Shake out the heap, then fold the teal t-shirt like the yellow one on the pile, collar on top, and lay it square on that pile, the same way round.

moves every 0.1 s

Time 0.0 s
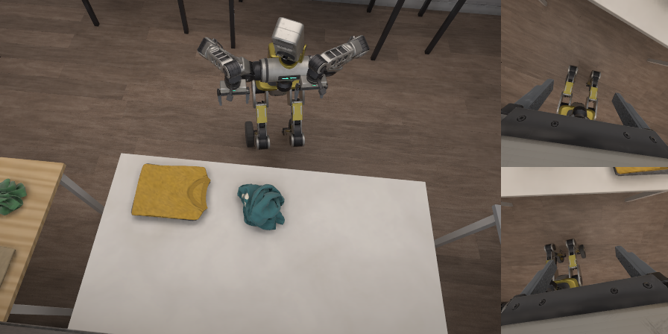C564 R487808476500600500400500490110e458784534 L574811487500600500400500490110e628775531

hold
B503500499
B511500497
B521500493
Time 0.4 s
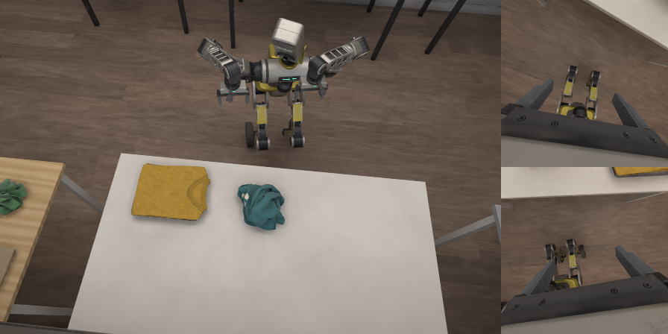C564 R487808474500600500400500491110e458784533 L574810484500600500400500491110e628775529

B532500490
B542499487
B550499485
B556499482
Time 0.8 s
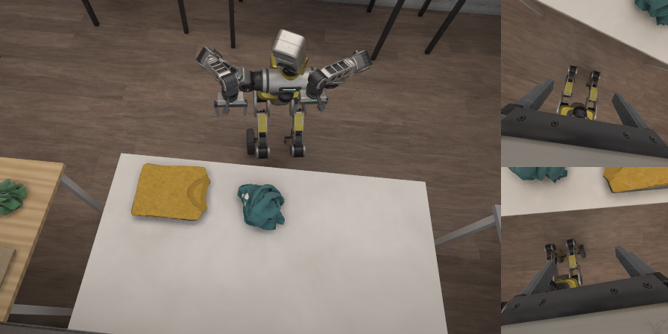C564 R485808460500600500400500494110e458784519 L572811467500600500400500494110e628775509

B561499481
B564499480
B566499479
B566499479
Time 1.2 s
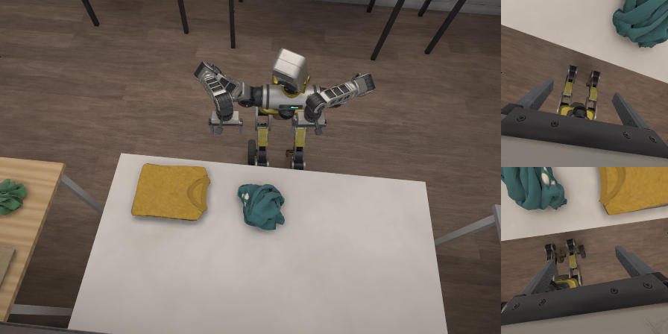C564 R480808433500600500400500501110e457784497 L567811434500600500400500501110e626775477

B564499480
B560499481
B554499483
B547499485
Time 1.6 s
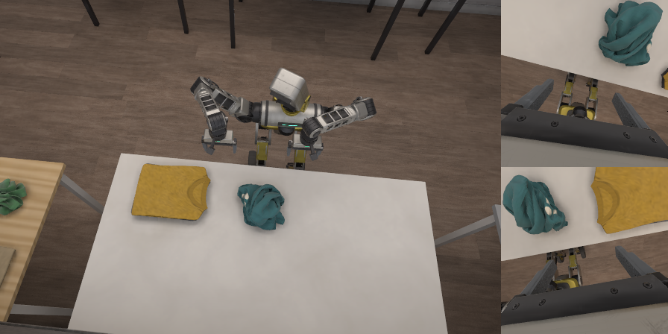C564 R474808414500600500400500506110e454784476 L562811411500600500400500506110e622775446

B539499488
B530500490
B520500493
B510500497
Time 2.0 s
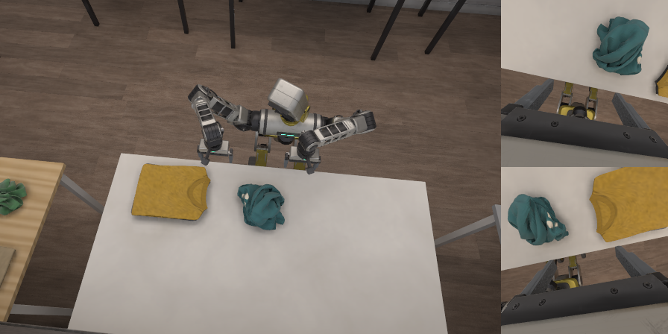C564 R471808402500600500400500510110e453784466 L558811396500600500400500510110e619775430

hold
hold
hold
hold
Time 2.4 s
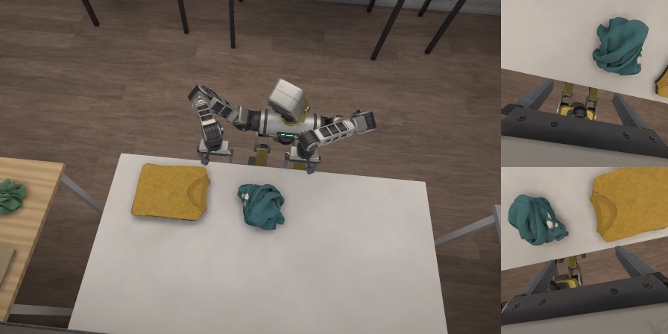C564 R471808403500600500400500510110e453784465 L558811396500600500400500509110e619775430

R510507501499498500460
R520515502498496500500
R524519502498495500500
R525521502497495499500
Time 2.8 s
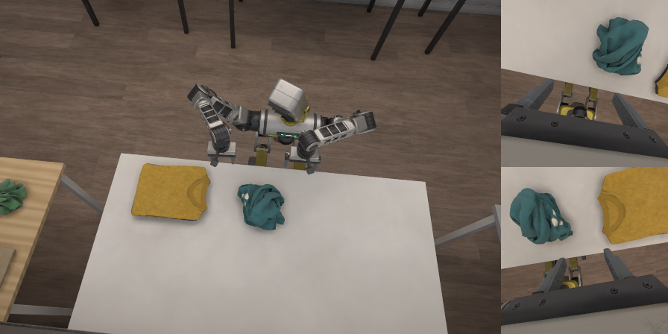C564 R478813403500600498400500505070e452784466 L558811396500600500400500509110e619775429

R527525502497494499500
R528528502497493499500
R529532502496492500500e491509494
R528536502495491500500e490511492
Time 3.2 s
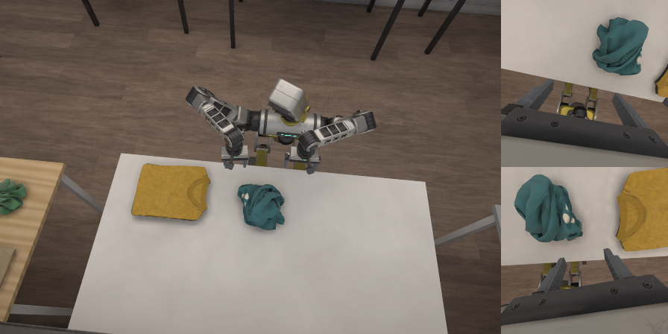C564 R492828404501600491400500492070e449786466 L558811396500600500400500509110e619775429

R524538501496491499500
R521539501496491499500
R516540501495491499500
R511540500496492499500
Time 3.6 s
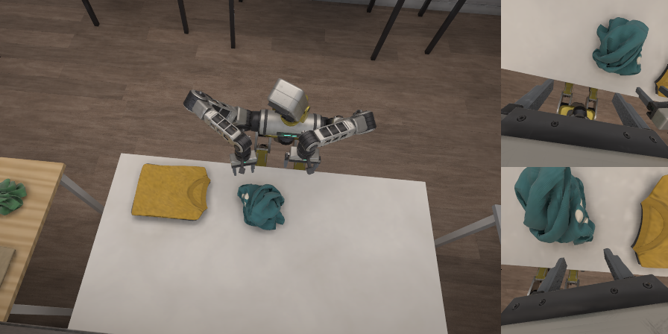C564 R500845404503599485402500479070e447790463 L558811396500600500400500509110e619776429

R506538499497495499500
R503535499498497499500
R501532499
R500530498
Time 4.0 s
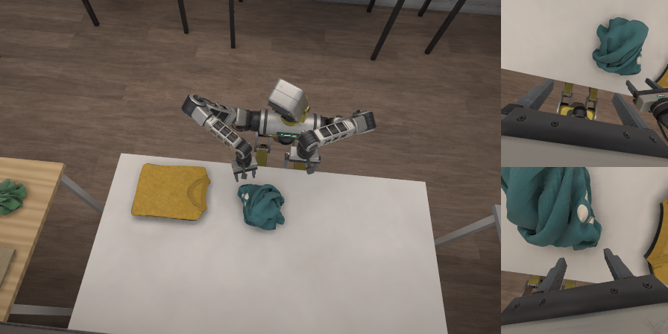C564 R501860404505598483403500475070e445793460 L558811396500600500400500509110e619776429

R500527498
R500523499
R500514499
hold
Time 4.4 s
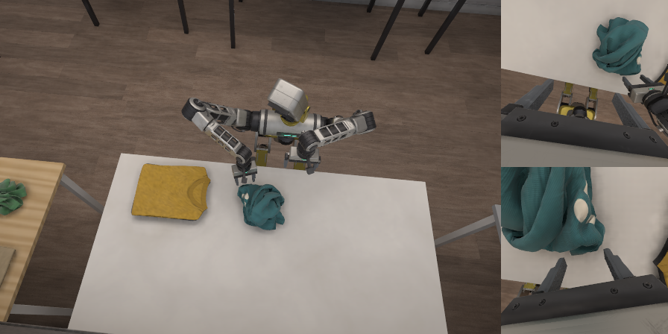C564 R501869403505598483403500475070e445794456 L558811396500600500400500509110e619776429

hold
hold
R500507499500501500518
R501515498500503500500
R501520498500505501500
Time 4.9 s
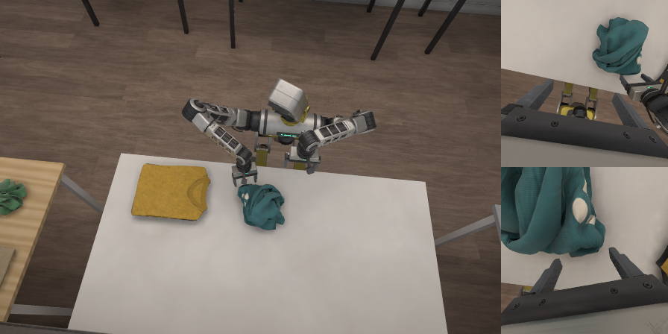C564 R501871403504598483403500476088e446794454 L558811396500600500400500509110e619776429

R501522498500506500500e503504485
R501521498500505500500e498510484
R501517498500504500500e499509486
R501510499e501503493
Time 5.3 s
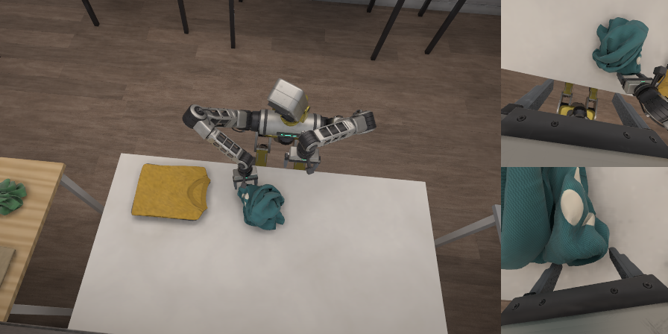C564 R502881402502598483401500485088e446796448 L558811396500600500400500509110e619775429

hold
hold
hold
hold
R500502499
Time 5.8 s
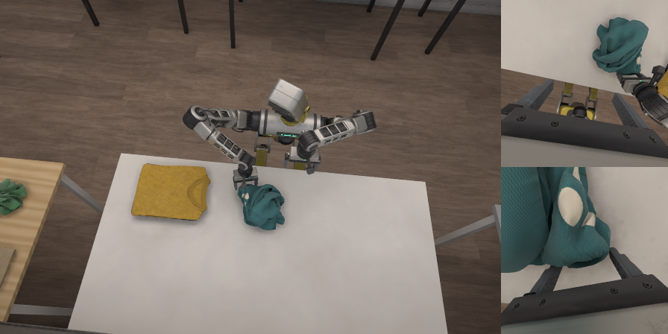C564 R502882402502598483401500485088e447796447 L558811396500600500400500509110e619775429

R500504499
R500505500
R500505500
R500505500
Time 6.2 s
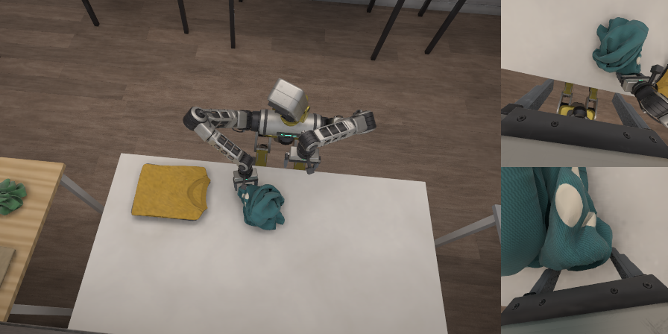C564 R502884401502598483401500485088e447796446 L558811396500600500400500509110e619775429

R500505500e496507496
R500505500e494510496
R499505499e495509497
R500504499e497506497
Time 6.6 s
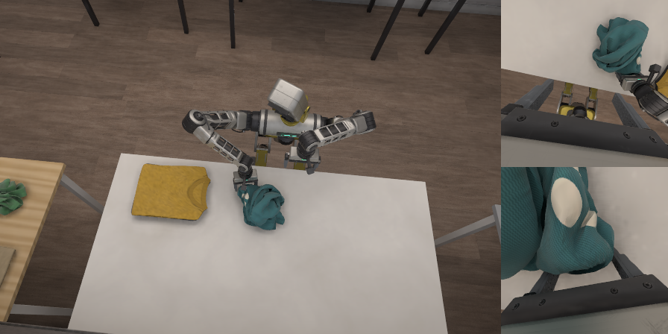C564 R502885401502598483401500485088e445800445 L558811396500600500400500509110e619776429

R500505499e499503497
R500500500500500500500
hold
hold
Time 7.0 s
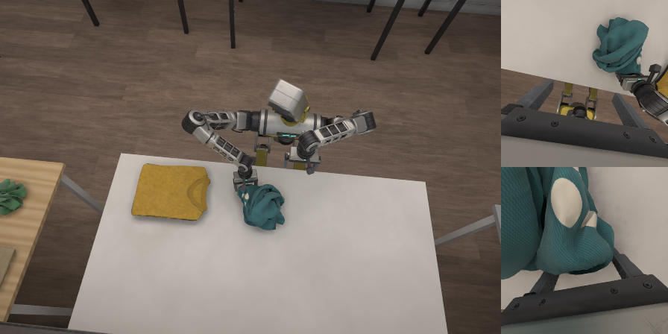C564 R502886401503598483401500485088e445800445 L558811396500600500400500509110e619776429

hold
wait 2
R500500500500500500460
R500500500500500500460
R500500500500500500460
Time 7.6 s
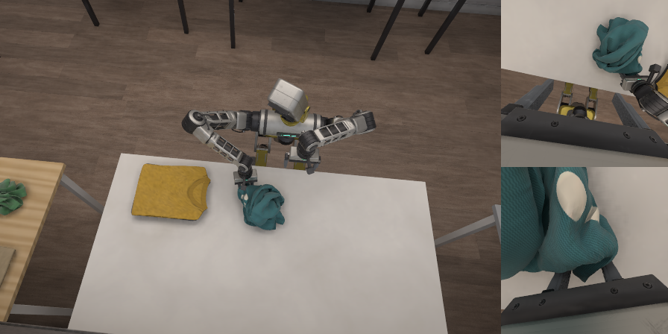C564 R502886401503598483401500485048e445800445 L558811396500600500400500509110e619776429

R500501500500500500490
R500502500500500500490
R499503500500500500490
R499503500500500500490
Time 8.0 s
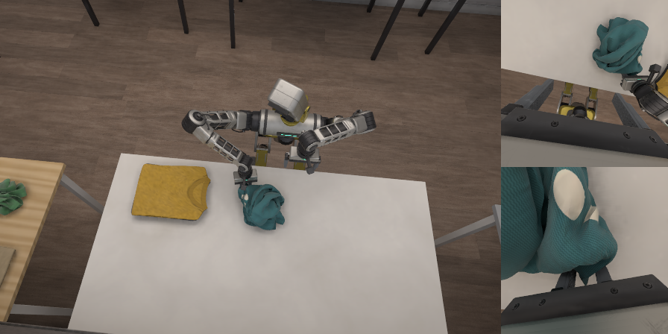C564 R502886401503598483401500485029e445800445 L558811396500600500400500509110e619776429

R500503500500500500490
R500503500501500500490
R500502499501500500490
R500502499500500500490
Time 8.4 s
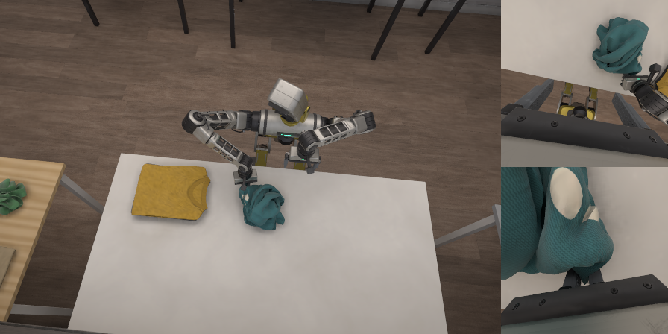C564 R502886401503599483401500485012e445800445 L558811396500600500400500509110e619776429

R500502500499500500494
R500502500500500500494
R500502500500500500495
R500502500500500500495
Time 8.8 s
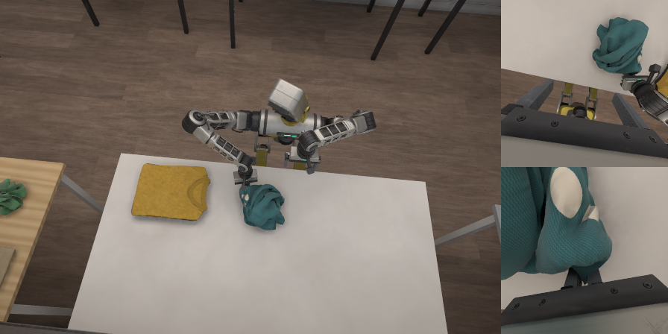C564 R502886401503598483401500485010e445800445 L558811396500600500400500509110e619776429

R500502500500500500495
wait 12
L500499500
R500499500e500496498 L500496500e500496500
R500494500e500491498 L500492500e500491500
R500487499e500486499 L500487500e500486500
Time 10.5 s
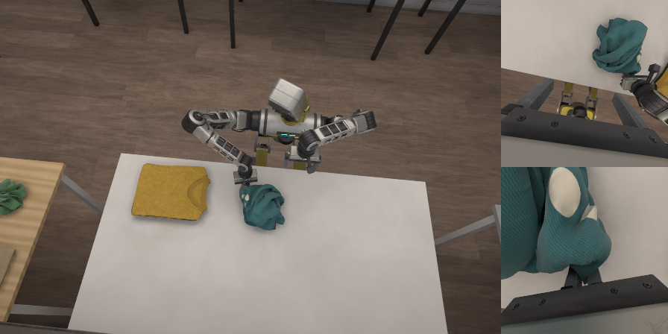C564 R502884401503598483401500485010e445799444 L558809396500600500400500509110e619774429

R500483500e500482500 L500483500e500482500
R500479500e500479501 L500479500e500480500
R500475500e499478502 L500475500e499479500
R500474500e499478502 L500475500e498479500
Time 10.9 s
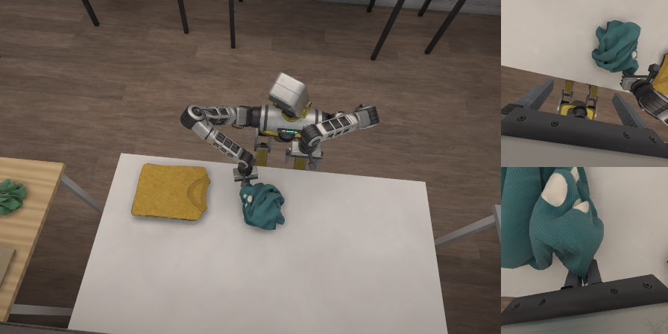C564 R502875401503598483401500485010e445790445 L558799396500600500400500509110e619765430

R500476500e500479502 L500477500e499479500
R500480500e500480500 L500481500e500480500
R500481500e500480499 L500481500e500480500
R500480500e500480500 L500480500e500480500
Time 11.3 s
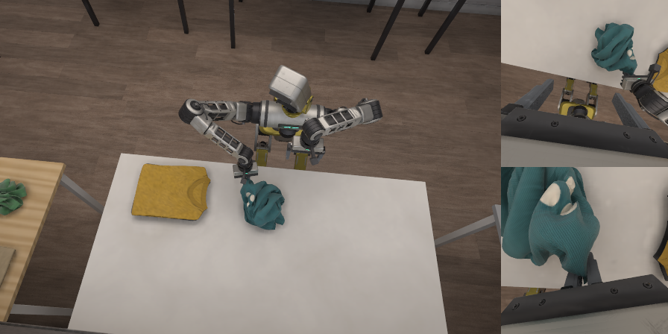C564 R502866401503598483401500485010e445781445 L558791396500600500400500510110e618756430

R500481500e500480500 L500480500e500480500
R500480500e500480500 L500480500e500480500
R500480500e500480500 L500481500e500480500
R500481500e500480500 L500481500e500480500
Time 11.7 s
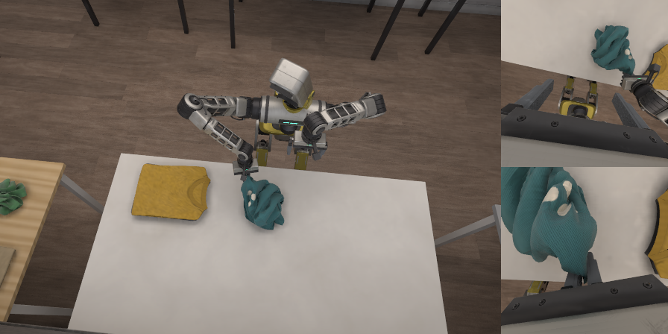C564 R502856401503599483401500485010e445772445 L558781396500600500400500509110e618747430

R500480500e500480500 L500480500e500480500
R500480500e500480500 L500480500e500480499
R500479500e500480500 L500480500e500480499
R500480500e500480500 L500481500e500480500
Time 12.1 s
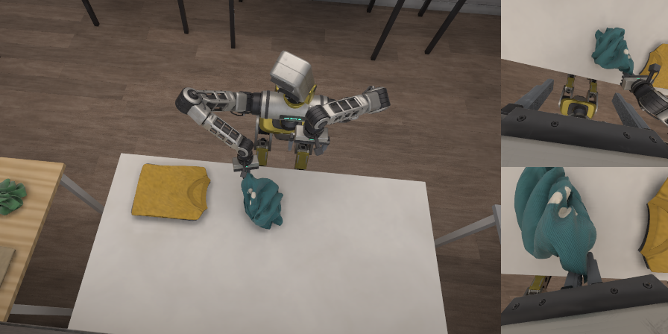C564 R502847401503599483401500485010e445763445 L558772396500600500400500509110e618739430

R500480500e500480500 L500480500e500480500
R500480500e500480500 L500480500e500480500
R500480500e500480500 L500480500e500480500
R500480500e500480500 L500481500e500480500
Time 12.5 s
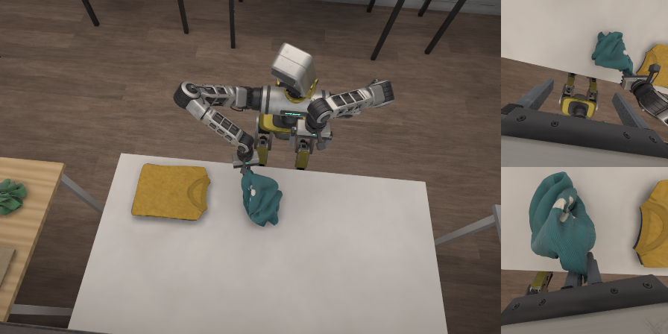C564 R502839401503599483401500485010e445754445 L558763396500600500400500509110e618730430

R500480500e500480500 L500480500e500480500
R500480500e500480500 L500480500e500480500
R500480500e500480500 L500480500e500480500
R500481500e500480500 L500481500e500480500
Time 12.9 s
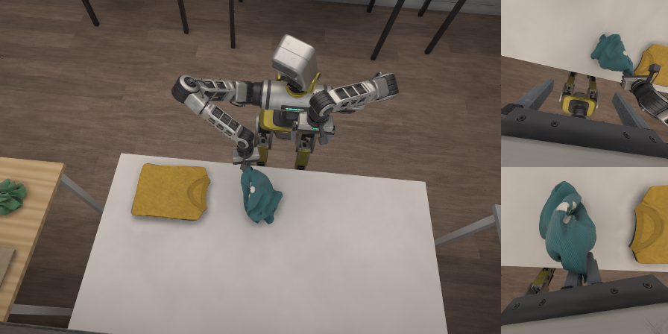C564 R502831401503599483401500485010e445745445 L558755396500600500400500509110e618721430

R500482500e500480499 L500482500e501480500
R500484500e500481498 L500484500e502480500
R500488500e500484497 L500488500e502483500
R500493500e500491499 L500494500e501491500
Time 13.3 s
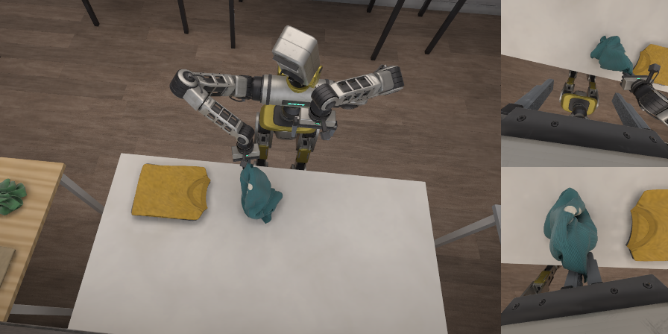C564 R502824401503599483401500485010e445737444 L558748396500600500400500509110e619712430

hold
L500499500
hold
hold
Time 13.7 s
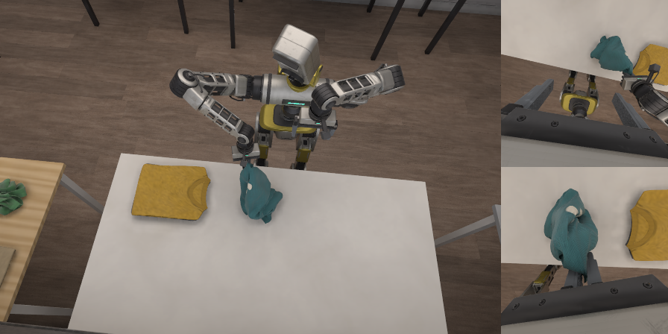C564 R502823401503599483401500485010e445737444 L558747396500600500400500509110e619712429

hold
hold
R500499500
hold
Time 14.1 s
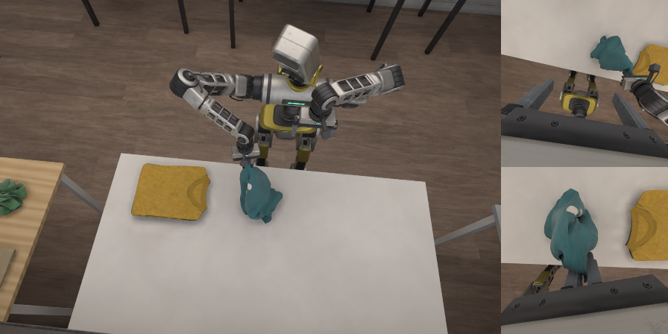C564 R502823401503599483401500485010e445737444 L558747396500600500400500509110e619712430

hold
hold
hold
hold
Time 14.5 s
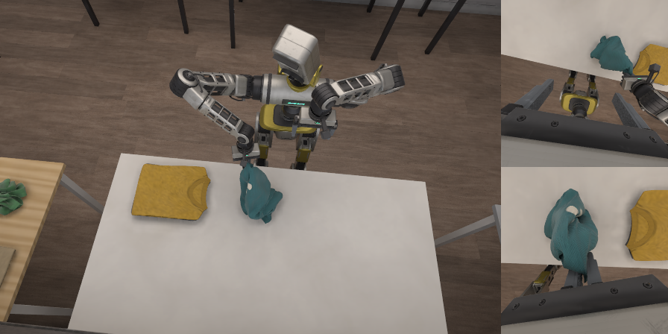C564 R502822401503599483401500485010e445737444 L558747396500600500400500509110e619712430

hold
hold
hold
hold
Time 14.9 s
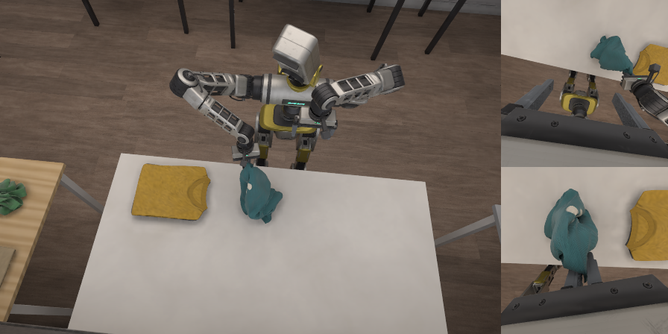C564 R502822401503599483401500485010e445737444 L558747396500600500400500509110e619712430

hold
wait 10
L497501501502500502500
L493504503505499506500
L489506506508498510500
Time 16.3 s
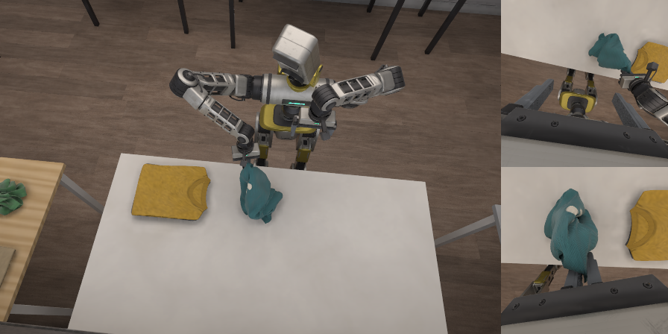C564 R502822401503599483401500485010e445737444 L556748397496600503400496509110e620713428

L486506508511496513500
L482505510514495516500
L479502513518494519500
L477497515523491522500
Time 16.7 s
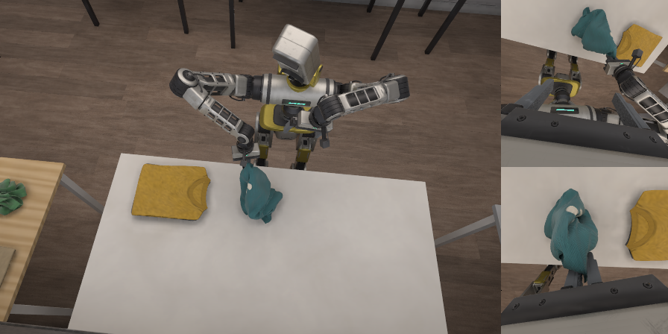C564 R502822401503599483401500485010e445737444 L549750402472593523404472498110e625717422

L478490515528488523500e523524477
L480481512533486524500e525529477
L483472507538484524500e526532479
L489463499543483524500e528536482
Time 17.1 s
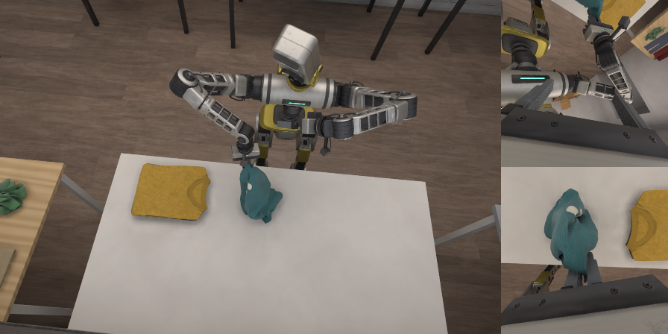C564 R502822401503599483401500485010e445737444 L541744407440564548420451466110e636729413

L498457489548481523500e530540484
L508455475553481520500e532543489
L519456460557482519500e531544493
L529464446561483517500e532546499
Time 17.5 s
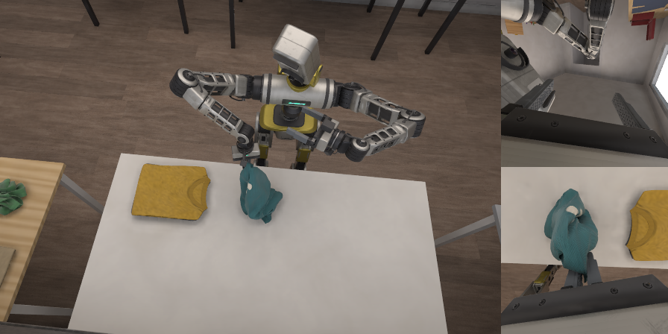C564 R502822401503599483401500485010e445737444 L543723396413491548454485413110e649747408

L540477434565485516500e532545505
L549493425567488515500e532545511
L554512423568491515500e530544516
L557533426569493515500e529539523
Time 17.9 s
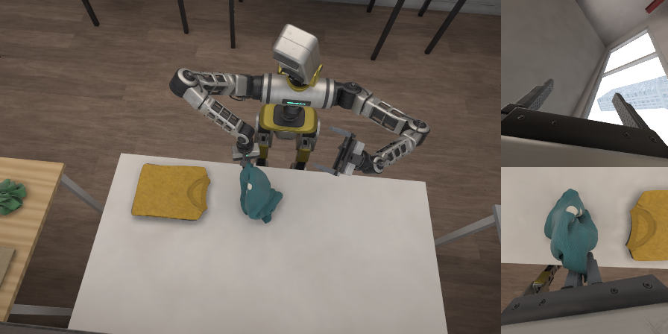C564 R502822401503598483401500485010e445736444 L560718369414449503465555424110e663767412

L557552434569495515500e528535528
L555566447568496515500e525528532
L551578463566497516500e523521536
L544584479563498516500e520515538
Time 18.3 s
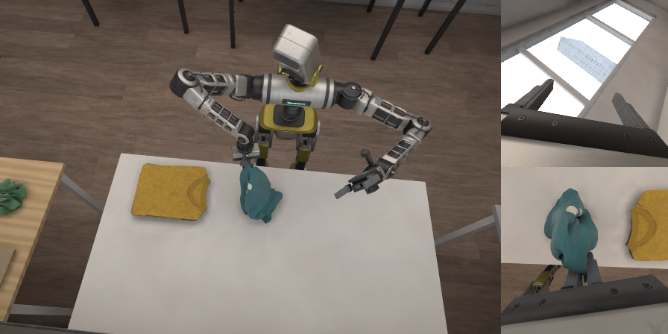C564 R502823401503599483401500485010e445737444 L587747341428465440448584514110e674779426

Re500500500 L537580495558498513500e517510535
L530565507548498509500e513505531
L524548514538497504500e509500527
L521538518532496500500e506498523
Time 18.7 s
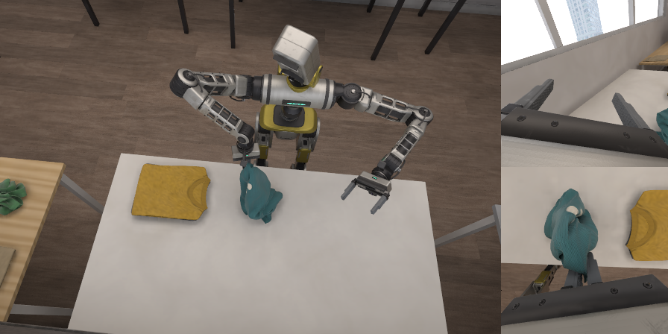C564 R502822401503599483401500485010e445737445 L600776343433508426437546563110e681782440

L519533521529496498500e505496521
L517530523527497498500e504494517
L514526524524497497500e504492515
L512522524522497497500e503492512
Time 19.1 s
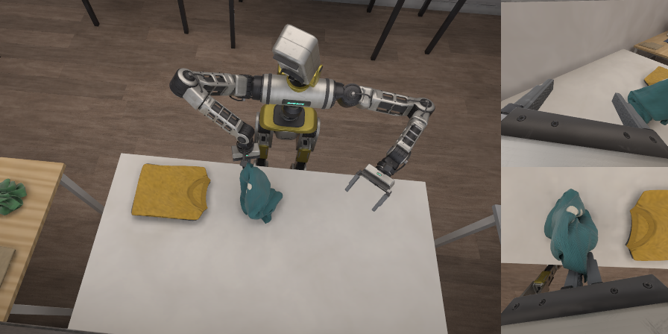C564 R502822401503599483401500485010e445737444 L608790353438539433434519572110e683779448

L511518522519497497500
L510515521516497496500
L508513518513497496500
L506510515511498497500
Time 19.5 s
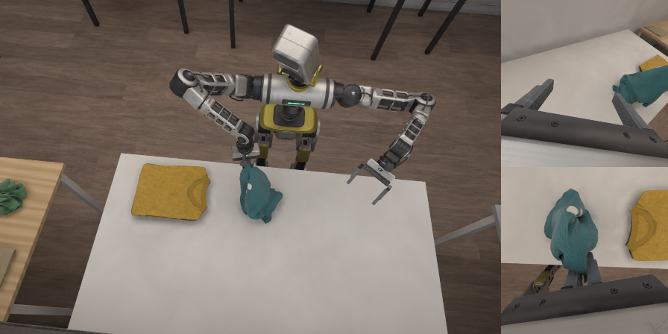C564 R502822401503599483401500485010e445737444 L612797362443558442431505572110e684776453

L504507511508499498500
L503504506504499499500e500496502
L501501503502500500500e500497501
Le500499500
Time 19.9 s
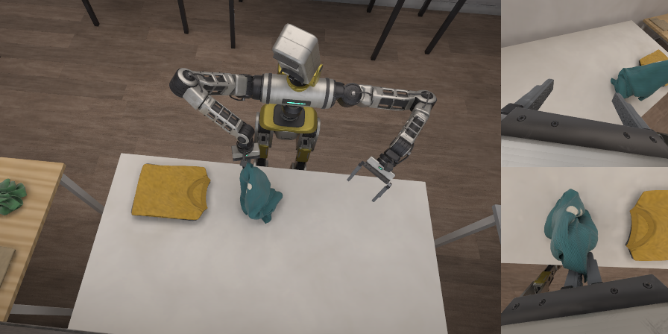C564 R502822401503598483401500485010e445736444 L614798365445564446430500571110e684775454

hold
hold
hold
R501489498497500499500
R503479495494499498500
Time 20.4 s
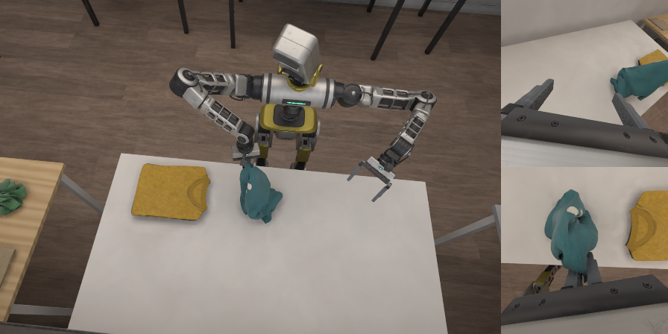C564 R502822401503598483401500485010e445736445 L614798365445564447430500571110e684775454

R504475495493498498500 L500500500
R504474494493499498500
R504472494493499498500
R504471493493498498500
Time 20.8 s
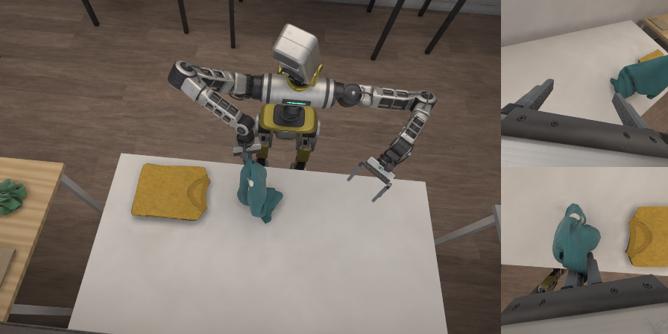C564 R504809398507596471401502483010e443734452 L614799365445564447430500572110e684775454

R504469493492498498500
R505467493491498497500
R506465492490498497500
R506462492490498497500
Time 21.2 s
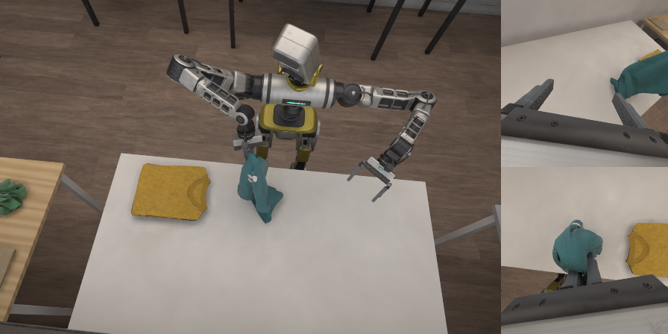C564 R506797396511591461402503480010e441733458 L614799365445564447430500572110e684775454

R506460492490498497500
R506458491489498497500
R506455490488498496500e498500509
R507453490488498496500e498500508
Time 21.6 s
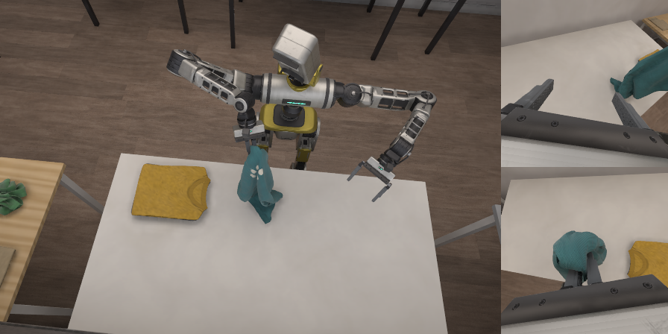C564 R508776391517582445403504477010e441732464 L614798365445564446430500572110e684775454

R507452490487497496500
R507450490487497496500
R507449490487498496500
R508449490487498496500
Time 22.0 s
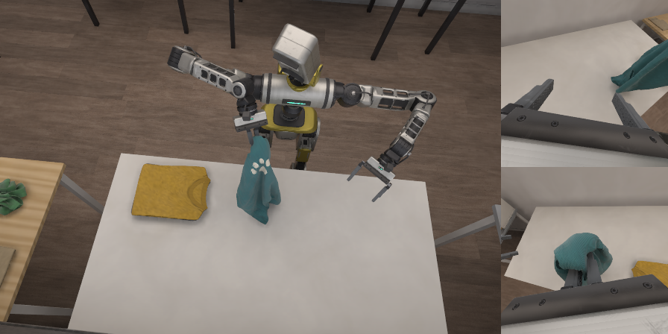C564 R511757388522571433404505473010e442730467 L614799365445564446430500572110e684775454

R508449490486497496500
R507450490486497496500
R506451491487497496500e504495499
R507452492487498496500e505495497
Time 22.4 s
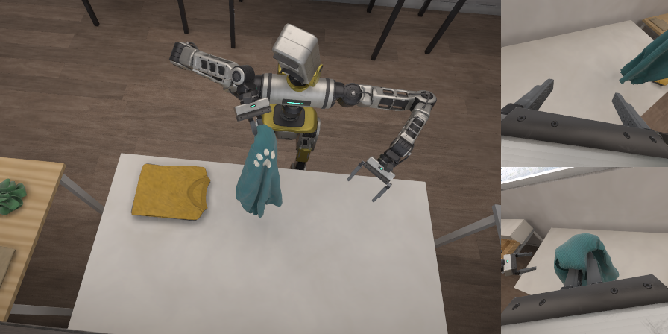C564 R515732383530553421406504468010e444727468 L614798365445564446430500572110e684775454

R507454492488498496500
R506455492488498496500
R506457493489498497500
R505460493489498497500
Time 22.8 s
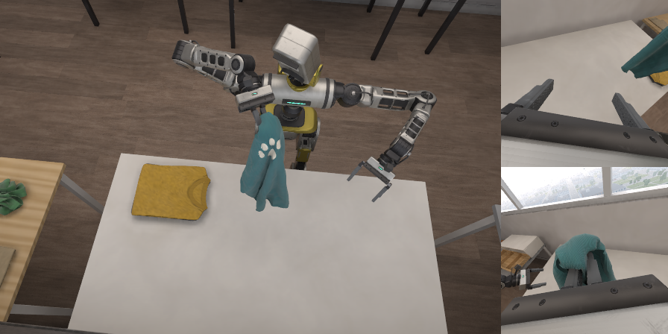C564 R517713379534537414407503465009e447724467 L614799365445564446430500572110e684775454

R505462494490498497500
R505464494491498497500
R505467495491498497500
R504470495492498497500
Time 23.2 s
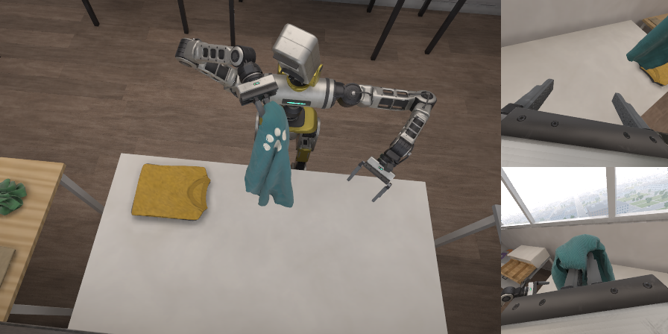C564 R519697377538523410408502462009e451721465 L614799365445564446430500572110e684775454

R503471496492498498500
R504472496492498498500
R504474496493499498500e506497493
R503476496494499498500
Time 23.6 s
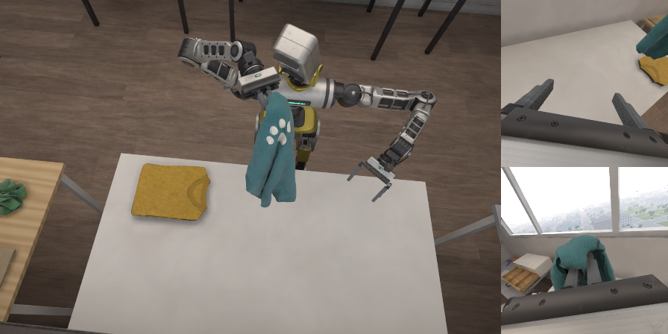C564 R521686375540513409409500459009e454719463 L614799365445564446430500572110e684775454

R502485498496499498500
hold
hold
hold
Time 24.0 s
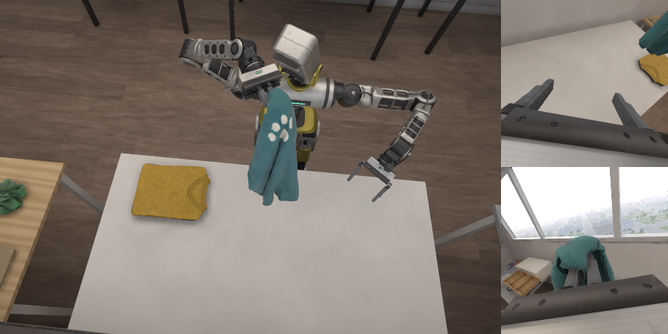C564 R521681374541509409409500459009e455719462 L614798365445564446430500572110e684775454

hold
hold
hold
hold
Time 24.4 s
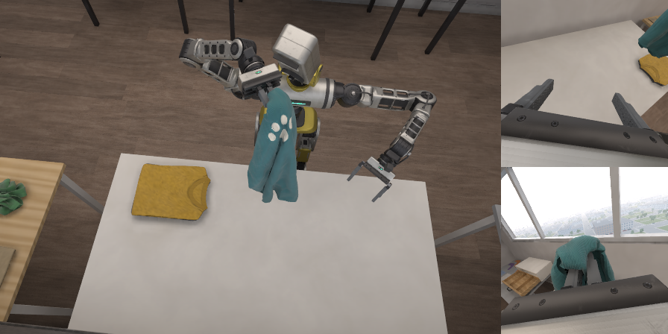C564 R521681374541509409409500459009e455719462 L614798365445564446430500572110e684775454

hold
hold
hold
hold
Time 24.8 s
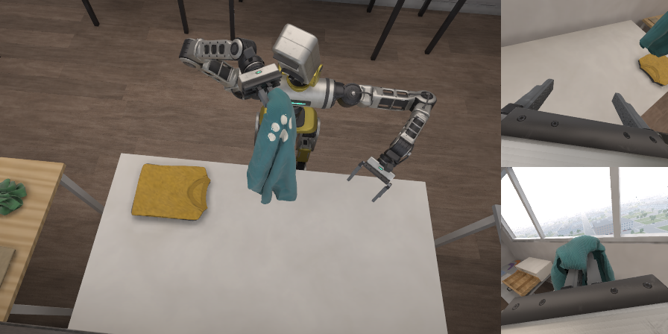C564 R521681374541509409409500459009e455719462 L614799365445564446430500572110e684775454

hold
hold
hold
hold
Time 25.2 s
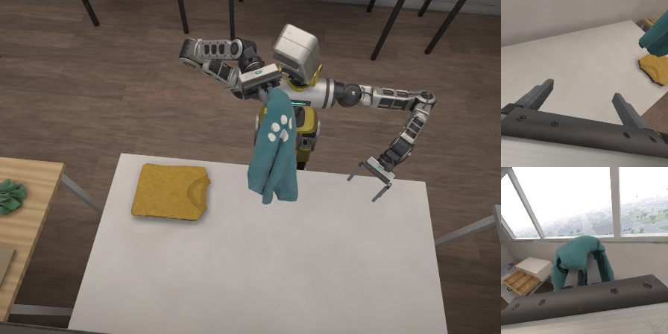C564 R521681374541509409409500459009e455719462 L614799365445564447430500572110e684775454

hold
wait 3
R499537488
R497575476e477519500
R496591471500500500500e477522496
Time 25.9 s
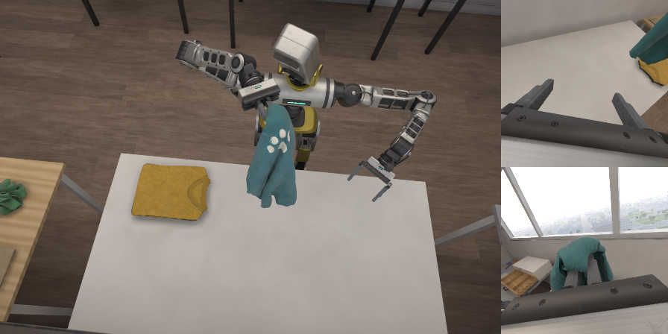C564 R521697369541508409409500459009e450723463 L614798365445564446430500572110e684775454

R498564481
R502525494
R502473509e502498497
R501430521e511489499
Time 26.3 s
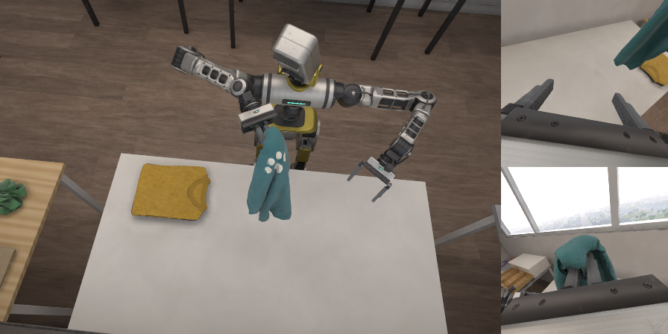C564 R521709365540508409409500459009e447726461 L614798365445564446430500572110e684775454

R502409528e522479501
R503456516
R501535490
R495586470e477523496
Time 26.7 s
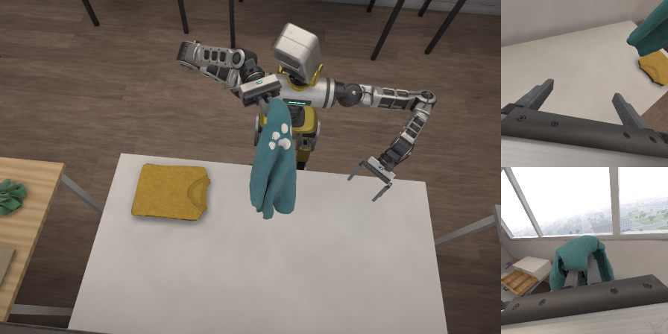C564 R522689372540509409409500460009e450722462 L614798366445564446430500572110e684775454

R496575476
R501533492500498500500
R503479509
R502432521500501500500e515483506
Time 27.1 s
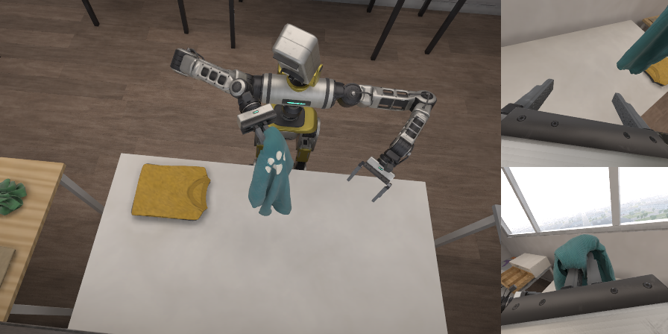C564 R520713364541509409409500458009e446727461 L614799365445564447430500572110e684775454

R502407529e525476503
R502453516500499500500e513488501
R500532491e491508501
R495584471e478521498
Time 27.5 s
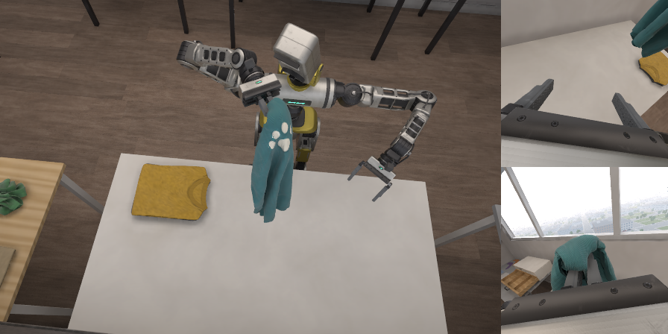C564 R521693371541509409409500459009e450722462 L614798366445564446430500572110e684775454

R497576476e483518494
R501536491
R502485506
R501439519e514485506
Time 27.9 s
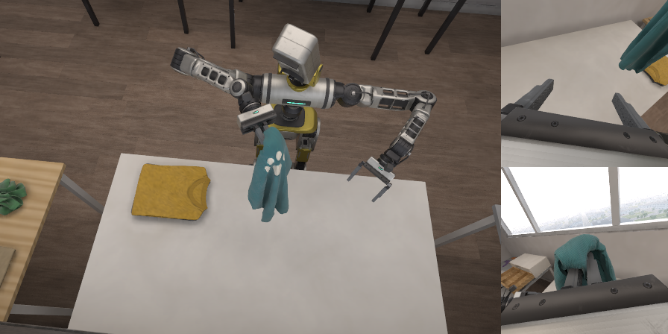C564 R520710365541508409409500459009e446726461 L614799365445564447430500572110e684775454

R502411527e523478504
R504423525e523480500
R503461514
R500490503
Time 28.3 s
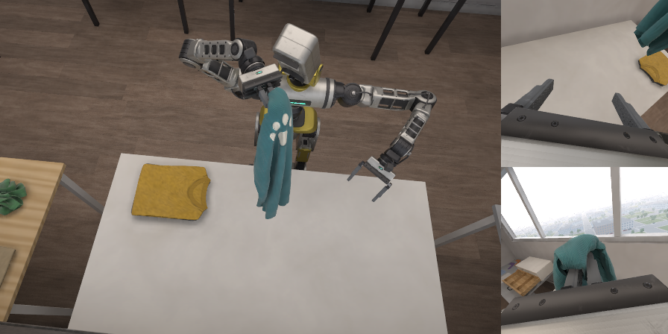C564 R522681374541509409409500458009e454719462 L614798365445564446430500571110e684775454

hold
hold
hold
hold
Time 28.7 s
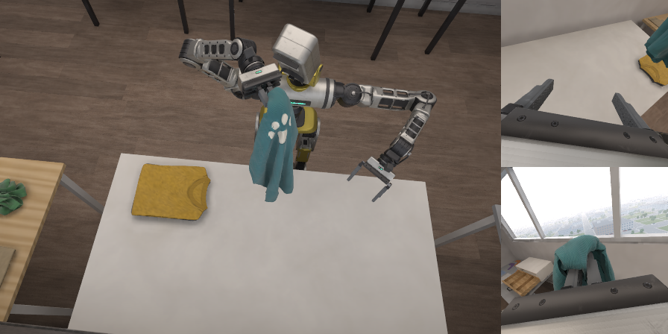C564 R522681374541509409409500459009e454719462 L614799365445564446430500572110e684775454

hold
hold
hold
hold
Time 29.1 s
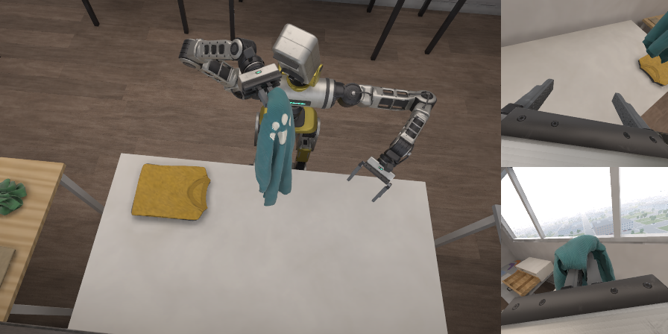C564 R521681374541509409409500459009e454719462 L614799365445564446430500572110e684775454

hold
hold
hold
hold
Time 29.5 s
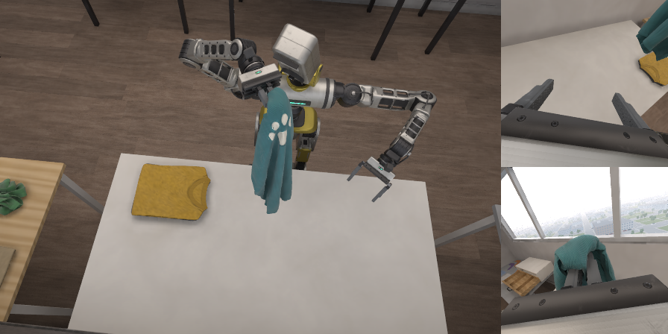C564 R521681374541509409409500459009e454719462 L614799365445564446430500572110e684775454

hold
hold
hold
hold
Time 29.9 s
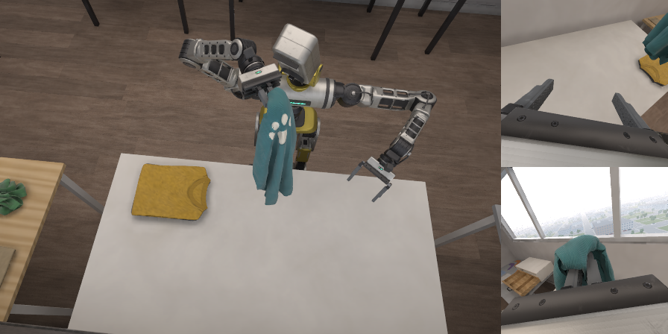C564 R521681374541509409409500459009e454719462 L614799365445564446430500572110e684775454

hold
hold
hold
hold
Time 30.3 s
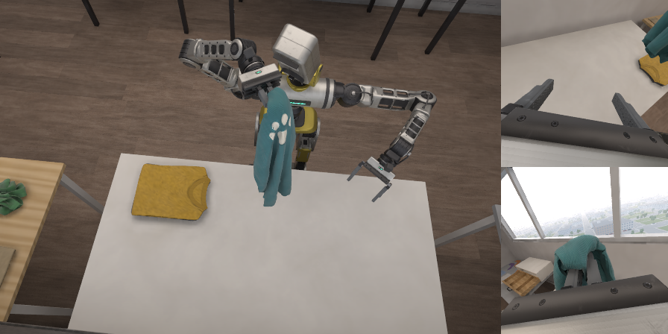C564 R521681374541509409409500459009e454719462 L614799365445564446430500572110e684775454

hold
hold
hold
hold
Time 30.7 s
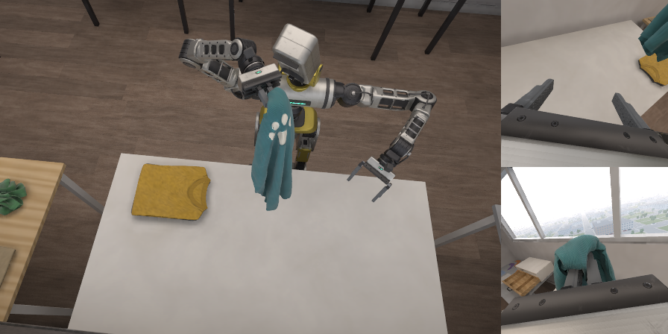C564 R521681374541509409409500459009e454719462 L614799365445564446430500572110e684775454

hold
hold
hold
hold
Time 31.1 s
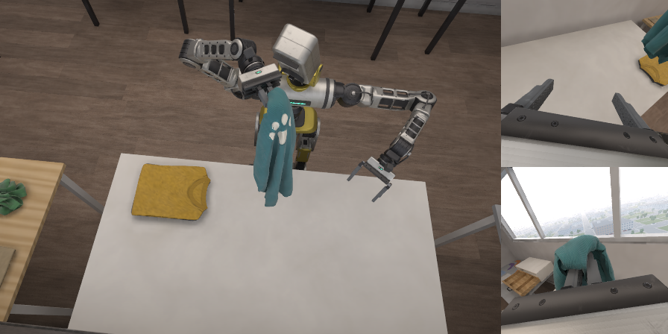C564 R521681374541509409409500459009e454719462 L614799365445564446430500572110e684775454

hold
hold
hold
hold
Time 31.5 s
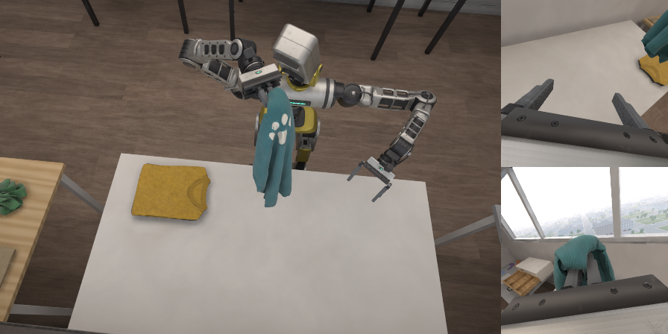C564 R521681374541509409409500459009e454719462 L614799365445564446430500572110e684775454

hold
hold
hold
hold
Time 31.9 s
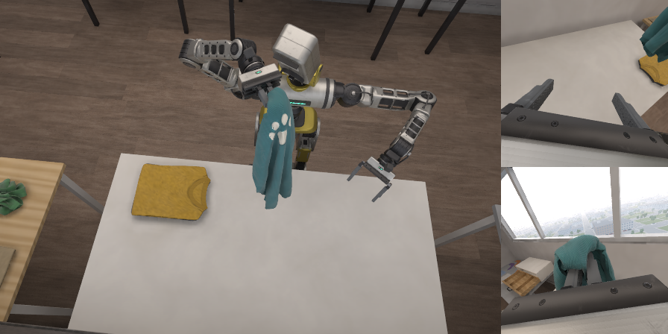C564 R521681374541509409409500459009e454719462 L614799365445564446430500572110e684775454

hold
hold
hold
hold
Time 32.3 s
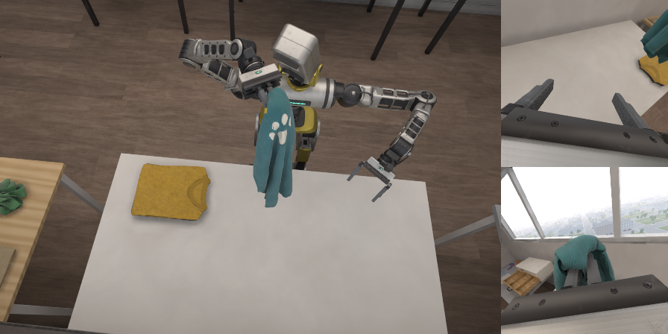C564 R521681374541509409409500459009e454719462 L614799365445564446430500572110e684775454

hold
hold
hold
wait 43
L501493500499503501500
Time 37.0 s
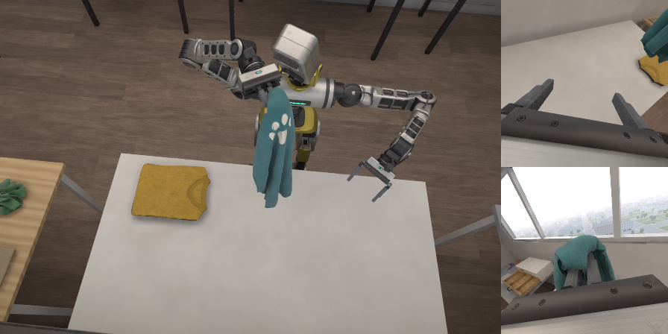C564 R521681374541509409409500459009e454719462 L614799365445564446430500572110e684775454

L502486499498506503500
L503481498498508504500
L503479497498510504500
L503477497498512505500
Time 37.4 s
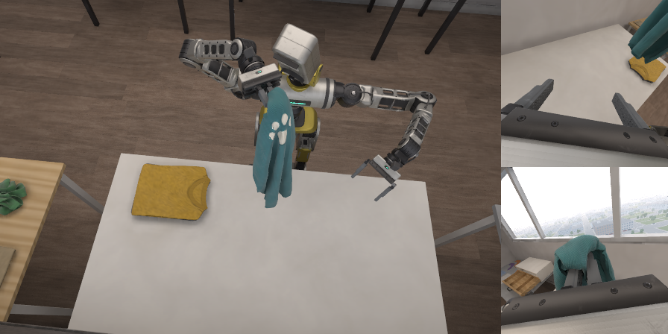C564 R521681374541509409409500459009e454719462 L615791364436560452439498579110e684775452

L504474498498512506500
L504471498497513506500
L504469498496515507500
L505468498497515507500
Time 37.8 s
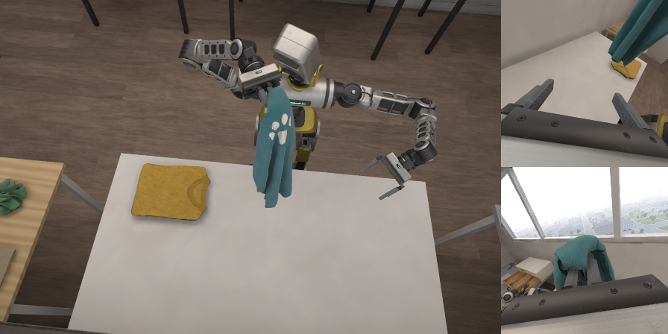C564 R521681374541509409409500459009e454719462 L617778364422551464457497590110e682778446

L505469498497514507500
L505471498497514506500
L505472498497513506500
L504475498497511505500
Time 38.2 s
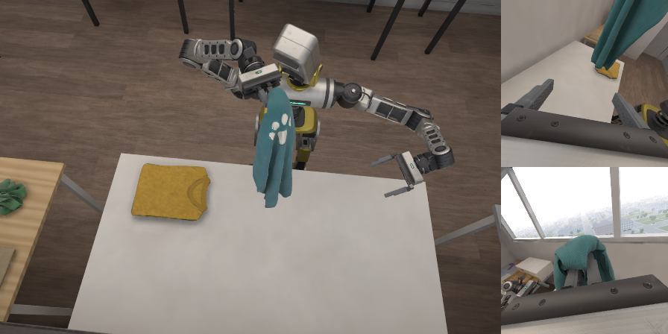C564 R521681374541509409409500459009e454719462 L619765363411541480477498597110e678780434

L503479499498510505500
L503481499498509504500
L503484499498507503500
L502491499499504502500
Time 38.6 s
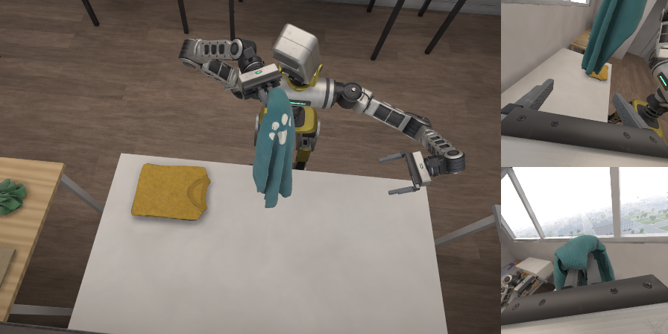C564 R521681374541509409409500459009e454719462 L620757362407535492491500600110e674780425

hold
hold
hold
R500500498 L491507501501498500460
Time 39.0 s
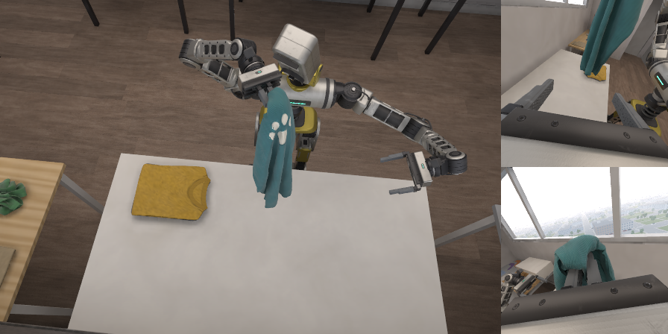C564 R521681374541509409409500459009e454719462 L621756362406535493492500600110e673780424

R500500497 L483515502501497500460e508503514
R499499496 L480518503500496500461e509504517
R499499497 L480518503500496500500
R500500496 L478519503500496499500
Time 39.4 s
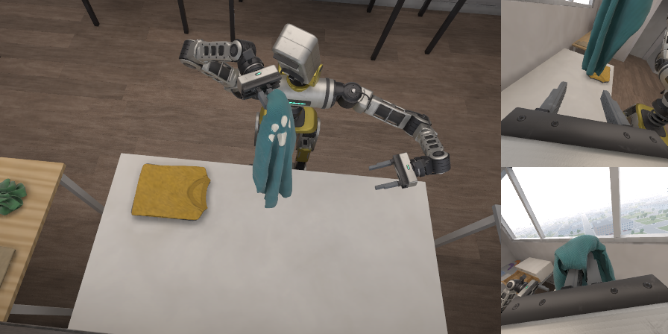C564 R521681373541508409409500459009e455719461 L611764363407535487486500599064e676782430

R500500496 L477520503500496499500
R500500495 L476521504500495500500
R500500495 L474522504500495500500
R500500495 L472522504500495499500
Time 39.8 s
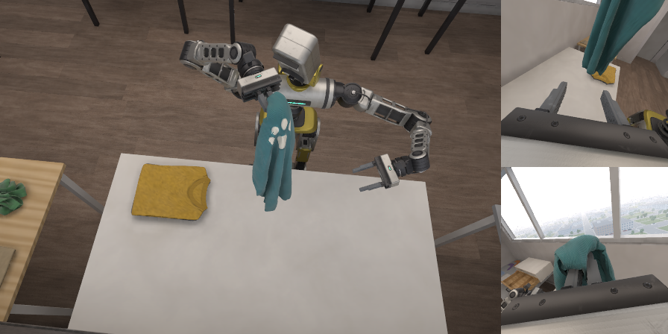C564 R521681370541509409409500459009e455719460 L600774365409536480479500598064e678783435

R499500495 L471522504500495499500
R499500494 L470523505500494500500
R500499494 L469524506501493500500
R500499494 L468523506501493499500
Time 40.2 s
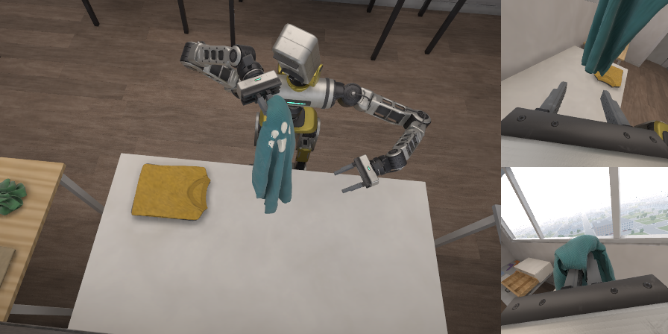C564 R521681368541509409409500459009e456718459 L586784367411537472470499595064e679785436

R499500494 L467521506500494499500e497502493
R499500493 L466519506500493499500
R500500493 L467518506500492499500
R500500493 L470516506500491500500
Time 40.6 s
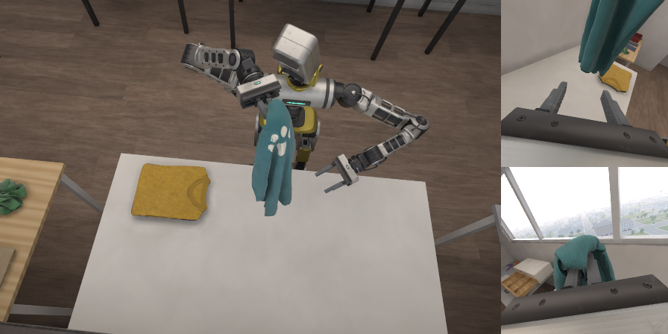C564 R521681365541509409409500459009e457718457 L572793370415538462459500591064e677786432

R499500494 L472513506500490500500
R499500494 L474511505500488500500
R500499495 L476510504500486500500
R500499495 L478509503499485500500e474531475
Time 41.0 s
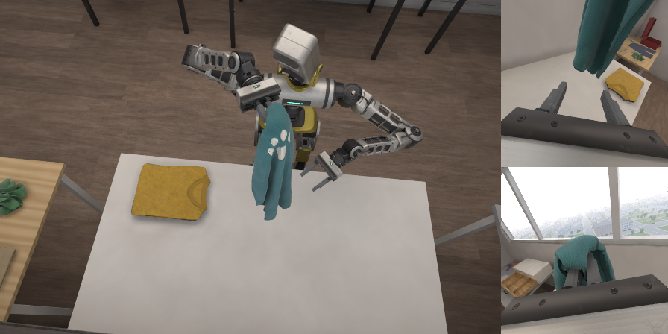C564 R520681362541509409409500459009e458718455 L560798373424538448444500583064e671791423

R499499494 L478508503499484501500
R499500494 L477509503499483501500
R500500494 L478508504499483501500
R500500494 L479506504499484501500
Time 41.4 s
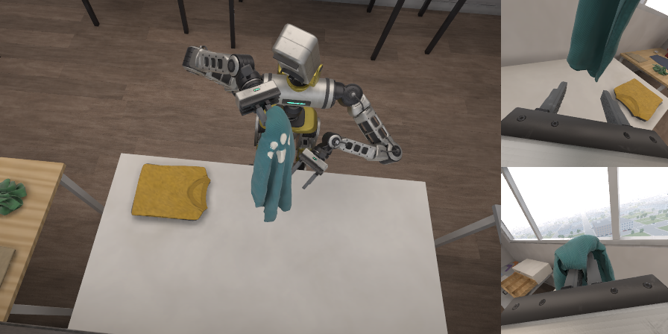C564 R520681359541509409409500459009e458718453 L550801375438536430425500566064e654807411

R500500495 L482506504499486500500
R499499496 L483505504499487500500
R499499496 L485504504500487500500
R500500496 L486503505500488500500
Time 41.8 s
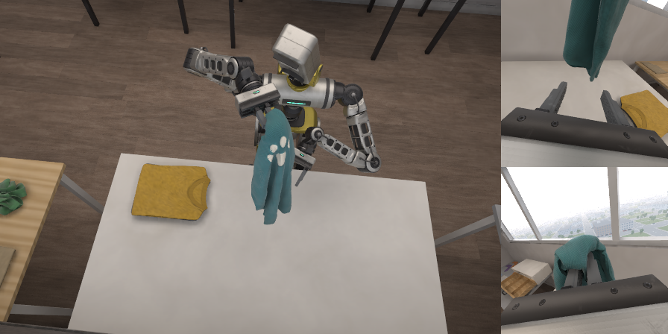C564 R520681357541509409409500459009e459718452 L543803377453535419414500550064e634815404

R500500496 L487503505500490500500
R500500497 L488502504500490500500e466502493
R500499497 L488501503499490500500
R500500497 L490500504499492500500
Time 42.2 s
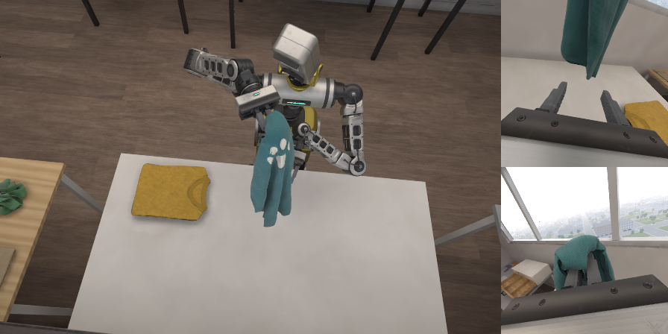C564 R520681356541509409409500459009e460718451 L537804379465534413407500537064e618816401

L495501503500496500500
hold
hold
hold
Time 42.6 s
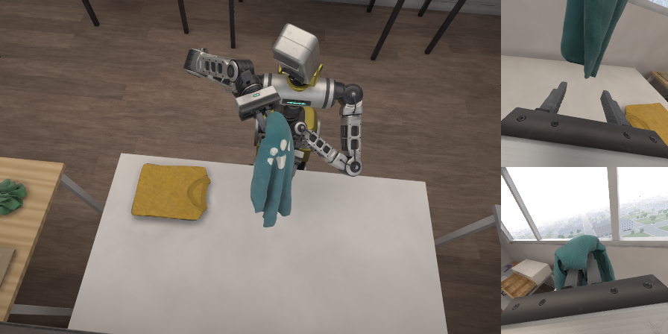C564 R520681355541509409409500459009e460718451 L537804379467534412406500535064e614817401

hold
hold
hold
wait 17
L497500496500499500482
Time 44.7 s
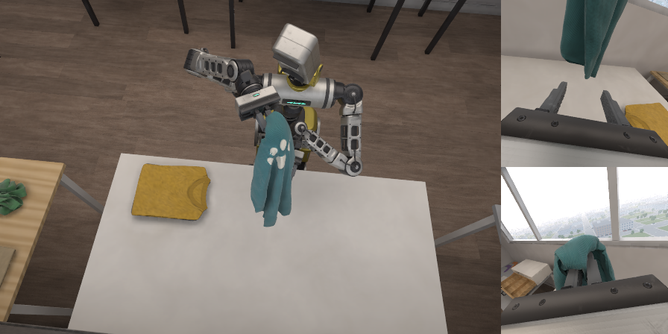C564 R520681355541509409409500459009e460718451 L537804379467535412406500535064e614817401

L493501492
L491502489500499500500
L491503487500498500500
R500499500 L491503485
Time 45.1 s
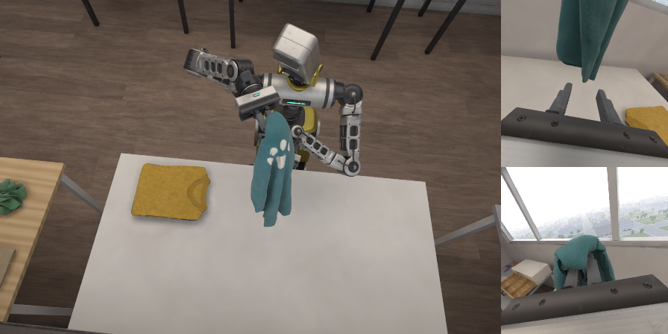C564 R520681355541509409409500459009e460718451 L533805374469535411405500533046e612817401

L490503483500498500500
L491504482
L491504481499499500500e497496497
L493504480499499500500e498495497
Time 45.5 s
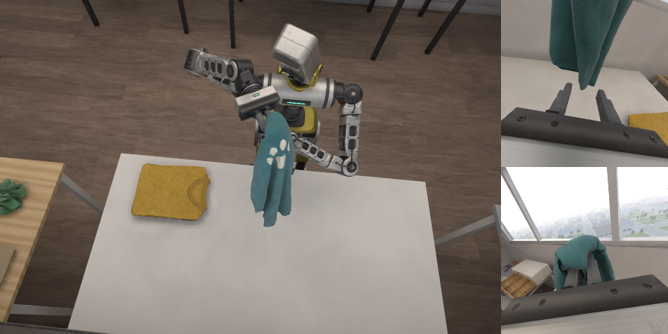C564 R520681355541509409409500459009e460718451 L529807367472534410405500530046e609816400

L493504481e499497498
L494504483e500498499
L496504485
L497503487
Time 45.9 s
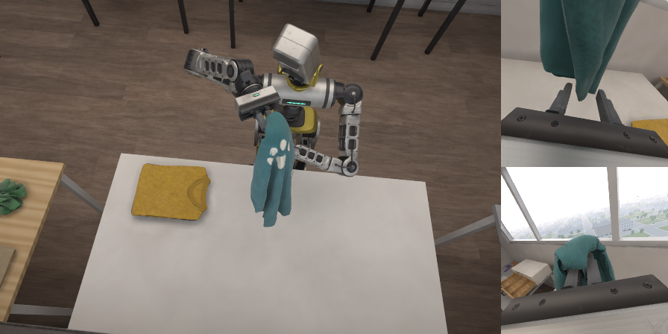C564 R520681355541509409409500459009e460718451 L526808359472534410405500530046e609815400

L498503489
L499501494
hold
L500500500
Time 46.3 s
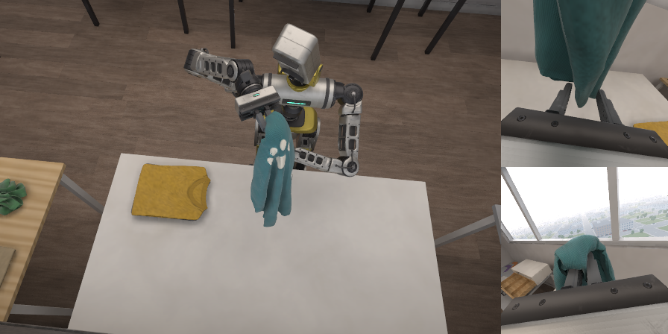C564 R520681355541509409409500459009e460718451 L526809356472534410405500530046e609814400

hold
L500501500
L498503498
L497505495
L497504497
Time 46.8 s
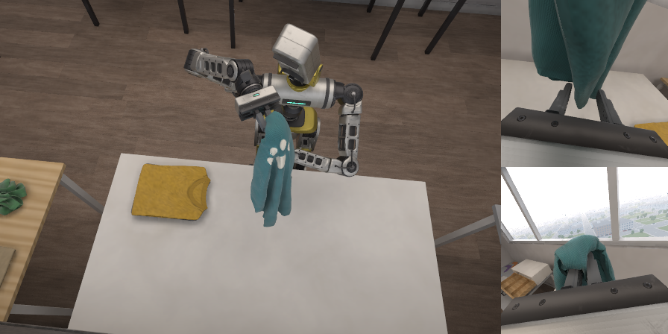C564 R520681355541509409409500459009e460718451 L525811354472534410405500530046e609815400

hold
hold
L500499500
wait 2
L500500500500500500460
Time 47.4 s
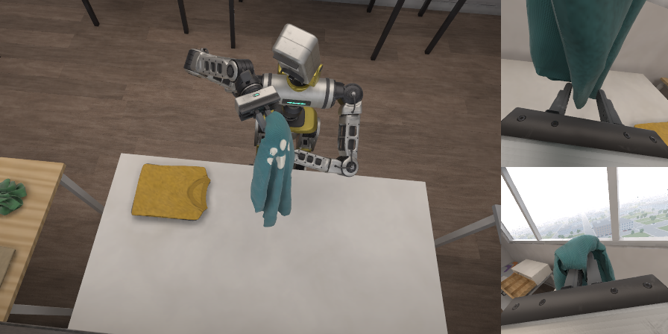C564 R520681355541509409409500459009e460718451 L525811354472534410405500530046e609815400

L500500500500500500460
L500500500500500500471
hold
hold
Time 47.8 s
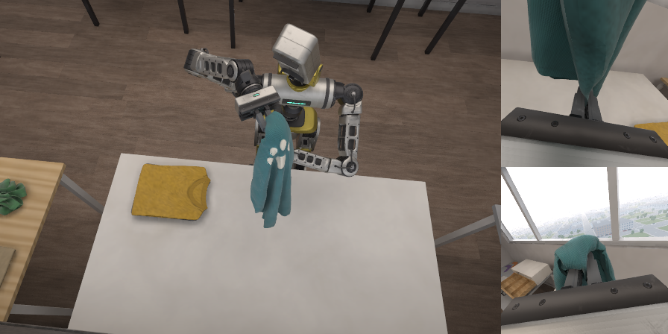C564 R520681355541509409409500459009e460718451 L525811354472534410405500530003e609815400

hold
hold
hold
hold
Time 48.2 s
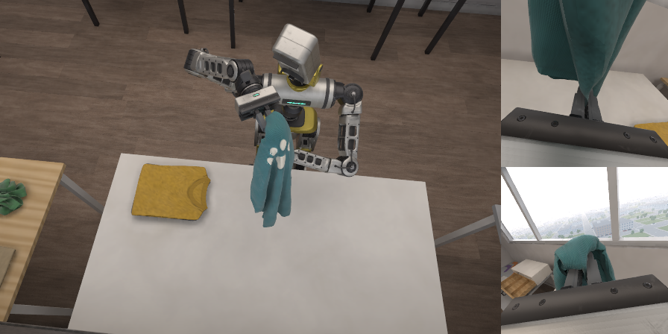C564 R520681355541509409409500459009e460718451 L525811354472534410405500530003e609815400

hold
hold
hold
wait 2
R495502501501500501500 L510495499500501498500
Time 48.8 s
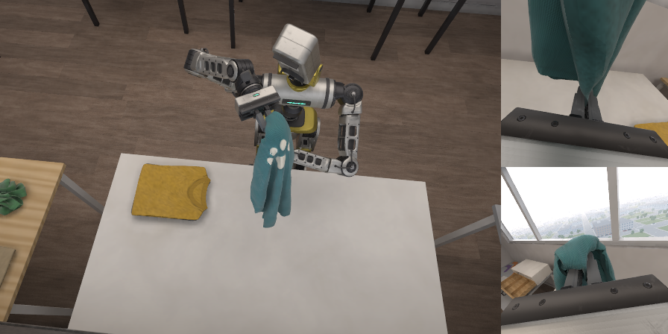C564 R520681355541509409409500459009e460718451 L525811354472534410405500530003e609815400

R491503502502501501500 L520490498499503496500
R489504503 L525488497499503496500e527490496
R489505503501502501500 L525488497499503496500
R488506503502502501500 L524487498499503495500
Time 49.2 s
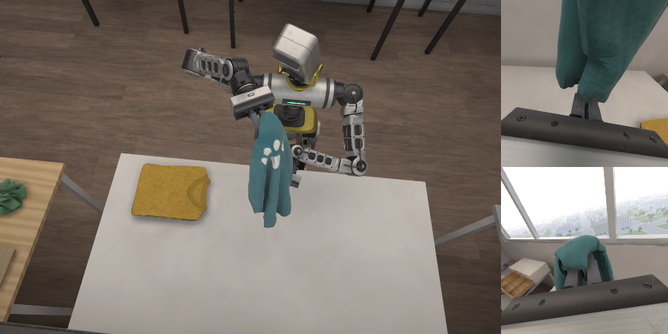C564 R515683356539511409408500461009e457719452 L535806353470535411406506534003e619811398

R488506503503502501500 L525487498499504495500
R488507502 L526485498499504495500
R489508502502501501500 L526484498499504494500
R487508503502502501500 L526483498498504494500
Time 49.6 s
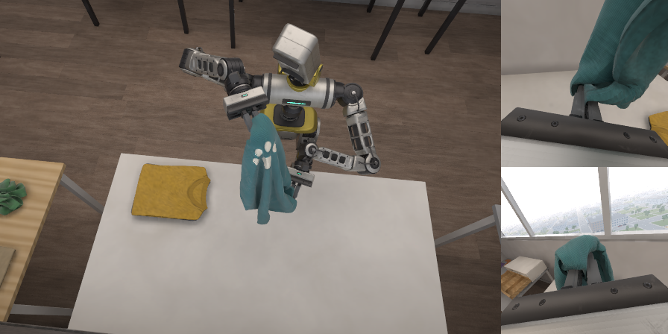C564 R510686357537515408407500463009e455721454 L546800352467536412409514540003e631807399

R487509504502502501500e492506503 L526481499498504494500
R487511504503502501500e491507503 L526480500499504494500e528480504
R486512503503502501500 L526479499499504493500
R486512504503502501500 L525477499498505493500
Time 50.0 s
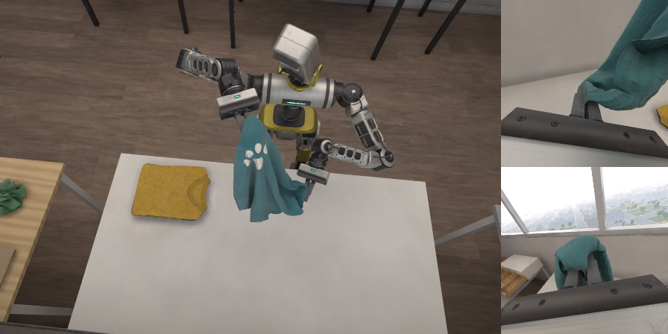C564 R504691359533519408406500466009e451723456 L557791352465537414414524545003e643799401

R486514504503503501500 L524475500498505493500
R485516504503503501500 L522473500498505492500
R485517505503502501500 L519472500498506492500
R485518505504502502500 L516470501497506491500
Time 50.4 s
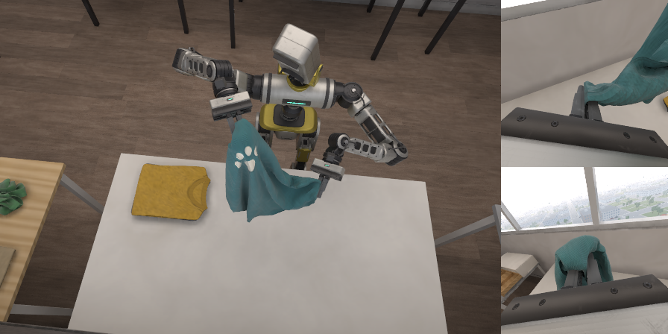C564 R498697361530523407405500469009e447726460 L566781352463538415420534550003e652790404

R486519505504502502500 L514467501496505490500
R487522506505502502500 L512464502495505489500
R485525506506501502500 L510461504494506488500
R485527507507501502500 L509458505493506487500
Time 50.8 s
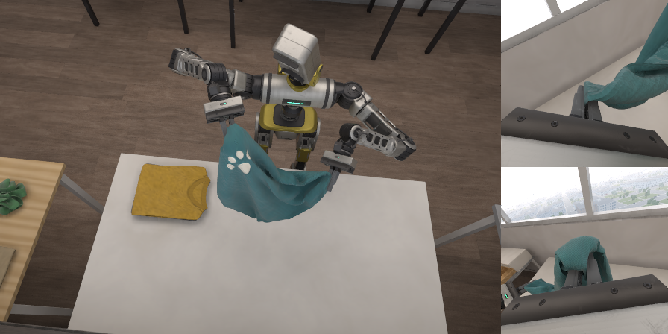C564 R492706363526531408404499472009e442730463 L572766353462538416431549554003e655780404

R485530508507501502500 L509456507492505487500
R485533508507501502500e486518505 L508454508492505487500e499470501
R485534508506500502500 L507451509492506487500
R486536507507500502500 L506451509492506487500
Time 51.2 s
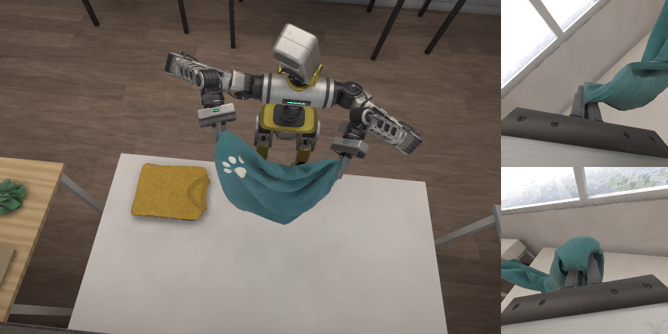C564 R485722367524541412404499473009e437738465 L576743356462536415450569552003e654767405

R488536507507501502500 L505451510492505487500
R490536507507501502500 L504452510492505488500
R491536506506501502500 L503453510493506488500
R492536505506501502500 L503455509493505488500
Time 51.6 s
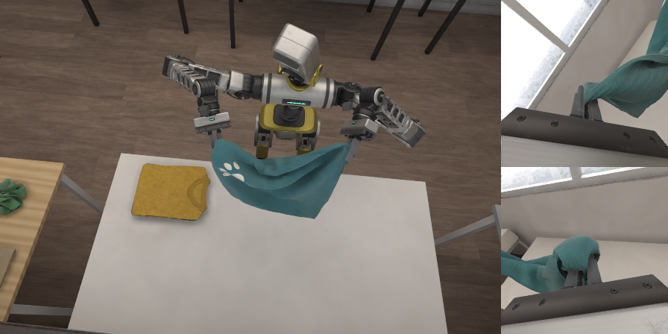C564 R480738370522551417403499474009e433745468 L578722361461534414469583547003e650755405

R494535504506501502500 L502457508492505488500
R497533503506500501500 L500460507492505488500
R499531502506500501500 L499463506492504489500
R502530501506500502500 L497465505492502490500
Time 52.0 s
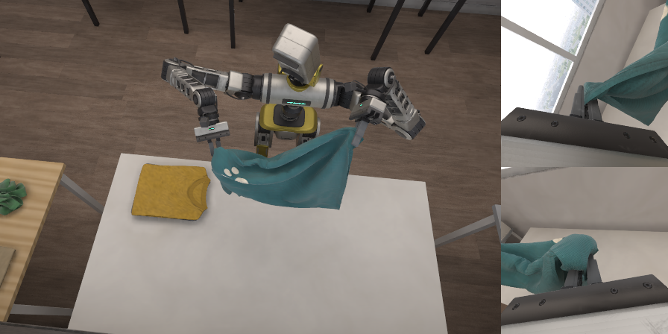C564 R478752371520558421403500475009e430750469 L578704364460531414487591538003e645743407

R506529501506500502500e499505495 L494467504491502490500
R508528502506500502500 L492469504491502491500
R510527502505500501500 L490470503492501491500
R512525502505500501500 L488472503493501492500
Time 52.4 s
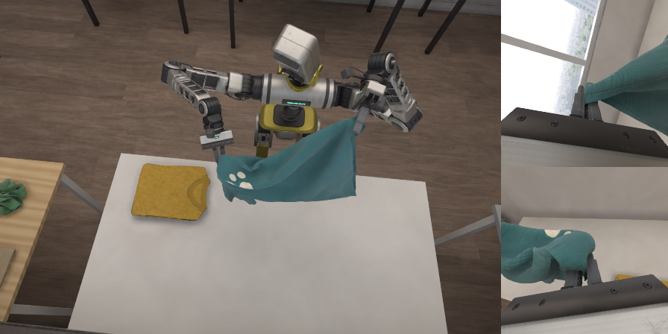C564 R482765372519565427403500475009e430751467 L575690365462526411502596527003e638734410

R513525503505500501500 L487474503493502492500e486481508
R515524503504500501500 L487475502493502493500
R515522502504500501500 L486477502493501493500
R514521502504500501500 L485479502493501493500
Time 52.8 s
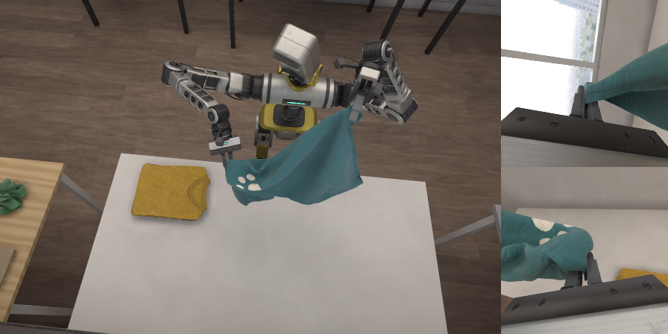C564 R487774373518570431403500475009e431748464 L570681366463522410512598518003e631727413

R514521502504500501500 L485479502494502493500
R515520503504500501500 L486480502494502494500
R516520503504500501500 L486481502494501494500
R516519502503500501500 L486482502494501494500
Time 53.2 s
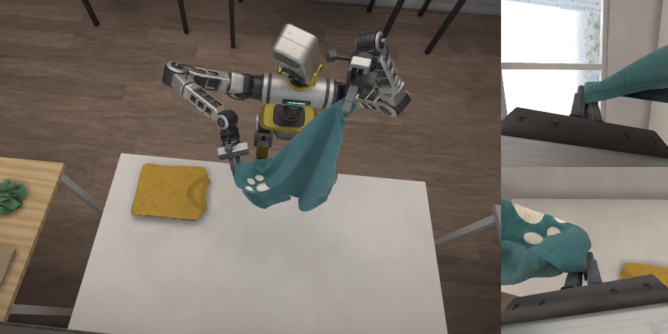C564 R495785374516575436403500475009e434744460 L562671367463517409524597508003e623721416

R514517502503499501500e506495487 L487483502495501495500
R508511502 L492489501497501497500
hold
R501500500
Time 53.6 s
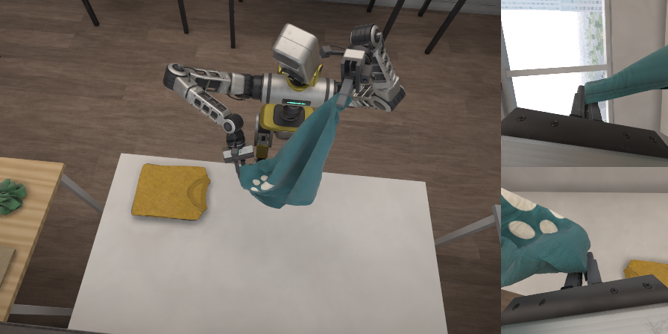C564 R498790374516577438403500475009e436743456 L559666368463514408529596503003e619718418

hold
hold
R499500500500501500540
R499500500500501500540
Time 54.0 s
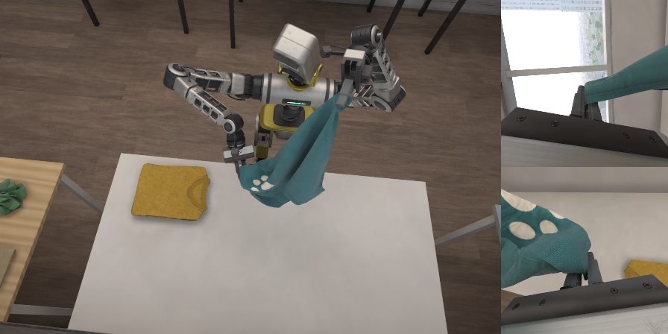C564 R498790374516577438403500475023e436743456 L559666368462514408529596503003e619719418

R500500500500500500540
R500500500500499500514
hold
hold
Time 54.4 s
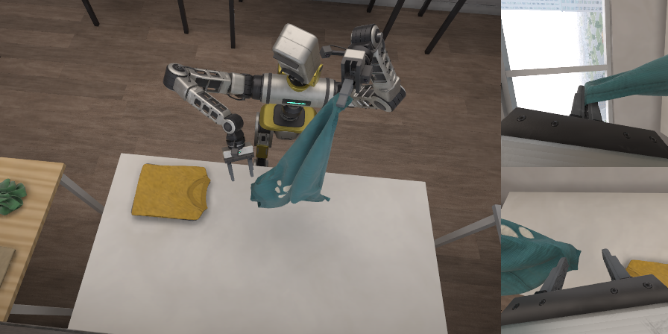C564 R498790374516577438403500475064e436743456 L559666368462514408529596503003e619719418

hold
R492499503499499500500
R482497507499498500500
R473496511498497499500
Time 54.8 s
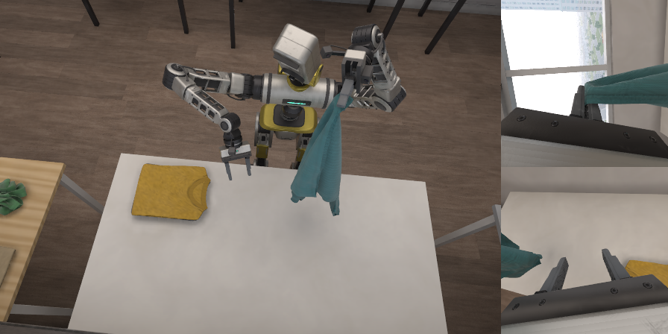C564 R495789376517576437404500473064e433746460 L559666368462514408529596503003e619719418

R468497512498495499500
R464497514498494499500
R462496514497495499500
R463496514497495499500
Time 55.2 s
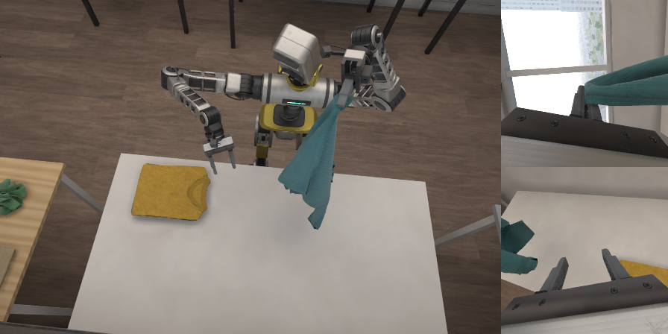C564 R479787382524573436406500466064e426766473 L559666368462514408529596503003e619719418

R466497513498495500500
R475498509499497500500
R488499504e500516502 Le500500501
hold
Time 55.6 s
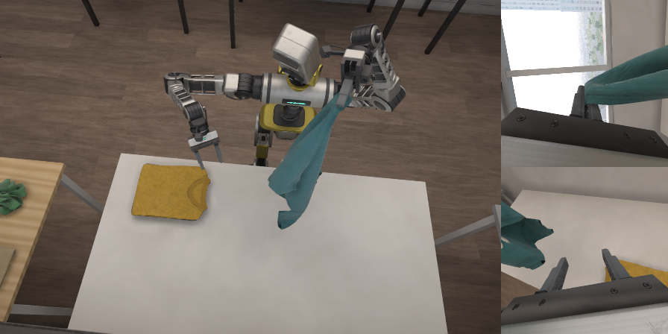C564 R469787386528571436408500461064e425780479 L559666368462514408529596503003e619719418

R500499500
hold
hold
hold
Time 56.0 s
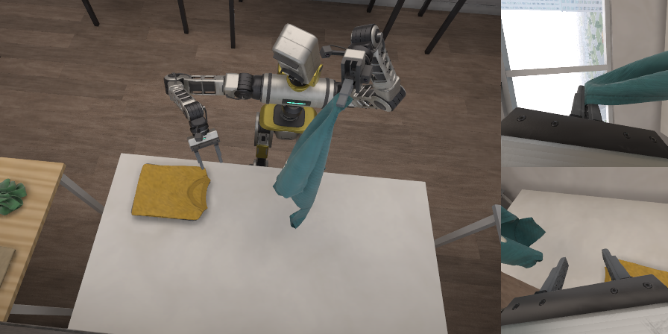C564 R469786386527572436408500461064e425780478 L559666368462514408529596503003e619719418

hold
R501500500
R503500500500499498500
R507500501501499495500
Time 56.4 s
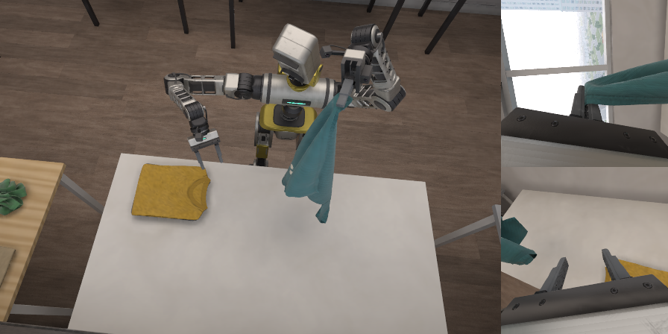C564 R470786386528571436408501461064e425780478 L559666368462514408529596503003e619719418

R510500502502499493500
R514499503503499491500
R517498503504499488500
R520497504504499486500
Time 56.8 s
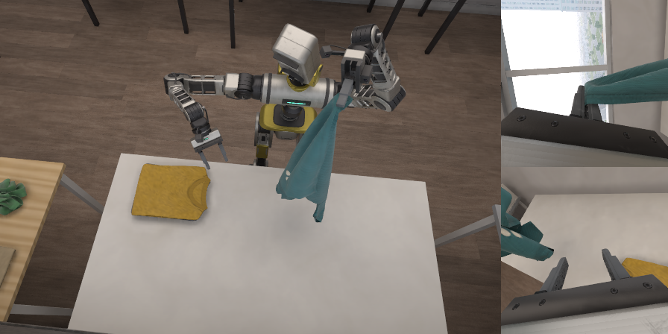C564 R474786387537570439409513460064e425780478 L559666368462514408529596503003e619719418

R523496505505499483500
R525495507507499481500
R526492507508499479500
R527488507510500477500
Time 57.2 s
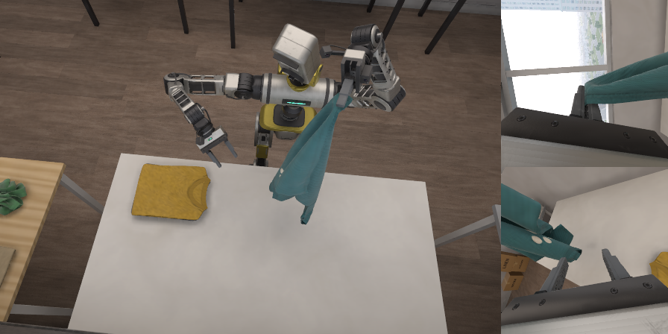C564 R485784389555563445417540461064e425779478 L559666368462514408529596503003e619719418

R527485507512500474500
R527482507513501473500
R525480507515502471500e500503498 Le500500500
R522476505517502469500e500504497
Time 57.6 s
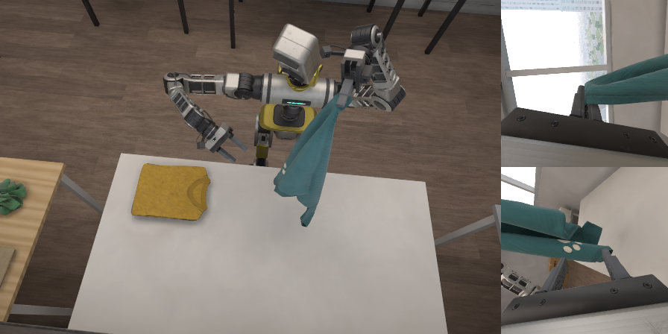C564 R498776392579542455444579476064e425778477 L559666368462514408529596503003e619719418

R518472503519503468500e500501498
R513471500521504468500e500501498
R508471496523504466500e500499499
R503469492525505465500e499499501
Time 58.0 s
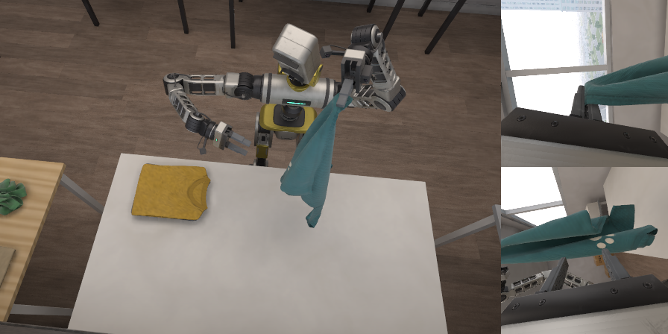C564 R504765392590517459483598502064e425778477 L559666368462514408529596503003e619719418

R497471488528505465500e499500499
R492474484530505464500e499500499
R486478479531506464500
R482484476533506464500e499501500
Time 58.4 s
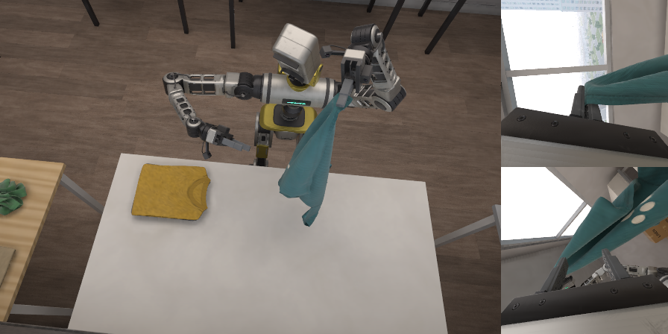C564 R500752385585484450542578547064e425778476 L559666368462514408529596503003e619718418

R478490473534506464500e499499500
R475499471535507464500e500498500
R472507470536507464500e500498501
R472516471537506464500e500499501
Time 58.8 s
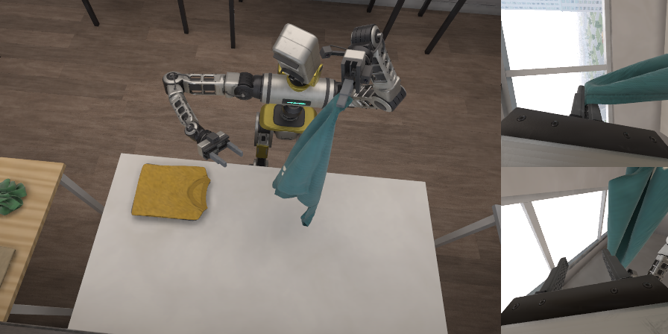C564 R491751374569473433572521566064e425777477 L559666368462514408529596503003e619719418

R472523473537506464500e500499500
R474531476537506465500
R477537480537506466500
R480541485537506466500
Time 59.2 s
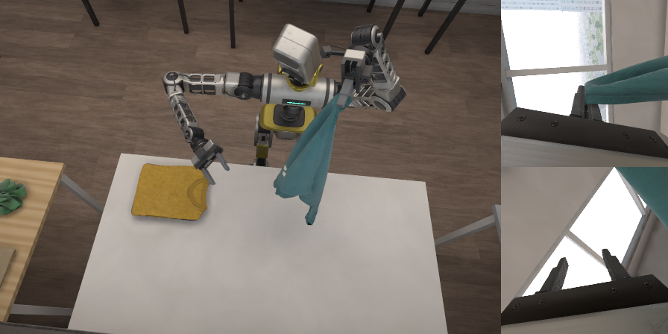C564 R478764362548487413565439545064e425776477 L559666368462514408529596503003e619718418

R484545491537506467500e500498501 Le500500500
R489547497536506468500e500499501
R494545503535505468500e500501502 Le499501500
R497546507535505469500
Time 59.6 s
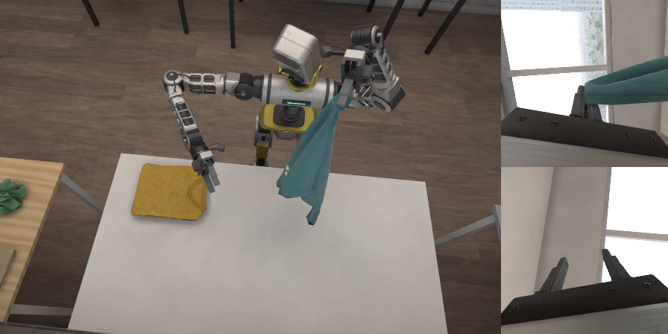C564 R473785360540515410525403495064e425776477 L559666368462514408529596503003e619719419

R501541511533505471500
R505540515532504473500
R508534517530504474500
R510529519529504475500
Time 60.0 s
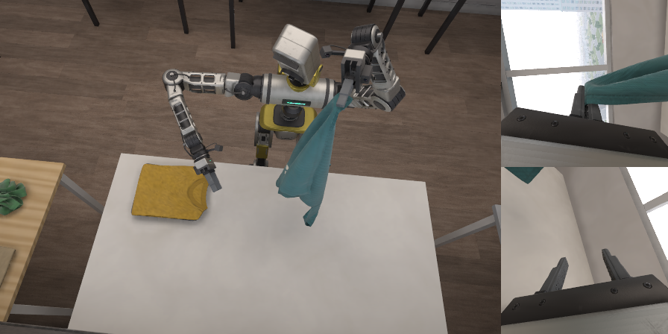C564 R475801366546538420482415450064e425775478 L559666368462514408529596503003e619719418

R511524520527503477500e499501501
R512520520525502478500e499502501
R513515519522502480500e499502501
R512511518520502482500
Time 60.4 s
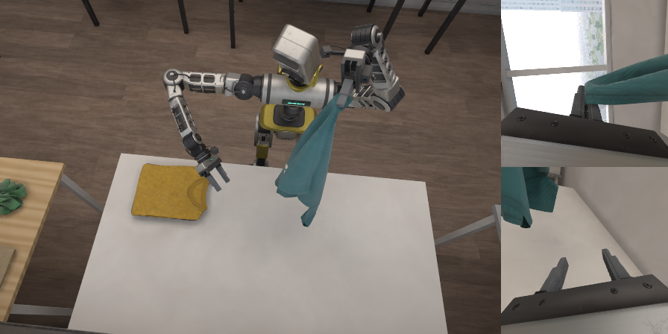C564 R480811375558548434456451425064e425775479 L559666368462514408529596503003e619719419

R511508517519502484500
R510506515517501485500
R510504513514501487500
R508502511512501489500
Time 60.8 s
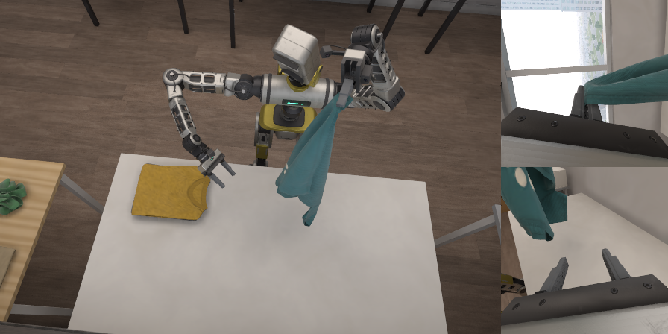C564 R485813382568549445446483418064e425774479 L559666368462514408529596503003e618719419

R507501509510500491500
R505500507507500493500
R503500505505500495500
R502500503
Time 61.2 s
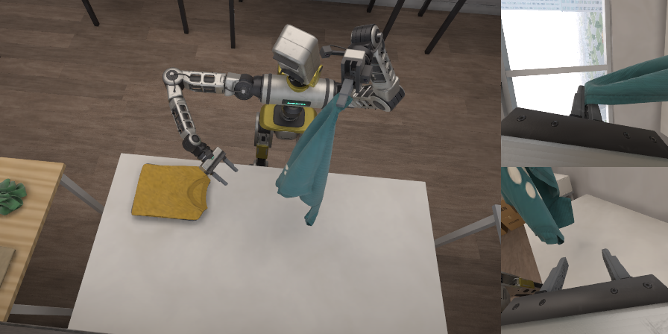C564 R487813385573547451445499417064e425774479 L559666368462514408529596503003e618719419

R501500501501500499500
hold
hold
hold
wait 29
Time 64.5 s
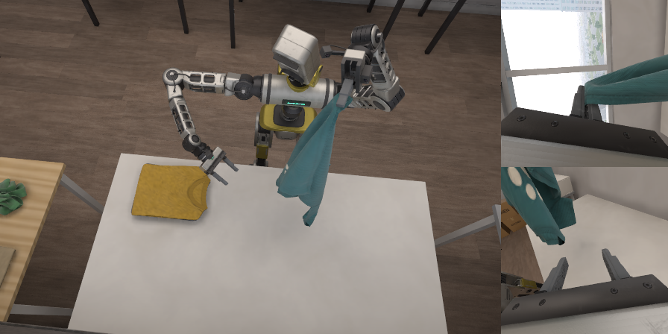C564 R487813385574547451445500417064e425774479 L559666368462514408529596503003e618719419

R504501501 L502500499500498500500
R507503501499501499500 L503501497500496500500
R509503501498501498500 L504502497500495500500
R509503502499501498500 L504502497500494500500
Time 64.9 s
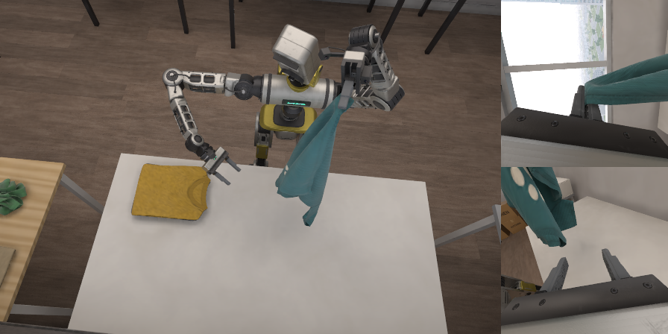C564 R491815386574545450444500417064e425775479 L560667367468514406529596505003e618719419

R510503503499501498500 L505502497500494500500
R511504503498501498500 L505501496500494500500
R512504502498501498500 L506501496500493500500
R513504502499501498500 L506502495500492500500
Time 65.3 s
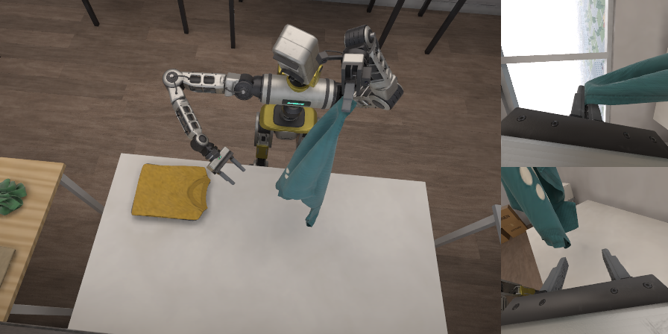C564 R496816386574541448443500418064e425775479 L562668365478515404528596508003e617718420

R514505503498501498500 L506503495500491500500
R514506503498502497500 L506503495500491500500
R515506503498502497500 L507503495500491500500
R516505503498501497500 L507503494500491500500
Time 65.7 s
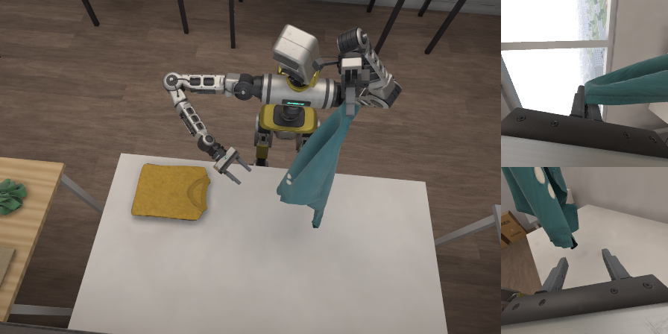C564 R502819388575537445441500420064e425778478 L565669362491515401527596512003e615717420

R516505503498501497500 L508503494500490500500
R517506503498502497500 L508504494500490500500
R517506503498502497500 L507503495500490500500
R516505504497501497500 L507503495500490500500
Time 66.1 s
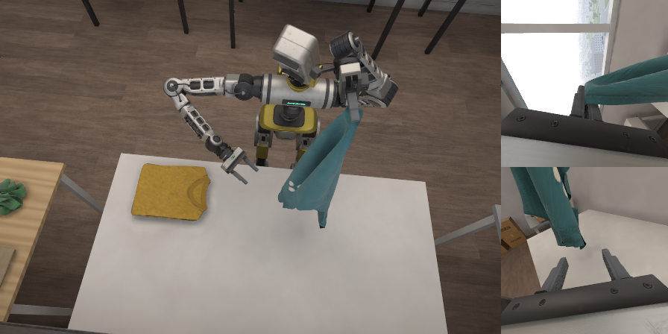C564 R510821389575531442439500421064e425783476 L569671360506515401524596516003e613717421

R515506504498501497500 L507503495500491499500
R515505503498501498500 L507503495500491500500
R514504502498502498500 L507503496500492500500
R513504502498502498500 L506502497499492500500
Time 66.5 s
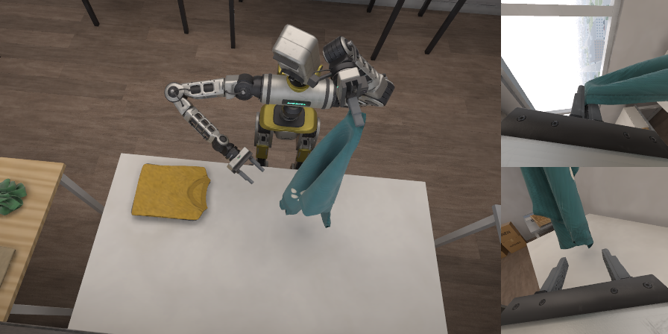C564 R515823390575527439437499422064e426788473 L571672358518515403523596518003e610717421

R512504503499501498500 L506502497500493500500
R511504503499501498500 L505502497500494500500
R510504502498501498500 L504502497500494500500
R509504502 L504502497500494500500
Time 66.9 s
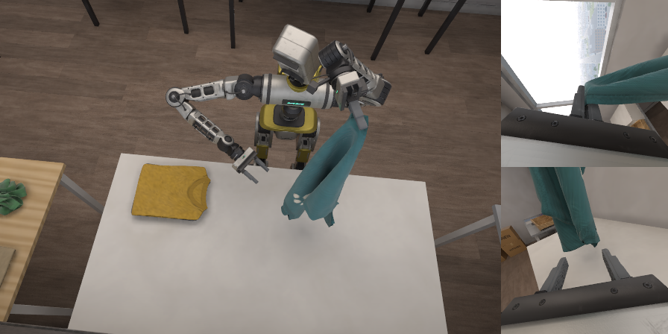C564 R521825391575523437436500423064e426792470 L574673356528514405521596521003e607717421

R508504502499501498500 L504502498500495500500
R508502502 L504501498500495500500
R505501501
L500500500
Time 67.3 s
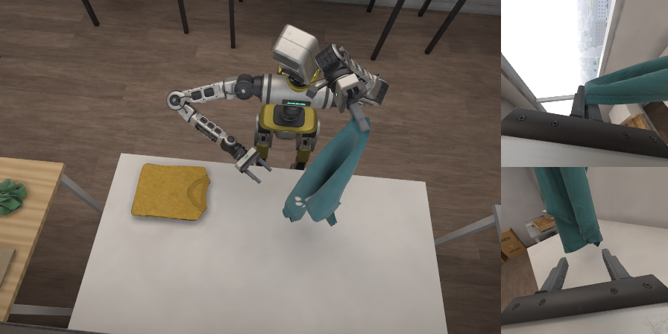C564 R523826392574521437435500424064e427794468 L575673355534514407520596522003e605717421

hold
hold
hold
hold
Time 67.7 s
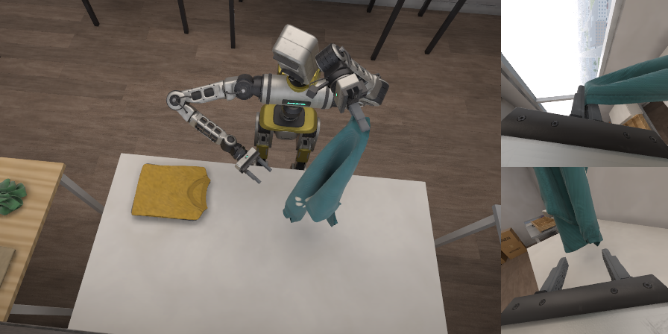C564 R523826392574521437435500424064e427794468 L575673355534514407520596522003e605717421

hold
hold
hold
hold
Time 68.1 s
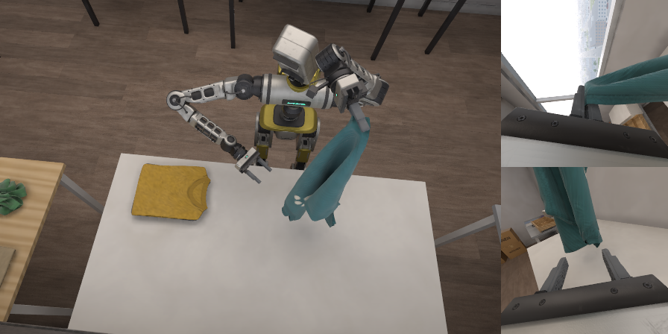C564 R523826392574521437435500424064e427794468 L575673355534514407520596522003e605717421

hold
hold
hold
hold
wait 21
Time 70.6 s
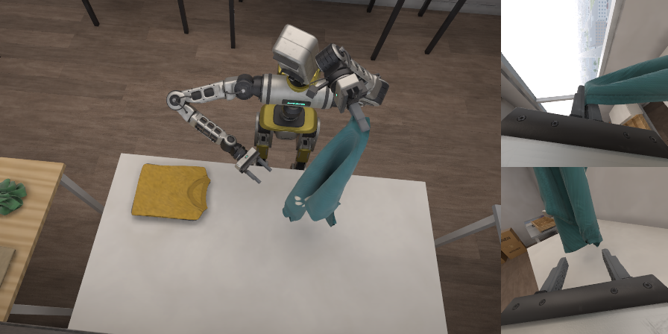C564 R523826392574521437435500424064e427794468 L575673355534514407520596522003e605717421

R508499499499502499506
R517499498498505498500
R524499498498507498500
R527499498498507499500
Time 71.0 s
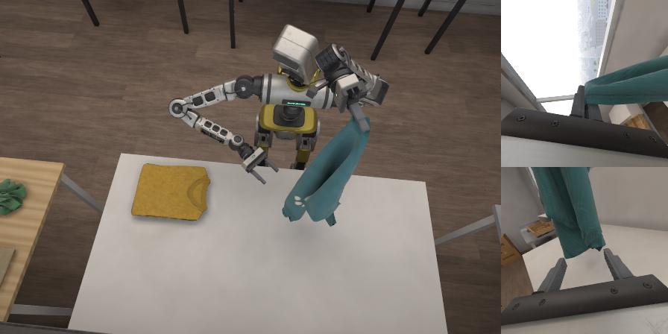C564 R531826391570518431429500429070e429798462 L575673355534514407520596522003e605717421

R530498498498508499500
R533498497498510498500
R535497497498510497500
R534497497497510498500
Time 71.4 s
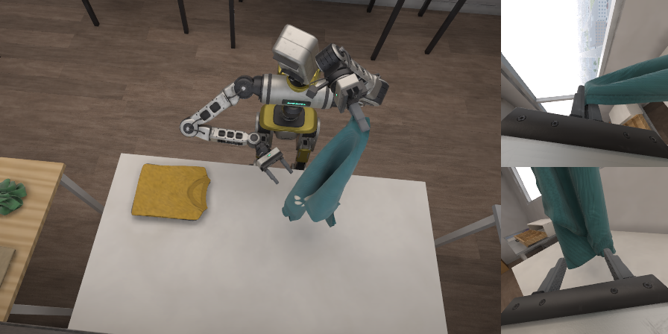C564 R544825390561514422421500438070e440813447 L575673355534514407520596522003e605717421

R531498498497509498500
R528498498498508498500
R524498498498507498500
R519498498499506499500
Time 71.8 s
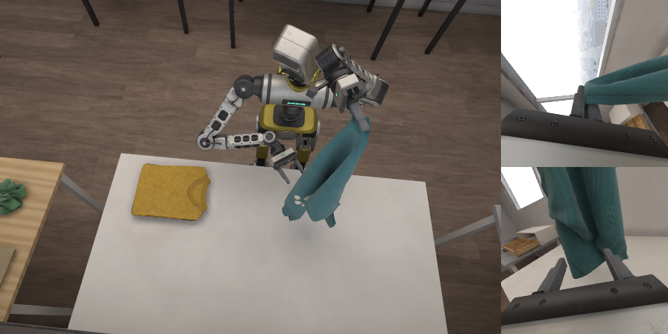C564 R558824388550509414414500449070e457826438 L575673355534514407520596522003e605717421

R510499500
R503500500
R500500500
hold
hold
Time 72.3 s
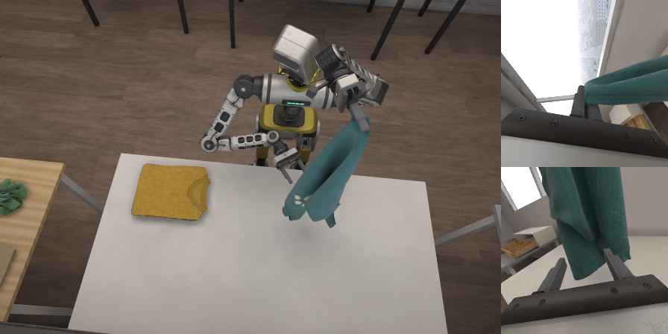C564 R559823388549509413413500451070e461829436 L575673355534514407520596522003e605717421

hold
hold
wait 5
R501498495499503499476
R503496490498505499500
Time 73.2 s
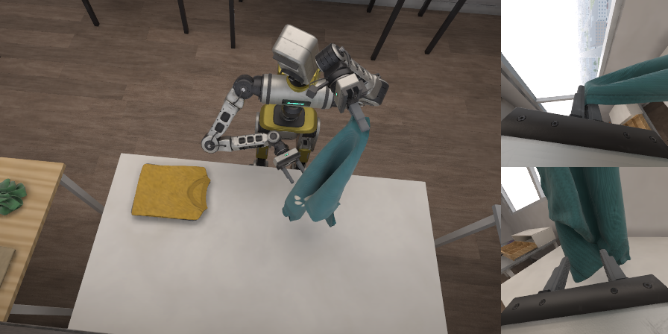C564 R560823387547508412412500453046e462829436 L575673355534514407520596522003e605717421

R505495487498506499500
R504494485498507500500
R505494483498509500500
R505494481498510499500
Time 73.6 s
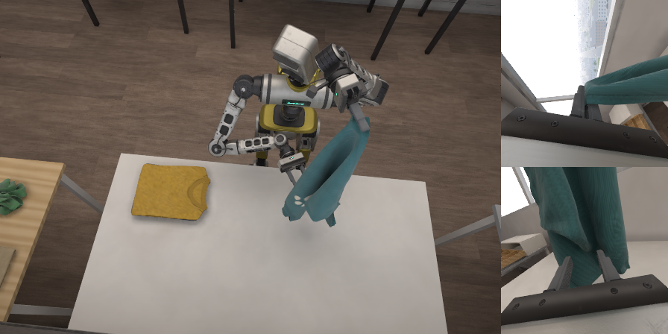C564 R561821381538505408407500462046e470832433 L575673355534514407520596522003e605717421

R505495480498509499500
R506496479499507499500
R506497479499505499500
R505498480
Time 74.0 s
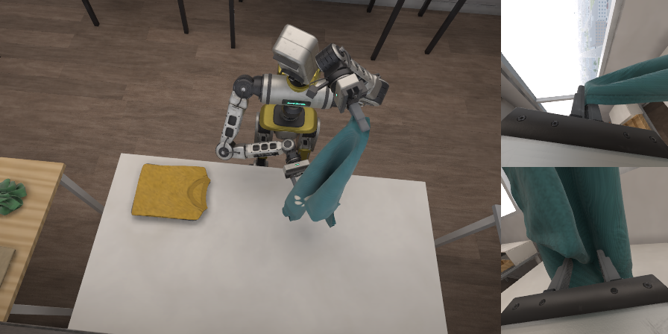C564 R564819370527502404404500473046e479833429 L575673355534514407520596522003e605717421

R505498482500501500500
R504498484
R504499487500501500500
R503500489500501500500
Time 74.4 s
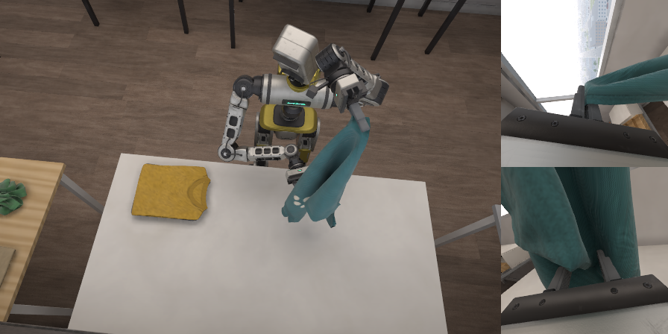C564 R566818364525502403403501475046e482832426 L575673355534514407520596522003e605717421

R501500493
hold
hold
hold
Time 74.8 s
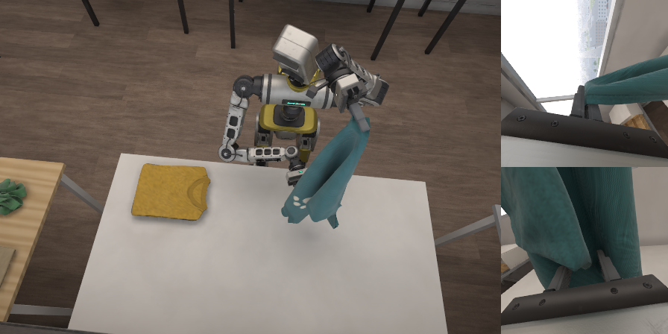C564 R566818362525503403403500475046e482831426 L575673355534514407520596522003e605717421

hold
hold
R501500498500500500490
R502501496500500500490
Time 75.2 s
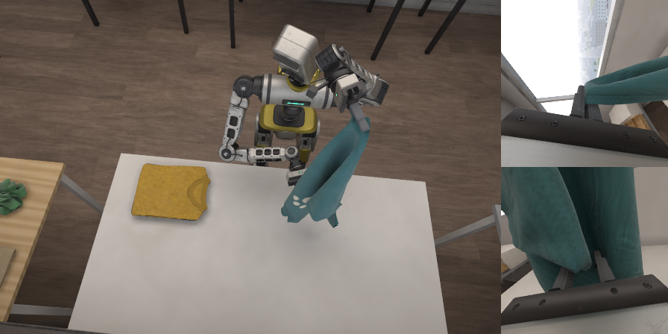C564 R566818362525503403403500475036e482831426 L575673355534514407520596522003e605717421

R502501495500500500497
R501501495
hold
R500500499
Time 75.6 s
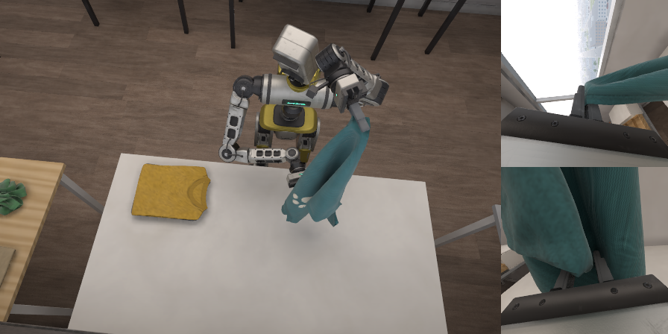C564 R567819360525503403403500475032e483831425 L575673355534514407520596522003e605717421

hold
hold
R500500500500500500490
R500500500500500500490
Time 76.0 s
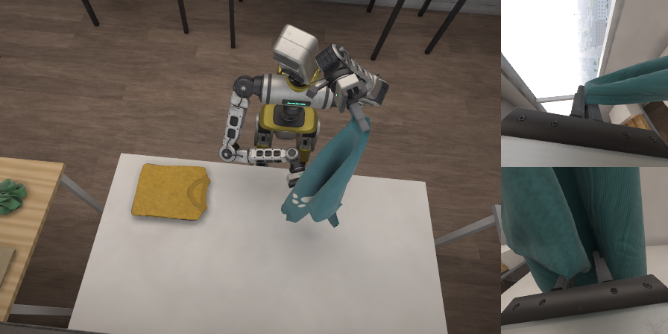C564 R567819360525503403403500475022e483831425 L575673355534514407520596522003e605717421

R500500500500500500490
R500500500500500500490
R500500500500500500490
R500500500500500500494
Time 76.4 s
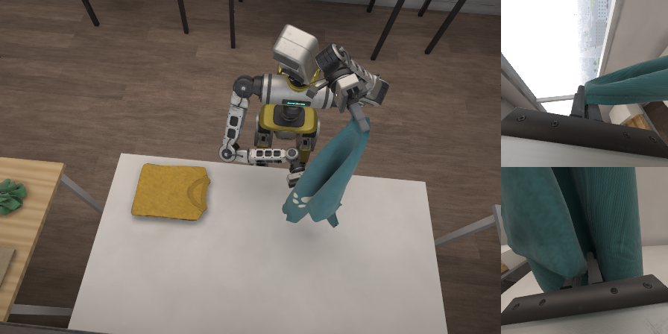C564 R567819360525503403403500475011e483831425 L575673355534514407520596522003e605717421

R500500500500500500494
hold
hold
hold
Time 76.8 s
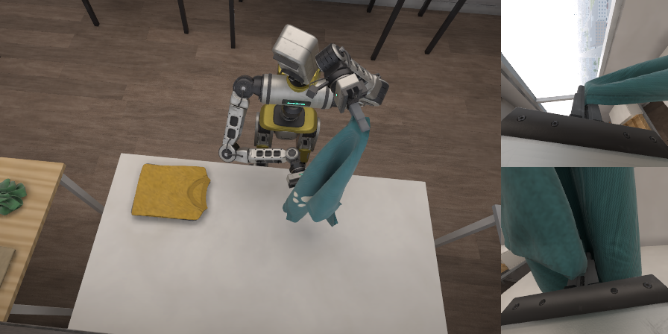C564 R567819360525503403403500475003e483831425 L575673355534514407520596522003e605717421

hold
hold
hold
hold
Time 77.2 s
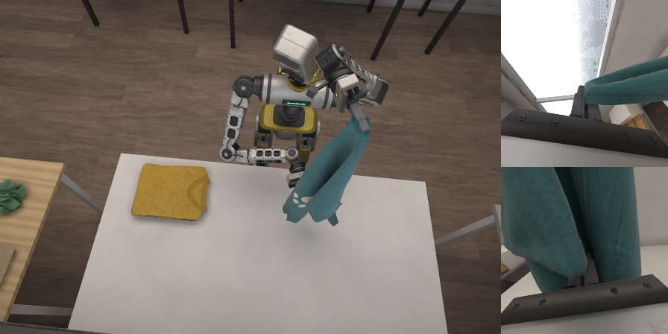C564 R567819360525503403403500475003e483831425 L575673355534514407520596522003e605717421

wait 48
R500500501500500500531
hold
hold
hold
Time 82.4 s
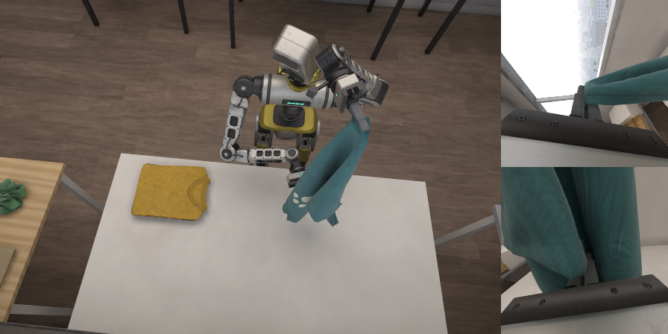C564 R567819360525503403403500475003e483831425 L575673355534514407520596522003e605717421

hold
hold
hold
hold
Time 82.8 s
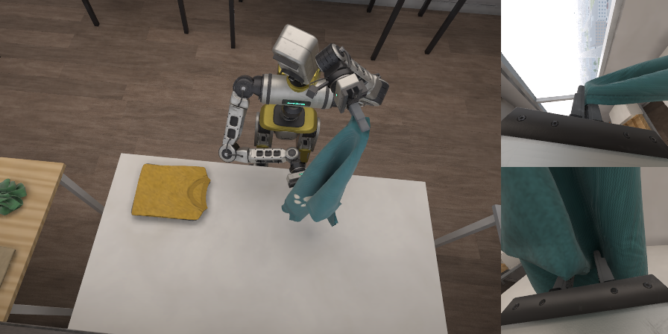C564 R567819360525503403403500475034e483831425 L575673355534514407520596522003e605717421

R500499499499500500500
R501498499497501500500
R501497498495501499500
R501496497493501498500
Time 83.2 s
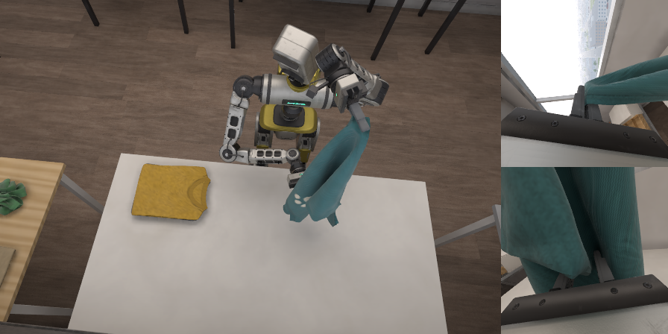C564 R567818359524497403403500476034e483831425 L575673355534514407520596522003e605717421

R500495497492502498500
R500494498492502498500
R500495498493501499500
R501496498494501499500
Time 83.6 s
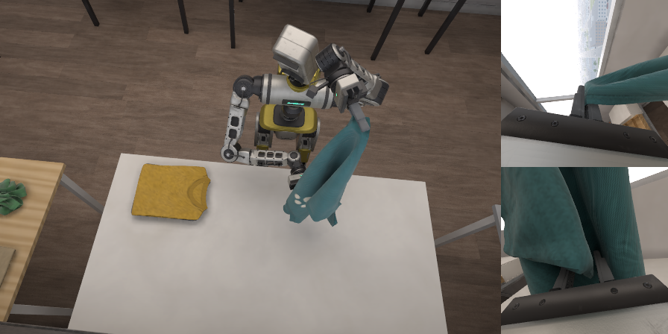C564 R567816358522486403402499478034e485832426 L575673355534514407520596522003e605717421

R501497499496501499500
R500499500
hold
hold
hold
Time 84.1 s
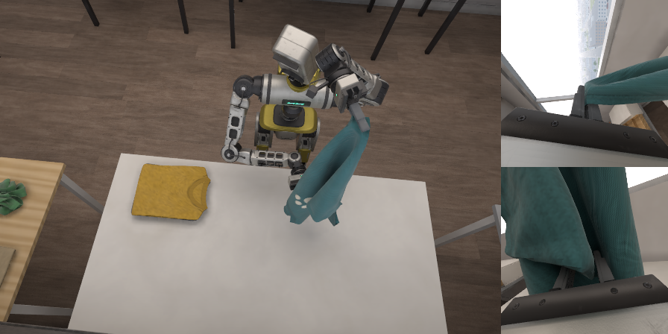C564 R567815358521483404402500479034e485832426 L575673355534514407520596522003e605717421

hold
hold
hold
R500500500499500500490
R500500500499500500490
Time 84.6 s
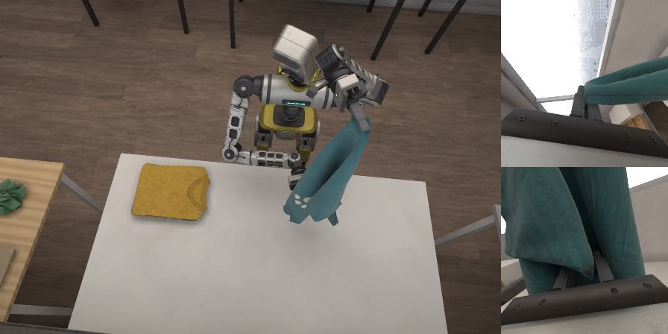C564 R567815358521482404402500479024e485832426 L575673355534514407520596522003e605717421

R500500500500500500490
R500500500501500500490
R500500500500500500490
R500500500500500500493
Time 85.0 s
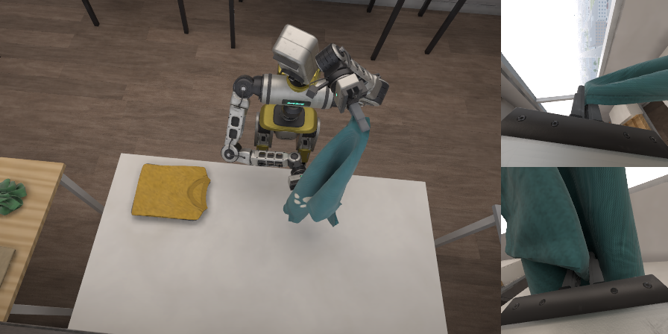C564 R567815358521483404402500479004e485832426 L575673355534514407520596522003e605717421

R500500500500500500493
R500500500500500500495
hold
hold
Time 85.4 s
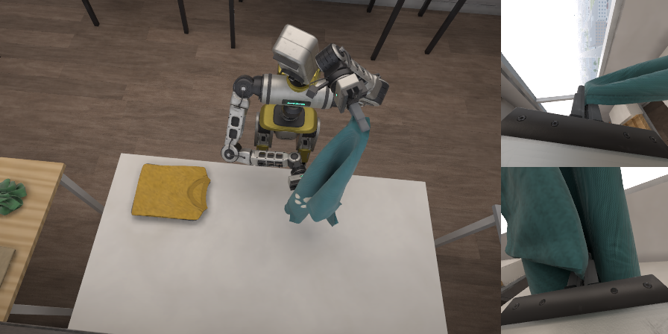C564 R567815358521483404402500479003e485832426 L575673355534514407520596522003e605717421

hold
hold
hold
hold
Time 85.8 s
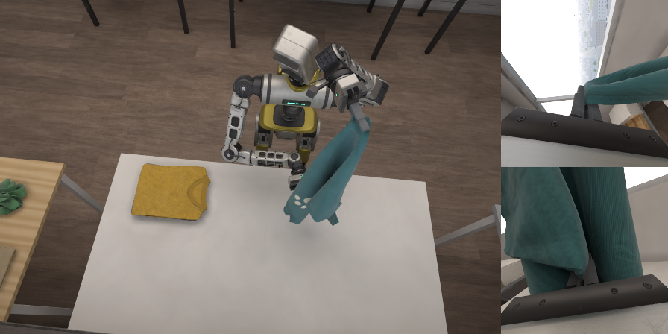C564 R567815358521483404402500479003e485832426 L575673355534514407520596522003e605717421

hold
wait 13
R495500504501497501500 L500502500501501500500
R490501509503494501500 L501504500501502500500
R487502510504494502500 L501505500501503499500
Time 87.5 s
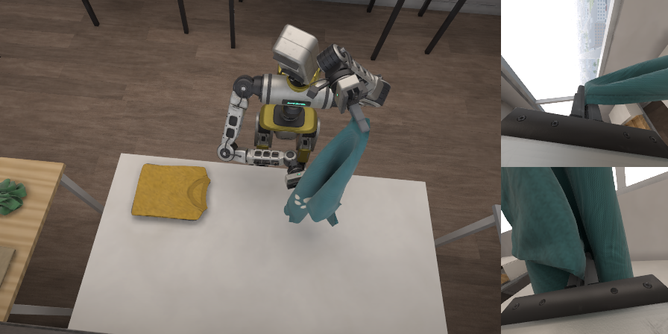C564 R564816361526486405404499473003e481831427 L575675355532515406520595522003e607717421

R487502510503494502500 L502505500502503499500
R487501510503493502500 L503506500502503500500
R486501510504493502500 L503506500502503500500
R485501510504493502500 L503506500502503500500
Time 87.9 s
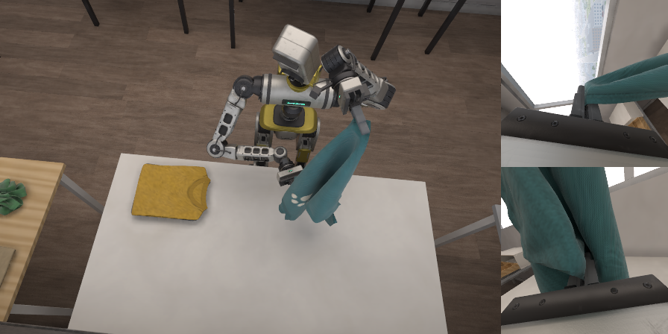C564 R558816365536492407407498464003e469828429 L576677355527517405522595524003e611718419

R485502510504493502500 L503507500502503499500
R485502510504493502500 L504508501502503499500
R484502510504492502500 L505508501502504500500
R482502509504492503500 L506508500502504500500e516503498
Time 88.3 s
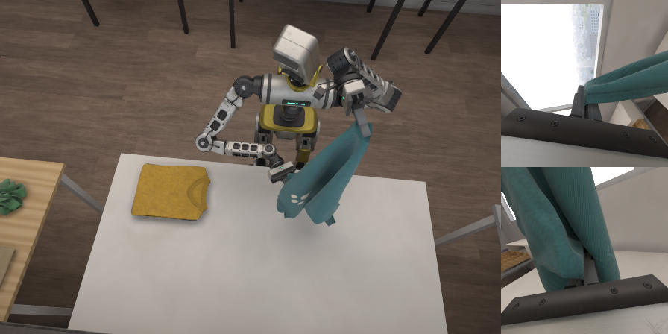C564 R551817370547499412412498453003e457823433 L578681355522520404524594525003e616720417

R481502509504491503500 L506509500502504499500e516504498
R480502509505491502500 L506510500502504499500e515506497
R479501508505491502500 L507511500502504499500
R478501507505490503500 L508512500502504499500
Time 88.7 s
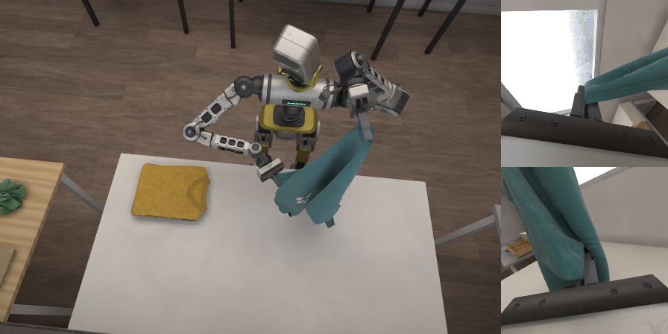C564 R543818373557506418418498443003e443812440 L581685355518521404527593526003e623722416

R478502507506490503500 L508513500503504499500
R476502505506490503500e476465518 L509513501503504499500
R475501503506490504500e479462517 L509514501503505500500
R474500501506492505500e483463516 L510514500503505502500
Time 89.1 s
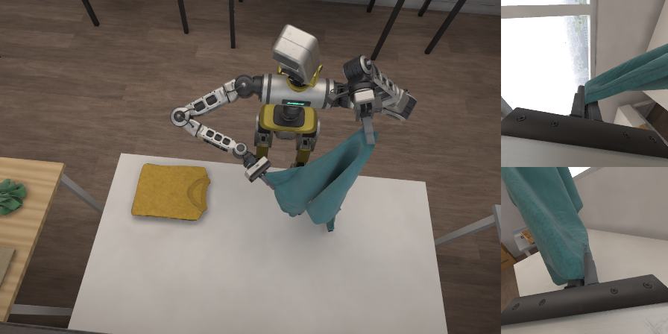C564 R531818376569518430429500430003e433797448 L585691356510525404530592527003e631726414

R474498500505494506500e487462513 L510515500503504505500
R474496500504495506500e490462512 L510515500504504505500
R475493499504496505500e492464511 L509514501504504504500
R477492499504497504500 L509513501503503504500
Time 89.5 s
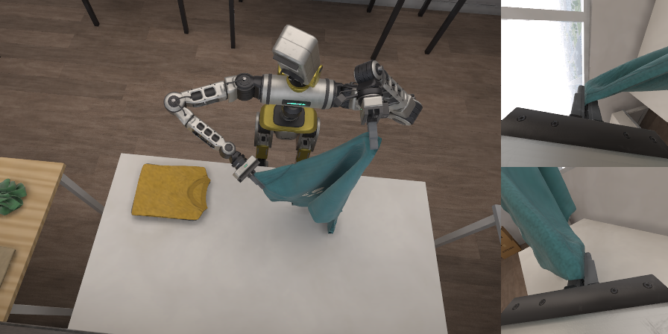C564 R520816376572528436434499425003e428781454 L589698356502531405525592530003e638731413

R478491499503498504500 L509513500502503504500
R478490498503497505500 L510513500503503504500
R478488498504497505500 L510513501503503504500
R478487499503497504500e500480512 L510513501503503504500
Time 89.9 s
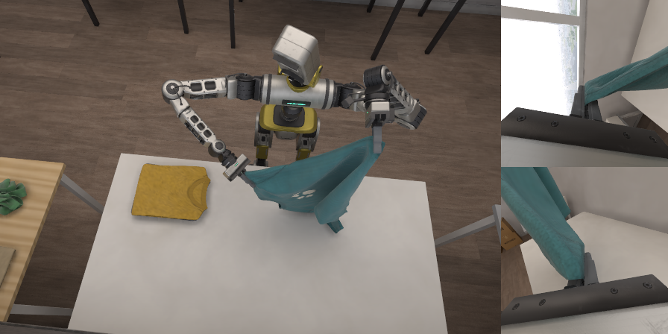C564 R512812375572535440436499423003e427768459 L593703356497534406522592532003e644737412

R479487499503497504500e499491513 L510513501503503504500
R476484499504496506500e498497515 L512515501503504505500
R472478499506495508500e498501514 L516519500504505506500
R475474499506495509500e499501508 L518518501505506507500
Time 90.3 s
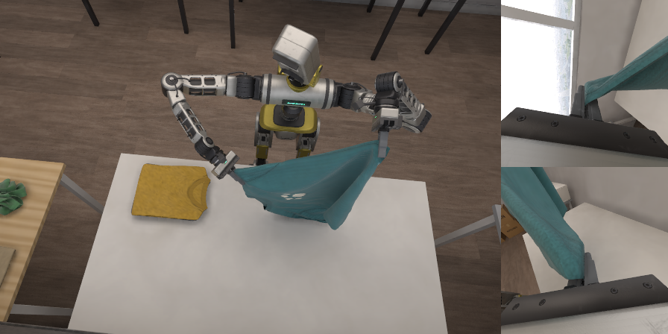C564 R499803375572547448442499419003e426766466 L600711356487538409516592536003e652744413

R484473500504496510500e500496503 L517514502505506507500
R492473500500497511500e501495499 L516511501505504505500
R496473499495498511500e501495499 L516509501504502503500
R497473499492498512500e500496501 L515507501503501502500
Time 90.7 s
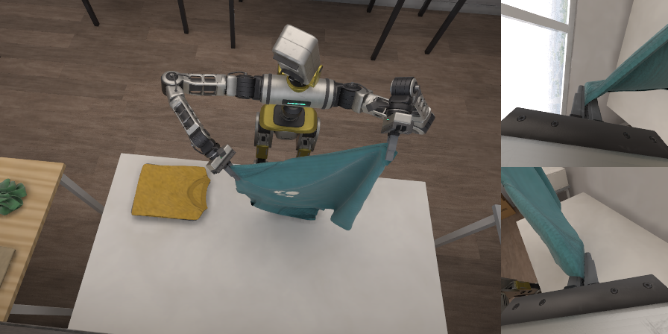C564 R495791375565557450446488417003e426765466 L607716357479543412512590541003e659750415

R498472499492498512500e500497499 L515506501503501502500
R498472499492499512500 L515506501503501502500
R498472498492499512500 L514506501503501502500
R498471499492499511500 L514506502503501502500
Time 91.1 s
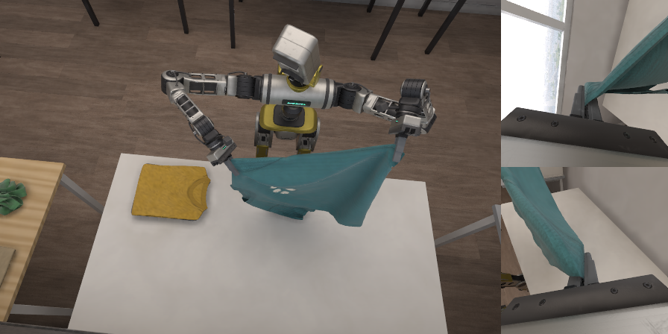C564 R494779374555562444452468418003e427762465 L613718357476546414510589545003e663753417

R497471499492499511500 L513505502503501501500
R497471499492499511500 L513505501502501501500
R498471499492499511500 L512504501502501502500
R498472498493499510500 L511504501503501502500
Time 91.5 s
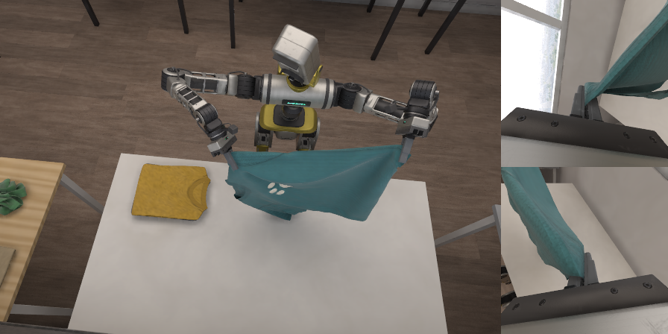C564 R493766374545563437460451422003e429756464 L619720357474548416508587548003e666756420

R498472498493499510500 L510504501503501501500
R498473499493499510500 L510503501502501501500
R499473499493500509500 L510502501502501502500
R499474499494500509500 L509502501502501502500
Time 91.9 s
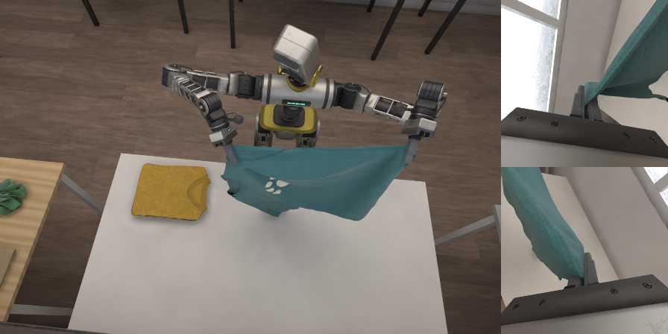C564 R493754373536563431469439428003e431750463 L623722358471551419508586551003e668757421

R498474499494499508500 L508503501502501501500
R498475499494499508500 L507502501502501501500
R498475499495500508500e506490494 L506502501502501501500
R499476499495500508500e506491493 L506502501502500501500
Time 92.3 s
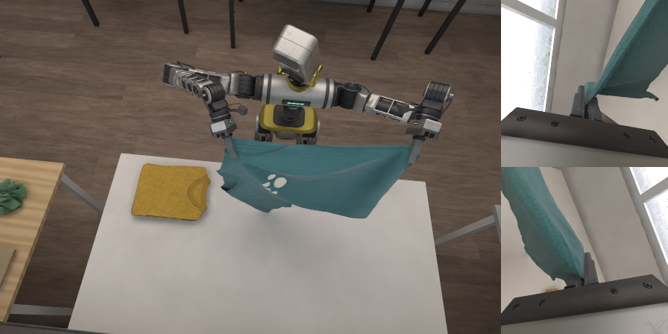C564 R492745373530561427476431432003e434745461 L626723358470552420507585553003e669758422

R499478498495499507500 L506501500502500501500
R499478499495499507500 L506501500502501501500
R499478499495500507500 L505501501502501501500
R499478499495500506500 L505501501502501501500
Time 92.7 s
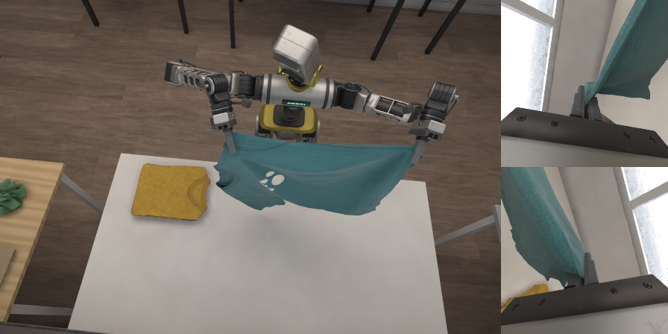C564 R492734372523559422486423438003e436741459 L628723358468554422506583555003e669758423

R499478499495499506500 L505500501
R499479499496499506500e506493494 L505500501501500501500
R499479499496500506500 L504500501502500501500
R499485499497500505500 L503500501
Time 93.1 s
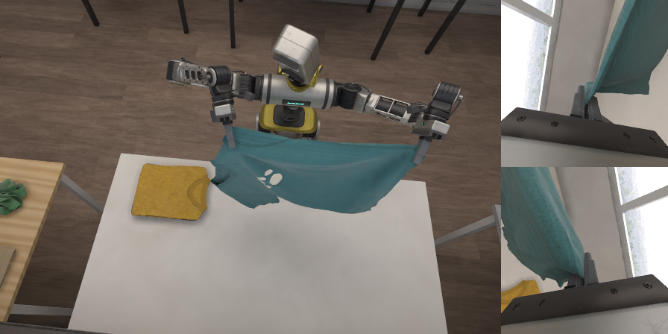C564 R491725372519556419494419442003e439737457 L630724359467556424506582557003e669758423

R500492500
R500498500499500500500 L500500500500500501500
L500500500
hold
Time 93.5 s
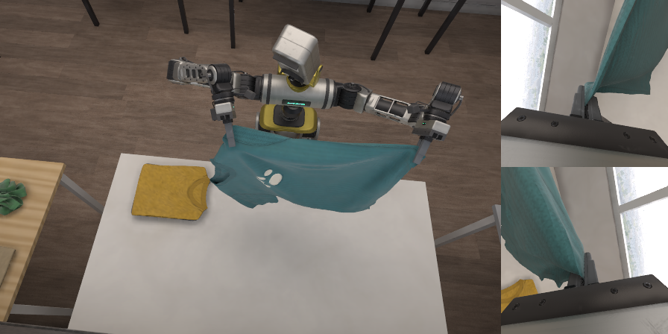C564 R491724372518555419494418443003e440737457 L630724359467555424505582557003e670758423

hold
hold
hold
hold
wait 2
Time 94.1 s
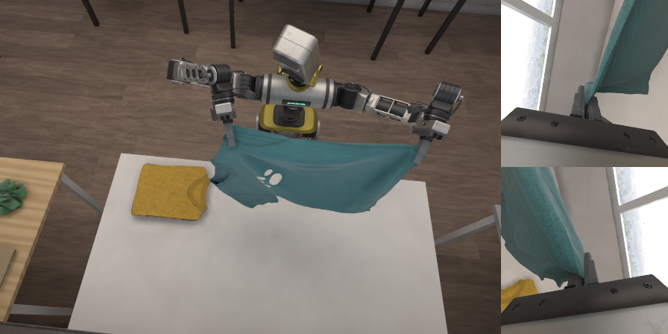C564 R491724372519555419494418443003e440737457 L630724359467555424505582557003e670758423

hold
hold
hold
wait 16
R498482479 L498482479e485483488
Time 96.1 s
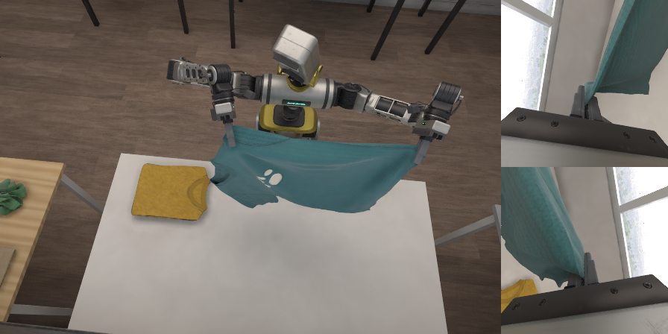C564 R491724372519555419494418443003e440737457 L630724359467555424505582557003e670758423

R496465458 L496465457e467465476
R496470459 L496469459
R498486480 L498486480
R501503510 L501504509
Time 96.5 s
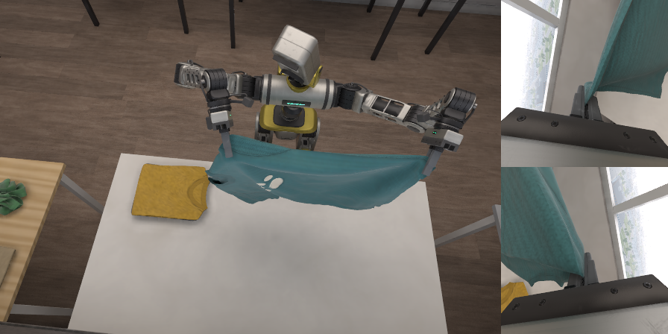C564 R490713357519556419494419442003e449729448 L629713344466556424505581558003e658747416

R503523535 L504523535499500500500
R503531540 L504531541
R500506508 L501507508
R497476470e522482482 L497476469
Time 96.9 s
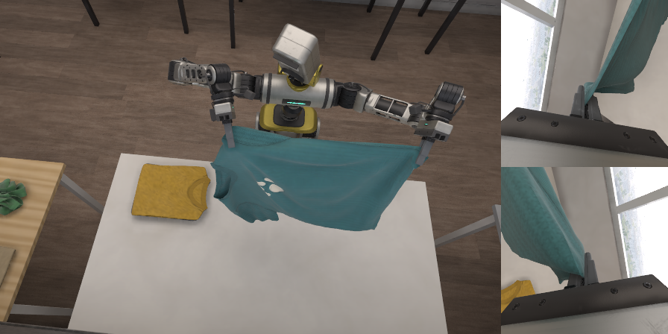C564 R491719369519554418494417444003e442735454 L631720355467555423505582556003e667755421

R497473460e528479478 L495472460
R498487479 L497487480
R501504510 L501504510
R503522535 L504523535
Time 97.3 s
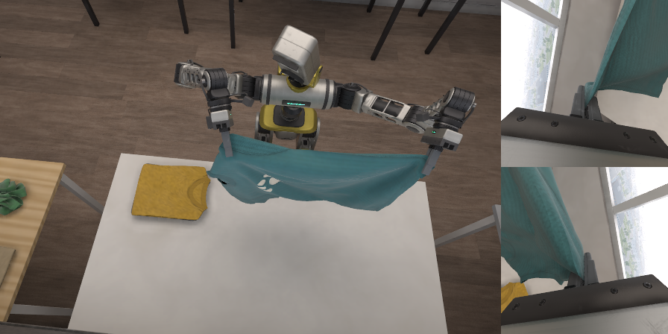C564 R490714360519555419494418443003e448730449 L629714347466556424505582557003e660749416

R503534544 L505534543e536533526
R502524529 L503525529e524520521
R501509510 L501509511
hold
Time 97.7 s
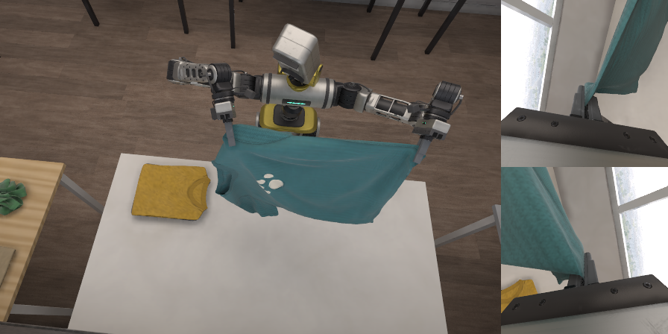C564 R491723372519555418494418443003e439737457 L630723359467555424505582557003e670758424

L500501499
hold
hold
hold
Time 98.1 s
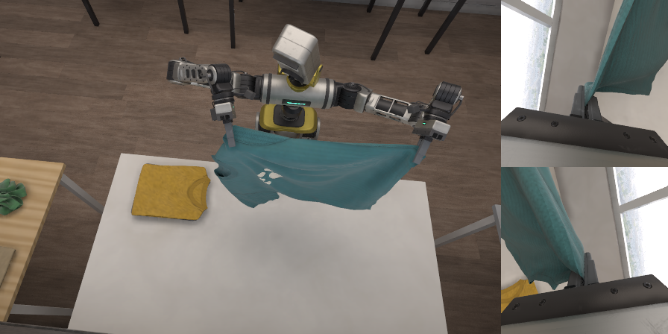C564 R491724372519555419494418443003e440737457 L630724359466555424505582557003e670758424

R500500500
hold
B496500500
B486500500
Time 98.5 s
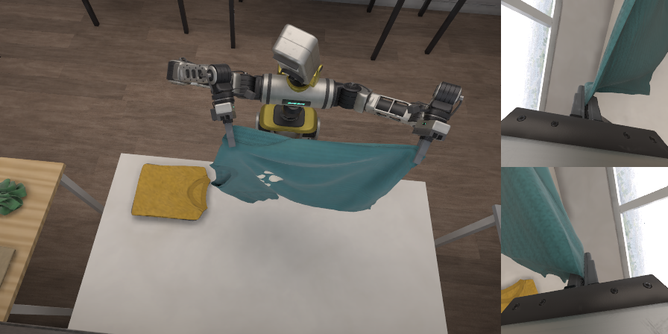C564 R491724372519555419494418443003e440737457 L630724359466556424505582557003e670758424

B471500500
B458500501
B448500501
B443500501
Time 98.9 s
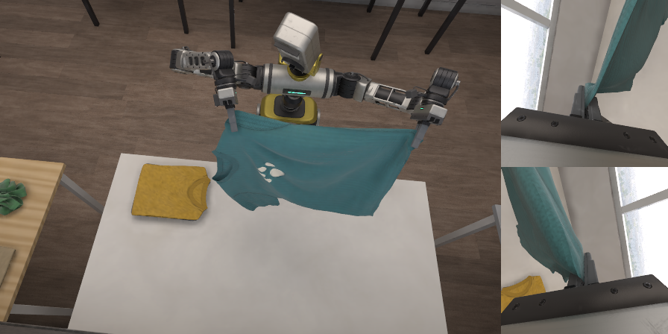C564 R493724389519555419494418443003e441737474 L632724376467556424505582557003e672758441

B443500501
B448500501
B456500500
B468500500
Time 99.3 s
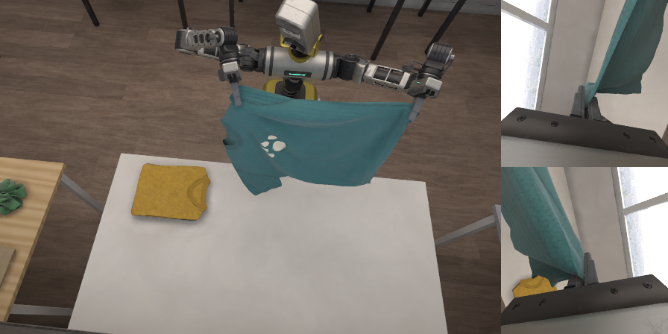C564 R495723413519555419495418443003e443737496 L635723400467555424505582557003e674758464

B483500500
hold
hold
hold
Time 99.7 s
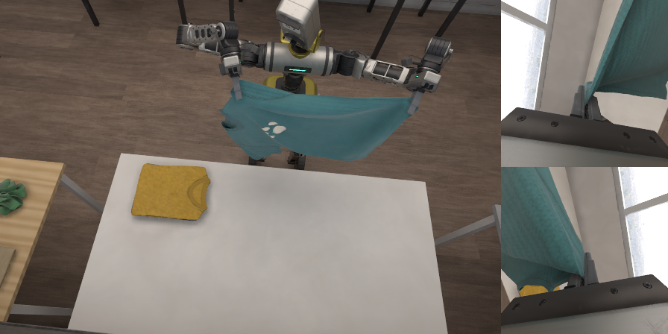C564 R496724416519555419494418443003e444737501 L635724403467556424505582557003e674758469

hold
hold
hold
hold
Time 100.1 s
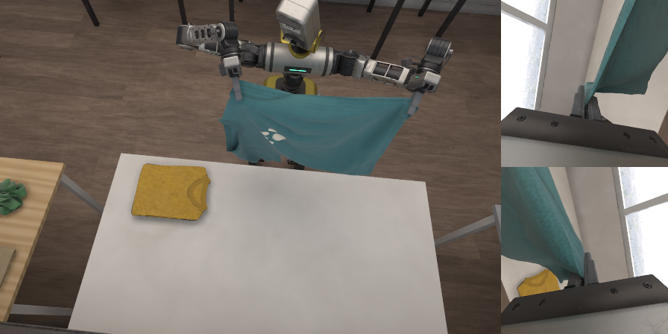C564 R496724416519555419494418443003e444737501 L635724403467555424505582557003e674758469

hold
hold
hold
hold
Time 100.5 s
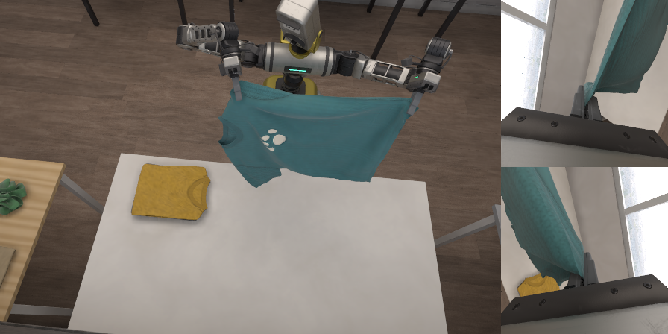C564 R496724416519555419495418443003e444737501 L635724403467555424505582557003e674758469

hold
hold
hold
hold
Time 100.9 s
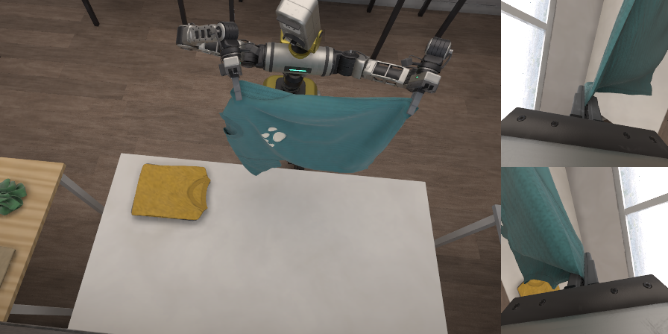C564 R496724416519555419495418443003e444737501 L635724403467555424505582557003e674758469

hold
hold
hold
hold
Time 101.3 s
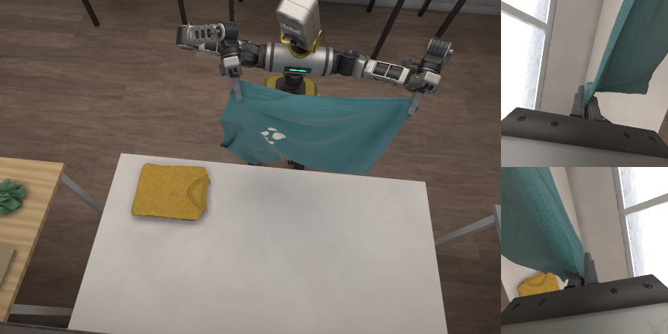C564 R496724416519555419495418443003e444737501 L635724403467555424505582557003e674758469

hold
hold
hold
hold
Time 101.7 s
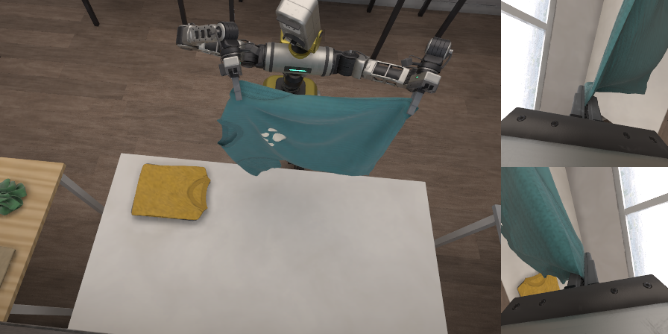C564 R496724416519555419495418443003e444737501 L635724403467555424505582557003e674758469

hold
hold
hold
hold
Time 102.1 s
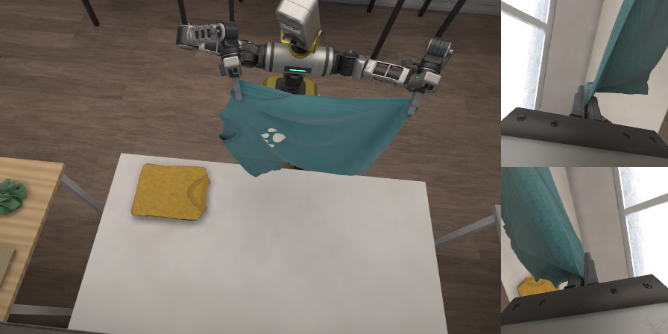C564 R496724416519555419494418443003e444737501 L635724403467555424505582557003e674758469

hold
hold
hold
hold
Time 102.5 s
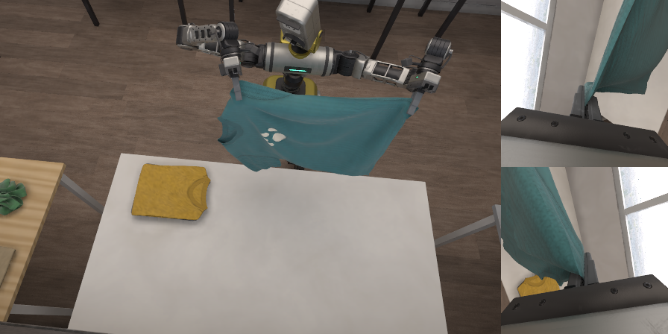C564 R496724416519555419495418443003e444737501 L635724403467555424505582557003e674758469

hold
hold
hold
hold
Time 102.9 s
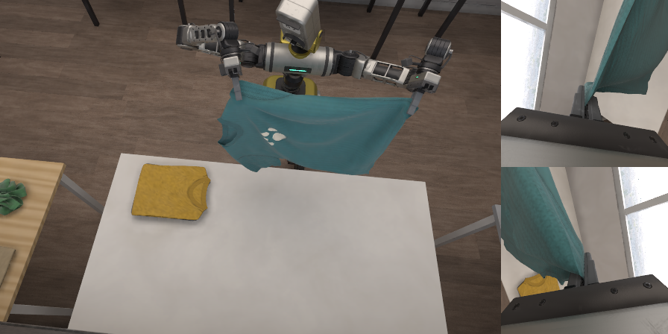C564 R496724416519555419495418443003e444737501 L635724403467555424505582557003e674758469

hold
hold
hold
hold
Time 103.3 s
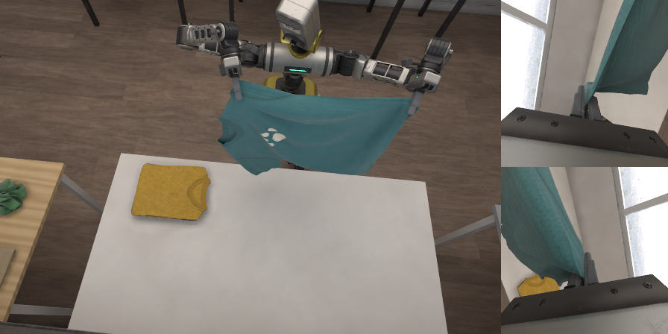C564 R496724416519555419495418443003e444737501 L635724403467555424505582557003e674758469

hold
hold
hold
hold
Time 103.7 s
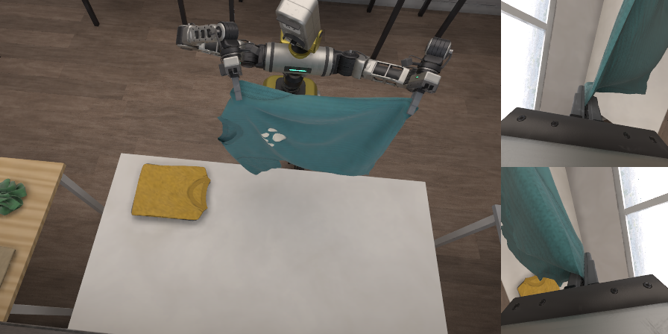C564 R496724416519555419495418443003e444737501 L635724403467555424505582557003e674758469

hold
hold
hold
hold
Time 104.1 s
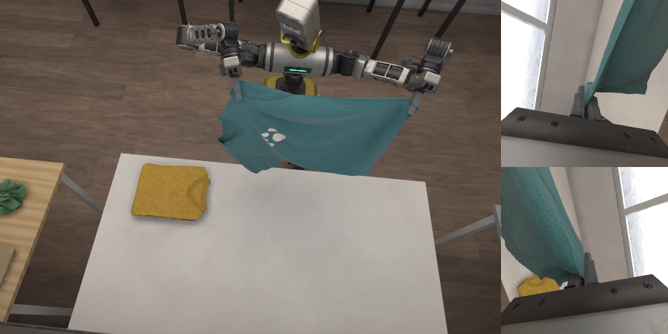C564 R496724416519555419495418443003e444737501 L635724403467555424505582557003e674758469

hold
hold
hold
hold
hold
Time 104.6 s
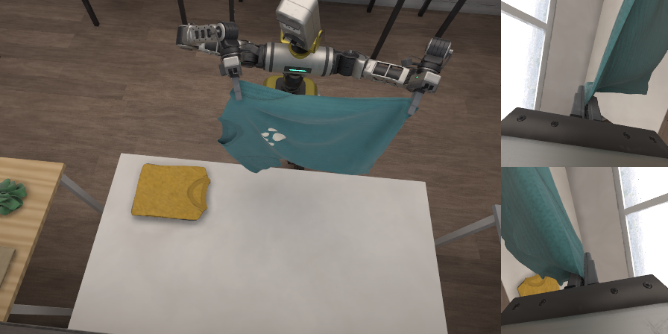C564 R496724416519555419494418443003e444737501 L635724403467555424505582557003e674758469

R504501512501500500500 L504500512501500500500
R508502524503501500500 L508501524503499499500
R509501530503501501500e499501503 L511502530504499499500
R509502530504501501500e499501502 L511503529504500499500
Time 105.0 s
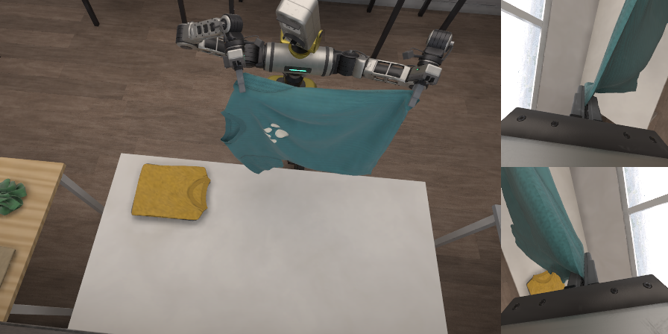C564 R499724425518558420494420441003e443737502 L638724412468558425505580560003e676759472

R509504528504501501500e499501500 L510504527504500499500
R509505527504501501500e499500500 L510504527504499499500
R508506527504501500500 L510505527504499499500
R508506526504501500500 L509507525504499499500e508501517
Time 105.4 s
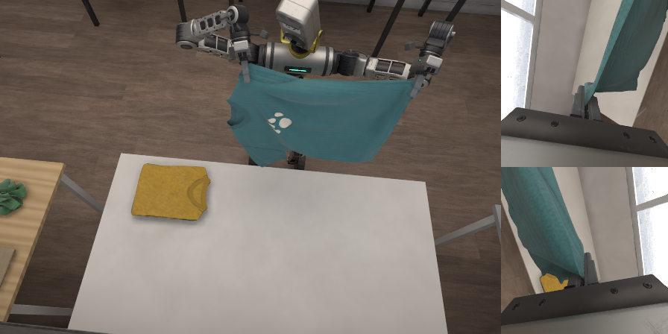C564 R503727438516563424493424436003e443737503 L643726425470563429506576565003e680760477

R507507523505501501500 L508508522504499499500
R506508519505501501500 L507508519504499499500
R505509513505501501500 L505509513505499499500
R503510509505500500500 L503510508505500499500
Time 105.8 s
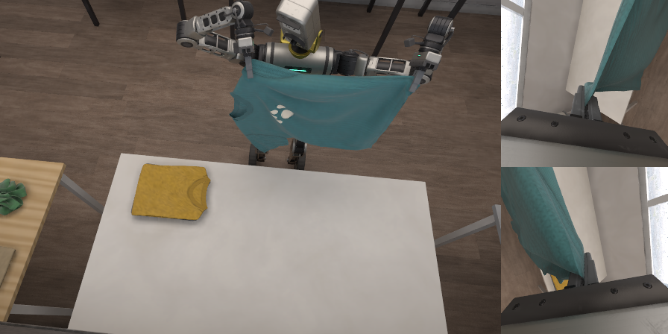C564 R505730446514568428493428431003e443736505 L646730432472568432506572569003e682761482

R501513505504500500500 L501514504505500499500
R500518502504500500500 L500518502504500499500
R500525500504500500500 L500525500504500499500
R500531499504500499500e492512503 L500531500505500500500
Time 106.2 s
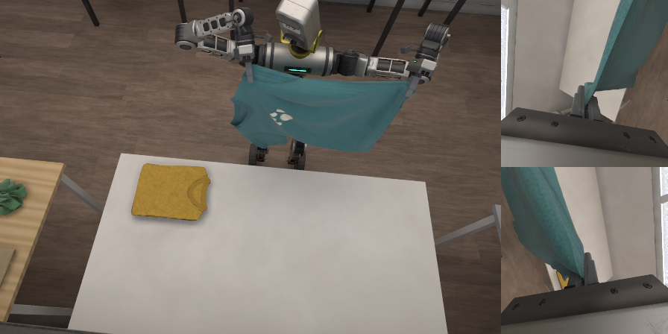C564 R506740446514572432493433426003e442739504 L646740433473573437507567574003e684764485

R500537499504500499500e491514504 L500537500505500500500
R499542500505500500500e491516502 L500542500504500500500
R499546500505500500500e490519501 L500546500504500500500
R500549500505500500500e490520501 L501548500505500499500
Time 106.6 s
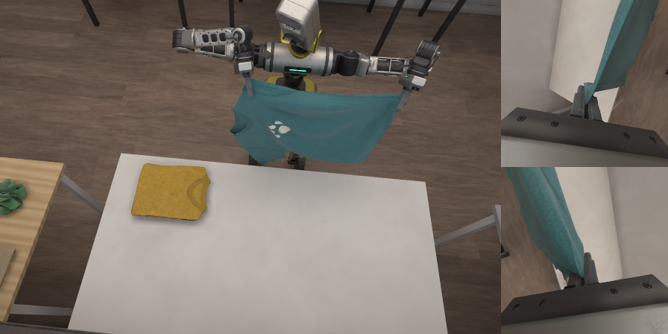C564 R505759446515577437492438422003e437746506 L646759433474577441507562578003e688773498

R500549500505500500500e491519501 L500549499506500499500
R500548499505500499500e493518501 L500548499505500500500
R500544498505500499500e494516500 L500544499505500500500
R499539498504500500500e496514498 L500539497504500500500
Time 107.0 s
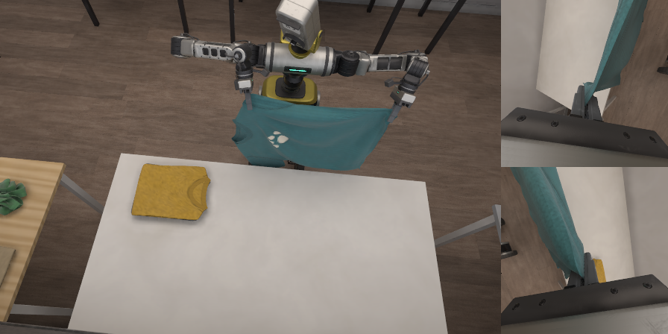C564 R505779445515581443492444418003e434754506 L646779432474581448508556583003e689777511

R499534492e496512497 L500534491501500500500
R499530485498500500500e498510497 L499529484498500500500
R498526476497500500500 L498526474497500500500
R496524469496500500500 L497525466496500500500
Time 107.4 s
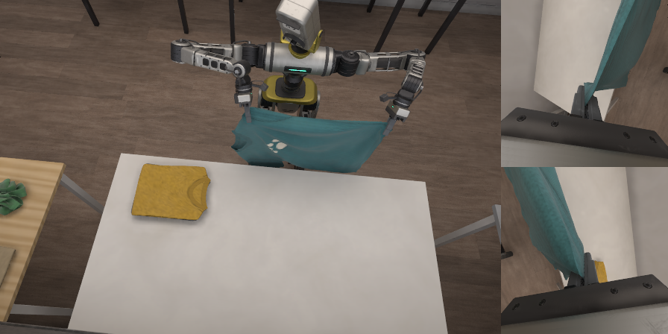C564 R505792437515580442492442419003e433758504 L645792423474580446508558581003e689777513

R496523463496500500500 L497524460496500500500
R496522459496500501500 L497522457496500500500
R496520458496500501500 L496520455497500501500
R496519459496500500500e508500480 L496519456497500501500
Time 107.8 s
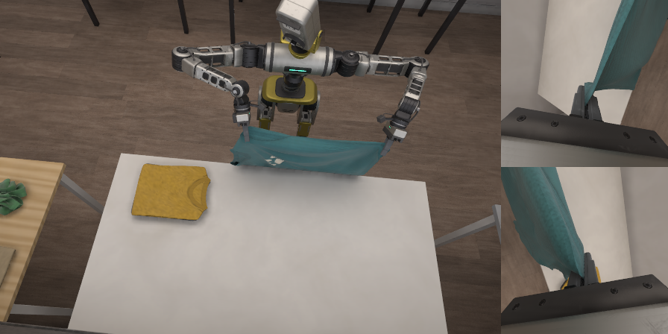C564 R503801422515577438493438422003e435761496 L644801407473577442508561579003e689776502

R496518462496500500500 L497518459496500500500
R497517465496500500500 L497517462496500500500
R497516466496500500500 L497516464496499500500
R497515467497500501500 L497515466496499500500
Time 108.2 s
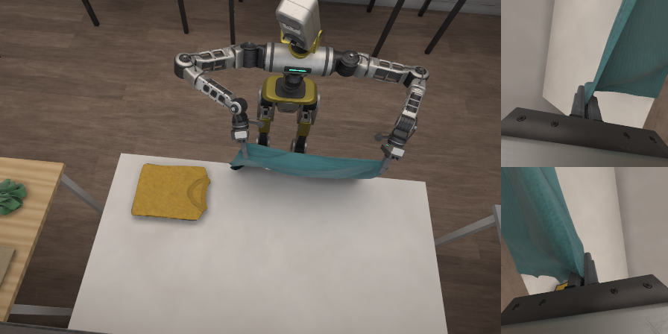C564 R501810404515573434493434425003e438762488 L642810388473574438507566575003e686778489

R497514469497500501500 L497514467496500500500e494502477
R497514470496500500500 L498514468497500501500e493501477
R497513471 L498513469497500501500
R497512472497500500500 L497512471497500500500
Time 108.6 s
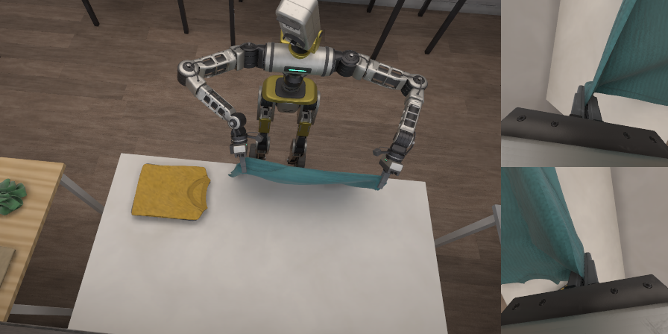C564 R500817391514571431493431428003e441764480 L640816374472571435507569572003e682779478

R498511473497500500500 L497511472497500500500
R497511475497500500500e510504485 L498511473497499500500
R497510475497500501500e510502486 L498510474497499500500
R498509476497500501500 L498510475497500500500
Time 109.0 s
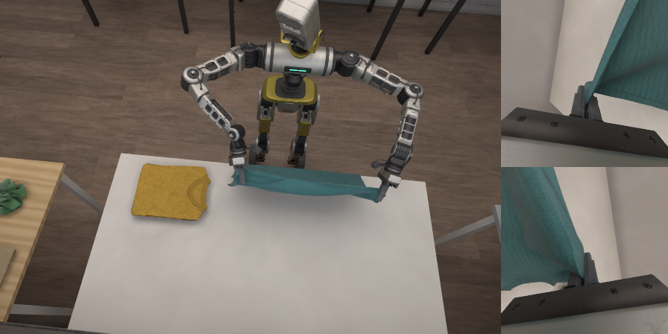C564 R499821380514568428494428431003e445766474 L639821362473568432507572569003e678781469

R498508477497501500500 L498509476
R498508478 L498508476498500500500
R497508479498500500500 L498507477497500500500
R498507479497500500500 L498507478
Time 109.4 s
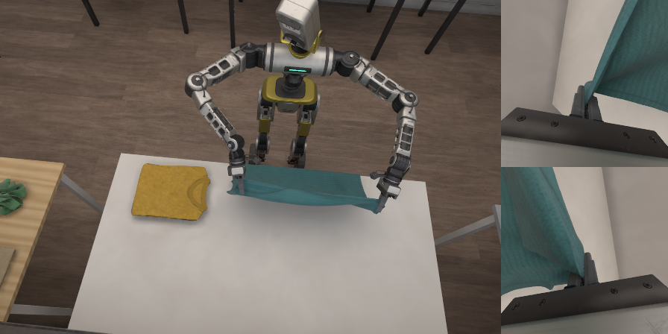C564 R498825370514565426493426433003e450769468 L638825352472566430507574567003e671784461

R498506480 L499506479498500500500
R498506480498500501500 L499507479498499501500
R498506480498500501500 L498506479498499501500
R498505482498500500500 L498505481498500500500
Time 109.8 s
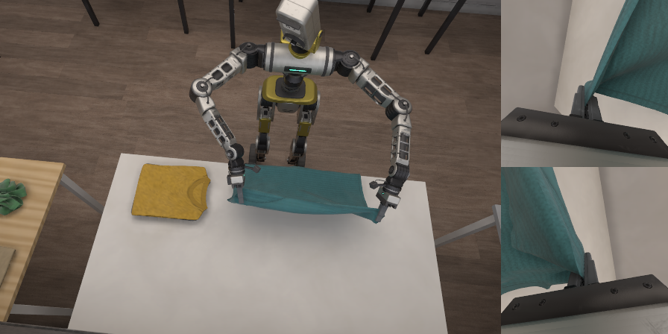C564 R497828361513563424494424435003e454772463 L637828342472564428506576565003e664787454

R499503489 L499503488
hold
L500499500499500500500
hold
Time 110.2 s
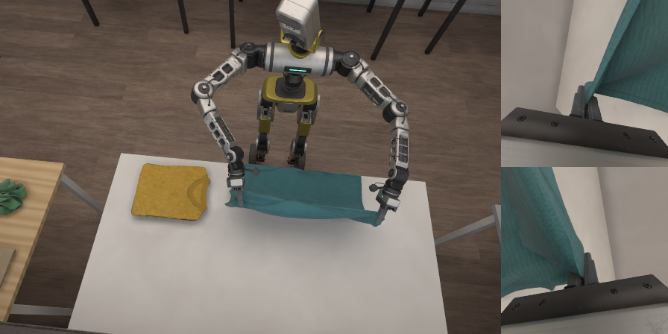C564 R497828360513563424494423436003e456773462 L637828340472563427506577564003e661788452

hold
hold
L501500501
R499503500e500500500 L501503501e501500500
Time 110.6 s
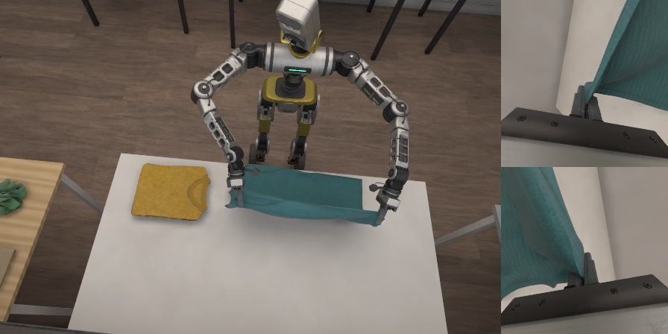C564 R497829360513563424494424436003e456773462 L637829341472563427506577564003e661788452

R499509500e500507500 L500510500e500507500
R500517500e500515500 L500517499e500515500
R500523500e500522500 L499523500e500521500
R501524500e500523500 L500523500e500522500
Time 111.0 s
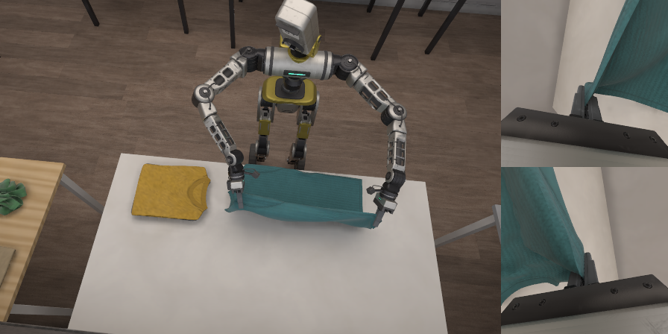C564 R497837360513563424494424436003e456778462 L637837340472563427506577564003e661794452

R500523500e500522500 L500523500e500522500
R500522500e500522500 L500522500e500522500
R500522500e500522500 L500522500e500522500
R500520500e500521500 L501520500e500521500
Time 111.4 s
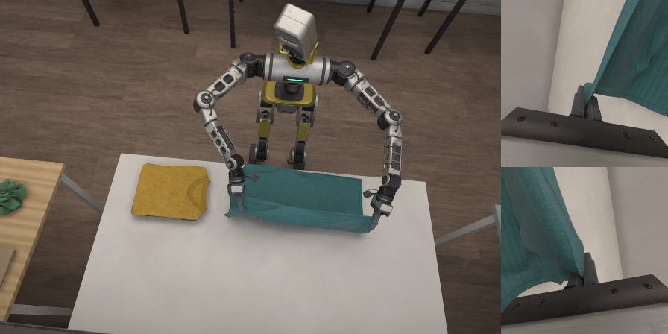C564 R497847360513563424494424436003e456788461 L637847340472563427506577564003e661804452

R500518500e500519500 L500519500e500520500
R499519500e500520500 L500519500e500520500
R500520500e500520500 L500519500e500519500
R500519500e500519500 L500519500e500518500
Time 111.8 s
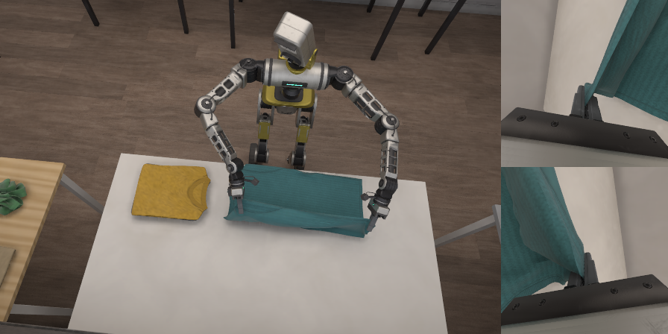C564 R497854360513563424494424436003e456797461 L637854340472563427506577564003e661813452

R500514500e500516501 L500515500e501517500
R500508500e499511501 L500508500e502512501
hold
hold
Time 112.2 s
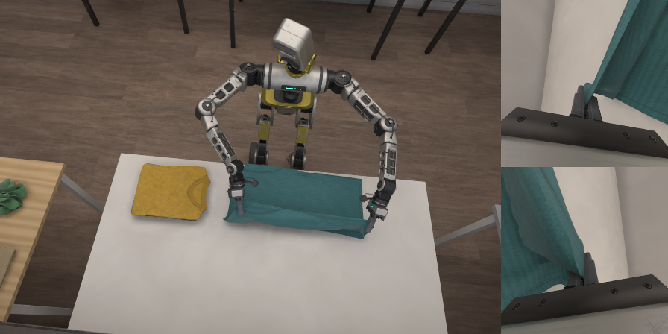C564 R497858359513563423494423436003e456802462 L637858340472563427506577564003e662818452

hold
R500501500 L500501500
hold
B501500500
B509500500
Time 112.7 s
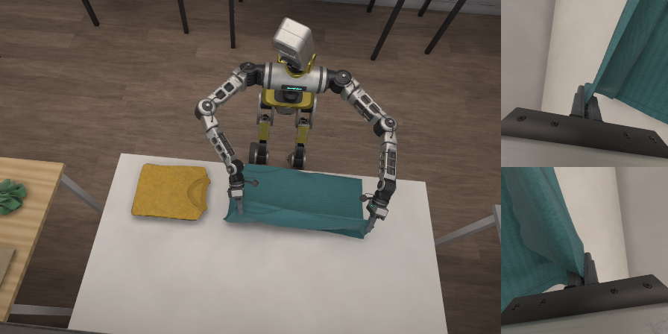C564 R497858359513563423494423436003e456802462 L637858340472563427506577564003e662817452

B521500500
B535500500
B547500500
B555500501
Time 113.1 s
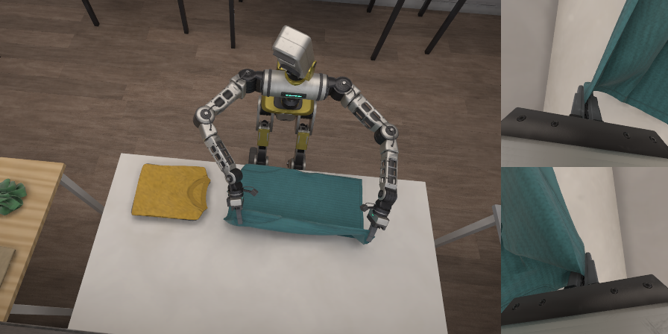C564 R496858346513563423494423436003e455802448 L636858327472563427506577564003e660817438

B559500501
B560500500
B558500500
B551500500
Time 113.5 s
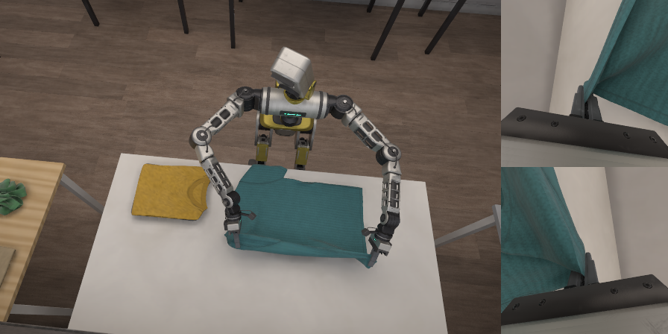C564 R494859319514563424494424436003e453802422 L634858301472563428506577564003e658817412

B542500501
B530500500
B517500500
hold
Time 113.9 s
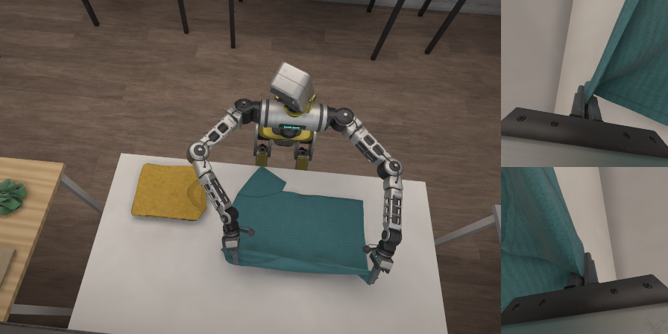C564 R492859305514563424494424436003e451802407 L632859286472563428506576564003e657817398

R500498502499500500500
R500499501
hold
hold
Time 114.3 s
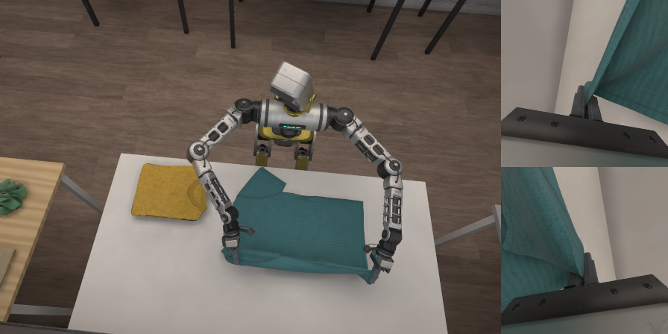C564 R492858306514563423494423436003e451802408 L633858287472563427506577564003e657817398

hold
hold
hold
hold
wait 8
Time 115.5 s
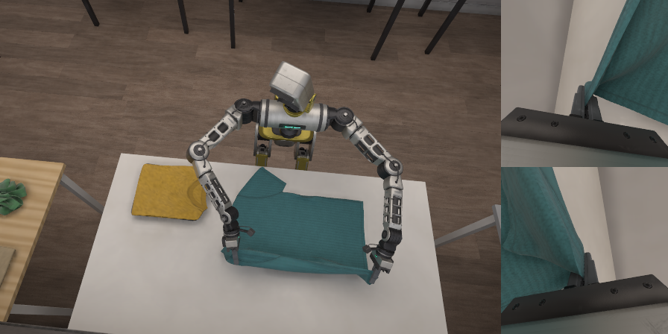C564 R492858305514563423494423436003e451802408 L633858287472563427506577564003e657817398

R500500506 L501499506
R500499512 L501499512501500500500
R499498515501500500500 L502498515
R499499516 L501498516
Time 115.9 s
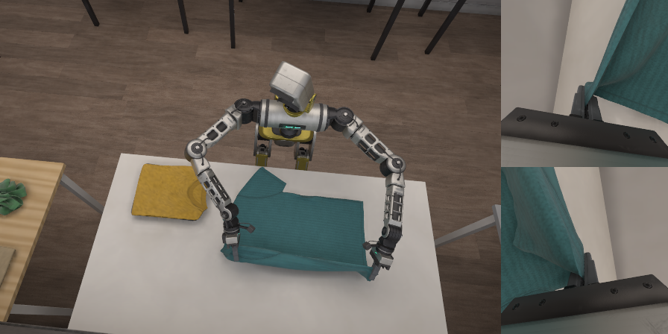C564 R493858310514563424494424436003e448802410 L633858291472563428506576565003e661817401

R500499517501500500500 L502498516501500500500
R500498518501500500500 L502497517
R500497519 L502496518501500500500
R500497520502500500500 L501496518501500500500
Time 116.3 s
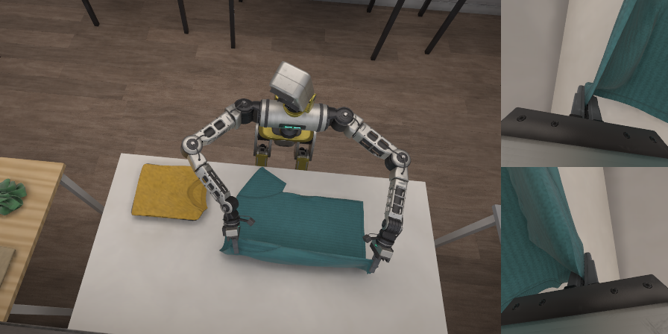C564 R493857318514564425494424435003e444801415 L634857298473564428506575565003e667815407

R500495521 L501495518502500500500
R500493522502500500500 L502493518502501500500
R500488521502500500500 L502489517502501500500
R500483521502500499500e492489513 L501486516502500500500
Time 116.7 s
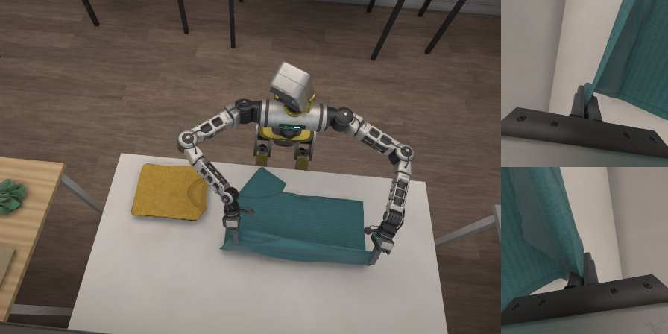C564 R493855326514566426494426433003e439799420 L635854305472566430507574567003e671813413

R501481521502500499500 L501485515502500500500
R501481521502500500500 L501486515502500500500
R501484520502500500500 L501489515502500500500
R500489520502500500500 L502492515
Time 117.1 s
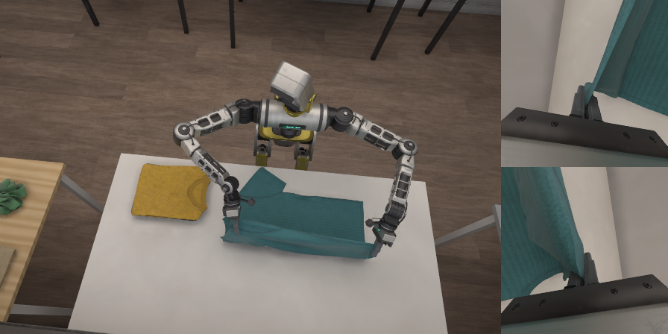C564 R493846336514568428493428431003e436795427 L635848313473568432507571570003e674811418

R501495519 L502496514501500500500
R501499519 L501501515
R501502518 L501504515
R502503517 L501505514
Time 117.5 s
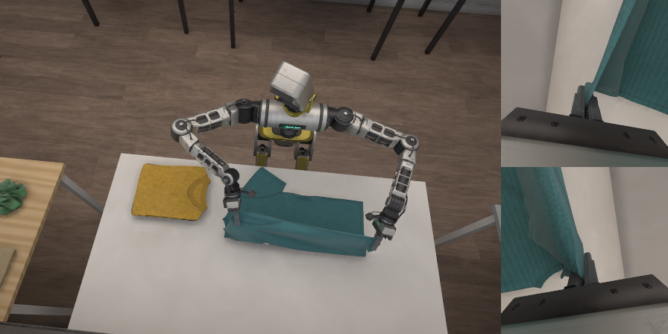C564 R493845345514569429493429430003e433796432 L636847319473569433507571570003e677810424

R502504516 L501506513
R501505515 L501506512
R501506515 L501506511
R502506513 L501507510
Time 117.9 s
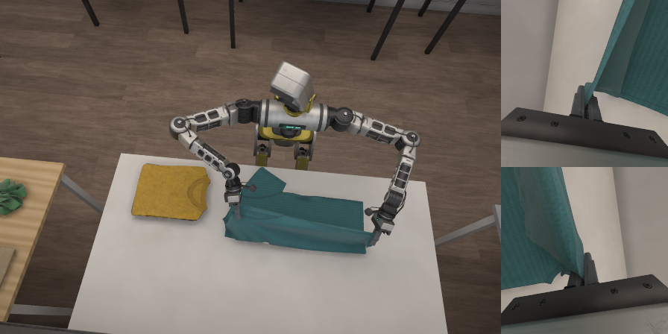C564 R494847351514569429493429430003e431798435 L636849324473569433507571570003e679810428

R501504508 L500505507
hold
hold
hold
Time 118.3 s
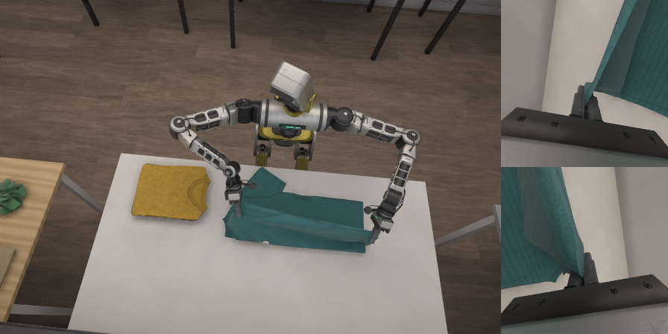C564 R495848354514569429493429430003e430798436 L636851327473569433507571570003e680810430

hold
hold
hold
hold
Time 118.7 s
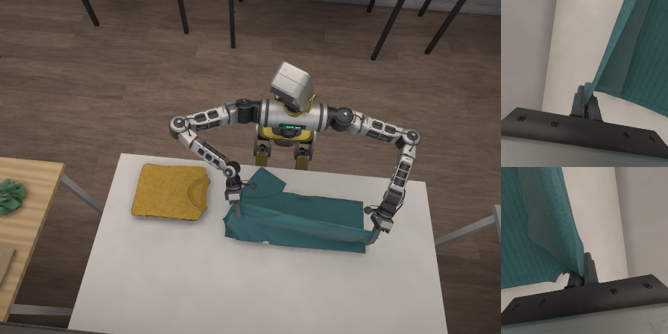C564 R495848354514569429493429430003e430798436 L636851327473569433507571570003e680810430

hold
hold
hold
hold
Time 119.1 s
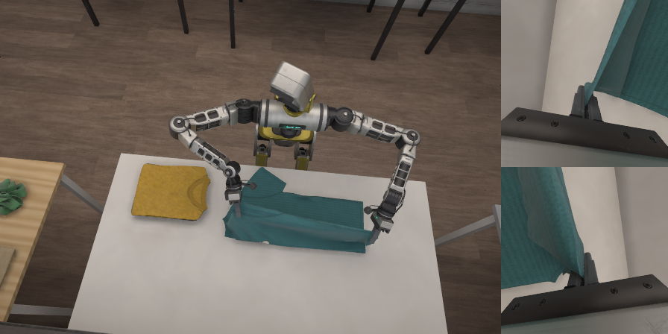C564 R495848354514569429493429430003e430798436 L636851327473569433507571570003e680810430

hold
hold
hold
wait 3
R499500494e502495497 L500497495
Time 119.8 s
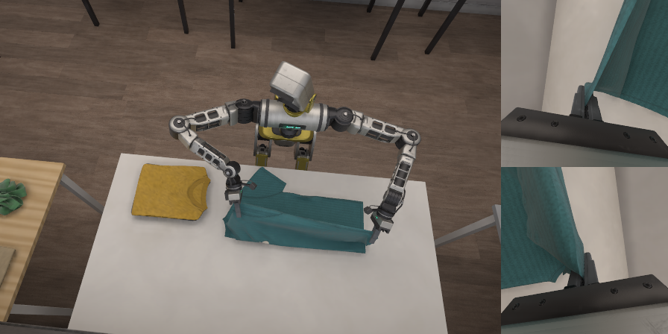C564 R495848354514569429493429430003e430798436 L636851327473569433507571570003e680810430

R499499488 L500495491
R499499484499501501500 L500495489499500500500
R498499484 L499495488
R498499484 L499495487499499499500e496498489
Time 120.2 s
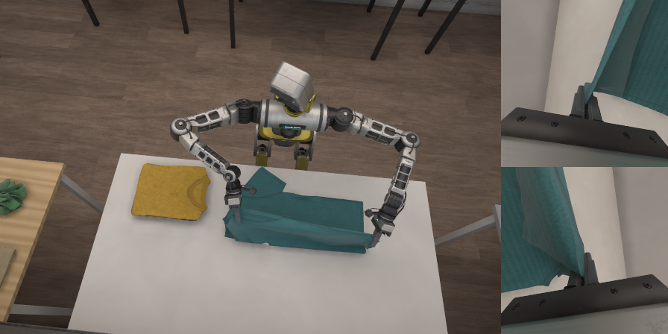C564 R494848347513569428493429430003e433797432 L636849322473568432507571570003e678811426

R498499483499500500500 L499496487499499499500e496495489
R498499482 L499496486e495498489
R498500481499501501500 L499497485499500500500
R498500479499501501500 L499498483498499499500
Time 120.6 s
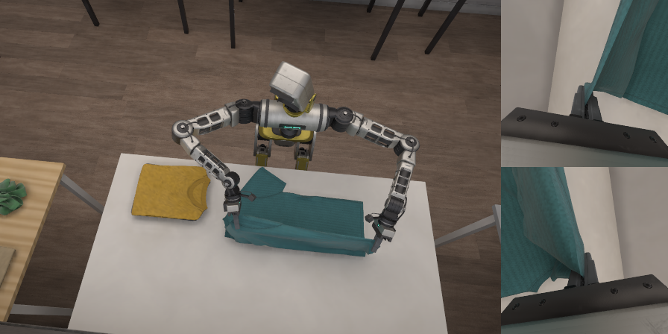C564 R493847341513568428493428431003e435796428 L636847317474568432507572569003e676810421

R498499478498501501500 L498498482
R498499477 L498498482
R498500476498500501500 L499499481498500500500
R498500475498500501500 L499500479497499500500
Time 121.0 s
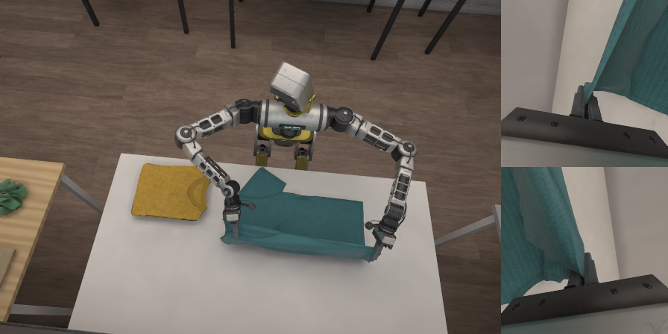C564 R492847329511566426494426433003e439796422 L635847308475567430507574567003e672810414

R497502475498501501500 L498502478497499499500
R497505474497501501500e512501485 L498505477497499499500
R497508473496501501500 L499509476497499500500
R498511474497501501500 L499512477497499500500
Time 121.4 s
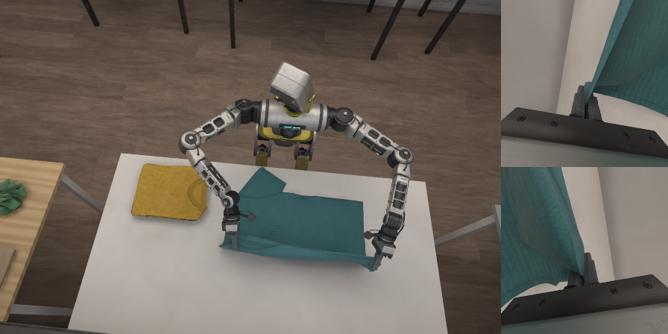C564 R491850318509564423494424436003e444797416 L634849297476564427506576564003e667812407

R498513475497501501500 L499514477496499499500
R498514477497501501500 L499516478496499499500
R498515479497501501500 L499516480497499500500
R498515482497501501500 L499516483497499500500
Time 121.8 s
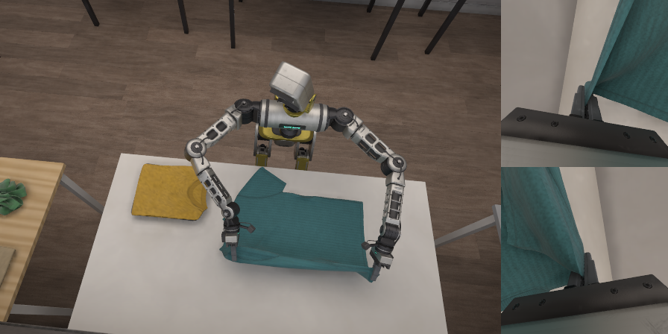C564 R490855308507561421494421438003e449802409 L633855289477561424506579561003e660817400

R498514484497501501500 L499515485497499500500
R498514487497500500500 L499514488497500500500
R499514490497500500500 L499514490497500500500
R499514491497500500500 L500513491497500500500
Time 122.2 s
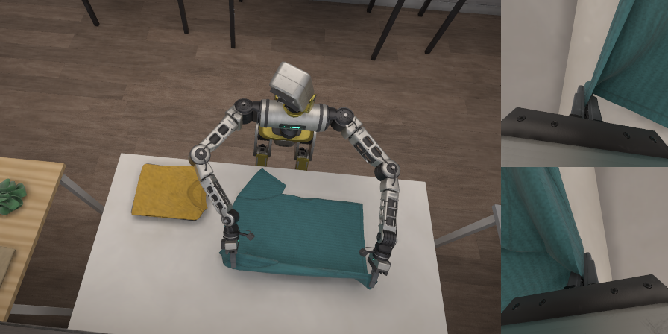C564 R489862302506558419494419442003e453808406 L633861283478558421506581558003e654821397

R499514492497500500500 L500514492497500500500
R499514493497500500500 L499513493
R499514494 L499513494498500500500
R499514495498500501500 L500512494497500500500
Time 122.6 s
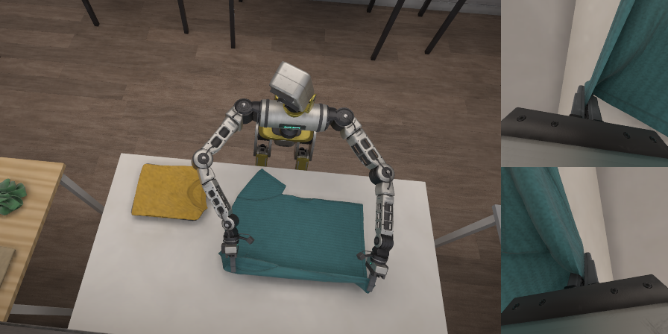C564 R489869298506555417495417445003e455813404 L632868279478554419506584554003e650826394

R500512496497500501500 L500513496
R500508498 L500507498
hold
hold
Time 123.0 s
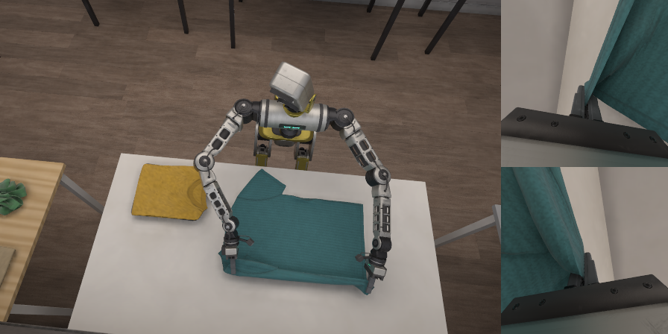C564 R489872297506553415495415447003e456817404 L632871278478553418506585553003e647828394

L500500500
hold
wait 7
R500500502501500500500 L501499503501500500500
R500500503503500499500 L501497506502500500500e509491503
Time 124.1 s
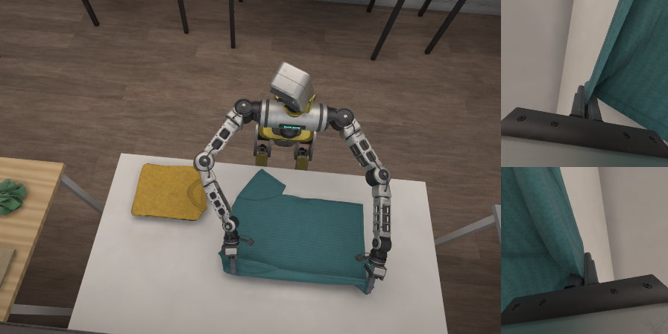C564 R489872297506553416495416447003e456817404 L632871278478554418506584554003e648828394

R500499504503500499500 L501496508503500500500
R500499505503500500500e499489500 L501498509503500500500
R500500506504501500500 L501498509503500500500
R500500505504501500500 L501498510504500500500
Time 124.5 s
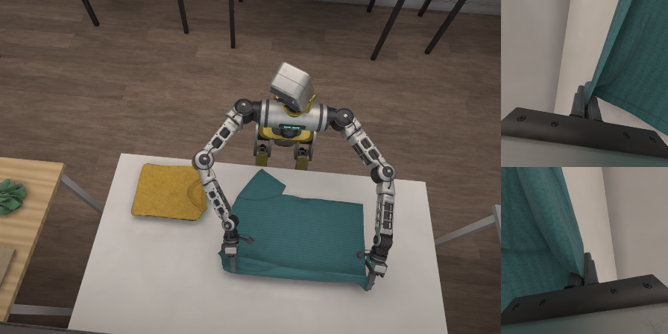C564 R489872299506557418495418443003e456813404 L633870281478557420506582557003e652824396

R500501506505500500500 L501498511505500500500
R500501507505500499500 L501499511505500500500
R500501507505500499500 L501500512505500500500
R500501508505500500500 L502500513505500500500
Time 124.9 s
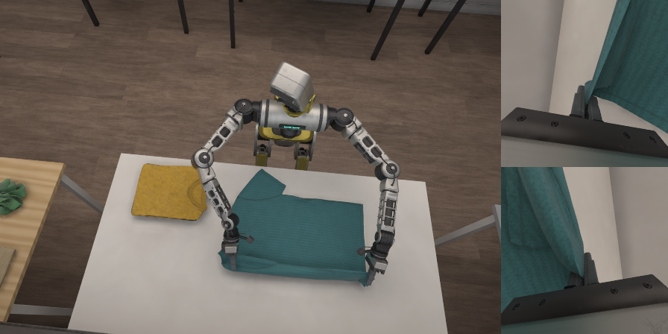C564 R489872302506563423493423437003e455809404 L633870287478563425506577563003e656821398

R501501509505500500500 L501500514505500499500
R500501509505500499500 L501502515505500499500
R500503510505500499500 L501504515505500500500
R501504510505500500500 L502505515504500500500
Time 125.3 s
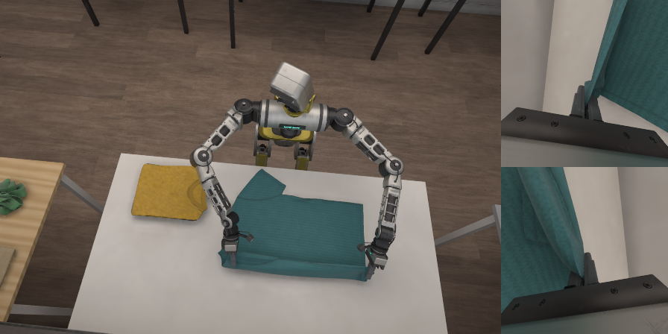C564 R489873306507569428493428431003e454807405 L634871293479568430506572569003e660819401

R500504509504500500500 L502505514504500500500
R500504509504500500500 L501506514504500500500
R500505509504500500500 L501507513504500500500
R501504508503500500500 L501507512504500500500
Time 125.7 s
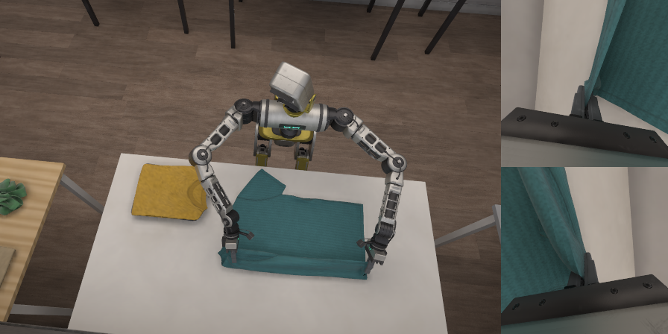C564 R490875310507573432493432427003e453806406 L635873299480572434506569573003e663819404

R501504507502500500500 L501507510
R500504506502500499500 L500507509502500499500
R500505505 L500508508
R500505505501500500500 L501508507501500500500
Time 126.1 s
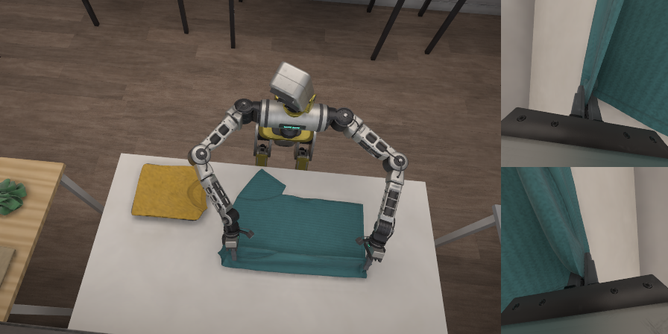C564 R490877313508575434492434425003e452806406 L635876303480574436507566575003e665819406

R501505505 L501507506e502497501
R500504504502500500500 L500506506501500500500e502498502
R500504503 L500506505501501500500e501502501
R500503503 L501507505e501502501
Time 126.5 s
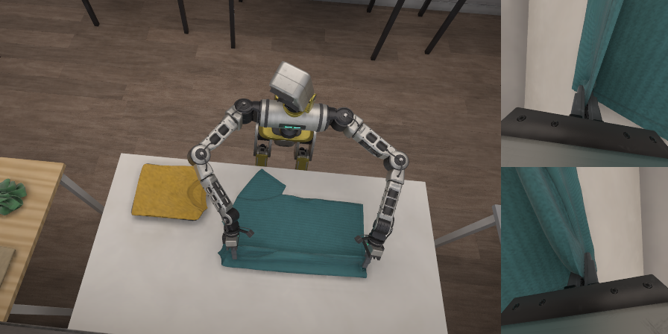C564 R490879315508576435492436424003e452806407 L635879306480575437507565576003e666819407

R501503502 L501503502501500500500
L500501501
R500500500
hold
hold
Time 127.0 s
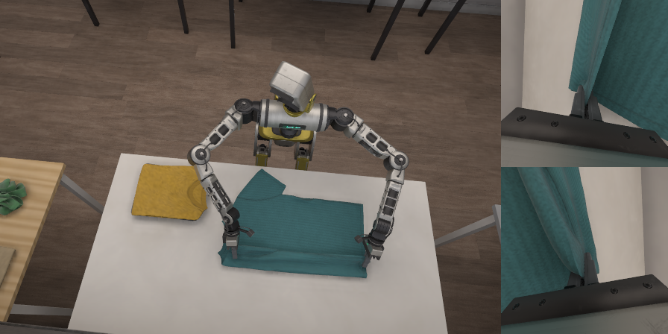C564 R490879315508576435492436424003e452807407 L635880307480576438507564576003e666819407

hold
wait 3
R500500500500500500517 L500500500500500500517
hold
hold
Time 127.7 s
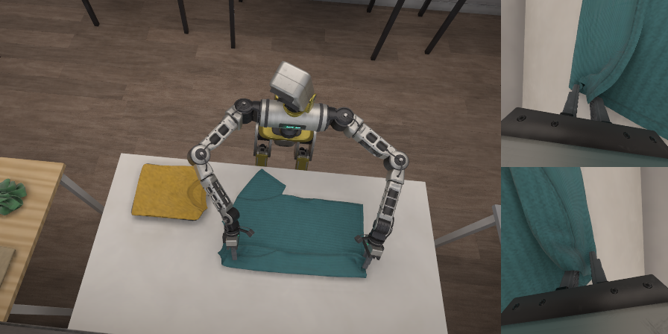C564 R490879315508576435492436424020e452807407 L635880306480576438507565576020e666819407

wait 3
R499500500
R494498504 L503498506
R488495510 L507496513
R489491514501500500500 L508492516501500500500
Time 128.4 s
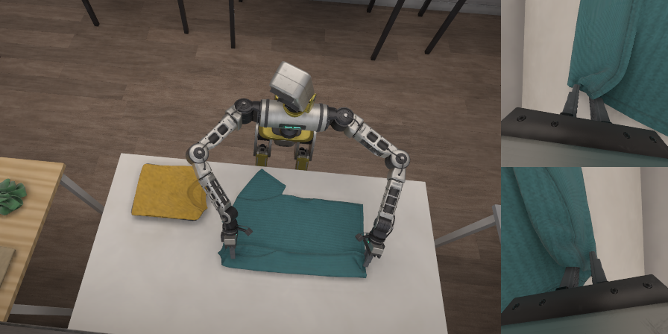C564 R487878317508576435492436424020e449806409 L637879309480576438507564576020e668818410

R492489514503500500500 L506489516503500500500
R495484513505500500500 L505485514504500500500
R497479514506500500500e494482508 L505480513506500499500
R499473515507500500500e495478509 L505474513508500499500
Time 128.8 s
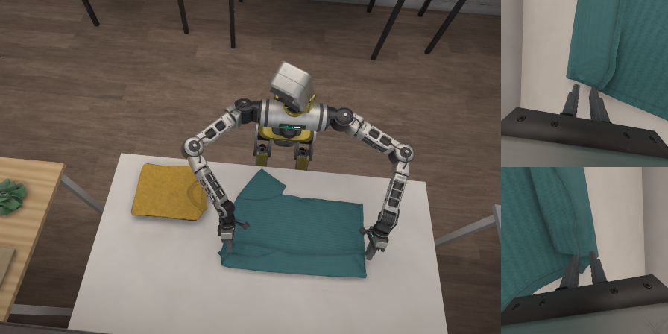C564 R485873323508579439492440421020e445800413 L639874315480579441507561579020e672815415

R499469516508500499500 L504470514509500500500
R499469518509500499500 L503468516509501500500
R500470520510500499500 L501468517509501499500
R502471523510500499500 L500471519510500499500
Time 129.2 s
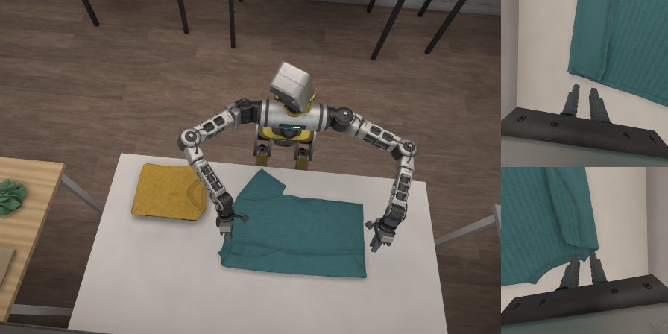C564 R485859330509586449491450414020e443793418 L641861322481586452508550586020e674810417

R504471525510500499500 L499472520510500499500
R507472526510500499500 L499472521510500499500
R510474526510500499500 L499473521509500499500e500487502
R513476526509500499500e502485505 L499476521509500499500
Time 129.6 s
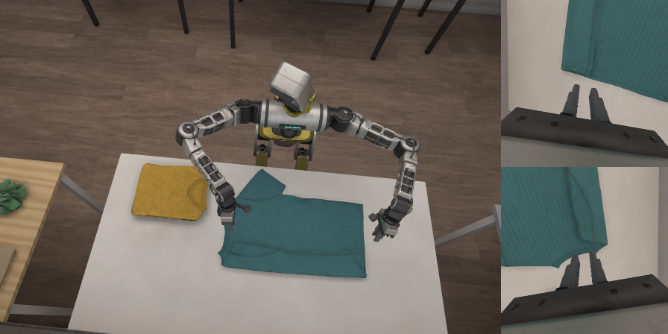C564 R487847342510592463491463407020e441787422 L641848331482592465509537593020e674805418

R514478526509500500500e503485504 L499477521509500499500
R515481525508500500500e503487503 L499479519508500500500
R514484523507500499500 L499482517507500500500
R513485522507500499500 L499485517507500499500
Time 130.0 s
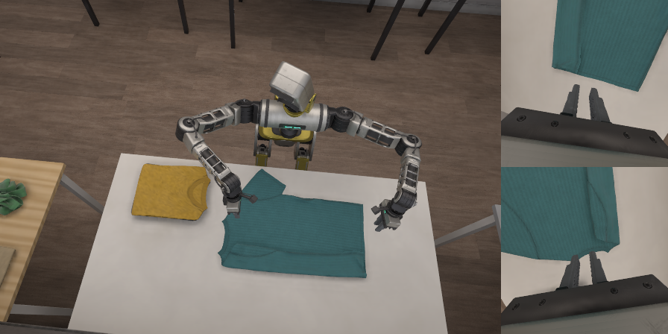C564 R494837354512596475490476403020e442782424 L640837340483596478509524597020e674802418

R513487520506500500500 L499486516507500499500
R513489519506500500500 L498488514506500500500
R512490517505500499500 L499489512505500500500
R508494511503500499500 L499493508
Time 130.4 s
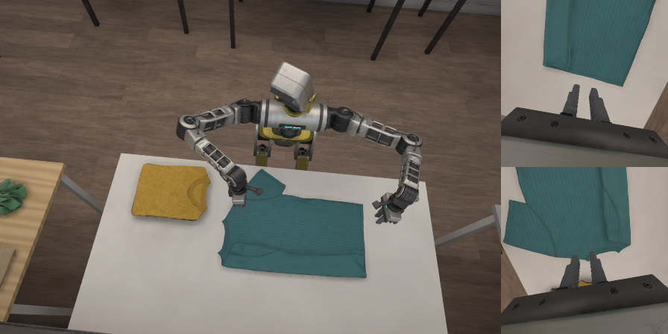C564 R500831362512598484490485402020e443779424 L640832347484598486509515598020e674800418

R503498504 L499497503
hold
R500500500
R500500501500500500516 L500501501500500500516
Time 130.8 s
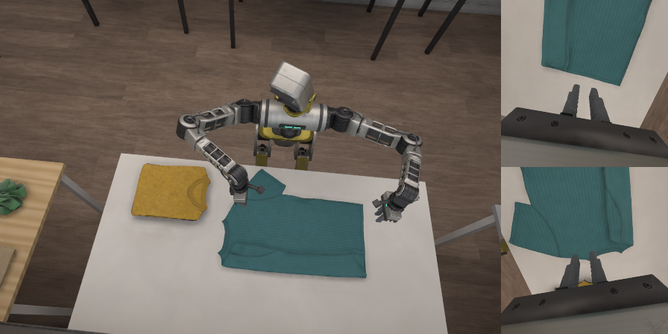C564 R501831364513598485490486401020e444779424 L640831348484598487509514599020e674800418

R504502508501499501500 L501503505501502499500
R509504517501499503500 L501505511501504498500
R513505523502499504500e503492501 L502507515501505498500
R514506526502498504500e504491501 L502508517501505498500
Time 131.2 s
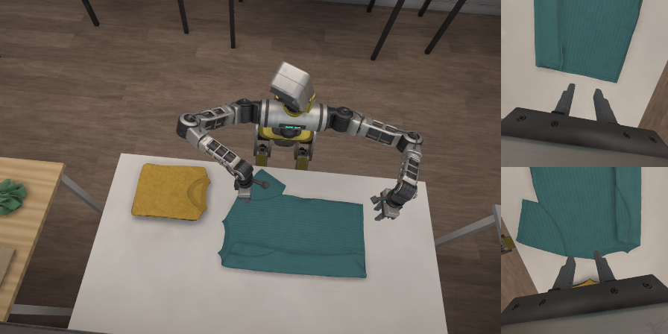C564 R505832371508599487492488401036e444777424 L640833353486598489515513598036e675801421

R515509527502498504500e504493500 L502511518502505498500
R515512529502498504500e505495498 L502512519502506497500
R515513531503497505500e508494495 L502514520502507497500
R516515533503497506500e510493493 L502516520502508497500
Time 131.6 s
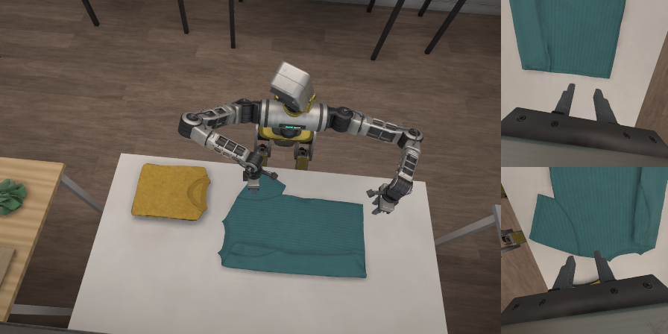C564 R512838385502600490497491400036e447774423 L641839361490599493525509596036e678803426

R516519534503497506500e513493490 L503519520502508497500
R516521535503497506500e516493487 L503522520502509496500
R514523535503497506500e520494485 L502524520502509496500
R513525534503496506500e523496482 L502525519502509496500
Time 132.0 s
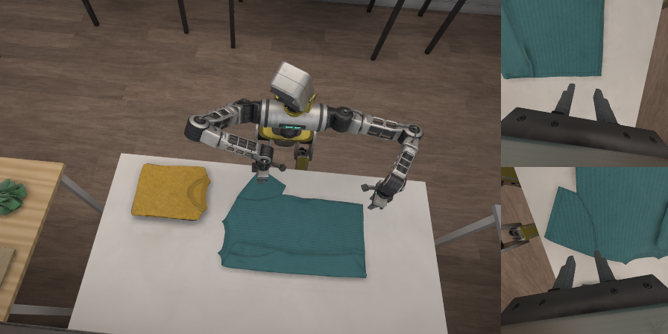C564 R518848400492600494502494400036e454771418 L642849370495600497538505592036e681805433

R511527532504496506500e527498480 L503526517502509496500
R509527530504497506500 L502527514502509497500
R507526527503497506500 L502526512502508497500
R506525524502497504500 L502525511501507498500
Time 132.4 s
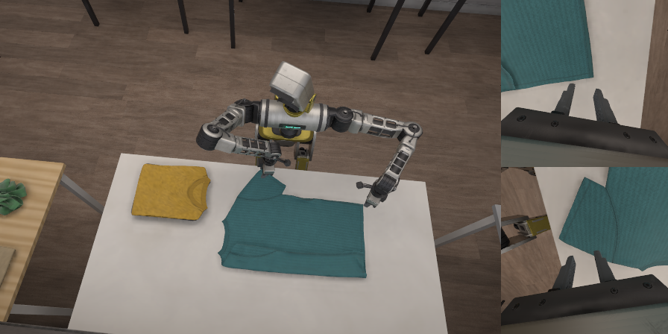C564 R522859412483599498508500400036e466771409 L643861376500600500550500586036e682807437

R505526521501498502500 L501525509501505499500
R504526518500498501500 L501525507501504499500
R503525515500498501500 L500524505500504500500
R502525514500498501500 L500523505500503500500
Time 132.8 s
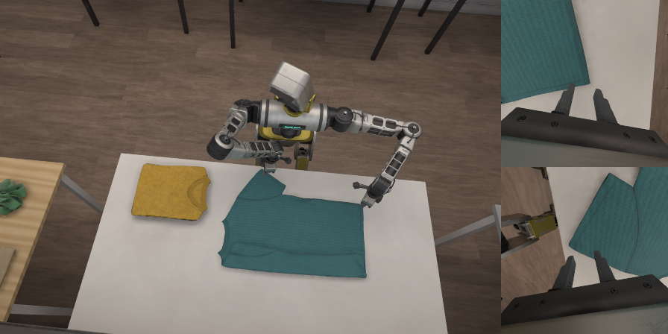C564 R524871420481598498511500401036e477776401 L644872379500600501556499583036e682809439

R502524512500498500500 L501521504500503500500
R501522510500498500500e518513490 L500520503
R501514506 L500513502500501500500
hold
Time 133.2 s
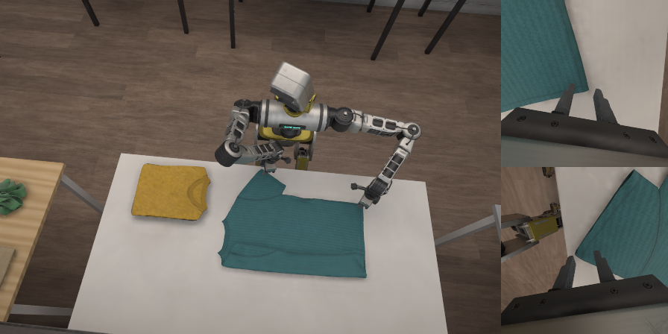C564 R524878424481598498513500401036e484781397 L644878380500600501558499581036e682810439

R500500500 L500501500
L500500500
hold
R499504500500501500500 L500504500
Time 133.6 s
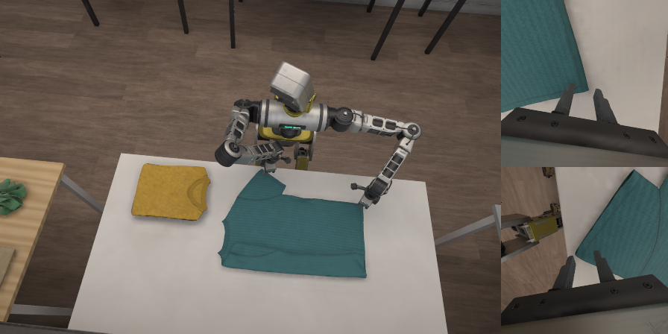C564 R524879424481598498513500401036e484782397 L644879380500600501558499581036e682810439

R498509501500502500500 L500510500499500500500
R498512501500503500500 L500513500
R498512501500503500500 L500513500
R498508501500502500500 L500509500
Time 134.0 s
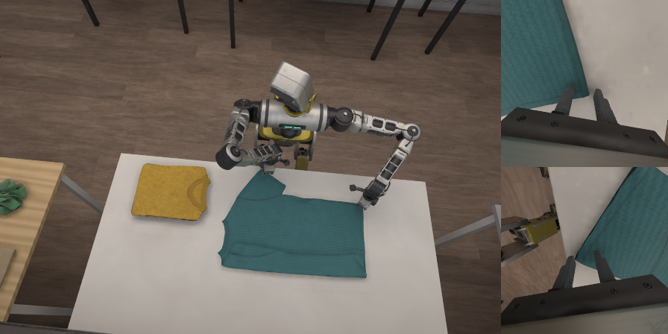C564 R523883424481598498509500400036e485785395 L644884380501600500558500581036e682810438

L500503500500501501500
hold
L500500500500500500500
hold
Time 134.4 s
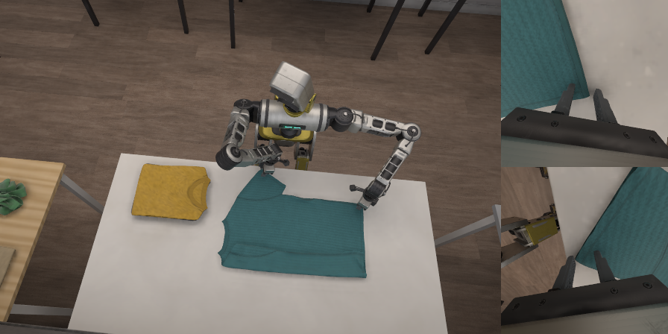C564 R523884424481598499508500400036e485786395 L644884380500600500558500581036e682810438

hold
R500501500
R500502500 L500501500
R500502500 L500502500
R500502499
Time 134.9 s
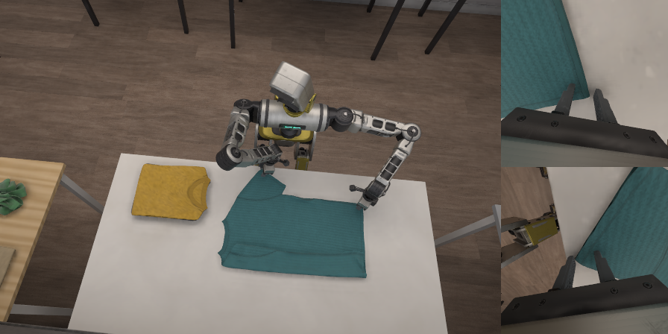C564 R523884424481598499508500400036e485786395 L644885380500600500559500581036e682810438

R499503499
R499503500 L500501500
R500502500 L500502500
hold
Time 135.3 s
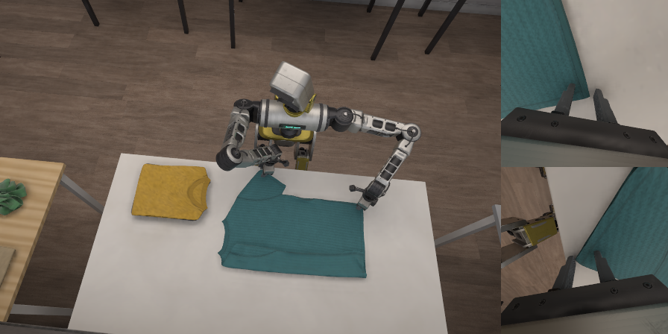C564 R523885424481598498508500400036e485787394 L644885380500600500559500581036e682810438

hold
R500502500500501500490 L500500500500500500488
R500502498500501500490 L499500499
R500502497501500500497 L498500497
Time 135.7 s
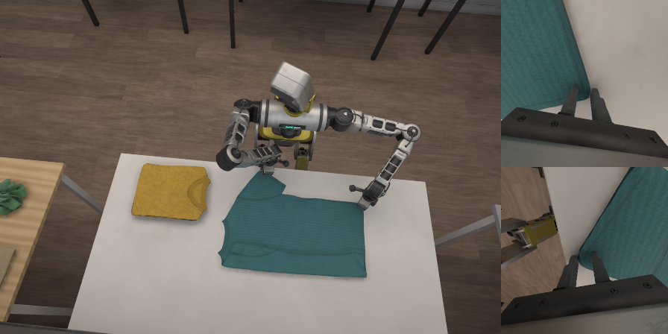C564 R523885424481598498508499400025e485787394 L643885380500600500558500581024e682810438

R500502497 L498501497
L499501498
hold
hold
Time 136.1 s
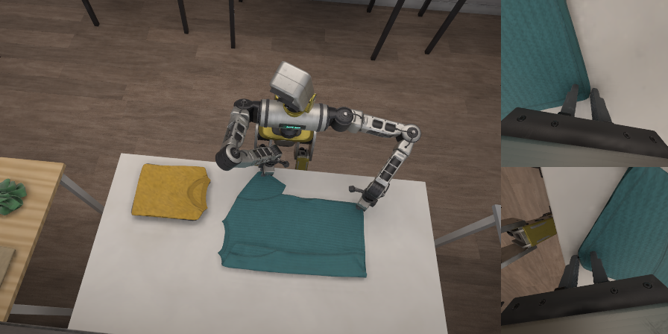C564 R523885423481598499508500400022e485787395 L643885379500600500558500581024e682811437

R500502498500500500490 L499501499500500500490
R500502496 L498501497
R500501496 L498501497
L499501498500500500497
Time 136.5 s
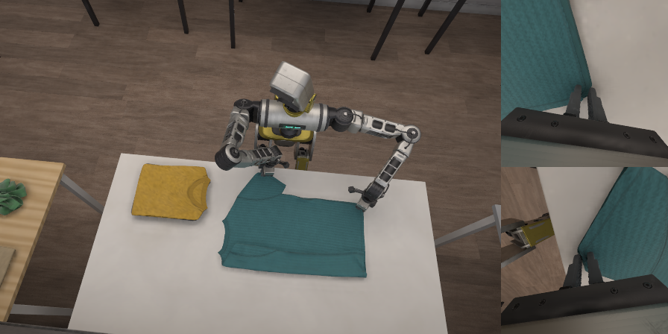C564 R523885422481598499508500400012e484787395 L642885378500600500559500581011e682811436

hold
hold
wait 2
R500502499500500500494 L500502500500500500495
R500501497500500500494 L499502498500500500495
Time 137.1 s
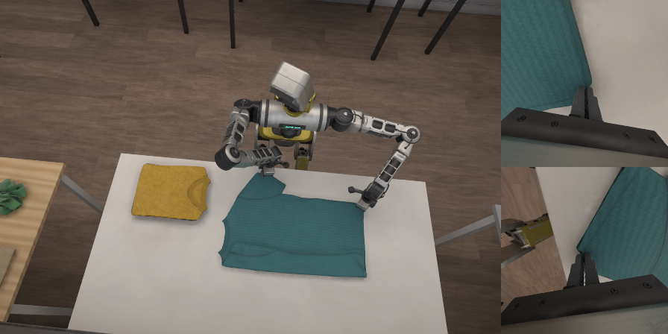C564 R523885422481598498508500400005e484787395 L642885378500600499558501581003e682811436

R500501497 L498502498
R500502497
hold
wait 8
R500498498 L500500499
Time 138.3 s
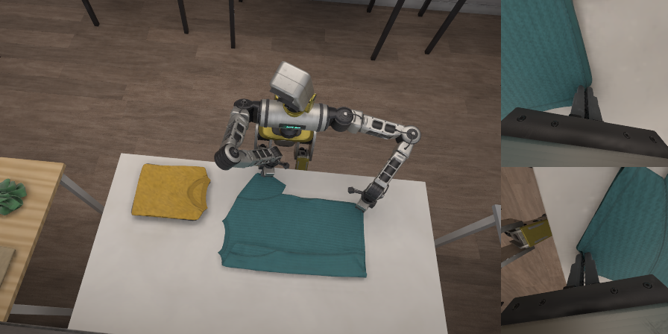C564 R523885421481598499508500400004e484787395 L642885378500600499558501581003e681811435

R500493497 L500498499501499500500
R499489496 L499495498500498500500
R499487496 L499492497500498500500
R500486496 L500491497500499500495
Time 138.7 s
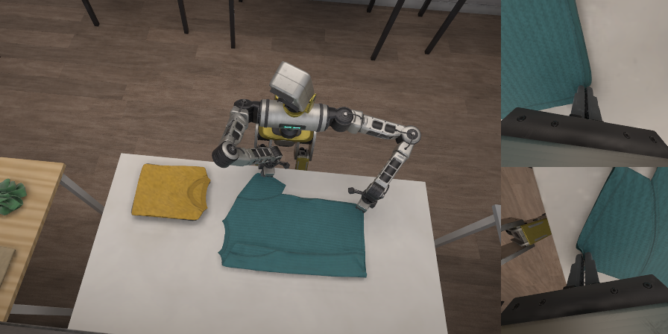C564 R523881419481598498508500400004e481783397 L642883377500600500557500582003e681811435

R500486496 L500492498500499500500
R500488497 L500493499
R500491498 L500495499500499500500
R500495498 L500498499
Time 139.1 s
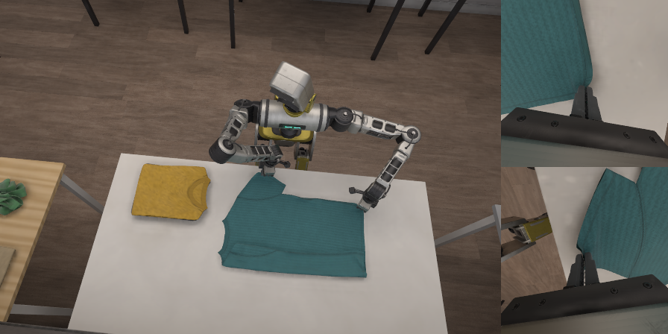C564 R523876418481598499508500400004e478779399 L642880376500600500556500583002e681810435

L500499499
R500500500
hold
hold
hold
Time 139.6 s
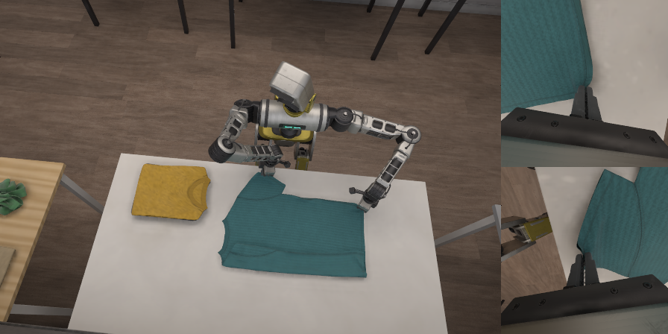C564 R523875418481598499508500400004e478779399 L642880376500600500555500583002e681810434

R500493497500501500500 L500498500500499500500
R499486493500502499500 L500496499500498500500
R499484491500503499500 L500495499500498500500
R499485491500503499500 L500495498
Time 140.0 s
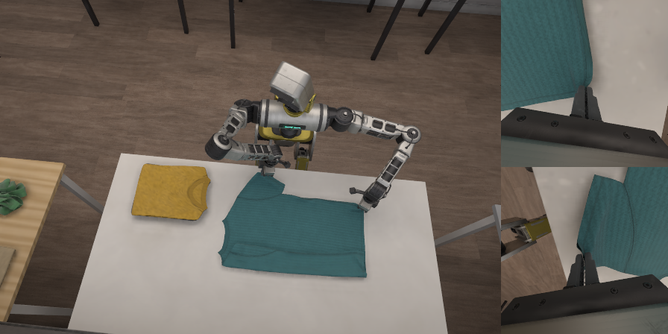C564 R523870416482598499505500400004e474776402 L642879376500600500554500584002e681810434

R499484491500503499500 L500495498500498500500
R499484490500503498500 L500495498
R499483489500503498500 L500495498500498500500
R499483488500503499500e489491510 L500495497500498500500
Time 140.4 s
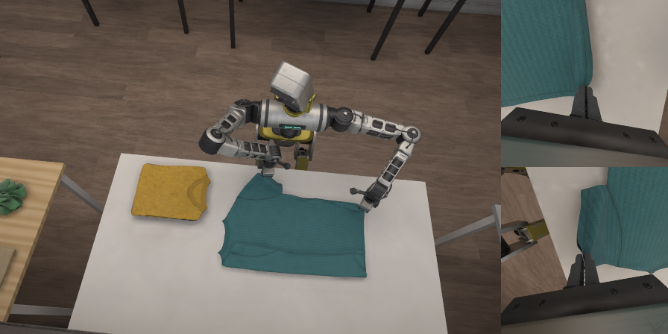C564 R522863411484599500501500400004e468773406 L642876375500600500551500586002e681810434

R499483487500504498500e490492511 L500495496500498500500
R499484486500504498500 L500495496500498500500
R498484485500504498500 L500494496500497500500
R498484484500504498500 L501494496
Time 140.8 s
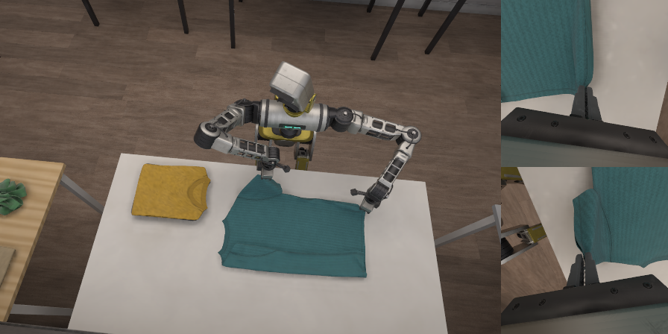C564 R522856405487599501495500400004e463771411 L642874373500600500548500588002e681810433

R498484482499503498500 L500495495500497500500
R498484480499503498500 L500495494500496500500
R498484478499502498500 L500495493500496500500
R498484476499501498500 L500494492500495500500
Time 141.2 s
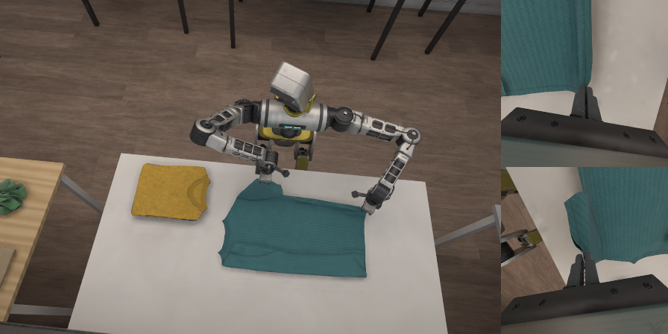C564 R521848396491600500491499400004e460771413 L642872370500600500544500590002e680809431

R498484473498500498500 L499494490500494500500
R497485471498500497500e497499503 L499494489500494500500
R497486470498500497500e499499502 L499495489500494499500
R497486468498500497500e500501499 L499495488500493499500
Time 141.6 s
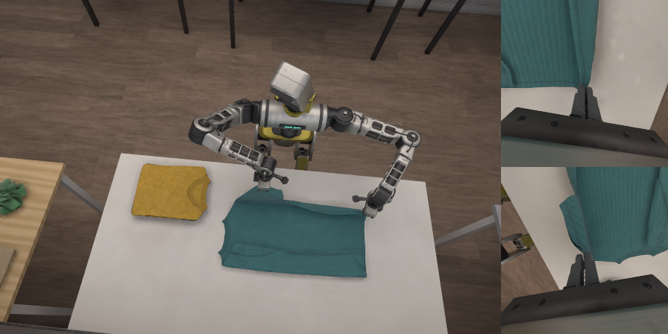C564 R519842384495600498490497401004e458771414 L641869366500600500535500594002e679809427

R498489467498500497500 L498496487500493500500
R498493467498500497500 L498497487500494500500
R497498467497500498500 L499499487500494500500
R497502467497500500500 L500500487500493500500
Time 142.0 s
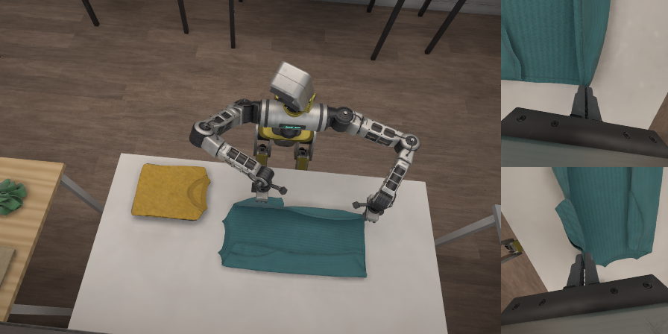C564 R518838369499600495490495401004e459773412 L641868360500600500526500597002e677809422

R497506467497500500500e510505490 L499503487500493500500
R497510466497500500500e510506490 L499504487500493500500
R497512466496500500500e511509488 L499505488500494500500
R497515467e511511488 L499506488500494500500
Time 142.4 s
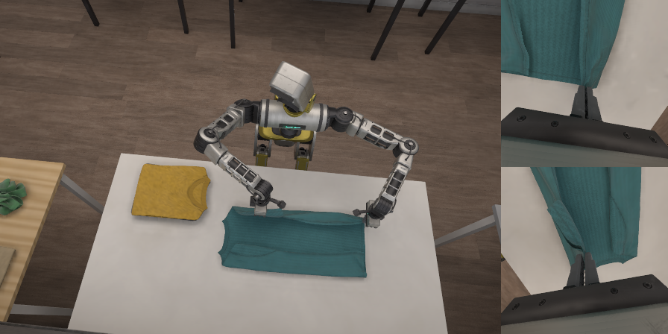C564 R517842355499600491490491401004e464777407 L640869355500600501516499599002e674810418

R497516470497500501500 L499506489500493500500
R498516472497500501500 L499506490499494500500
R498516475497500500500 L499506490499494500500
R498517477496500500500 L499506491500495500500
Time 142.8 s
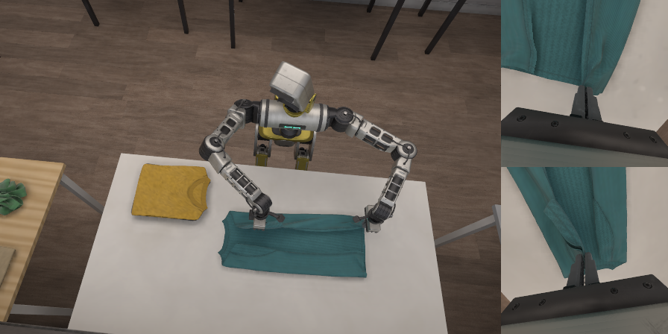C564 R516849342498599487491487401004e468782402 L640872350500600500506500600002e672811414

R498518479496500500500 L499507492500495500500
R498519481496500500500 L500508493500495500500
R499520483496500500500 L500508493500496500500e496498494
R498521484496500501500 L500508494500496500500e496498494
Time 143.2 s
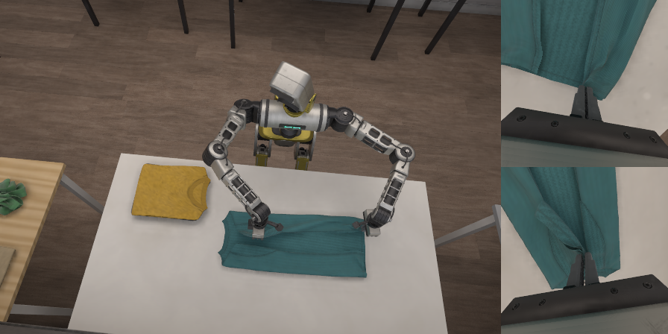C564 R515858334498598482491481402004e471788398 L639875347500600500500500600002e670811411

R498520486497500501500 L499508495500496500500e496503495
R499520488497500500500 L499508495500496500500e497505497
R499519489497500500500 L500507496500496500500e497502496
R499519490497500500500 L500506497500496500500
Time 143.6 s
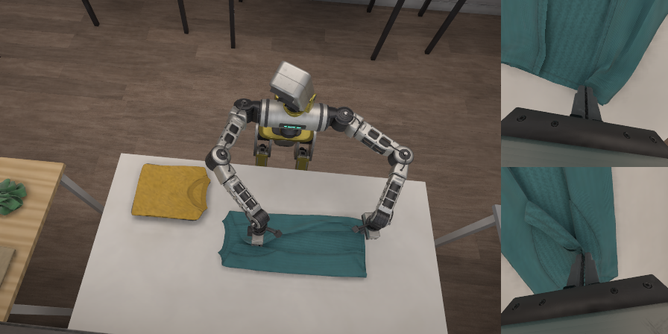C564 R514867328497597477491477403004e474793396 L639879345500600501493499600002e668812409

R500517491497500500500 L500505497500496500500
R500517493497500500500 L500505498500496500500
R499516494e505507497 L500504499500497500500
R499516494498500500500 L500504499500497500500
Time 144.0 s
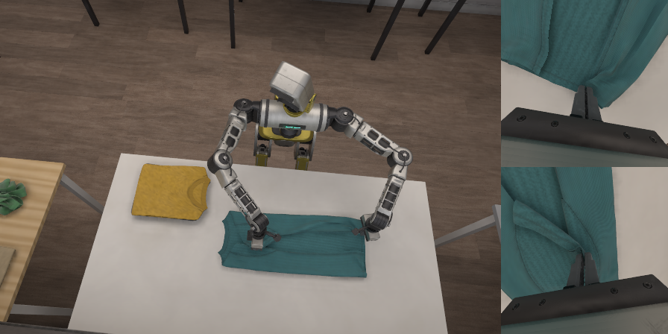C564 R514874325497596474491474404004e476798395 L639881344500600500488499599002e668813408

R500516494497500500500 L500505499500496500500
R500516496 L500504499500496500500
R499509498499500500500 L500502500
hold
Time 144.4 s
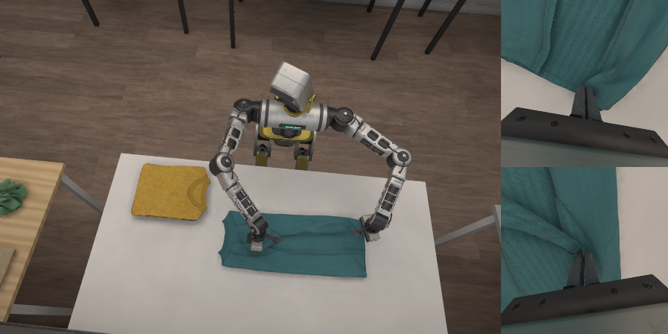C564 R514880323497596471491471405004e477801394 L639882343500600501483499599002e667814408

R500500500
hold
hold
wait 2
R500500500500500500518 L500500500500500500520
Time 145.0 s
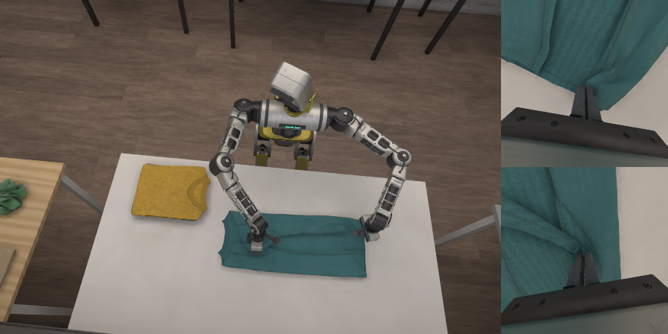C564 R514880323497596471491471405004e477801394 L639882343500600501483499599002e667814408

hold
hold
hold
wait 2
R500499499 L500499499
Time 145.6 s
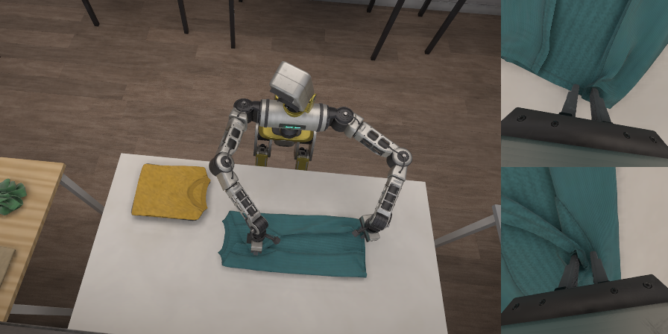C564 R514880323497596471491471405022e477801394 L639882343500600501483499599022e667814408

R500491497 L499492497
R500483495 L499483495
R499477495500501500500 L499478494499500500500
R499475496500503499500 L498477493499499500500
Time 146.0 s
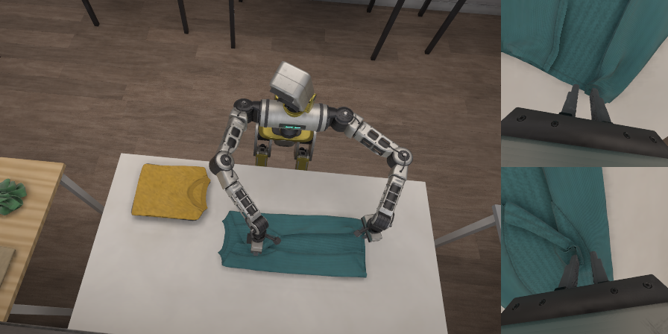C564 R514872321497596471490471405022e477799394 L639875341500600500483500599022e667812407

R498473499502507496500e498486503 L497474492499497502500
R497472503503510493500 L496471491499495505500
R495470508504513492500 L494469490498494506500
R494469512505514491500 L492468489498494506500
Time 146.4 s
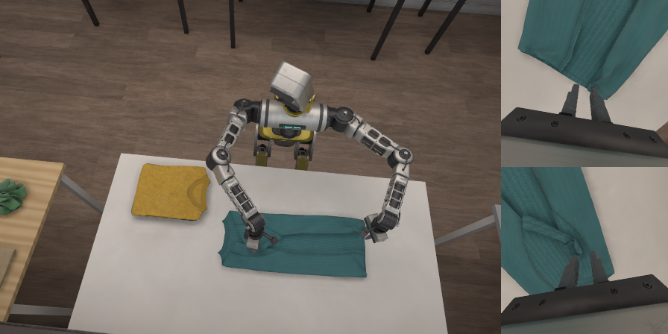C564 R512860323503597476471478407022e474793396 L636862337493600497476501597022e666809406

R491469517505515491500 L491468489498493507500
R490470521505515491500 L491468489498493507500e496489496
R489473524504514491500 L490470490498494506500e495487495
R488476525504512492500e474486520 L490473490498494505500
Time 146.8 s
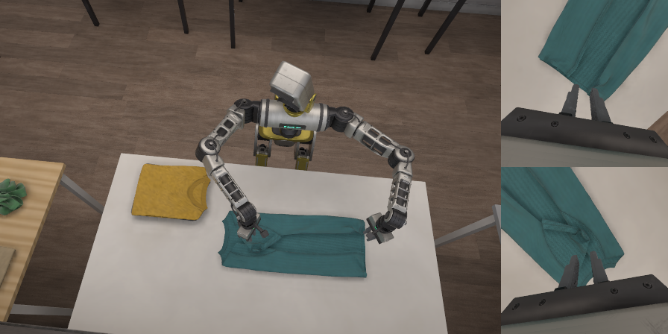C564 R507847333511597480449489415022e464786402 L632848332484598493466501594022e664804404

R488480526504511493500e475488521 L490478491498495505500
R489482526503510493500e476490521 L491480492498495505500
R489486525503509494500 L492483494499496504500
R490489522503507495500 L492485495499497503500
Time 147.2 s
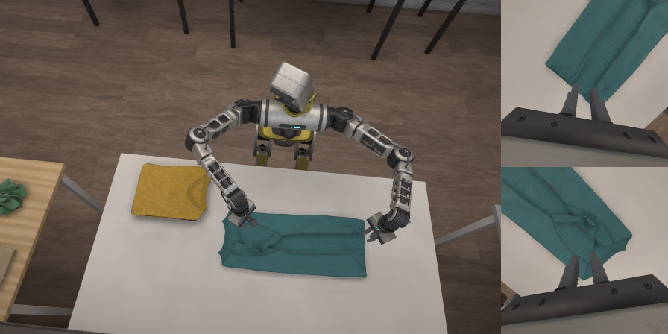C564 R502840344518597482437498423022e453782412 L628840329478597490460500592022e662801402

R494494514502504497500 L495492497
R498498505 L499498499500499501500
hold
hold
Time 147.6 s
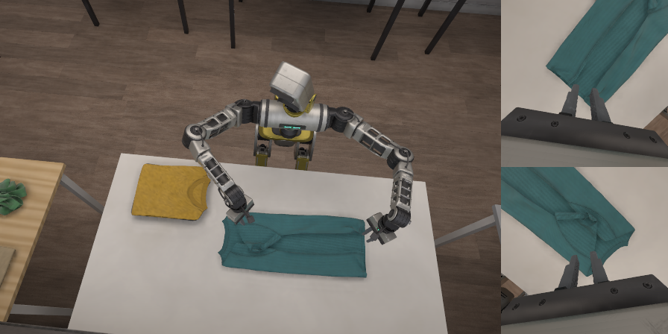C564 R502839346520597483435500424022e450782415 L627838329476597489458500591022e661801402

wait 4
L500501501
hold
hold
hold
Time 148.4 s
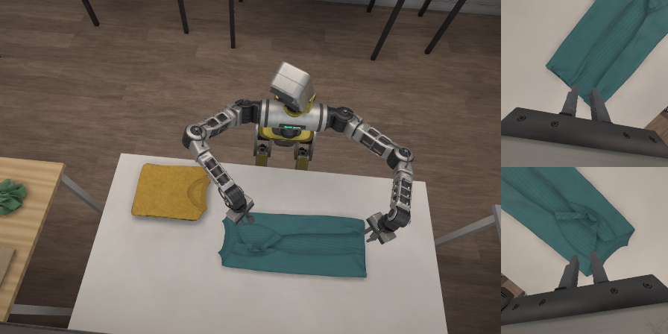C564 R502839346519597483435500424022e450782415 L627839329476597489459500591022e662801402

R500502500 L500502500
R500508500e501507500 L500508500e500508500
R500516500e501516500 L501516500e500517500
R500522499e500522500 L500522499e500523500
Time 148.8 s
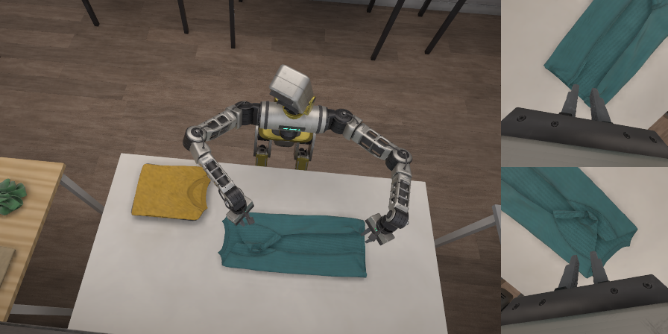C564 R501843346519597483435500424022e450785415 L628843329477597489459500591022e662805402

R500526499e500523499 L500526499e500524500
R500526500e500523499 L500526500e501523500
R500523501e500522500 L500523500e501522501
R500520501e500522500 L500520500e500521500
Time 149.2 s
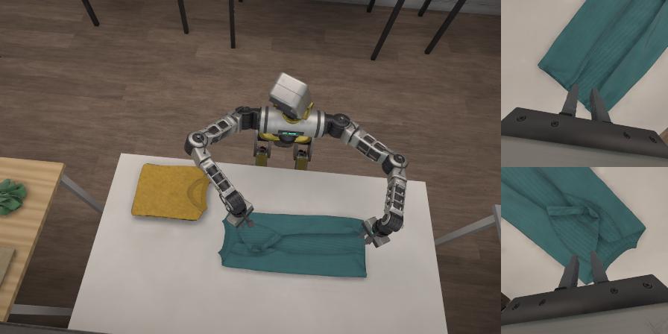C564 R501855346519597483435500424022e450795415 L628855329476597489458500591022e662815402

R500517500e500521500 L500517500e500520500
R500511500e501515500 L500511500e499515499
R500504500
hold
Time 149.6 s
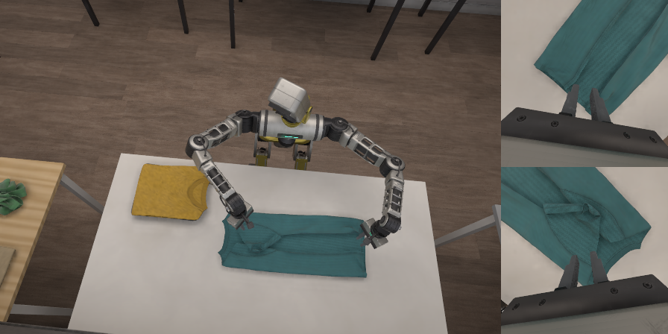C564 R502859346520597483435500424022e450802415 L628859329476597489459500591022e662821402

hold
L500501500
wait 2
B500500499
B500500497
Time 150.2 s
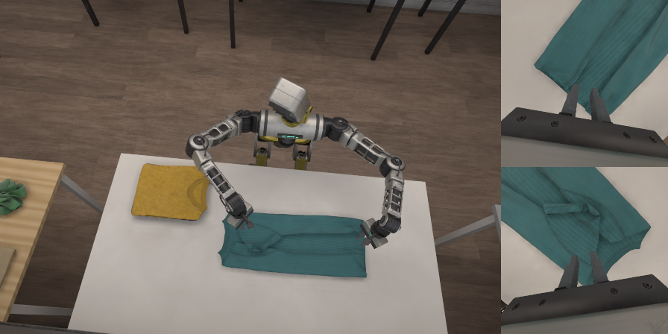C564 R501859346519597483435500424022e450802415 L627859329476597489459500591022e662821402

B500500495
B501500494
B501500493
B501500491
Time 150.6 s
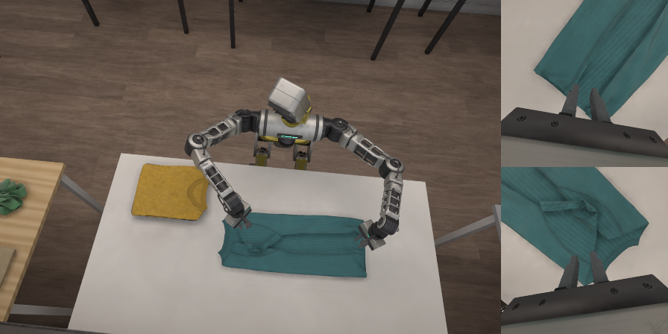C564 R499859347519597483434500425022e449802416 L625859327476597490460500592022e660821400

B502500490
B502500489
B502500487
B502500486
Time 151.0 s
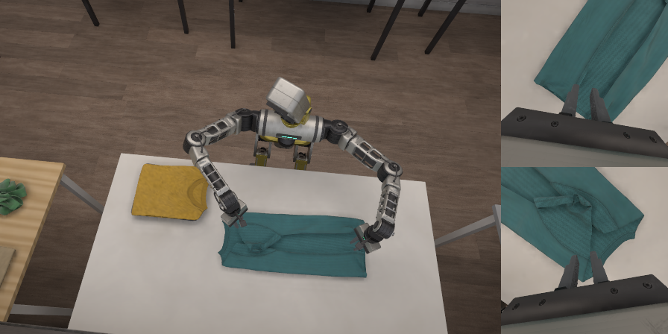C564 R495859348519597482431500428022e447802419 L620859324476597491463500593022e658821395

B503500485
B503500485
B502500484
B502500483
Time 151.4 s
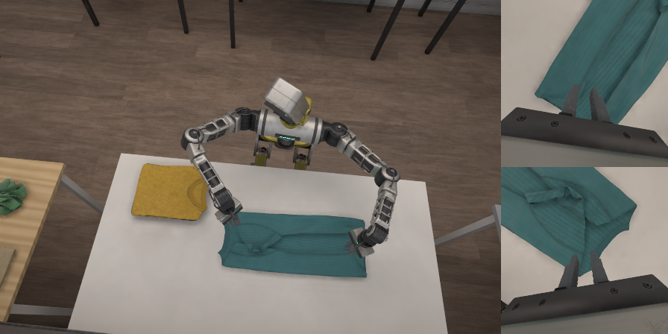C564 R488859350518597481427500431022e445802423 L612859320475597492468500595022e654821389

B503500483
B503500483
B503500483
B503500483
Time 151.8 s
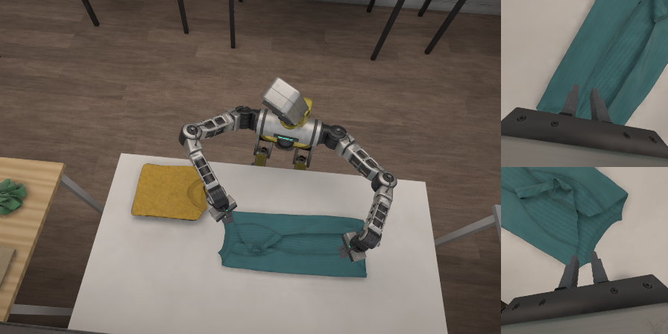C564 R482859353517597480424500435022e442802428 L603859316475597493474500596022e649821383

B503500483
B502500483
B502500483
B503500484
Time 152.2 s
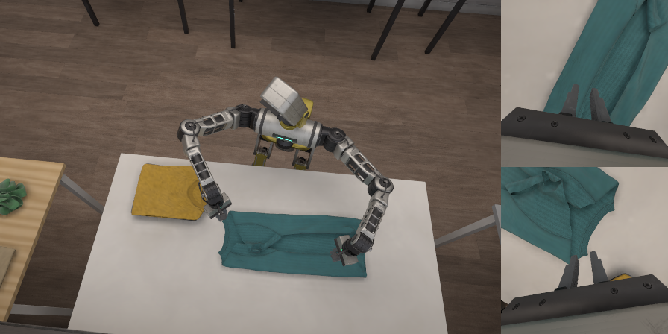C564 R475859356515597479420500439022e440802433 L595859312475597494479500598022e644821377

B503500485
B502500486
B502500487
B502500488
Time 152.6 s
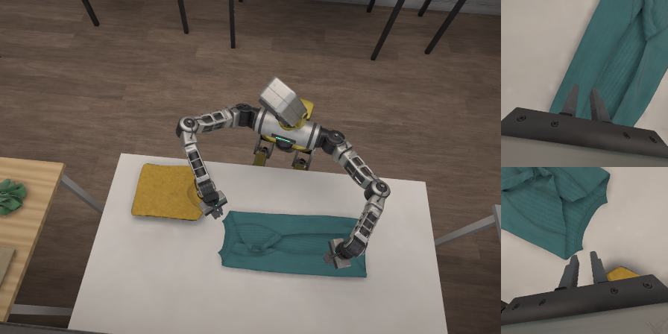C564 R471859358515597479418500443022e438802437 L589859310475597495482500598022e640821372

B502500489
B502500490
B501500491
B501500493
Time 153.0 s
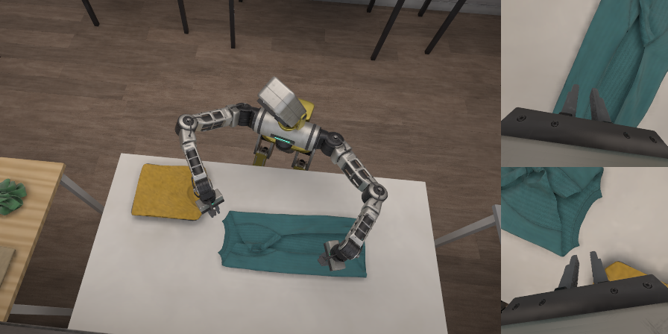C564 R467859360514597478416500445022e437802440 L584859308474597496485500599022e637821369

B501500495
B501500496
hold
hold
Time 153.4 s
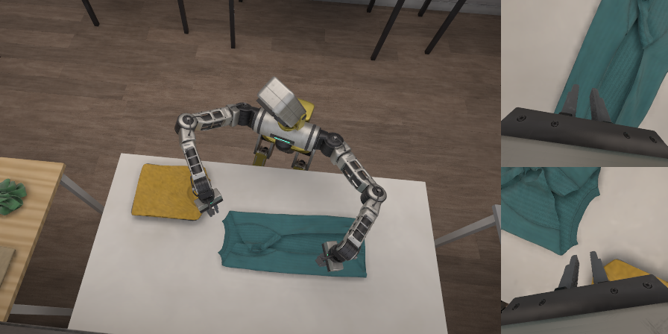C564 R466859360514597478416500446022e436802441 L582859308474597496487500599022e635821368

hold
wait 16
B500500497
B499500492
B499500488
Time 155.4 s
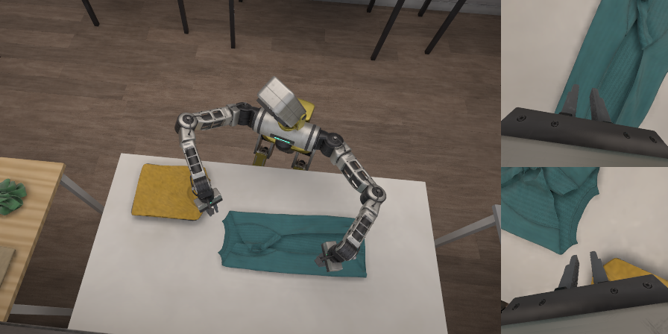C564 R465859361514597478415500447022e436802443 L581859307474597497487500599022e634821367

B498500487
B498500487
B499500489
B500500493
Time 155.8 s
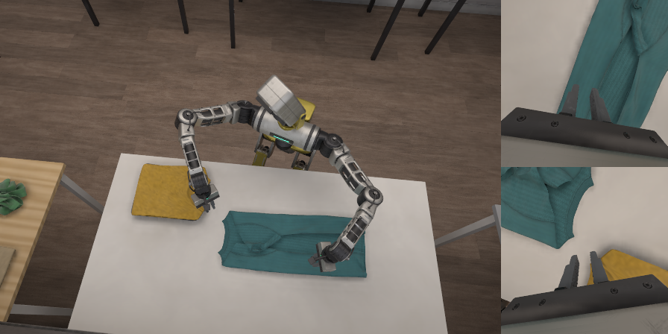C564 R461859365513597477413500450022e436802448 L575859307474597498491500600022e631821365

hold
hold
hold
hold
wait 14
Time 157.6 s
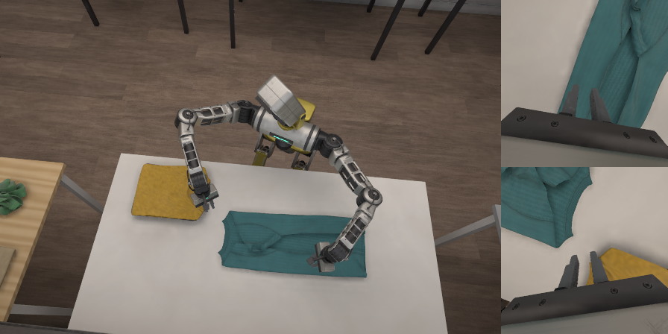C564 R461859366513597477413500451022e436802448 L573859307474597498492500600022e630821364

B493500500
B480500500
B470500500
B470500500
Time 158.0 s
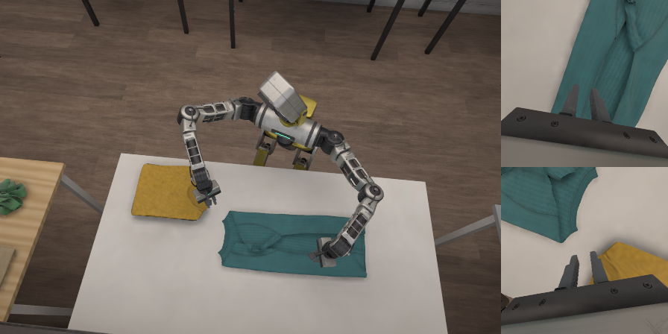C564 R464859373513597477413500451022e439802455 L576859314474597498492500600022e633821371

B482500500
B495500494
B502500479
R499501500 B502500461
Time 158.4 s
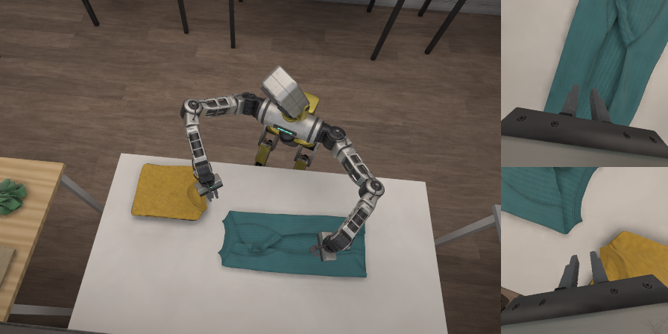C564 R465859378512597477412500452022e440802462 L577859318474597498493500600022e633821373

L498499501 B501500447
R499500501 B500500440
L499500500 B500500440
B500500447
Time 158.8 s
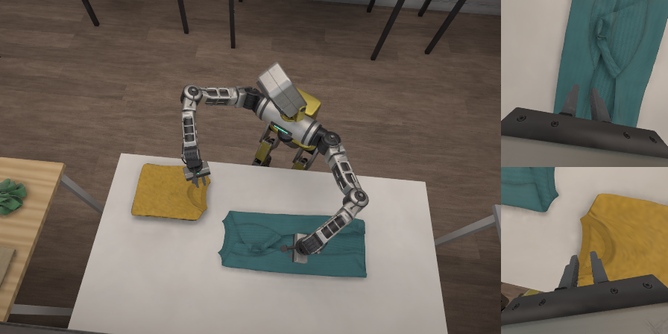C564 R447859397508597475405500469022e439802483 L546859317474597503512500599022e613821362

B500500459
B499500476
L501500499
R501499499 L502500499
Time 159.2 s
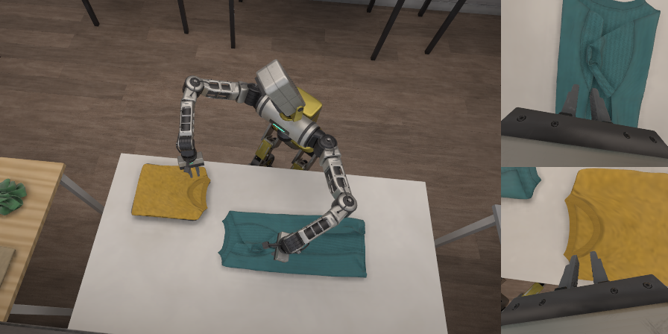C564 R441859407506597475403500477022e440802493 L533859319475597505520500598022e603821358

R501500499
hold
hold
R500500500500501500520 L498500499500496501520
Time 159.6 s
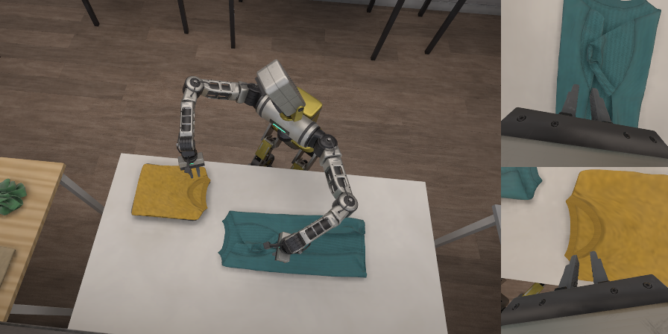C564 R442859406506597475403500477022e440802492 L534859318475597505520500598022e604821358

R500500499500502500500 L496500499499493501500
R501500499499503500500 L495500499499491501500
R501500498499503500500 L494500499499490502500
R501500498499503500500 L494500499499490502500
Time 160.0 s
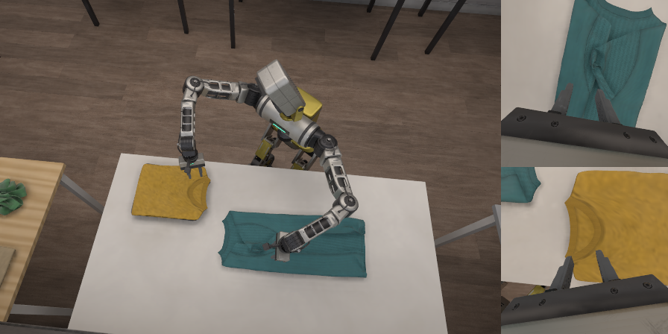C564 R442859406505596474402500480042e440802492 L532859318473596501509501600042e605821358

R501500497500503500500 L493500498499490502500
R502500497500503500500 L491500498499489502500
R503500496499503500500 L491500498499489503500
R504500495499503500500 L490500498499488503500
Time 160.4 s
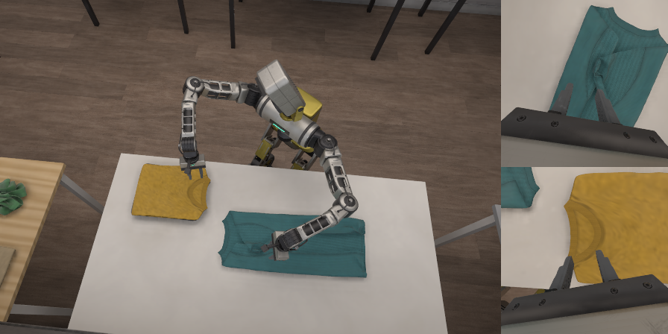C564 R443859405504596473401499485042e441801492 L528859317469595494491503600042e605822358

R505500494499504500500 L489500497499487503500
R505500493499504500500 L487500497498486503500
R506501493499504500500 L487500497498485503500
R508501491499504500500 L485501498499484503500
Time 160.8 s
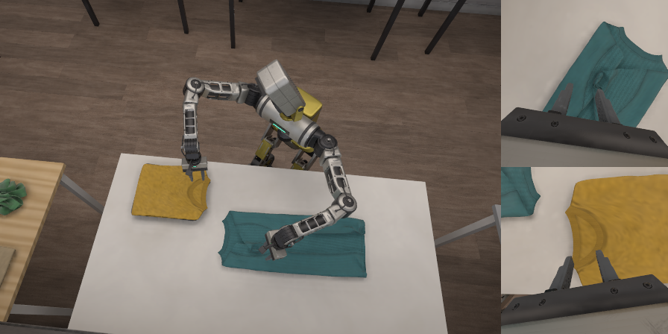C564 R445859402502596471400499491042e441801489 L523859316467593485469504595042e603822358

R509501490499505499500 L484501497499484503500
R510501489499505499500 L483501496498483503500e488494499
R511501489499505500500 L482501496498483503500
R511501488499505500500e507493486 L481501497498483504500
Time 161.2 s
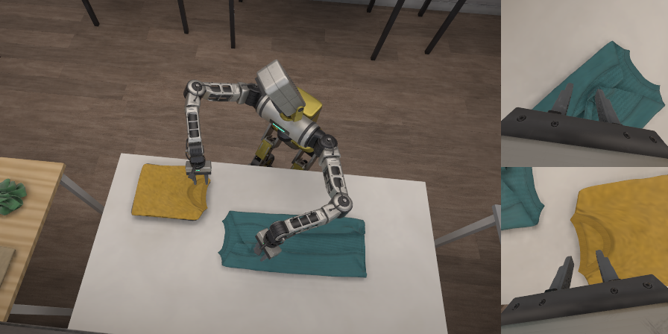C564 R449859397500595470400500498042e443800485 L515859315468591475446504584042e598820357

R512501487499505500500e507493486 L481502497498482504500
R513501486499505500500 L480502496498482503500
R513502486499505500500 L480501496498482503500
R514502486499505500500 L480502497498483503500
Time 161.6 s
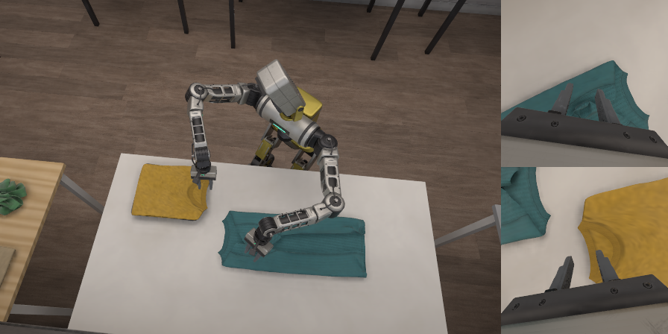C564 R455860391498595469400500506042e446798479 L506860313472589464425503566042e589820357

R515502487499504500500 L481502496499484503500
R514502487499504500500 L481503497499484503500
R513502487499505500500 L482503497498485503500
R515504487498508500500e511494486 L482504497496486503500
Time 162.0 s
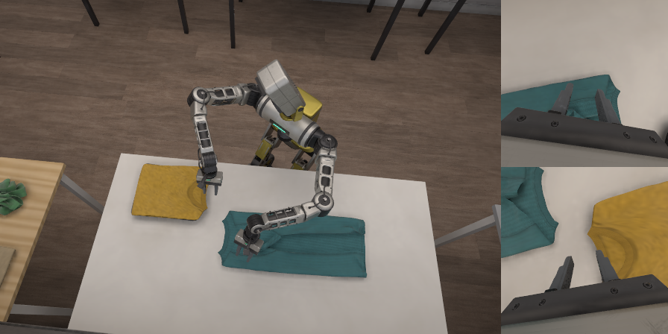C564 R461861385495595468401500513042e449797472 L498861312478587456411501546042e578820358

R516507487497511501500 L482506497495488502500
R518509486497512501500 L481509498495489502500
R520512486497512501500 L482512498496490502500
R521514486497511501500 L482514498496491501500
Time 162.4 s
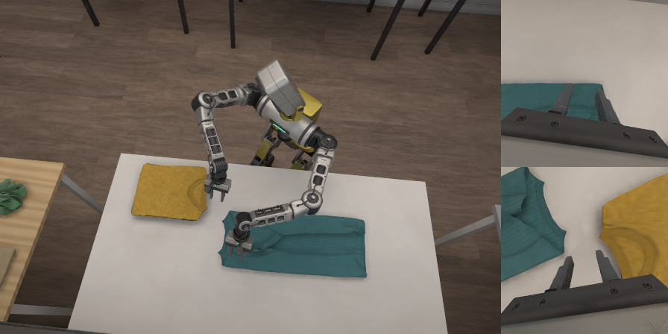C564 R469865379488593465405499530042e455795465 L490865311484583447405500530042e568822361

R521515487497510501500 L483515498496491501500
R520515487497510500500e520499479 L484514499496491501500
R520514487498510500500 L485514499496492501500
R520513488498509501500 L484514499496493501500
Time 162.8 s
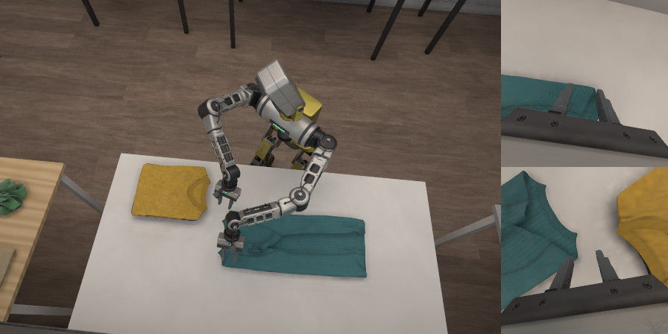C564 R478871373482592464411500545042e464795455 L483871310490580440401501517042e556825366

R518512490498508501500 L485513499497493501500
R511507493 L491507499
L498501500499499500500
L500500500
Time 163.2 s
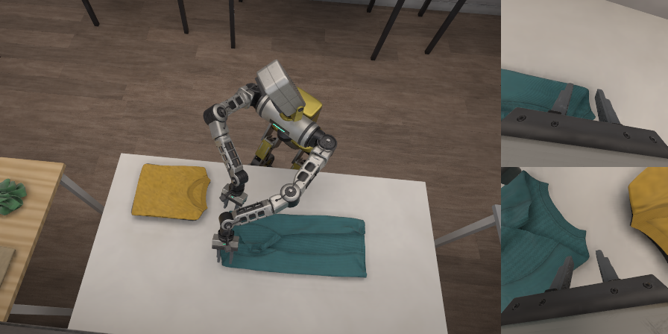C564 R483875370478591464414500551042e468796450 L479875310494578438401500510042e549828371

hold
hold
R499503500 L500503499
R498506499499500499500 L499505498500499499500
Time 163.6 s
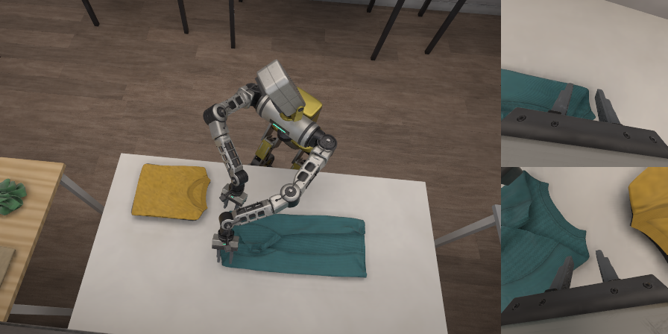C564 R483875370479591464414500551042e468796450 L479875309494578437401500510042e549828371

R498509498499500498500 L498508497499498498500
R498510498499499497500 L497509496499498498500
R498510498499498497500 L497510495499498498500
R498510498 L497509496
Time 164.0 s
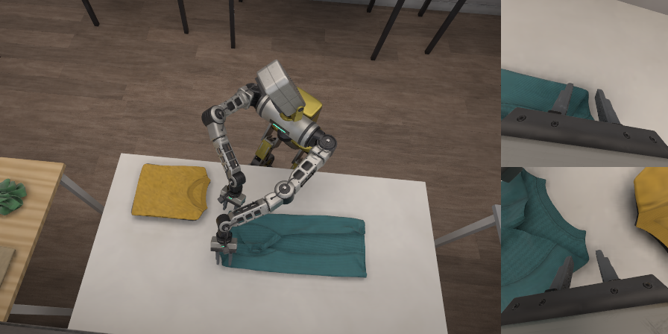C564 R482879369482591462414504550042e466800450 L478878308497577437400503508042e542831376

R498509498499499498500 L498508497499499499500
R499507499 L499506497499499499500
R499504500500500499500 L499504499
hold
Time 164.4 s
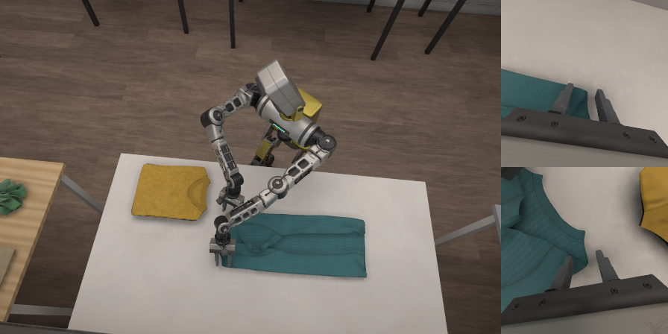C564 R481882369485591461413506549042e465802450 L477882307500577436400505506042e537834382

hold
hold
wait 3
L500499500
hold
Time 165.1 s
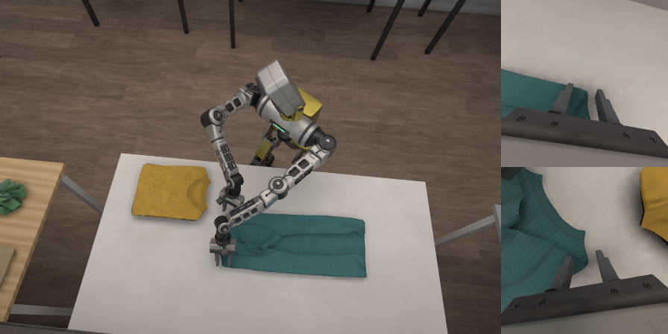C564 R481882368485591461413506549042e465802450 L477882307500576436400505506042e537833382

hold
hold
L500501499
R500502499 L501502499
R500503499 L501503499
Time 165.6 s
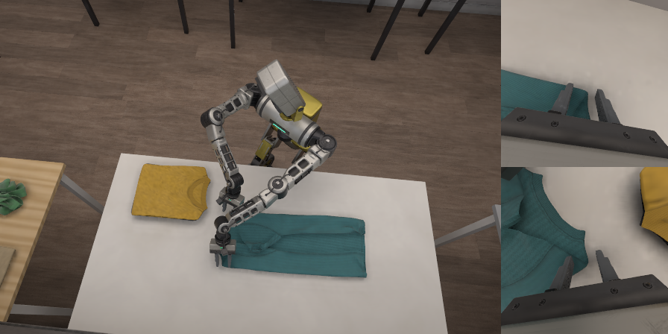C564 R481882368485591461413506549042e465802450 L477882306500576436400505506042e537834382

R500503499
R499502499
hold
hold
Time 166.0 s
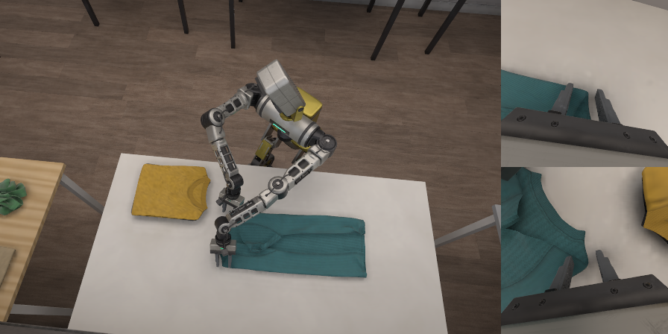C564 R481883368485591461413506549042e465803450 L477882306500576436400505506042e537834382

hold
R501500499500500500486 L501499500500500499486
R504500498 L504499500
R504500498 L505500500
hold
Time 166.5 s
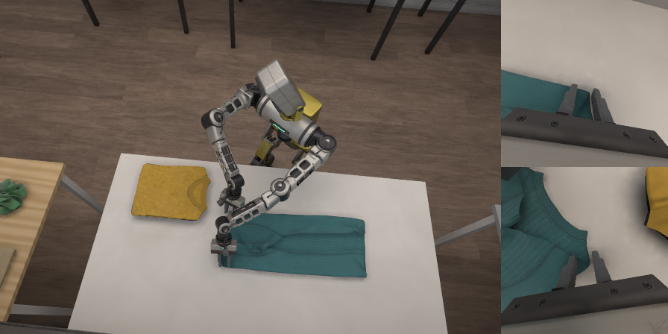C564 R482883367485591461413506549028e466803449 L479882306500576435400506506028e540833379

hold
hold
hold
hold
R502500499500500500487 L501500500500500500490
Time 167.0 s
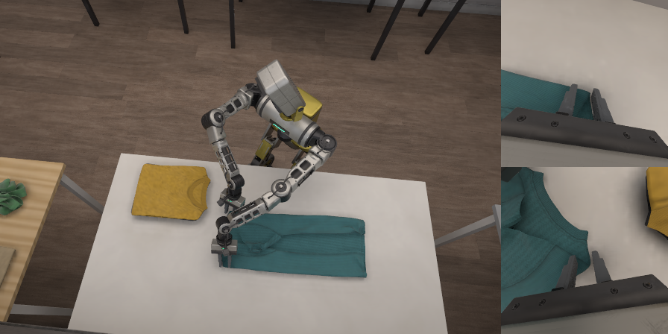C564 R482883367485591461413506549028e466803449 L479882306500576436400505506028e540833378

R504500498 L504501499500500500490
R504500498 L505502498500499500497
hold
L500501500
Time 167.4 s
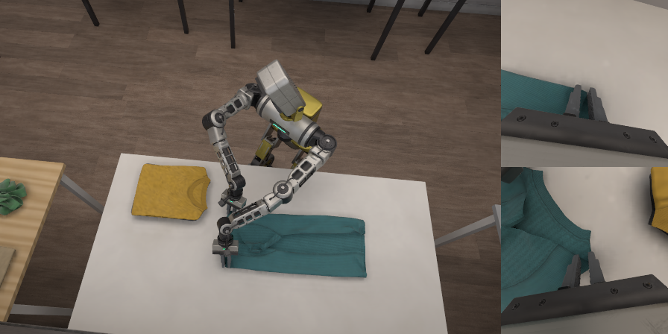C564 R484883367485591461413506549015e466803448 L480883306501576435400505505015e542833377

hold
hold
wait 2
R500500500500500500485 L500500500500500500493
R502500499 L502501499500500500493
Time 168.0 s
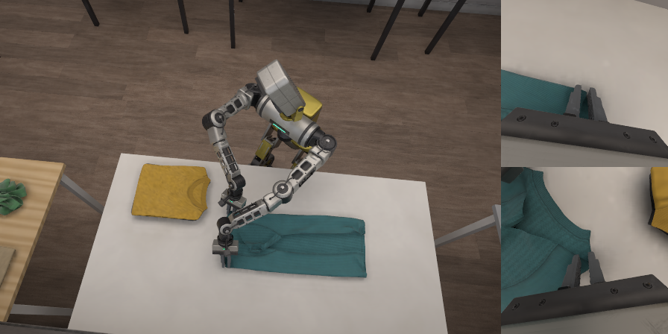C564 R483883367485591461413506549005e466803448 L480883306501576436400505505006e542833377

R503500498 L504502498500500500495
R503501498 L503503497
R501502498 L502504497
R499502498
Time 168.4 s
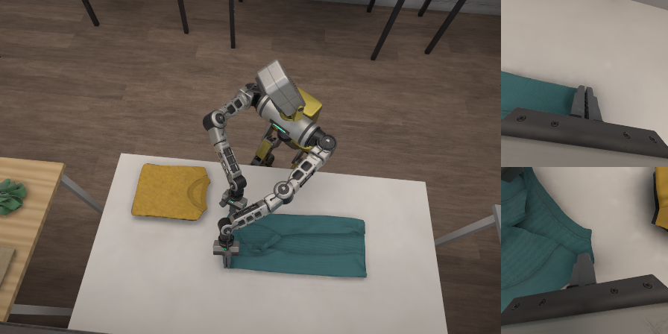C564 R485884366485591461413506549000e467804447 L481883305500576435400505505003e543834376

R499502499
hold
hold
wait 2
R498498501
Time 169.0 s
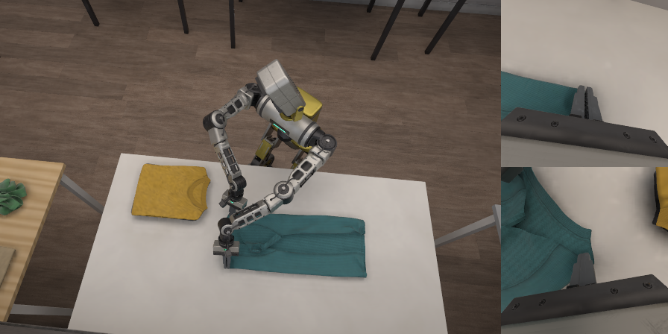C564 R484884366485591461413506549000e467804447 L481883305500576435400505506003e543834376

R497494502
R497491503500500499500
R497491503
hold
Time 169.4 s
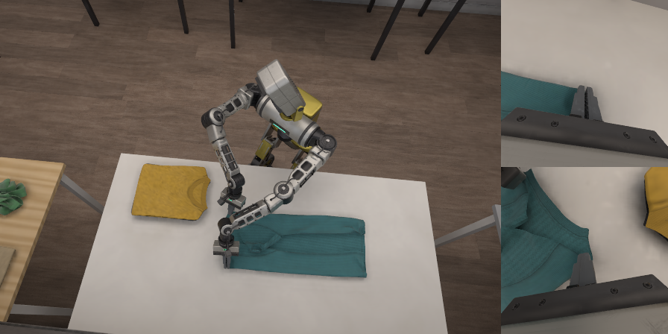C564 R483880367485591461413507549000e465802449 L481883305500576435400505506003e543834376

hold
R500500499
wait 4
R500501499
hold
hold
hold
R498500502501499500540
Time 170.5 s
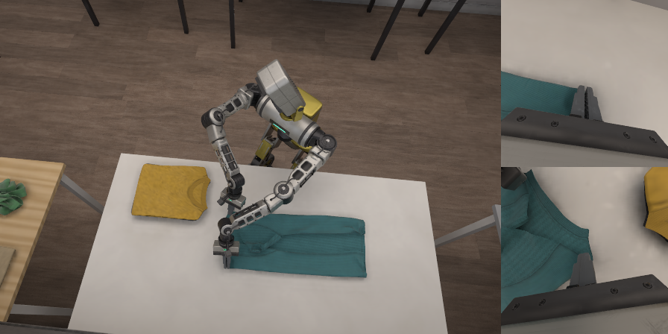C564 R483880367485591461413507549000e465802449 L481883305500576435400505506003e543834376

R496499504501499500540
R496499503500500501531
R497501502
R498504501
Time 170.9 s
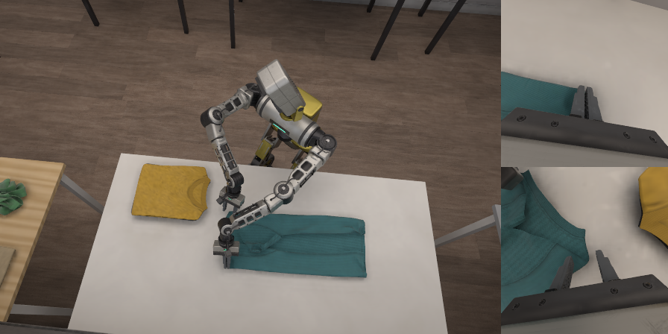C564 R482880368485591462413506549042e464802451 L481883305500576435400505506003e543834376

R499507500
R500509499
R500508499
R500505499
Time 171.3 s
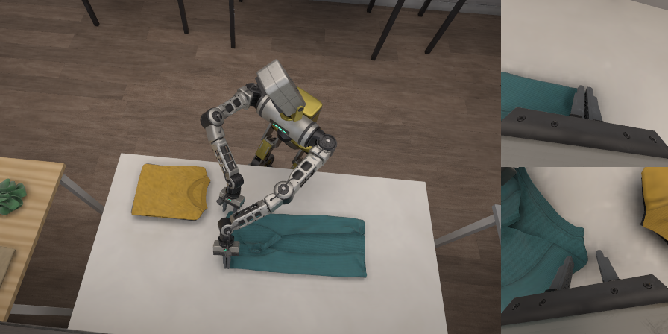C564 R481883368485591462413506549042e464803450 L481883305500576435400505506003e543834376

hold
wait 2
R499502500
R499503499
R499504498
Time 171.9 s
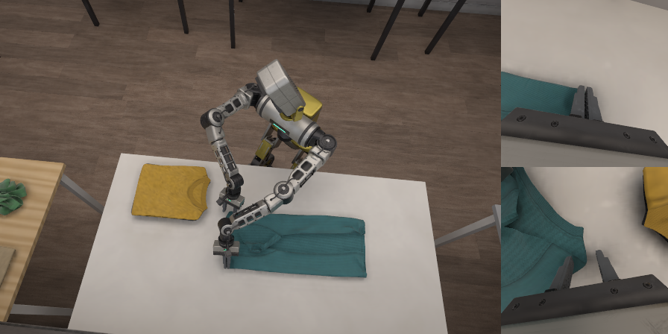C564 R481884368485591462413506549043e464804450 L481883305500576435400505506003e543834376

R500504498
R500505498
hold
hold
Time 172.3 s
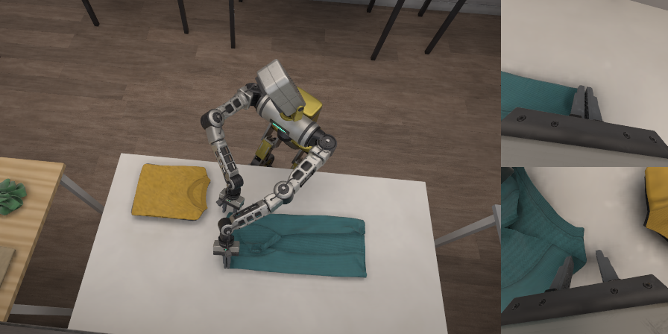C564 R481884368485591461413506549042e464805449 L481883305500576435400505506003e543834376

hold
R499505500501500500500
hold
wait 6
R500506499501500500486
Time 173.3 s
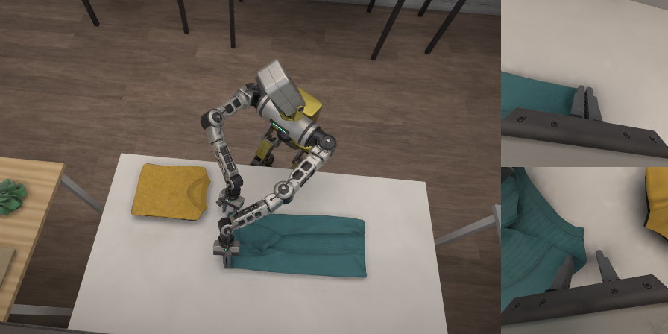C564 R481884368485591461413507548042e464805449 L481883305500576435400505506003e543834376

R502505498
R502506499
hold
hold
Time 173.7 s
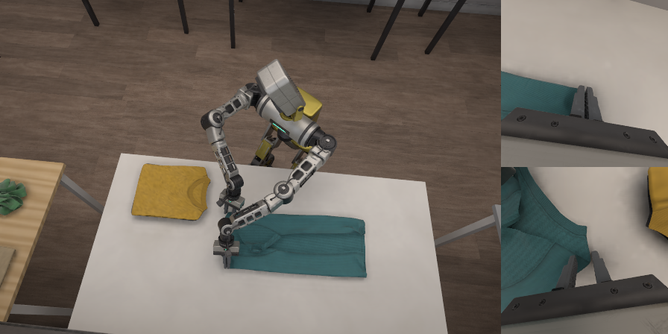C564 R482884367485591461413507548028e464805449 L481883305500576435400505506003e543834376

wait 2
R501506500501500500487
R503505499
R503505499
R502506500
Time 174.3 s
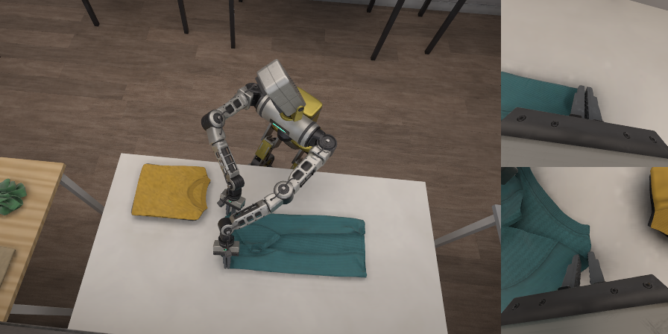C564 R483884367485591461413507548015e465805448 L481883305500576435400505506003e543834376

hold
R501506500
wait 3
R502506500501500500492
R503505499501500500492
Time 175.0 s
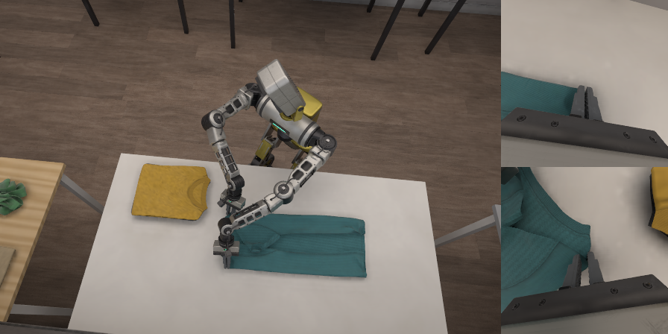C564 R483884366485591461413507548006e465805448 L481883305500576435400505505003e543834376

hold
R501506500
R501505500
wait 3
R503503500501499500500 L502501499
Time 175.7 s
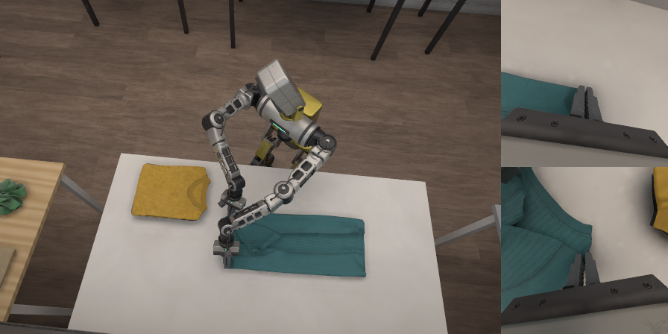C564 R483884366485591461413506549006e466805448 L481883305500576435400505505003e543834376

R505500500 L504499499501501501500
R507496500500498500500 L505495499
R508492500500497499495 L506492499
R508489500500497499500 L505490499500501501500
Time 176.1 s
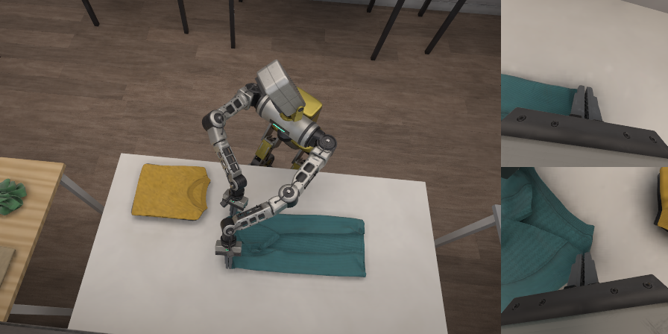C564 R486882366486591461411506546003e466804448 L483881304499577436400504506003e548832372

R508489500500497500500 L506489499
R508489500 L507489499
R507490500501498500500 L506491499500501501500
R506492500501497500500 L505493500
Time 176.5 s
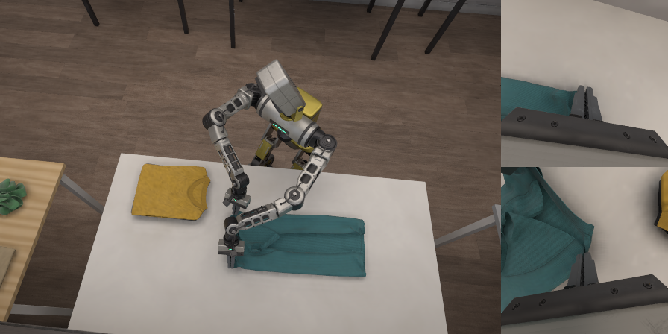C564 R489877366488592461410506542003e467802448 L486876304497577436400503508003e553829368

R505494499 L504494499
R503497500
hold
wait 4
L501501500
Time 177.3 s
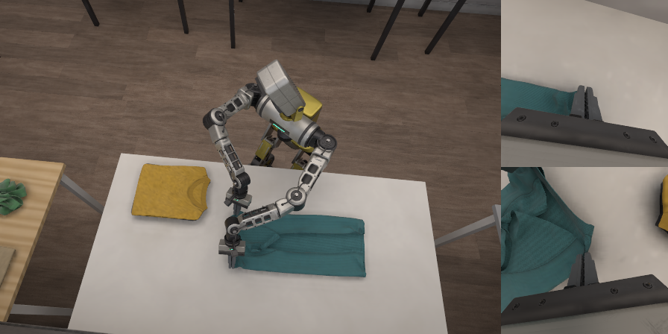C564 R491876366488592461409506541003e467802448 L487875304497577436400503508003e555829367

hold
R500500501
hold
hold
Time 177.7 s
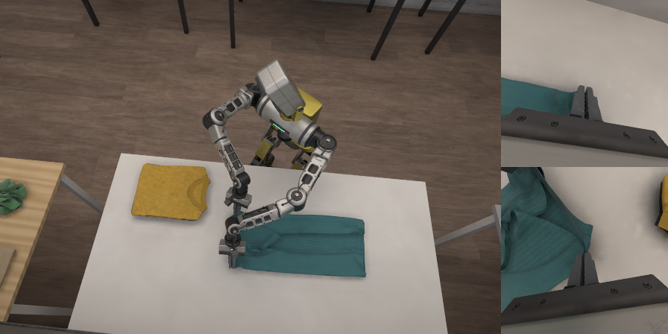C564 R491876366488592461409506541003e467801449 L487875304497577436400503508003e555829367

hold
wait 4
R504494499500497500500 L503494500
R508488499500494501500 L506488501
R511484499500493501500 L508485500499501501500
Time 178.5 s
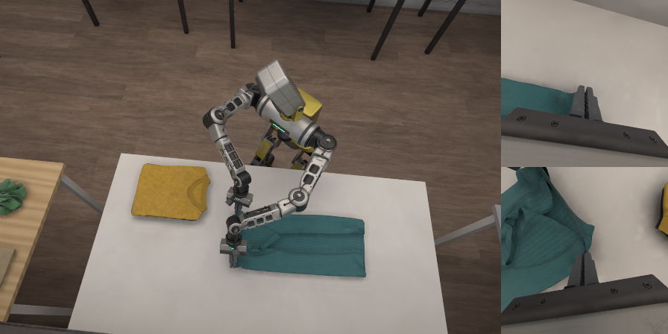C564 R493872366490591461407505536003e467801449 L488872304496576436400502509003e557827366

R512485499500493501500e505491501 L509486500
R512485499500493502500 L510486500499500501500
R513485500500492502500 L511486500499500501500
R514486500500491501500 L512486499
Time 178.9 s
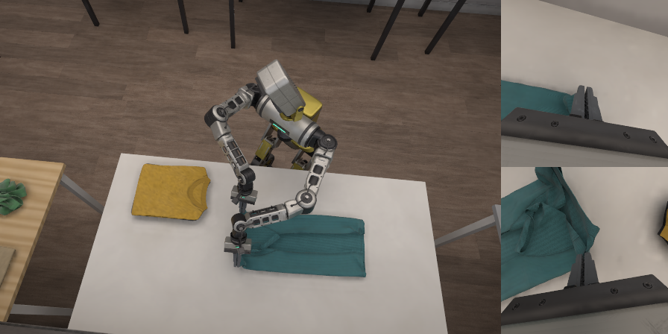C564 R498866366492591460403503525003e469797449 L493866304495575434400501509003e564824363

R515486499500491501500 L513487499499501501500
R517488498500490502500 L515489500498501501500e521490494
R519491498500490502500 L517492500498500501500e520493494
R521495499500494498500 L519494499499500501500e522498494
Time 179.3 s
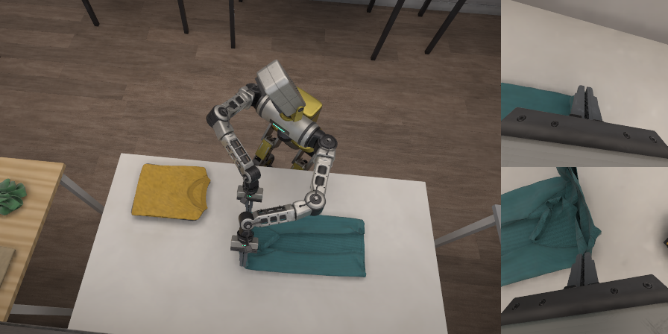C564 R505861365496591459401501512003e472796448 L499861304493574433401500510003e572821360

R523497498500497494500 L522497499499500502500e527499494
R526499498500499492500 L524499499499500503500
R527499498500500491500 L526499498500500503500
R529499498500500491500 L529498497500500503500
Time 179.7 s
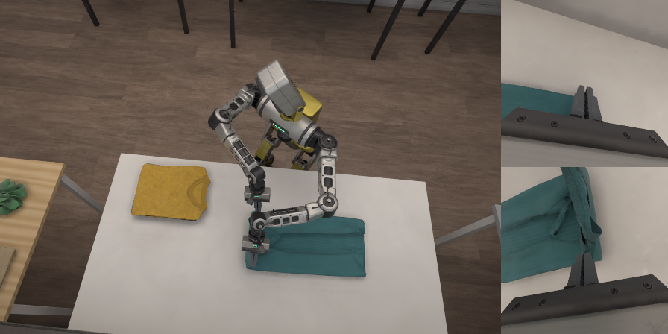C564 R518860364508591459401513510003e473798446 L511860303490573432401495510003e585821357

R529499498500500491500 L530499497499500503500
R530499498499500491500e507503494 L531499497499500503500
R530499498499499490500e507504494 L531499498500500503500
R530499498500499490500 L530499498500500503500
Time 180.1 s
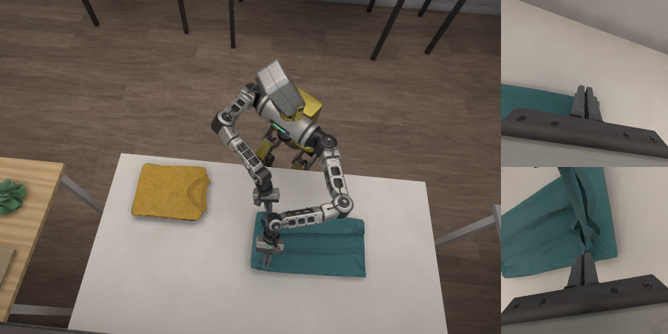C564 R529860363519589458404525509003e476800443 L523860302487571431401491511003e600822357

R528499497500500491500 L529500497500500503500
R527500498500500492500 L527501497500499503500
R527500498500499492500 L526501498500499503500
R525501498500499492500 L525502498500500503500
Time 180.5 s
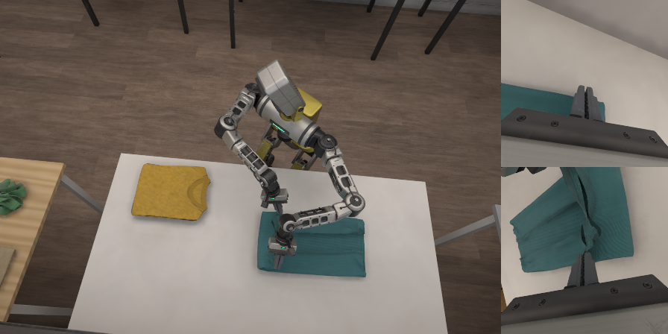C564 R543860362532585459408538509003e479804440 L536860301483570431401486510003e613824360

R523502498500500492500 L524502498e524501508
R522502499500500493500 L522502499500500502500e521499508
R520502499500500493500 L520502499500500502500
R519502499500500494500 L519503498500500502500
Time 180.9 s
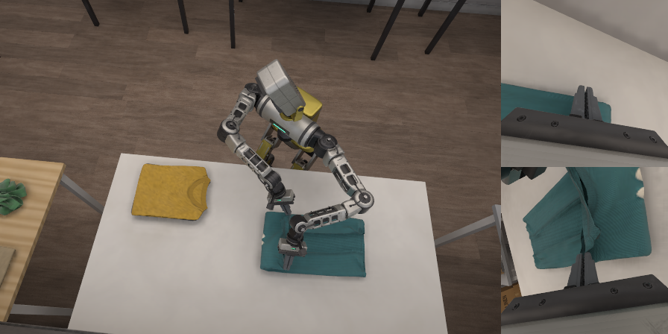C564 R552861361541582459413548509003e482807438 L546861300481570431402483510003e623825363

R518502498500499494500 L517503498500500502500
R517502499500499494500 L516502499500500502500
R515502499500500495500 L516502499500500502500
R515502499499500495500 L515502499500500502500
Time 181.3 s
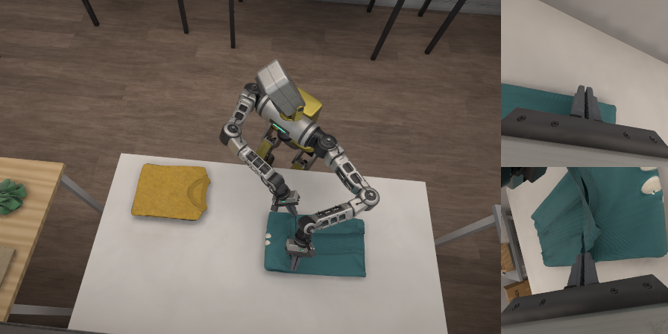C564 R559862360547578459417555508003e484811436 L553862299479569431403480510003e630826367

R514502499500500496500 L514502499
R508501500500500498500 L508501499500500501500
R502500500500500499500
Re500497501
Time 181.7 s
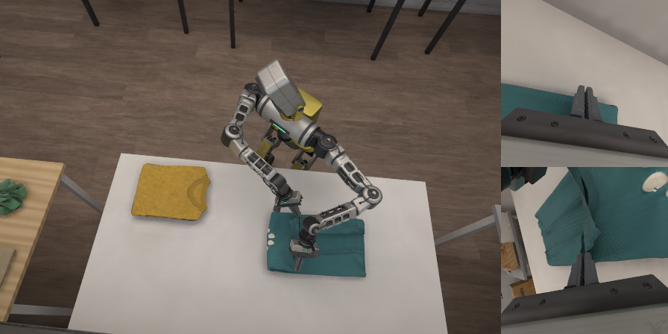C564 R562862360550576459419558508003e486813435 L556862299478569431403479510003e633826369

hold
hold
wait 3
L499500500
B500500501
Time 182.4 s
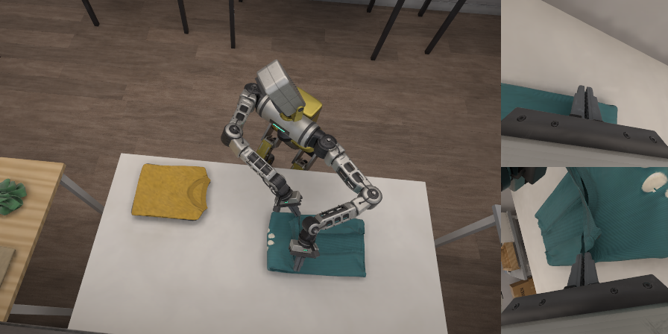C564 R562862360550576459419557508003e486812435 L556862299478569431403479510003e633827368

L499501500 B500500502
R499500500 L499501500 B500500503
R498500500 L498500500 B500500505
R497500500500501500500 L496500500500501500500 B501500506
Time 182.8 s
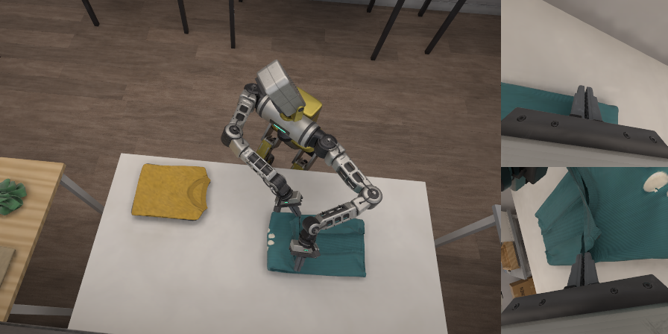C564 R563862360550576459418557507003e486812435 L557862299479569431403479509003e634827369

R497500501 L495500500 B501500506
R496500500500501500500 L493500500500501500500 B500500507
R495500500 L493499501500501500500 B500500508
R494500500500502500500 L492499501500501500500 B501500510
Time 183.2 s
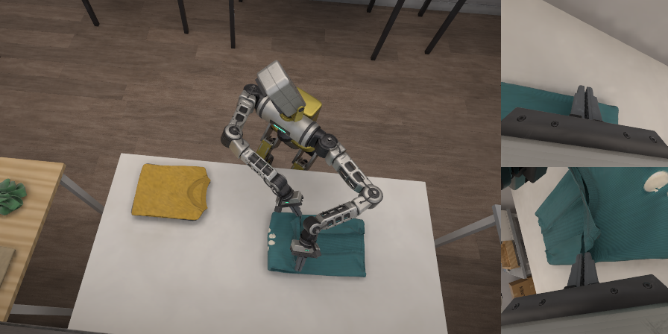C564 R564862360550577460418557507003e486811433 L558862299479569431403479509003e634826369

R493500500 L490500500500502500500 B501500511
R493500501500502500500 L489501500500502500500 B501500511
R493500501500502500500 L488500501500502500500 B501500512
R491500500500502500500 L486500501500502500500 B501500513
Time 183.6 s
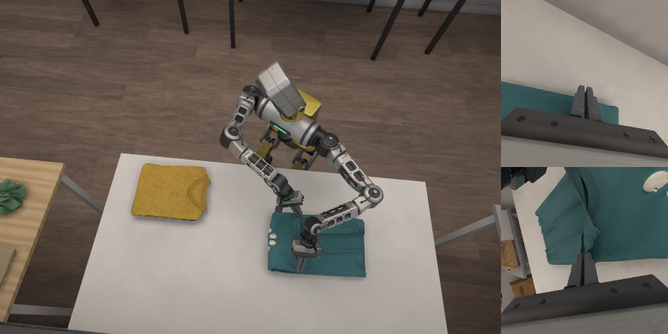C564 R564862360550577460418557507003e485810431 L559862299480569431402479508003e635826370

R490500500500502500500 L485500501500503500500 B501500514
R490500501500503500500 L484500501500503501500 B501500515
R489500500500503499500 L484500501500503501500 B501500516
R489500500500503499500 L482500501500503500500 B501500517
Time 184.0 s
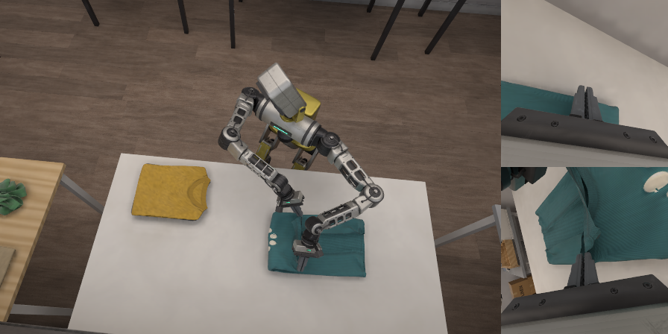C564 R565862360551576460418557506003e483809429 L560862299479569431403479508003e635826370

R488500500500503500500 L481500501500503500500e487495493 B501500518
R487500501500503500500 L480500501500503500500 B501500518
R487500501500504500500 L479499501500504500500 B501500519
R486500500500504500500 L478500501500504500500 B501500520
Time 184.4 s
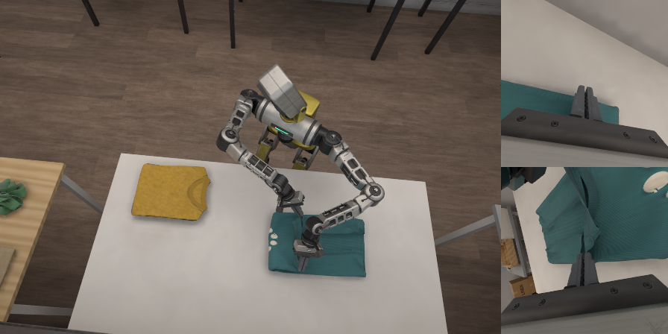C564 R565862361551576460418558506003e482807426 L561862299480569431402479507003e636825371

R486500500500504500500 L477500501500504500500 B501500520
R484500500500504500500e491492506 L476500501500504500500 B502500520
R484500501500504500500 L475500501500504500500 B502500521
R484500501500504500500 L476500501500504500500 B501500522
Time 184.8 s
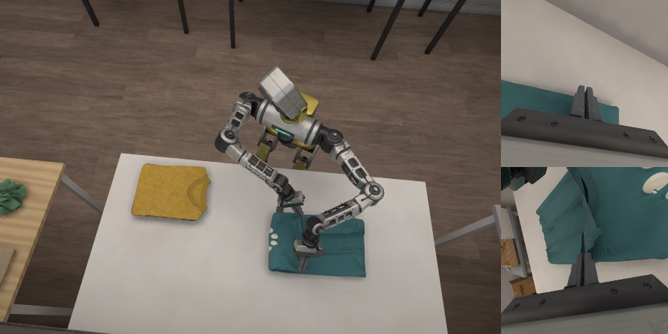C564 R566862360551576460418558506003e480804423 L561862299480569430402479507003e635825372

R484500501500504500500 L475500502500504500500 B501500523
R484499500500504500500 L474500502500504501500 B502500523
R483500500500504500500 L473500501500504501500 B502500523
R482501500500505500500 L472500501500505500500e484496493 B501500524
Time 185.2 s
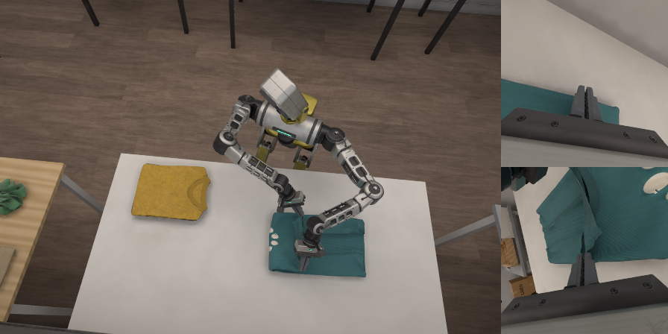C564 R566862360551576460418557505003e479802420 L562862299480569430402479506003e635825373

R482500501500505500500 L472500501500505500500 B501500524
R482499501500504500500 L472499501500505500500 B502500524
R481500499501505500500 L471500501500505500500 B502500524
R481501500501505500500e490492507 L471500501500505500500 B502500525
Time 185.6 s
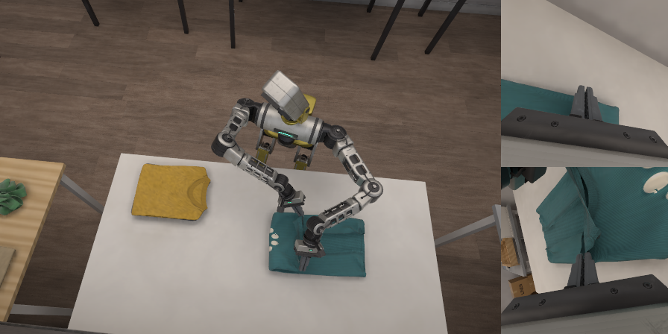C564 R566862360551576461418557505003e478799416 L562862299480569431402479507003e634824375

R482500501500505500500 L471500501500505500500 B502500525
R481500500500505500500 L470500501500505500500 B501500525
R481500500500505500500 L470500501500505500500 B501500525
R481499501500505500500 L470499502499505500500 B502500525
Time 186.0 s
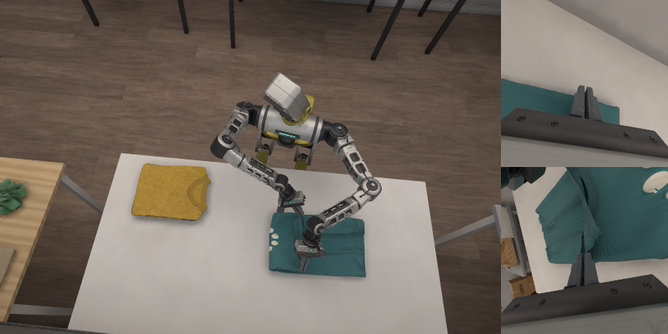C564 R566862361551576461418557505003e477796412 L562862299481569431402479506003e633825377

R481500500500505500500 L470500502499505501500e482496494 B502500524
R480501500500505500500 L470501501500505501500e480498493 B502500524
R481500501500505500500 L470499501500505500500e479500493 B501500524
R481500500500505500500 L471500501500505500500e480499494 B501500525
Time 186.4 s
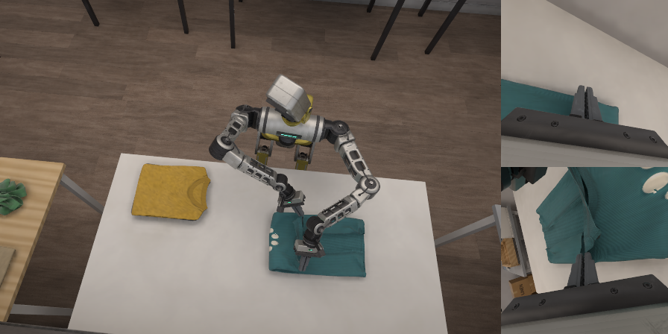C564 R566862361551576461418557505003e477793409 L562862299480569430402479507003e632824379

R481500500500505500500e489494509 L471500501500505500500 B502500524
R482499501500504500500e490493508 L471500501500505500500 B502500524
R482500500500504500500e488493508 L471500501500505500500 B502501523
R481501500500505500500 L471500502500505500500 B501501523
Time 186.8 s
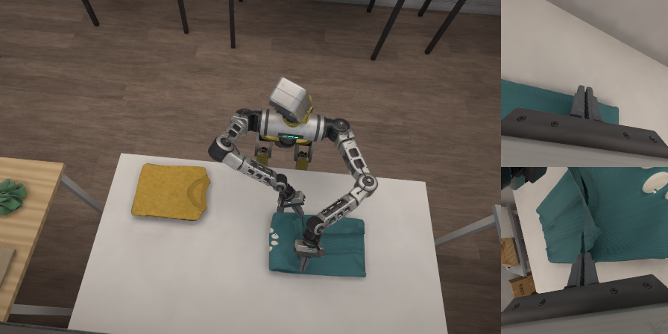C564 R566862361551576461418558505003e476790406 L562862299480569430402479507003e630823381

R482500500500505500500 L471500501500505500500 B501500523
R482499500500505500500 L472500501500504500500 B501499522
R481500501500505500500 L472500501500504500500 B502500521
R482501501500504500500 L473500501500505500500 B502500521
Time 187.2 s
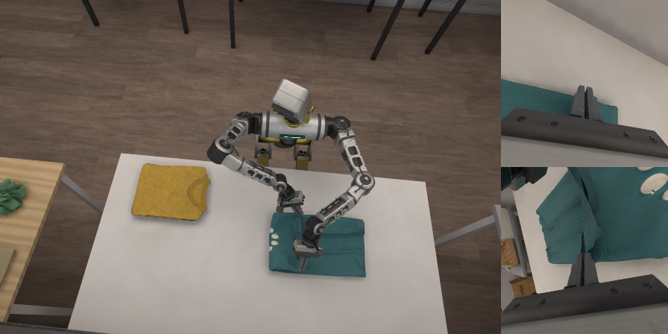C564 R565862361551576460418557506003e475790403 L561862299481569431402479507003e627824383

R484500500500504500500e489497507 L475500501500505501500 B501500521
R484500500500504500500e490496507 L475499501500504501500 B501500520
R484500500500504500500 L475499502499504500500 B501500519
R485500500500504500500 L475500501500504500500 B502500518
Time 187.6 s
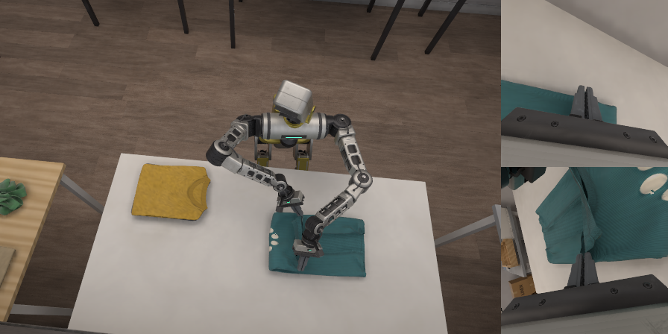C564 R565862361551576460418557505003e474789400 L560862299480569431403479508003e625825386

R485500500500504500500 L477501501500504500500 B501500517
R486500500500504500500 L478500501500504500500 B501500517
R487500501500504500500 L479500501500503500500 B501500516
R487500500500503500500 L480500501500503500500 B501500515
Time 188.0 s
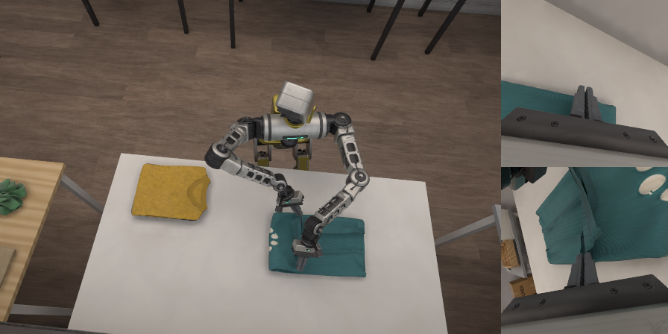C564 R565862361551576460418558506003e473789397 L559862299479569431403479508003e622826388

R487500500500503500500e491498506 L481500501500503500500 B501500514
R488500501500503500500 L482499501500503500500 B501500514
R490500500500503500500 L483500500500503500500 B501500513
R490500500501503500500 L483501500500503500500 B501500511
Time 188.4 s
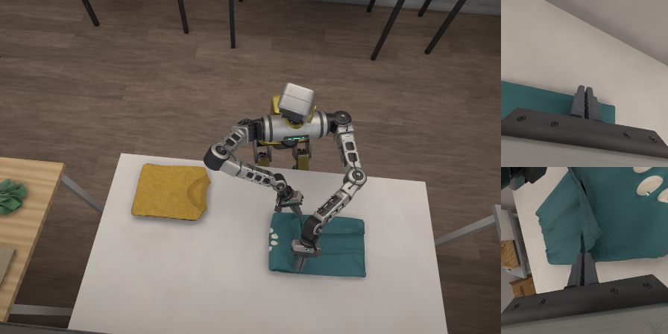C564 R564862361550576459418557506003e472789396 L558862299479569431403479508003e620826389

R490500500500503500500 L484500501500503500500e488496499 B501500510
R490500500500502500500 L485499501e489497500 B500500510
R492500500500502500500 L488499500499502500500e491499499 B500500509
R493499500500502500500 L489500501500502500500e493501500 B501500507
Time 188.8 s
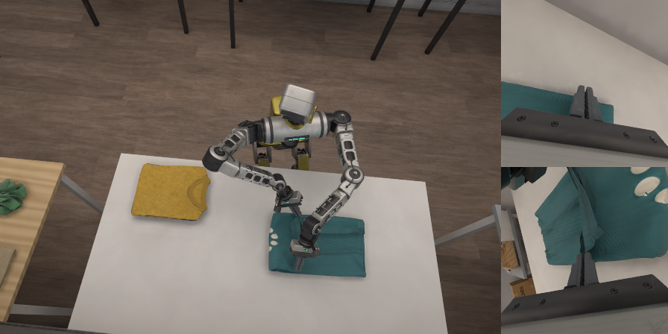C564 R563862361550576459418557507003e471789395 L557862299479569431403479509003e617825391

R493500500500502500500 L490500500500502501500 B501500506
R494501500 L490501500 B500500506
R495500501500501500500 L493500501500501500500 B500500505
R496500500 L494499501 B500500503
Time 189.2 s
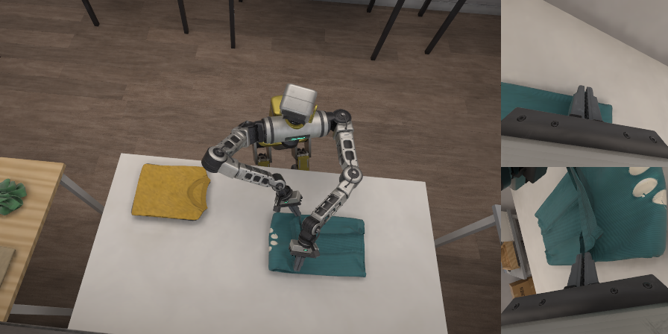C564 R562862361550576459418557508003e470790394 L556862299478569431403479510003e616826391

R497500499500501500500 L494500500500501500500 B500500502
R497500500 L495500500500501500500
R498500501500501500500 L497500500500501500500
R498500500 L498500500
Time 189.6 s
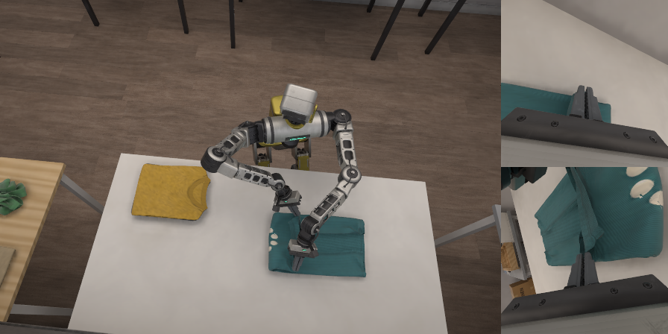C564 R561862361549576459418557508003e470790394 L555862299478569431403479511003e614826392

L498500500
hold
hold
hold
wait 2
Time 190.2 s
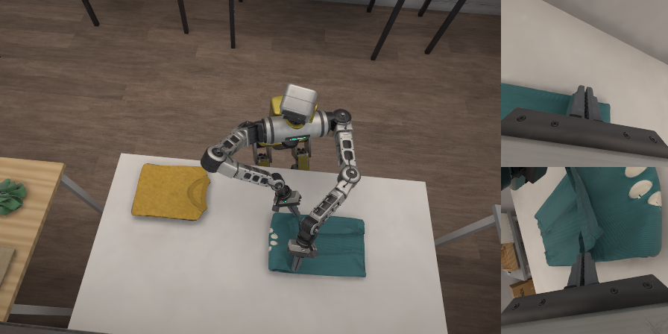C564 R561862360549576458418557509003e469790394 L554862299477569431403479511003e614826391

R507499500e503505495 L507499500
R513499499e507508490 L514499499500500499500
R516499499501499500500e511505490 L518498498
R517498499501499499500e513500492 L517498499500500499500
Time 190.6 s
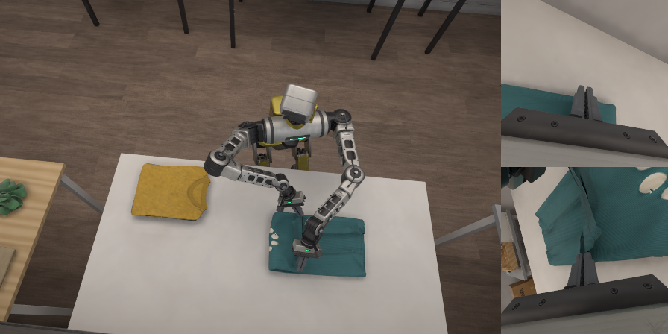C564 R566862360549577460418557509003e472792391 L560862299478569431403480511003e618826392

R518498499501499499500e515499493 L519499499500499499500
R518499499e516498494 L520499499500499499500
R519499499501499499500e518498494 L521499499500499498500
R521499499 L522499499
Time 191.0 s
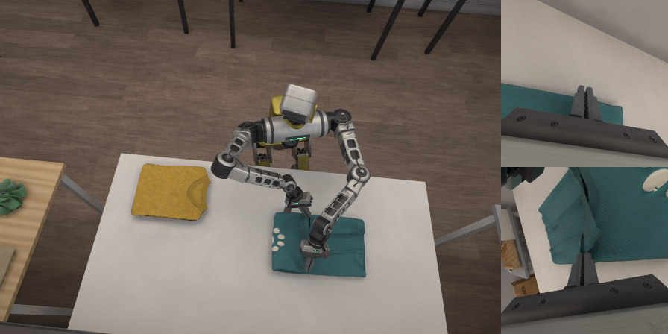C564 R575861360551577461419558508003e480791388 L569861299481570431402483510003e624825392

R523500499501499499500 L523500498500500499500
R524500499 L525500498500500499500
R526499499501498499500 L527499499500500498500
R527499499 L528499499500499498500
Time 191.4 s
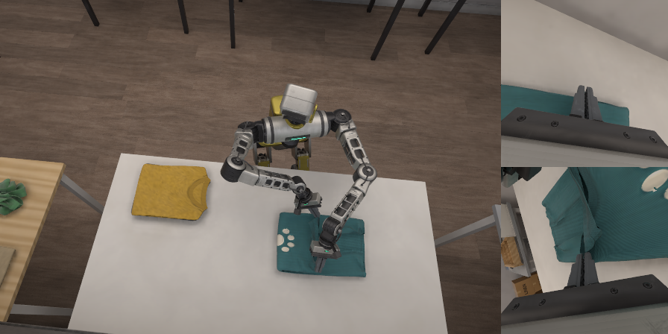C564 R586861359552577463419558508003e489792385 L580861298482570431402485510003e632825394

R529499498501499499500e526500496 L529500498
R530500498501499499500e527501496 L530501498501500499500
R531501499501499499500e527504496 L532501498501500499500
R531501498501499498500e527506496 L532501498
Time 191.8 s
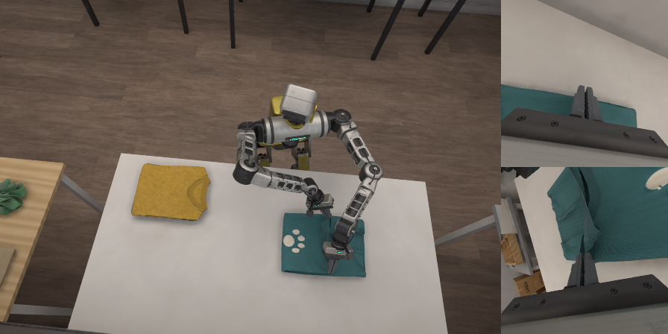C564 R599861358553577465420559508003e501793383 L594861297484571431401486509003e639826396

R533502498e528507497 L533502498
R533503498501499498500e529509497 L533503498
R533504499 L533504499501500500500
R532503499501499499500 L532504499
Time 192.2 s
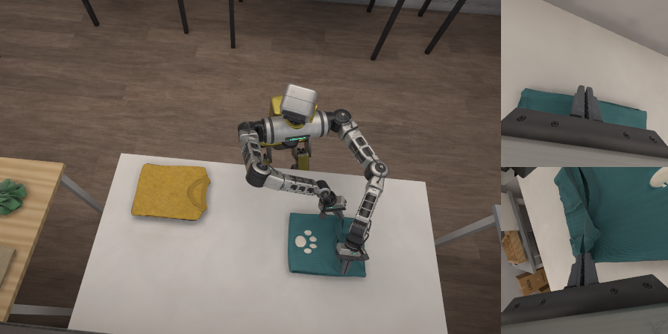C564 R614863357555577467421560508003e514796381 L608863296484571432401486509003e646827399

R530504499501499499500 L531505498
R529505498501499498500e513508501 L530505498e510501505
R527506498 L527506499
R526507499500499499500 L526507499501500501500
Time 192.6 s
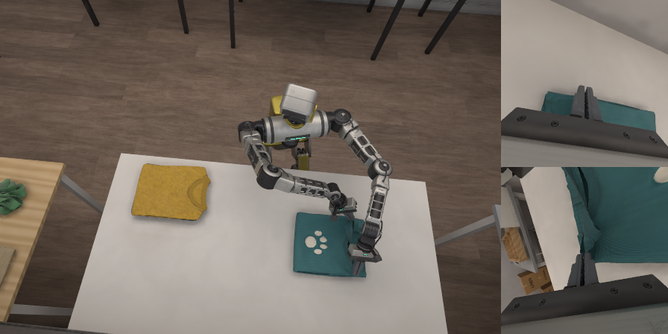C564 R626865357557576469421561507003e525802381 L621865295483572432401486509003e651829401

R524509499 L524509498
R522510499501499499500 L523510498
R521511500 L521510499
R519512499 L519512499501500501500
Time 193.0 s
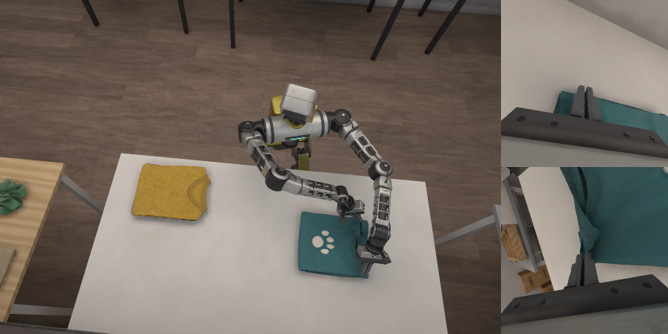C564 R636870356558576471422562507003e534809382 L630870295483572433402485509003e653832403

R517512499501499499500 L518512499
R516512499 L516511499
R515512499 L515511499
R515511500 L515511499500500501500
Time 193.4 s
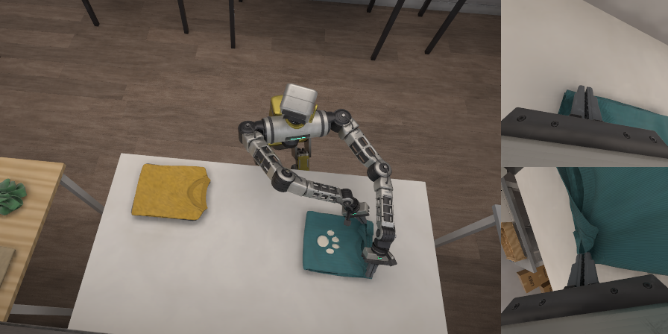C564 R643875356558576472422562507003e541816384 L638874294482572433402484509003e653835403

R514511500500500499500 L514511500
R512510500501499499500 L512510500
R507507499 L507506499
hold
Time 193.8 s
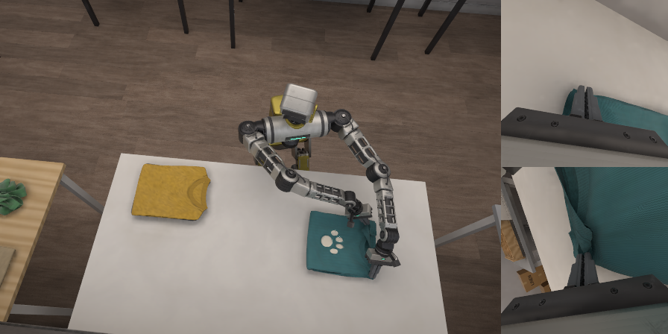C564 R647879356559576473422563507003e546822386 L642878294481572434402483509003e652837403

R500500500 L500500500
hold
hold
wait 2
R493494500e494489497 L494494500
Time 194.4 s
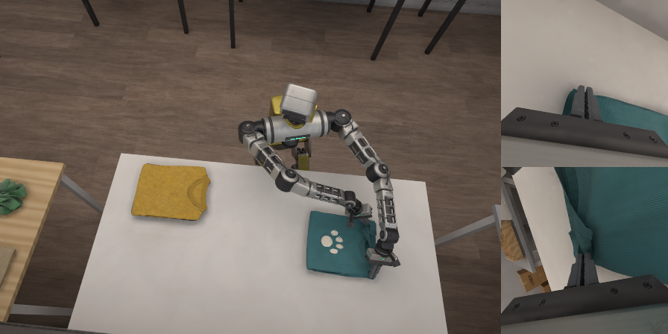C564 R647879356559576473423563507003e546822386 L642878294481572434402483509003e652837403

R487487501499501500500 L487488500
R483484501 L483485501
R483485501500501501500 L483484501499499501500e504489502
R482484501 L483484501
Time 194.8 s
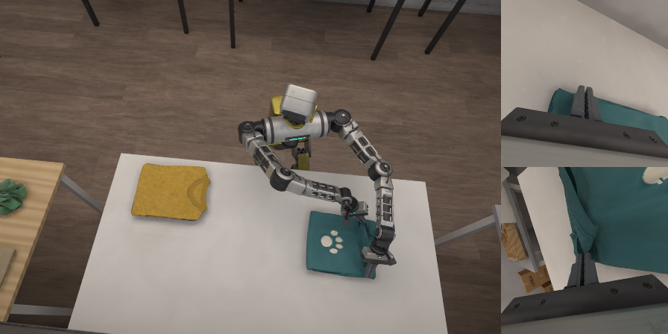C564 R640873356559576472422563507003e539813384 L635872294482572433402483509003e653834403

R482482502499500501500 L482482502
R481481502 L480481501499500500500
R480480502499501501500 L479481501
R478479501 L478479501499500501500
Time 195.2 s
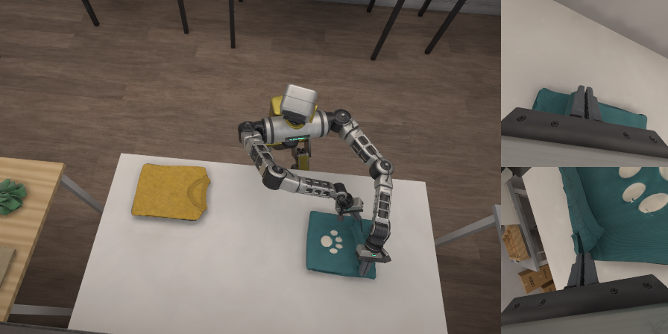C564 R631863357557576470422562507003e531805382 L626863295482571432402482508003e653829403

R477477501499501501500e478477501 L477477502498500502500
R476475502498502501500 L475476502498500504500
R475474503497502501500 L475474502498500504500
R474473502498502501500 L473472501499499504500
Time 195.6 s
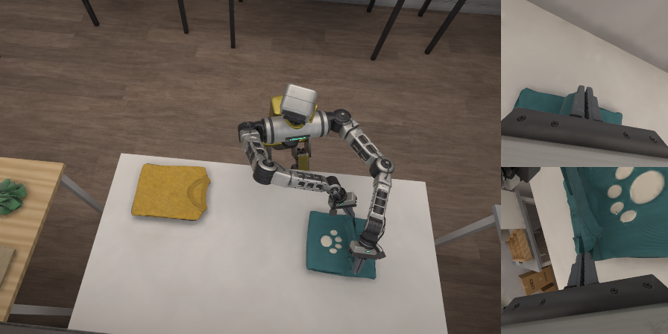C564 R620852358555576466421561507003e521795383 L615852296478568430403478508003e652825402

R472471502498502502500 L472471501499499505500
R471470502497502502500 L471470502498500505500
R471469502497502501500e473479510 L471469502497500505500e491485497
R470469502497503501500 L470468502497499506500
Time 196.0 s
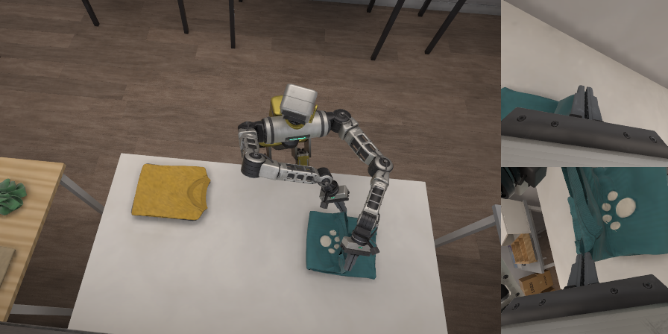C564 R607838359553575461420560507003e508786387 L602838297474564428405471508003e648820400

R469468502497503502500 L469468502498499506500
R470467502496503501500 L469467502498499506500
R470467502496503500500 L470467502497499506500
R470468503496503501500e473486515 L470467502496498507500
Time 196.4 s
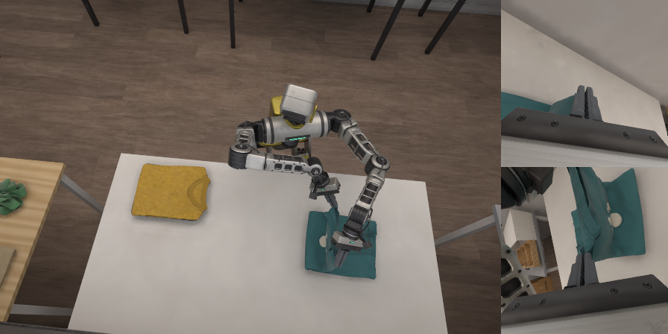C564 R593824360550573454420559507003e496780392 L589824298470559425408462508003e642814398

R470469503496503501500e474487517 L470468501496498507500
R470470502495503500500 L470470502497499506500
R470473502496503500500 L470472502497499506500
R471476502497503501500 L470476502498499507500
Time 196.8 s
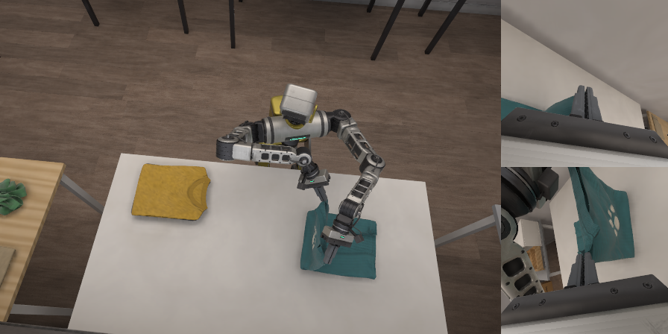C564 R581813361547571448420559507003e484776399 L577812299466553422411455508003e634809397

R472478502497503501500 L471478502498499507500e481488497
R472481502497502500500 L471481502499499506500e480488499
R472482503497502500500 L472482502499499506500
R473484502498502500500 L472484502499499505500
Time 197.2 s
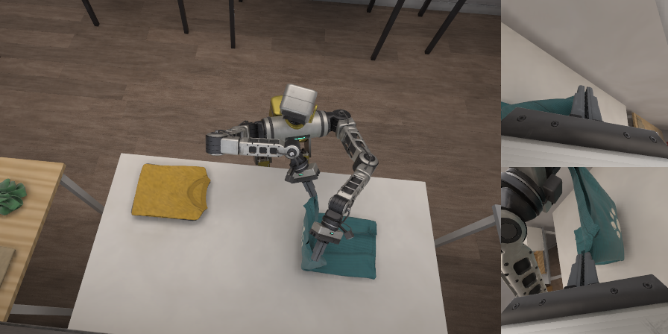C564 R567803362545568442420559507003e473776404 L563803300462548420416446507003e625804396

R475485502498502500500 L474485502499499505500
R475487502498502500500e481502512 L475488502499499505500
R476489502498501501500 L476488502499500505500
R477490502498501501500 L477488502499500504500
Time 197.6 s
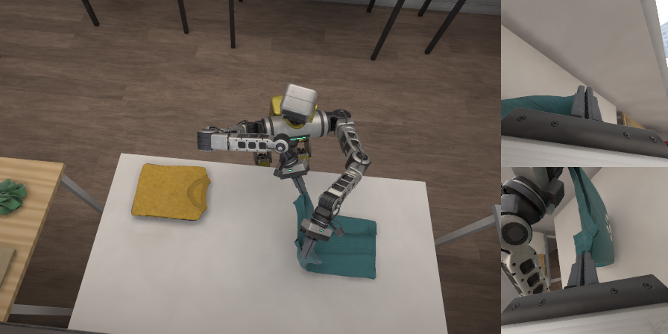C564 R557798363543567439419559507003e465778409 L552797301460544420420440507003e617802396

R478490501498502500500 L478490501500499504500
R479491502 L479492501500499504500
R481492502499501500500 L480493502499500504500
R489495501 L488495501
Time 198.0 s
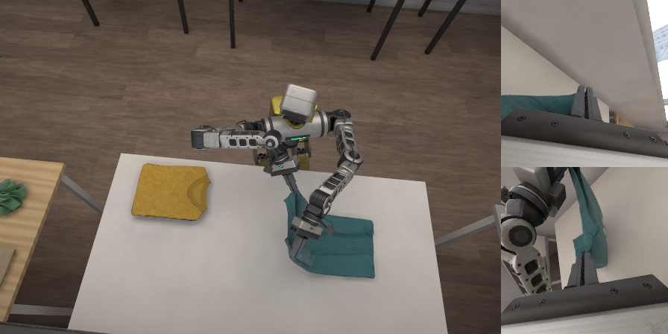C564 R548794364542565437420559507003e458781412 L543794302458541419424436507003e608800397

hold
R500500500 L500499500
hold
hold
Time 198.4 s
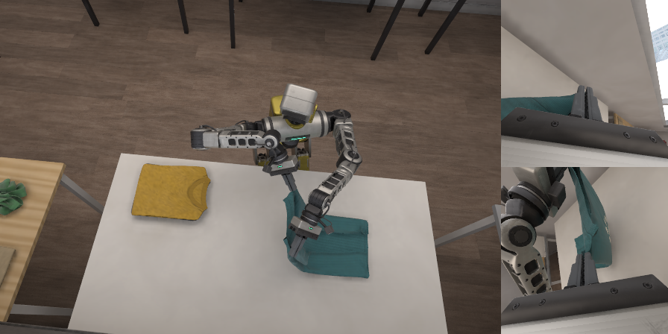C564 R548794364542565437419559508003e458781413 L542793302458541419424436507003e607800397

hold
hold
hold
hold
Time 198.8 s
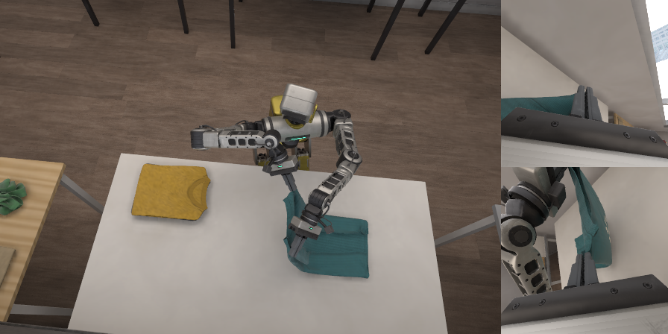C564 R548794364542565437419559508003e458781413 L542793302458541419424436507003e607800397

hold
hold
hold
hold
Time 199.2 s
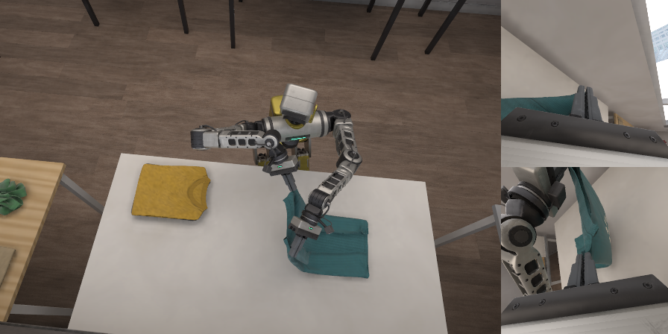C564 R548794364542565437419559508003e458781413 L542794302458541419424436507003e607800397

hold
hold
hold
hold
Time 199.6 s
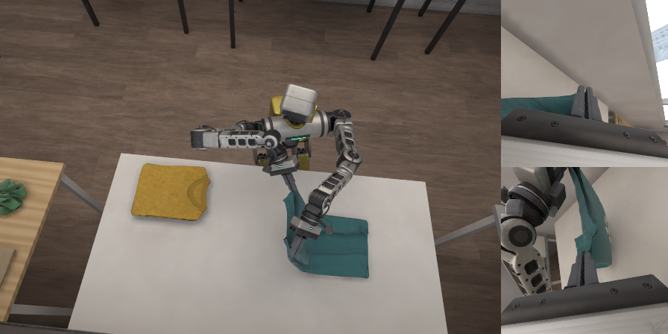C564 R548794364542565437419559508003e458781413 L542794302458541419424436507003e607800397

hold
hold
R500491500498501500500 L501492501499499500500
R501483500497502500500 L501484502498498500500
R502483501497502500500 L501483502498498500500
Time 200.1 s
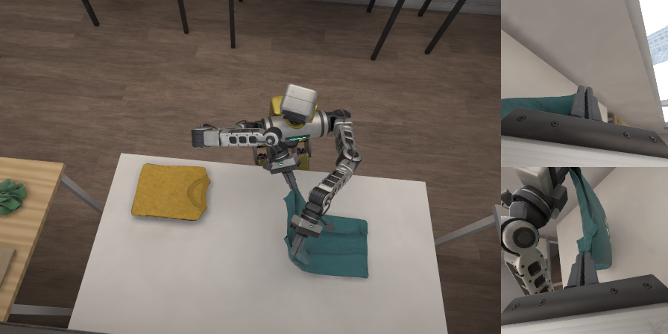C564 R548790364541564435420559507003e459780413 L543790302459540418424436507003e607798398

R502488500498501500500 L502489501498498500500
R504495500 L504496500499499499500
R507500500501499500500e506501493 L507501500500500497500
R510504500 L510504500501501496500
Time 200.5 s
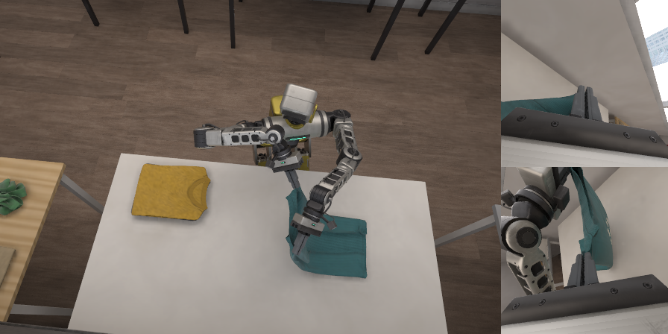C564 R550788364541564435419559507003e461779412 L545788302461540417422438506003e607797398

R513507499502499500500 L512507499501501495500
R517509499502498500500 L516510499500501495500
R520512499502498499500 L519512499500501495500e520500498
R522514498502498499500 L523514498501500495500e521502499
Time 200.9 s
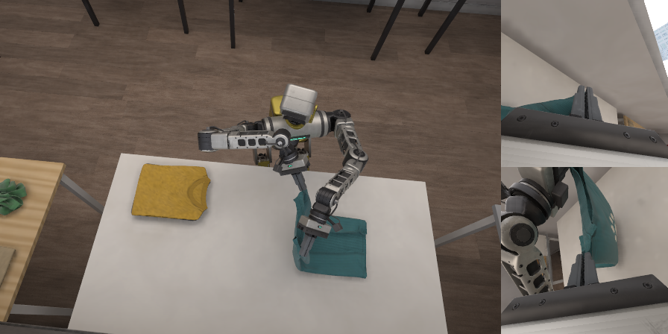C564 R558792364542565437419559507003e466778409 L553792302464543418417444507003e613798398

R524515498502498500500 L524515498501501495500e521505498
R526517498503498500500 L525517498501501494500
R526518497503498499500 L526518498501501494500
R524518498503498499500 L524518498502501495500
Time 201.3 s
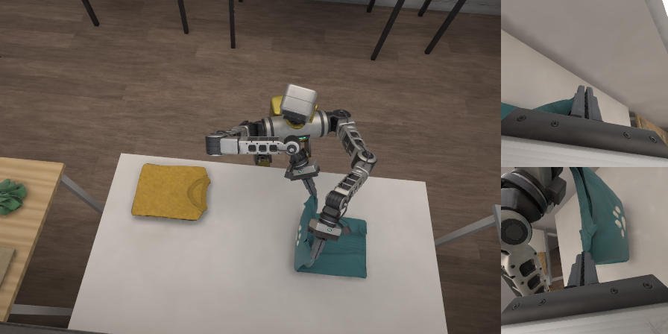C564 R569800362544568441419559507003e473777404 L564800301466548419413451508003e623801397

R523518498503498500500 L523517498502501495500
R523518499503498500500 L522518499502501495500
R522519499503498499500 L522520499502501496500
R522520498503497499500e516501491 L522521499503501496500
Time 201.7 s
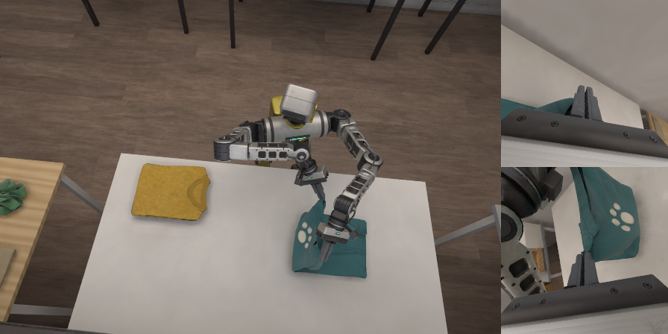C564 R579808362546570446419559507003e481777399 L573808300468552421410457508003e630805397

R522521498503497500500 L522521498503501495500
R522522499503497500500 L522522499503501495500
R521522499504497499500 L523523499503501496500
R521523498504498499500 L522523499503502496500
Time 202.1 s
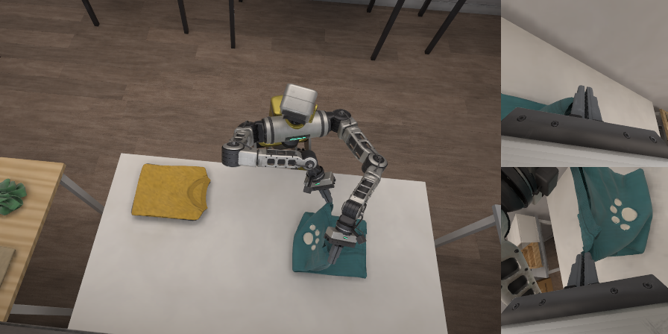C564 R588817361549573452419559507003e489779394 L582817299471557424408462507003e637809398

R521523499503498500500 L521523499503502496500
R521522499503497500500 L521522499503501496500e511506503
R521521499503497499500 L521522499503501496500
R520520499503498499500e518507493 L521520498502501496500
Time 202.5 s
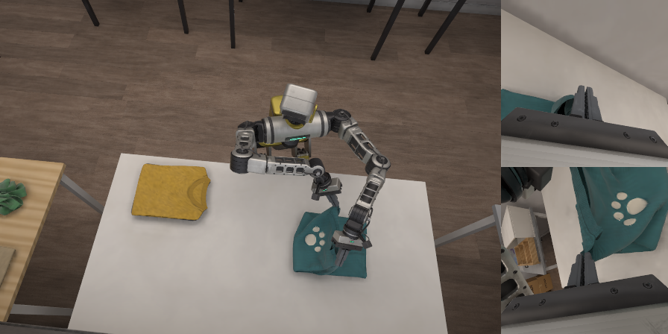C564 R598828360551575458419559507003e497783389 L592828299473563427406468508003e642813399

R520520499503498500500e519506494 L520520498501500496500
R519519499 L519519499501500496500
R518519499502499499500 L518518499501501497500
R518517499502498499500 L518518499502500497500
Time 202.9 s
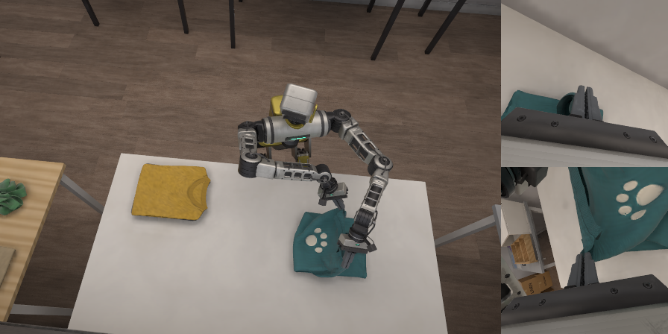C564 R606836360552576462419559507003e505786386 L601836298475565428404473508003e646816400

R517517498502498500500 L517517499501500497500
R516516499 L517516499501500497500
R515515499501499499500 L516515499501500497500
R514514499502499499500 L514514499501500498500
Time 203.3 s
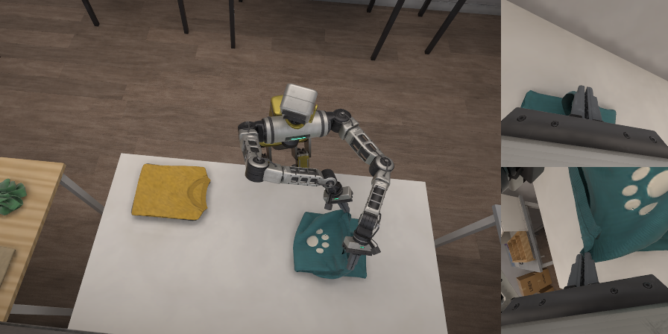C564 R613843359553577464419559507003e512791384 L608843298478567429403477508003e649820401

R513513499502499500500 L513514500501500498500
R513512500501499500500 L513513500501501498500
R512512500501499500500 L512511499501501498500
R511511499501499500500 L512511499501500498500
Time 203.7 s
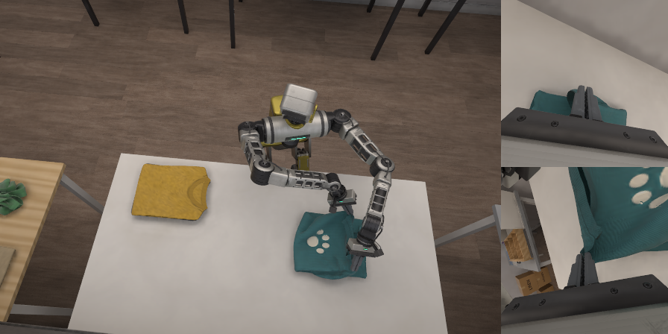C564 R619849359553578467419558507003e518795383 L613849297479569431402480509003e651822402

R511511499501499499500e511506500 L511512499501500498500
R511511499501499499500 L511511499500500498500
R510510500501499500500 L510510500500500498500
R506506500 L506506500
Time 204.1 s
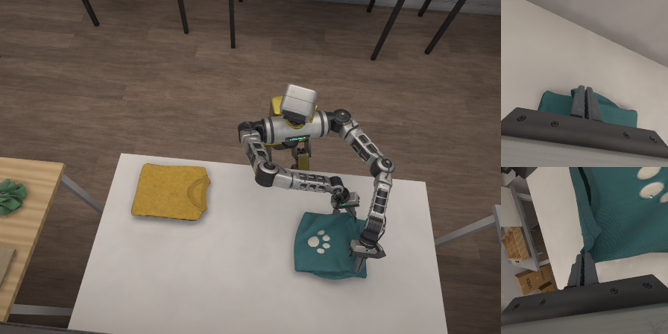C564 R623853358554578469419559507003e522798382 L618853297481570431402482509003e652825402

hold
hold
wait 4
R500499499 L499499500
hold
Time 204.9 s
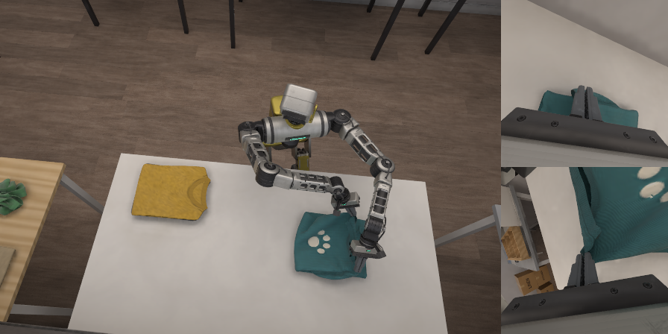C564 R624853358554578469419559507003e523798382 L618853297481570431402482508003e652825402

hold
hold
hold
R505502501 L505503500500500499500e502497502
R509505501501500499500 L510505499
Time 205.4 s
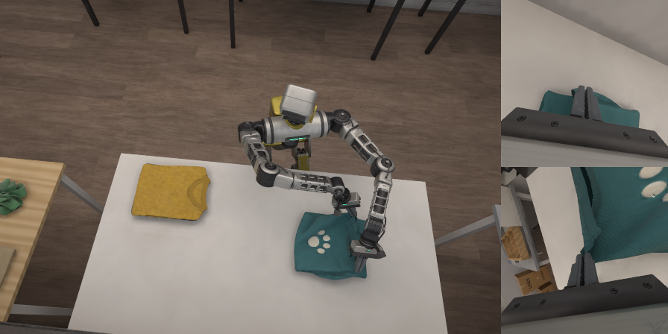C564 R624854358554578469419559507003e524799382 L618854297482570431402483509003e652824402

R512506500 L513506499
R513506500500499498500 L513506499
R514508500 L514508498500500499500
R515509500501500499500e514506502 L515509498
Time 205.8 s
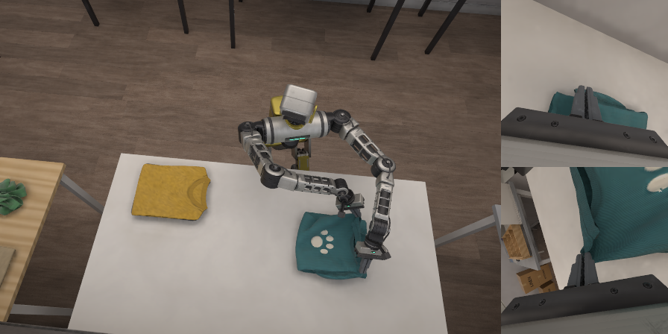C564 R631857358556577470420560507003e528803383 L625857296482571431402484509003e654826403

R516511500501500498500 L516511498500500499500
R517512500 L518511498499500498500
R518513500500499498500 L518513498
R518513499501499498500 L519513499500500499500
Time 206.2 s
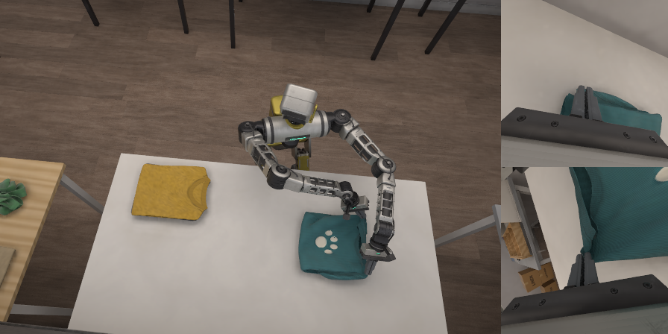C564 R638862358558576471422562507003e535807384 L633863295483570431401486509003e655828404

R518514499501499498500 L518514499500500499500
R518514500501499498500 L517515498500500498500
R517515500501499497500 L516514498
R515514499 L515514499501500499500
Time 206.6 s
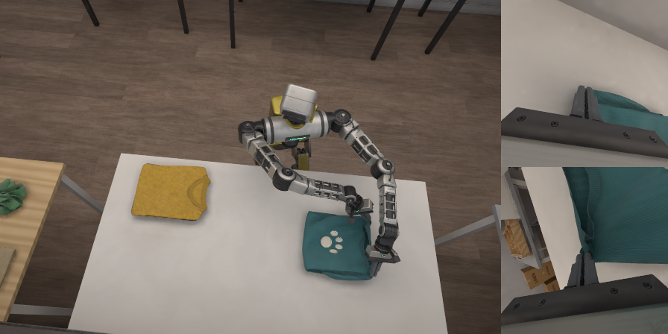C564 R646869358561575473424564507003e542815385 L640869295485571431401487509003e656832404

R513514498500500498500 L513514499501500499500
R512513499500500498500 L512512499500500498500
R510512499501499498500 L511511499
R510511500 L510510499
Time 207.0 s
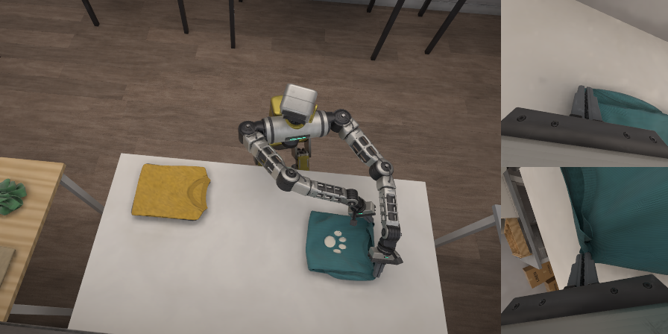C564 R651875357563574475425566507003e546822387 L645874294486571431401489509003e655834404

R511510502500499498500e507523503 L508510499500500499500
R508509500e503531502 L507509500e499501498
R502506497e501522500 L504505500e499501498
R500502498
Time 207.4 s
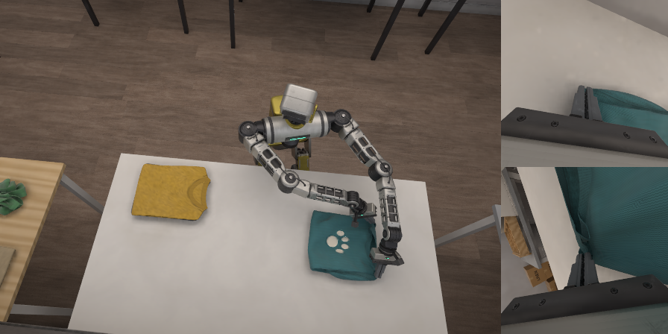C564 R653878357564573475426567507003e548832388 L648877294486572432401490509003e654835404

L500500500
hold
R500500500501500500500
hold
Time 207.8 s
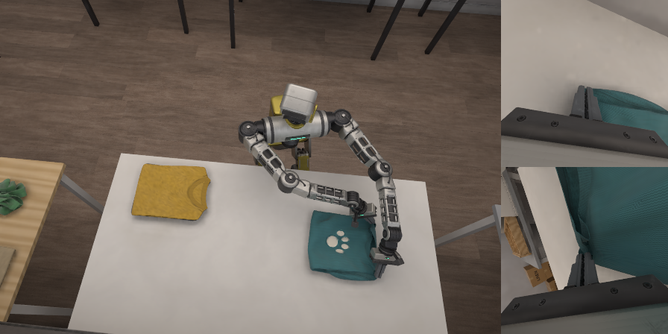C564 R653878357564573475426567507003e548832388 L648877294486572431401490509003e654836404

hold
hold
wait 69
R500501500500500500523 L500500500501500500523
hold
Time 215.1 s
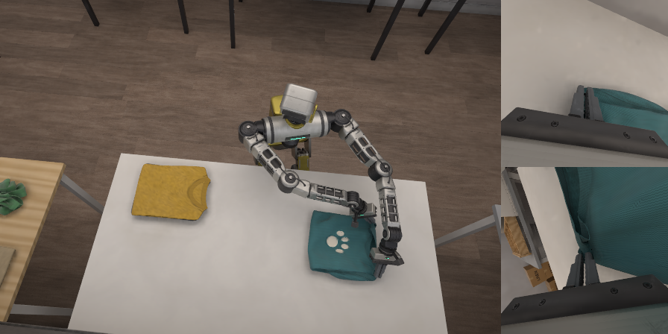C564 R653878357564573475426567507005e548832388 L648877294486572432401490509005e654835404

hold
hold
hold
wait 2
R497495502 L501495502
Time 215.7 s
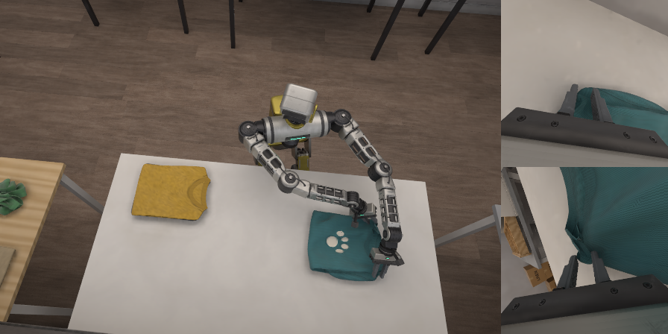C564 R653878357564573475426567507026e548832388 L648877294486572432401490509026e654835404

R492488504 L501488505
R488482504 L502482507
R485480504 L502480508
R483480505500500502500 L501478508501501500500
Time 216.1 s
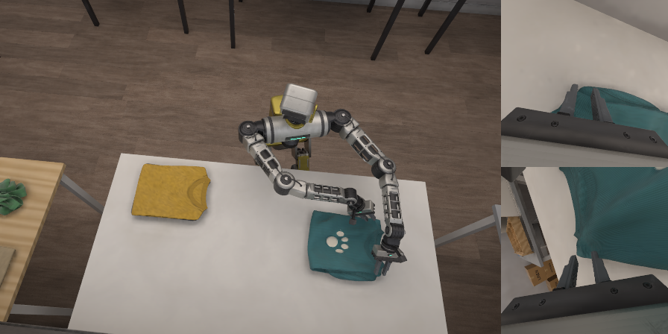C564 R649872358564573475426567507026e542827384 L648871296486572432401490509026e658832406

R481479506499498505500 L499477509502503499500
R478478507498495508500 L498476509503505498500
R474477507498493512500e488475497 L497476510504507497500
R471477508497493514500 L496474510505509496500
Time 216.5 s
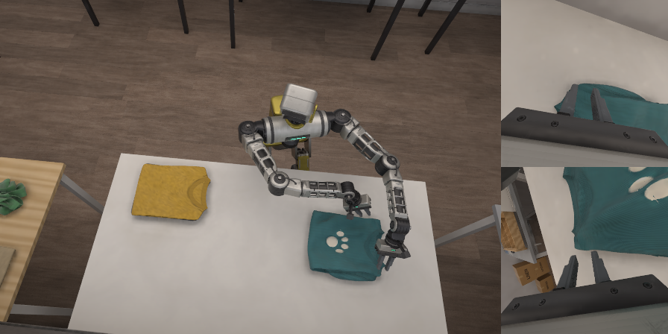C564 R640863361558578477420560502026e536818381 L648861300485575435401492514026e660827408

R470476508497492515500 L496473511506510496500
R468475507497491516500 L494473510507510496500
R467476507497491516500 L492475509507510496500
R467477507497492516500 L491476509506509496500
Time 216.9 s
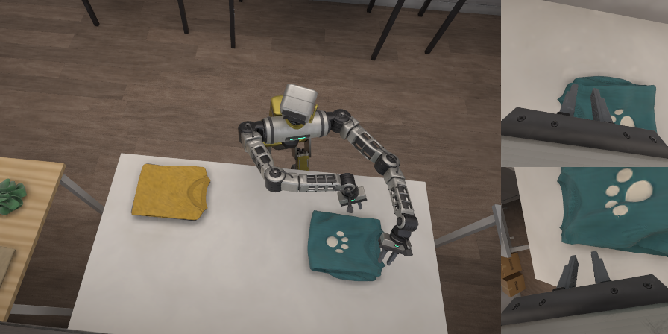C564 R627852364542588479409540489026e531808382 L646849305480581445404496528026e656820405

R468479506497492515500 L491478509506509496500
R470480506497493514500 L492480507505508496500
R471483505497493513500e492482504 L491483505505507497500
R474485504498494511500e492483504 L491486505505507497500
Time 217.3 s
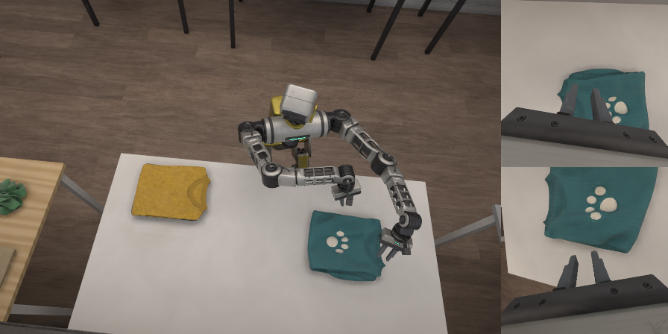C564 R611842368523595478405517475026e527800383 L641839309479587456409498541026e648813402

R476487503498495510500 L491487504504506497500
R478489503498495510500 L492489502503505497500
R480490503498496509500 L493491503503505497500e457484489
R486494502499497506500 L493494504502504498500e461487491
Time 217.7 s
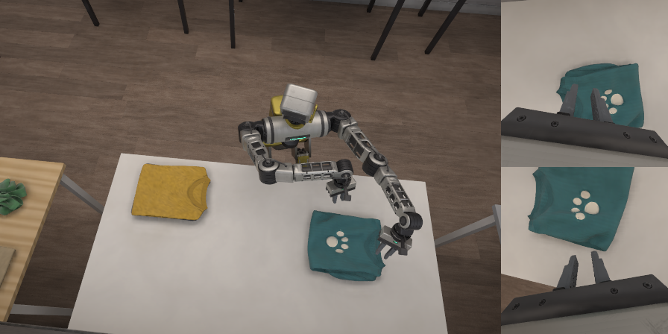C564 R601837369510597476405502468026e524795384 L638834310479590463413500549026e634806398

R493498501 Le482494496
R499499500
hold
hold
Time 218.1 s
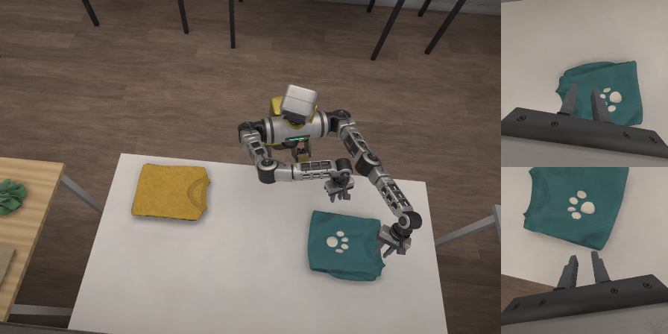C564 R600836369509597476406500466026e524795385 L637834311479591464414500550026e628805397

hold
hold
R501501500
hold
hold
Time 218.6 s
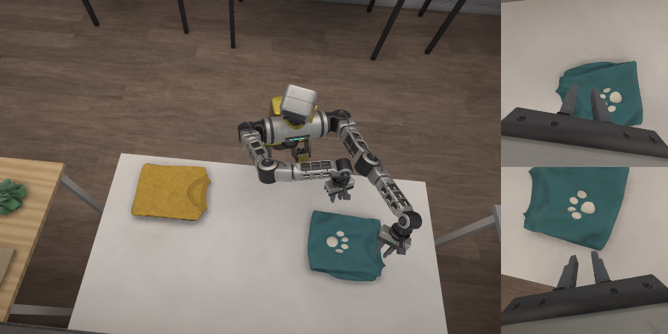C564 R600836369509597476406500466026e524795385 L637834311479591464414500550026e628805397

hold
B496500500
B485500500
R500500501 B471500499
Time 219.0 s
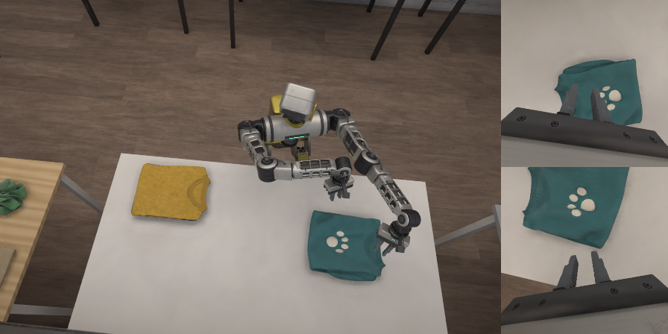C564 R599836373509597477406500466026e524795387 L636834315479591464414500550026e628805399

B457500499
B448500499
B442500499
B441500499
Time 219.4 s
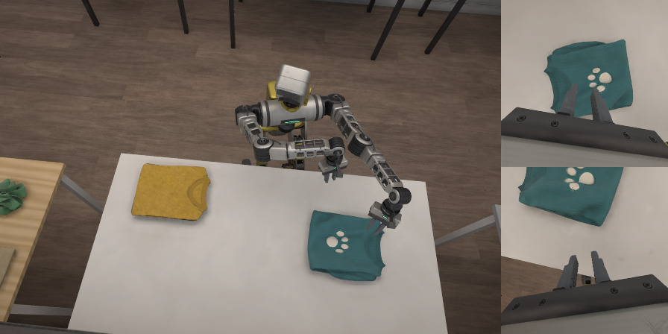C564 R595836396509597476406500467026e520795408 L632834338479591464414500551026e624805420

B445500499
B452500500
B462500500
B475500500
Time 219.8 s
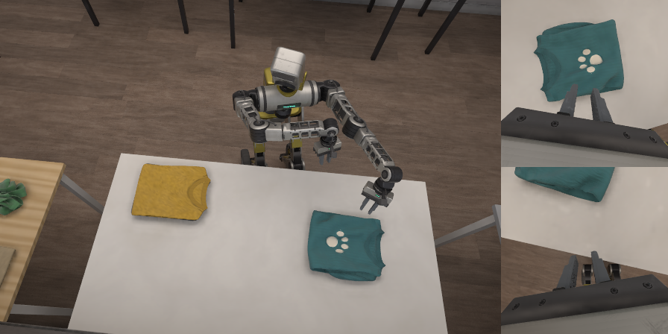C564 R592836416509597476406500467026e516795430 L629833357479591463414500551026e620805442

B490500499
hold
hold
hold
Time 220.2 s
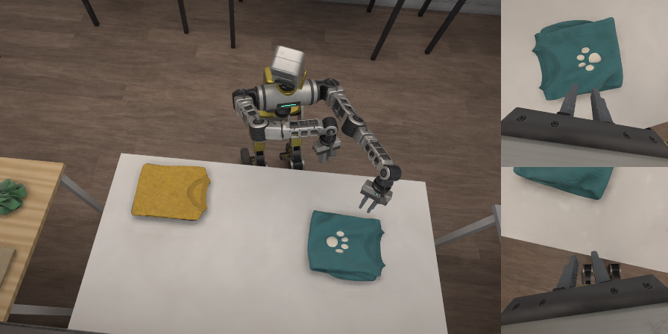C564 R592836417509597476406500467026e516795432 L628834358479591464414500551026e620805444

hold
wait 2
B500500497
B500500492
B500500485
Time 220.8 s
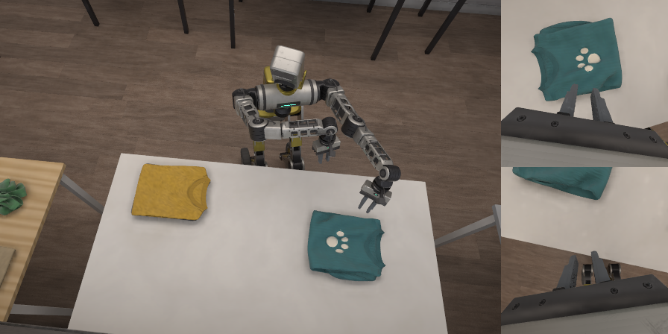C564 R591836416508597476405500468026e515795433 L627834357478591464414500552026e619805443

B500500478
L499500500 B500500471
R499500500 B500500466
L499500499 B500500460
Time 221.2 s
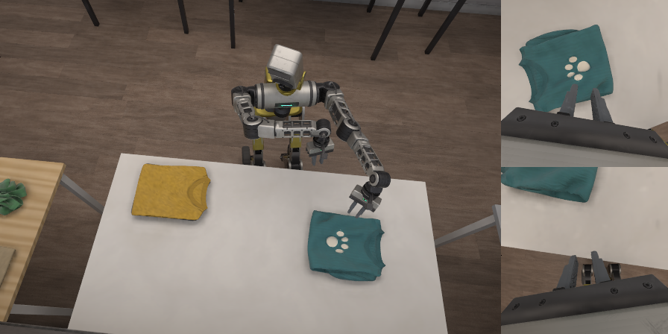C564 R583836414507597476403500475026e508795436 L615834352476591466418500558026e612805438

L499500499 B500500454
R500500499 B500500448
B500500444
R499500500 B500500439
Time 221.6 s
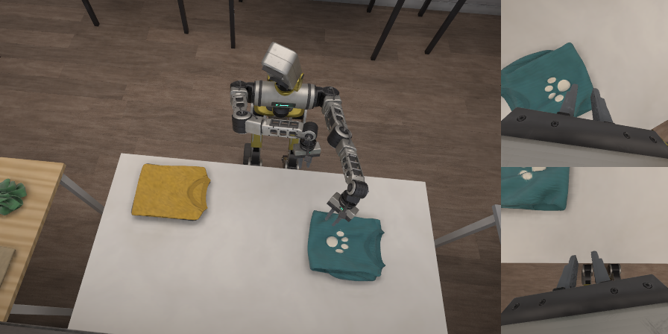C564 R565836409503597475400500491026e496795443 L586834343470591470429500571026e601805429

B500500435
L499500500e505501499 B500500431
Le506502499 B500500427
B500500424
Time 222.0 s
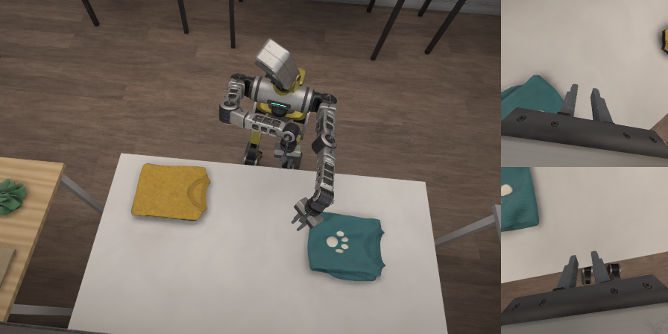C564 R542836408497597475401500512026e481795456 L549834339465591477446500584026e582806419

B500500421
L499499500 B500500419
B500500418
B500500417
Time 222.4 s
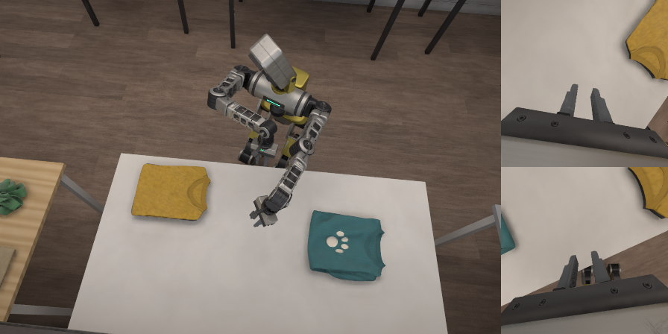C564 R516836413491597476407500536026e468795475 L505834345460591486468500595026e557806414

B500500416
L500500500 B500500416
B500500417
B500500418
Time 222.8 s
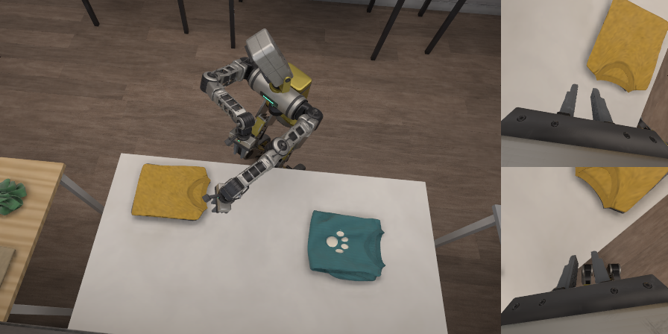C564 R490836425485597479419500559026e460795497 L462834362458591497493500600026e531806415

B500500419
B500500421
B500500424
B500500427
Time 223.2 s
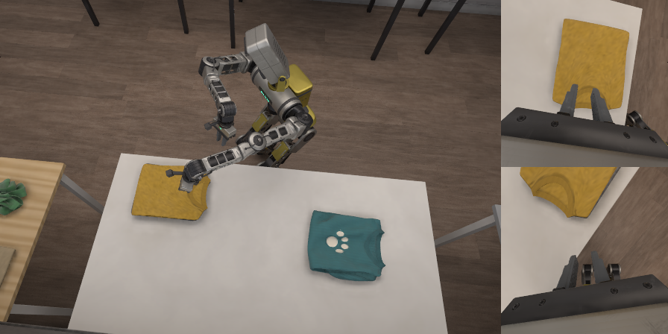C564 R470836442481597483436500577026e458795519 L428834388459591507517500598026e507806423

B500500431
B500500435
L500500499 B500500439
B500500443
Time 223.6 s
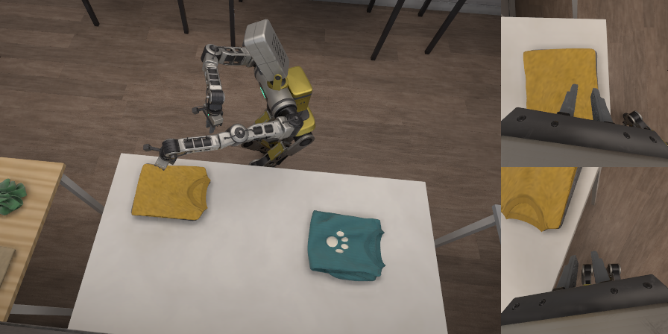C564 R456836460478597488453500588026e460795537 L404834415461591515537500593026e489806433

Le499499503 B500500448
B500500454
L501499499 B500500460
R500500499 B500500465
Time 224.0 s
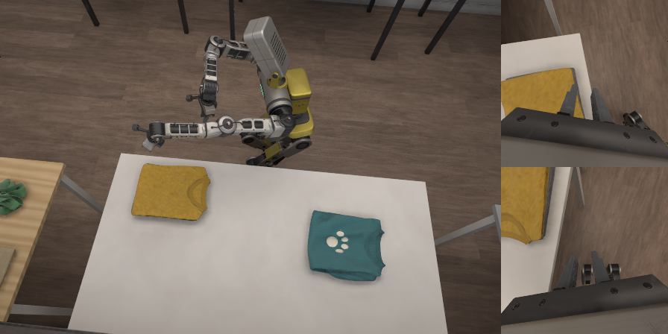C564 R449836474476597491466500594026e464795550 L391834437464591521550500587026e477805444

B500500471
B500500478
B500500485
R501500499 L500500498 B500500491
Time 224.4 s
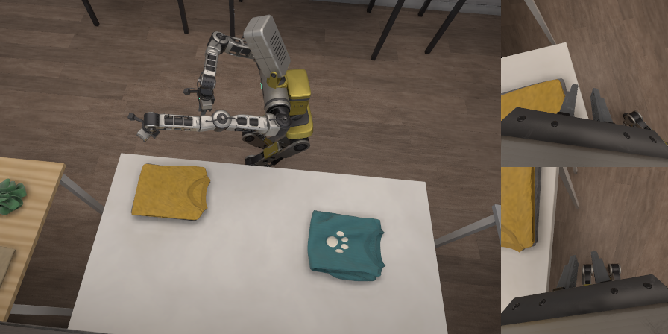C564 R446836481476597493473500596026e467795556 L385834448465591523556500583026e472805450

B502500496
B512500500
B527500501
L498502500 B541500501
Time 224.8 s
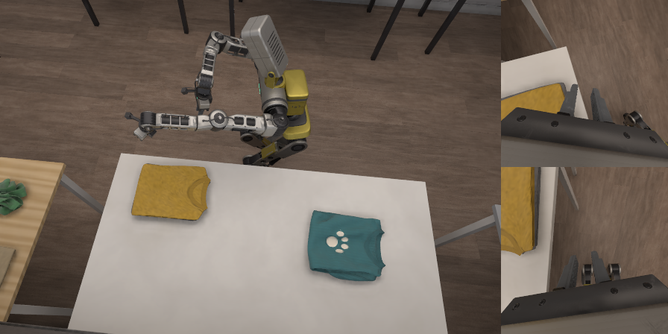C564 R442836481475597493473500596026e462795555 L380833448465591524556500583026e466805449

B549500500
B549500500
B541500500
B528500500
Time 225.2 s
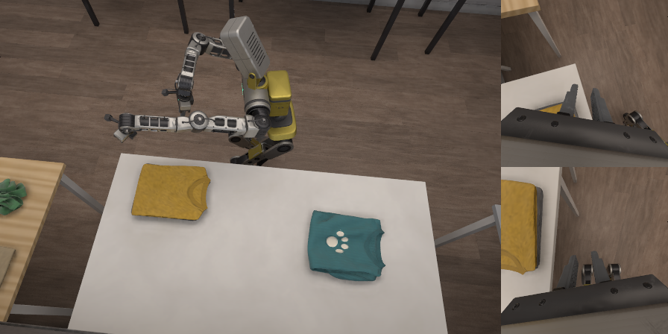C564 R420836479476597493473500596026e441795554 L359834446465591524556500583026e446805448

B512500501
B501500504
B499500509
B502500515
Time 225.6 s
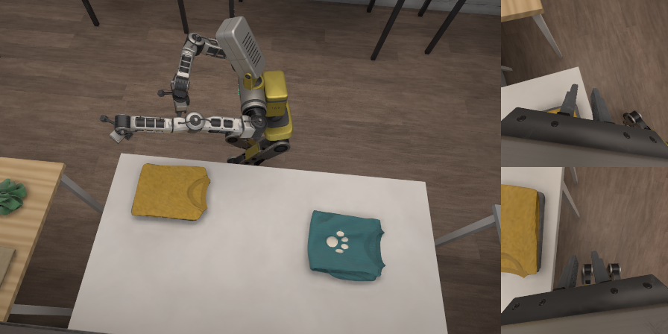C564 R418836478476597493472500596026e437795552 L357833445465591523556500583026e444805446

B505500522
B507500529
R500500499 L501500499 B508500535
B509501541
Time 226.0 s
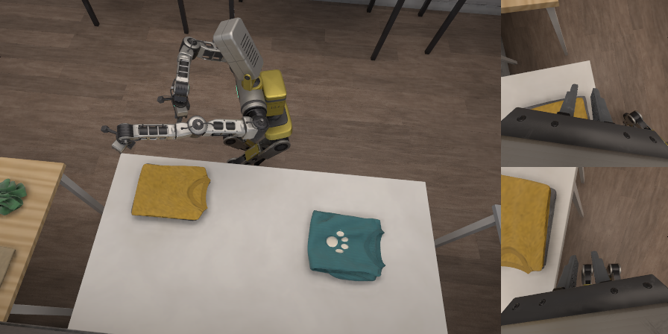C564 R419836468476597491464500593026e432795545 L361834430463591520548500588026e447805440

B510501547
B511500552
B512500556
L500500500 B513501561
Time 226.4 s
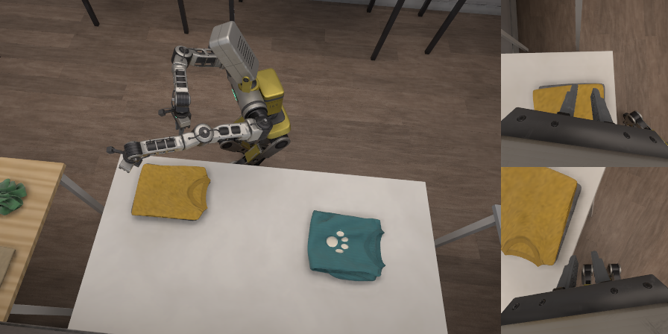C564 R422836452478597487450500587026e424795530 L372834405460591514534500594026e455805429

R501500499 B514501566
L501500499 B514501570
B515501573
B516501576
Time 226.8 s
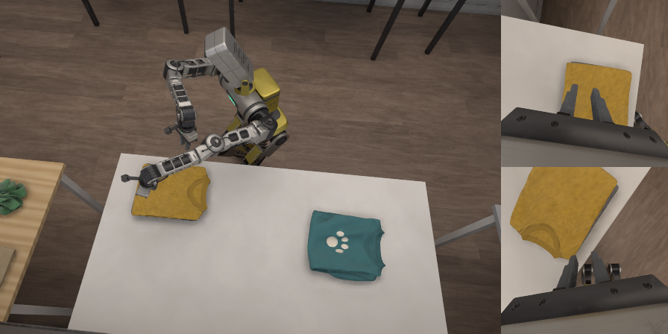C564 R432836432481597483433500574026e417795507 L392833375458591505513500599026e468804417

L500500499 B517501579
B517501581
B517502582
B517502583
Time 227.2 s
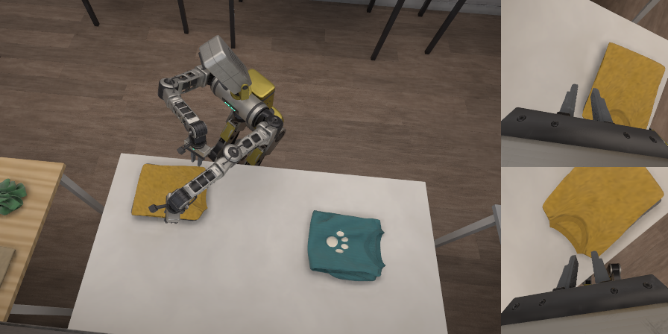C564 R448836411486597479417500555026e414795480 L423833346458591495488500599026e487805404

B517501584
B517501584
B517501583
B518501582
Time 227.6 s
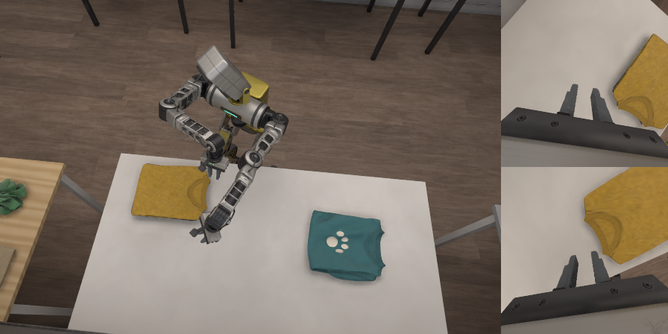C564 R469836394492597476405500532026e419795453 L462833325461591484463500593026e508805398

B517501580
B516502578
B516502576
B516501573
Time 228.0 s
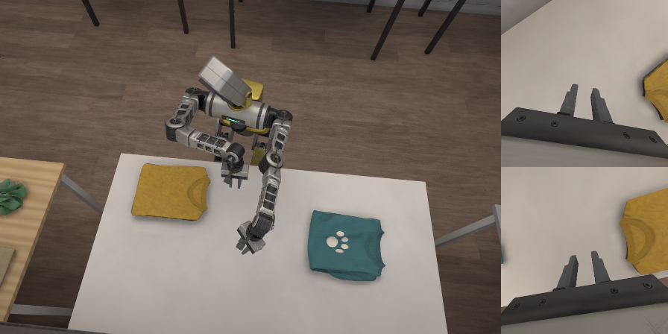C564 R493836383498597475400500508026e430795429 L502833315466591475442500582026e530805397

B515500570
B513501566
B512501561
B512501556
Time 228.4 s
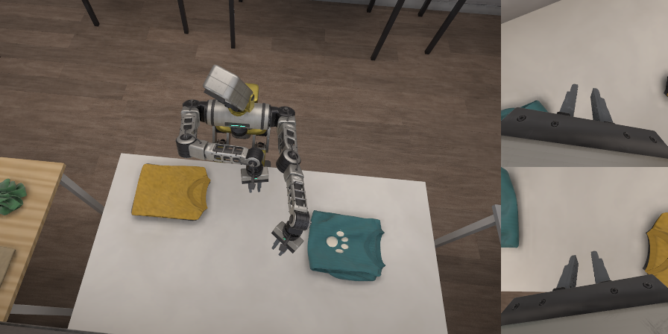C564 R514836379503597475401500488026e443795411 L537833314471591469427500568026e548805400

L499500500 B511500551
B510500546
R499500500 B508500541
L499500500 B507500535
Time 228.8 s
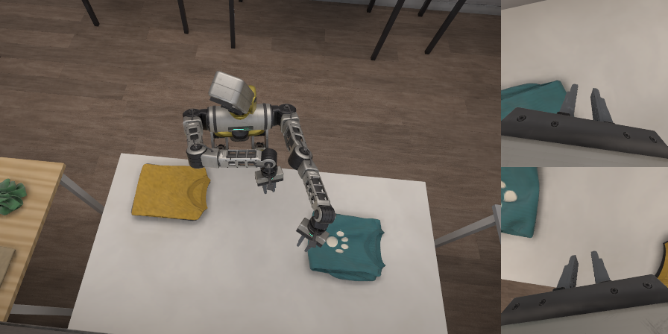C564 R529836379507597476404500474026e454795400 L561833318476591465418500557026e559805404

B506500528
B505500522
B503500516
R499500500 L499500500 B502500509
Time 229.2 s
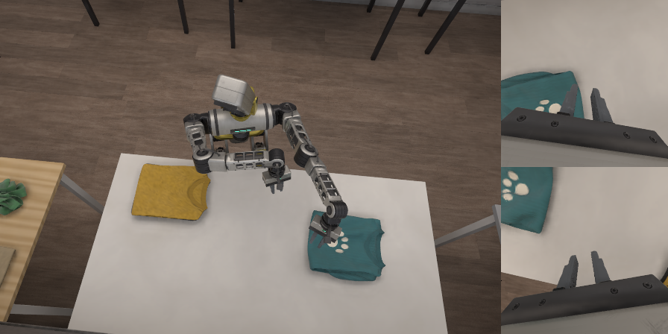C564 R536836380509597476406500467026e460795395 L573833321479591464414500551026e565805407

hold
hold
hold
hold
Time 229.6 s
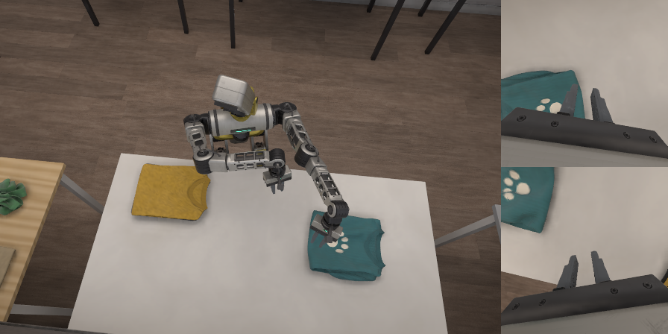C564 R536836380509597476406500466026e461795395 L574833321479591463414500550026e565805407

hold
R505505498501502497530 L501504495499498500538e523511504
R511510496501503494500 L501509495497496500500e547522506
R515515495501504493500 L502515497497496500500e544526510
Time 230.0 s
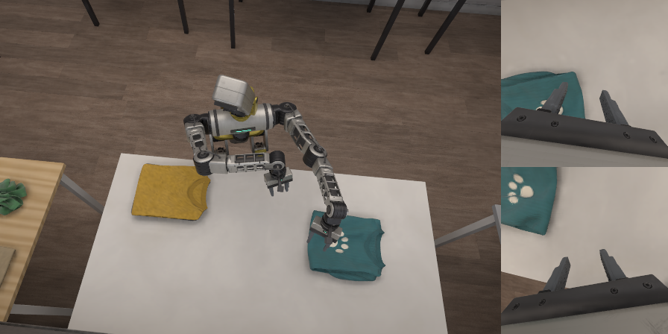C564 R540839378514596477405506469056e461797394 L574836320481590461412502547064e575809408

R517517495502505491500 L501516497496495500500
R519519493502506489500 L500516494495494501500
R522522492503507488500 L502520493495493501500
R525523491503508487500 L503522492494492500500
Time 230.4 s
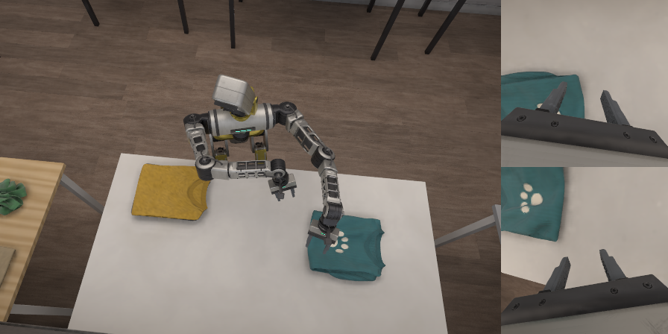C564 R547847376525594478405520478056e462803391 L574843317484587454408504539064e586818411

R526524491503508486500 L502524492493491500500
R527526490503508485500 L502524491493491500500
R527526490503509485500 L502524491494492500500
R526524490502508485500 L502523492494492500500
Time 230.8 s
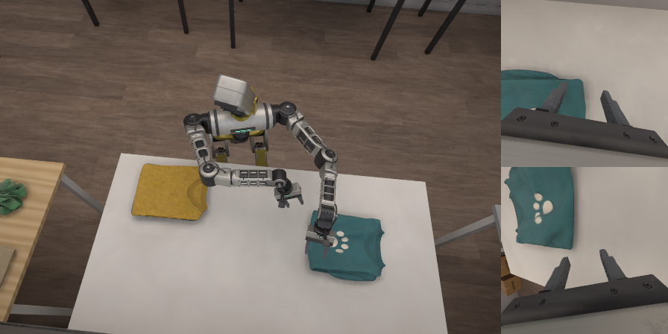C564 R560859371544587478410544493056e464814389 L575855313491581442403507525064e591827414

R524522491502507486500 L502522493494492501500
R521520492502507488500e505516500 L502519493494493500500
R519518493502506489500 L502517494495494500500e504507503
R517515493502505491500 L502515495496494500500e502506502
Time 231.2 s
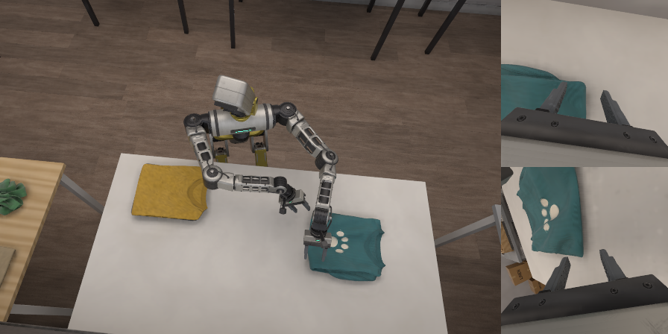C564 R570868367557579475420559503056e466822389 L576863310498576435401509514064e593832415

R515513494502505492500 L502512496496495500500e502506502
R509510496501503494500 L501510497498497500500
R503504498
hold
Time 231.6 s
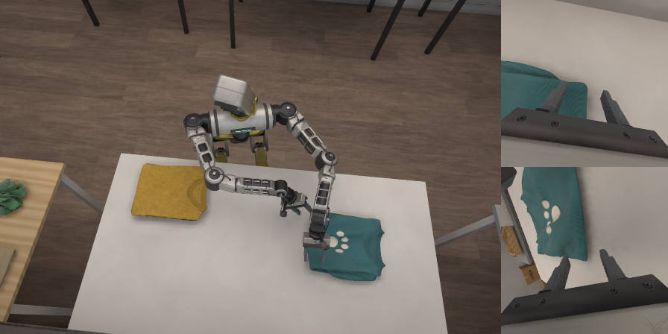C564 R573871366561575475424565507056e468826389 L577866309500574433401509509064e594834416

hold
hold
hold
hold
R499499500
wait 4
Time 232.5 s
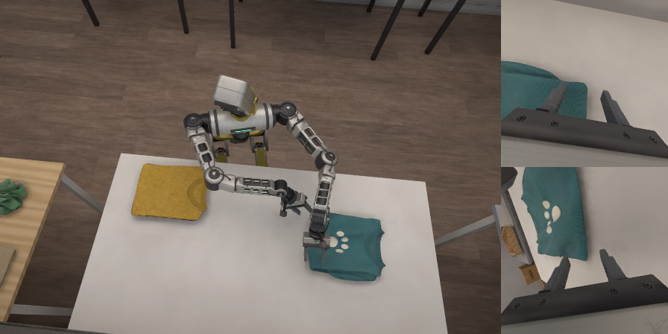C564 R573871366561575474424565507056e468825389 L577866309500574433401509509064e593834416

Le502494502
Le502488500
L500500500e502487501
Le502487502
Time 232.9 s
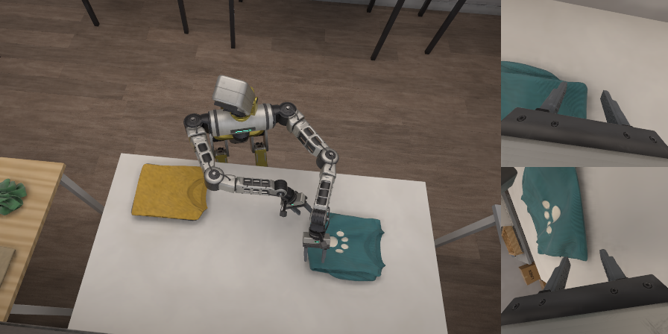C564 R573871366561575474424565507056e468826389 L577866309500574433401509509064e594830416

R501501500 Le502488502
R502503499e501501501 L500502500e501493501
R502504499e502504501 L500503500e501494501
R502505499500500499500e502506500 L501504500
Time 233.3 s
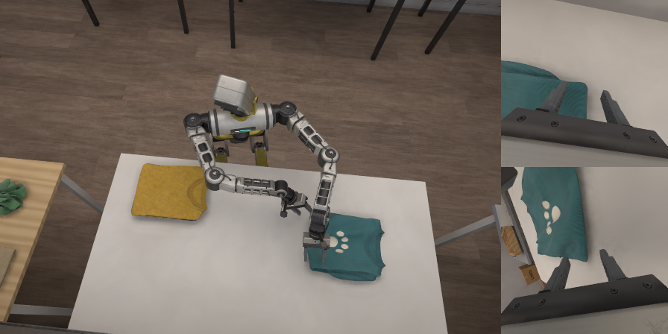C564 R573871365561575474424565507056e468826389 L577866309500574433401509509064e594827416

R503506499e500504501 L500505500500500499500
R504504499500500499500e503504501 L501504500
R504504500500500499500e502505501 L500504500
R503504499e502503501 L501503499
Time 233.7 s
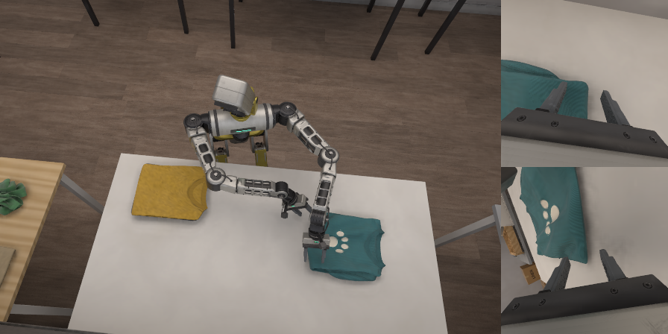C564 R575874365562574474425566507056e469828389 L577868309501574433401510509064e594828416

R503505499501500499500e502503501 L500505500500500499500
R504504499501500498500 L500505500
R504504499 L500504500
R504504499500500499500 L501504499
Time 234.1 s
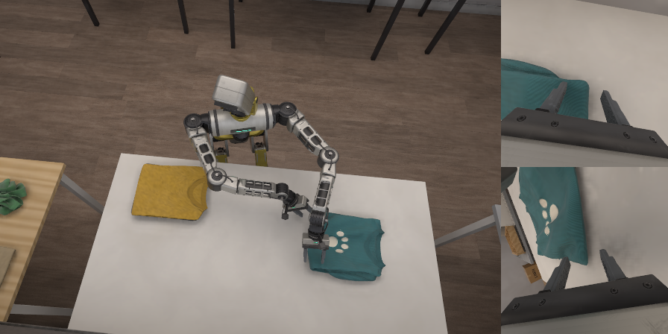C564 R576876365564573475426567507056e470830390 L577870309502574433401511509064e594829416

R504504499 L501504499
R504503499500500499500 L500504499499500499500
R505502499 L500504500
R506502500500499499500 L501505500
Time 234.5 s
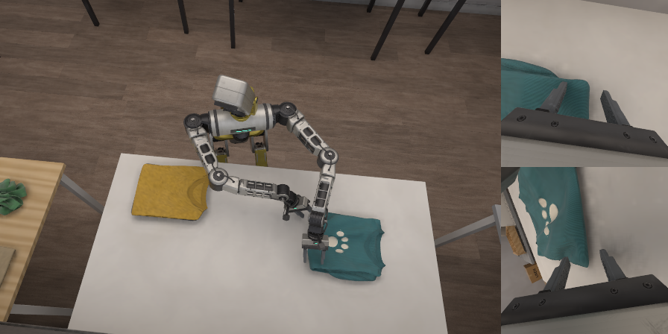C564 R578877364565572475427568507056e472831391 L577872309502574432401512509064e594830416

R506502500 L501505500
R505502499500500499500 L500505500500500499500
R505501499 L500505500
R505501499 L501505499
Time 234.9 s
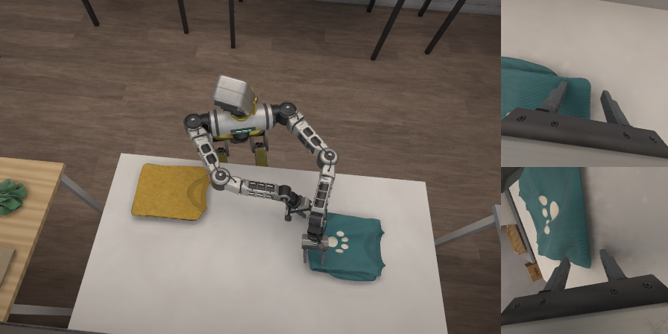C564 R580878364566571476428569507056e474833392 L577874309503574432401512509064e594831416

R505501499 L501505499
R506501499 L500504500
R506501499 L501504500
R505501499 L501504500500500499500
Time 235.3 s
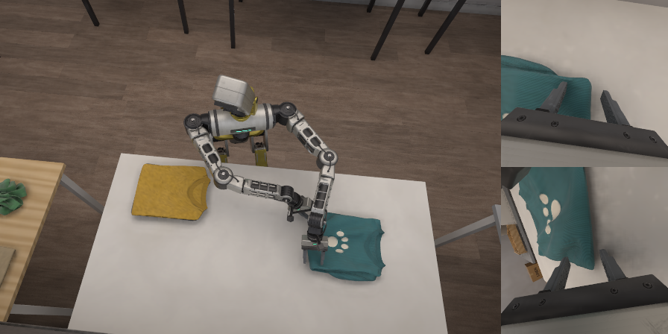C564 R583878363566571476428569507056e477834393 L578876309503574432401512509064e594832416

R505501499 L501504499
R506500500 L500504499
R506500500 L501504500
R506500499 L501504500
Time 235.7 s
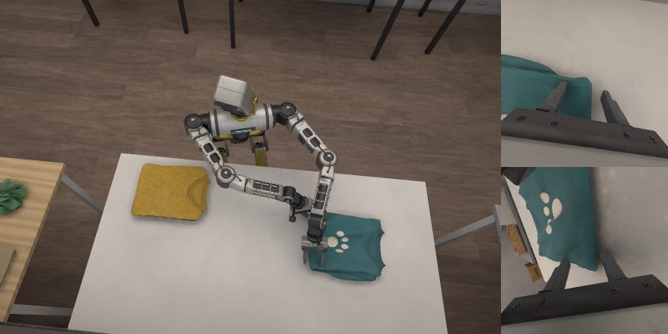C564 R586879363566571476428569507056e480834395 L578878308504574432401513509064e593833415

R506500499 L501504500
R505500499 L501503499
R505500500 L501503499500500499500
R504500500 L500503500
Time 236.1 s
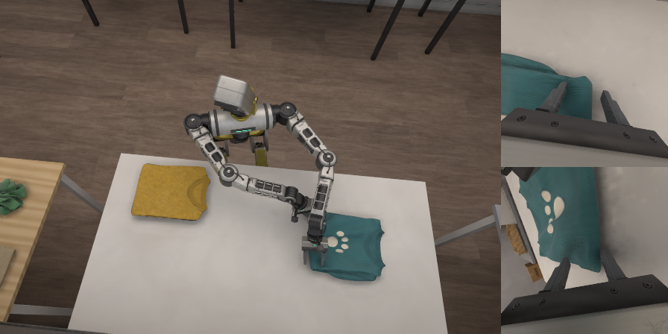C564 R588879363566571476428569507056e483835397 L578880308504573432401514509064e593833415

R503501500
hold
R500500500
hold
hold
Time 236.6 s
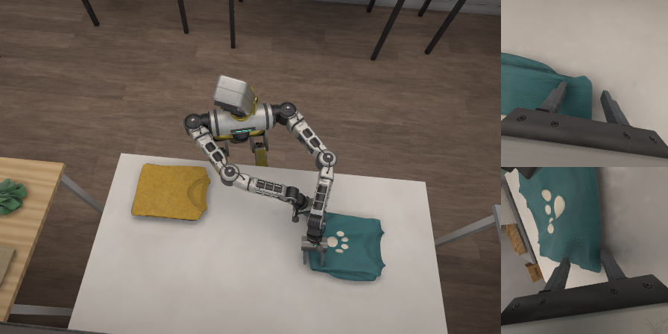C564 R589879363566571476428569507056e484835398 L578880308504573432401514509064e593834415

hold
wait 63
Le500496500
Le500491500
Le499488498
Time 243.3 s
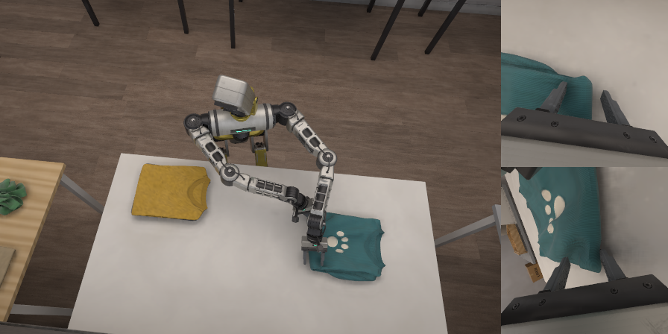C564 R589879363566571476428569507056e484835398 L578880308504573432401514509064e593832415

Re501501500 Le498488498
Re501500500 Le497488498
L500501500e497490497
L501503500e499495500
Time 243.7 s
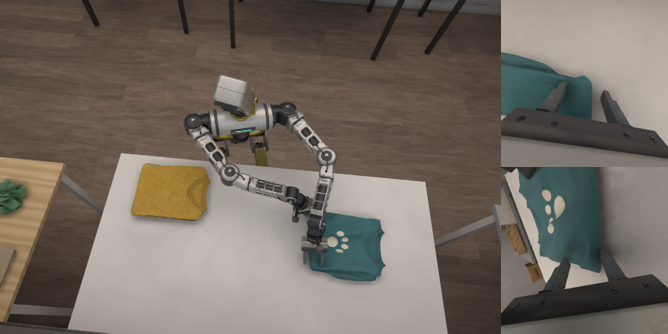C564 R589879363566571476428569507056e484835398 L578880308504573432401514509064e592827414

L501505500
L501506500501500501500
L501505500
L501503500
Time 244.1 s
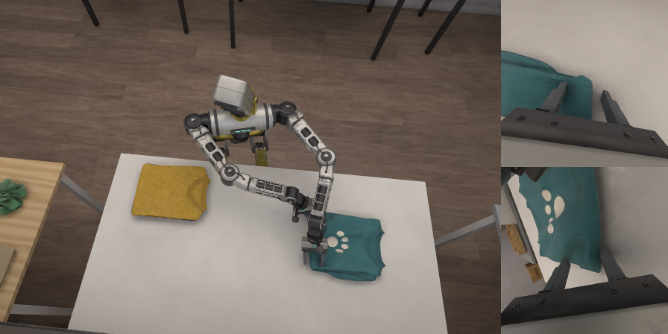C564 R589879363566571476428569507056e484835398 L579882308504574433401513509064e592827414

L500502500
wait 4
L500502499
hold
L500502499
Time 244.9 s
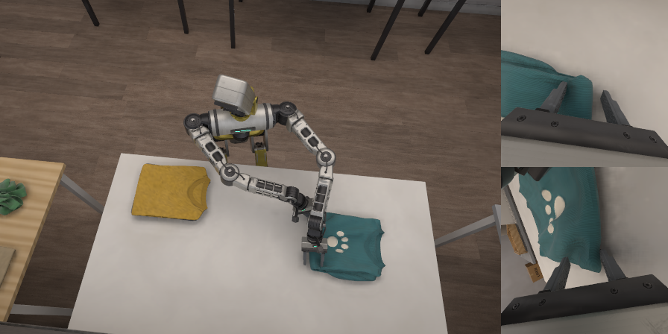C564 R589879363566571475428569507056e484835398 L579882308504574433401514509064e592828414

Le497496498
L500502499
hold
hold
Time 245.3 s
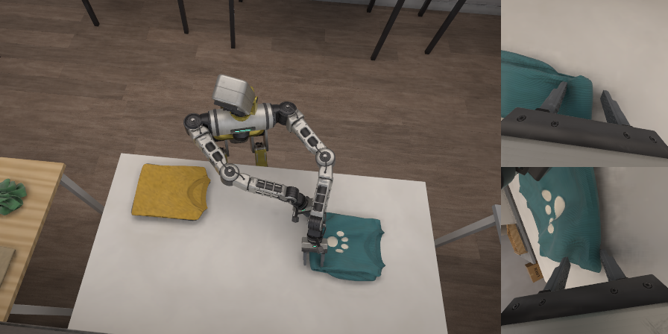C564 R589879363566571475428569507056e484835398 L579883308504574433401514509064e591826414

L500502499
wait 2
Le498498498
L499503499
hold
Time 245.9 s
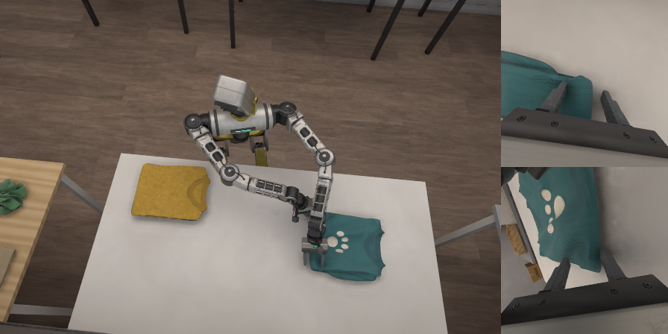C564 R589879363566571475428569507056e484835398 L579883307504574433401514509064e590826413

hold
L500502500500500500476
L502502500
L504502499
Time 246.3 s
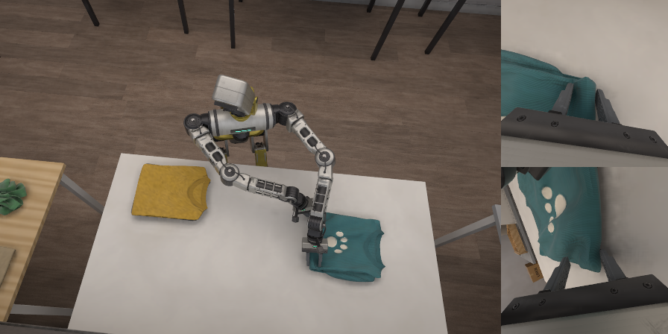C564 R589879363566571475428569507056e484835398 L580883307505573432401515509040e591826413

L503503499501500501500
hold
hold
hold
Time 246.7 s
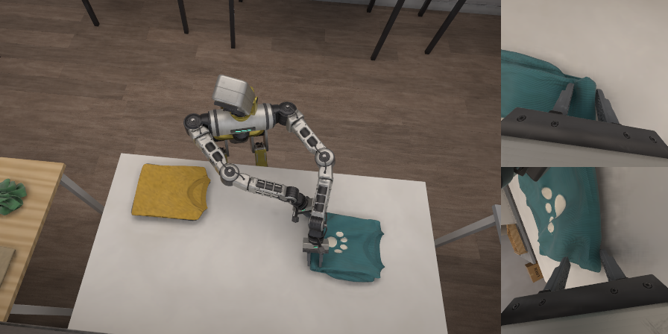C564 R588879363566571475428569507056e484835398 L580883307504574433401514509040e590826413

L501503500501500500490
L503503500501500500490
L505503500500500500490
L503503500500500500490
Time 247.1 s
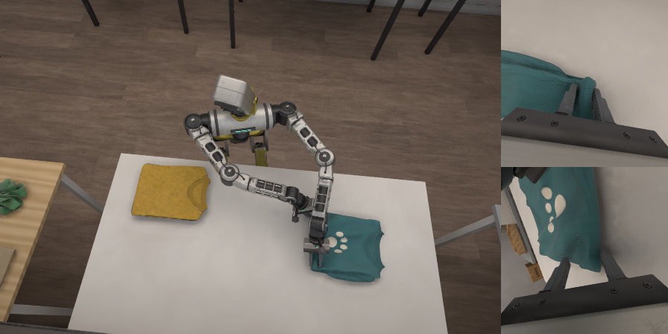C564 R588879363566571475428569507056e484835398 L581882307505574432401514509022e591826413

hold
hold
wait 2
L501504500501500501490
L503504499501500501490
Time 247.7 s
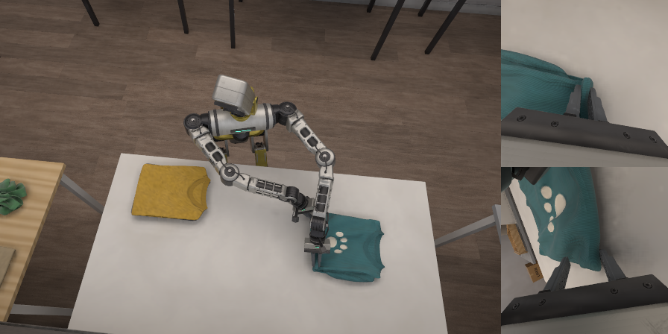C564 R589879363566571475428569507056e484835398 L582882307504574432401514509014e591826414

L503504499501500500493
L502504500501500500493
L501504500501500500495
L501504500500500500495
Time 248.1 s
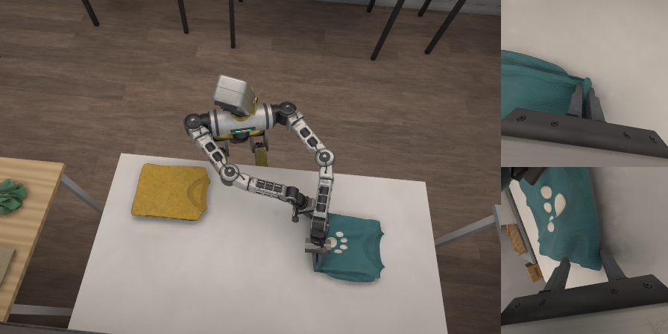C564 R588879363566571475428569507056e484835398 L582882307504574433401514509009e591827413

L500504500500500500495
hold
hold
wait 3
R501502500500500499478
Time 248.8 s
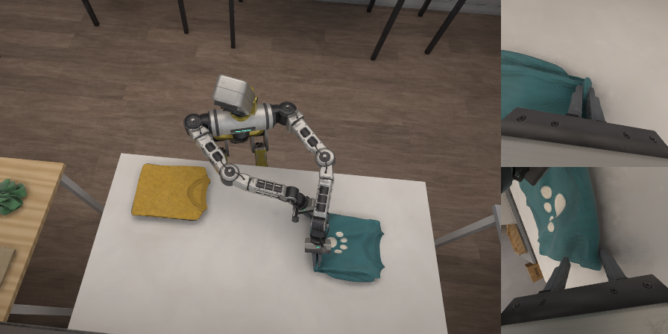C564 R589879363566571475428569507052e484835398 L582882307504573432401514509009e591827414

R502503500
R502505499501500499500
R503505499501499498500
R503505499
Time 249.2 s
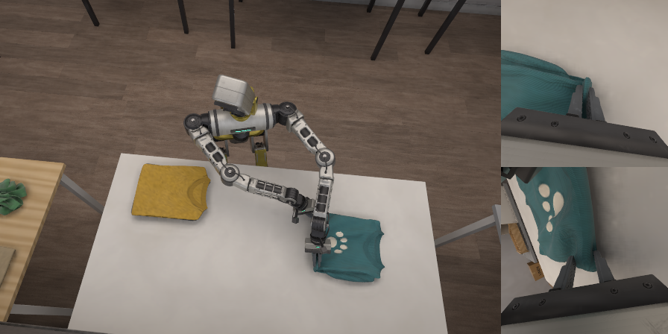C564 R589880363568570477430571507034e484837398 L582882307504573432401514509009e591827414

hold
hold
R500501500
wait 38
R501502499500500500486
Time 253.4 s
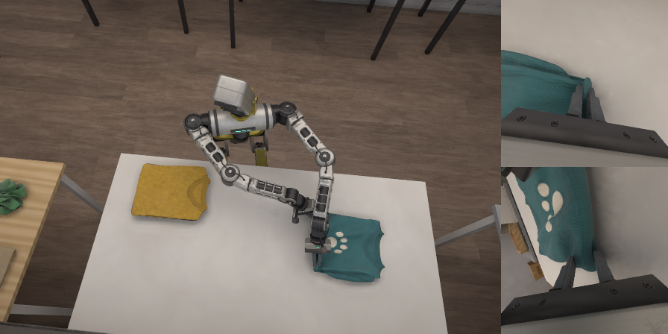C564 R590881363568570476430571507034e484837398 L582882307504573432401514509009e591827414

R501503499
R501504499
R501503500
hold
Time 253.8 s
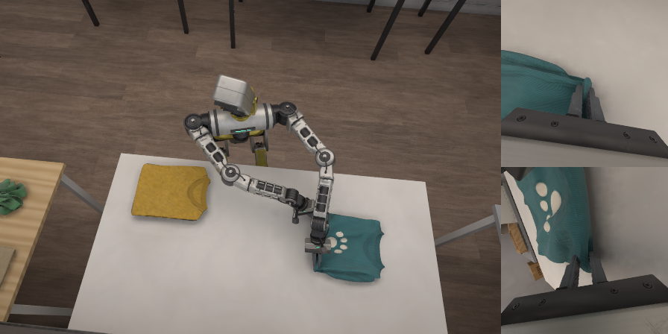C564 R590882363568570476430571507020e484838399 L582882307504573432401514509009e591827414

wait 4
R501502499
hold
hold
hold
R500502500500500500490
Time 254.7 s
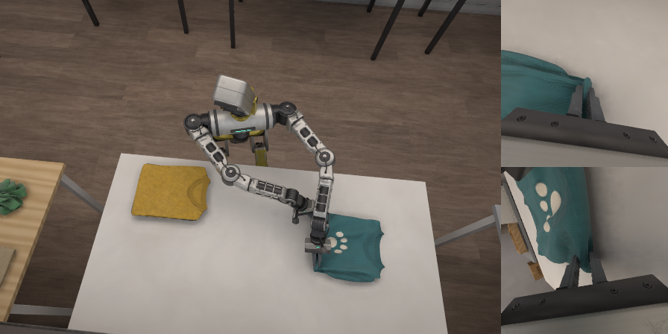C564 R590882363568570476430571507020e485838399 L582882307504573432401514509009e591827414

R500503500500500500490
R500503500500500500493
R500503500500500500494
R499504500
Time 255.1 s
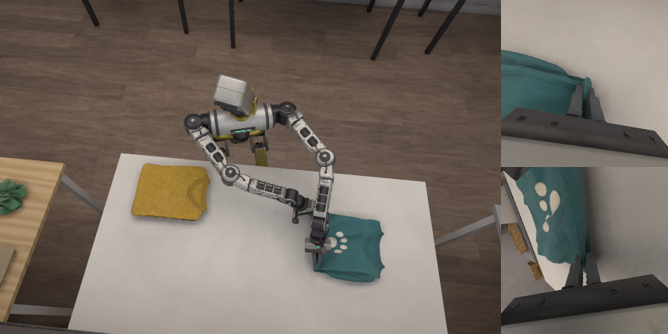C564 R590883363568569476430571507008e484838398 L582882307504573432401514509009e591827414

R499504500500500501500
hold
hold
hold
R495499501500500502500 L495500501501500501500
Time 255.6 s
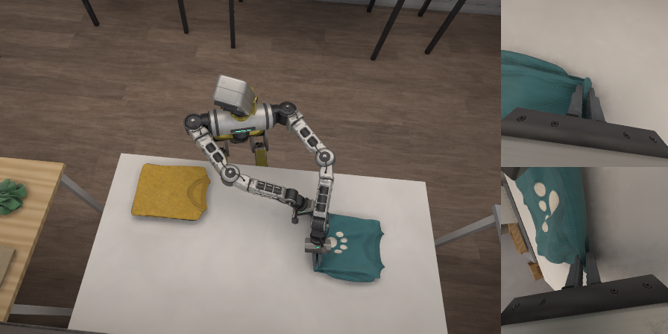C564 R590883363568569476430571507008e484838398 L582882307504573432401514509009e591827414

R490495503 L490497503501501502500
R488492504500501502500e488488490 L487494504501501502500
R488491504500501503500e488486492 L487492504
R488490504500500503500e490488492 L487492504500500502500
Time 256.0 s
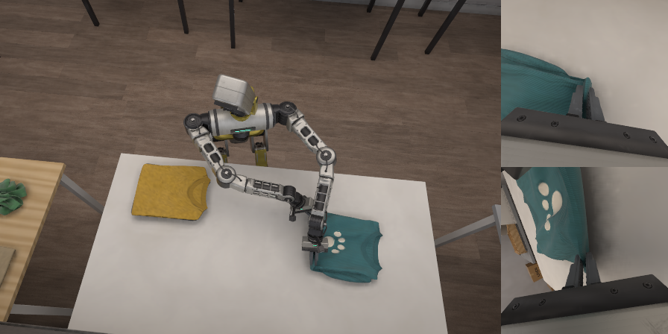C564 R586880364566571475428569507007e479834395 L578880308503574433401512510008e592824414

R487492504 L487493504500500503500
R486493504500500502500 L486493505
R486493505500500503500 L485492505500500502500e500491499
R486495506 L484496505501500502500e499492500
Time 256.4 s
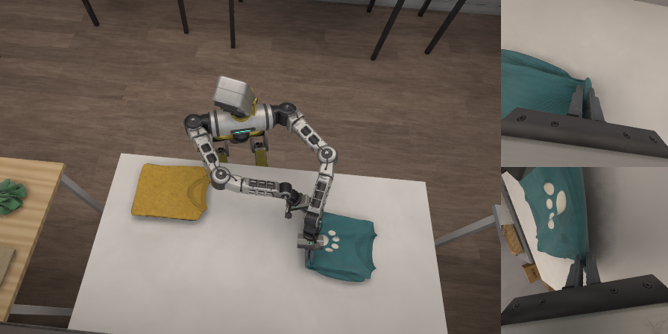C564 R579876367563573475426566507007e473830391 L572877311500575433401509509008e592822415

R484497505501500502500 L483498506501500502500e499494500
R483499506501500503500 L482498506500500502500e500495501
R483497507501499503500 L482496506500500502500e500496501
R481497507 L481497507500500503500e499495500
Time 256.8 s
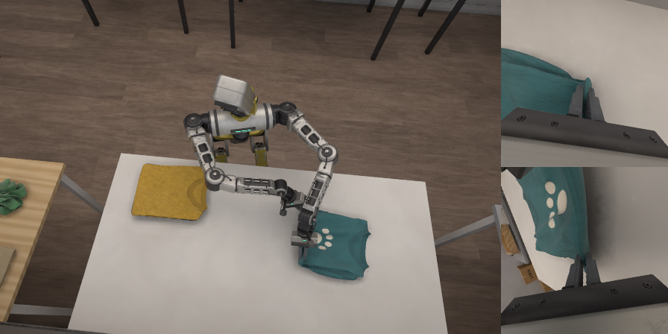C564 R573875369561576476424564508007e467827388 L565876313498575434401506510008e592819415

R480497507501500502500 L479498507
R479497508501500503500 L478497508500501502500
R478497509500499503500 L478497509501500503500
R477498509500499503500 L477498509501500503500
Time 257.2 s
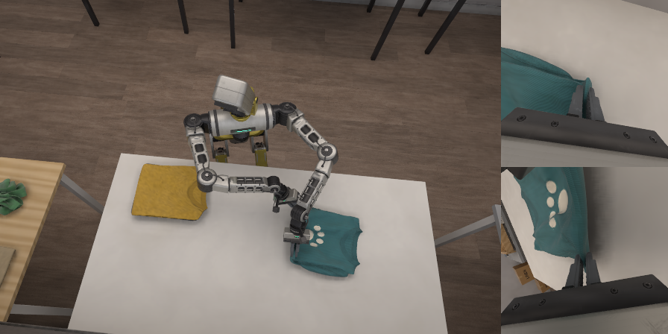C564 R563874373558578477421561507007e459824386 L555874317495575434400502510008e591817415

R476499509501500504500 L475498509500500503500
R475498509501500504500 L474498509500500503500
R474498510501500503500 L473498509500500503500
R473498510501500503500 L473498510500500503500e494495497
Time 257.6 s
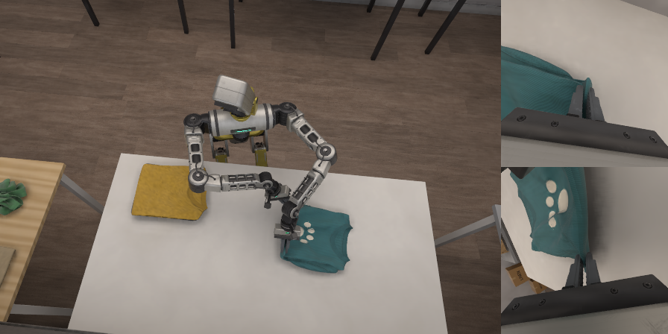C564 R552873377554581478418557508007e450822385 L543874321492575434400498510008e589816414

R473499510501499504500 L473498510500500503500e493494497
R473499510501499504500 L473498510501500503500e492496496
R472498510501500504500 L472498510501500503500e492497496
R472497511501500504500 L472497510500500504500e492497496
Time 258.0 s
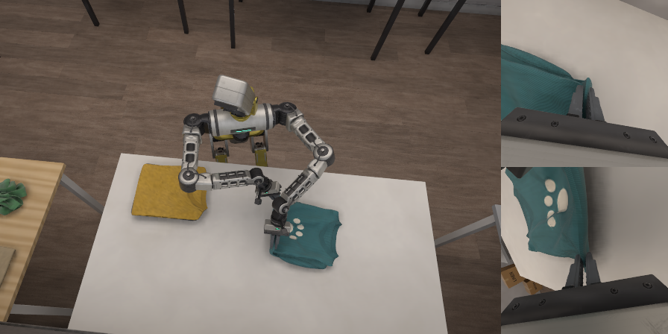C564 R541872381551583479416553508007e441819384 L533873325489575435401494509008e586814412

R472498511502499504500 L472498511500500504500
R472497510502499504500 L472498511500500503500
R472497510502499504500e478493503 L472497510500500503500
R472497511502499504500e479492504 L472497510500500503500
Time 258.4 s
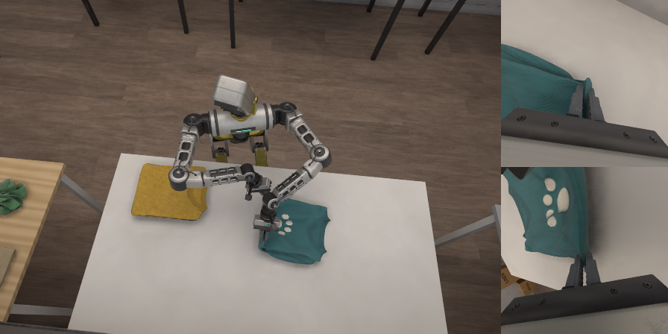C564 R527871386546587482413548508007e431817385 L519871330485574435401489509008e582813410

R472498511503499504500e480493505 L473497510500500503500
R473498510503499504500 L473497510500500503500
R474498510502500504500 L473497510501500503500
R474497510502500504500 L474497510501500503500
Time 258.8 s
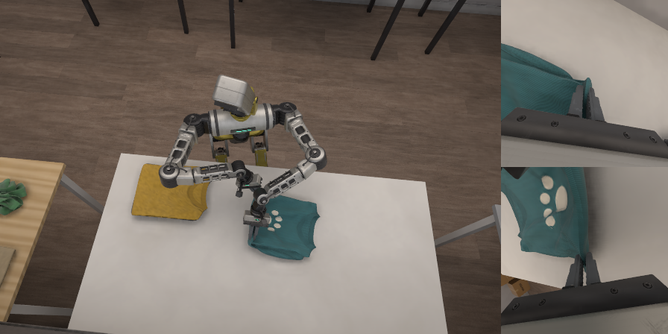C564 R515870391541590485410543509007e422814388 L507870335482574435402484509008e576813408

R474497510502499504500 L475497510500500503500e487497496
R475497509502499503500 L475498509500501503500e487497496
R475497509502499503500 L476497509500501503500e488500496
R476498509502499504500 L477497508500500503500e489500497
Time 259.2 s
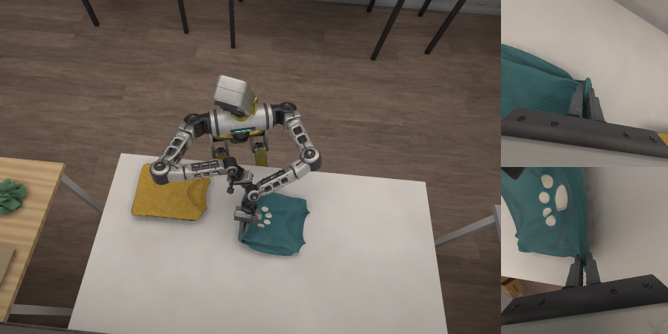C564 R504868395537592488408538509007e412813391 L496869339479573435402480510008e571812406

R477498509502499504500 L477498508500500503500e487499497
R478498508502500503500 L479498508500500503500
R479498508502500503500 L480498508
R480498508502499503500 L480498508500500502500
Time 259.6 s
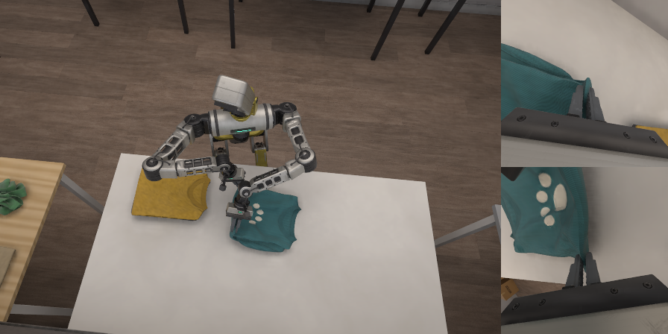C564 R495868398533594491407534510007e404813395 L488868342476573436403477509008e565812405

R481498507502499503500 L481498507500500503500
R481498507502500503500 L482498506
R482498507501500503500 L483498506500500502500
R483498506501499503500 L483498507500500502500
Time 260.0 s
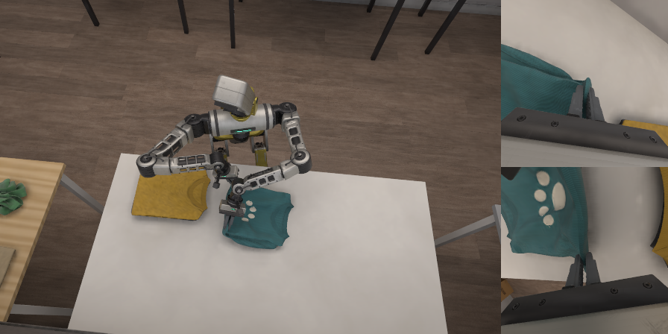C564 R486867402529595494405530510007e398813399 L479867346474572436404474510008e560813404

R484498506 L484498506500500502500
R484499506502500502500 L485499505500500502500e489498499
R484499505502500503500 L486499505500500502500
R485499505 L486498506500500502500
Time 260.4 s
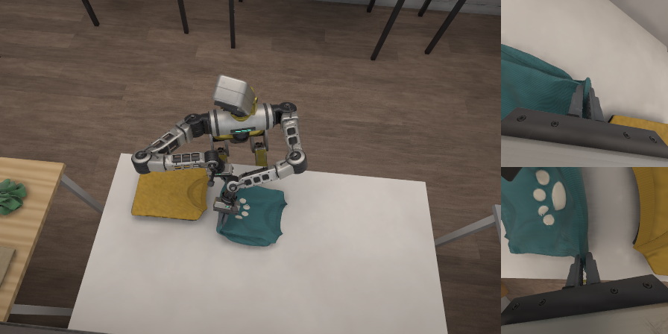C564 R479866405526596496404526510007e392814403 L472867348472571436405472509008e555812403

R486499506501499502500 L486498506500500502500
R486498506501499502500 L486499505
R487498504501500502500 L488499504500500502500
R492499503 L493499503
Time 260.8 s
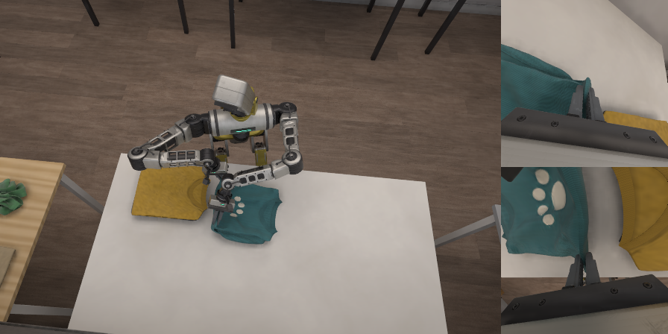C564 R473865407524597497403524509007e387815408 L466866351471571436405469509008e551813403

R498500501
L500500500500500500500
hold
hold
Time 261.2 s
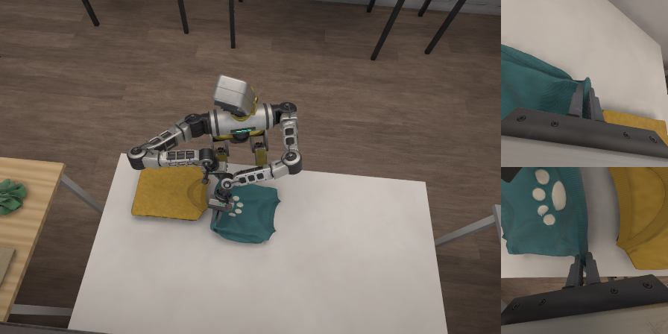C564 R472865407523597497403524510007e387815408 L466866351471571436405469509008e551813403

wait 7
R500500498 L500500498 B498500500
R501500495 L500500494 B495500500
R501500492 L501500492 B492500500
R501500490e502498499 L502499490 B490500500
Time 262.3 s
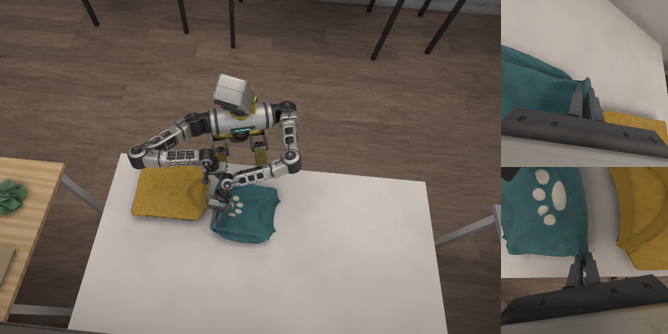C564 R472865407523597497403524510007e387815410 L466866351471571436405469509008e550814405

R502500488e503498498 L502499488 B488500500
R503499487e503499497 L502500487 B486500499
R502500486e503500497 L501500486 B486500499
R502500486 L503500486 B486500500
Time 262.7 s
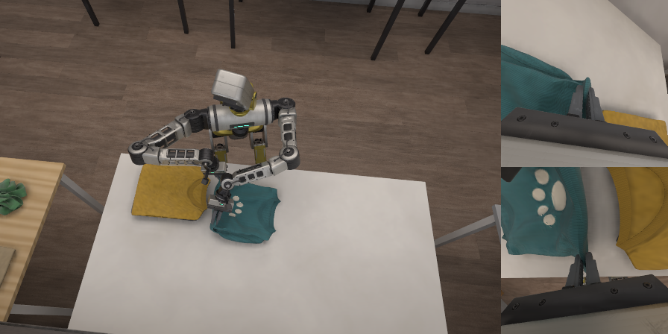C564 R472865407523597497403523510007e387815415 L465866351470571436405469509008e549815410

R502500486 L503500486 B486500500
R502500488 L503500487 B487500500
R502500490 L501499490 B490500500
R502500492 L501500492 B492500500
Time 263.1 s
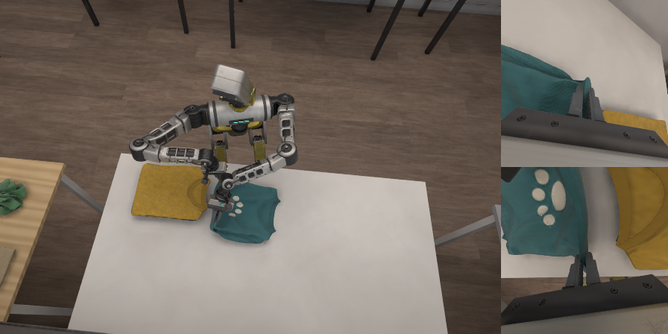C564 R472865407523597497403524510007e388815419 L466866351471571436405469509008e547817415

R501500494 L501500494 B495500500
B497500500
L501500499
R501500501 Le501496501 B500500499
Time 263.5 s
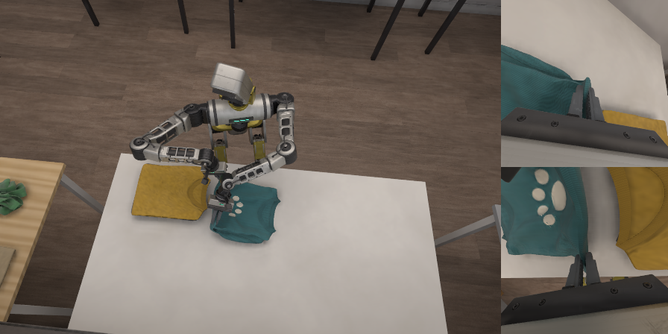C564 R472865407523597497403524510007e388815420 L466866351471571436405469509008e546817417

R501500501500499500500 L502500501 B501500498
L502500501500499500500 B500500497
R501500500 B500500496
R502500500 L503500500 B500500495
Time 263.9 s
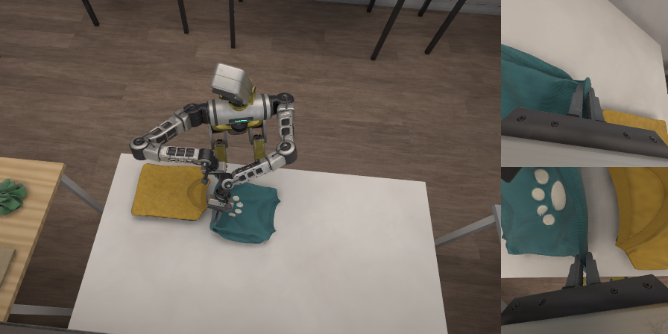C564 R472865407523597497403524510007e388815420 L465866351471571436405469509008e546816417

R503500499500499500500 L504500499 B500500494
R503500499 L505500498500499501500 B500500493
R503499500500499500500 L505500499500498501500 B500500492
R504500499500498500500 L506500499 B500500492
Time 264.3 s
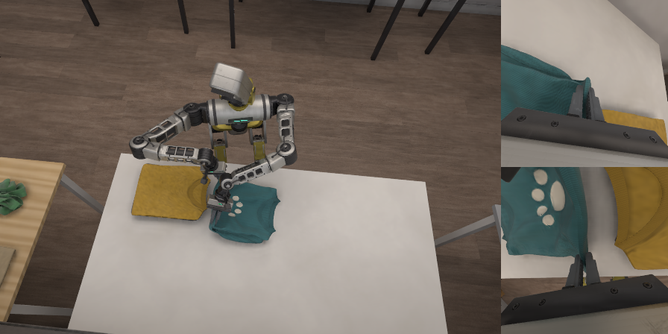C564 R471865407524597497403524511007e387815421 L464866351470570436406469510008e546816415

R505500499 L508500499500499500500 B500500491
R505500499500498501500 L509499498500498500500 B500500490
R505500499 L509499498500498500500 B500500489
R506500499500498500500 L509500499500498500500 B500500488
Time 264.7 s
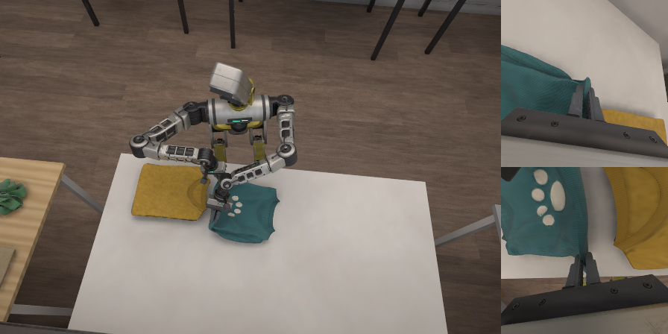C564 R471865407523597497403523511007e387815422 L464866351470571436406469511008e546816414

R507500499500498500500 L511500498500498500500 B500500487
R507500498500498500500 L512500497500498500500 B500500487
R507500498500497500500 L512500498500497500500 B500500486
R508500498500497500500 L513500498500497500500 B500500485
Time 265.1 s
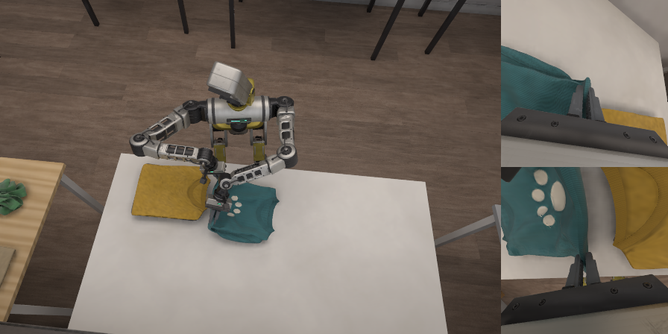C564 R470865407523597497403523511007e387814424 L463866351469571436406469511008e546815411

R508500499500497500500 L514500497500497500500 B500500484
R509500498500497500500 L515500497500497501500e511496501 B500500484
R509499498500497500500 L516500497500497501500 B500500483
R510499498500497500500 L516500498500497500500 B500500482
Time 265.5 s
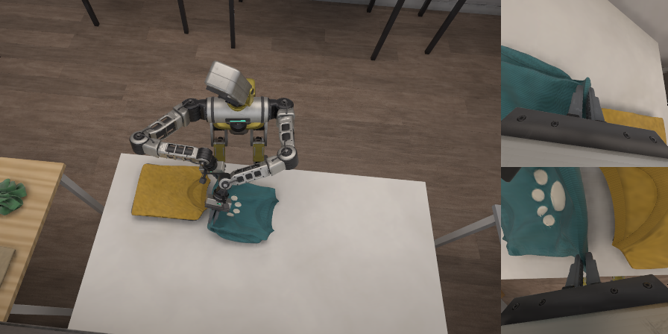C564 R470865408523597497403523512007e387814426 L462866352469571436406469512008e547814409

R510500498500497500500 L516500497500497500500 B500500481
R511500498500496500500 L517500497500497500500 B500500481
R511500497500496500500 L519500496500496500500 B500500481
R511500497500497500500e510495493 L519499496500496500500 B500500480
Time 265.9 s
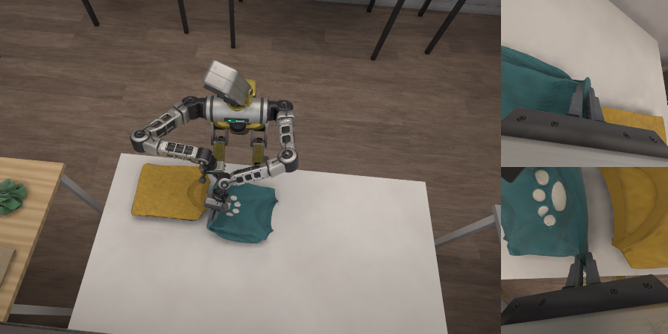C564 R470865408523597497404524512007e387814429 L462866352469571437406469512008e547814406

R511500498500496500500 L519499496500496500500 B500500479
R512500498500496500500 L520500497500496500500 B500500479
R513500497500496500500 L520501496500496500500e514496502 B500500478
R513500497500496500500 L521500496500496500500e514495502 B500500478
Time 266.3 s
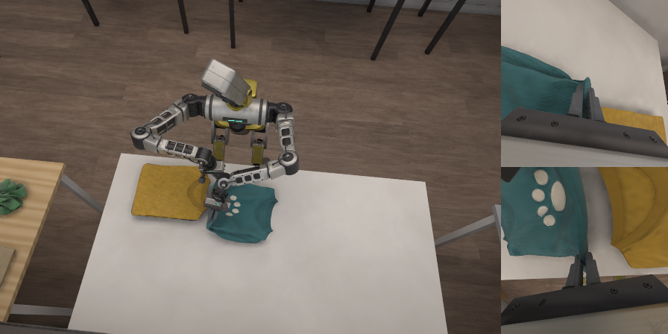C564 R469865408523597497404524513007e388813432 L461866352468571437406469513008e547813402

R513500497500496500500 L521500496500495500500e515496502 B500500477
R513500497500495500500 L522500496500495501500 B500500477
R513500497500495500500 L522500496500495501500 B500500477
R514500497500496500500 L523500496500496500500 B500500477
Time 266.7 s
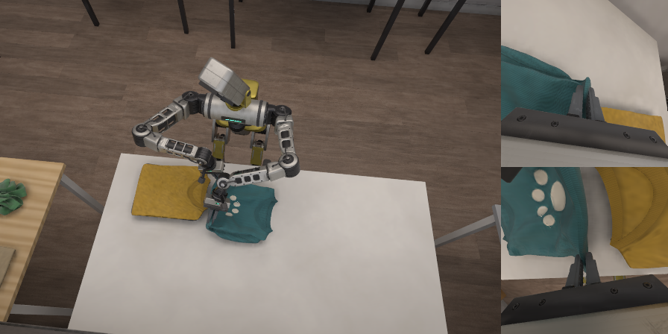C564 R469865408523597497404524513007e388812435 L461866352468570436406469512008e548812399

R514500497500496500500 L523500496500496500500 B500500476
R514500497500495500500 L523500495500495500500 B500500475
R514500497500495500500 L523500495500495500500 B500500475
R514500496500495500500 L524500495500495500500e518496503 B500500476
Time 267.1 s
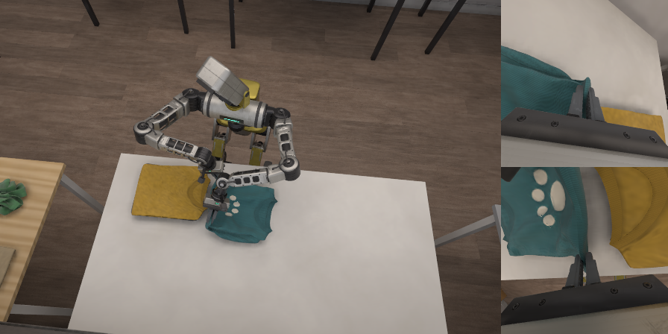C564 R469865408523597497404524513007e390813439 L460866352468571437406469513008e548812395

R515500496500495500500 L525500495500495500500 B500500476
R515500497500495500500 L524499496500495500500 B500500475
R515500497500495500500 L524500496500495500500 B500500475
R515499497500495500500 L524500495500495500500 B500500475
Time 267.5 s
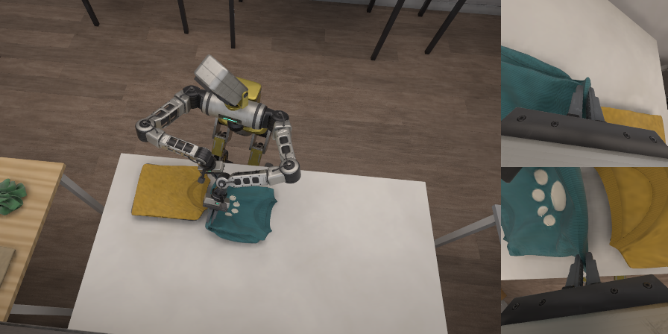C564 R469865408523597497404524513007e391813442 L460866352468571437406469513008e548812392

R515500497500495500500 L525500495500495500500 B500500475
R515500497500495500500 L525500495500495500500e518499503 B500500475
R515500496500496500500 L524500495500495500500e519496504 B500500475
R515500496500495500500 L524500495500495501500 B500500475
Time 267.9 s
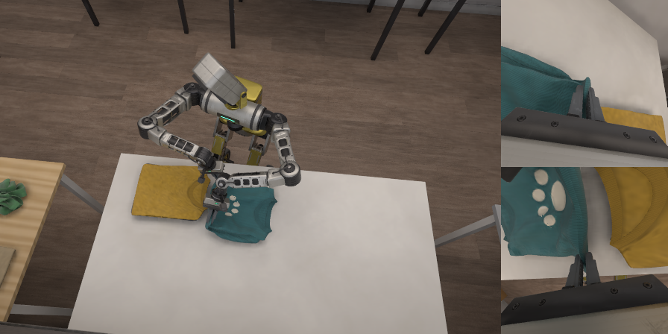C564 R469865408524597497404524513007e393813445 L460866352468571437406469513008e548811388

R515500497500495500500 L525500496500495500500 B500500476
R515500497500495500500 L525500495500495500500 B500500476
R514500497500495500500e513498492 L524500495500495500500 B500500476
R514500496500495500500e514496492 L524500495500495500500 B500500476
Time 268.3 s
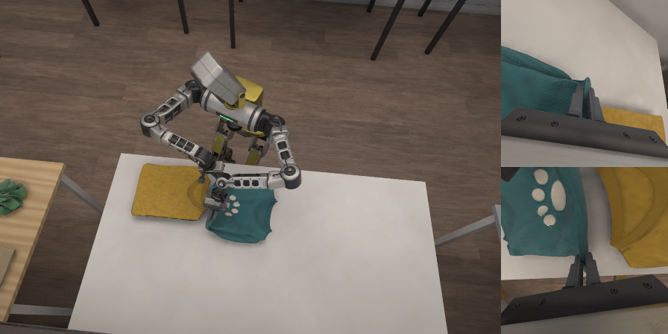C564 R469865408524597497404524513007e395813449 L460866352468571437406469513008e548812385

R515499496499495501500e513498492 L524499496500495500500 B500500476
R514500497500496501500e513500492 L524500496500495500500 B500500476
R514500497500496500500 L523500496500495500500 B500500477
R514500496500495500500 L523500495500495500500 B500500477
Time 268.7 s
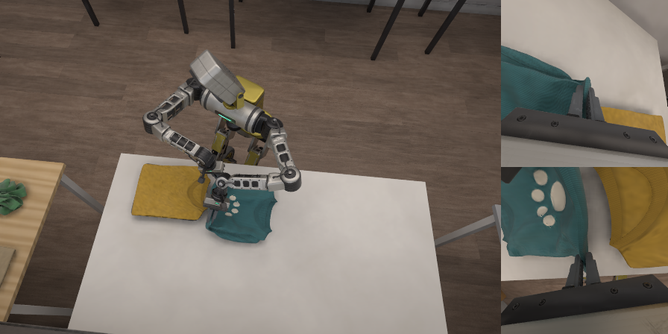C564 R469865408523597497404523514007e397813452 L460866352468571437406469513008e548813383

R515500497500495500500 L523500495500496501500 B500500478
R514500497500495500500 L523500496500496501500e518499506 B500500478
R513500497500496500500 L522500496500495500500e517499505 B500500478
R513500498500496500500 L521500496500495500500 B500500479
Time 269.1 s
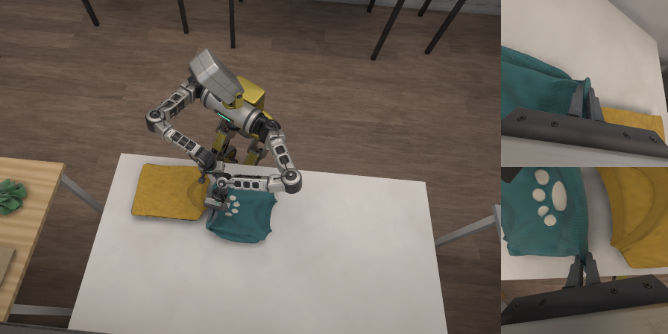C564 R469865408523597497404523513007e400814455 L461866352468570437406469513008e549813381

R513500497500496500500 L521500495500496500500 B500500480
R513500497500495500500 L521500496500496500500 B500500480
R512500497500496500500 L521500496500496500500 B500500481
R512500497500496500500 L520500496500496500500 B500500481
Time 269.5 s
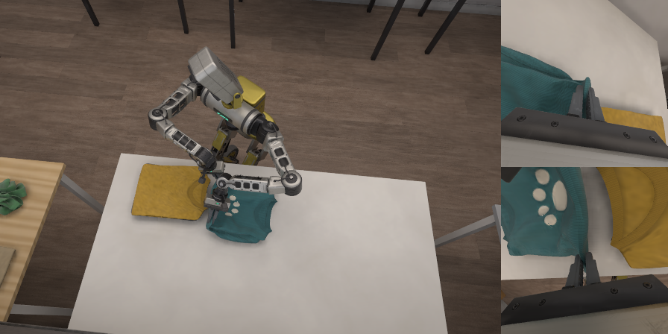C564 R469865408523597497404523513007e402814457 L461866352468571437406469512008e550815379

R512500497500496500500 L519500497500496500500 B500500482
R511500498500496500500 L518500497500496500500 B500500483
R511500498500497500500 L518500497500496500500 B500500483
R511500498500497500500 L518500496500496500500 B500500484
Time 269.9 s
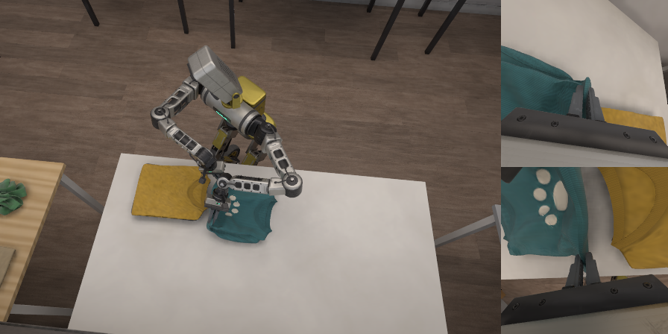C564 R470865408523597497404523512007e405815459 L462866352469571436406469512008e550817378

R510500498500497500500 L516500497500497500500 B500500485
R510500498500496500500 L515500497500497500500 B500500485
R509500498500497500500 L515500497500497500500 B500500486
R508499498500497500500 L515500497500497501500 B500500487
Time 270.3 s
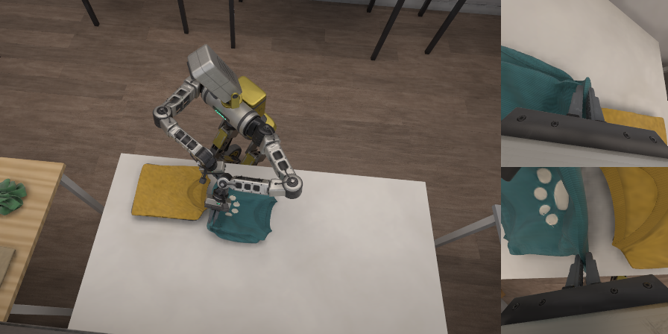C564 R470865408523597497404524512007e407815461 L462866352469571436406469511008e550820378

R509499498500497500500 L514499497500497501500e512500506 B500500488
R508500498500497500500e507497497 L513500498500497500500 B500500489
R507500498 L512500498500497500500 B500500490
R507500498500498501500 L511500498500498500500 B500500490
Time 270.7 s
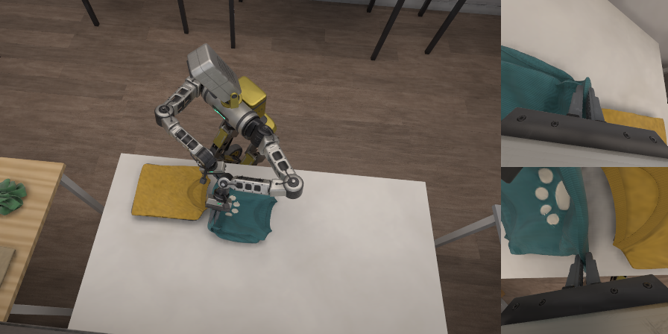C564 R470865407524597497404524511007e409814462 L463866351470571436406469510008e551820378

R507501499500498501500 L511500498500498500500 B500500491
R505500499500498500500 L510500498500498500500 B500500492
R505499499500498500500 L509500498500498500500 B500500493
R505500499500498500500 L508500499 B500500494
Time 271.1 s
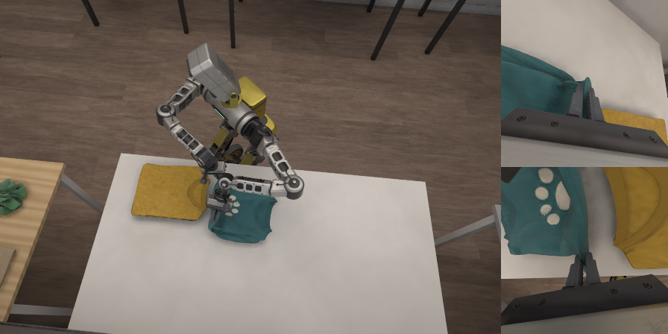C564 R471865407523597498403523511007e411815463 L464866351470571436405469510008e552822378

R505500499 L507500499500499500500 B500500495
R504500499500499500500 L506500499500498500500 B500500496
R503500499500499500500 L505500499 B500500496
R502500500500499500500 L504500499
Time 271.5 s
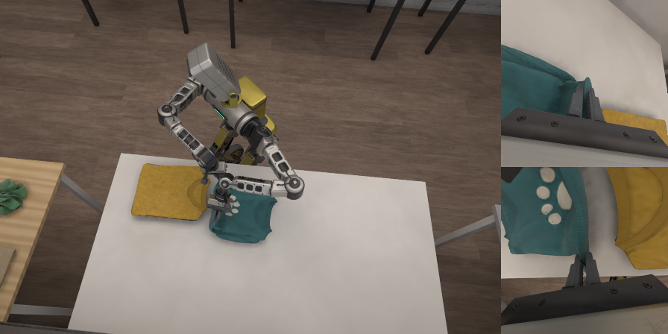C564 R471865407523597498403523510007e412815463 L465866351471571436405469510008e553823378

R502500500 L503500499 B500500499
R502500500500499500500 L503499499500499501500
R502500500
L501500500
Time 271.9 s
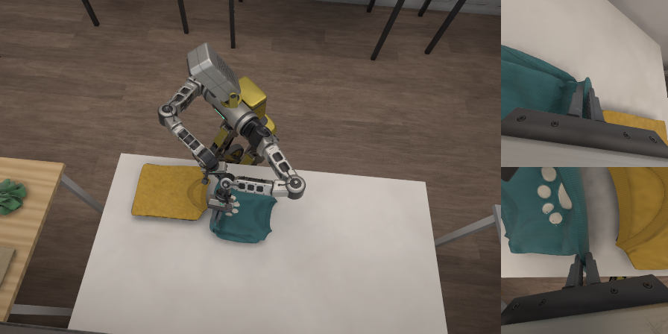C564 R472865407523597498403523509007e412815463 L466866351470571436405469509008e554824378

R501500499 L502501500
hold
R500500500 L500500500
hold
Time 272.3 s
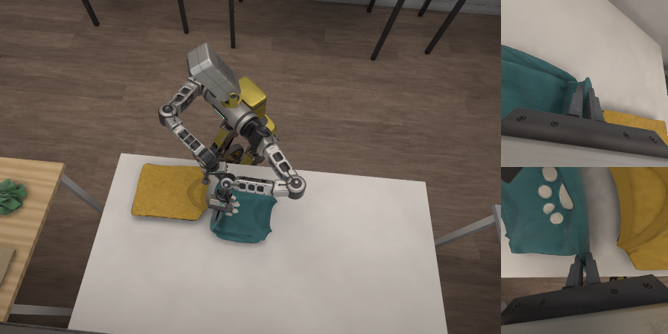C564 R472865407523597498403523509007e412815463 L466866351471571436405469509008e554824379

hold
hold
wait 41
R496498502 L496498502
R491497504 L491497504
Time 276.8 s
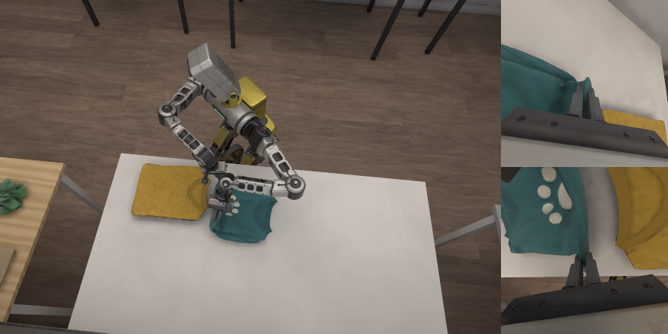C564 R471865408523597498403523509007e412815463 L465865351470571436405469509008e553823378

R488496505 L488496505
R487496505 L489496505
R487496505499500501500 L488495505
R486496505 L486495505500501500500
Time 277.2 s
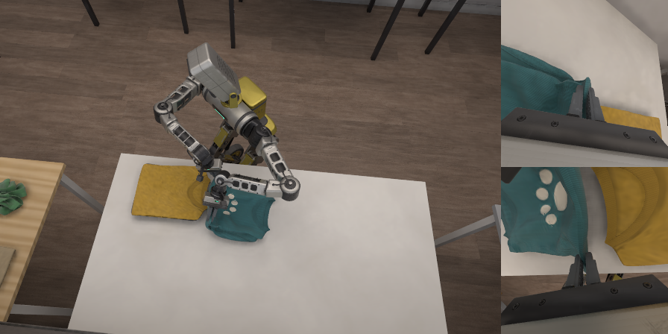C564 R466863410523597497403523509007e407814466 L460863354471571436405469509008e547820376

R485495506 L485495505
R483495506500501500500 L485495506
R482495506 L483494506
R481496507499500501500 L481494506
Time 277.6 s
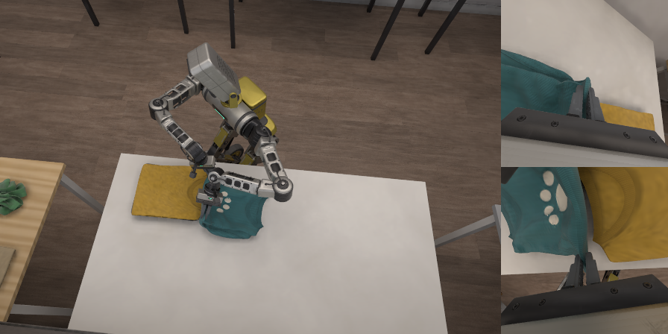C564 R459861412523597496403523510007e401814470 L454861356470571436405469510008e539817373

R480496507499500501500 L480496507
R479496507 L480497507e476488497
R478498507500501500500 L479498507501501500500
R477499507499501501500e486498514 L478498506
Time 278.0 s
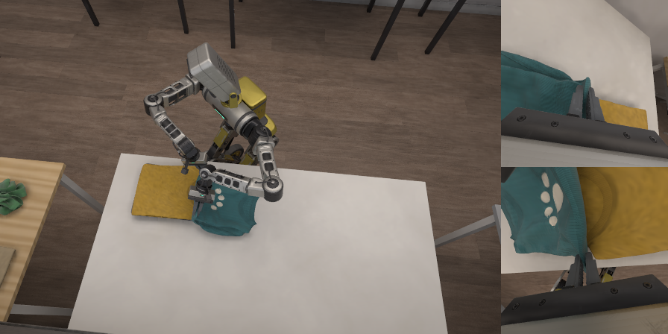C564 R449860416522597494403523511007e395814476 L443860359470571437405469510008e529812372

R476500506e486498515 L478499506
R477500506499500501500e487498515 L478500506
R477500506 L478500506
R477499505499500501500 L479499506
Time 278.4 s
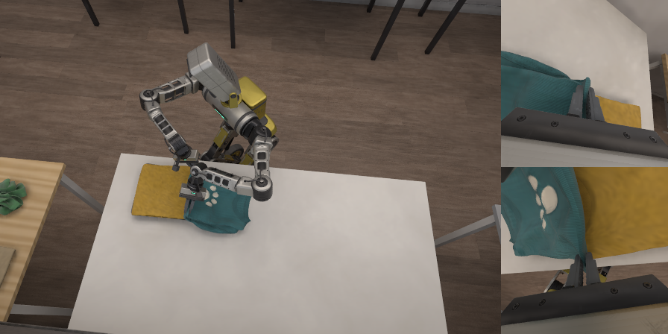C564 R438860418521597493403522510007e389813482 L434860362470572437405470510008e518809371

R478500505 L480499505
R479500505 L480500504
R481500504499500501500 L481500504501501500500
R482500504 L483500504
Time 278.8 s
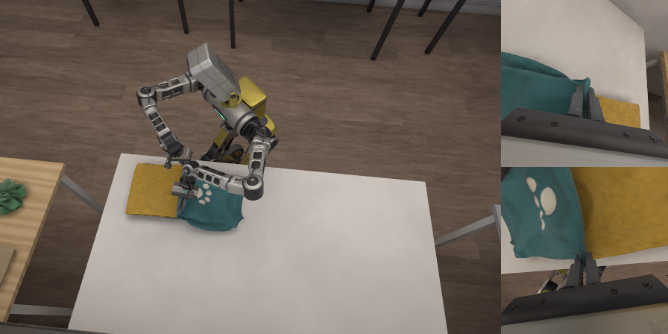C564 R430860420520598491403521510007e385814488 L425860364470572438405470510008e509809372

R483500504 L484500504
R484500503499501500500 L485500503
R486500503 L486500502
R487500503 L487499502e487496504
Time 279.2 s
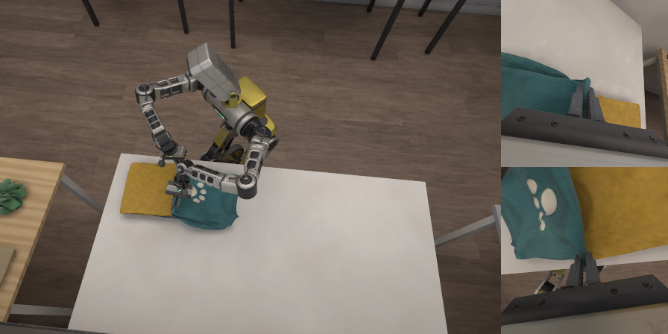C564 R424860422520597490403521511007e382815492 L420860365470572438405470510008e502809373

R487499502500500501500 L488499503
R488499502 L489500502
R493500501 L493501501
hold
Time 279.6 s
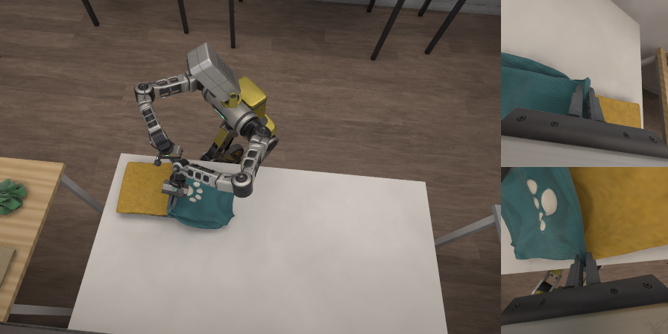C564 R419860422520597490403521511007e381816494 L415860366470572438405470510008e498808375

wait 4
R500499500
hold
R500499500499500500500
hold
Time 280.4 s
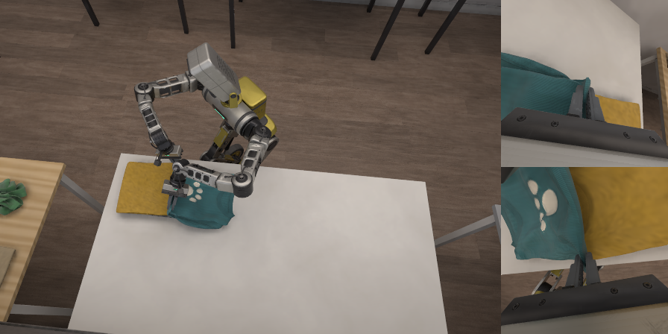C564 R419859422520597489403521511007e381815494 L415860366470572438405470510008e498808375

hold
hold
hold
hold
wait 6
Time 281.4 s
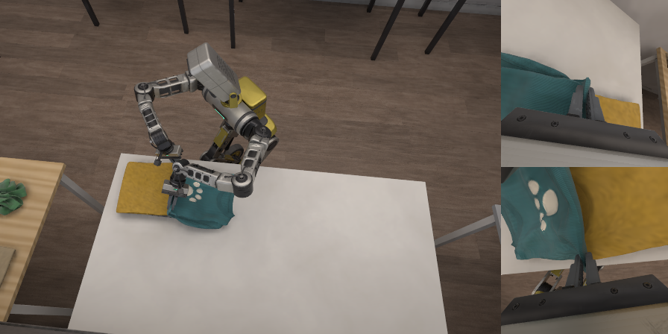C564 R419860422520597489403521511007e381816494 L415860366470572438405470510008e498808375

hold
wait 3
R503498500 L504497499
R507495500 L507494499
R509493500 L509492499
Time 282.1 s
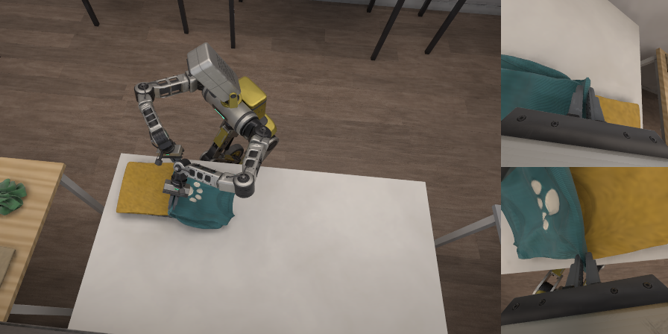C564 R421858422520597489403521511007e381815494 L417858366470572438405470510008e500807374

R509493499 L510492499
R510492499500500499500 L511492499501500501500
R512491499 L511491499
R513490499500500499500 L512490499
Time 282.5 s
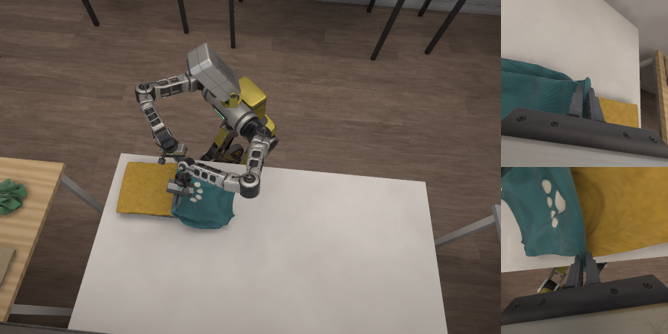C564 R426855422521597489403522511007e382813492 L422854365469572438406469510008e505806373

R513489499 L514489499
R514488499500500499500 L515487499
R515487499e507489494 L515486499
R515486499500499499500 L515487498
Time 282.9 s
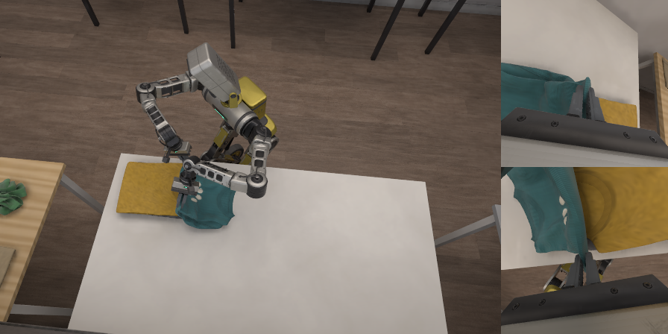C564 R432849421522597489403523510007e385810490 L429849365469572438406469510008e512805373

R515486499 L515486498
R514486498 L514486499
R514485499 L514485499e515494502
R513486499 L513486499
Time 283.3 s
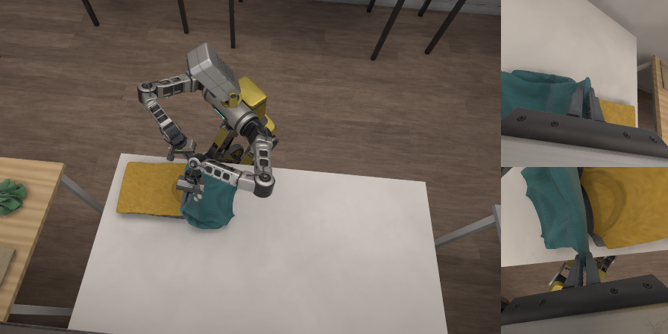C564 R438843421523597489403524510007e388806487 L435842364469572438406469510008e519804373

R512487499 L512487499
R511488499 L511488498
R511488499 L510488499
R509489499 L509489499
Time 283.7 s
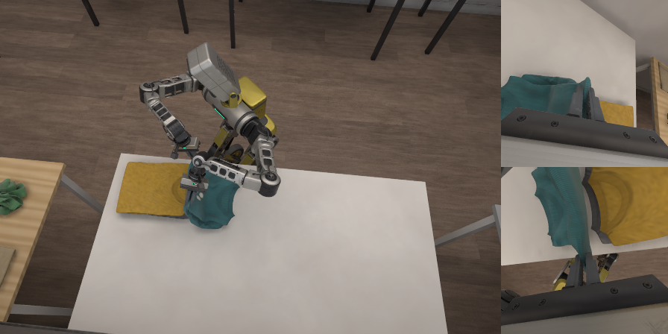C564 R443837420523597489403524510007e391803484 L440837364469572438406469510008e524803374

R508490500 L508490499
R507491500 L507491500
R506492499 L506492500
R504495499 L504495500
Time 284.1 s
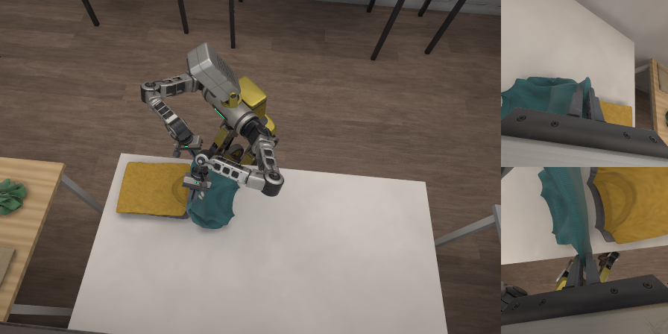C564 R446834420523597489403524510007e393800483 L443834363469572438406469510008e527803374

hold
hold
hold
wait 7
R501500500 L501500499 B500500499
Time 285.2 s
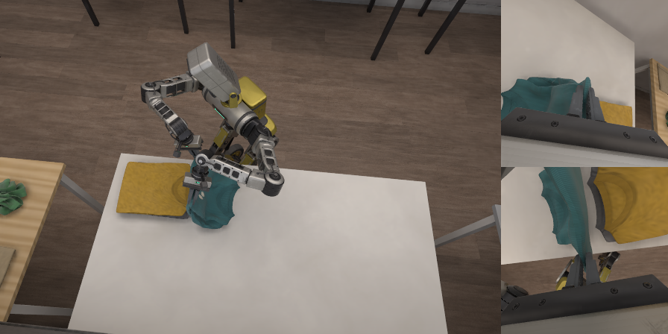C564 R446834420523597489403524510007e394800483 L443834363469572438406469510008e527803374

L502500499500499500500 B500500497
R502500499 L503500499 B500500493
R503500498500499500500 L504499499500499500500 B500500490
R503500498 L506499498 B500500487
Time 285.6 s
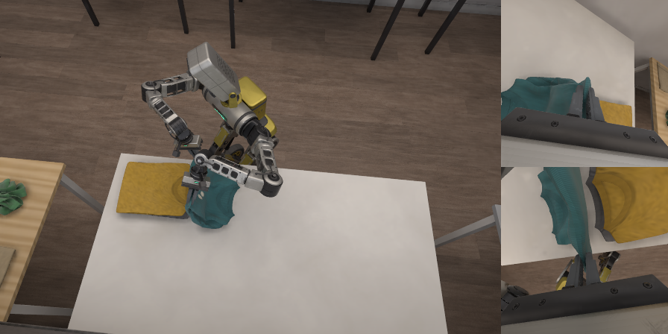C564 R445834420523597489404524511007e394800484 L441833364469573439406469511008e526803374

R505500498500498500500 L509500497500498501500 B500500484
R506499497500497500500 L511500496500497501500 B500500481
R507499496500497500500 L512500495500497500500 B500500480
R508500495500497500500 L514500494500497500500 B500500479
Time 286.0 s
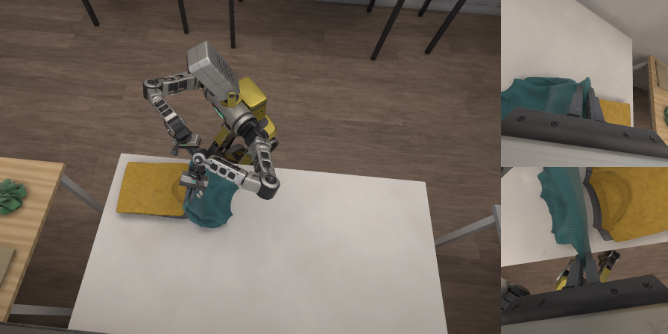C564 R444834422522597489404524513007e396800487 L439834365468573439406469513008e523804372

R509500494500497500500 L516499494500497500500 B500500478
R510500494500496500500 L518499494500496500500 B500500478
R510500494500496500500 L518500493500496500500 B500500480
R510500493500496500500 L518500493500496500500 B500500481
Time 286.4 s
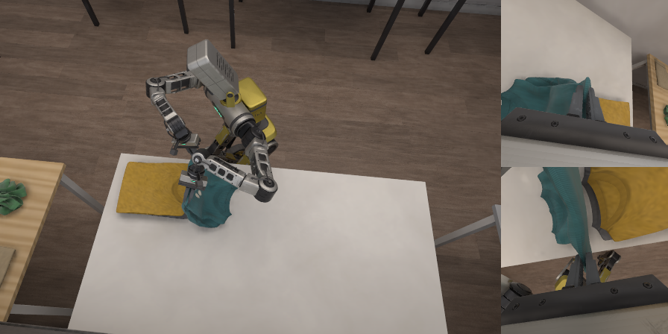C564 R443834422523597488404524514007e398800489 L438833365467573440406469514008e521807370

R510500493500496500500 L517500493500496500500e514503502 B500500483
R509500495500497500500e508496494 L516500494500496500500 B500500485
R508500496500497500500 L514500495500497500500 B500500488
R507499495500497500500 L512500495500497500500 B500500492
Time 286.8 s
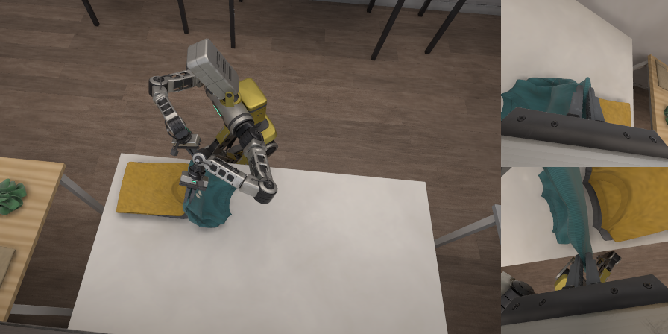C564 R444834421523597489404524513007e401800491 L439834365468573439406469513008e521809369

R506500496500498500500 L510500496 B500500495
R505500497499498500500 L509500497500498501500
R504500498 L507499498
R503500498500499500500 L505499498500499500500
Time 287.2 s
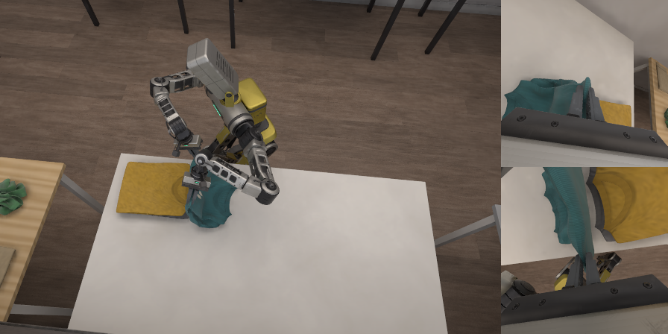C564 R446834420523597489404524511007e403800490 L442833364469572439406468511008e523811368

L503500499
hold
L500500500
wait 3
R500497500 L500497500
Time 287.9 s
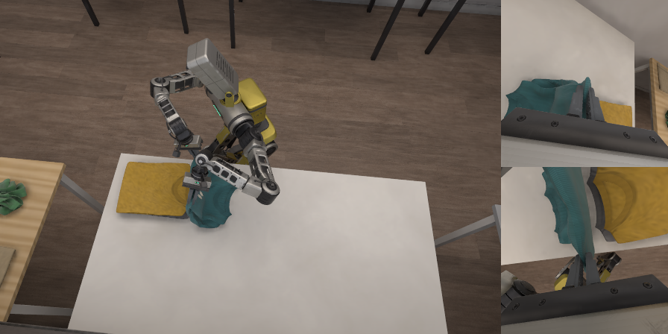C564 R446834420523597489404524511007e403800489 L443834364469573439406469510008e523812368

R501493500 L501493501
R501491501 L501491501
R500490501 L500490501
R500489501500500499500 L500489501
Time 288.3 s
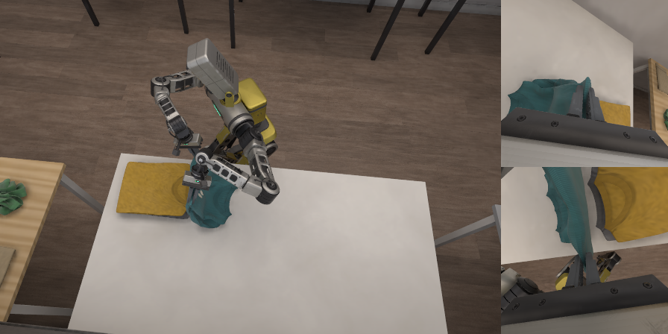C564 R446830420523597489404524511007e404798489 L443830364469573439406469510008e523810369

R501488501 L501488501
R501487501 L501487500
R501486501 L501486500
R501485501500500499500 L501485501
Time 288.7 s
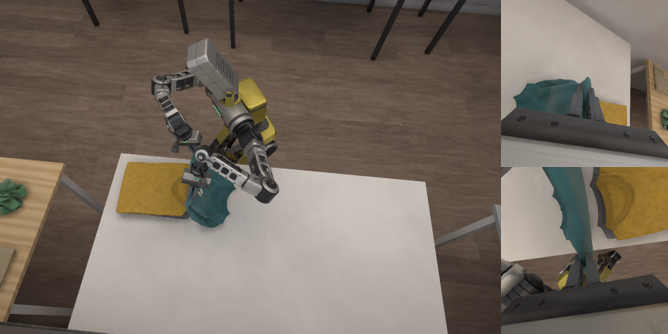C564 R446825421524596489404525511007e406796489 L443825364469573439406469510008e522808369

R501485501 L501485501
R501485501 L500485501
R501485500 L501485501
R501487501500500499500 L501486501499500500500
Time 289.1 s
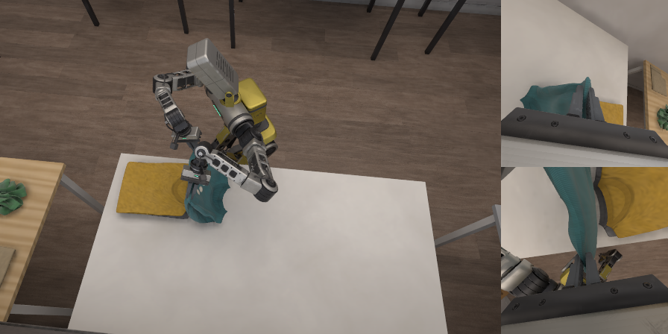C564 R447818421525596489404526511007e408793489 L444818365469573439406469510008e521806370

R500488501 L500488501
R500489501 L500490501
R501490501 L501490501
R501491500 L501491501
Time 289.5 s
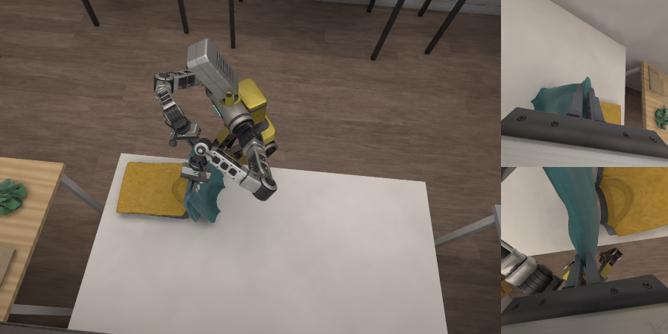C564 R447813421526596489404527511007e410791488 L444813365469572438406469511008e519804370

R500492500 L500492500
L500495500
R500499500
hold
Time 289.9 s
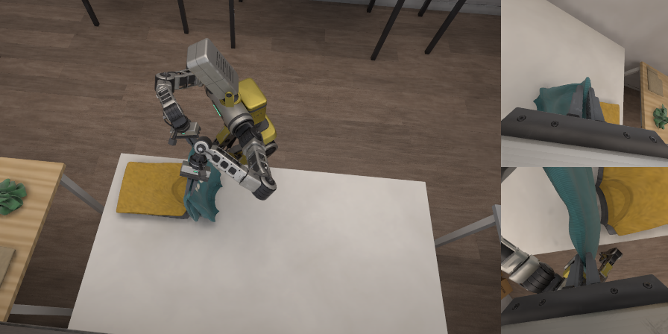C564 R447811421526596489404527511007e411791488 L444811365469572438406469511008e519803370

hold
hold
hold
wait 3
R500495501 L500496500e501495502
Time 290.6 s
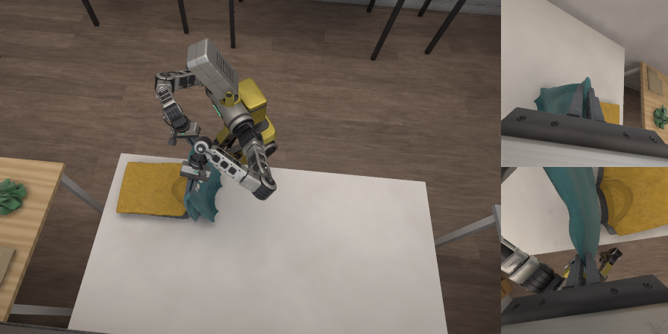C564 R447811421526596489404527511007e411791488 L444811365469572438406469511008e519803370

R500491501499500499500 L500492500
R500489501e505491503 L500489501
R499489501500500500500e507489504 L500489501
R500488501e508489503 L500488501
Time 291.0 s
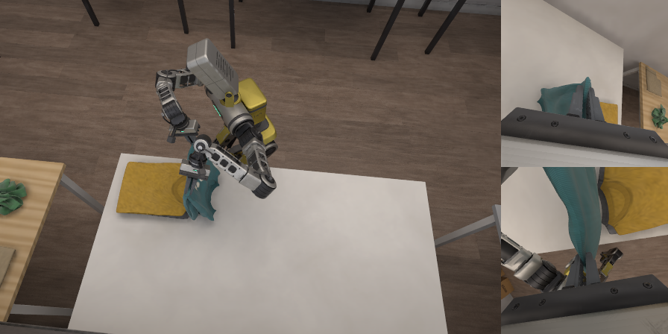C564 R447807422527596488405528511007e413787489 L444807365469572438405469511008e519800371

R500488502e507491502 L500487502
R499488502e506493502 L499487502500499500500
R499488502e506494501 L499488502
R498489502e505495501 L499489502
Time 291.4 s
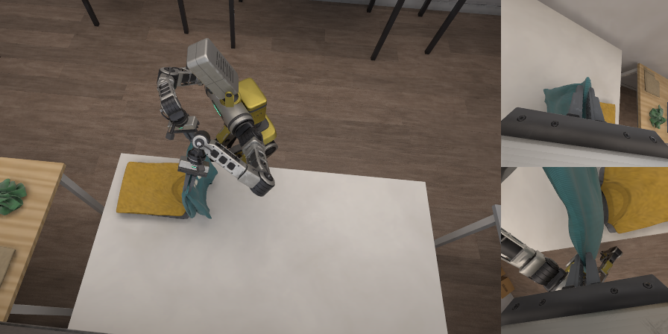C564 R447802423527596488405528511007e416784490 L444802366470573438405469510008e517797372

R498490502 L499490502
R496491503 L497491502
R494492503 L495492502e497491505
R491492503 L491493503e496489506
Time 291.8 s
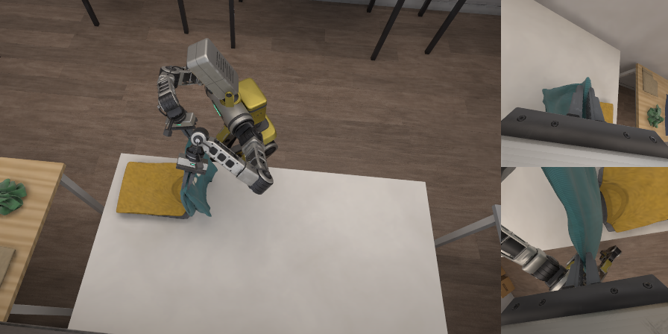C564 R445798424527596489405528511007e417783490 L442798367470573438405469510008e515794374

R489493503 L489493503e494489505
R488495502500500501500 L488495502e493491504
R487497502 L488496502
R488497502 L488497502
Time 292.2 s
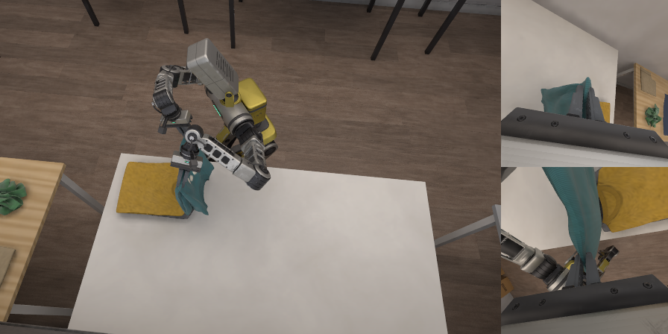C564 R440795425526596489404527510007e417782491 L437795368470573438405469510008e512790376

R488498502 L489498502
R489499502500500501500 L490498502
R490499501 L491498502
R494499501 L494499501
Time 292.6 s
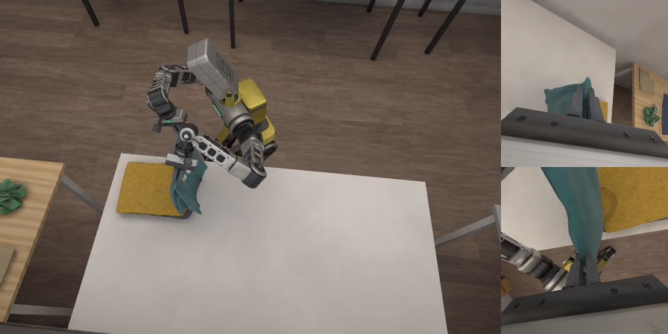C564 R436795425525596489404526510007e416782492 L433795369470572438405469510008e508788377

hold
hold
hold
hold
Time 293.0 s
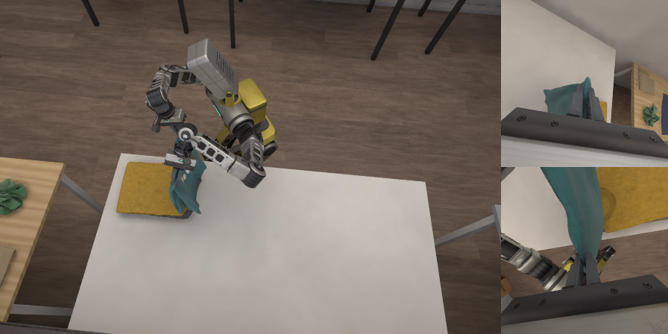C564 R434795426525596489404526510007e416782492 L432795369470572438405469510008e508788377

hold
hold
hold
hold
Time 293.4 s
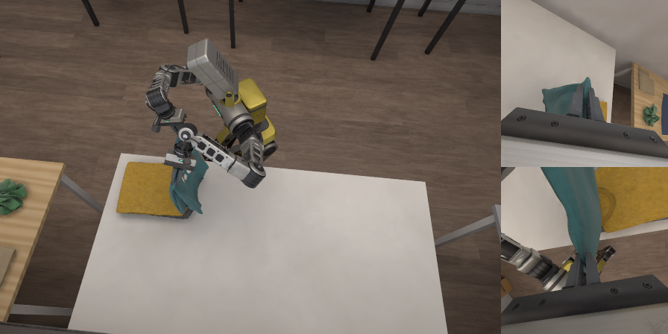C564 R435795426525596489404526510007e416782492 L432795369470572438405469510008e508788377

hold
hold
hold
hold
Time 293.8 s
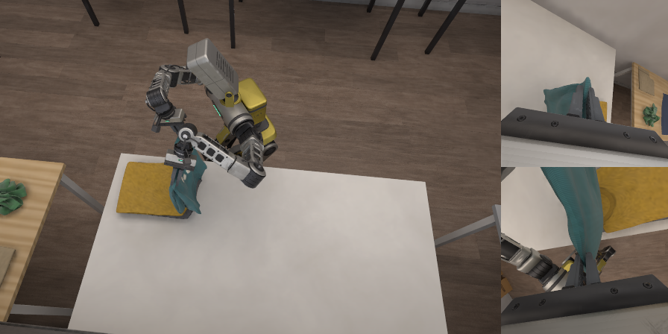C564 R435795426525596489404526510007e416782492 L432795369470572438405469510008e508788377

hold
hold
hold
hold
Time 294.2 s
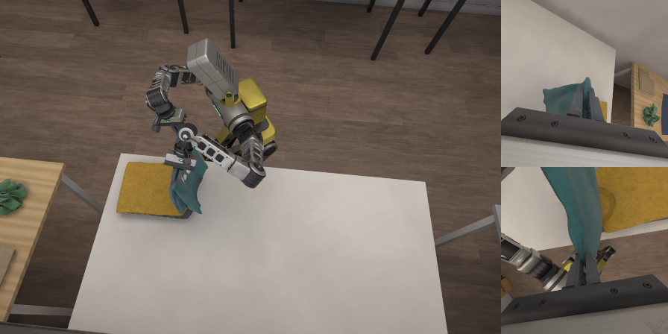C564 R435795426525596489404526510007e416782492 L432795369470572438405469510008e508788377

hold
hold
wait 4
R497501500 L497501500
R493502500 L493502501
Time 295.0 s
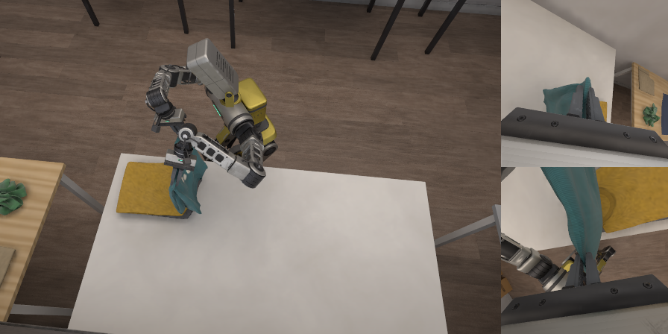C564 R434795426525596489404526510007e416782492 L432795369470572438405469510008e507788377

R491503500 L491503501
R492503500 L492503501
R493503500499500501500 L493504500500501501500
R492504501 L493504500
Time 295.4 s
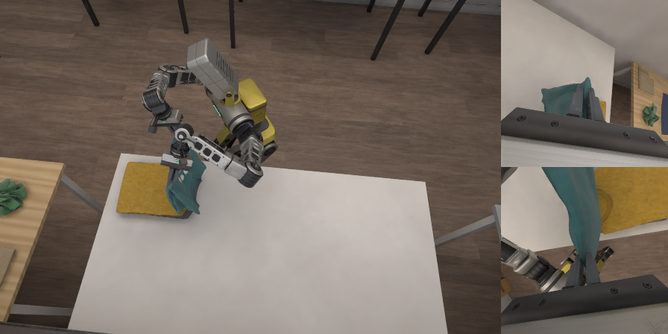C564 R431796426525596488404526510007e414783492 L428796369469572438405469510008e505787377

R492506501 L492505500
R493507500 L492507501
R494508500 L493509501
R494510500 L494510500
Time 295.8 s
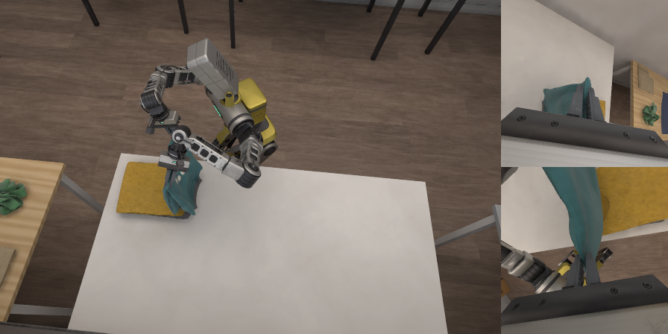C564 R428799426524596488404526510007e411785493 L425799370469572438406469511008e503788377

R493512500 L494512500
R493513500 L494513500
R493513500499501500500e489505507 L493513500
R493513501e490504507 L493513500
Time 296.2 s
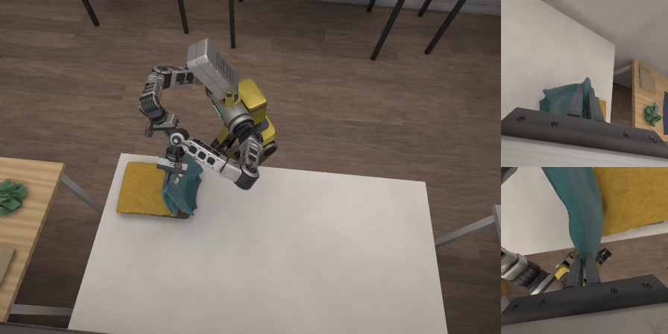C564 R425805426524596487404526511007e406788495 L422805369469572438406469511008e501790376

R492513501e491506505 L492513501
R492513500e491507504 L492513501
R492512500 L492512500
R492512500500500499500 L492511500
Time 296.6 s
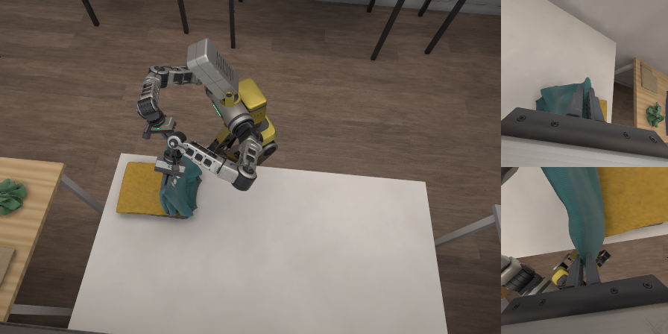C564 R421810426524596487404526511007e402791497 L419810370469572438406469511008e499791375

R491511500 L491511500
R490510501499500500500 L490511501500500501500e495500501
R491509501 L491510501
R491509501 L491508501
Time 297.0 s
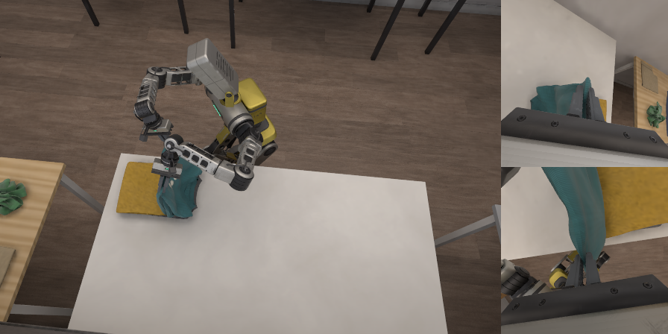C564 R417815426525596486404527511007e399794499 L415815370469572438406468511008e496792376

R491508500 L491508500
R491507500 L491507500
R492506500499500500500 L492506500
R493506500 L493506500
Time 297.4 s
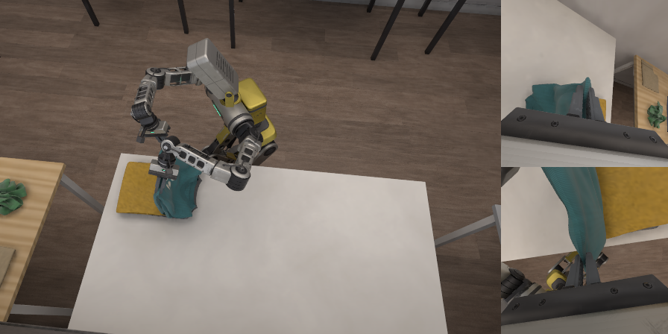C564 R413819426525596485404527510007e397796500 L411819370469572438406468511008e493792376

R493505500 L493505500
R493505500 L493504500
R493504500 L493504501
R494504500500500499500 L494504501
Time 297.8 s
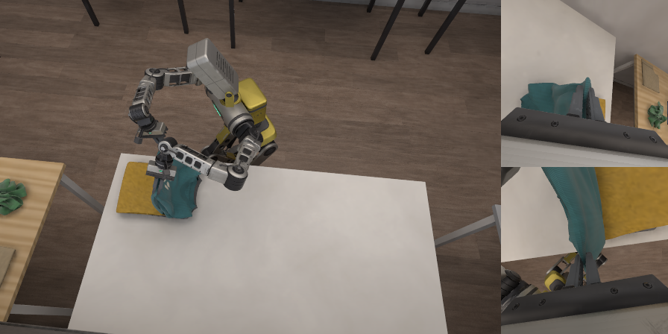C564 R411821426525596485404527510007e396798500 L408821370469572438406468511008e490793376

R496502501 L497502500
hold
L500500500
hold
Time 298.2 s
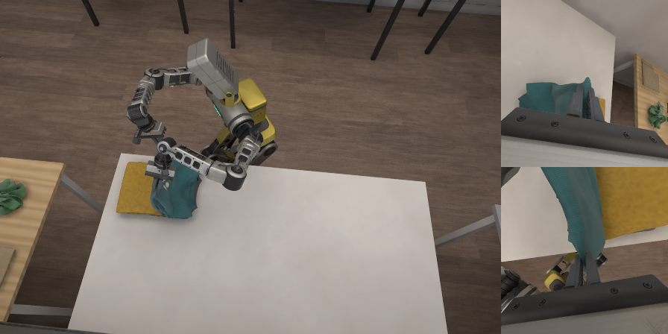C564 R409821427526595485404528510007e395798501 L407821370469572438406468511008e490793376

hold
hold
hold
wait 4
R496503500499501500500 L496502500
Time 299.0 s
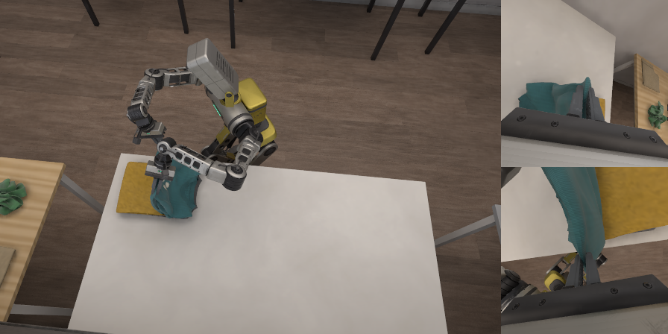C564 R409821427526595485404528510007e395798501 L407822370469572438406468511008e490793376

R491505500 L491504500
R488506500499500500500 L489506500
R489506500498500500500 L489506500
R489506501 L489506500500500501500
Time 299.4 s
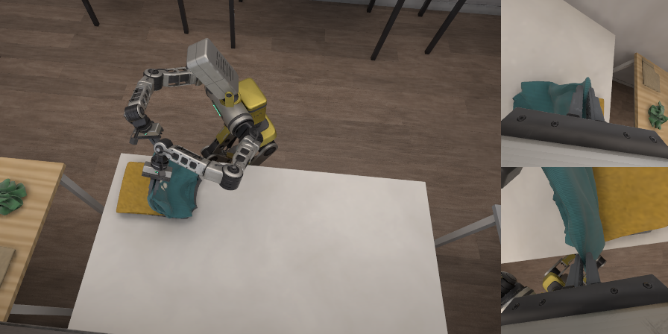C564 R405824427526595483405528510007e393800502 L403824370469572438406468511008e486793377

R489506501499501500500 L488506501
R488507500498501500500 L488507500
R487507500e496503505 L488508500e491500504
R487508501499500500500e497502505 L487508501
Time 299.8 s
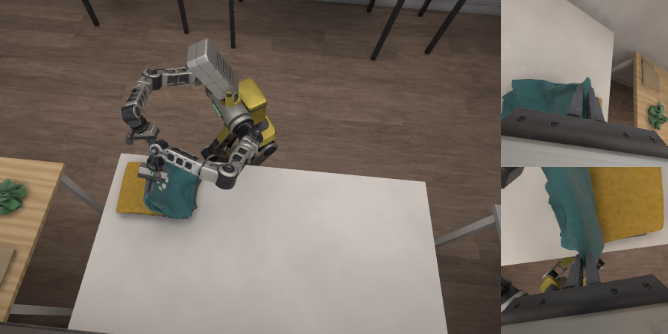C564 R400827427526595481405528511007e391802504 L397827370468572438406468511008e482794378

R487508500498500500500 L486508501
R486510500498501499500 L485509500
R484510501498501499500 L485510500500500501500
R484510501498501500500 L485511501
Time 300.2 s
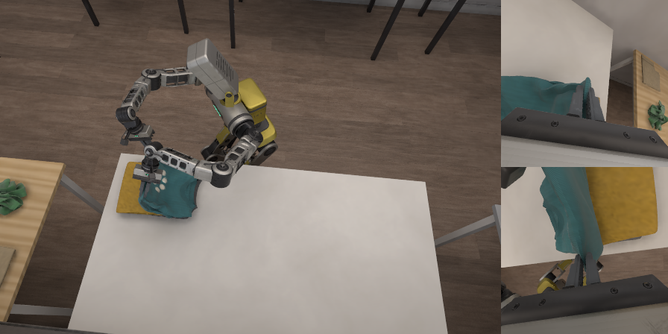C564 R393831427527594478405530511007e389805506 L391831371468572438406468510008e476795380

R484511500498500500500 L484511501
R484512500498501500500 L483512500
R483513500498501500500 L483513500
R483514501498501500500 L483514501
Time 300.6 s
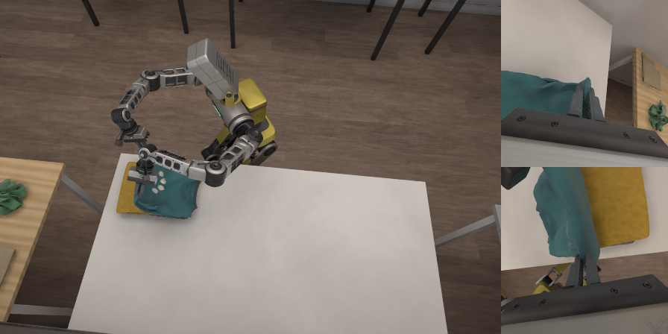C564 R386836427527593475405530511007e387809507 L384836371468572438406467510008e470798383

R483515501497501500500 L483514501500500501500
R482515501 L483515500
R482515501498500500500 L482515500e486506508
R483516500498501499500 L482516500
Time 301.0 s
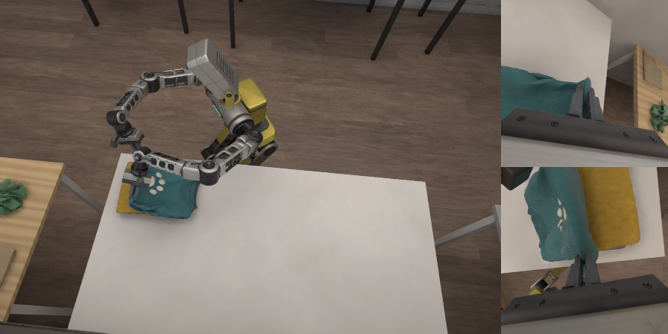C564 R379842428527592472405531511007e386813509 L377842371468572438406467510008e463802386

R483516500498501499500 L483515501
R484516500498501500500 L484516501
R485516500497501500500 L484516501
R484516501 L485516501
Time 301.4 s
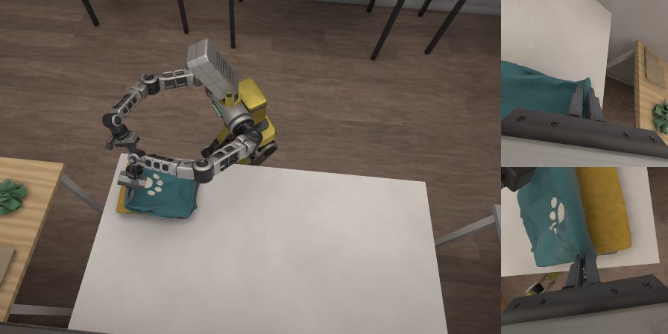C564 R371850428527591468406532511007e384818510 L369850372468572438406467510008e457806390

R485515501498500500500 L486516500501500501500
R487515500498500500500 L486515500
R486515500498501500500e499505499 L486515501500501501500
R487515501 L487515501
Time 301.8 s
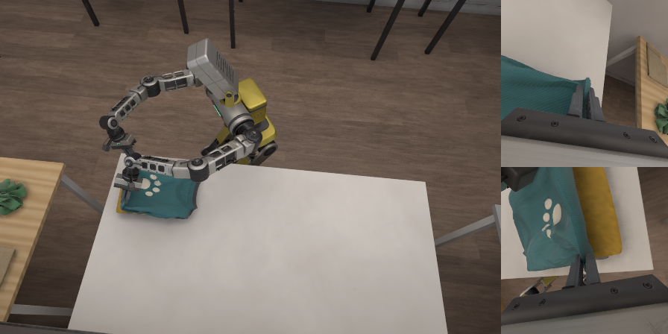C564 R366856428528590465406533510007e384821509 L363856372468572439406466510008e451811393

R489514501499501500500 L489514500
R490514500498501500500 L490514500
R490514500 L490513500
R491513500499500500500 L491512501
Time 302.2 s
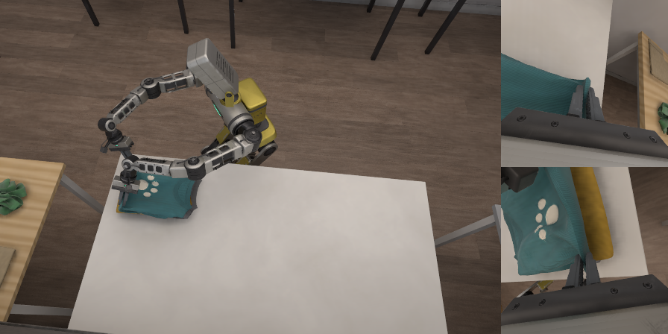C564 R361863428527589463406533511007e384825509 L358863372467572439406466510008e447816397

R492512500499500500500 L492513500
R493512500 L493512500
R494512500 L494512500
R495511500499500500500 L494511500
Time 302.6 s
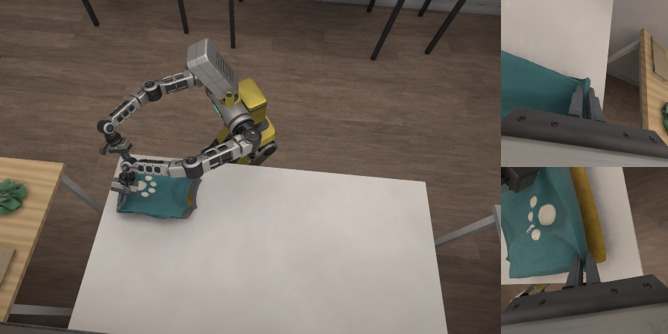C564 R357868428527588462406533510007e385827507 L355868372467572439406466510008e444820400

R495511501 L495511500
R495511500499501500500 L495511501
R495511499 L495512501
L497510500
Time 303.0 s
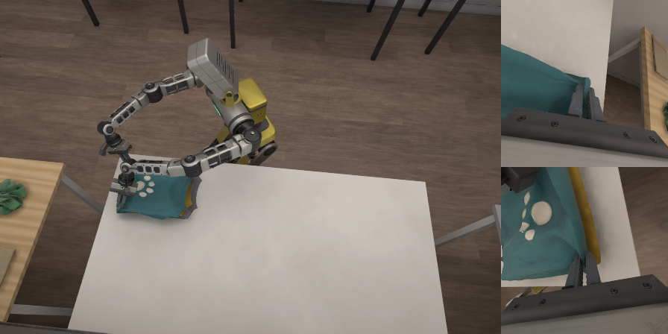C564 R356872429527588461406534511008e385830506 L353871372467571438407466511008e442824403

R499505500 L499509500501500500500
hold
hold
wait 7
R498503499 L498507500
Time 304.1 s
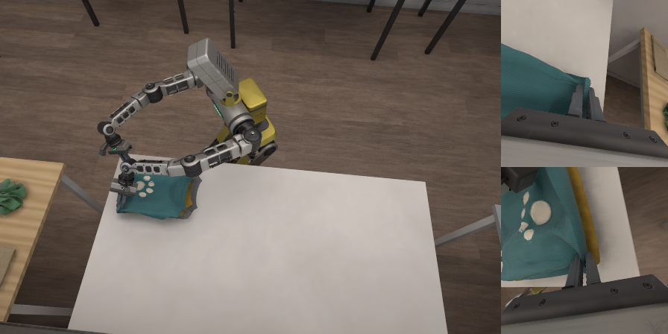C564 R355873429527588460406534511007e385830507 L353872372467571438407466510008e442824403

R498502499 L498506500
R498501499 L498505500
R498500499 L497504500
R499500499
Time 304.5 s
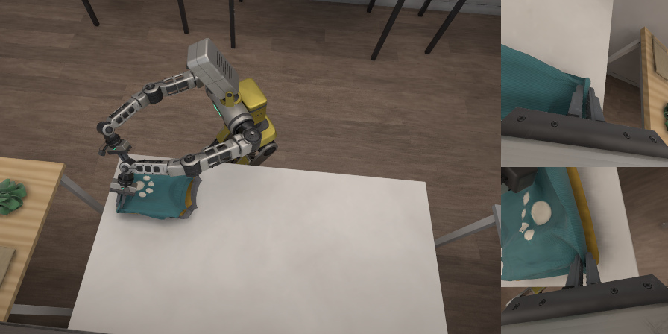C564 R355873429527588461407534511007e385829506 L353871372467571438407466510008e442824404

hold
hold
hold
L499501500500500500500
hold
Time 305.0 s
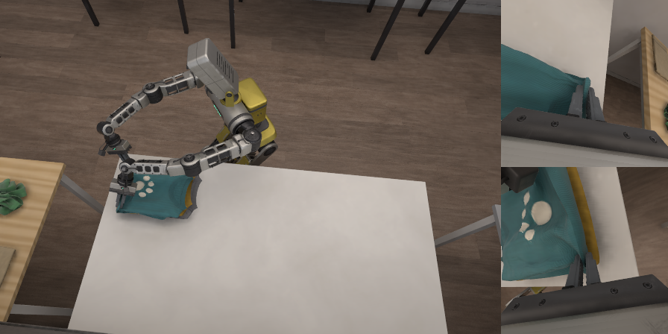C564 R355872428527588461406534511007e385829506 L352871372468571438406466510008e442824404

hold
hold
hold
L500501500500500500500
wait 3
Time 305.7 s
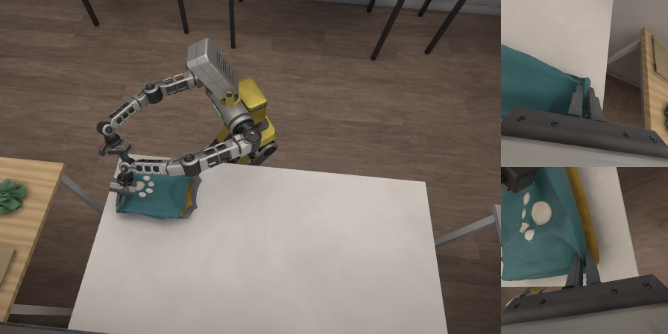C564 R355872428527588461406534511007e385829506 L352871372468571438406467510008e442824404

R499501500500500500523 L499501500500500500522
hold
hold
L501503499501500500500
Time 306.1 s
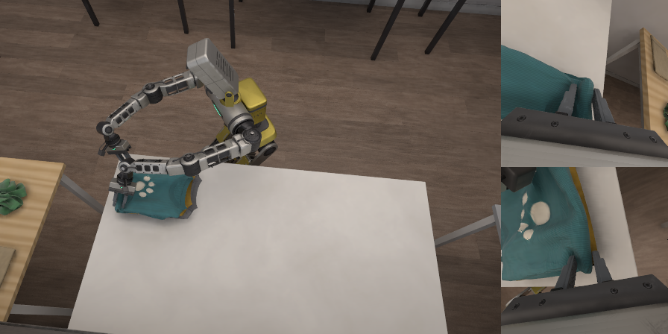C564 R354873429527588461406534511030e385829506 L352871372468571437406467510030e441824405

hold
hold
hold
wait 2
R498494502 L501499503501500501500
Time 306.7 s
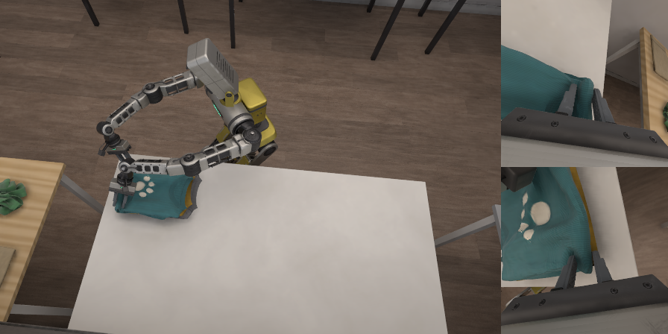C564 R355872429527588461406534511030e385829506 L352871372467571438407466511030e442824404

R495487504 L500495507502500501500
R494484505 L500490508
R495484504499500500500 L501486506
R497484502 L503483503501500500500
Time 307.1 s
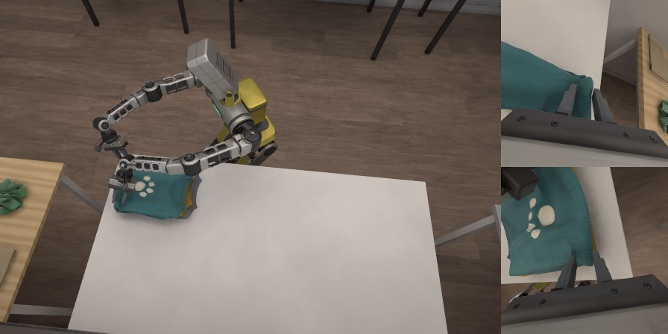C564 R352865431527588460406534510030e385826506 L352866375467572439407465510030e442821404

R498484501500500501500 L505482501502501498500
R499484499501500503500 L509481500503501497500
R499485498501500503500 L513480500503501497500
R500484497500500503500 L518478500504501497500
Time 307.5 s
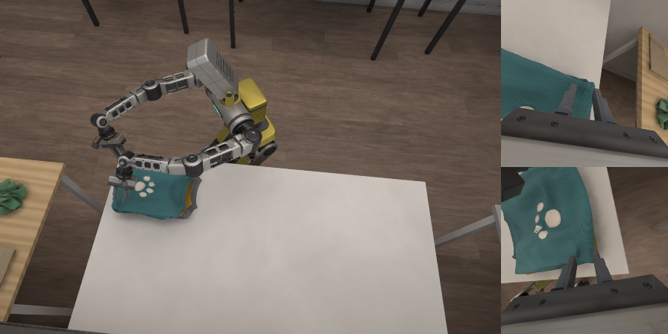C564 R352859430525589461405531511030e386822504 L356858375468575442406468510030e445816400

R499484496500500503500 L521478500504501496500
R499482496500500503500 L523477499504501496500e517481485
R500480495501500503500 L523478499504501496500
R502478496501500504500 L523478498504501496500
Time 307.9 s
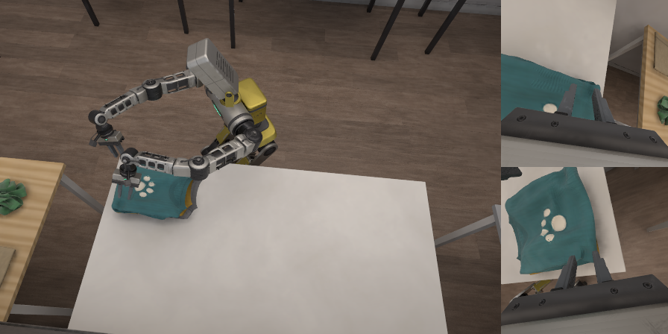C564 R352850428520590461404526511030e388817501 L367847375472581448404473510030e453808393

R504478495501499504500 L522479498505501496500
R506478495501500503500 L522480498505501497500
R510479493501500503500 L522481498504501497500
R512479493501500503500 L521483498504501497500
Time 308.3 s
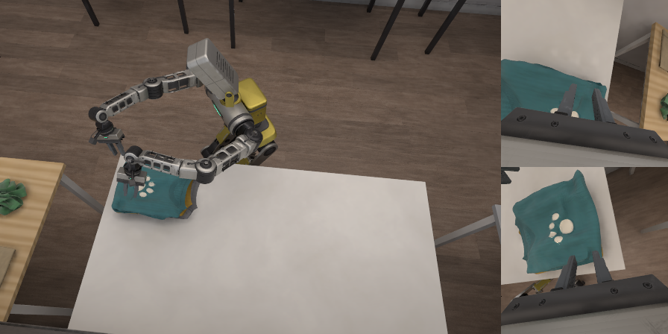C564 R355840426515592463403521511030e391812499 L377838374475585454403477510030e460803388

R513480493501500503500 L520484498504501498500
R513481494501500502500 L519486497503501498500
R513482494501500502500 L518487498503501498500
R513484494500500502500 L516489498503500498500
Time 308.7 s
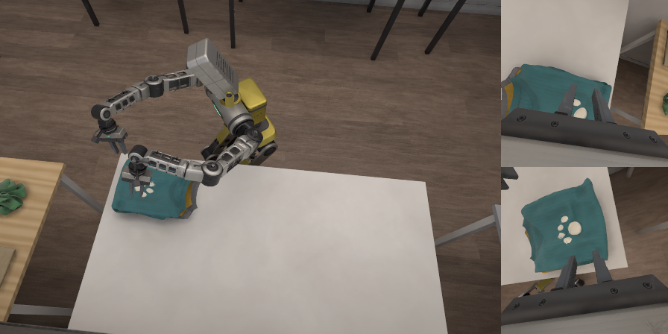C564 R361832423512593464402517511030e393807497 L385832373477588459403479511030e466801384

R513485494500499502500 L516490497502500498500e511492496
R511486495501500502500 L514490498502501498500
R511487495e507489497 L513492498502501498500
R506492497500500501500e504492500 L508496499
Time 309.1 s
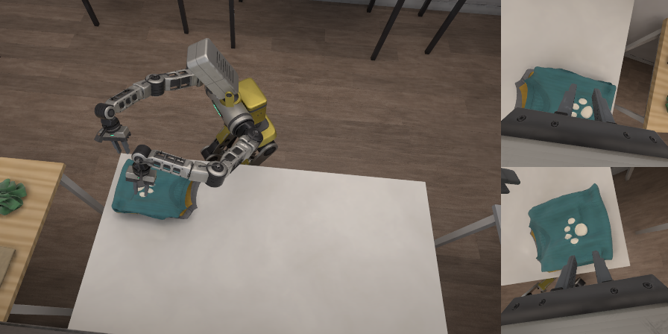C564 R365827421510593465402514511030e396803496 L390828372479590461402482511030e471798382

L502499500
hold
hold
hold
R500501501 B500500501
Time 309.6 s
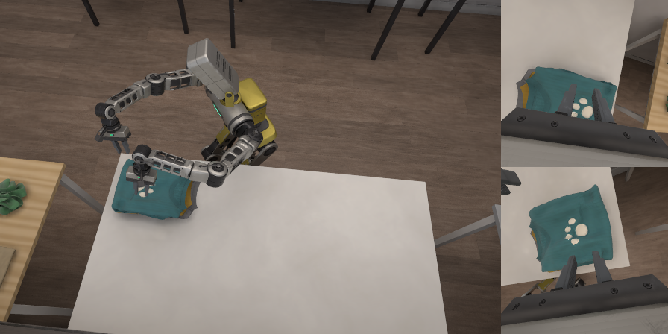C564 R366826421509593465402514511030e396802496 L391828372479590461402482511030e471798382

R499501502 L501501499500499500500 B500500502
R498500502 L502500498 B500500504
R498500502 L503500497 B500500506
R498500503500501500500 L503500497 B500500507
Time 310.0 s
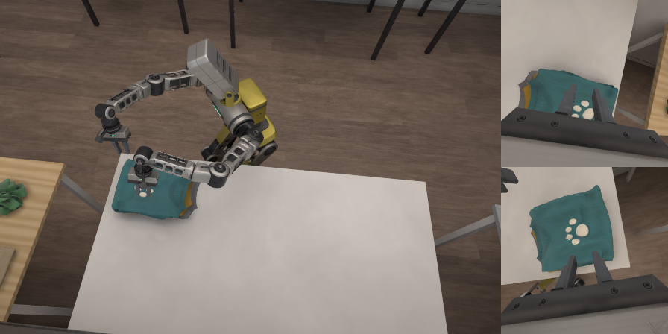C564 R366826420510593465401514510030e395802496 L394828370480590461402482509030e473798381

R497500505 L503500498500499500500 B500500509
R497500506500502500500 L503500498 B500500511
R496500507 L504500498 B500500512
R495500508500502500500 L503500498500499500500 B500500513
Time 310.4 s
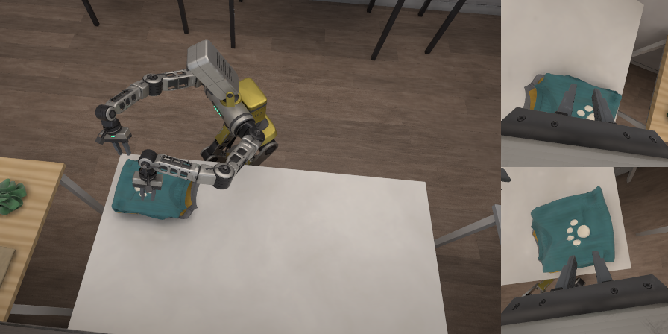C564 R367826418510593465401514509030e393803496 L399828366481590460402482505030e478798380

R494500510500502500500 L502500498 B500500514
R493500511500503500500 L503500498 B500500516
R493500512500503500500 L503500498 B500500517
R493500513500503500500 L503500498501499500500 B500500518
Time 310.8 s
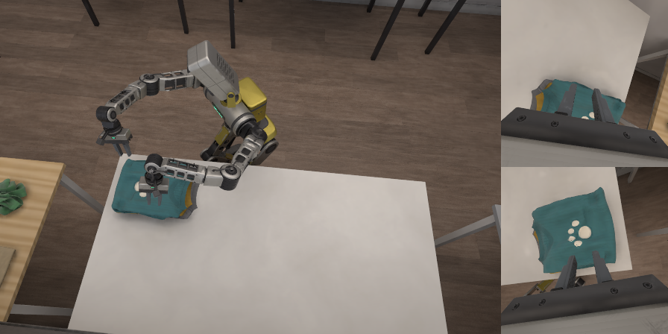C564 R368826417510593465401514508030e389803497 L406828361484590459402482500030e484798379

R491500514500503500500 L503500499 B500500520
R490500515500503500500 L503500499 B500500521
R491500516500503500500 L502500498 B500500521
R490500517500504499500 L501500499 B500500522
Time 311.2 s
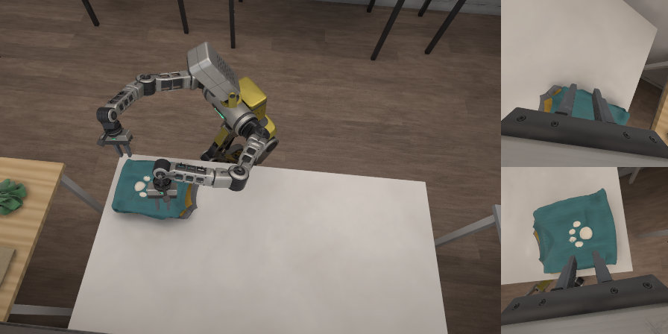C564 R369826416511593465401514507030e385804498 L417828355487590459402482492030e492799378

R489500518500504499500 L501500499499499500500 B500500523
R489500518501504500500 L502500499 B500500523
R489500518501504500500e493498519 B500500523
R488500519500505500500 L501500500 B500500524
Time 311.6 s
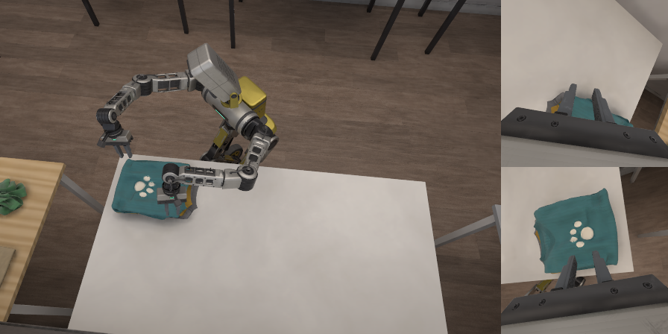C564 R369826415511593466401514506030e381805497 L426828350490590457403482485030e501799378

R487500520500505500500 L501500500 B500500524
R488500519500504500500 B500500524
R488500519500504500500 B500500524
R487500520500505500500 B500500524
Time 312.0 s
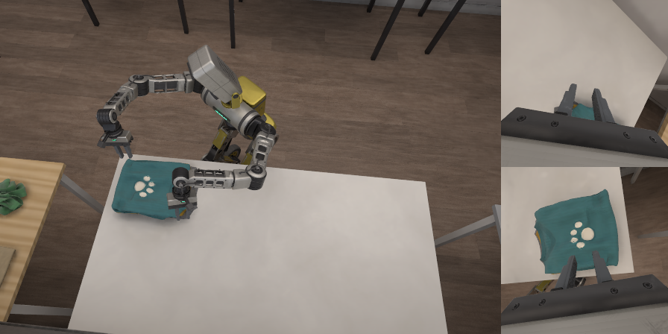C564 R369826415511593465401514506030e376805498 L437828346493590456404482478030e510799379

R487500520500505500500 B500500524
R488500520500504500500 B500500523
R488500520500504500500 B500500523
R488500519500505500500 L499500500 B500500522
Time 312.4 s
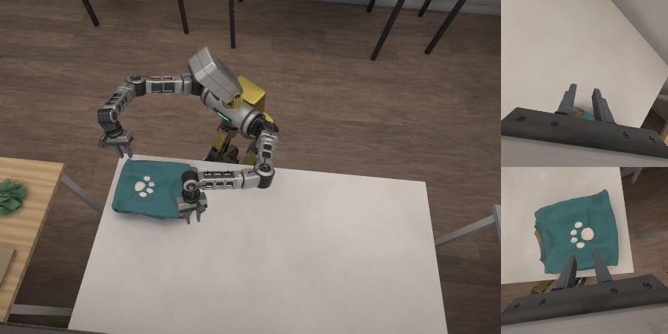C564 R369826415511593465401514506030e372807498 L450828342497590456406482470030e518799381

R488500518500505500500 B500500521
R488500518500504500500e495499518 L498500500 B500500521
R489500518500504500500 L498500501 B500500520
R490499517500504500500 L498500501 B500500519
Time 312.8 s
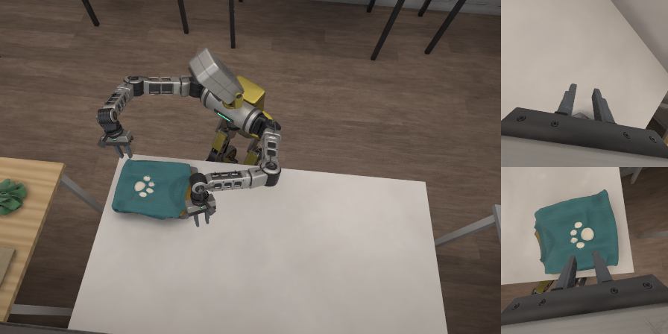C564 R369826415511593465401514506030e370807498 L458828340499590456408482464030e525799383

R489500517501504500500 L497500501500501500500 B500500518
R489500516501503500500 L497500500 B500500516
R491500515500503500500 L497500500 B500500515
R491500514500503500500 L497500501 B500500514
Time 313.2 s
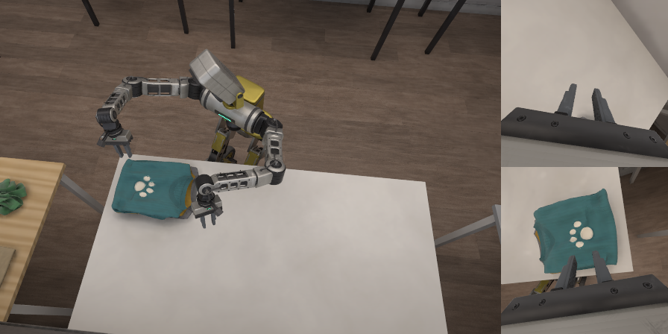C564 R369826415511593465401514507030e368809498 L464828338501590456410482461030e529799385

R492500512500503500500 L497500501500501500500 B500500513
R493500511500503500500 L497500500 B500500511
R493500511500503500500 L497500500 B500500509
R494500510 L496500501 B500500508
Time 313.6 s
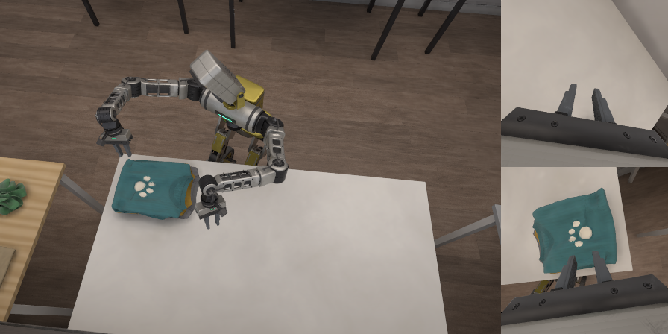C564 R368826416510593465401514508030e366810499 L468828338502590456411482459030e532798386

R495500508500502500500 L496500501500501500500 B500500507
R496500506 L497500500 B500500505
R496500506500501500500 L496500500 B500500503
R497500505 L495500501500501500500
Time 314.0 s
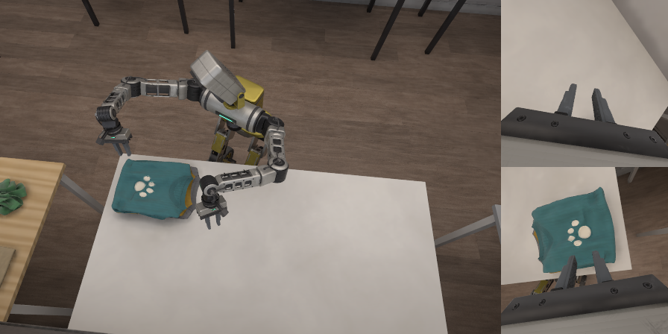C564 R367826418510593465401514508030e365810499 L469828338502590456411482458030e532798387

R498500504500501500500 L496500501
R499500502 L497500500
R499500502 L498500500
hold
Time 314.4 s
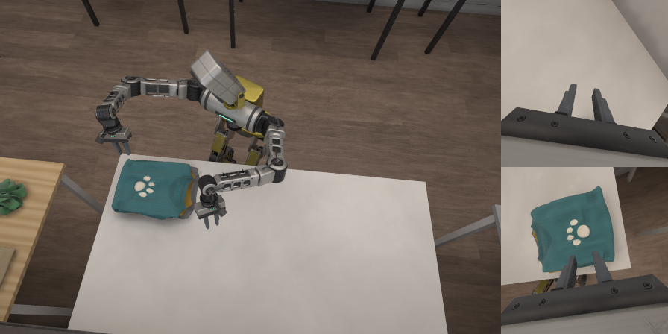C564 R367826419510593465401514509030e365811501 L468828338502590456411482459030e531798387

R500500500
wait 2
L500500500
hold
R500500500500500500470
R495502499 L502501503500502500500
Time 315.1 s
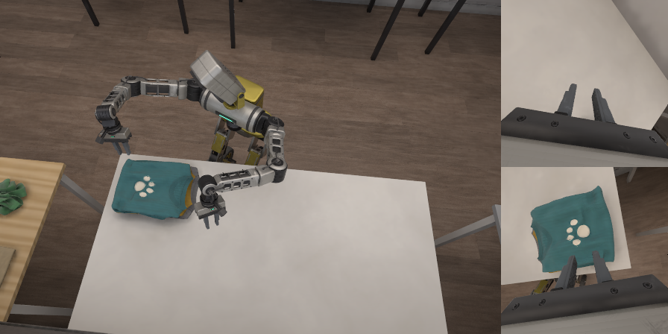C564 R367826419510593465401514509020e365811501 L468828338502590456411482459030e531798387

R487505497499500499500 L504501508501506499500
R482508496499500498500 L505501511502508499500
R481509496499501498500 L505502512502509498500
R481509496499501498500 L507503513501509498500
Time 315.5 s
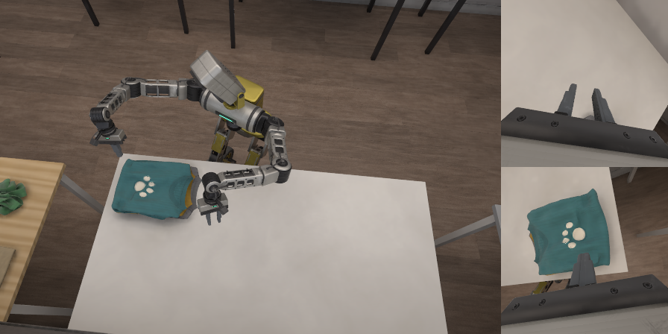C564 R361829418512593464402516509000e365812500 L469829341499590457407483467030e536799387

R480511495499500498500 L508502515501510499500
R479514495498500498500 L508502518502512499500
R479516495498501498500 L508503519503513498500
R479518494498501497500 L510504521503513497500
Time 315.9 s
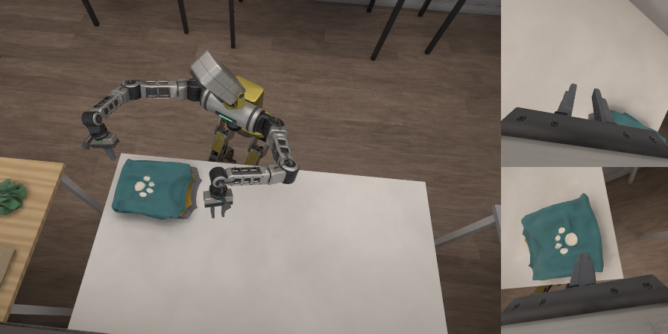C564 R351835415515591461402520509000e365815498 L473830350494592460402487485030e544801387

R481520493498501497500 L511504524503514497500
R484522493498501497500 L512504525503515498500e521502504
R487524494498501497500 L512504527503515498500
R490526494499500497500 L513505529503511499500
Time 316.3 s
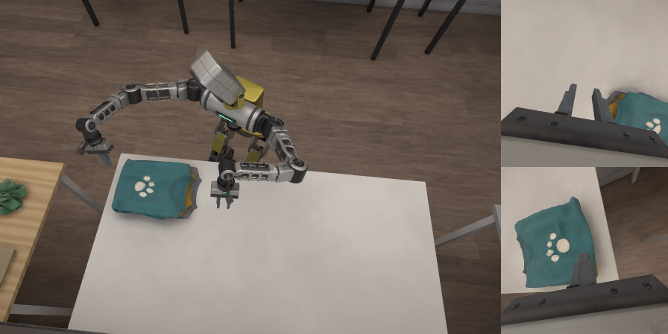C564 R344844412519589459404525510000e364819496 L478832361489593466401490506030e553802388

R492528494499500498500 L514505531504505502500
R494530494499500498500 L515505532504501503500
R495531495499501498500 L515504533504500503500
R496531495499501498500e500511499 L513504530505500503500
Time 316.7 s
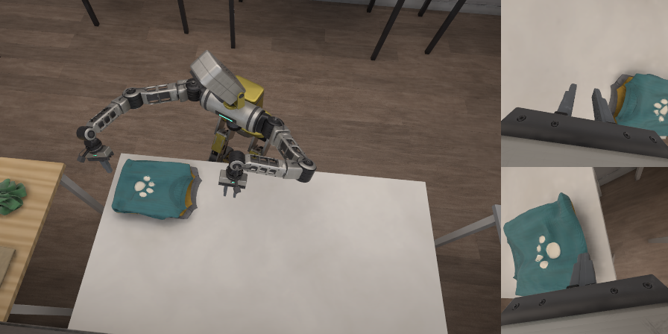C564 R341858410522588457405529510000e364825494 L485834375484594471402486511030e562805391

R497530495e500509498 L511504526505500503500e516503507
R499527496500500499500 L509504520
R500525498 L507503514502500501500
R501522499 L505502510
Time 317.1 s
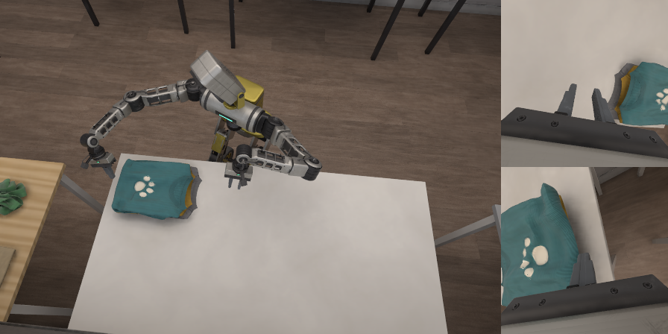C564 R340870408524587457405531510000e364830493 L489835384481595476402483510030e568807393

R501520499 L504501508
R501518499 L504501506
R502517499 L503501504
R502512499
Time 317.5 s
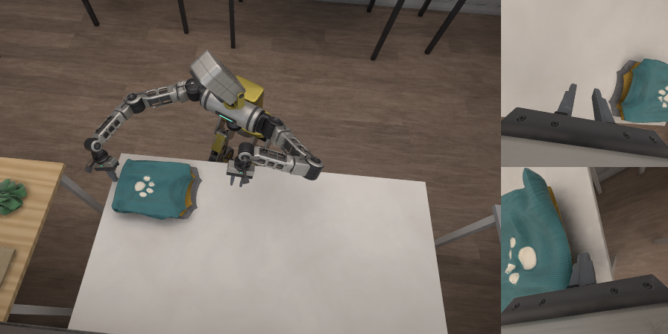C564 R341878408524587457405531510000e364833493 L491836387481595476402483510030e569807394

R501505500 L500500501
hold
hold
hold
R501501500
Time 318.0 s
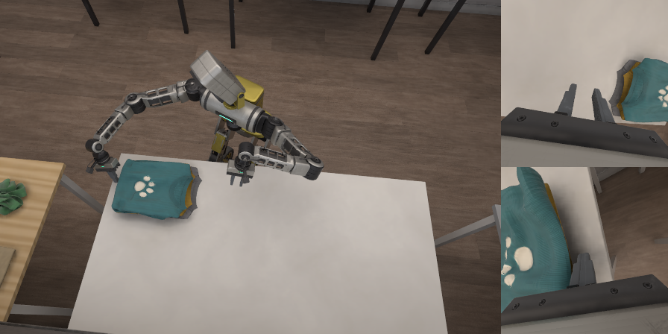C564 R341880408524587457405531510000e364834494 L491836387481595476402483510030e569807394

R502503500
R503505500
R503505500500500499500
R503505500
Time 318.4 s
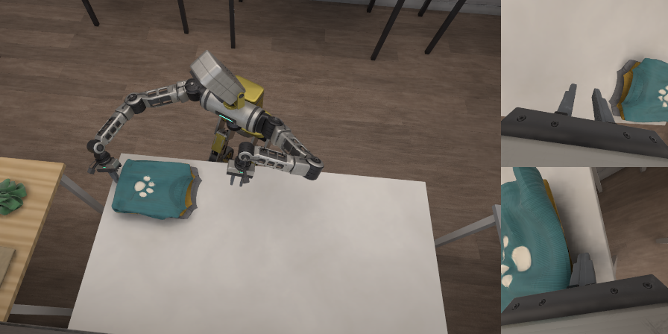C564 R342881408524587457405531510000e364835494 L491836387481595476402483510030e569807394

R504504499
R504503499
R505502500
R505502500499499500500
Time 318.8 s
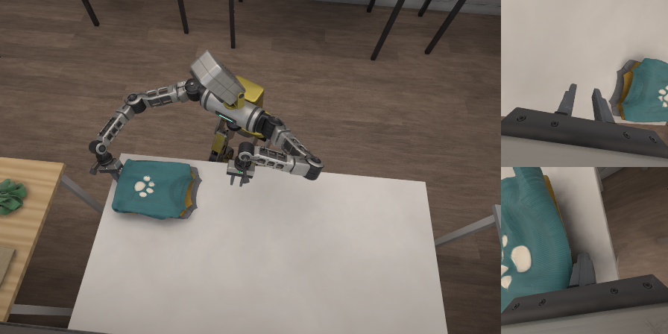C564 R344883407524587457406531510000e364835495 L491836387481595476402483510030e569807394

R505501500
R506500500500500500500
R506500500
R506500499
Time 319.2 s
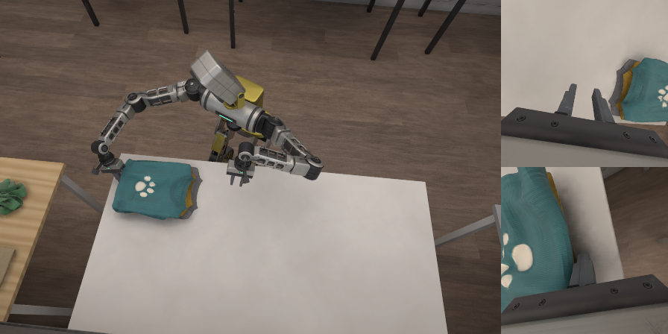C564 R346883407524587457405531509000e364836496 L491836387481595476402483510030e569807394

R506500499
R507500499
R506500499
R506500499
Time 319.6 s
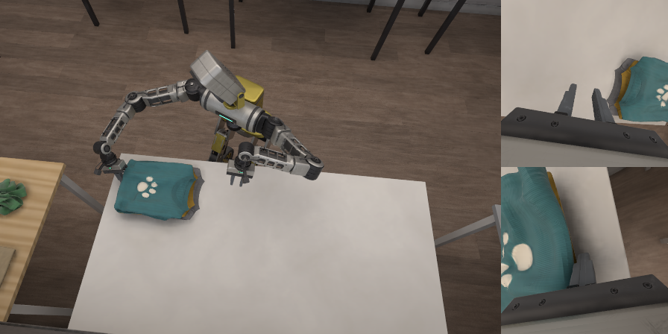C564 R349883407524587457405531509000e364836497 L491836387481595476402483510030e569807394

R506500500
R506500500e499496502
R506500499
R506500499
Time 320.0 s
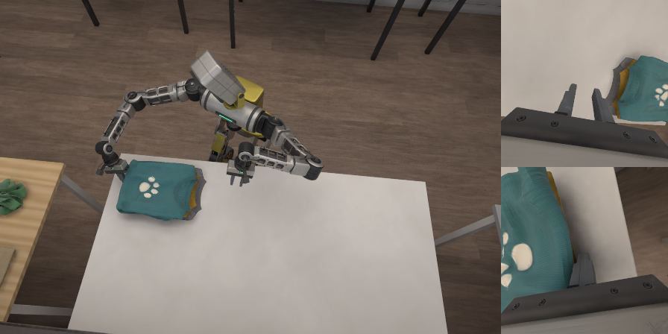C564 R352883407524587457405531509000e364835498 L491836387481595476402483510030e569807394

R506500499
R506500500
R506500500
R506500499
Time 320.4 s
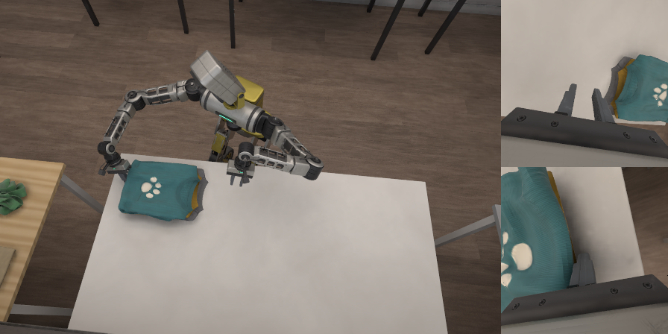C564 R354883407524587457405531509000e364835499 L491836387481595476402483510030e569807394

R506500499
hold
hold
hold
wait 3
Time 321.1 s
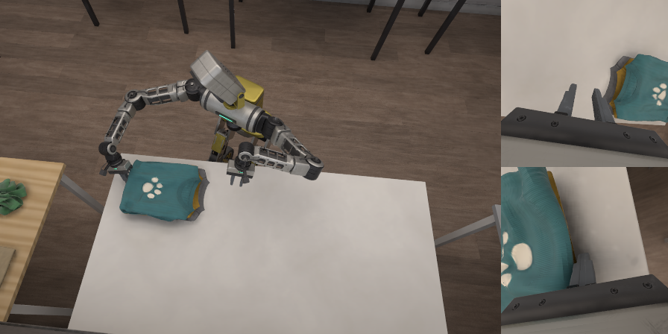C564 R355883406524587457405531509000e363835499 L491836387481595476402483510030e569807394

L494506501500500500470
L488512502501500500500
L485515502
L484516502
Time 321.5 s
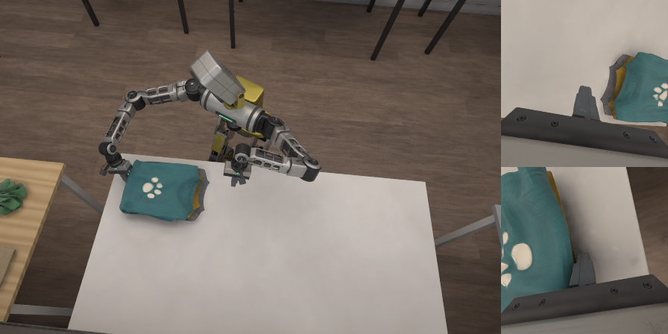C564 R355883406524587457405531509000e363835499 L487840387481595477402483510000e566807392

L482518502501500500500
L480521503
L479524503501501500500e483501492
L478526503502501500500
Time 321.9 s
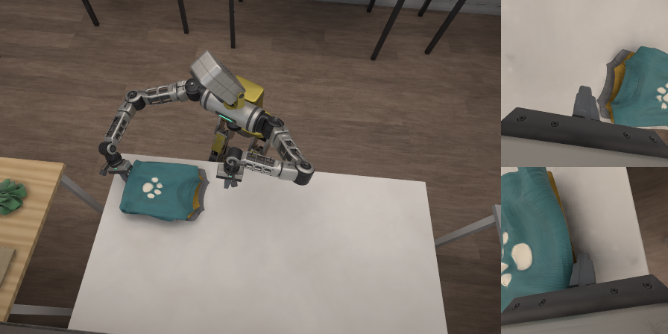C564 R355883406524587457405531509000e363835499 L478850389481596479402483510000e559808388

L478528503
L479530503501500500500
L480529503501500500500
L482528503502500501500
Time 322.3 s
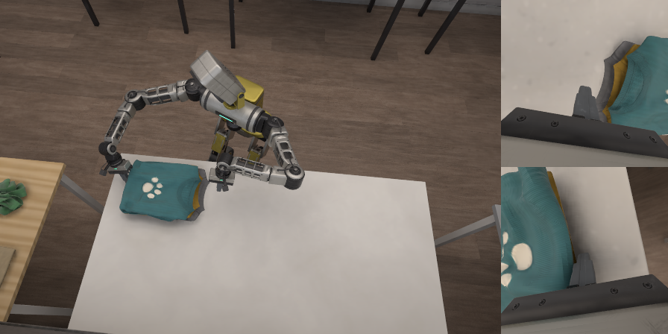C564 R355883406524587457405531509000e363835499 L469862390481596481402483510000e549811385

L484527502
L486526502501501500500
L488524503502501500500e486507497
L490521502
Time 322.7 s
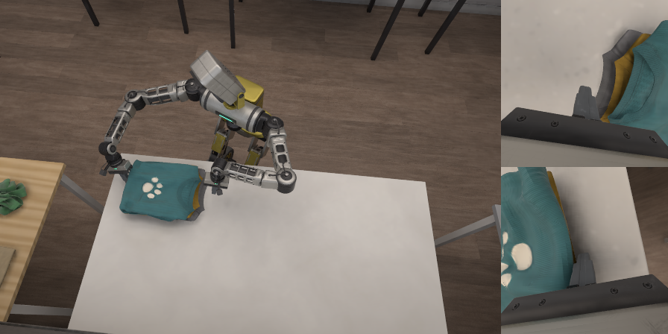C564 R355883406524587457405531509000e363835499 L462874391481597483402483510000e542816382

L492519501501500500500
L493517501
L496510501501500500500
hold
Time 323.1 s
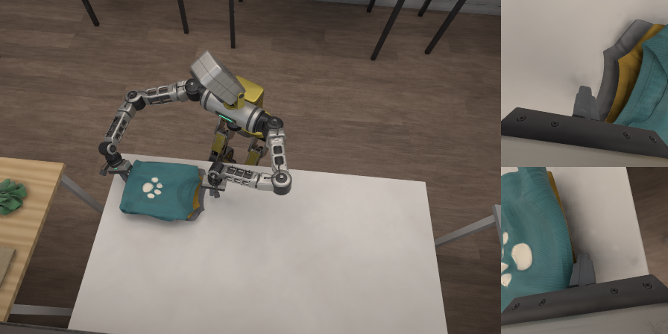C564 R355883406524587457405531509000e363835499 L459881392481597485402483510000e539819382

hold
hold
L500500500
L499503500
L498505500
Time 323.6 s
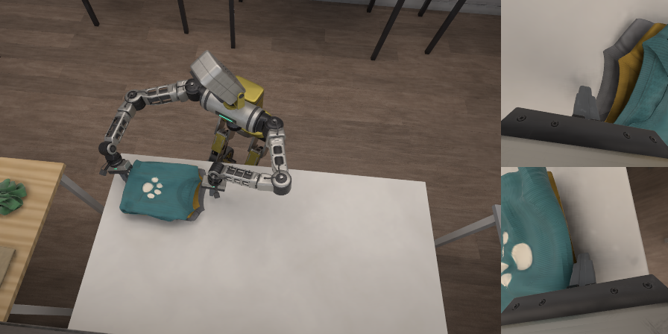C564 R355883406524587457405531509000e363835499 L459881392481597485402483510000e539819382

L498506500
L498505500
L497504500
L496504500499500500500
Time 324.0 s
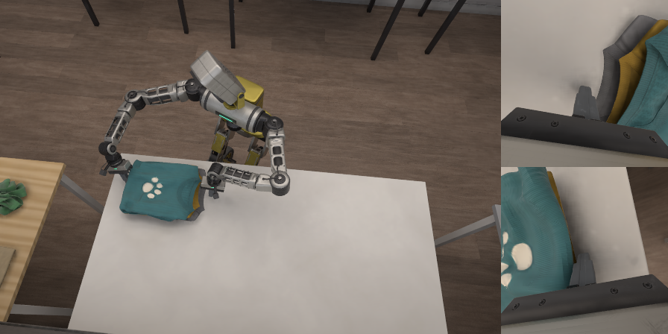C564 R355883406524587457405531509000e363835499 L458884392481597485402482510000e538820381

L495503500
L495502500
L494501500
L495501501
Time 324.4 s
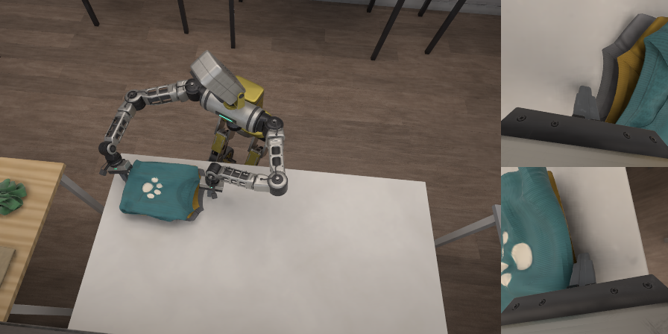C564 R355883406524587457405531509000e363835499 L456884392482597484402483510000e535821381

hold
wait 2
R501500500
R503500499
R505500499
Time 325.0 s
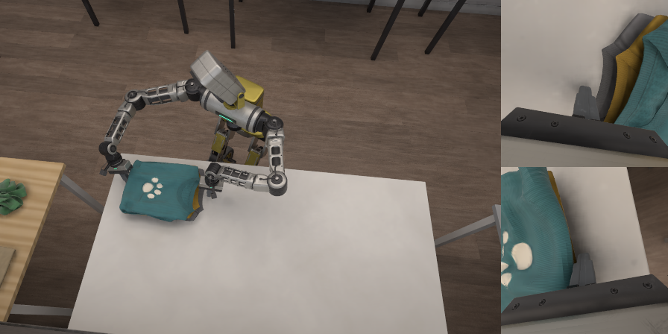C564 R356883406524587457405531509000e363835499 L456884392481597484402483510000e535821381

R506500499
R506500499
R505500499
R505500499
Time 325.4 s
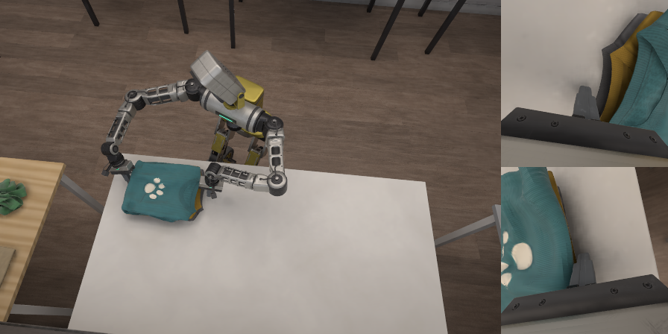C564 R358883406524587457405531509000e363835499 L456884392481597484402483510000e535821381

R506500499
R506500499
R506500500
R506500500
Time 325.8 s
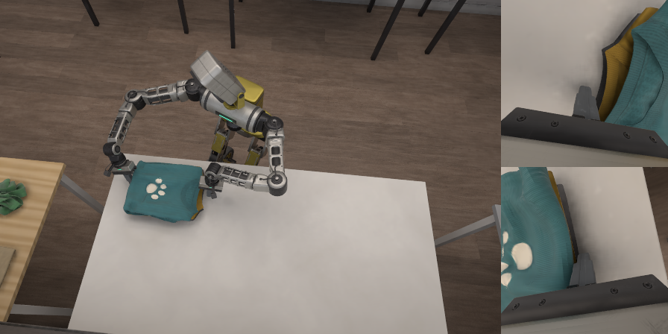C564 R360883405524587457405531509000e363835500 L456884392481597484402483510000e535821381

R507500499
R509500498
R510500497
R511500497
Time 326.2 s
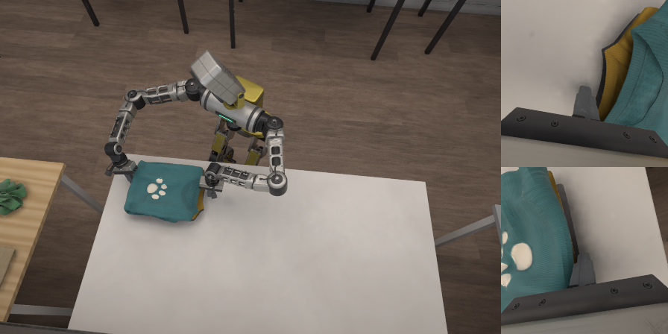C564 R361883406523587457405530510000e363835500 L456884392482597484402484510000e535821381

R500500500500500500500 L500500500500500500500
R499500500500499499500
hold
hold
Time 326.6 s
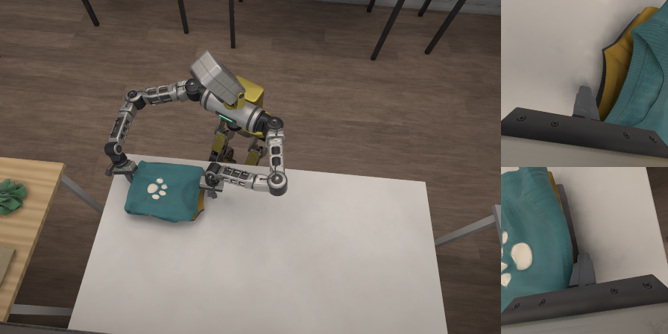C564 R361883406523587457405530510000e363835500 L457884392483597484402484510000e535821381

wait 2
L499500500
R501500499 L500499500
R502500499500500499500 L502498500
R503500499 L504497500
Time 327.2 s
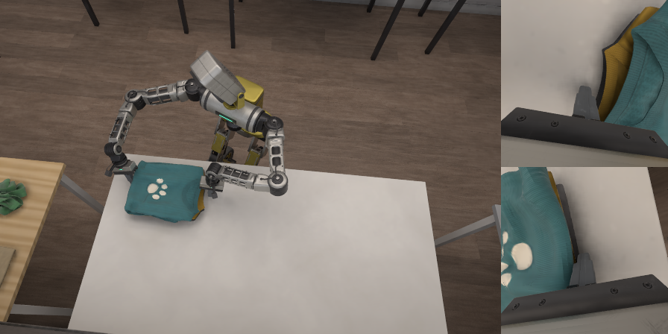C564 R362883405524587457405531510000e363835500 L457884392482597484402484510000e535821381

R503500499 L505497499500500501500
R503501499 L505497499
R503501499 L506497499
R503501500 L507496499
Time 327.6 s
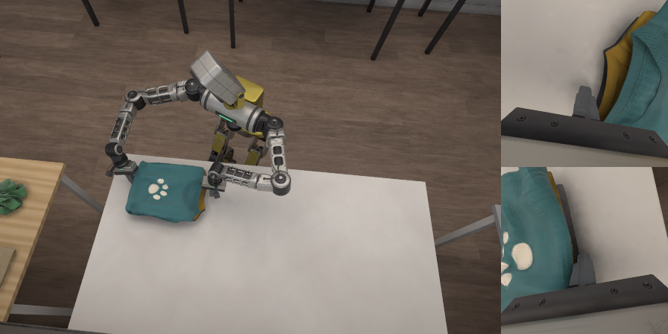C564 R363883405524587457405531510000e363835500 L460882391482597484402483510000e539820381

R504500500 L507496499501500501500
R503501500 L506497500
R503501499 L505498500
L504498500
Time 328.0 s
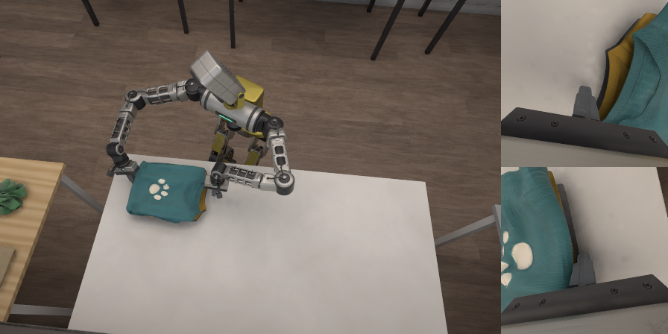C564 R364883405524587457405531510000e363835500 L462881391481597485402482510000e542820382

R502501499 L504498499
hold
hold
hold
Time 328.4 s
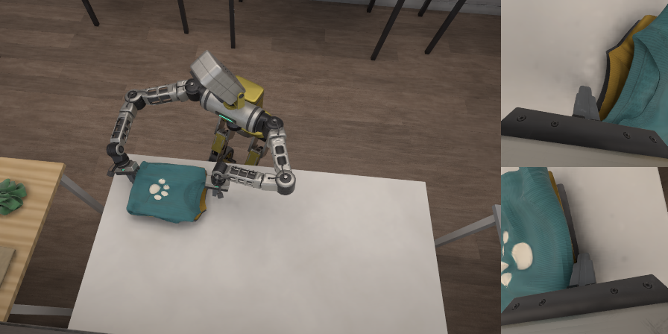C564 R364883405524587457405531510000e363835500 L463881391481597485402482510000e543820382

R496497501 L503492499500501500500
R491492502 L505483499
R487488502 L505478499
R487487502 L504477499
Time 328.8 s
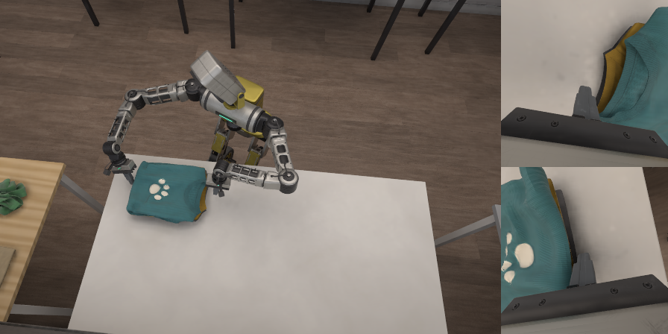C564 R360880406524587457406531510000e363835500 L465873391480597485402482511000e546817383

R490485502 L504476499500500499500
R493482502501500500500 L502473499
R496478502502500501500 L500470500e500485503
R499474502503499502500 L499467500e499482504
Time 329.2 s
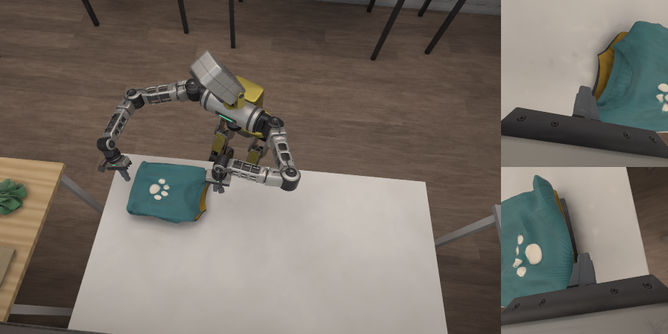C564 R358872407524587458405531510000e363832499 L466863390481597485402483511000e547812384

R500469502504499502500 L498464501501500500500e497483504
R500464502504499502500 L496462502e495483504
R501461502504499502500 L495461503
R502459502505499502500 L495461503
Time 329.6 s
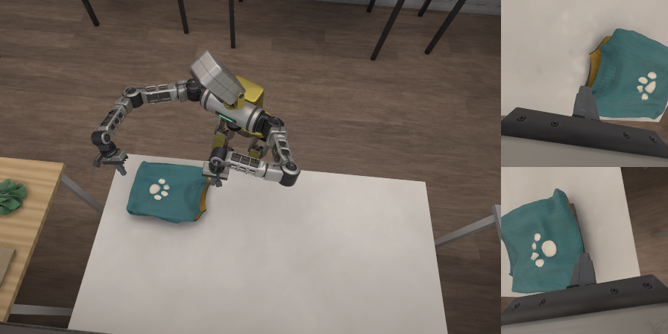C564 R358855408522591464404527510000e364825495 L464844392481597486402482510000e544804386

R502459501505498503500 L494463503501500500500
R503461501505498503500e507476484 L494466503
R504463502505499502500e508475484 L493468503
R506464502505499501500e510477484 L493470503
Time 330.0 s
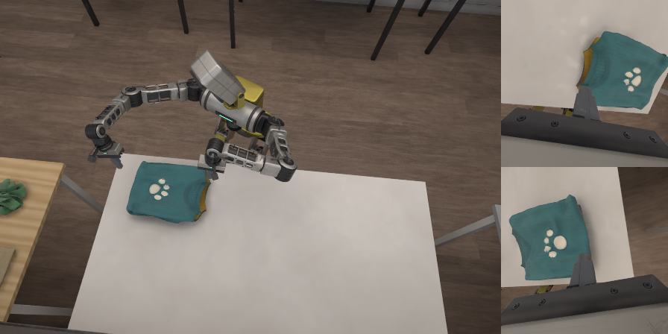C564 R359837408519594472403523510000e367815488 L461829393481597487402482510000e540798388

R508467501505499501500 L493473503501500500500
R509468501505499502500 L492476503
R509471501504499502500 L492479503
R509474501504499501500 L492481503
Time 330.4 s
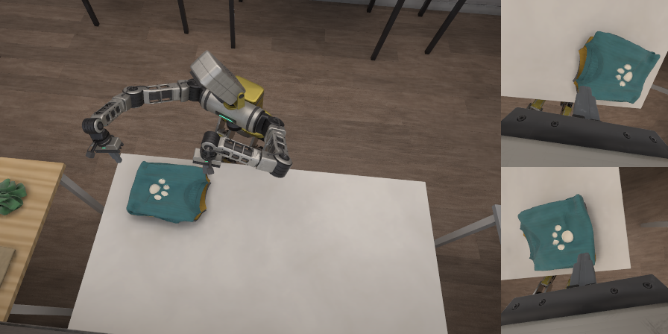C564 R363824409518596479403520510000e372806482 L458818394481597488402482510000e535793390

R509476501504500501500 L493483502500500500500
R509477501503500501500 L493486502
R508479501503499501500 L494488502e493490506
R507482501503499501500 L494489502
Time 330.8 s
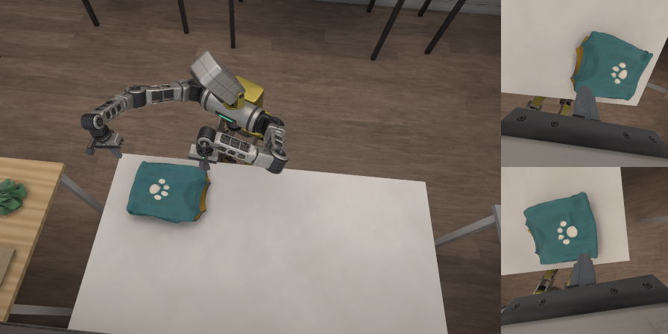C564 R367814409517597484402518510000e378800476 L455812395481598488402483510000e531789393

R505490500
R501497500 L499498501
hold
hold
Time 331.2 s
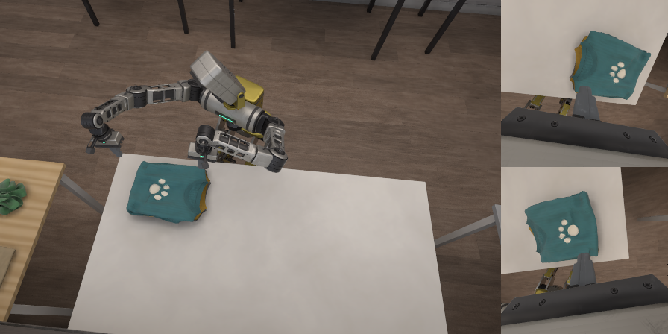C564 R368812409516597485402518510000e379798475 L454811396481597488402482510000e530788393

L500501495499504499540
L499502490498507499540
L499503489498509499540
L499503489498509499540
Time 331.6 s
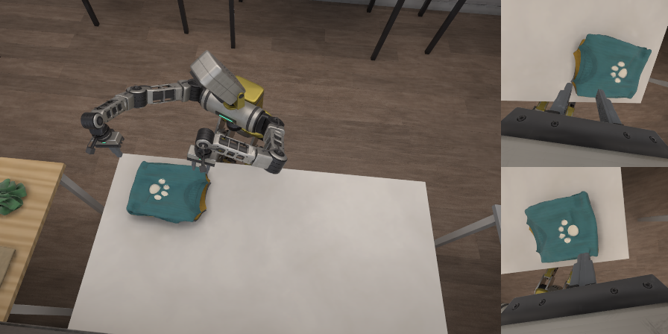C564 R368812409516597485402518510000e379798475 L454812392481597487404484521058e529789393

L499503489497509499540
L499503488497510499536
L499503487497511498500
L499503485496512498500
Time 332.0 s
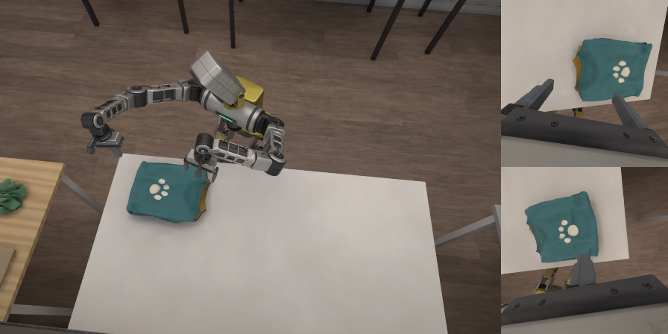C564 R368812409516597485402518510000e379798475 L453813386481597486408488537110e529791391

L498504485496512498500
L499504484496513499500
L499504483496514498500
L498504482496514498500
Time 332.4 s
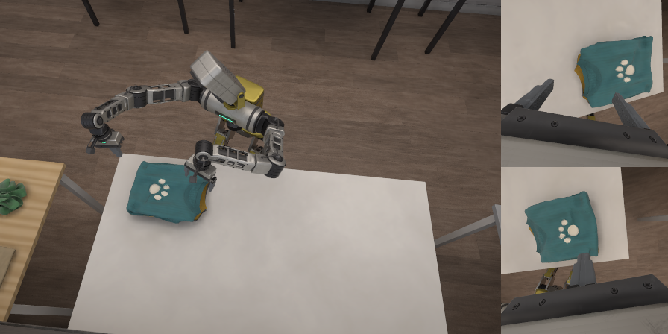C564 R368812409516597485402518510000e379798475 L453815379481597484417493556110e528793390

L498505482495515498500
L498505481495516498500
L498505480495517498500
L498504479495517498500e499502499
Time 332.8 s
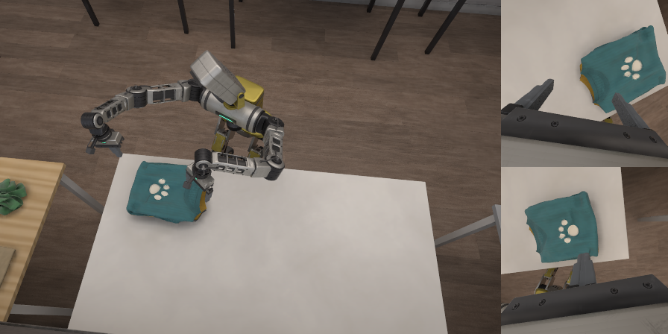C564 R368812409516597485402518510000e379798475 L452817371479596482434500575110e527796389

L498504479495517498500
L498504480495517498500
L498505481495516498500
L498505481494516498500
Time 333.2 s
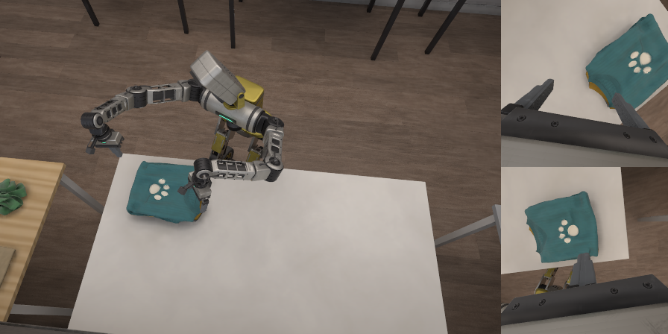C564 R368812409516597485402518510000e379798475 L451819362478595480454508589110e526798388

L498505481495516498500
L498504482495515498500
L498504483495514498500
L498503484496514498500
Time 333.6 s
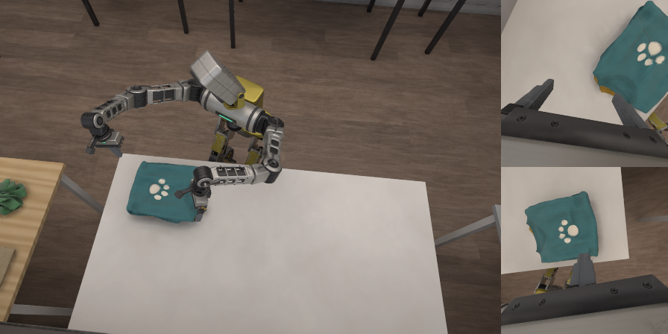C564 R368812409516597485402518510000e379798475 L450821354476595479476516596110e525800387

L498504485497513498500
L498504486496512499500
L499503487496511499500
L499502487497510499500
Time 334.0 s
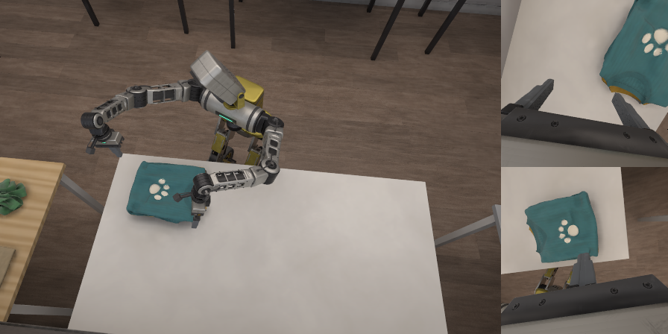C564 R368812409516597485402518510000e379798475 L449822348474594478494521598110e523801387

L498502488497509499500
L498503489497509499500
L499503490497509499500
L500502491498508499500
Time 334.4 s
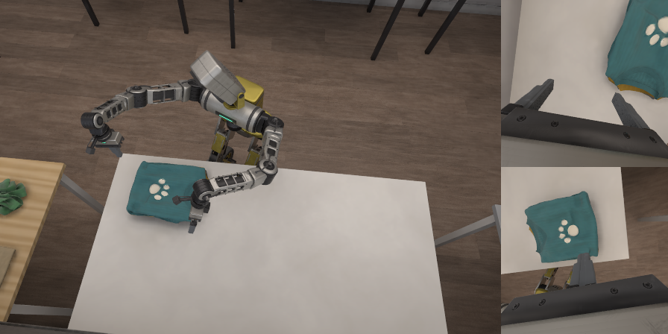C564 R368812409516597485402518510000e379798475 L449824343473594478506524597110e521802387

L500501495499504499500
hold
L500500500499500500500
hold
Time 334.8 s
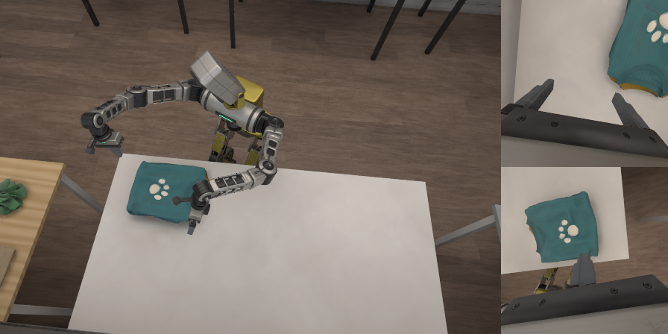C564 R368812409516597485402518510000e379798475 L449824342472594478511526596110e521803387

hold
R502500504500500500540e496497508 L506498507501498500500e509496500
R503500509500500501540e492497515 L512497515502496500500
R504500513499500501540e490499518 L517495519502496499500
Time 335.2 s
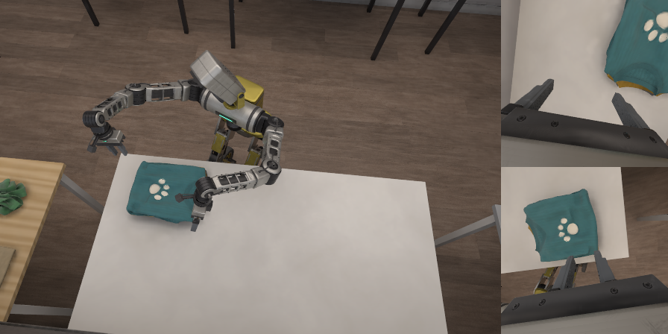C564 R369812412515598485402517510045e378797478 L452823346473594478507524597110e525802386

R504501513499500500540e490501518 L518496520502496499500
R505501515500500500540e491499520 L519495523502495499500
R506500517500500500536e492497522 L522495527503494499500
R506500519499500501500e492497523 L525494529503493499500
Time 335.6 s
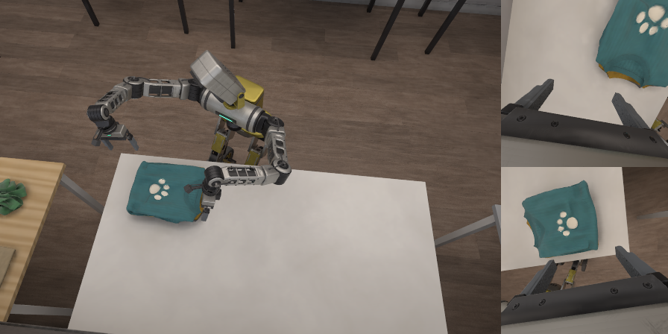C564 R371813419515598484402516510110e374796487 L461821357477595479499521598110e535801386

R506501519e493497525 L527493530503493499500
R507501521e494499524 L527493533503493499500
R507500521 L528493534504492499500
R507500521500500501500 L528493533504492499500e525496507
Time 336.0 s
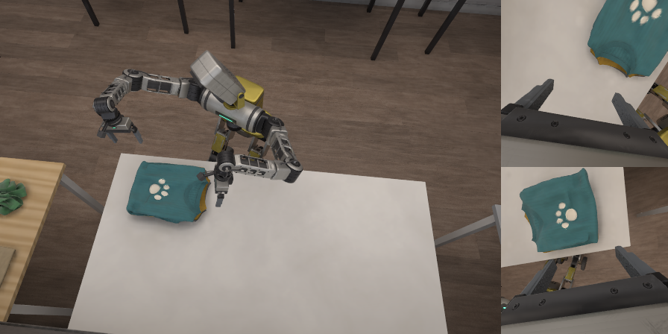C564 R374813428514598483402516510110e371796498 L474818371480596481488517598110e546800388

R507501520499500501500 L527493532503493499500e526490511
R506501519 L525494530503494499500e523490511
R505500517 L523494527503494499500e520492511
R505500515500500501500 L520495524503494499500e518491512
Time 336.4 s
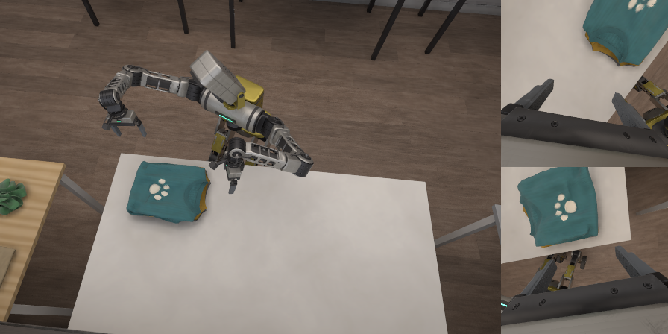C564 R377813436513598482402515510110e369798506 L484815384483597482478514597110e557796392

R505501514 L518496522503495499500e515494510
R504500512 L516496519502496499500e512497507
R503500510 L514496516502497499500
R502500506500500500500 L508498510501498500500
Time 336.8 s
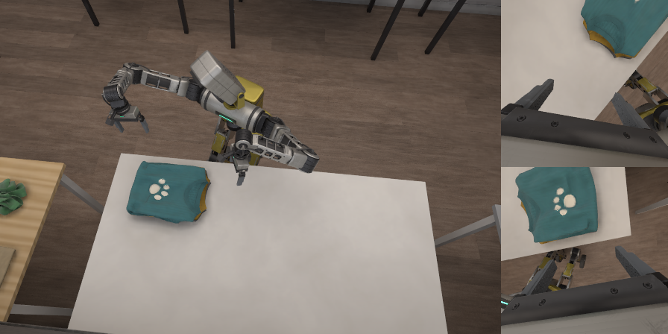C564 R378813441512598482401514510110e368800510 L491813392485598484473511596110e562795396

hold
L500500500
hold
hold
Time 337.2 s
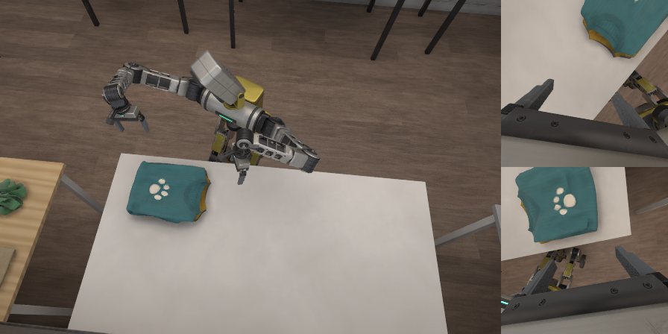C564 R378813441512598482401514510110e368800511 L491813392484597484472511595110e563795396

hold
hold
hold
hold
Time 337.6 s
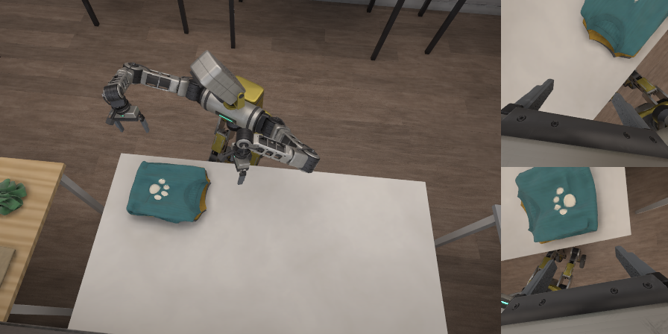C564 R378813441512598482401514510110e368800511 L491813392484597484473511595110e563795396

done
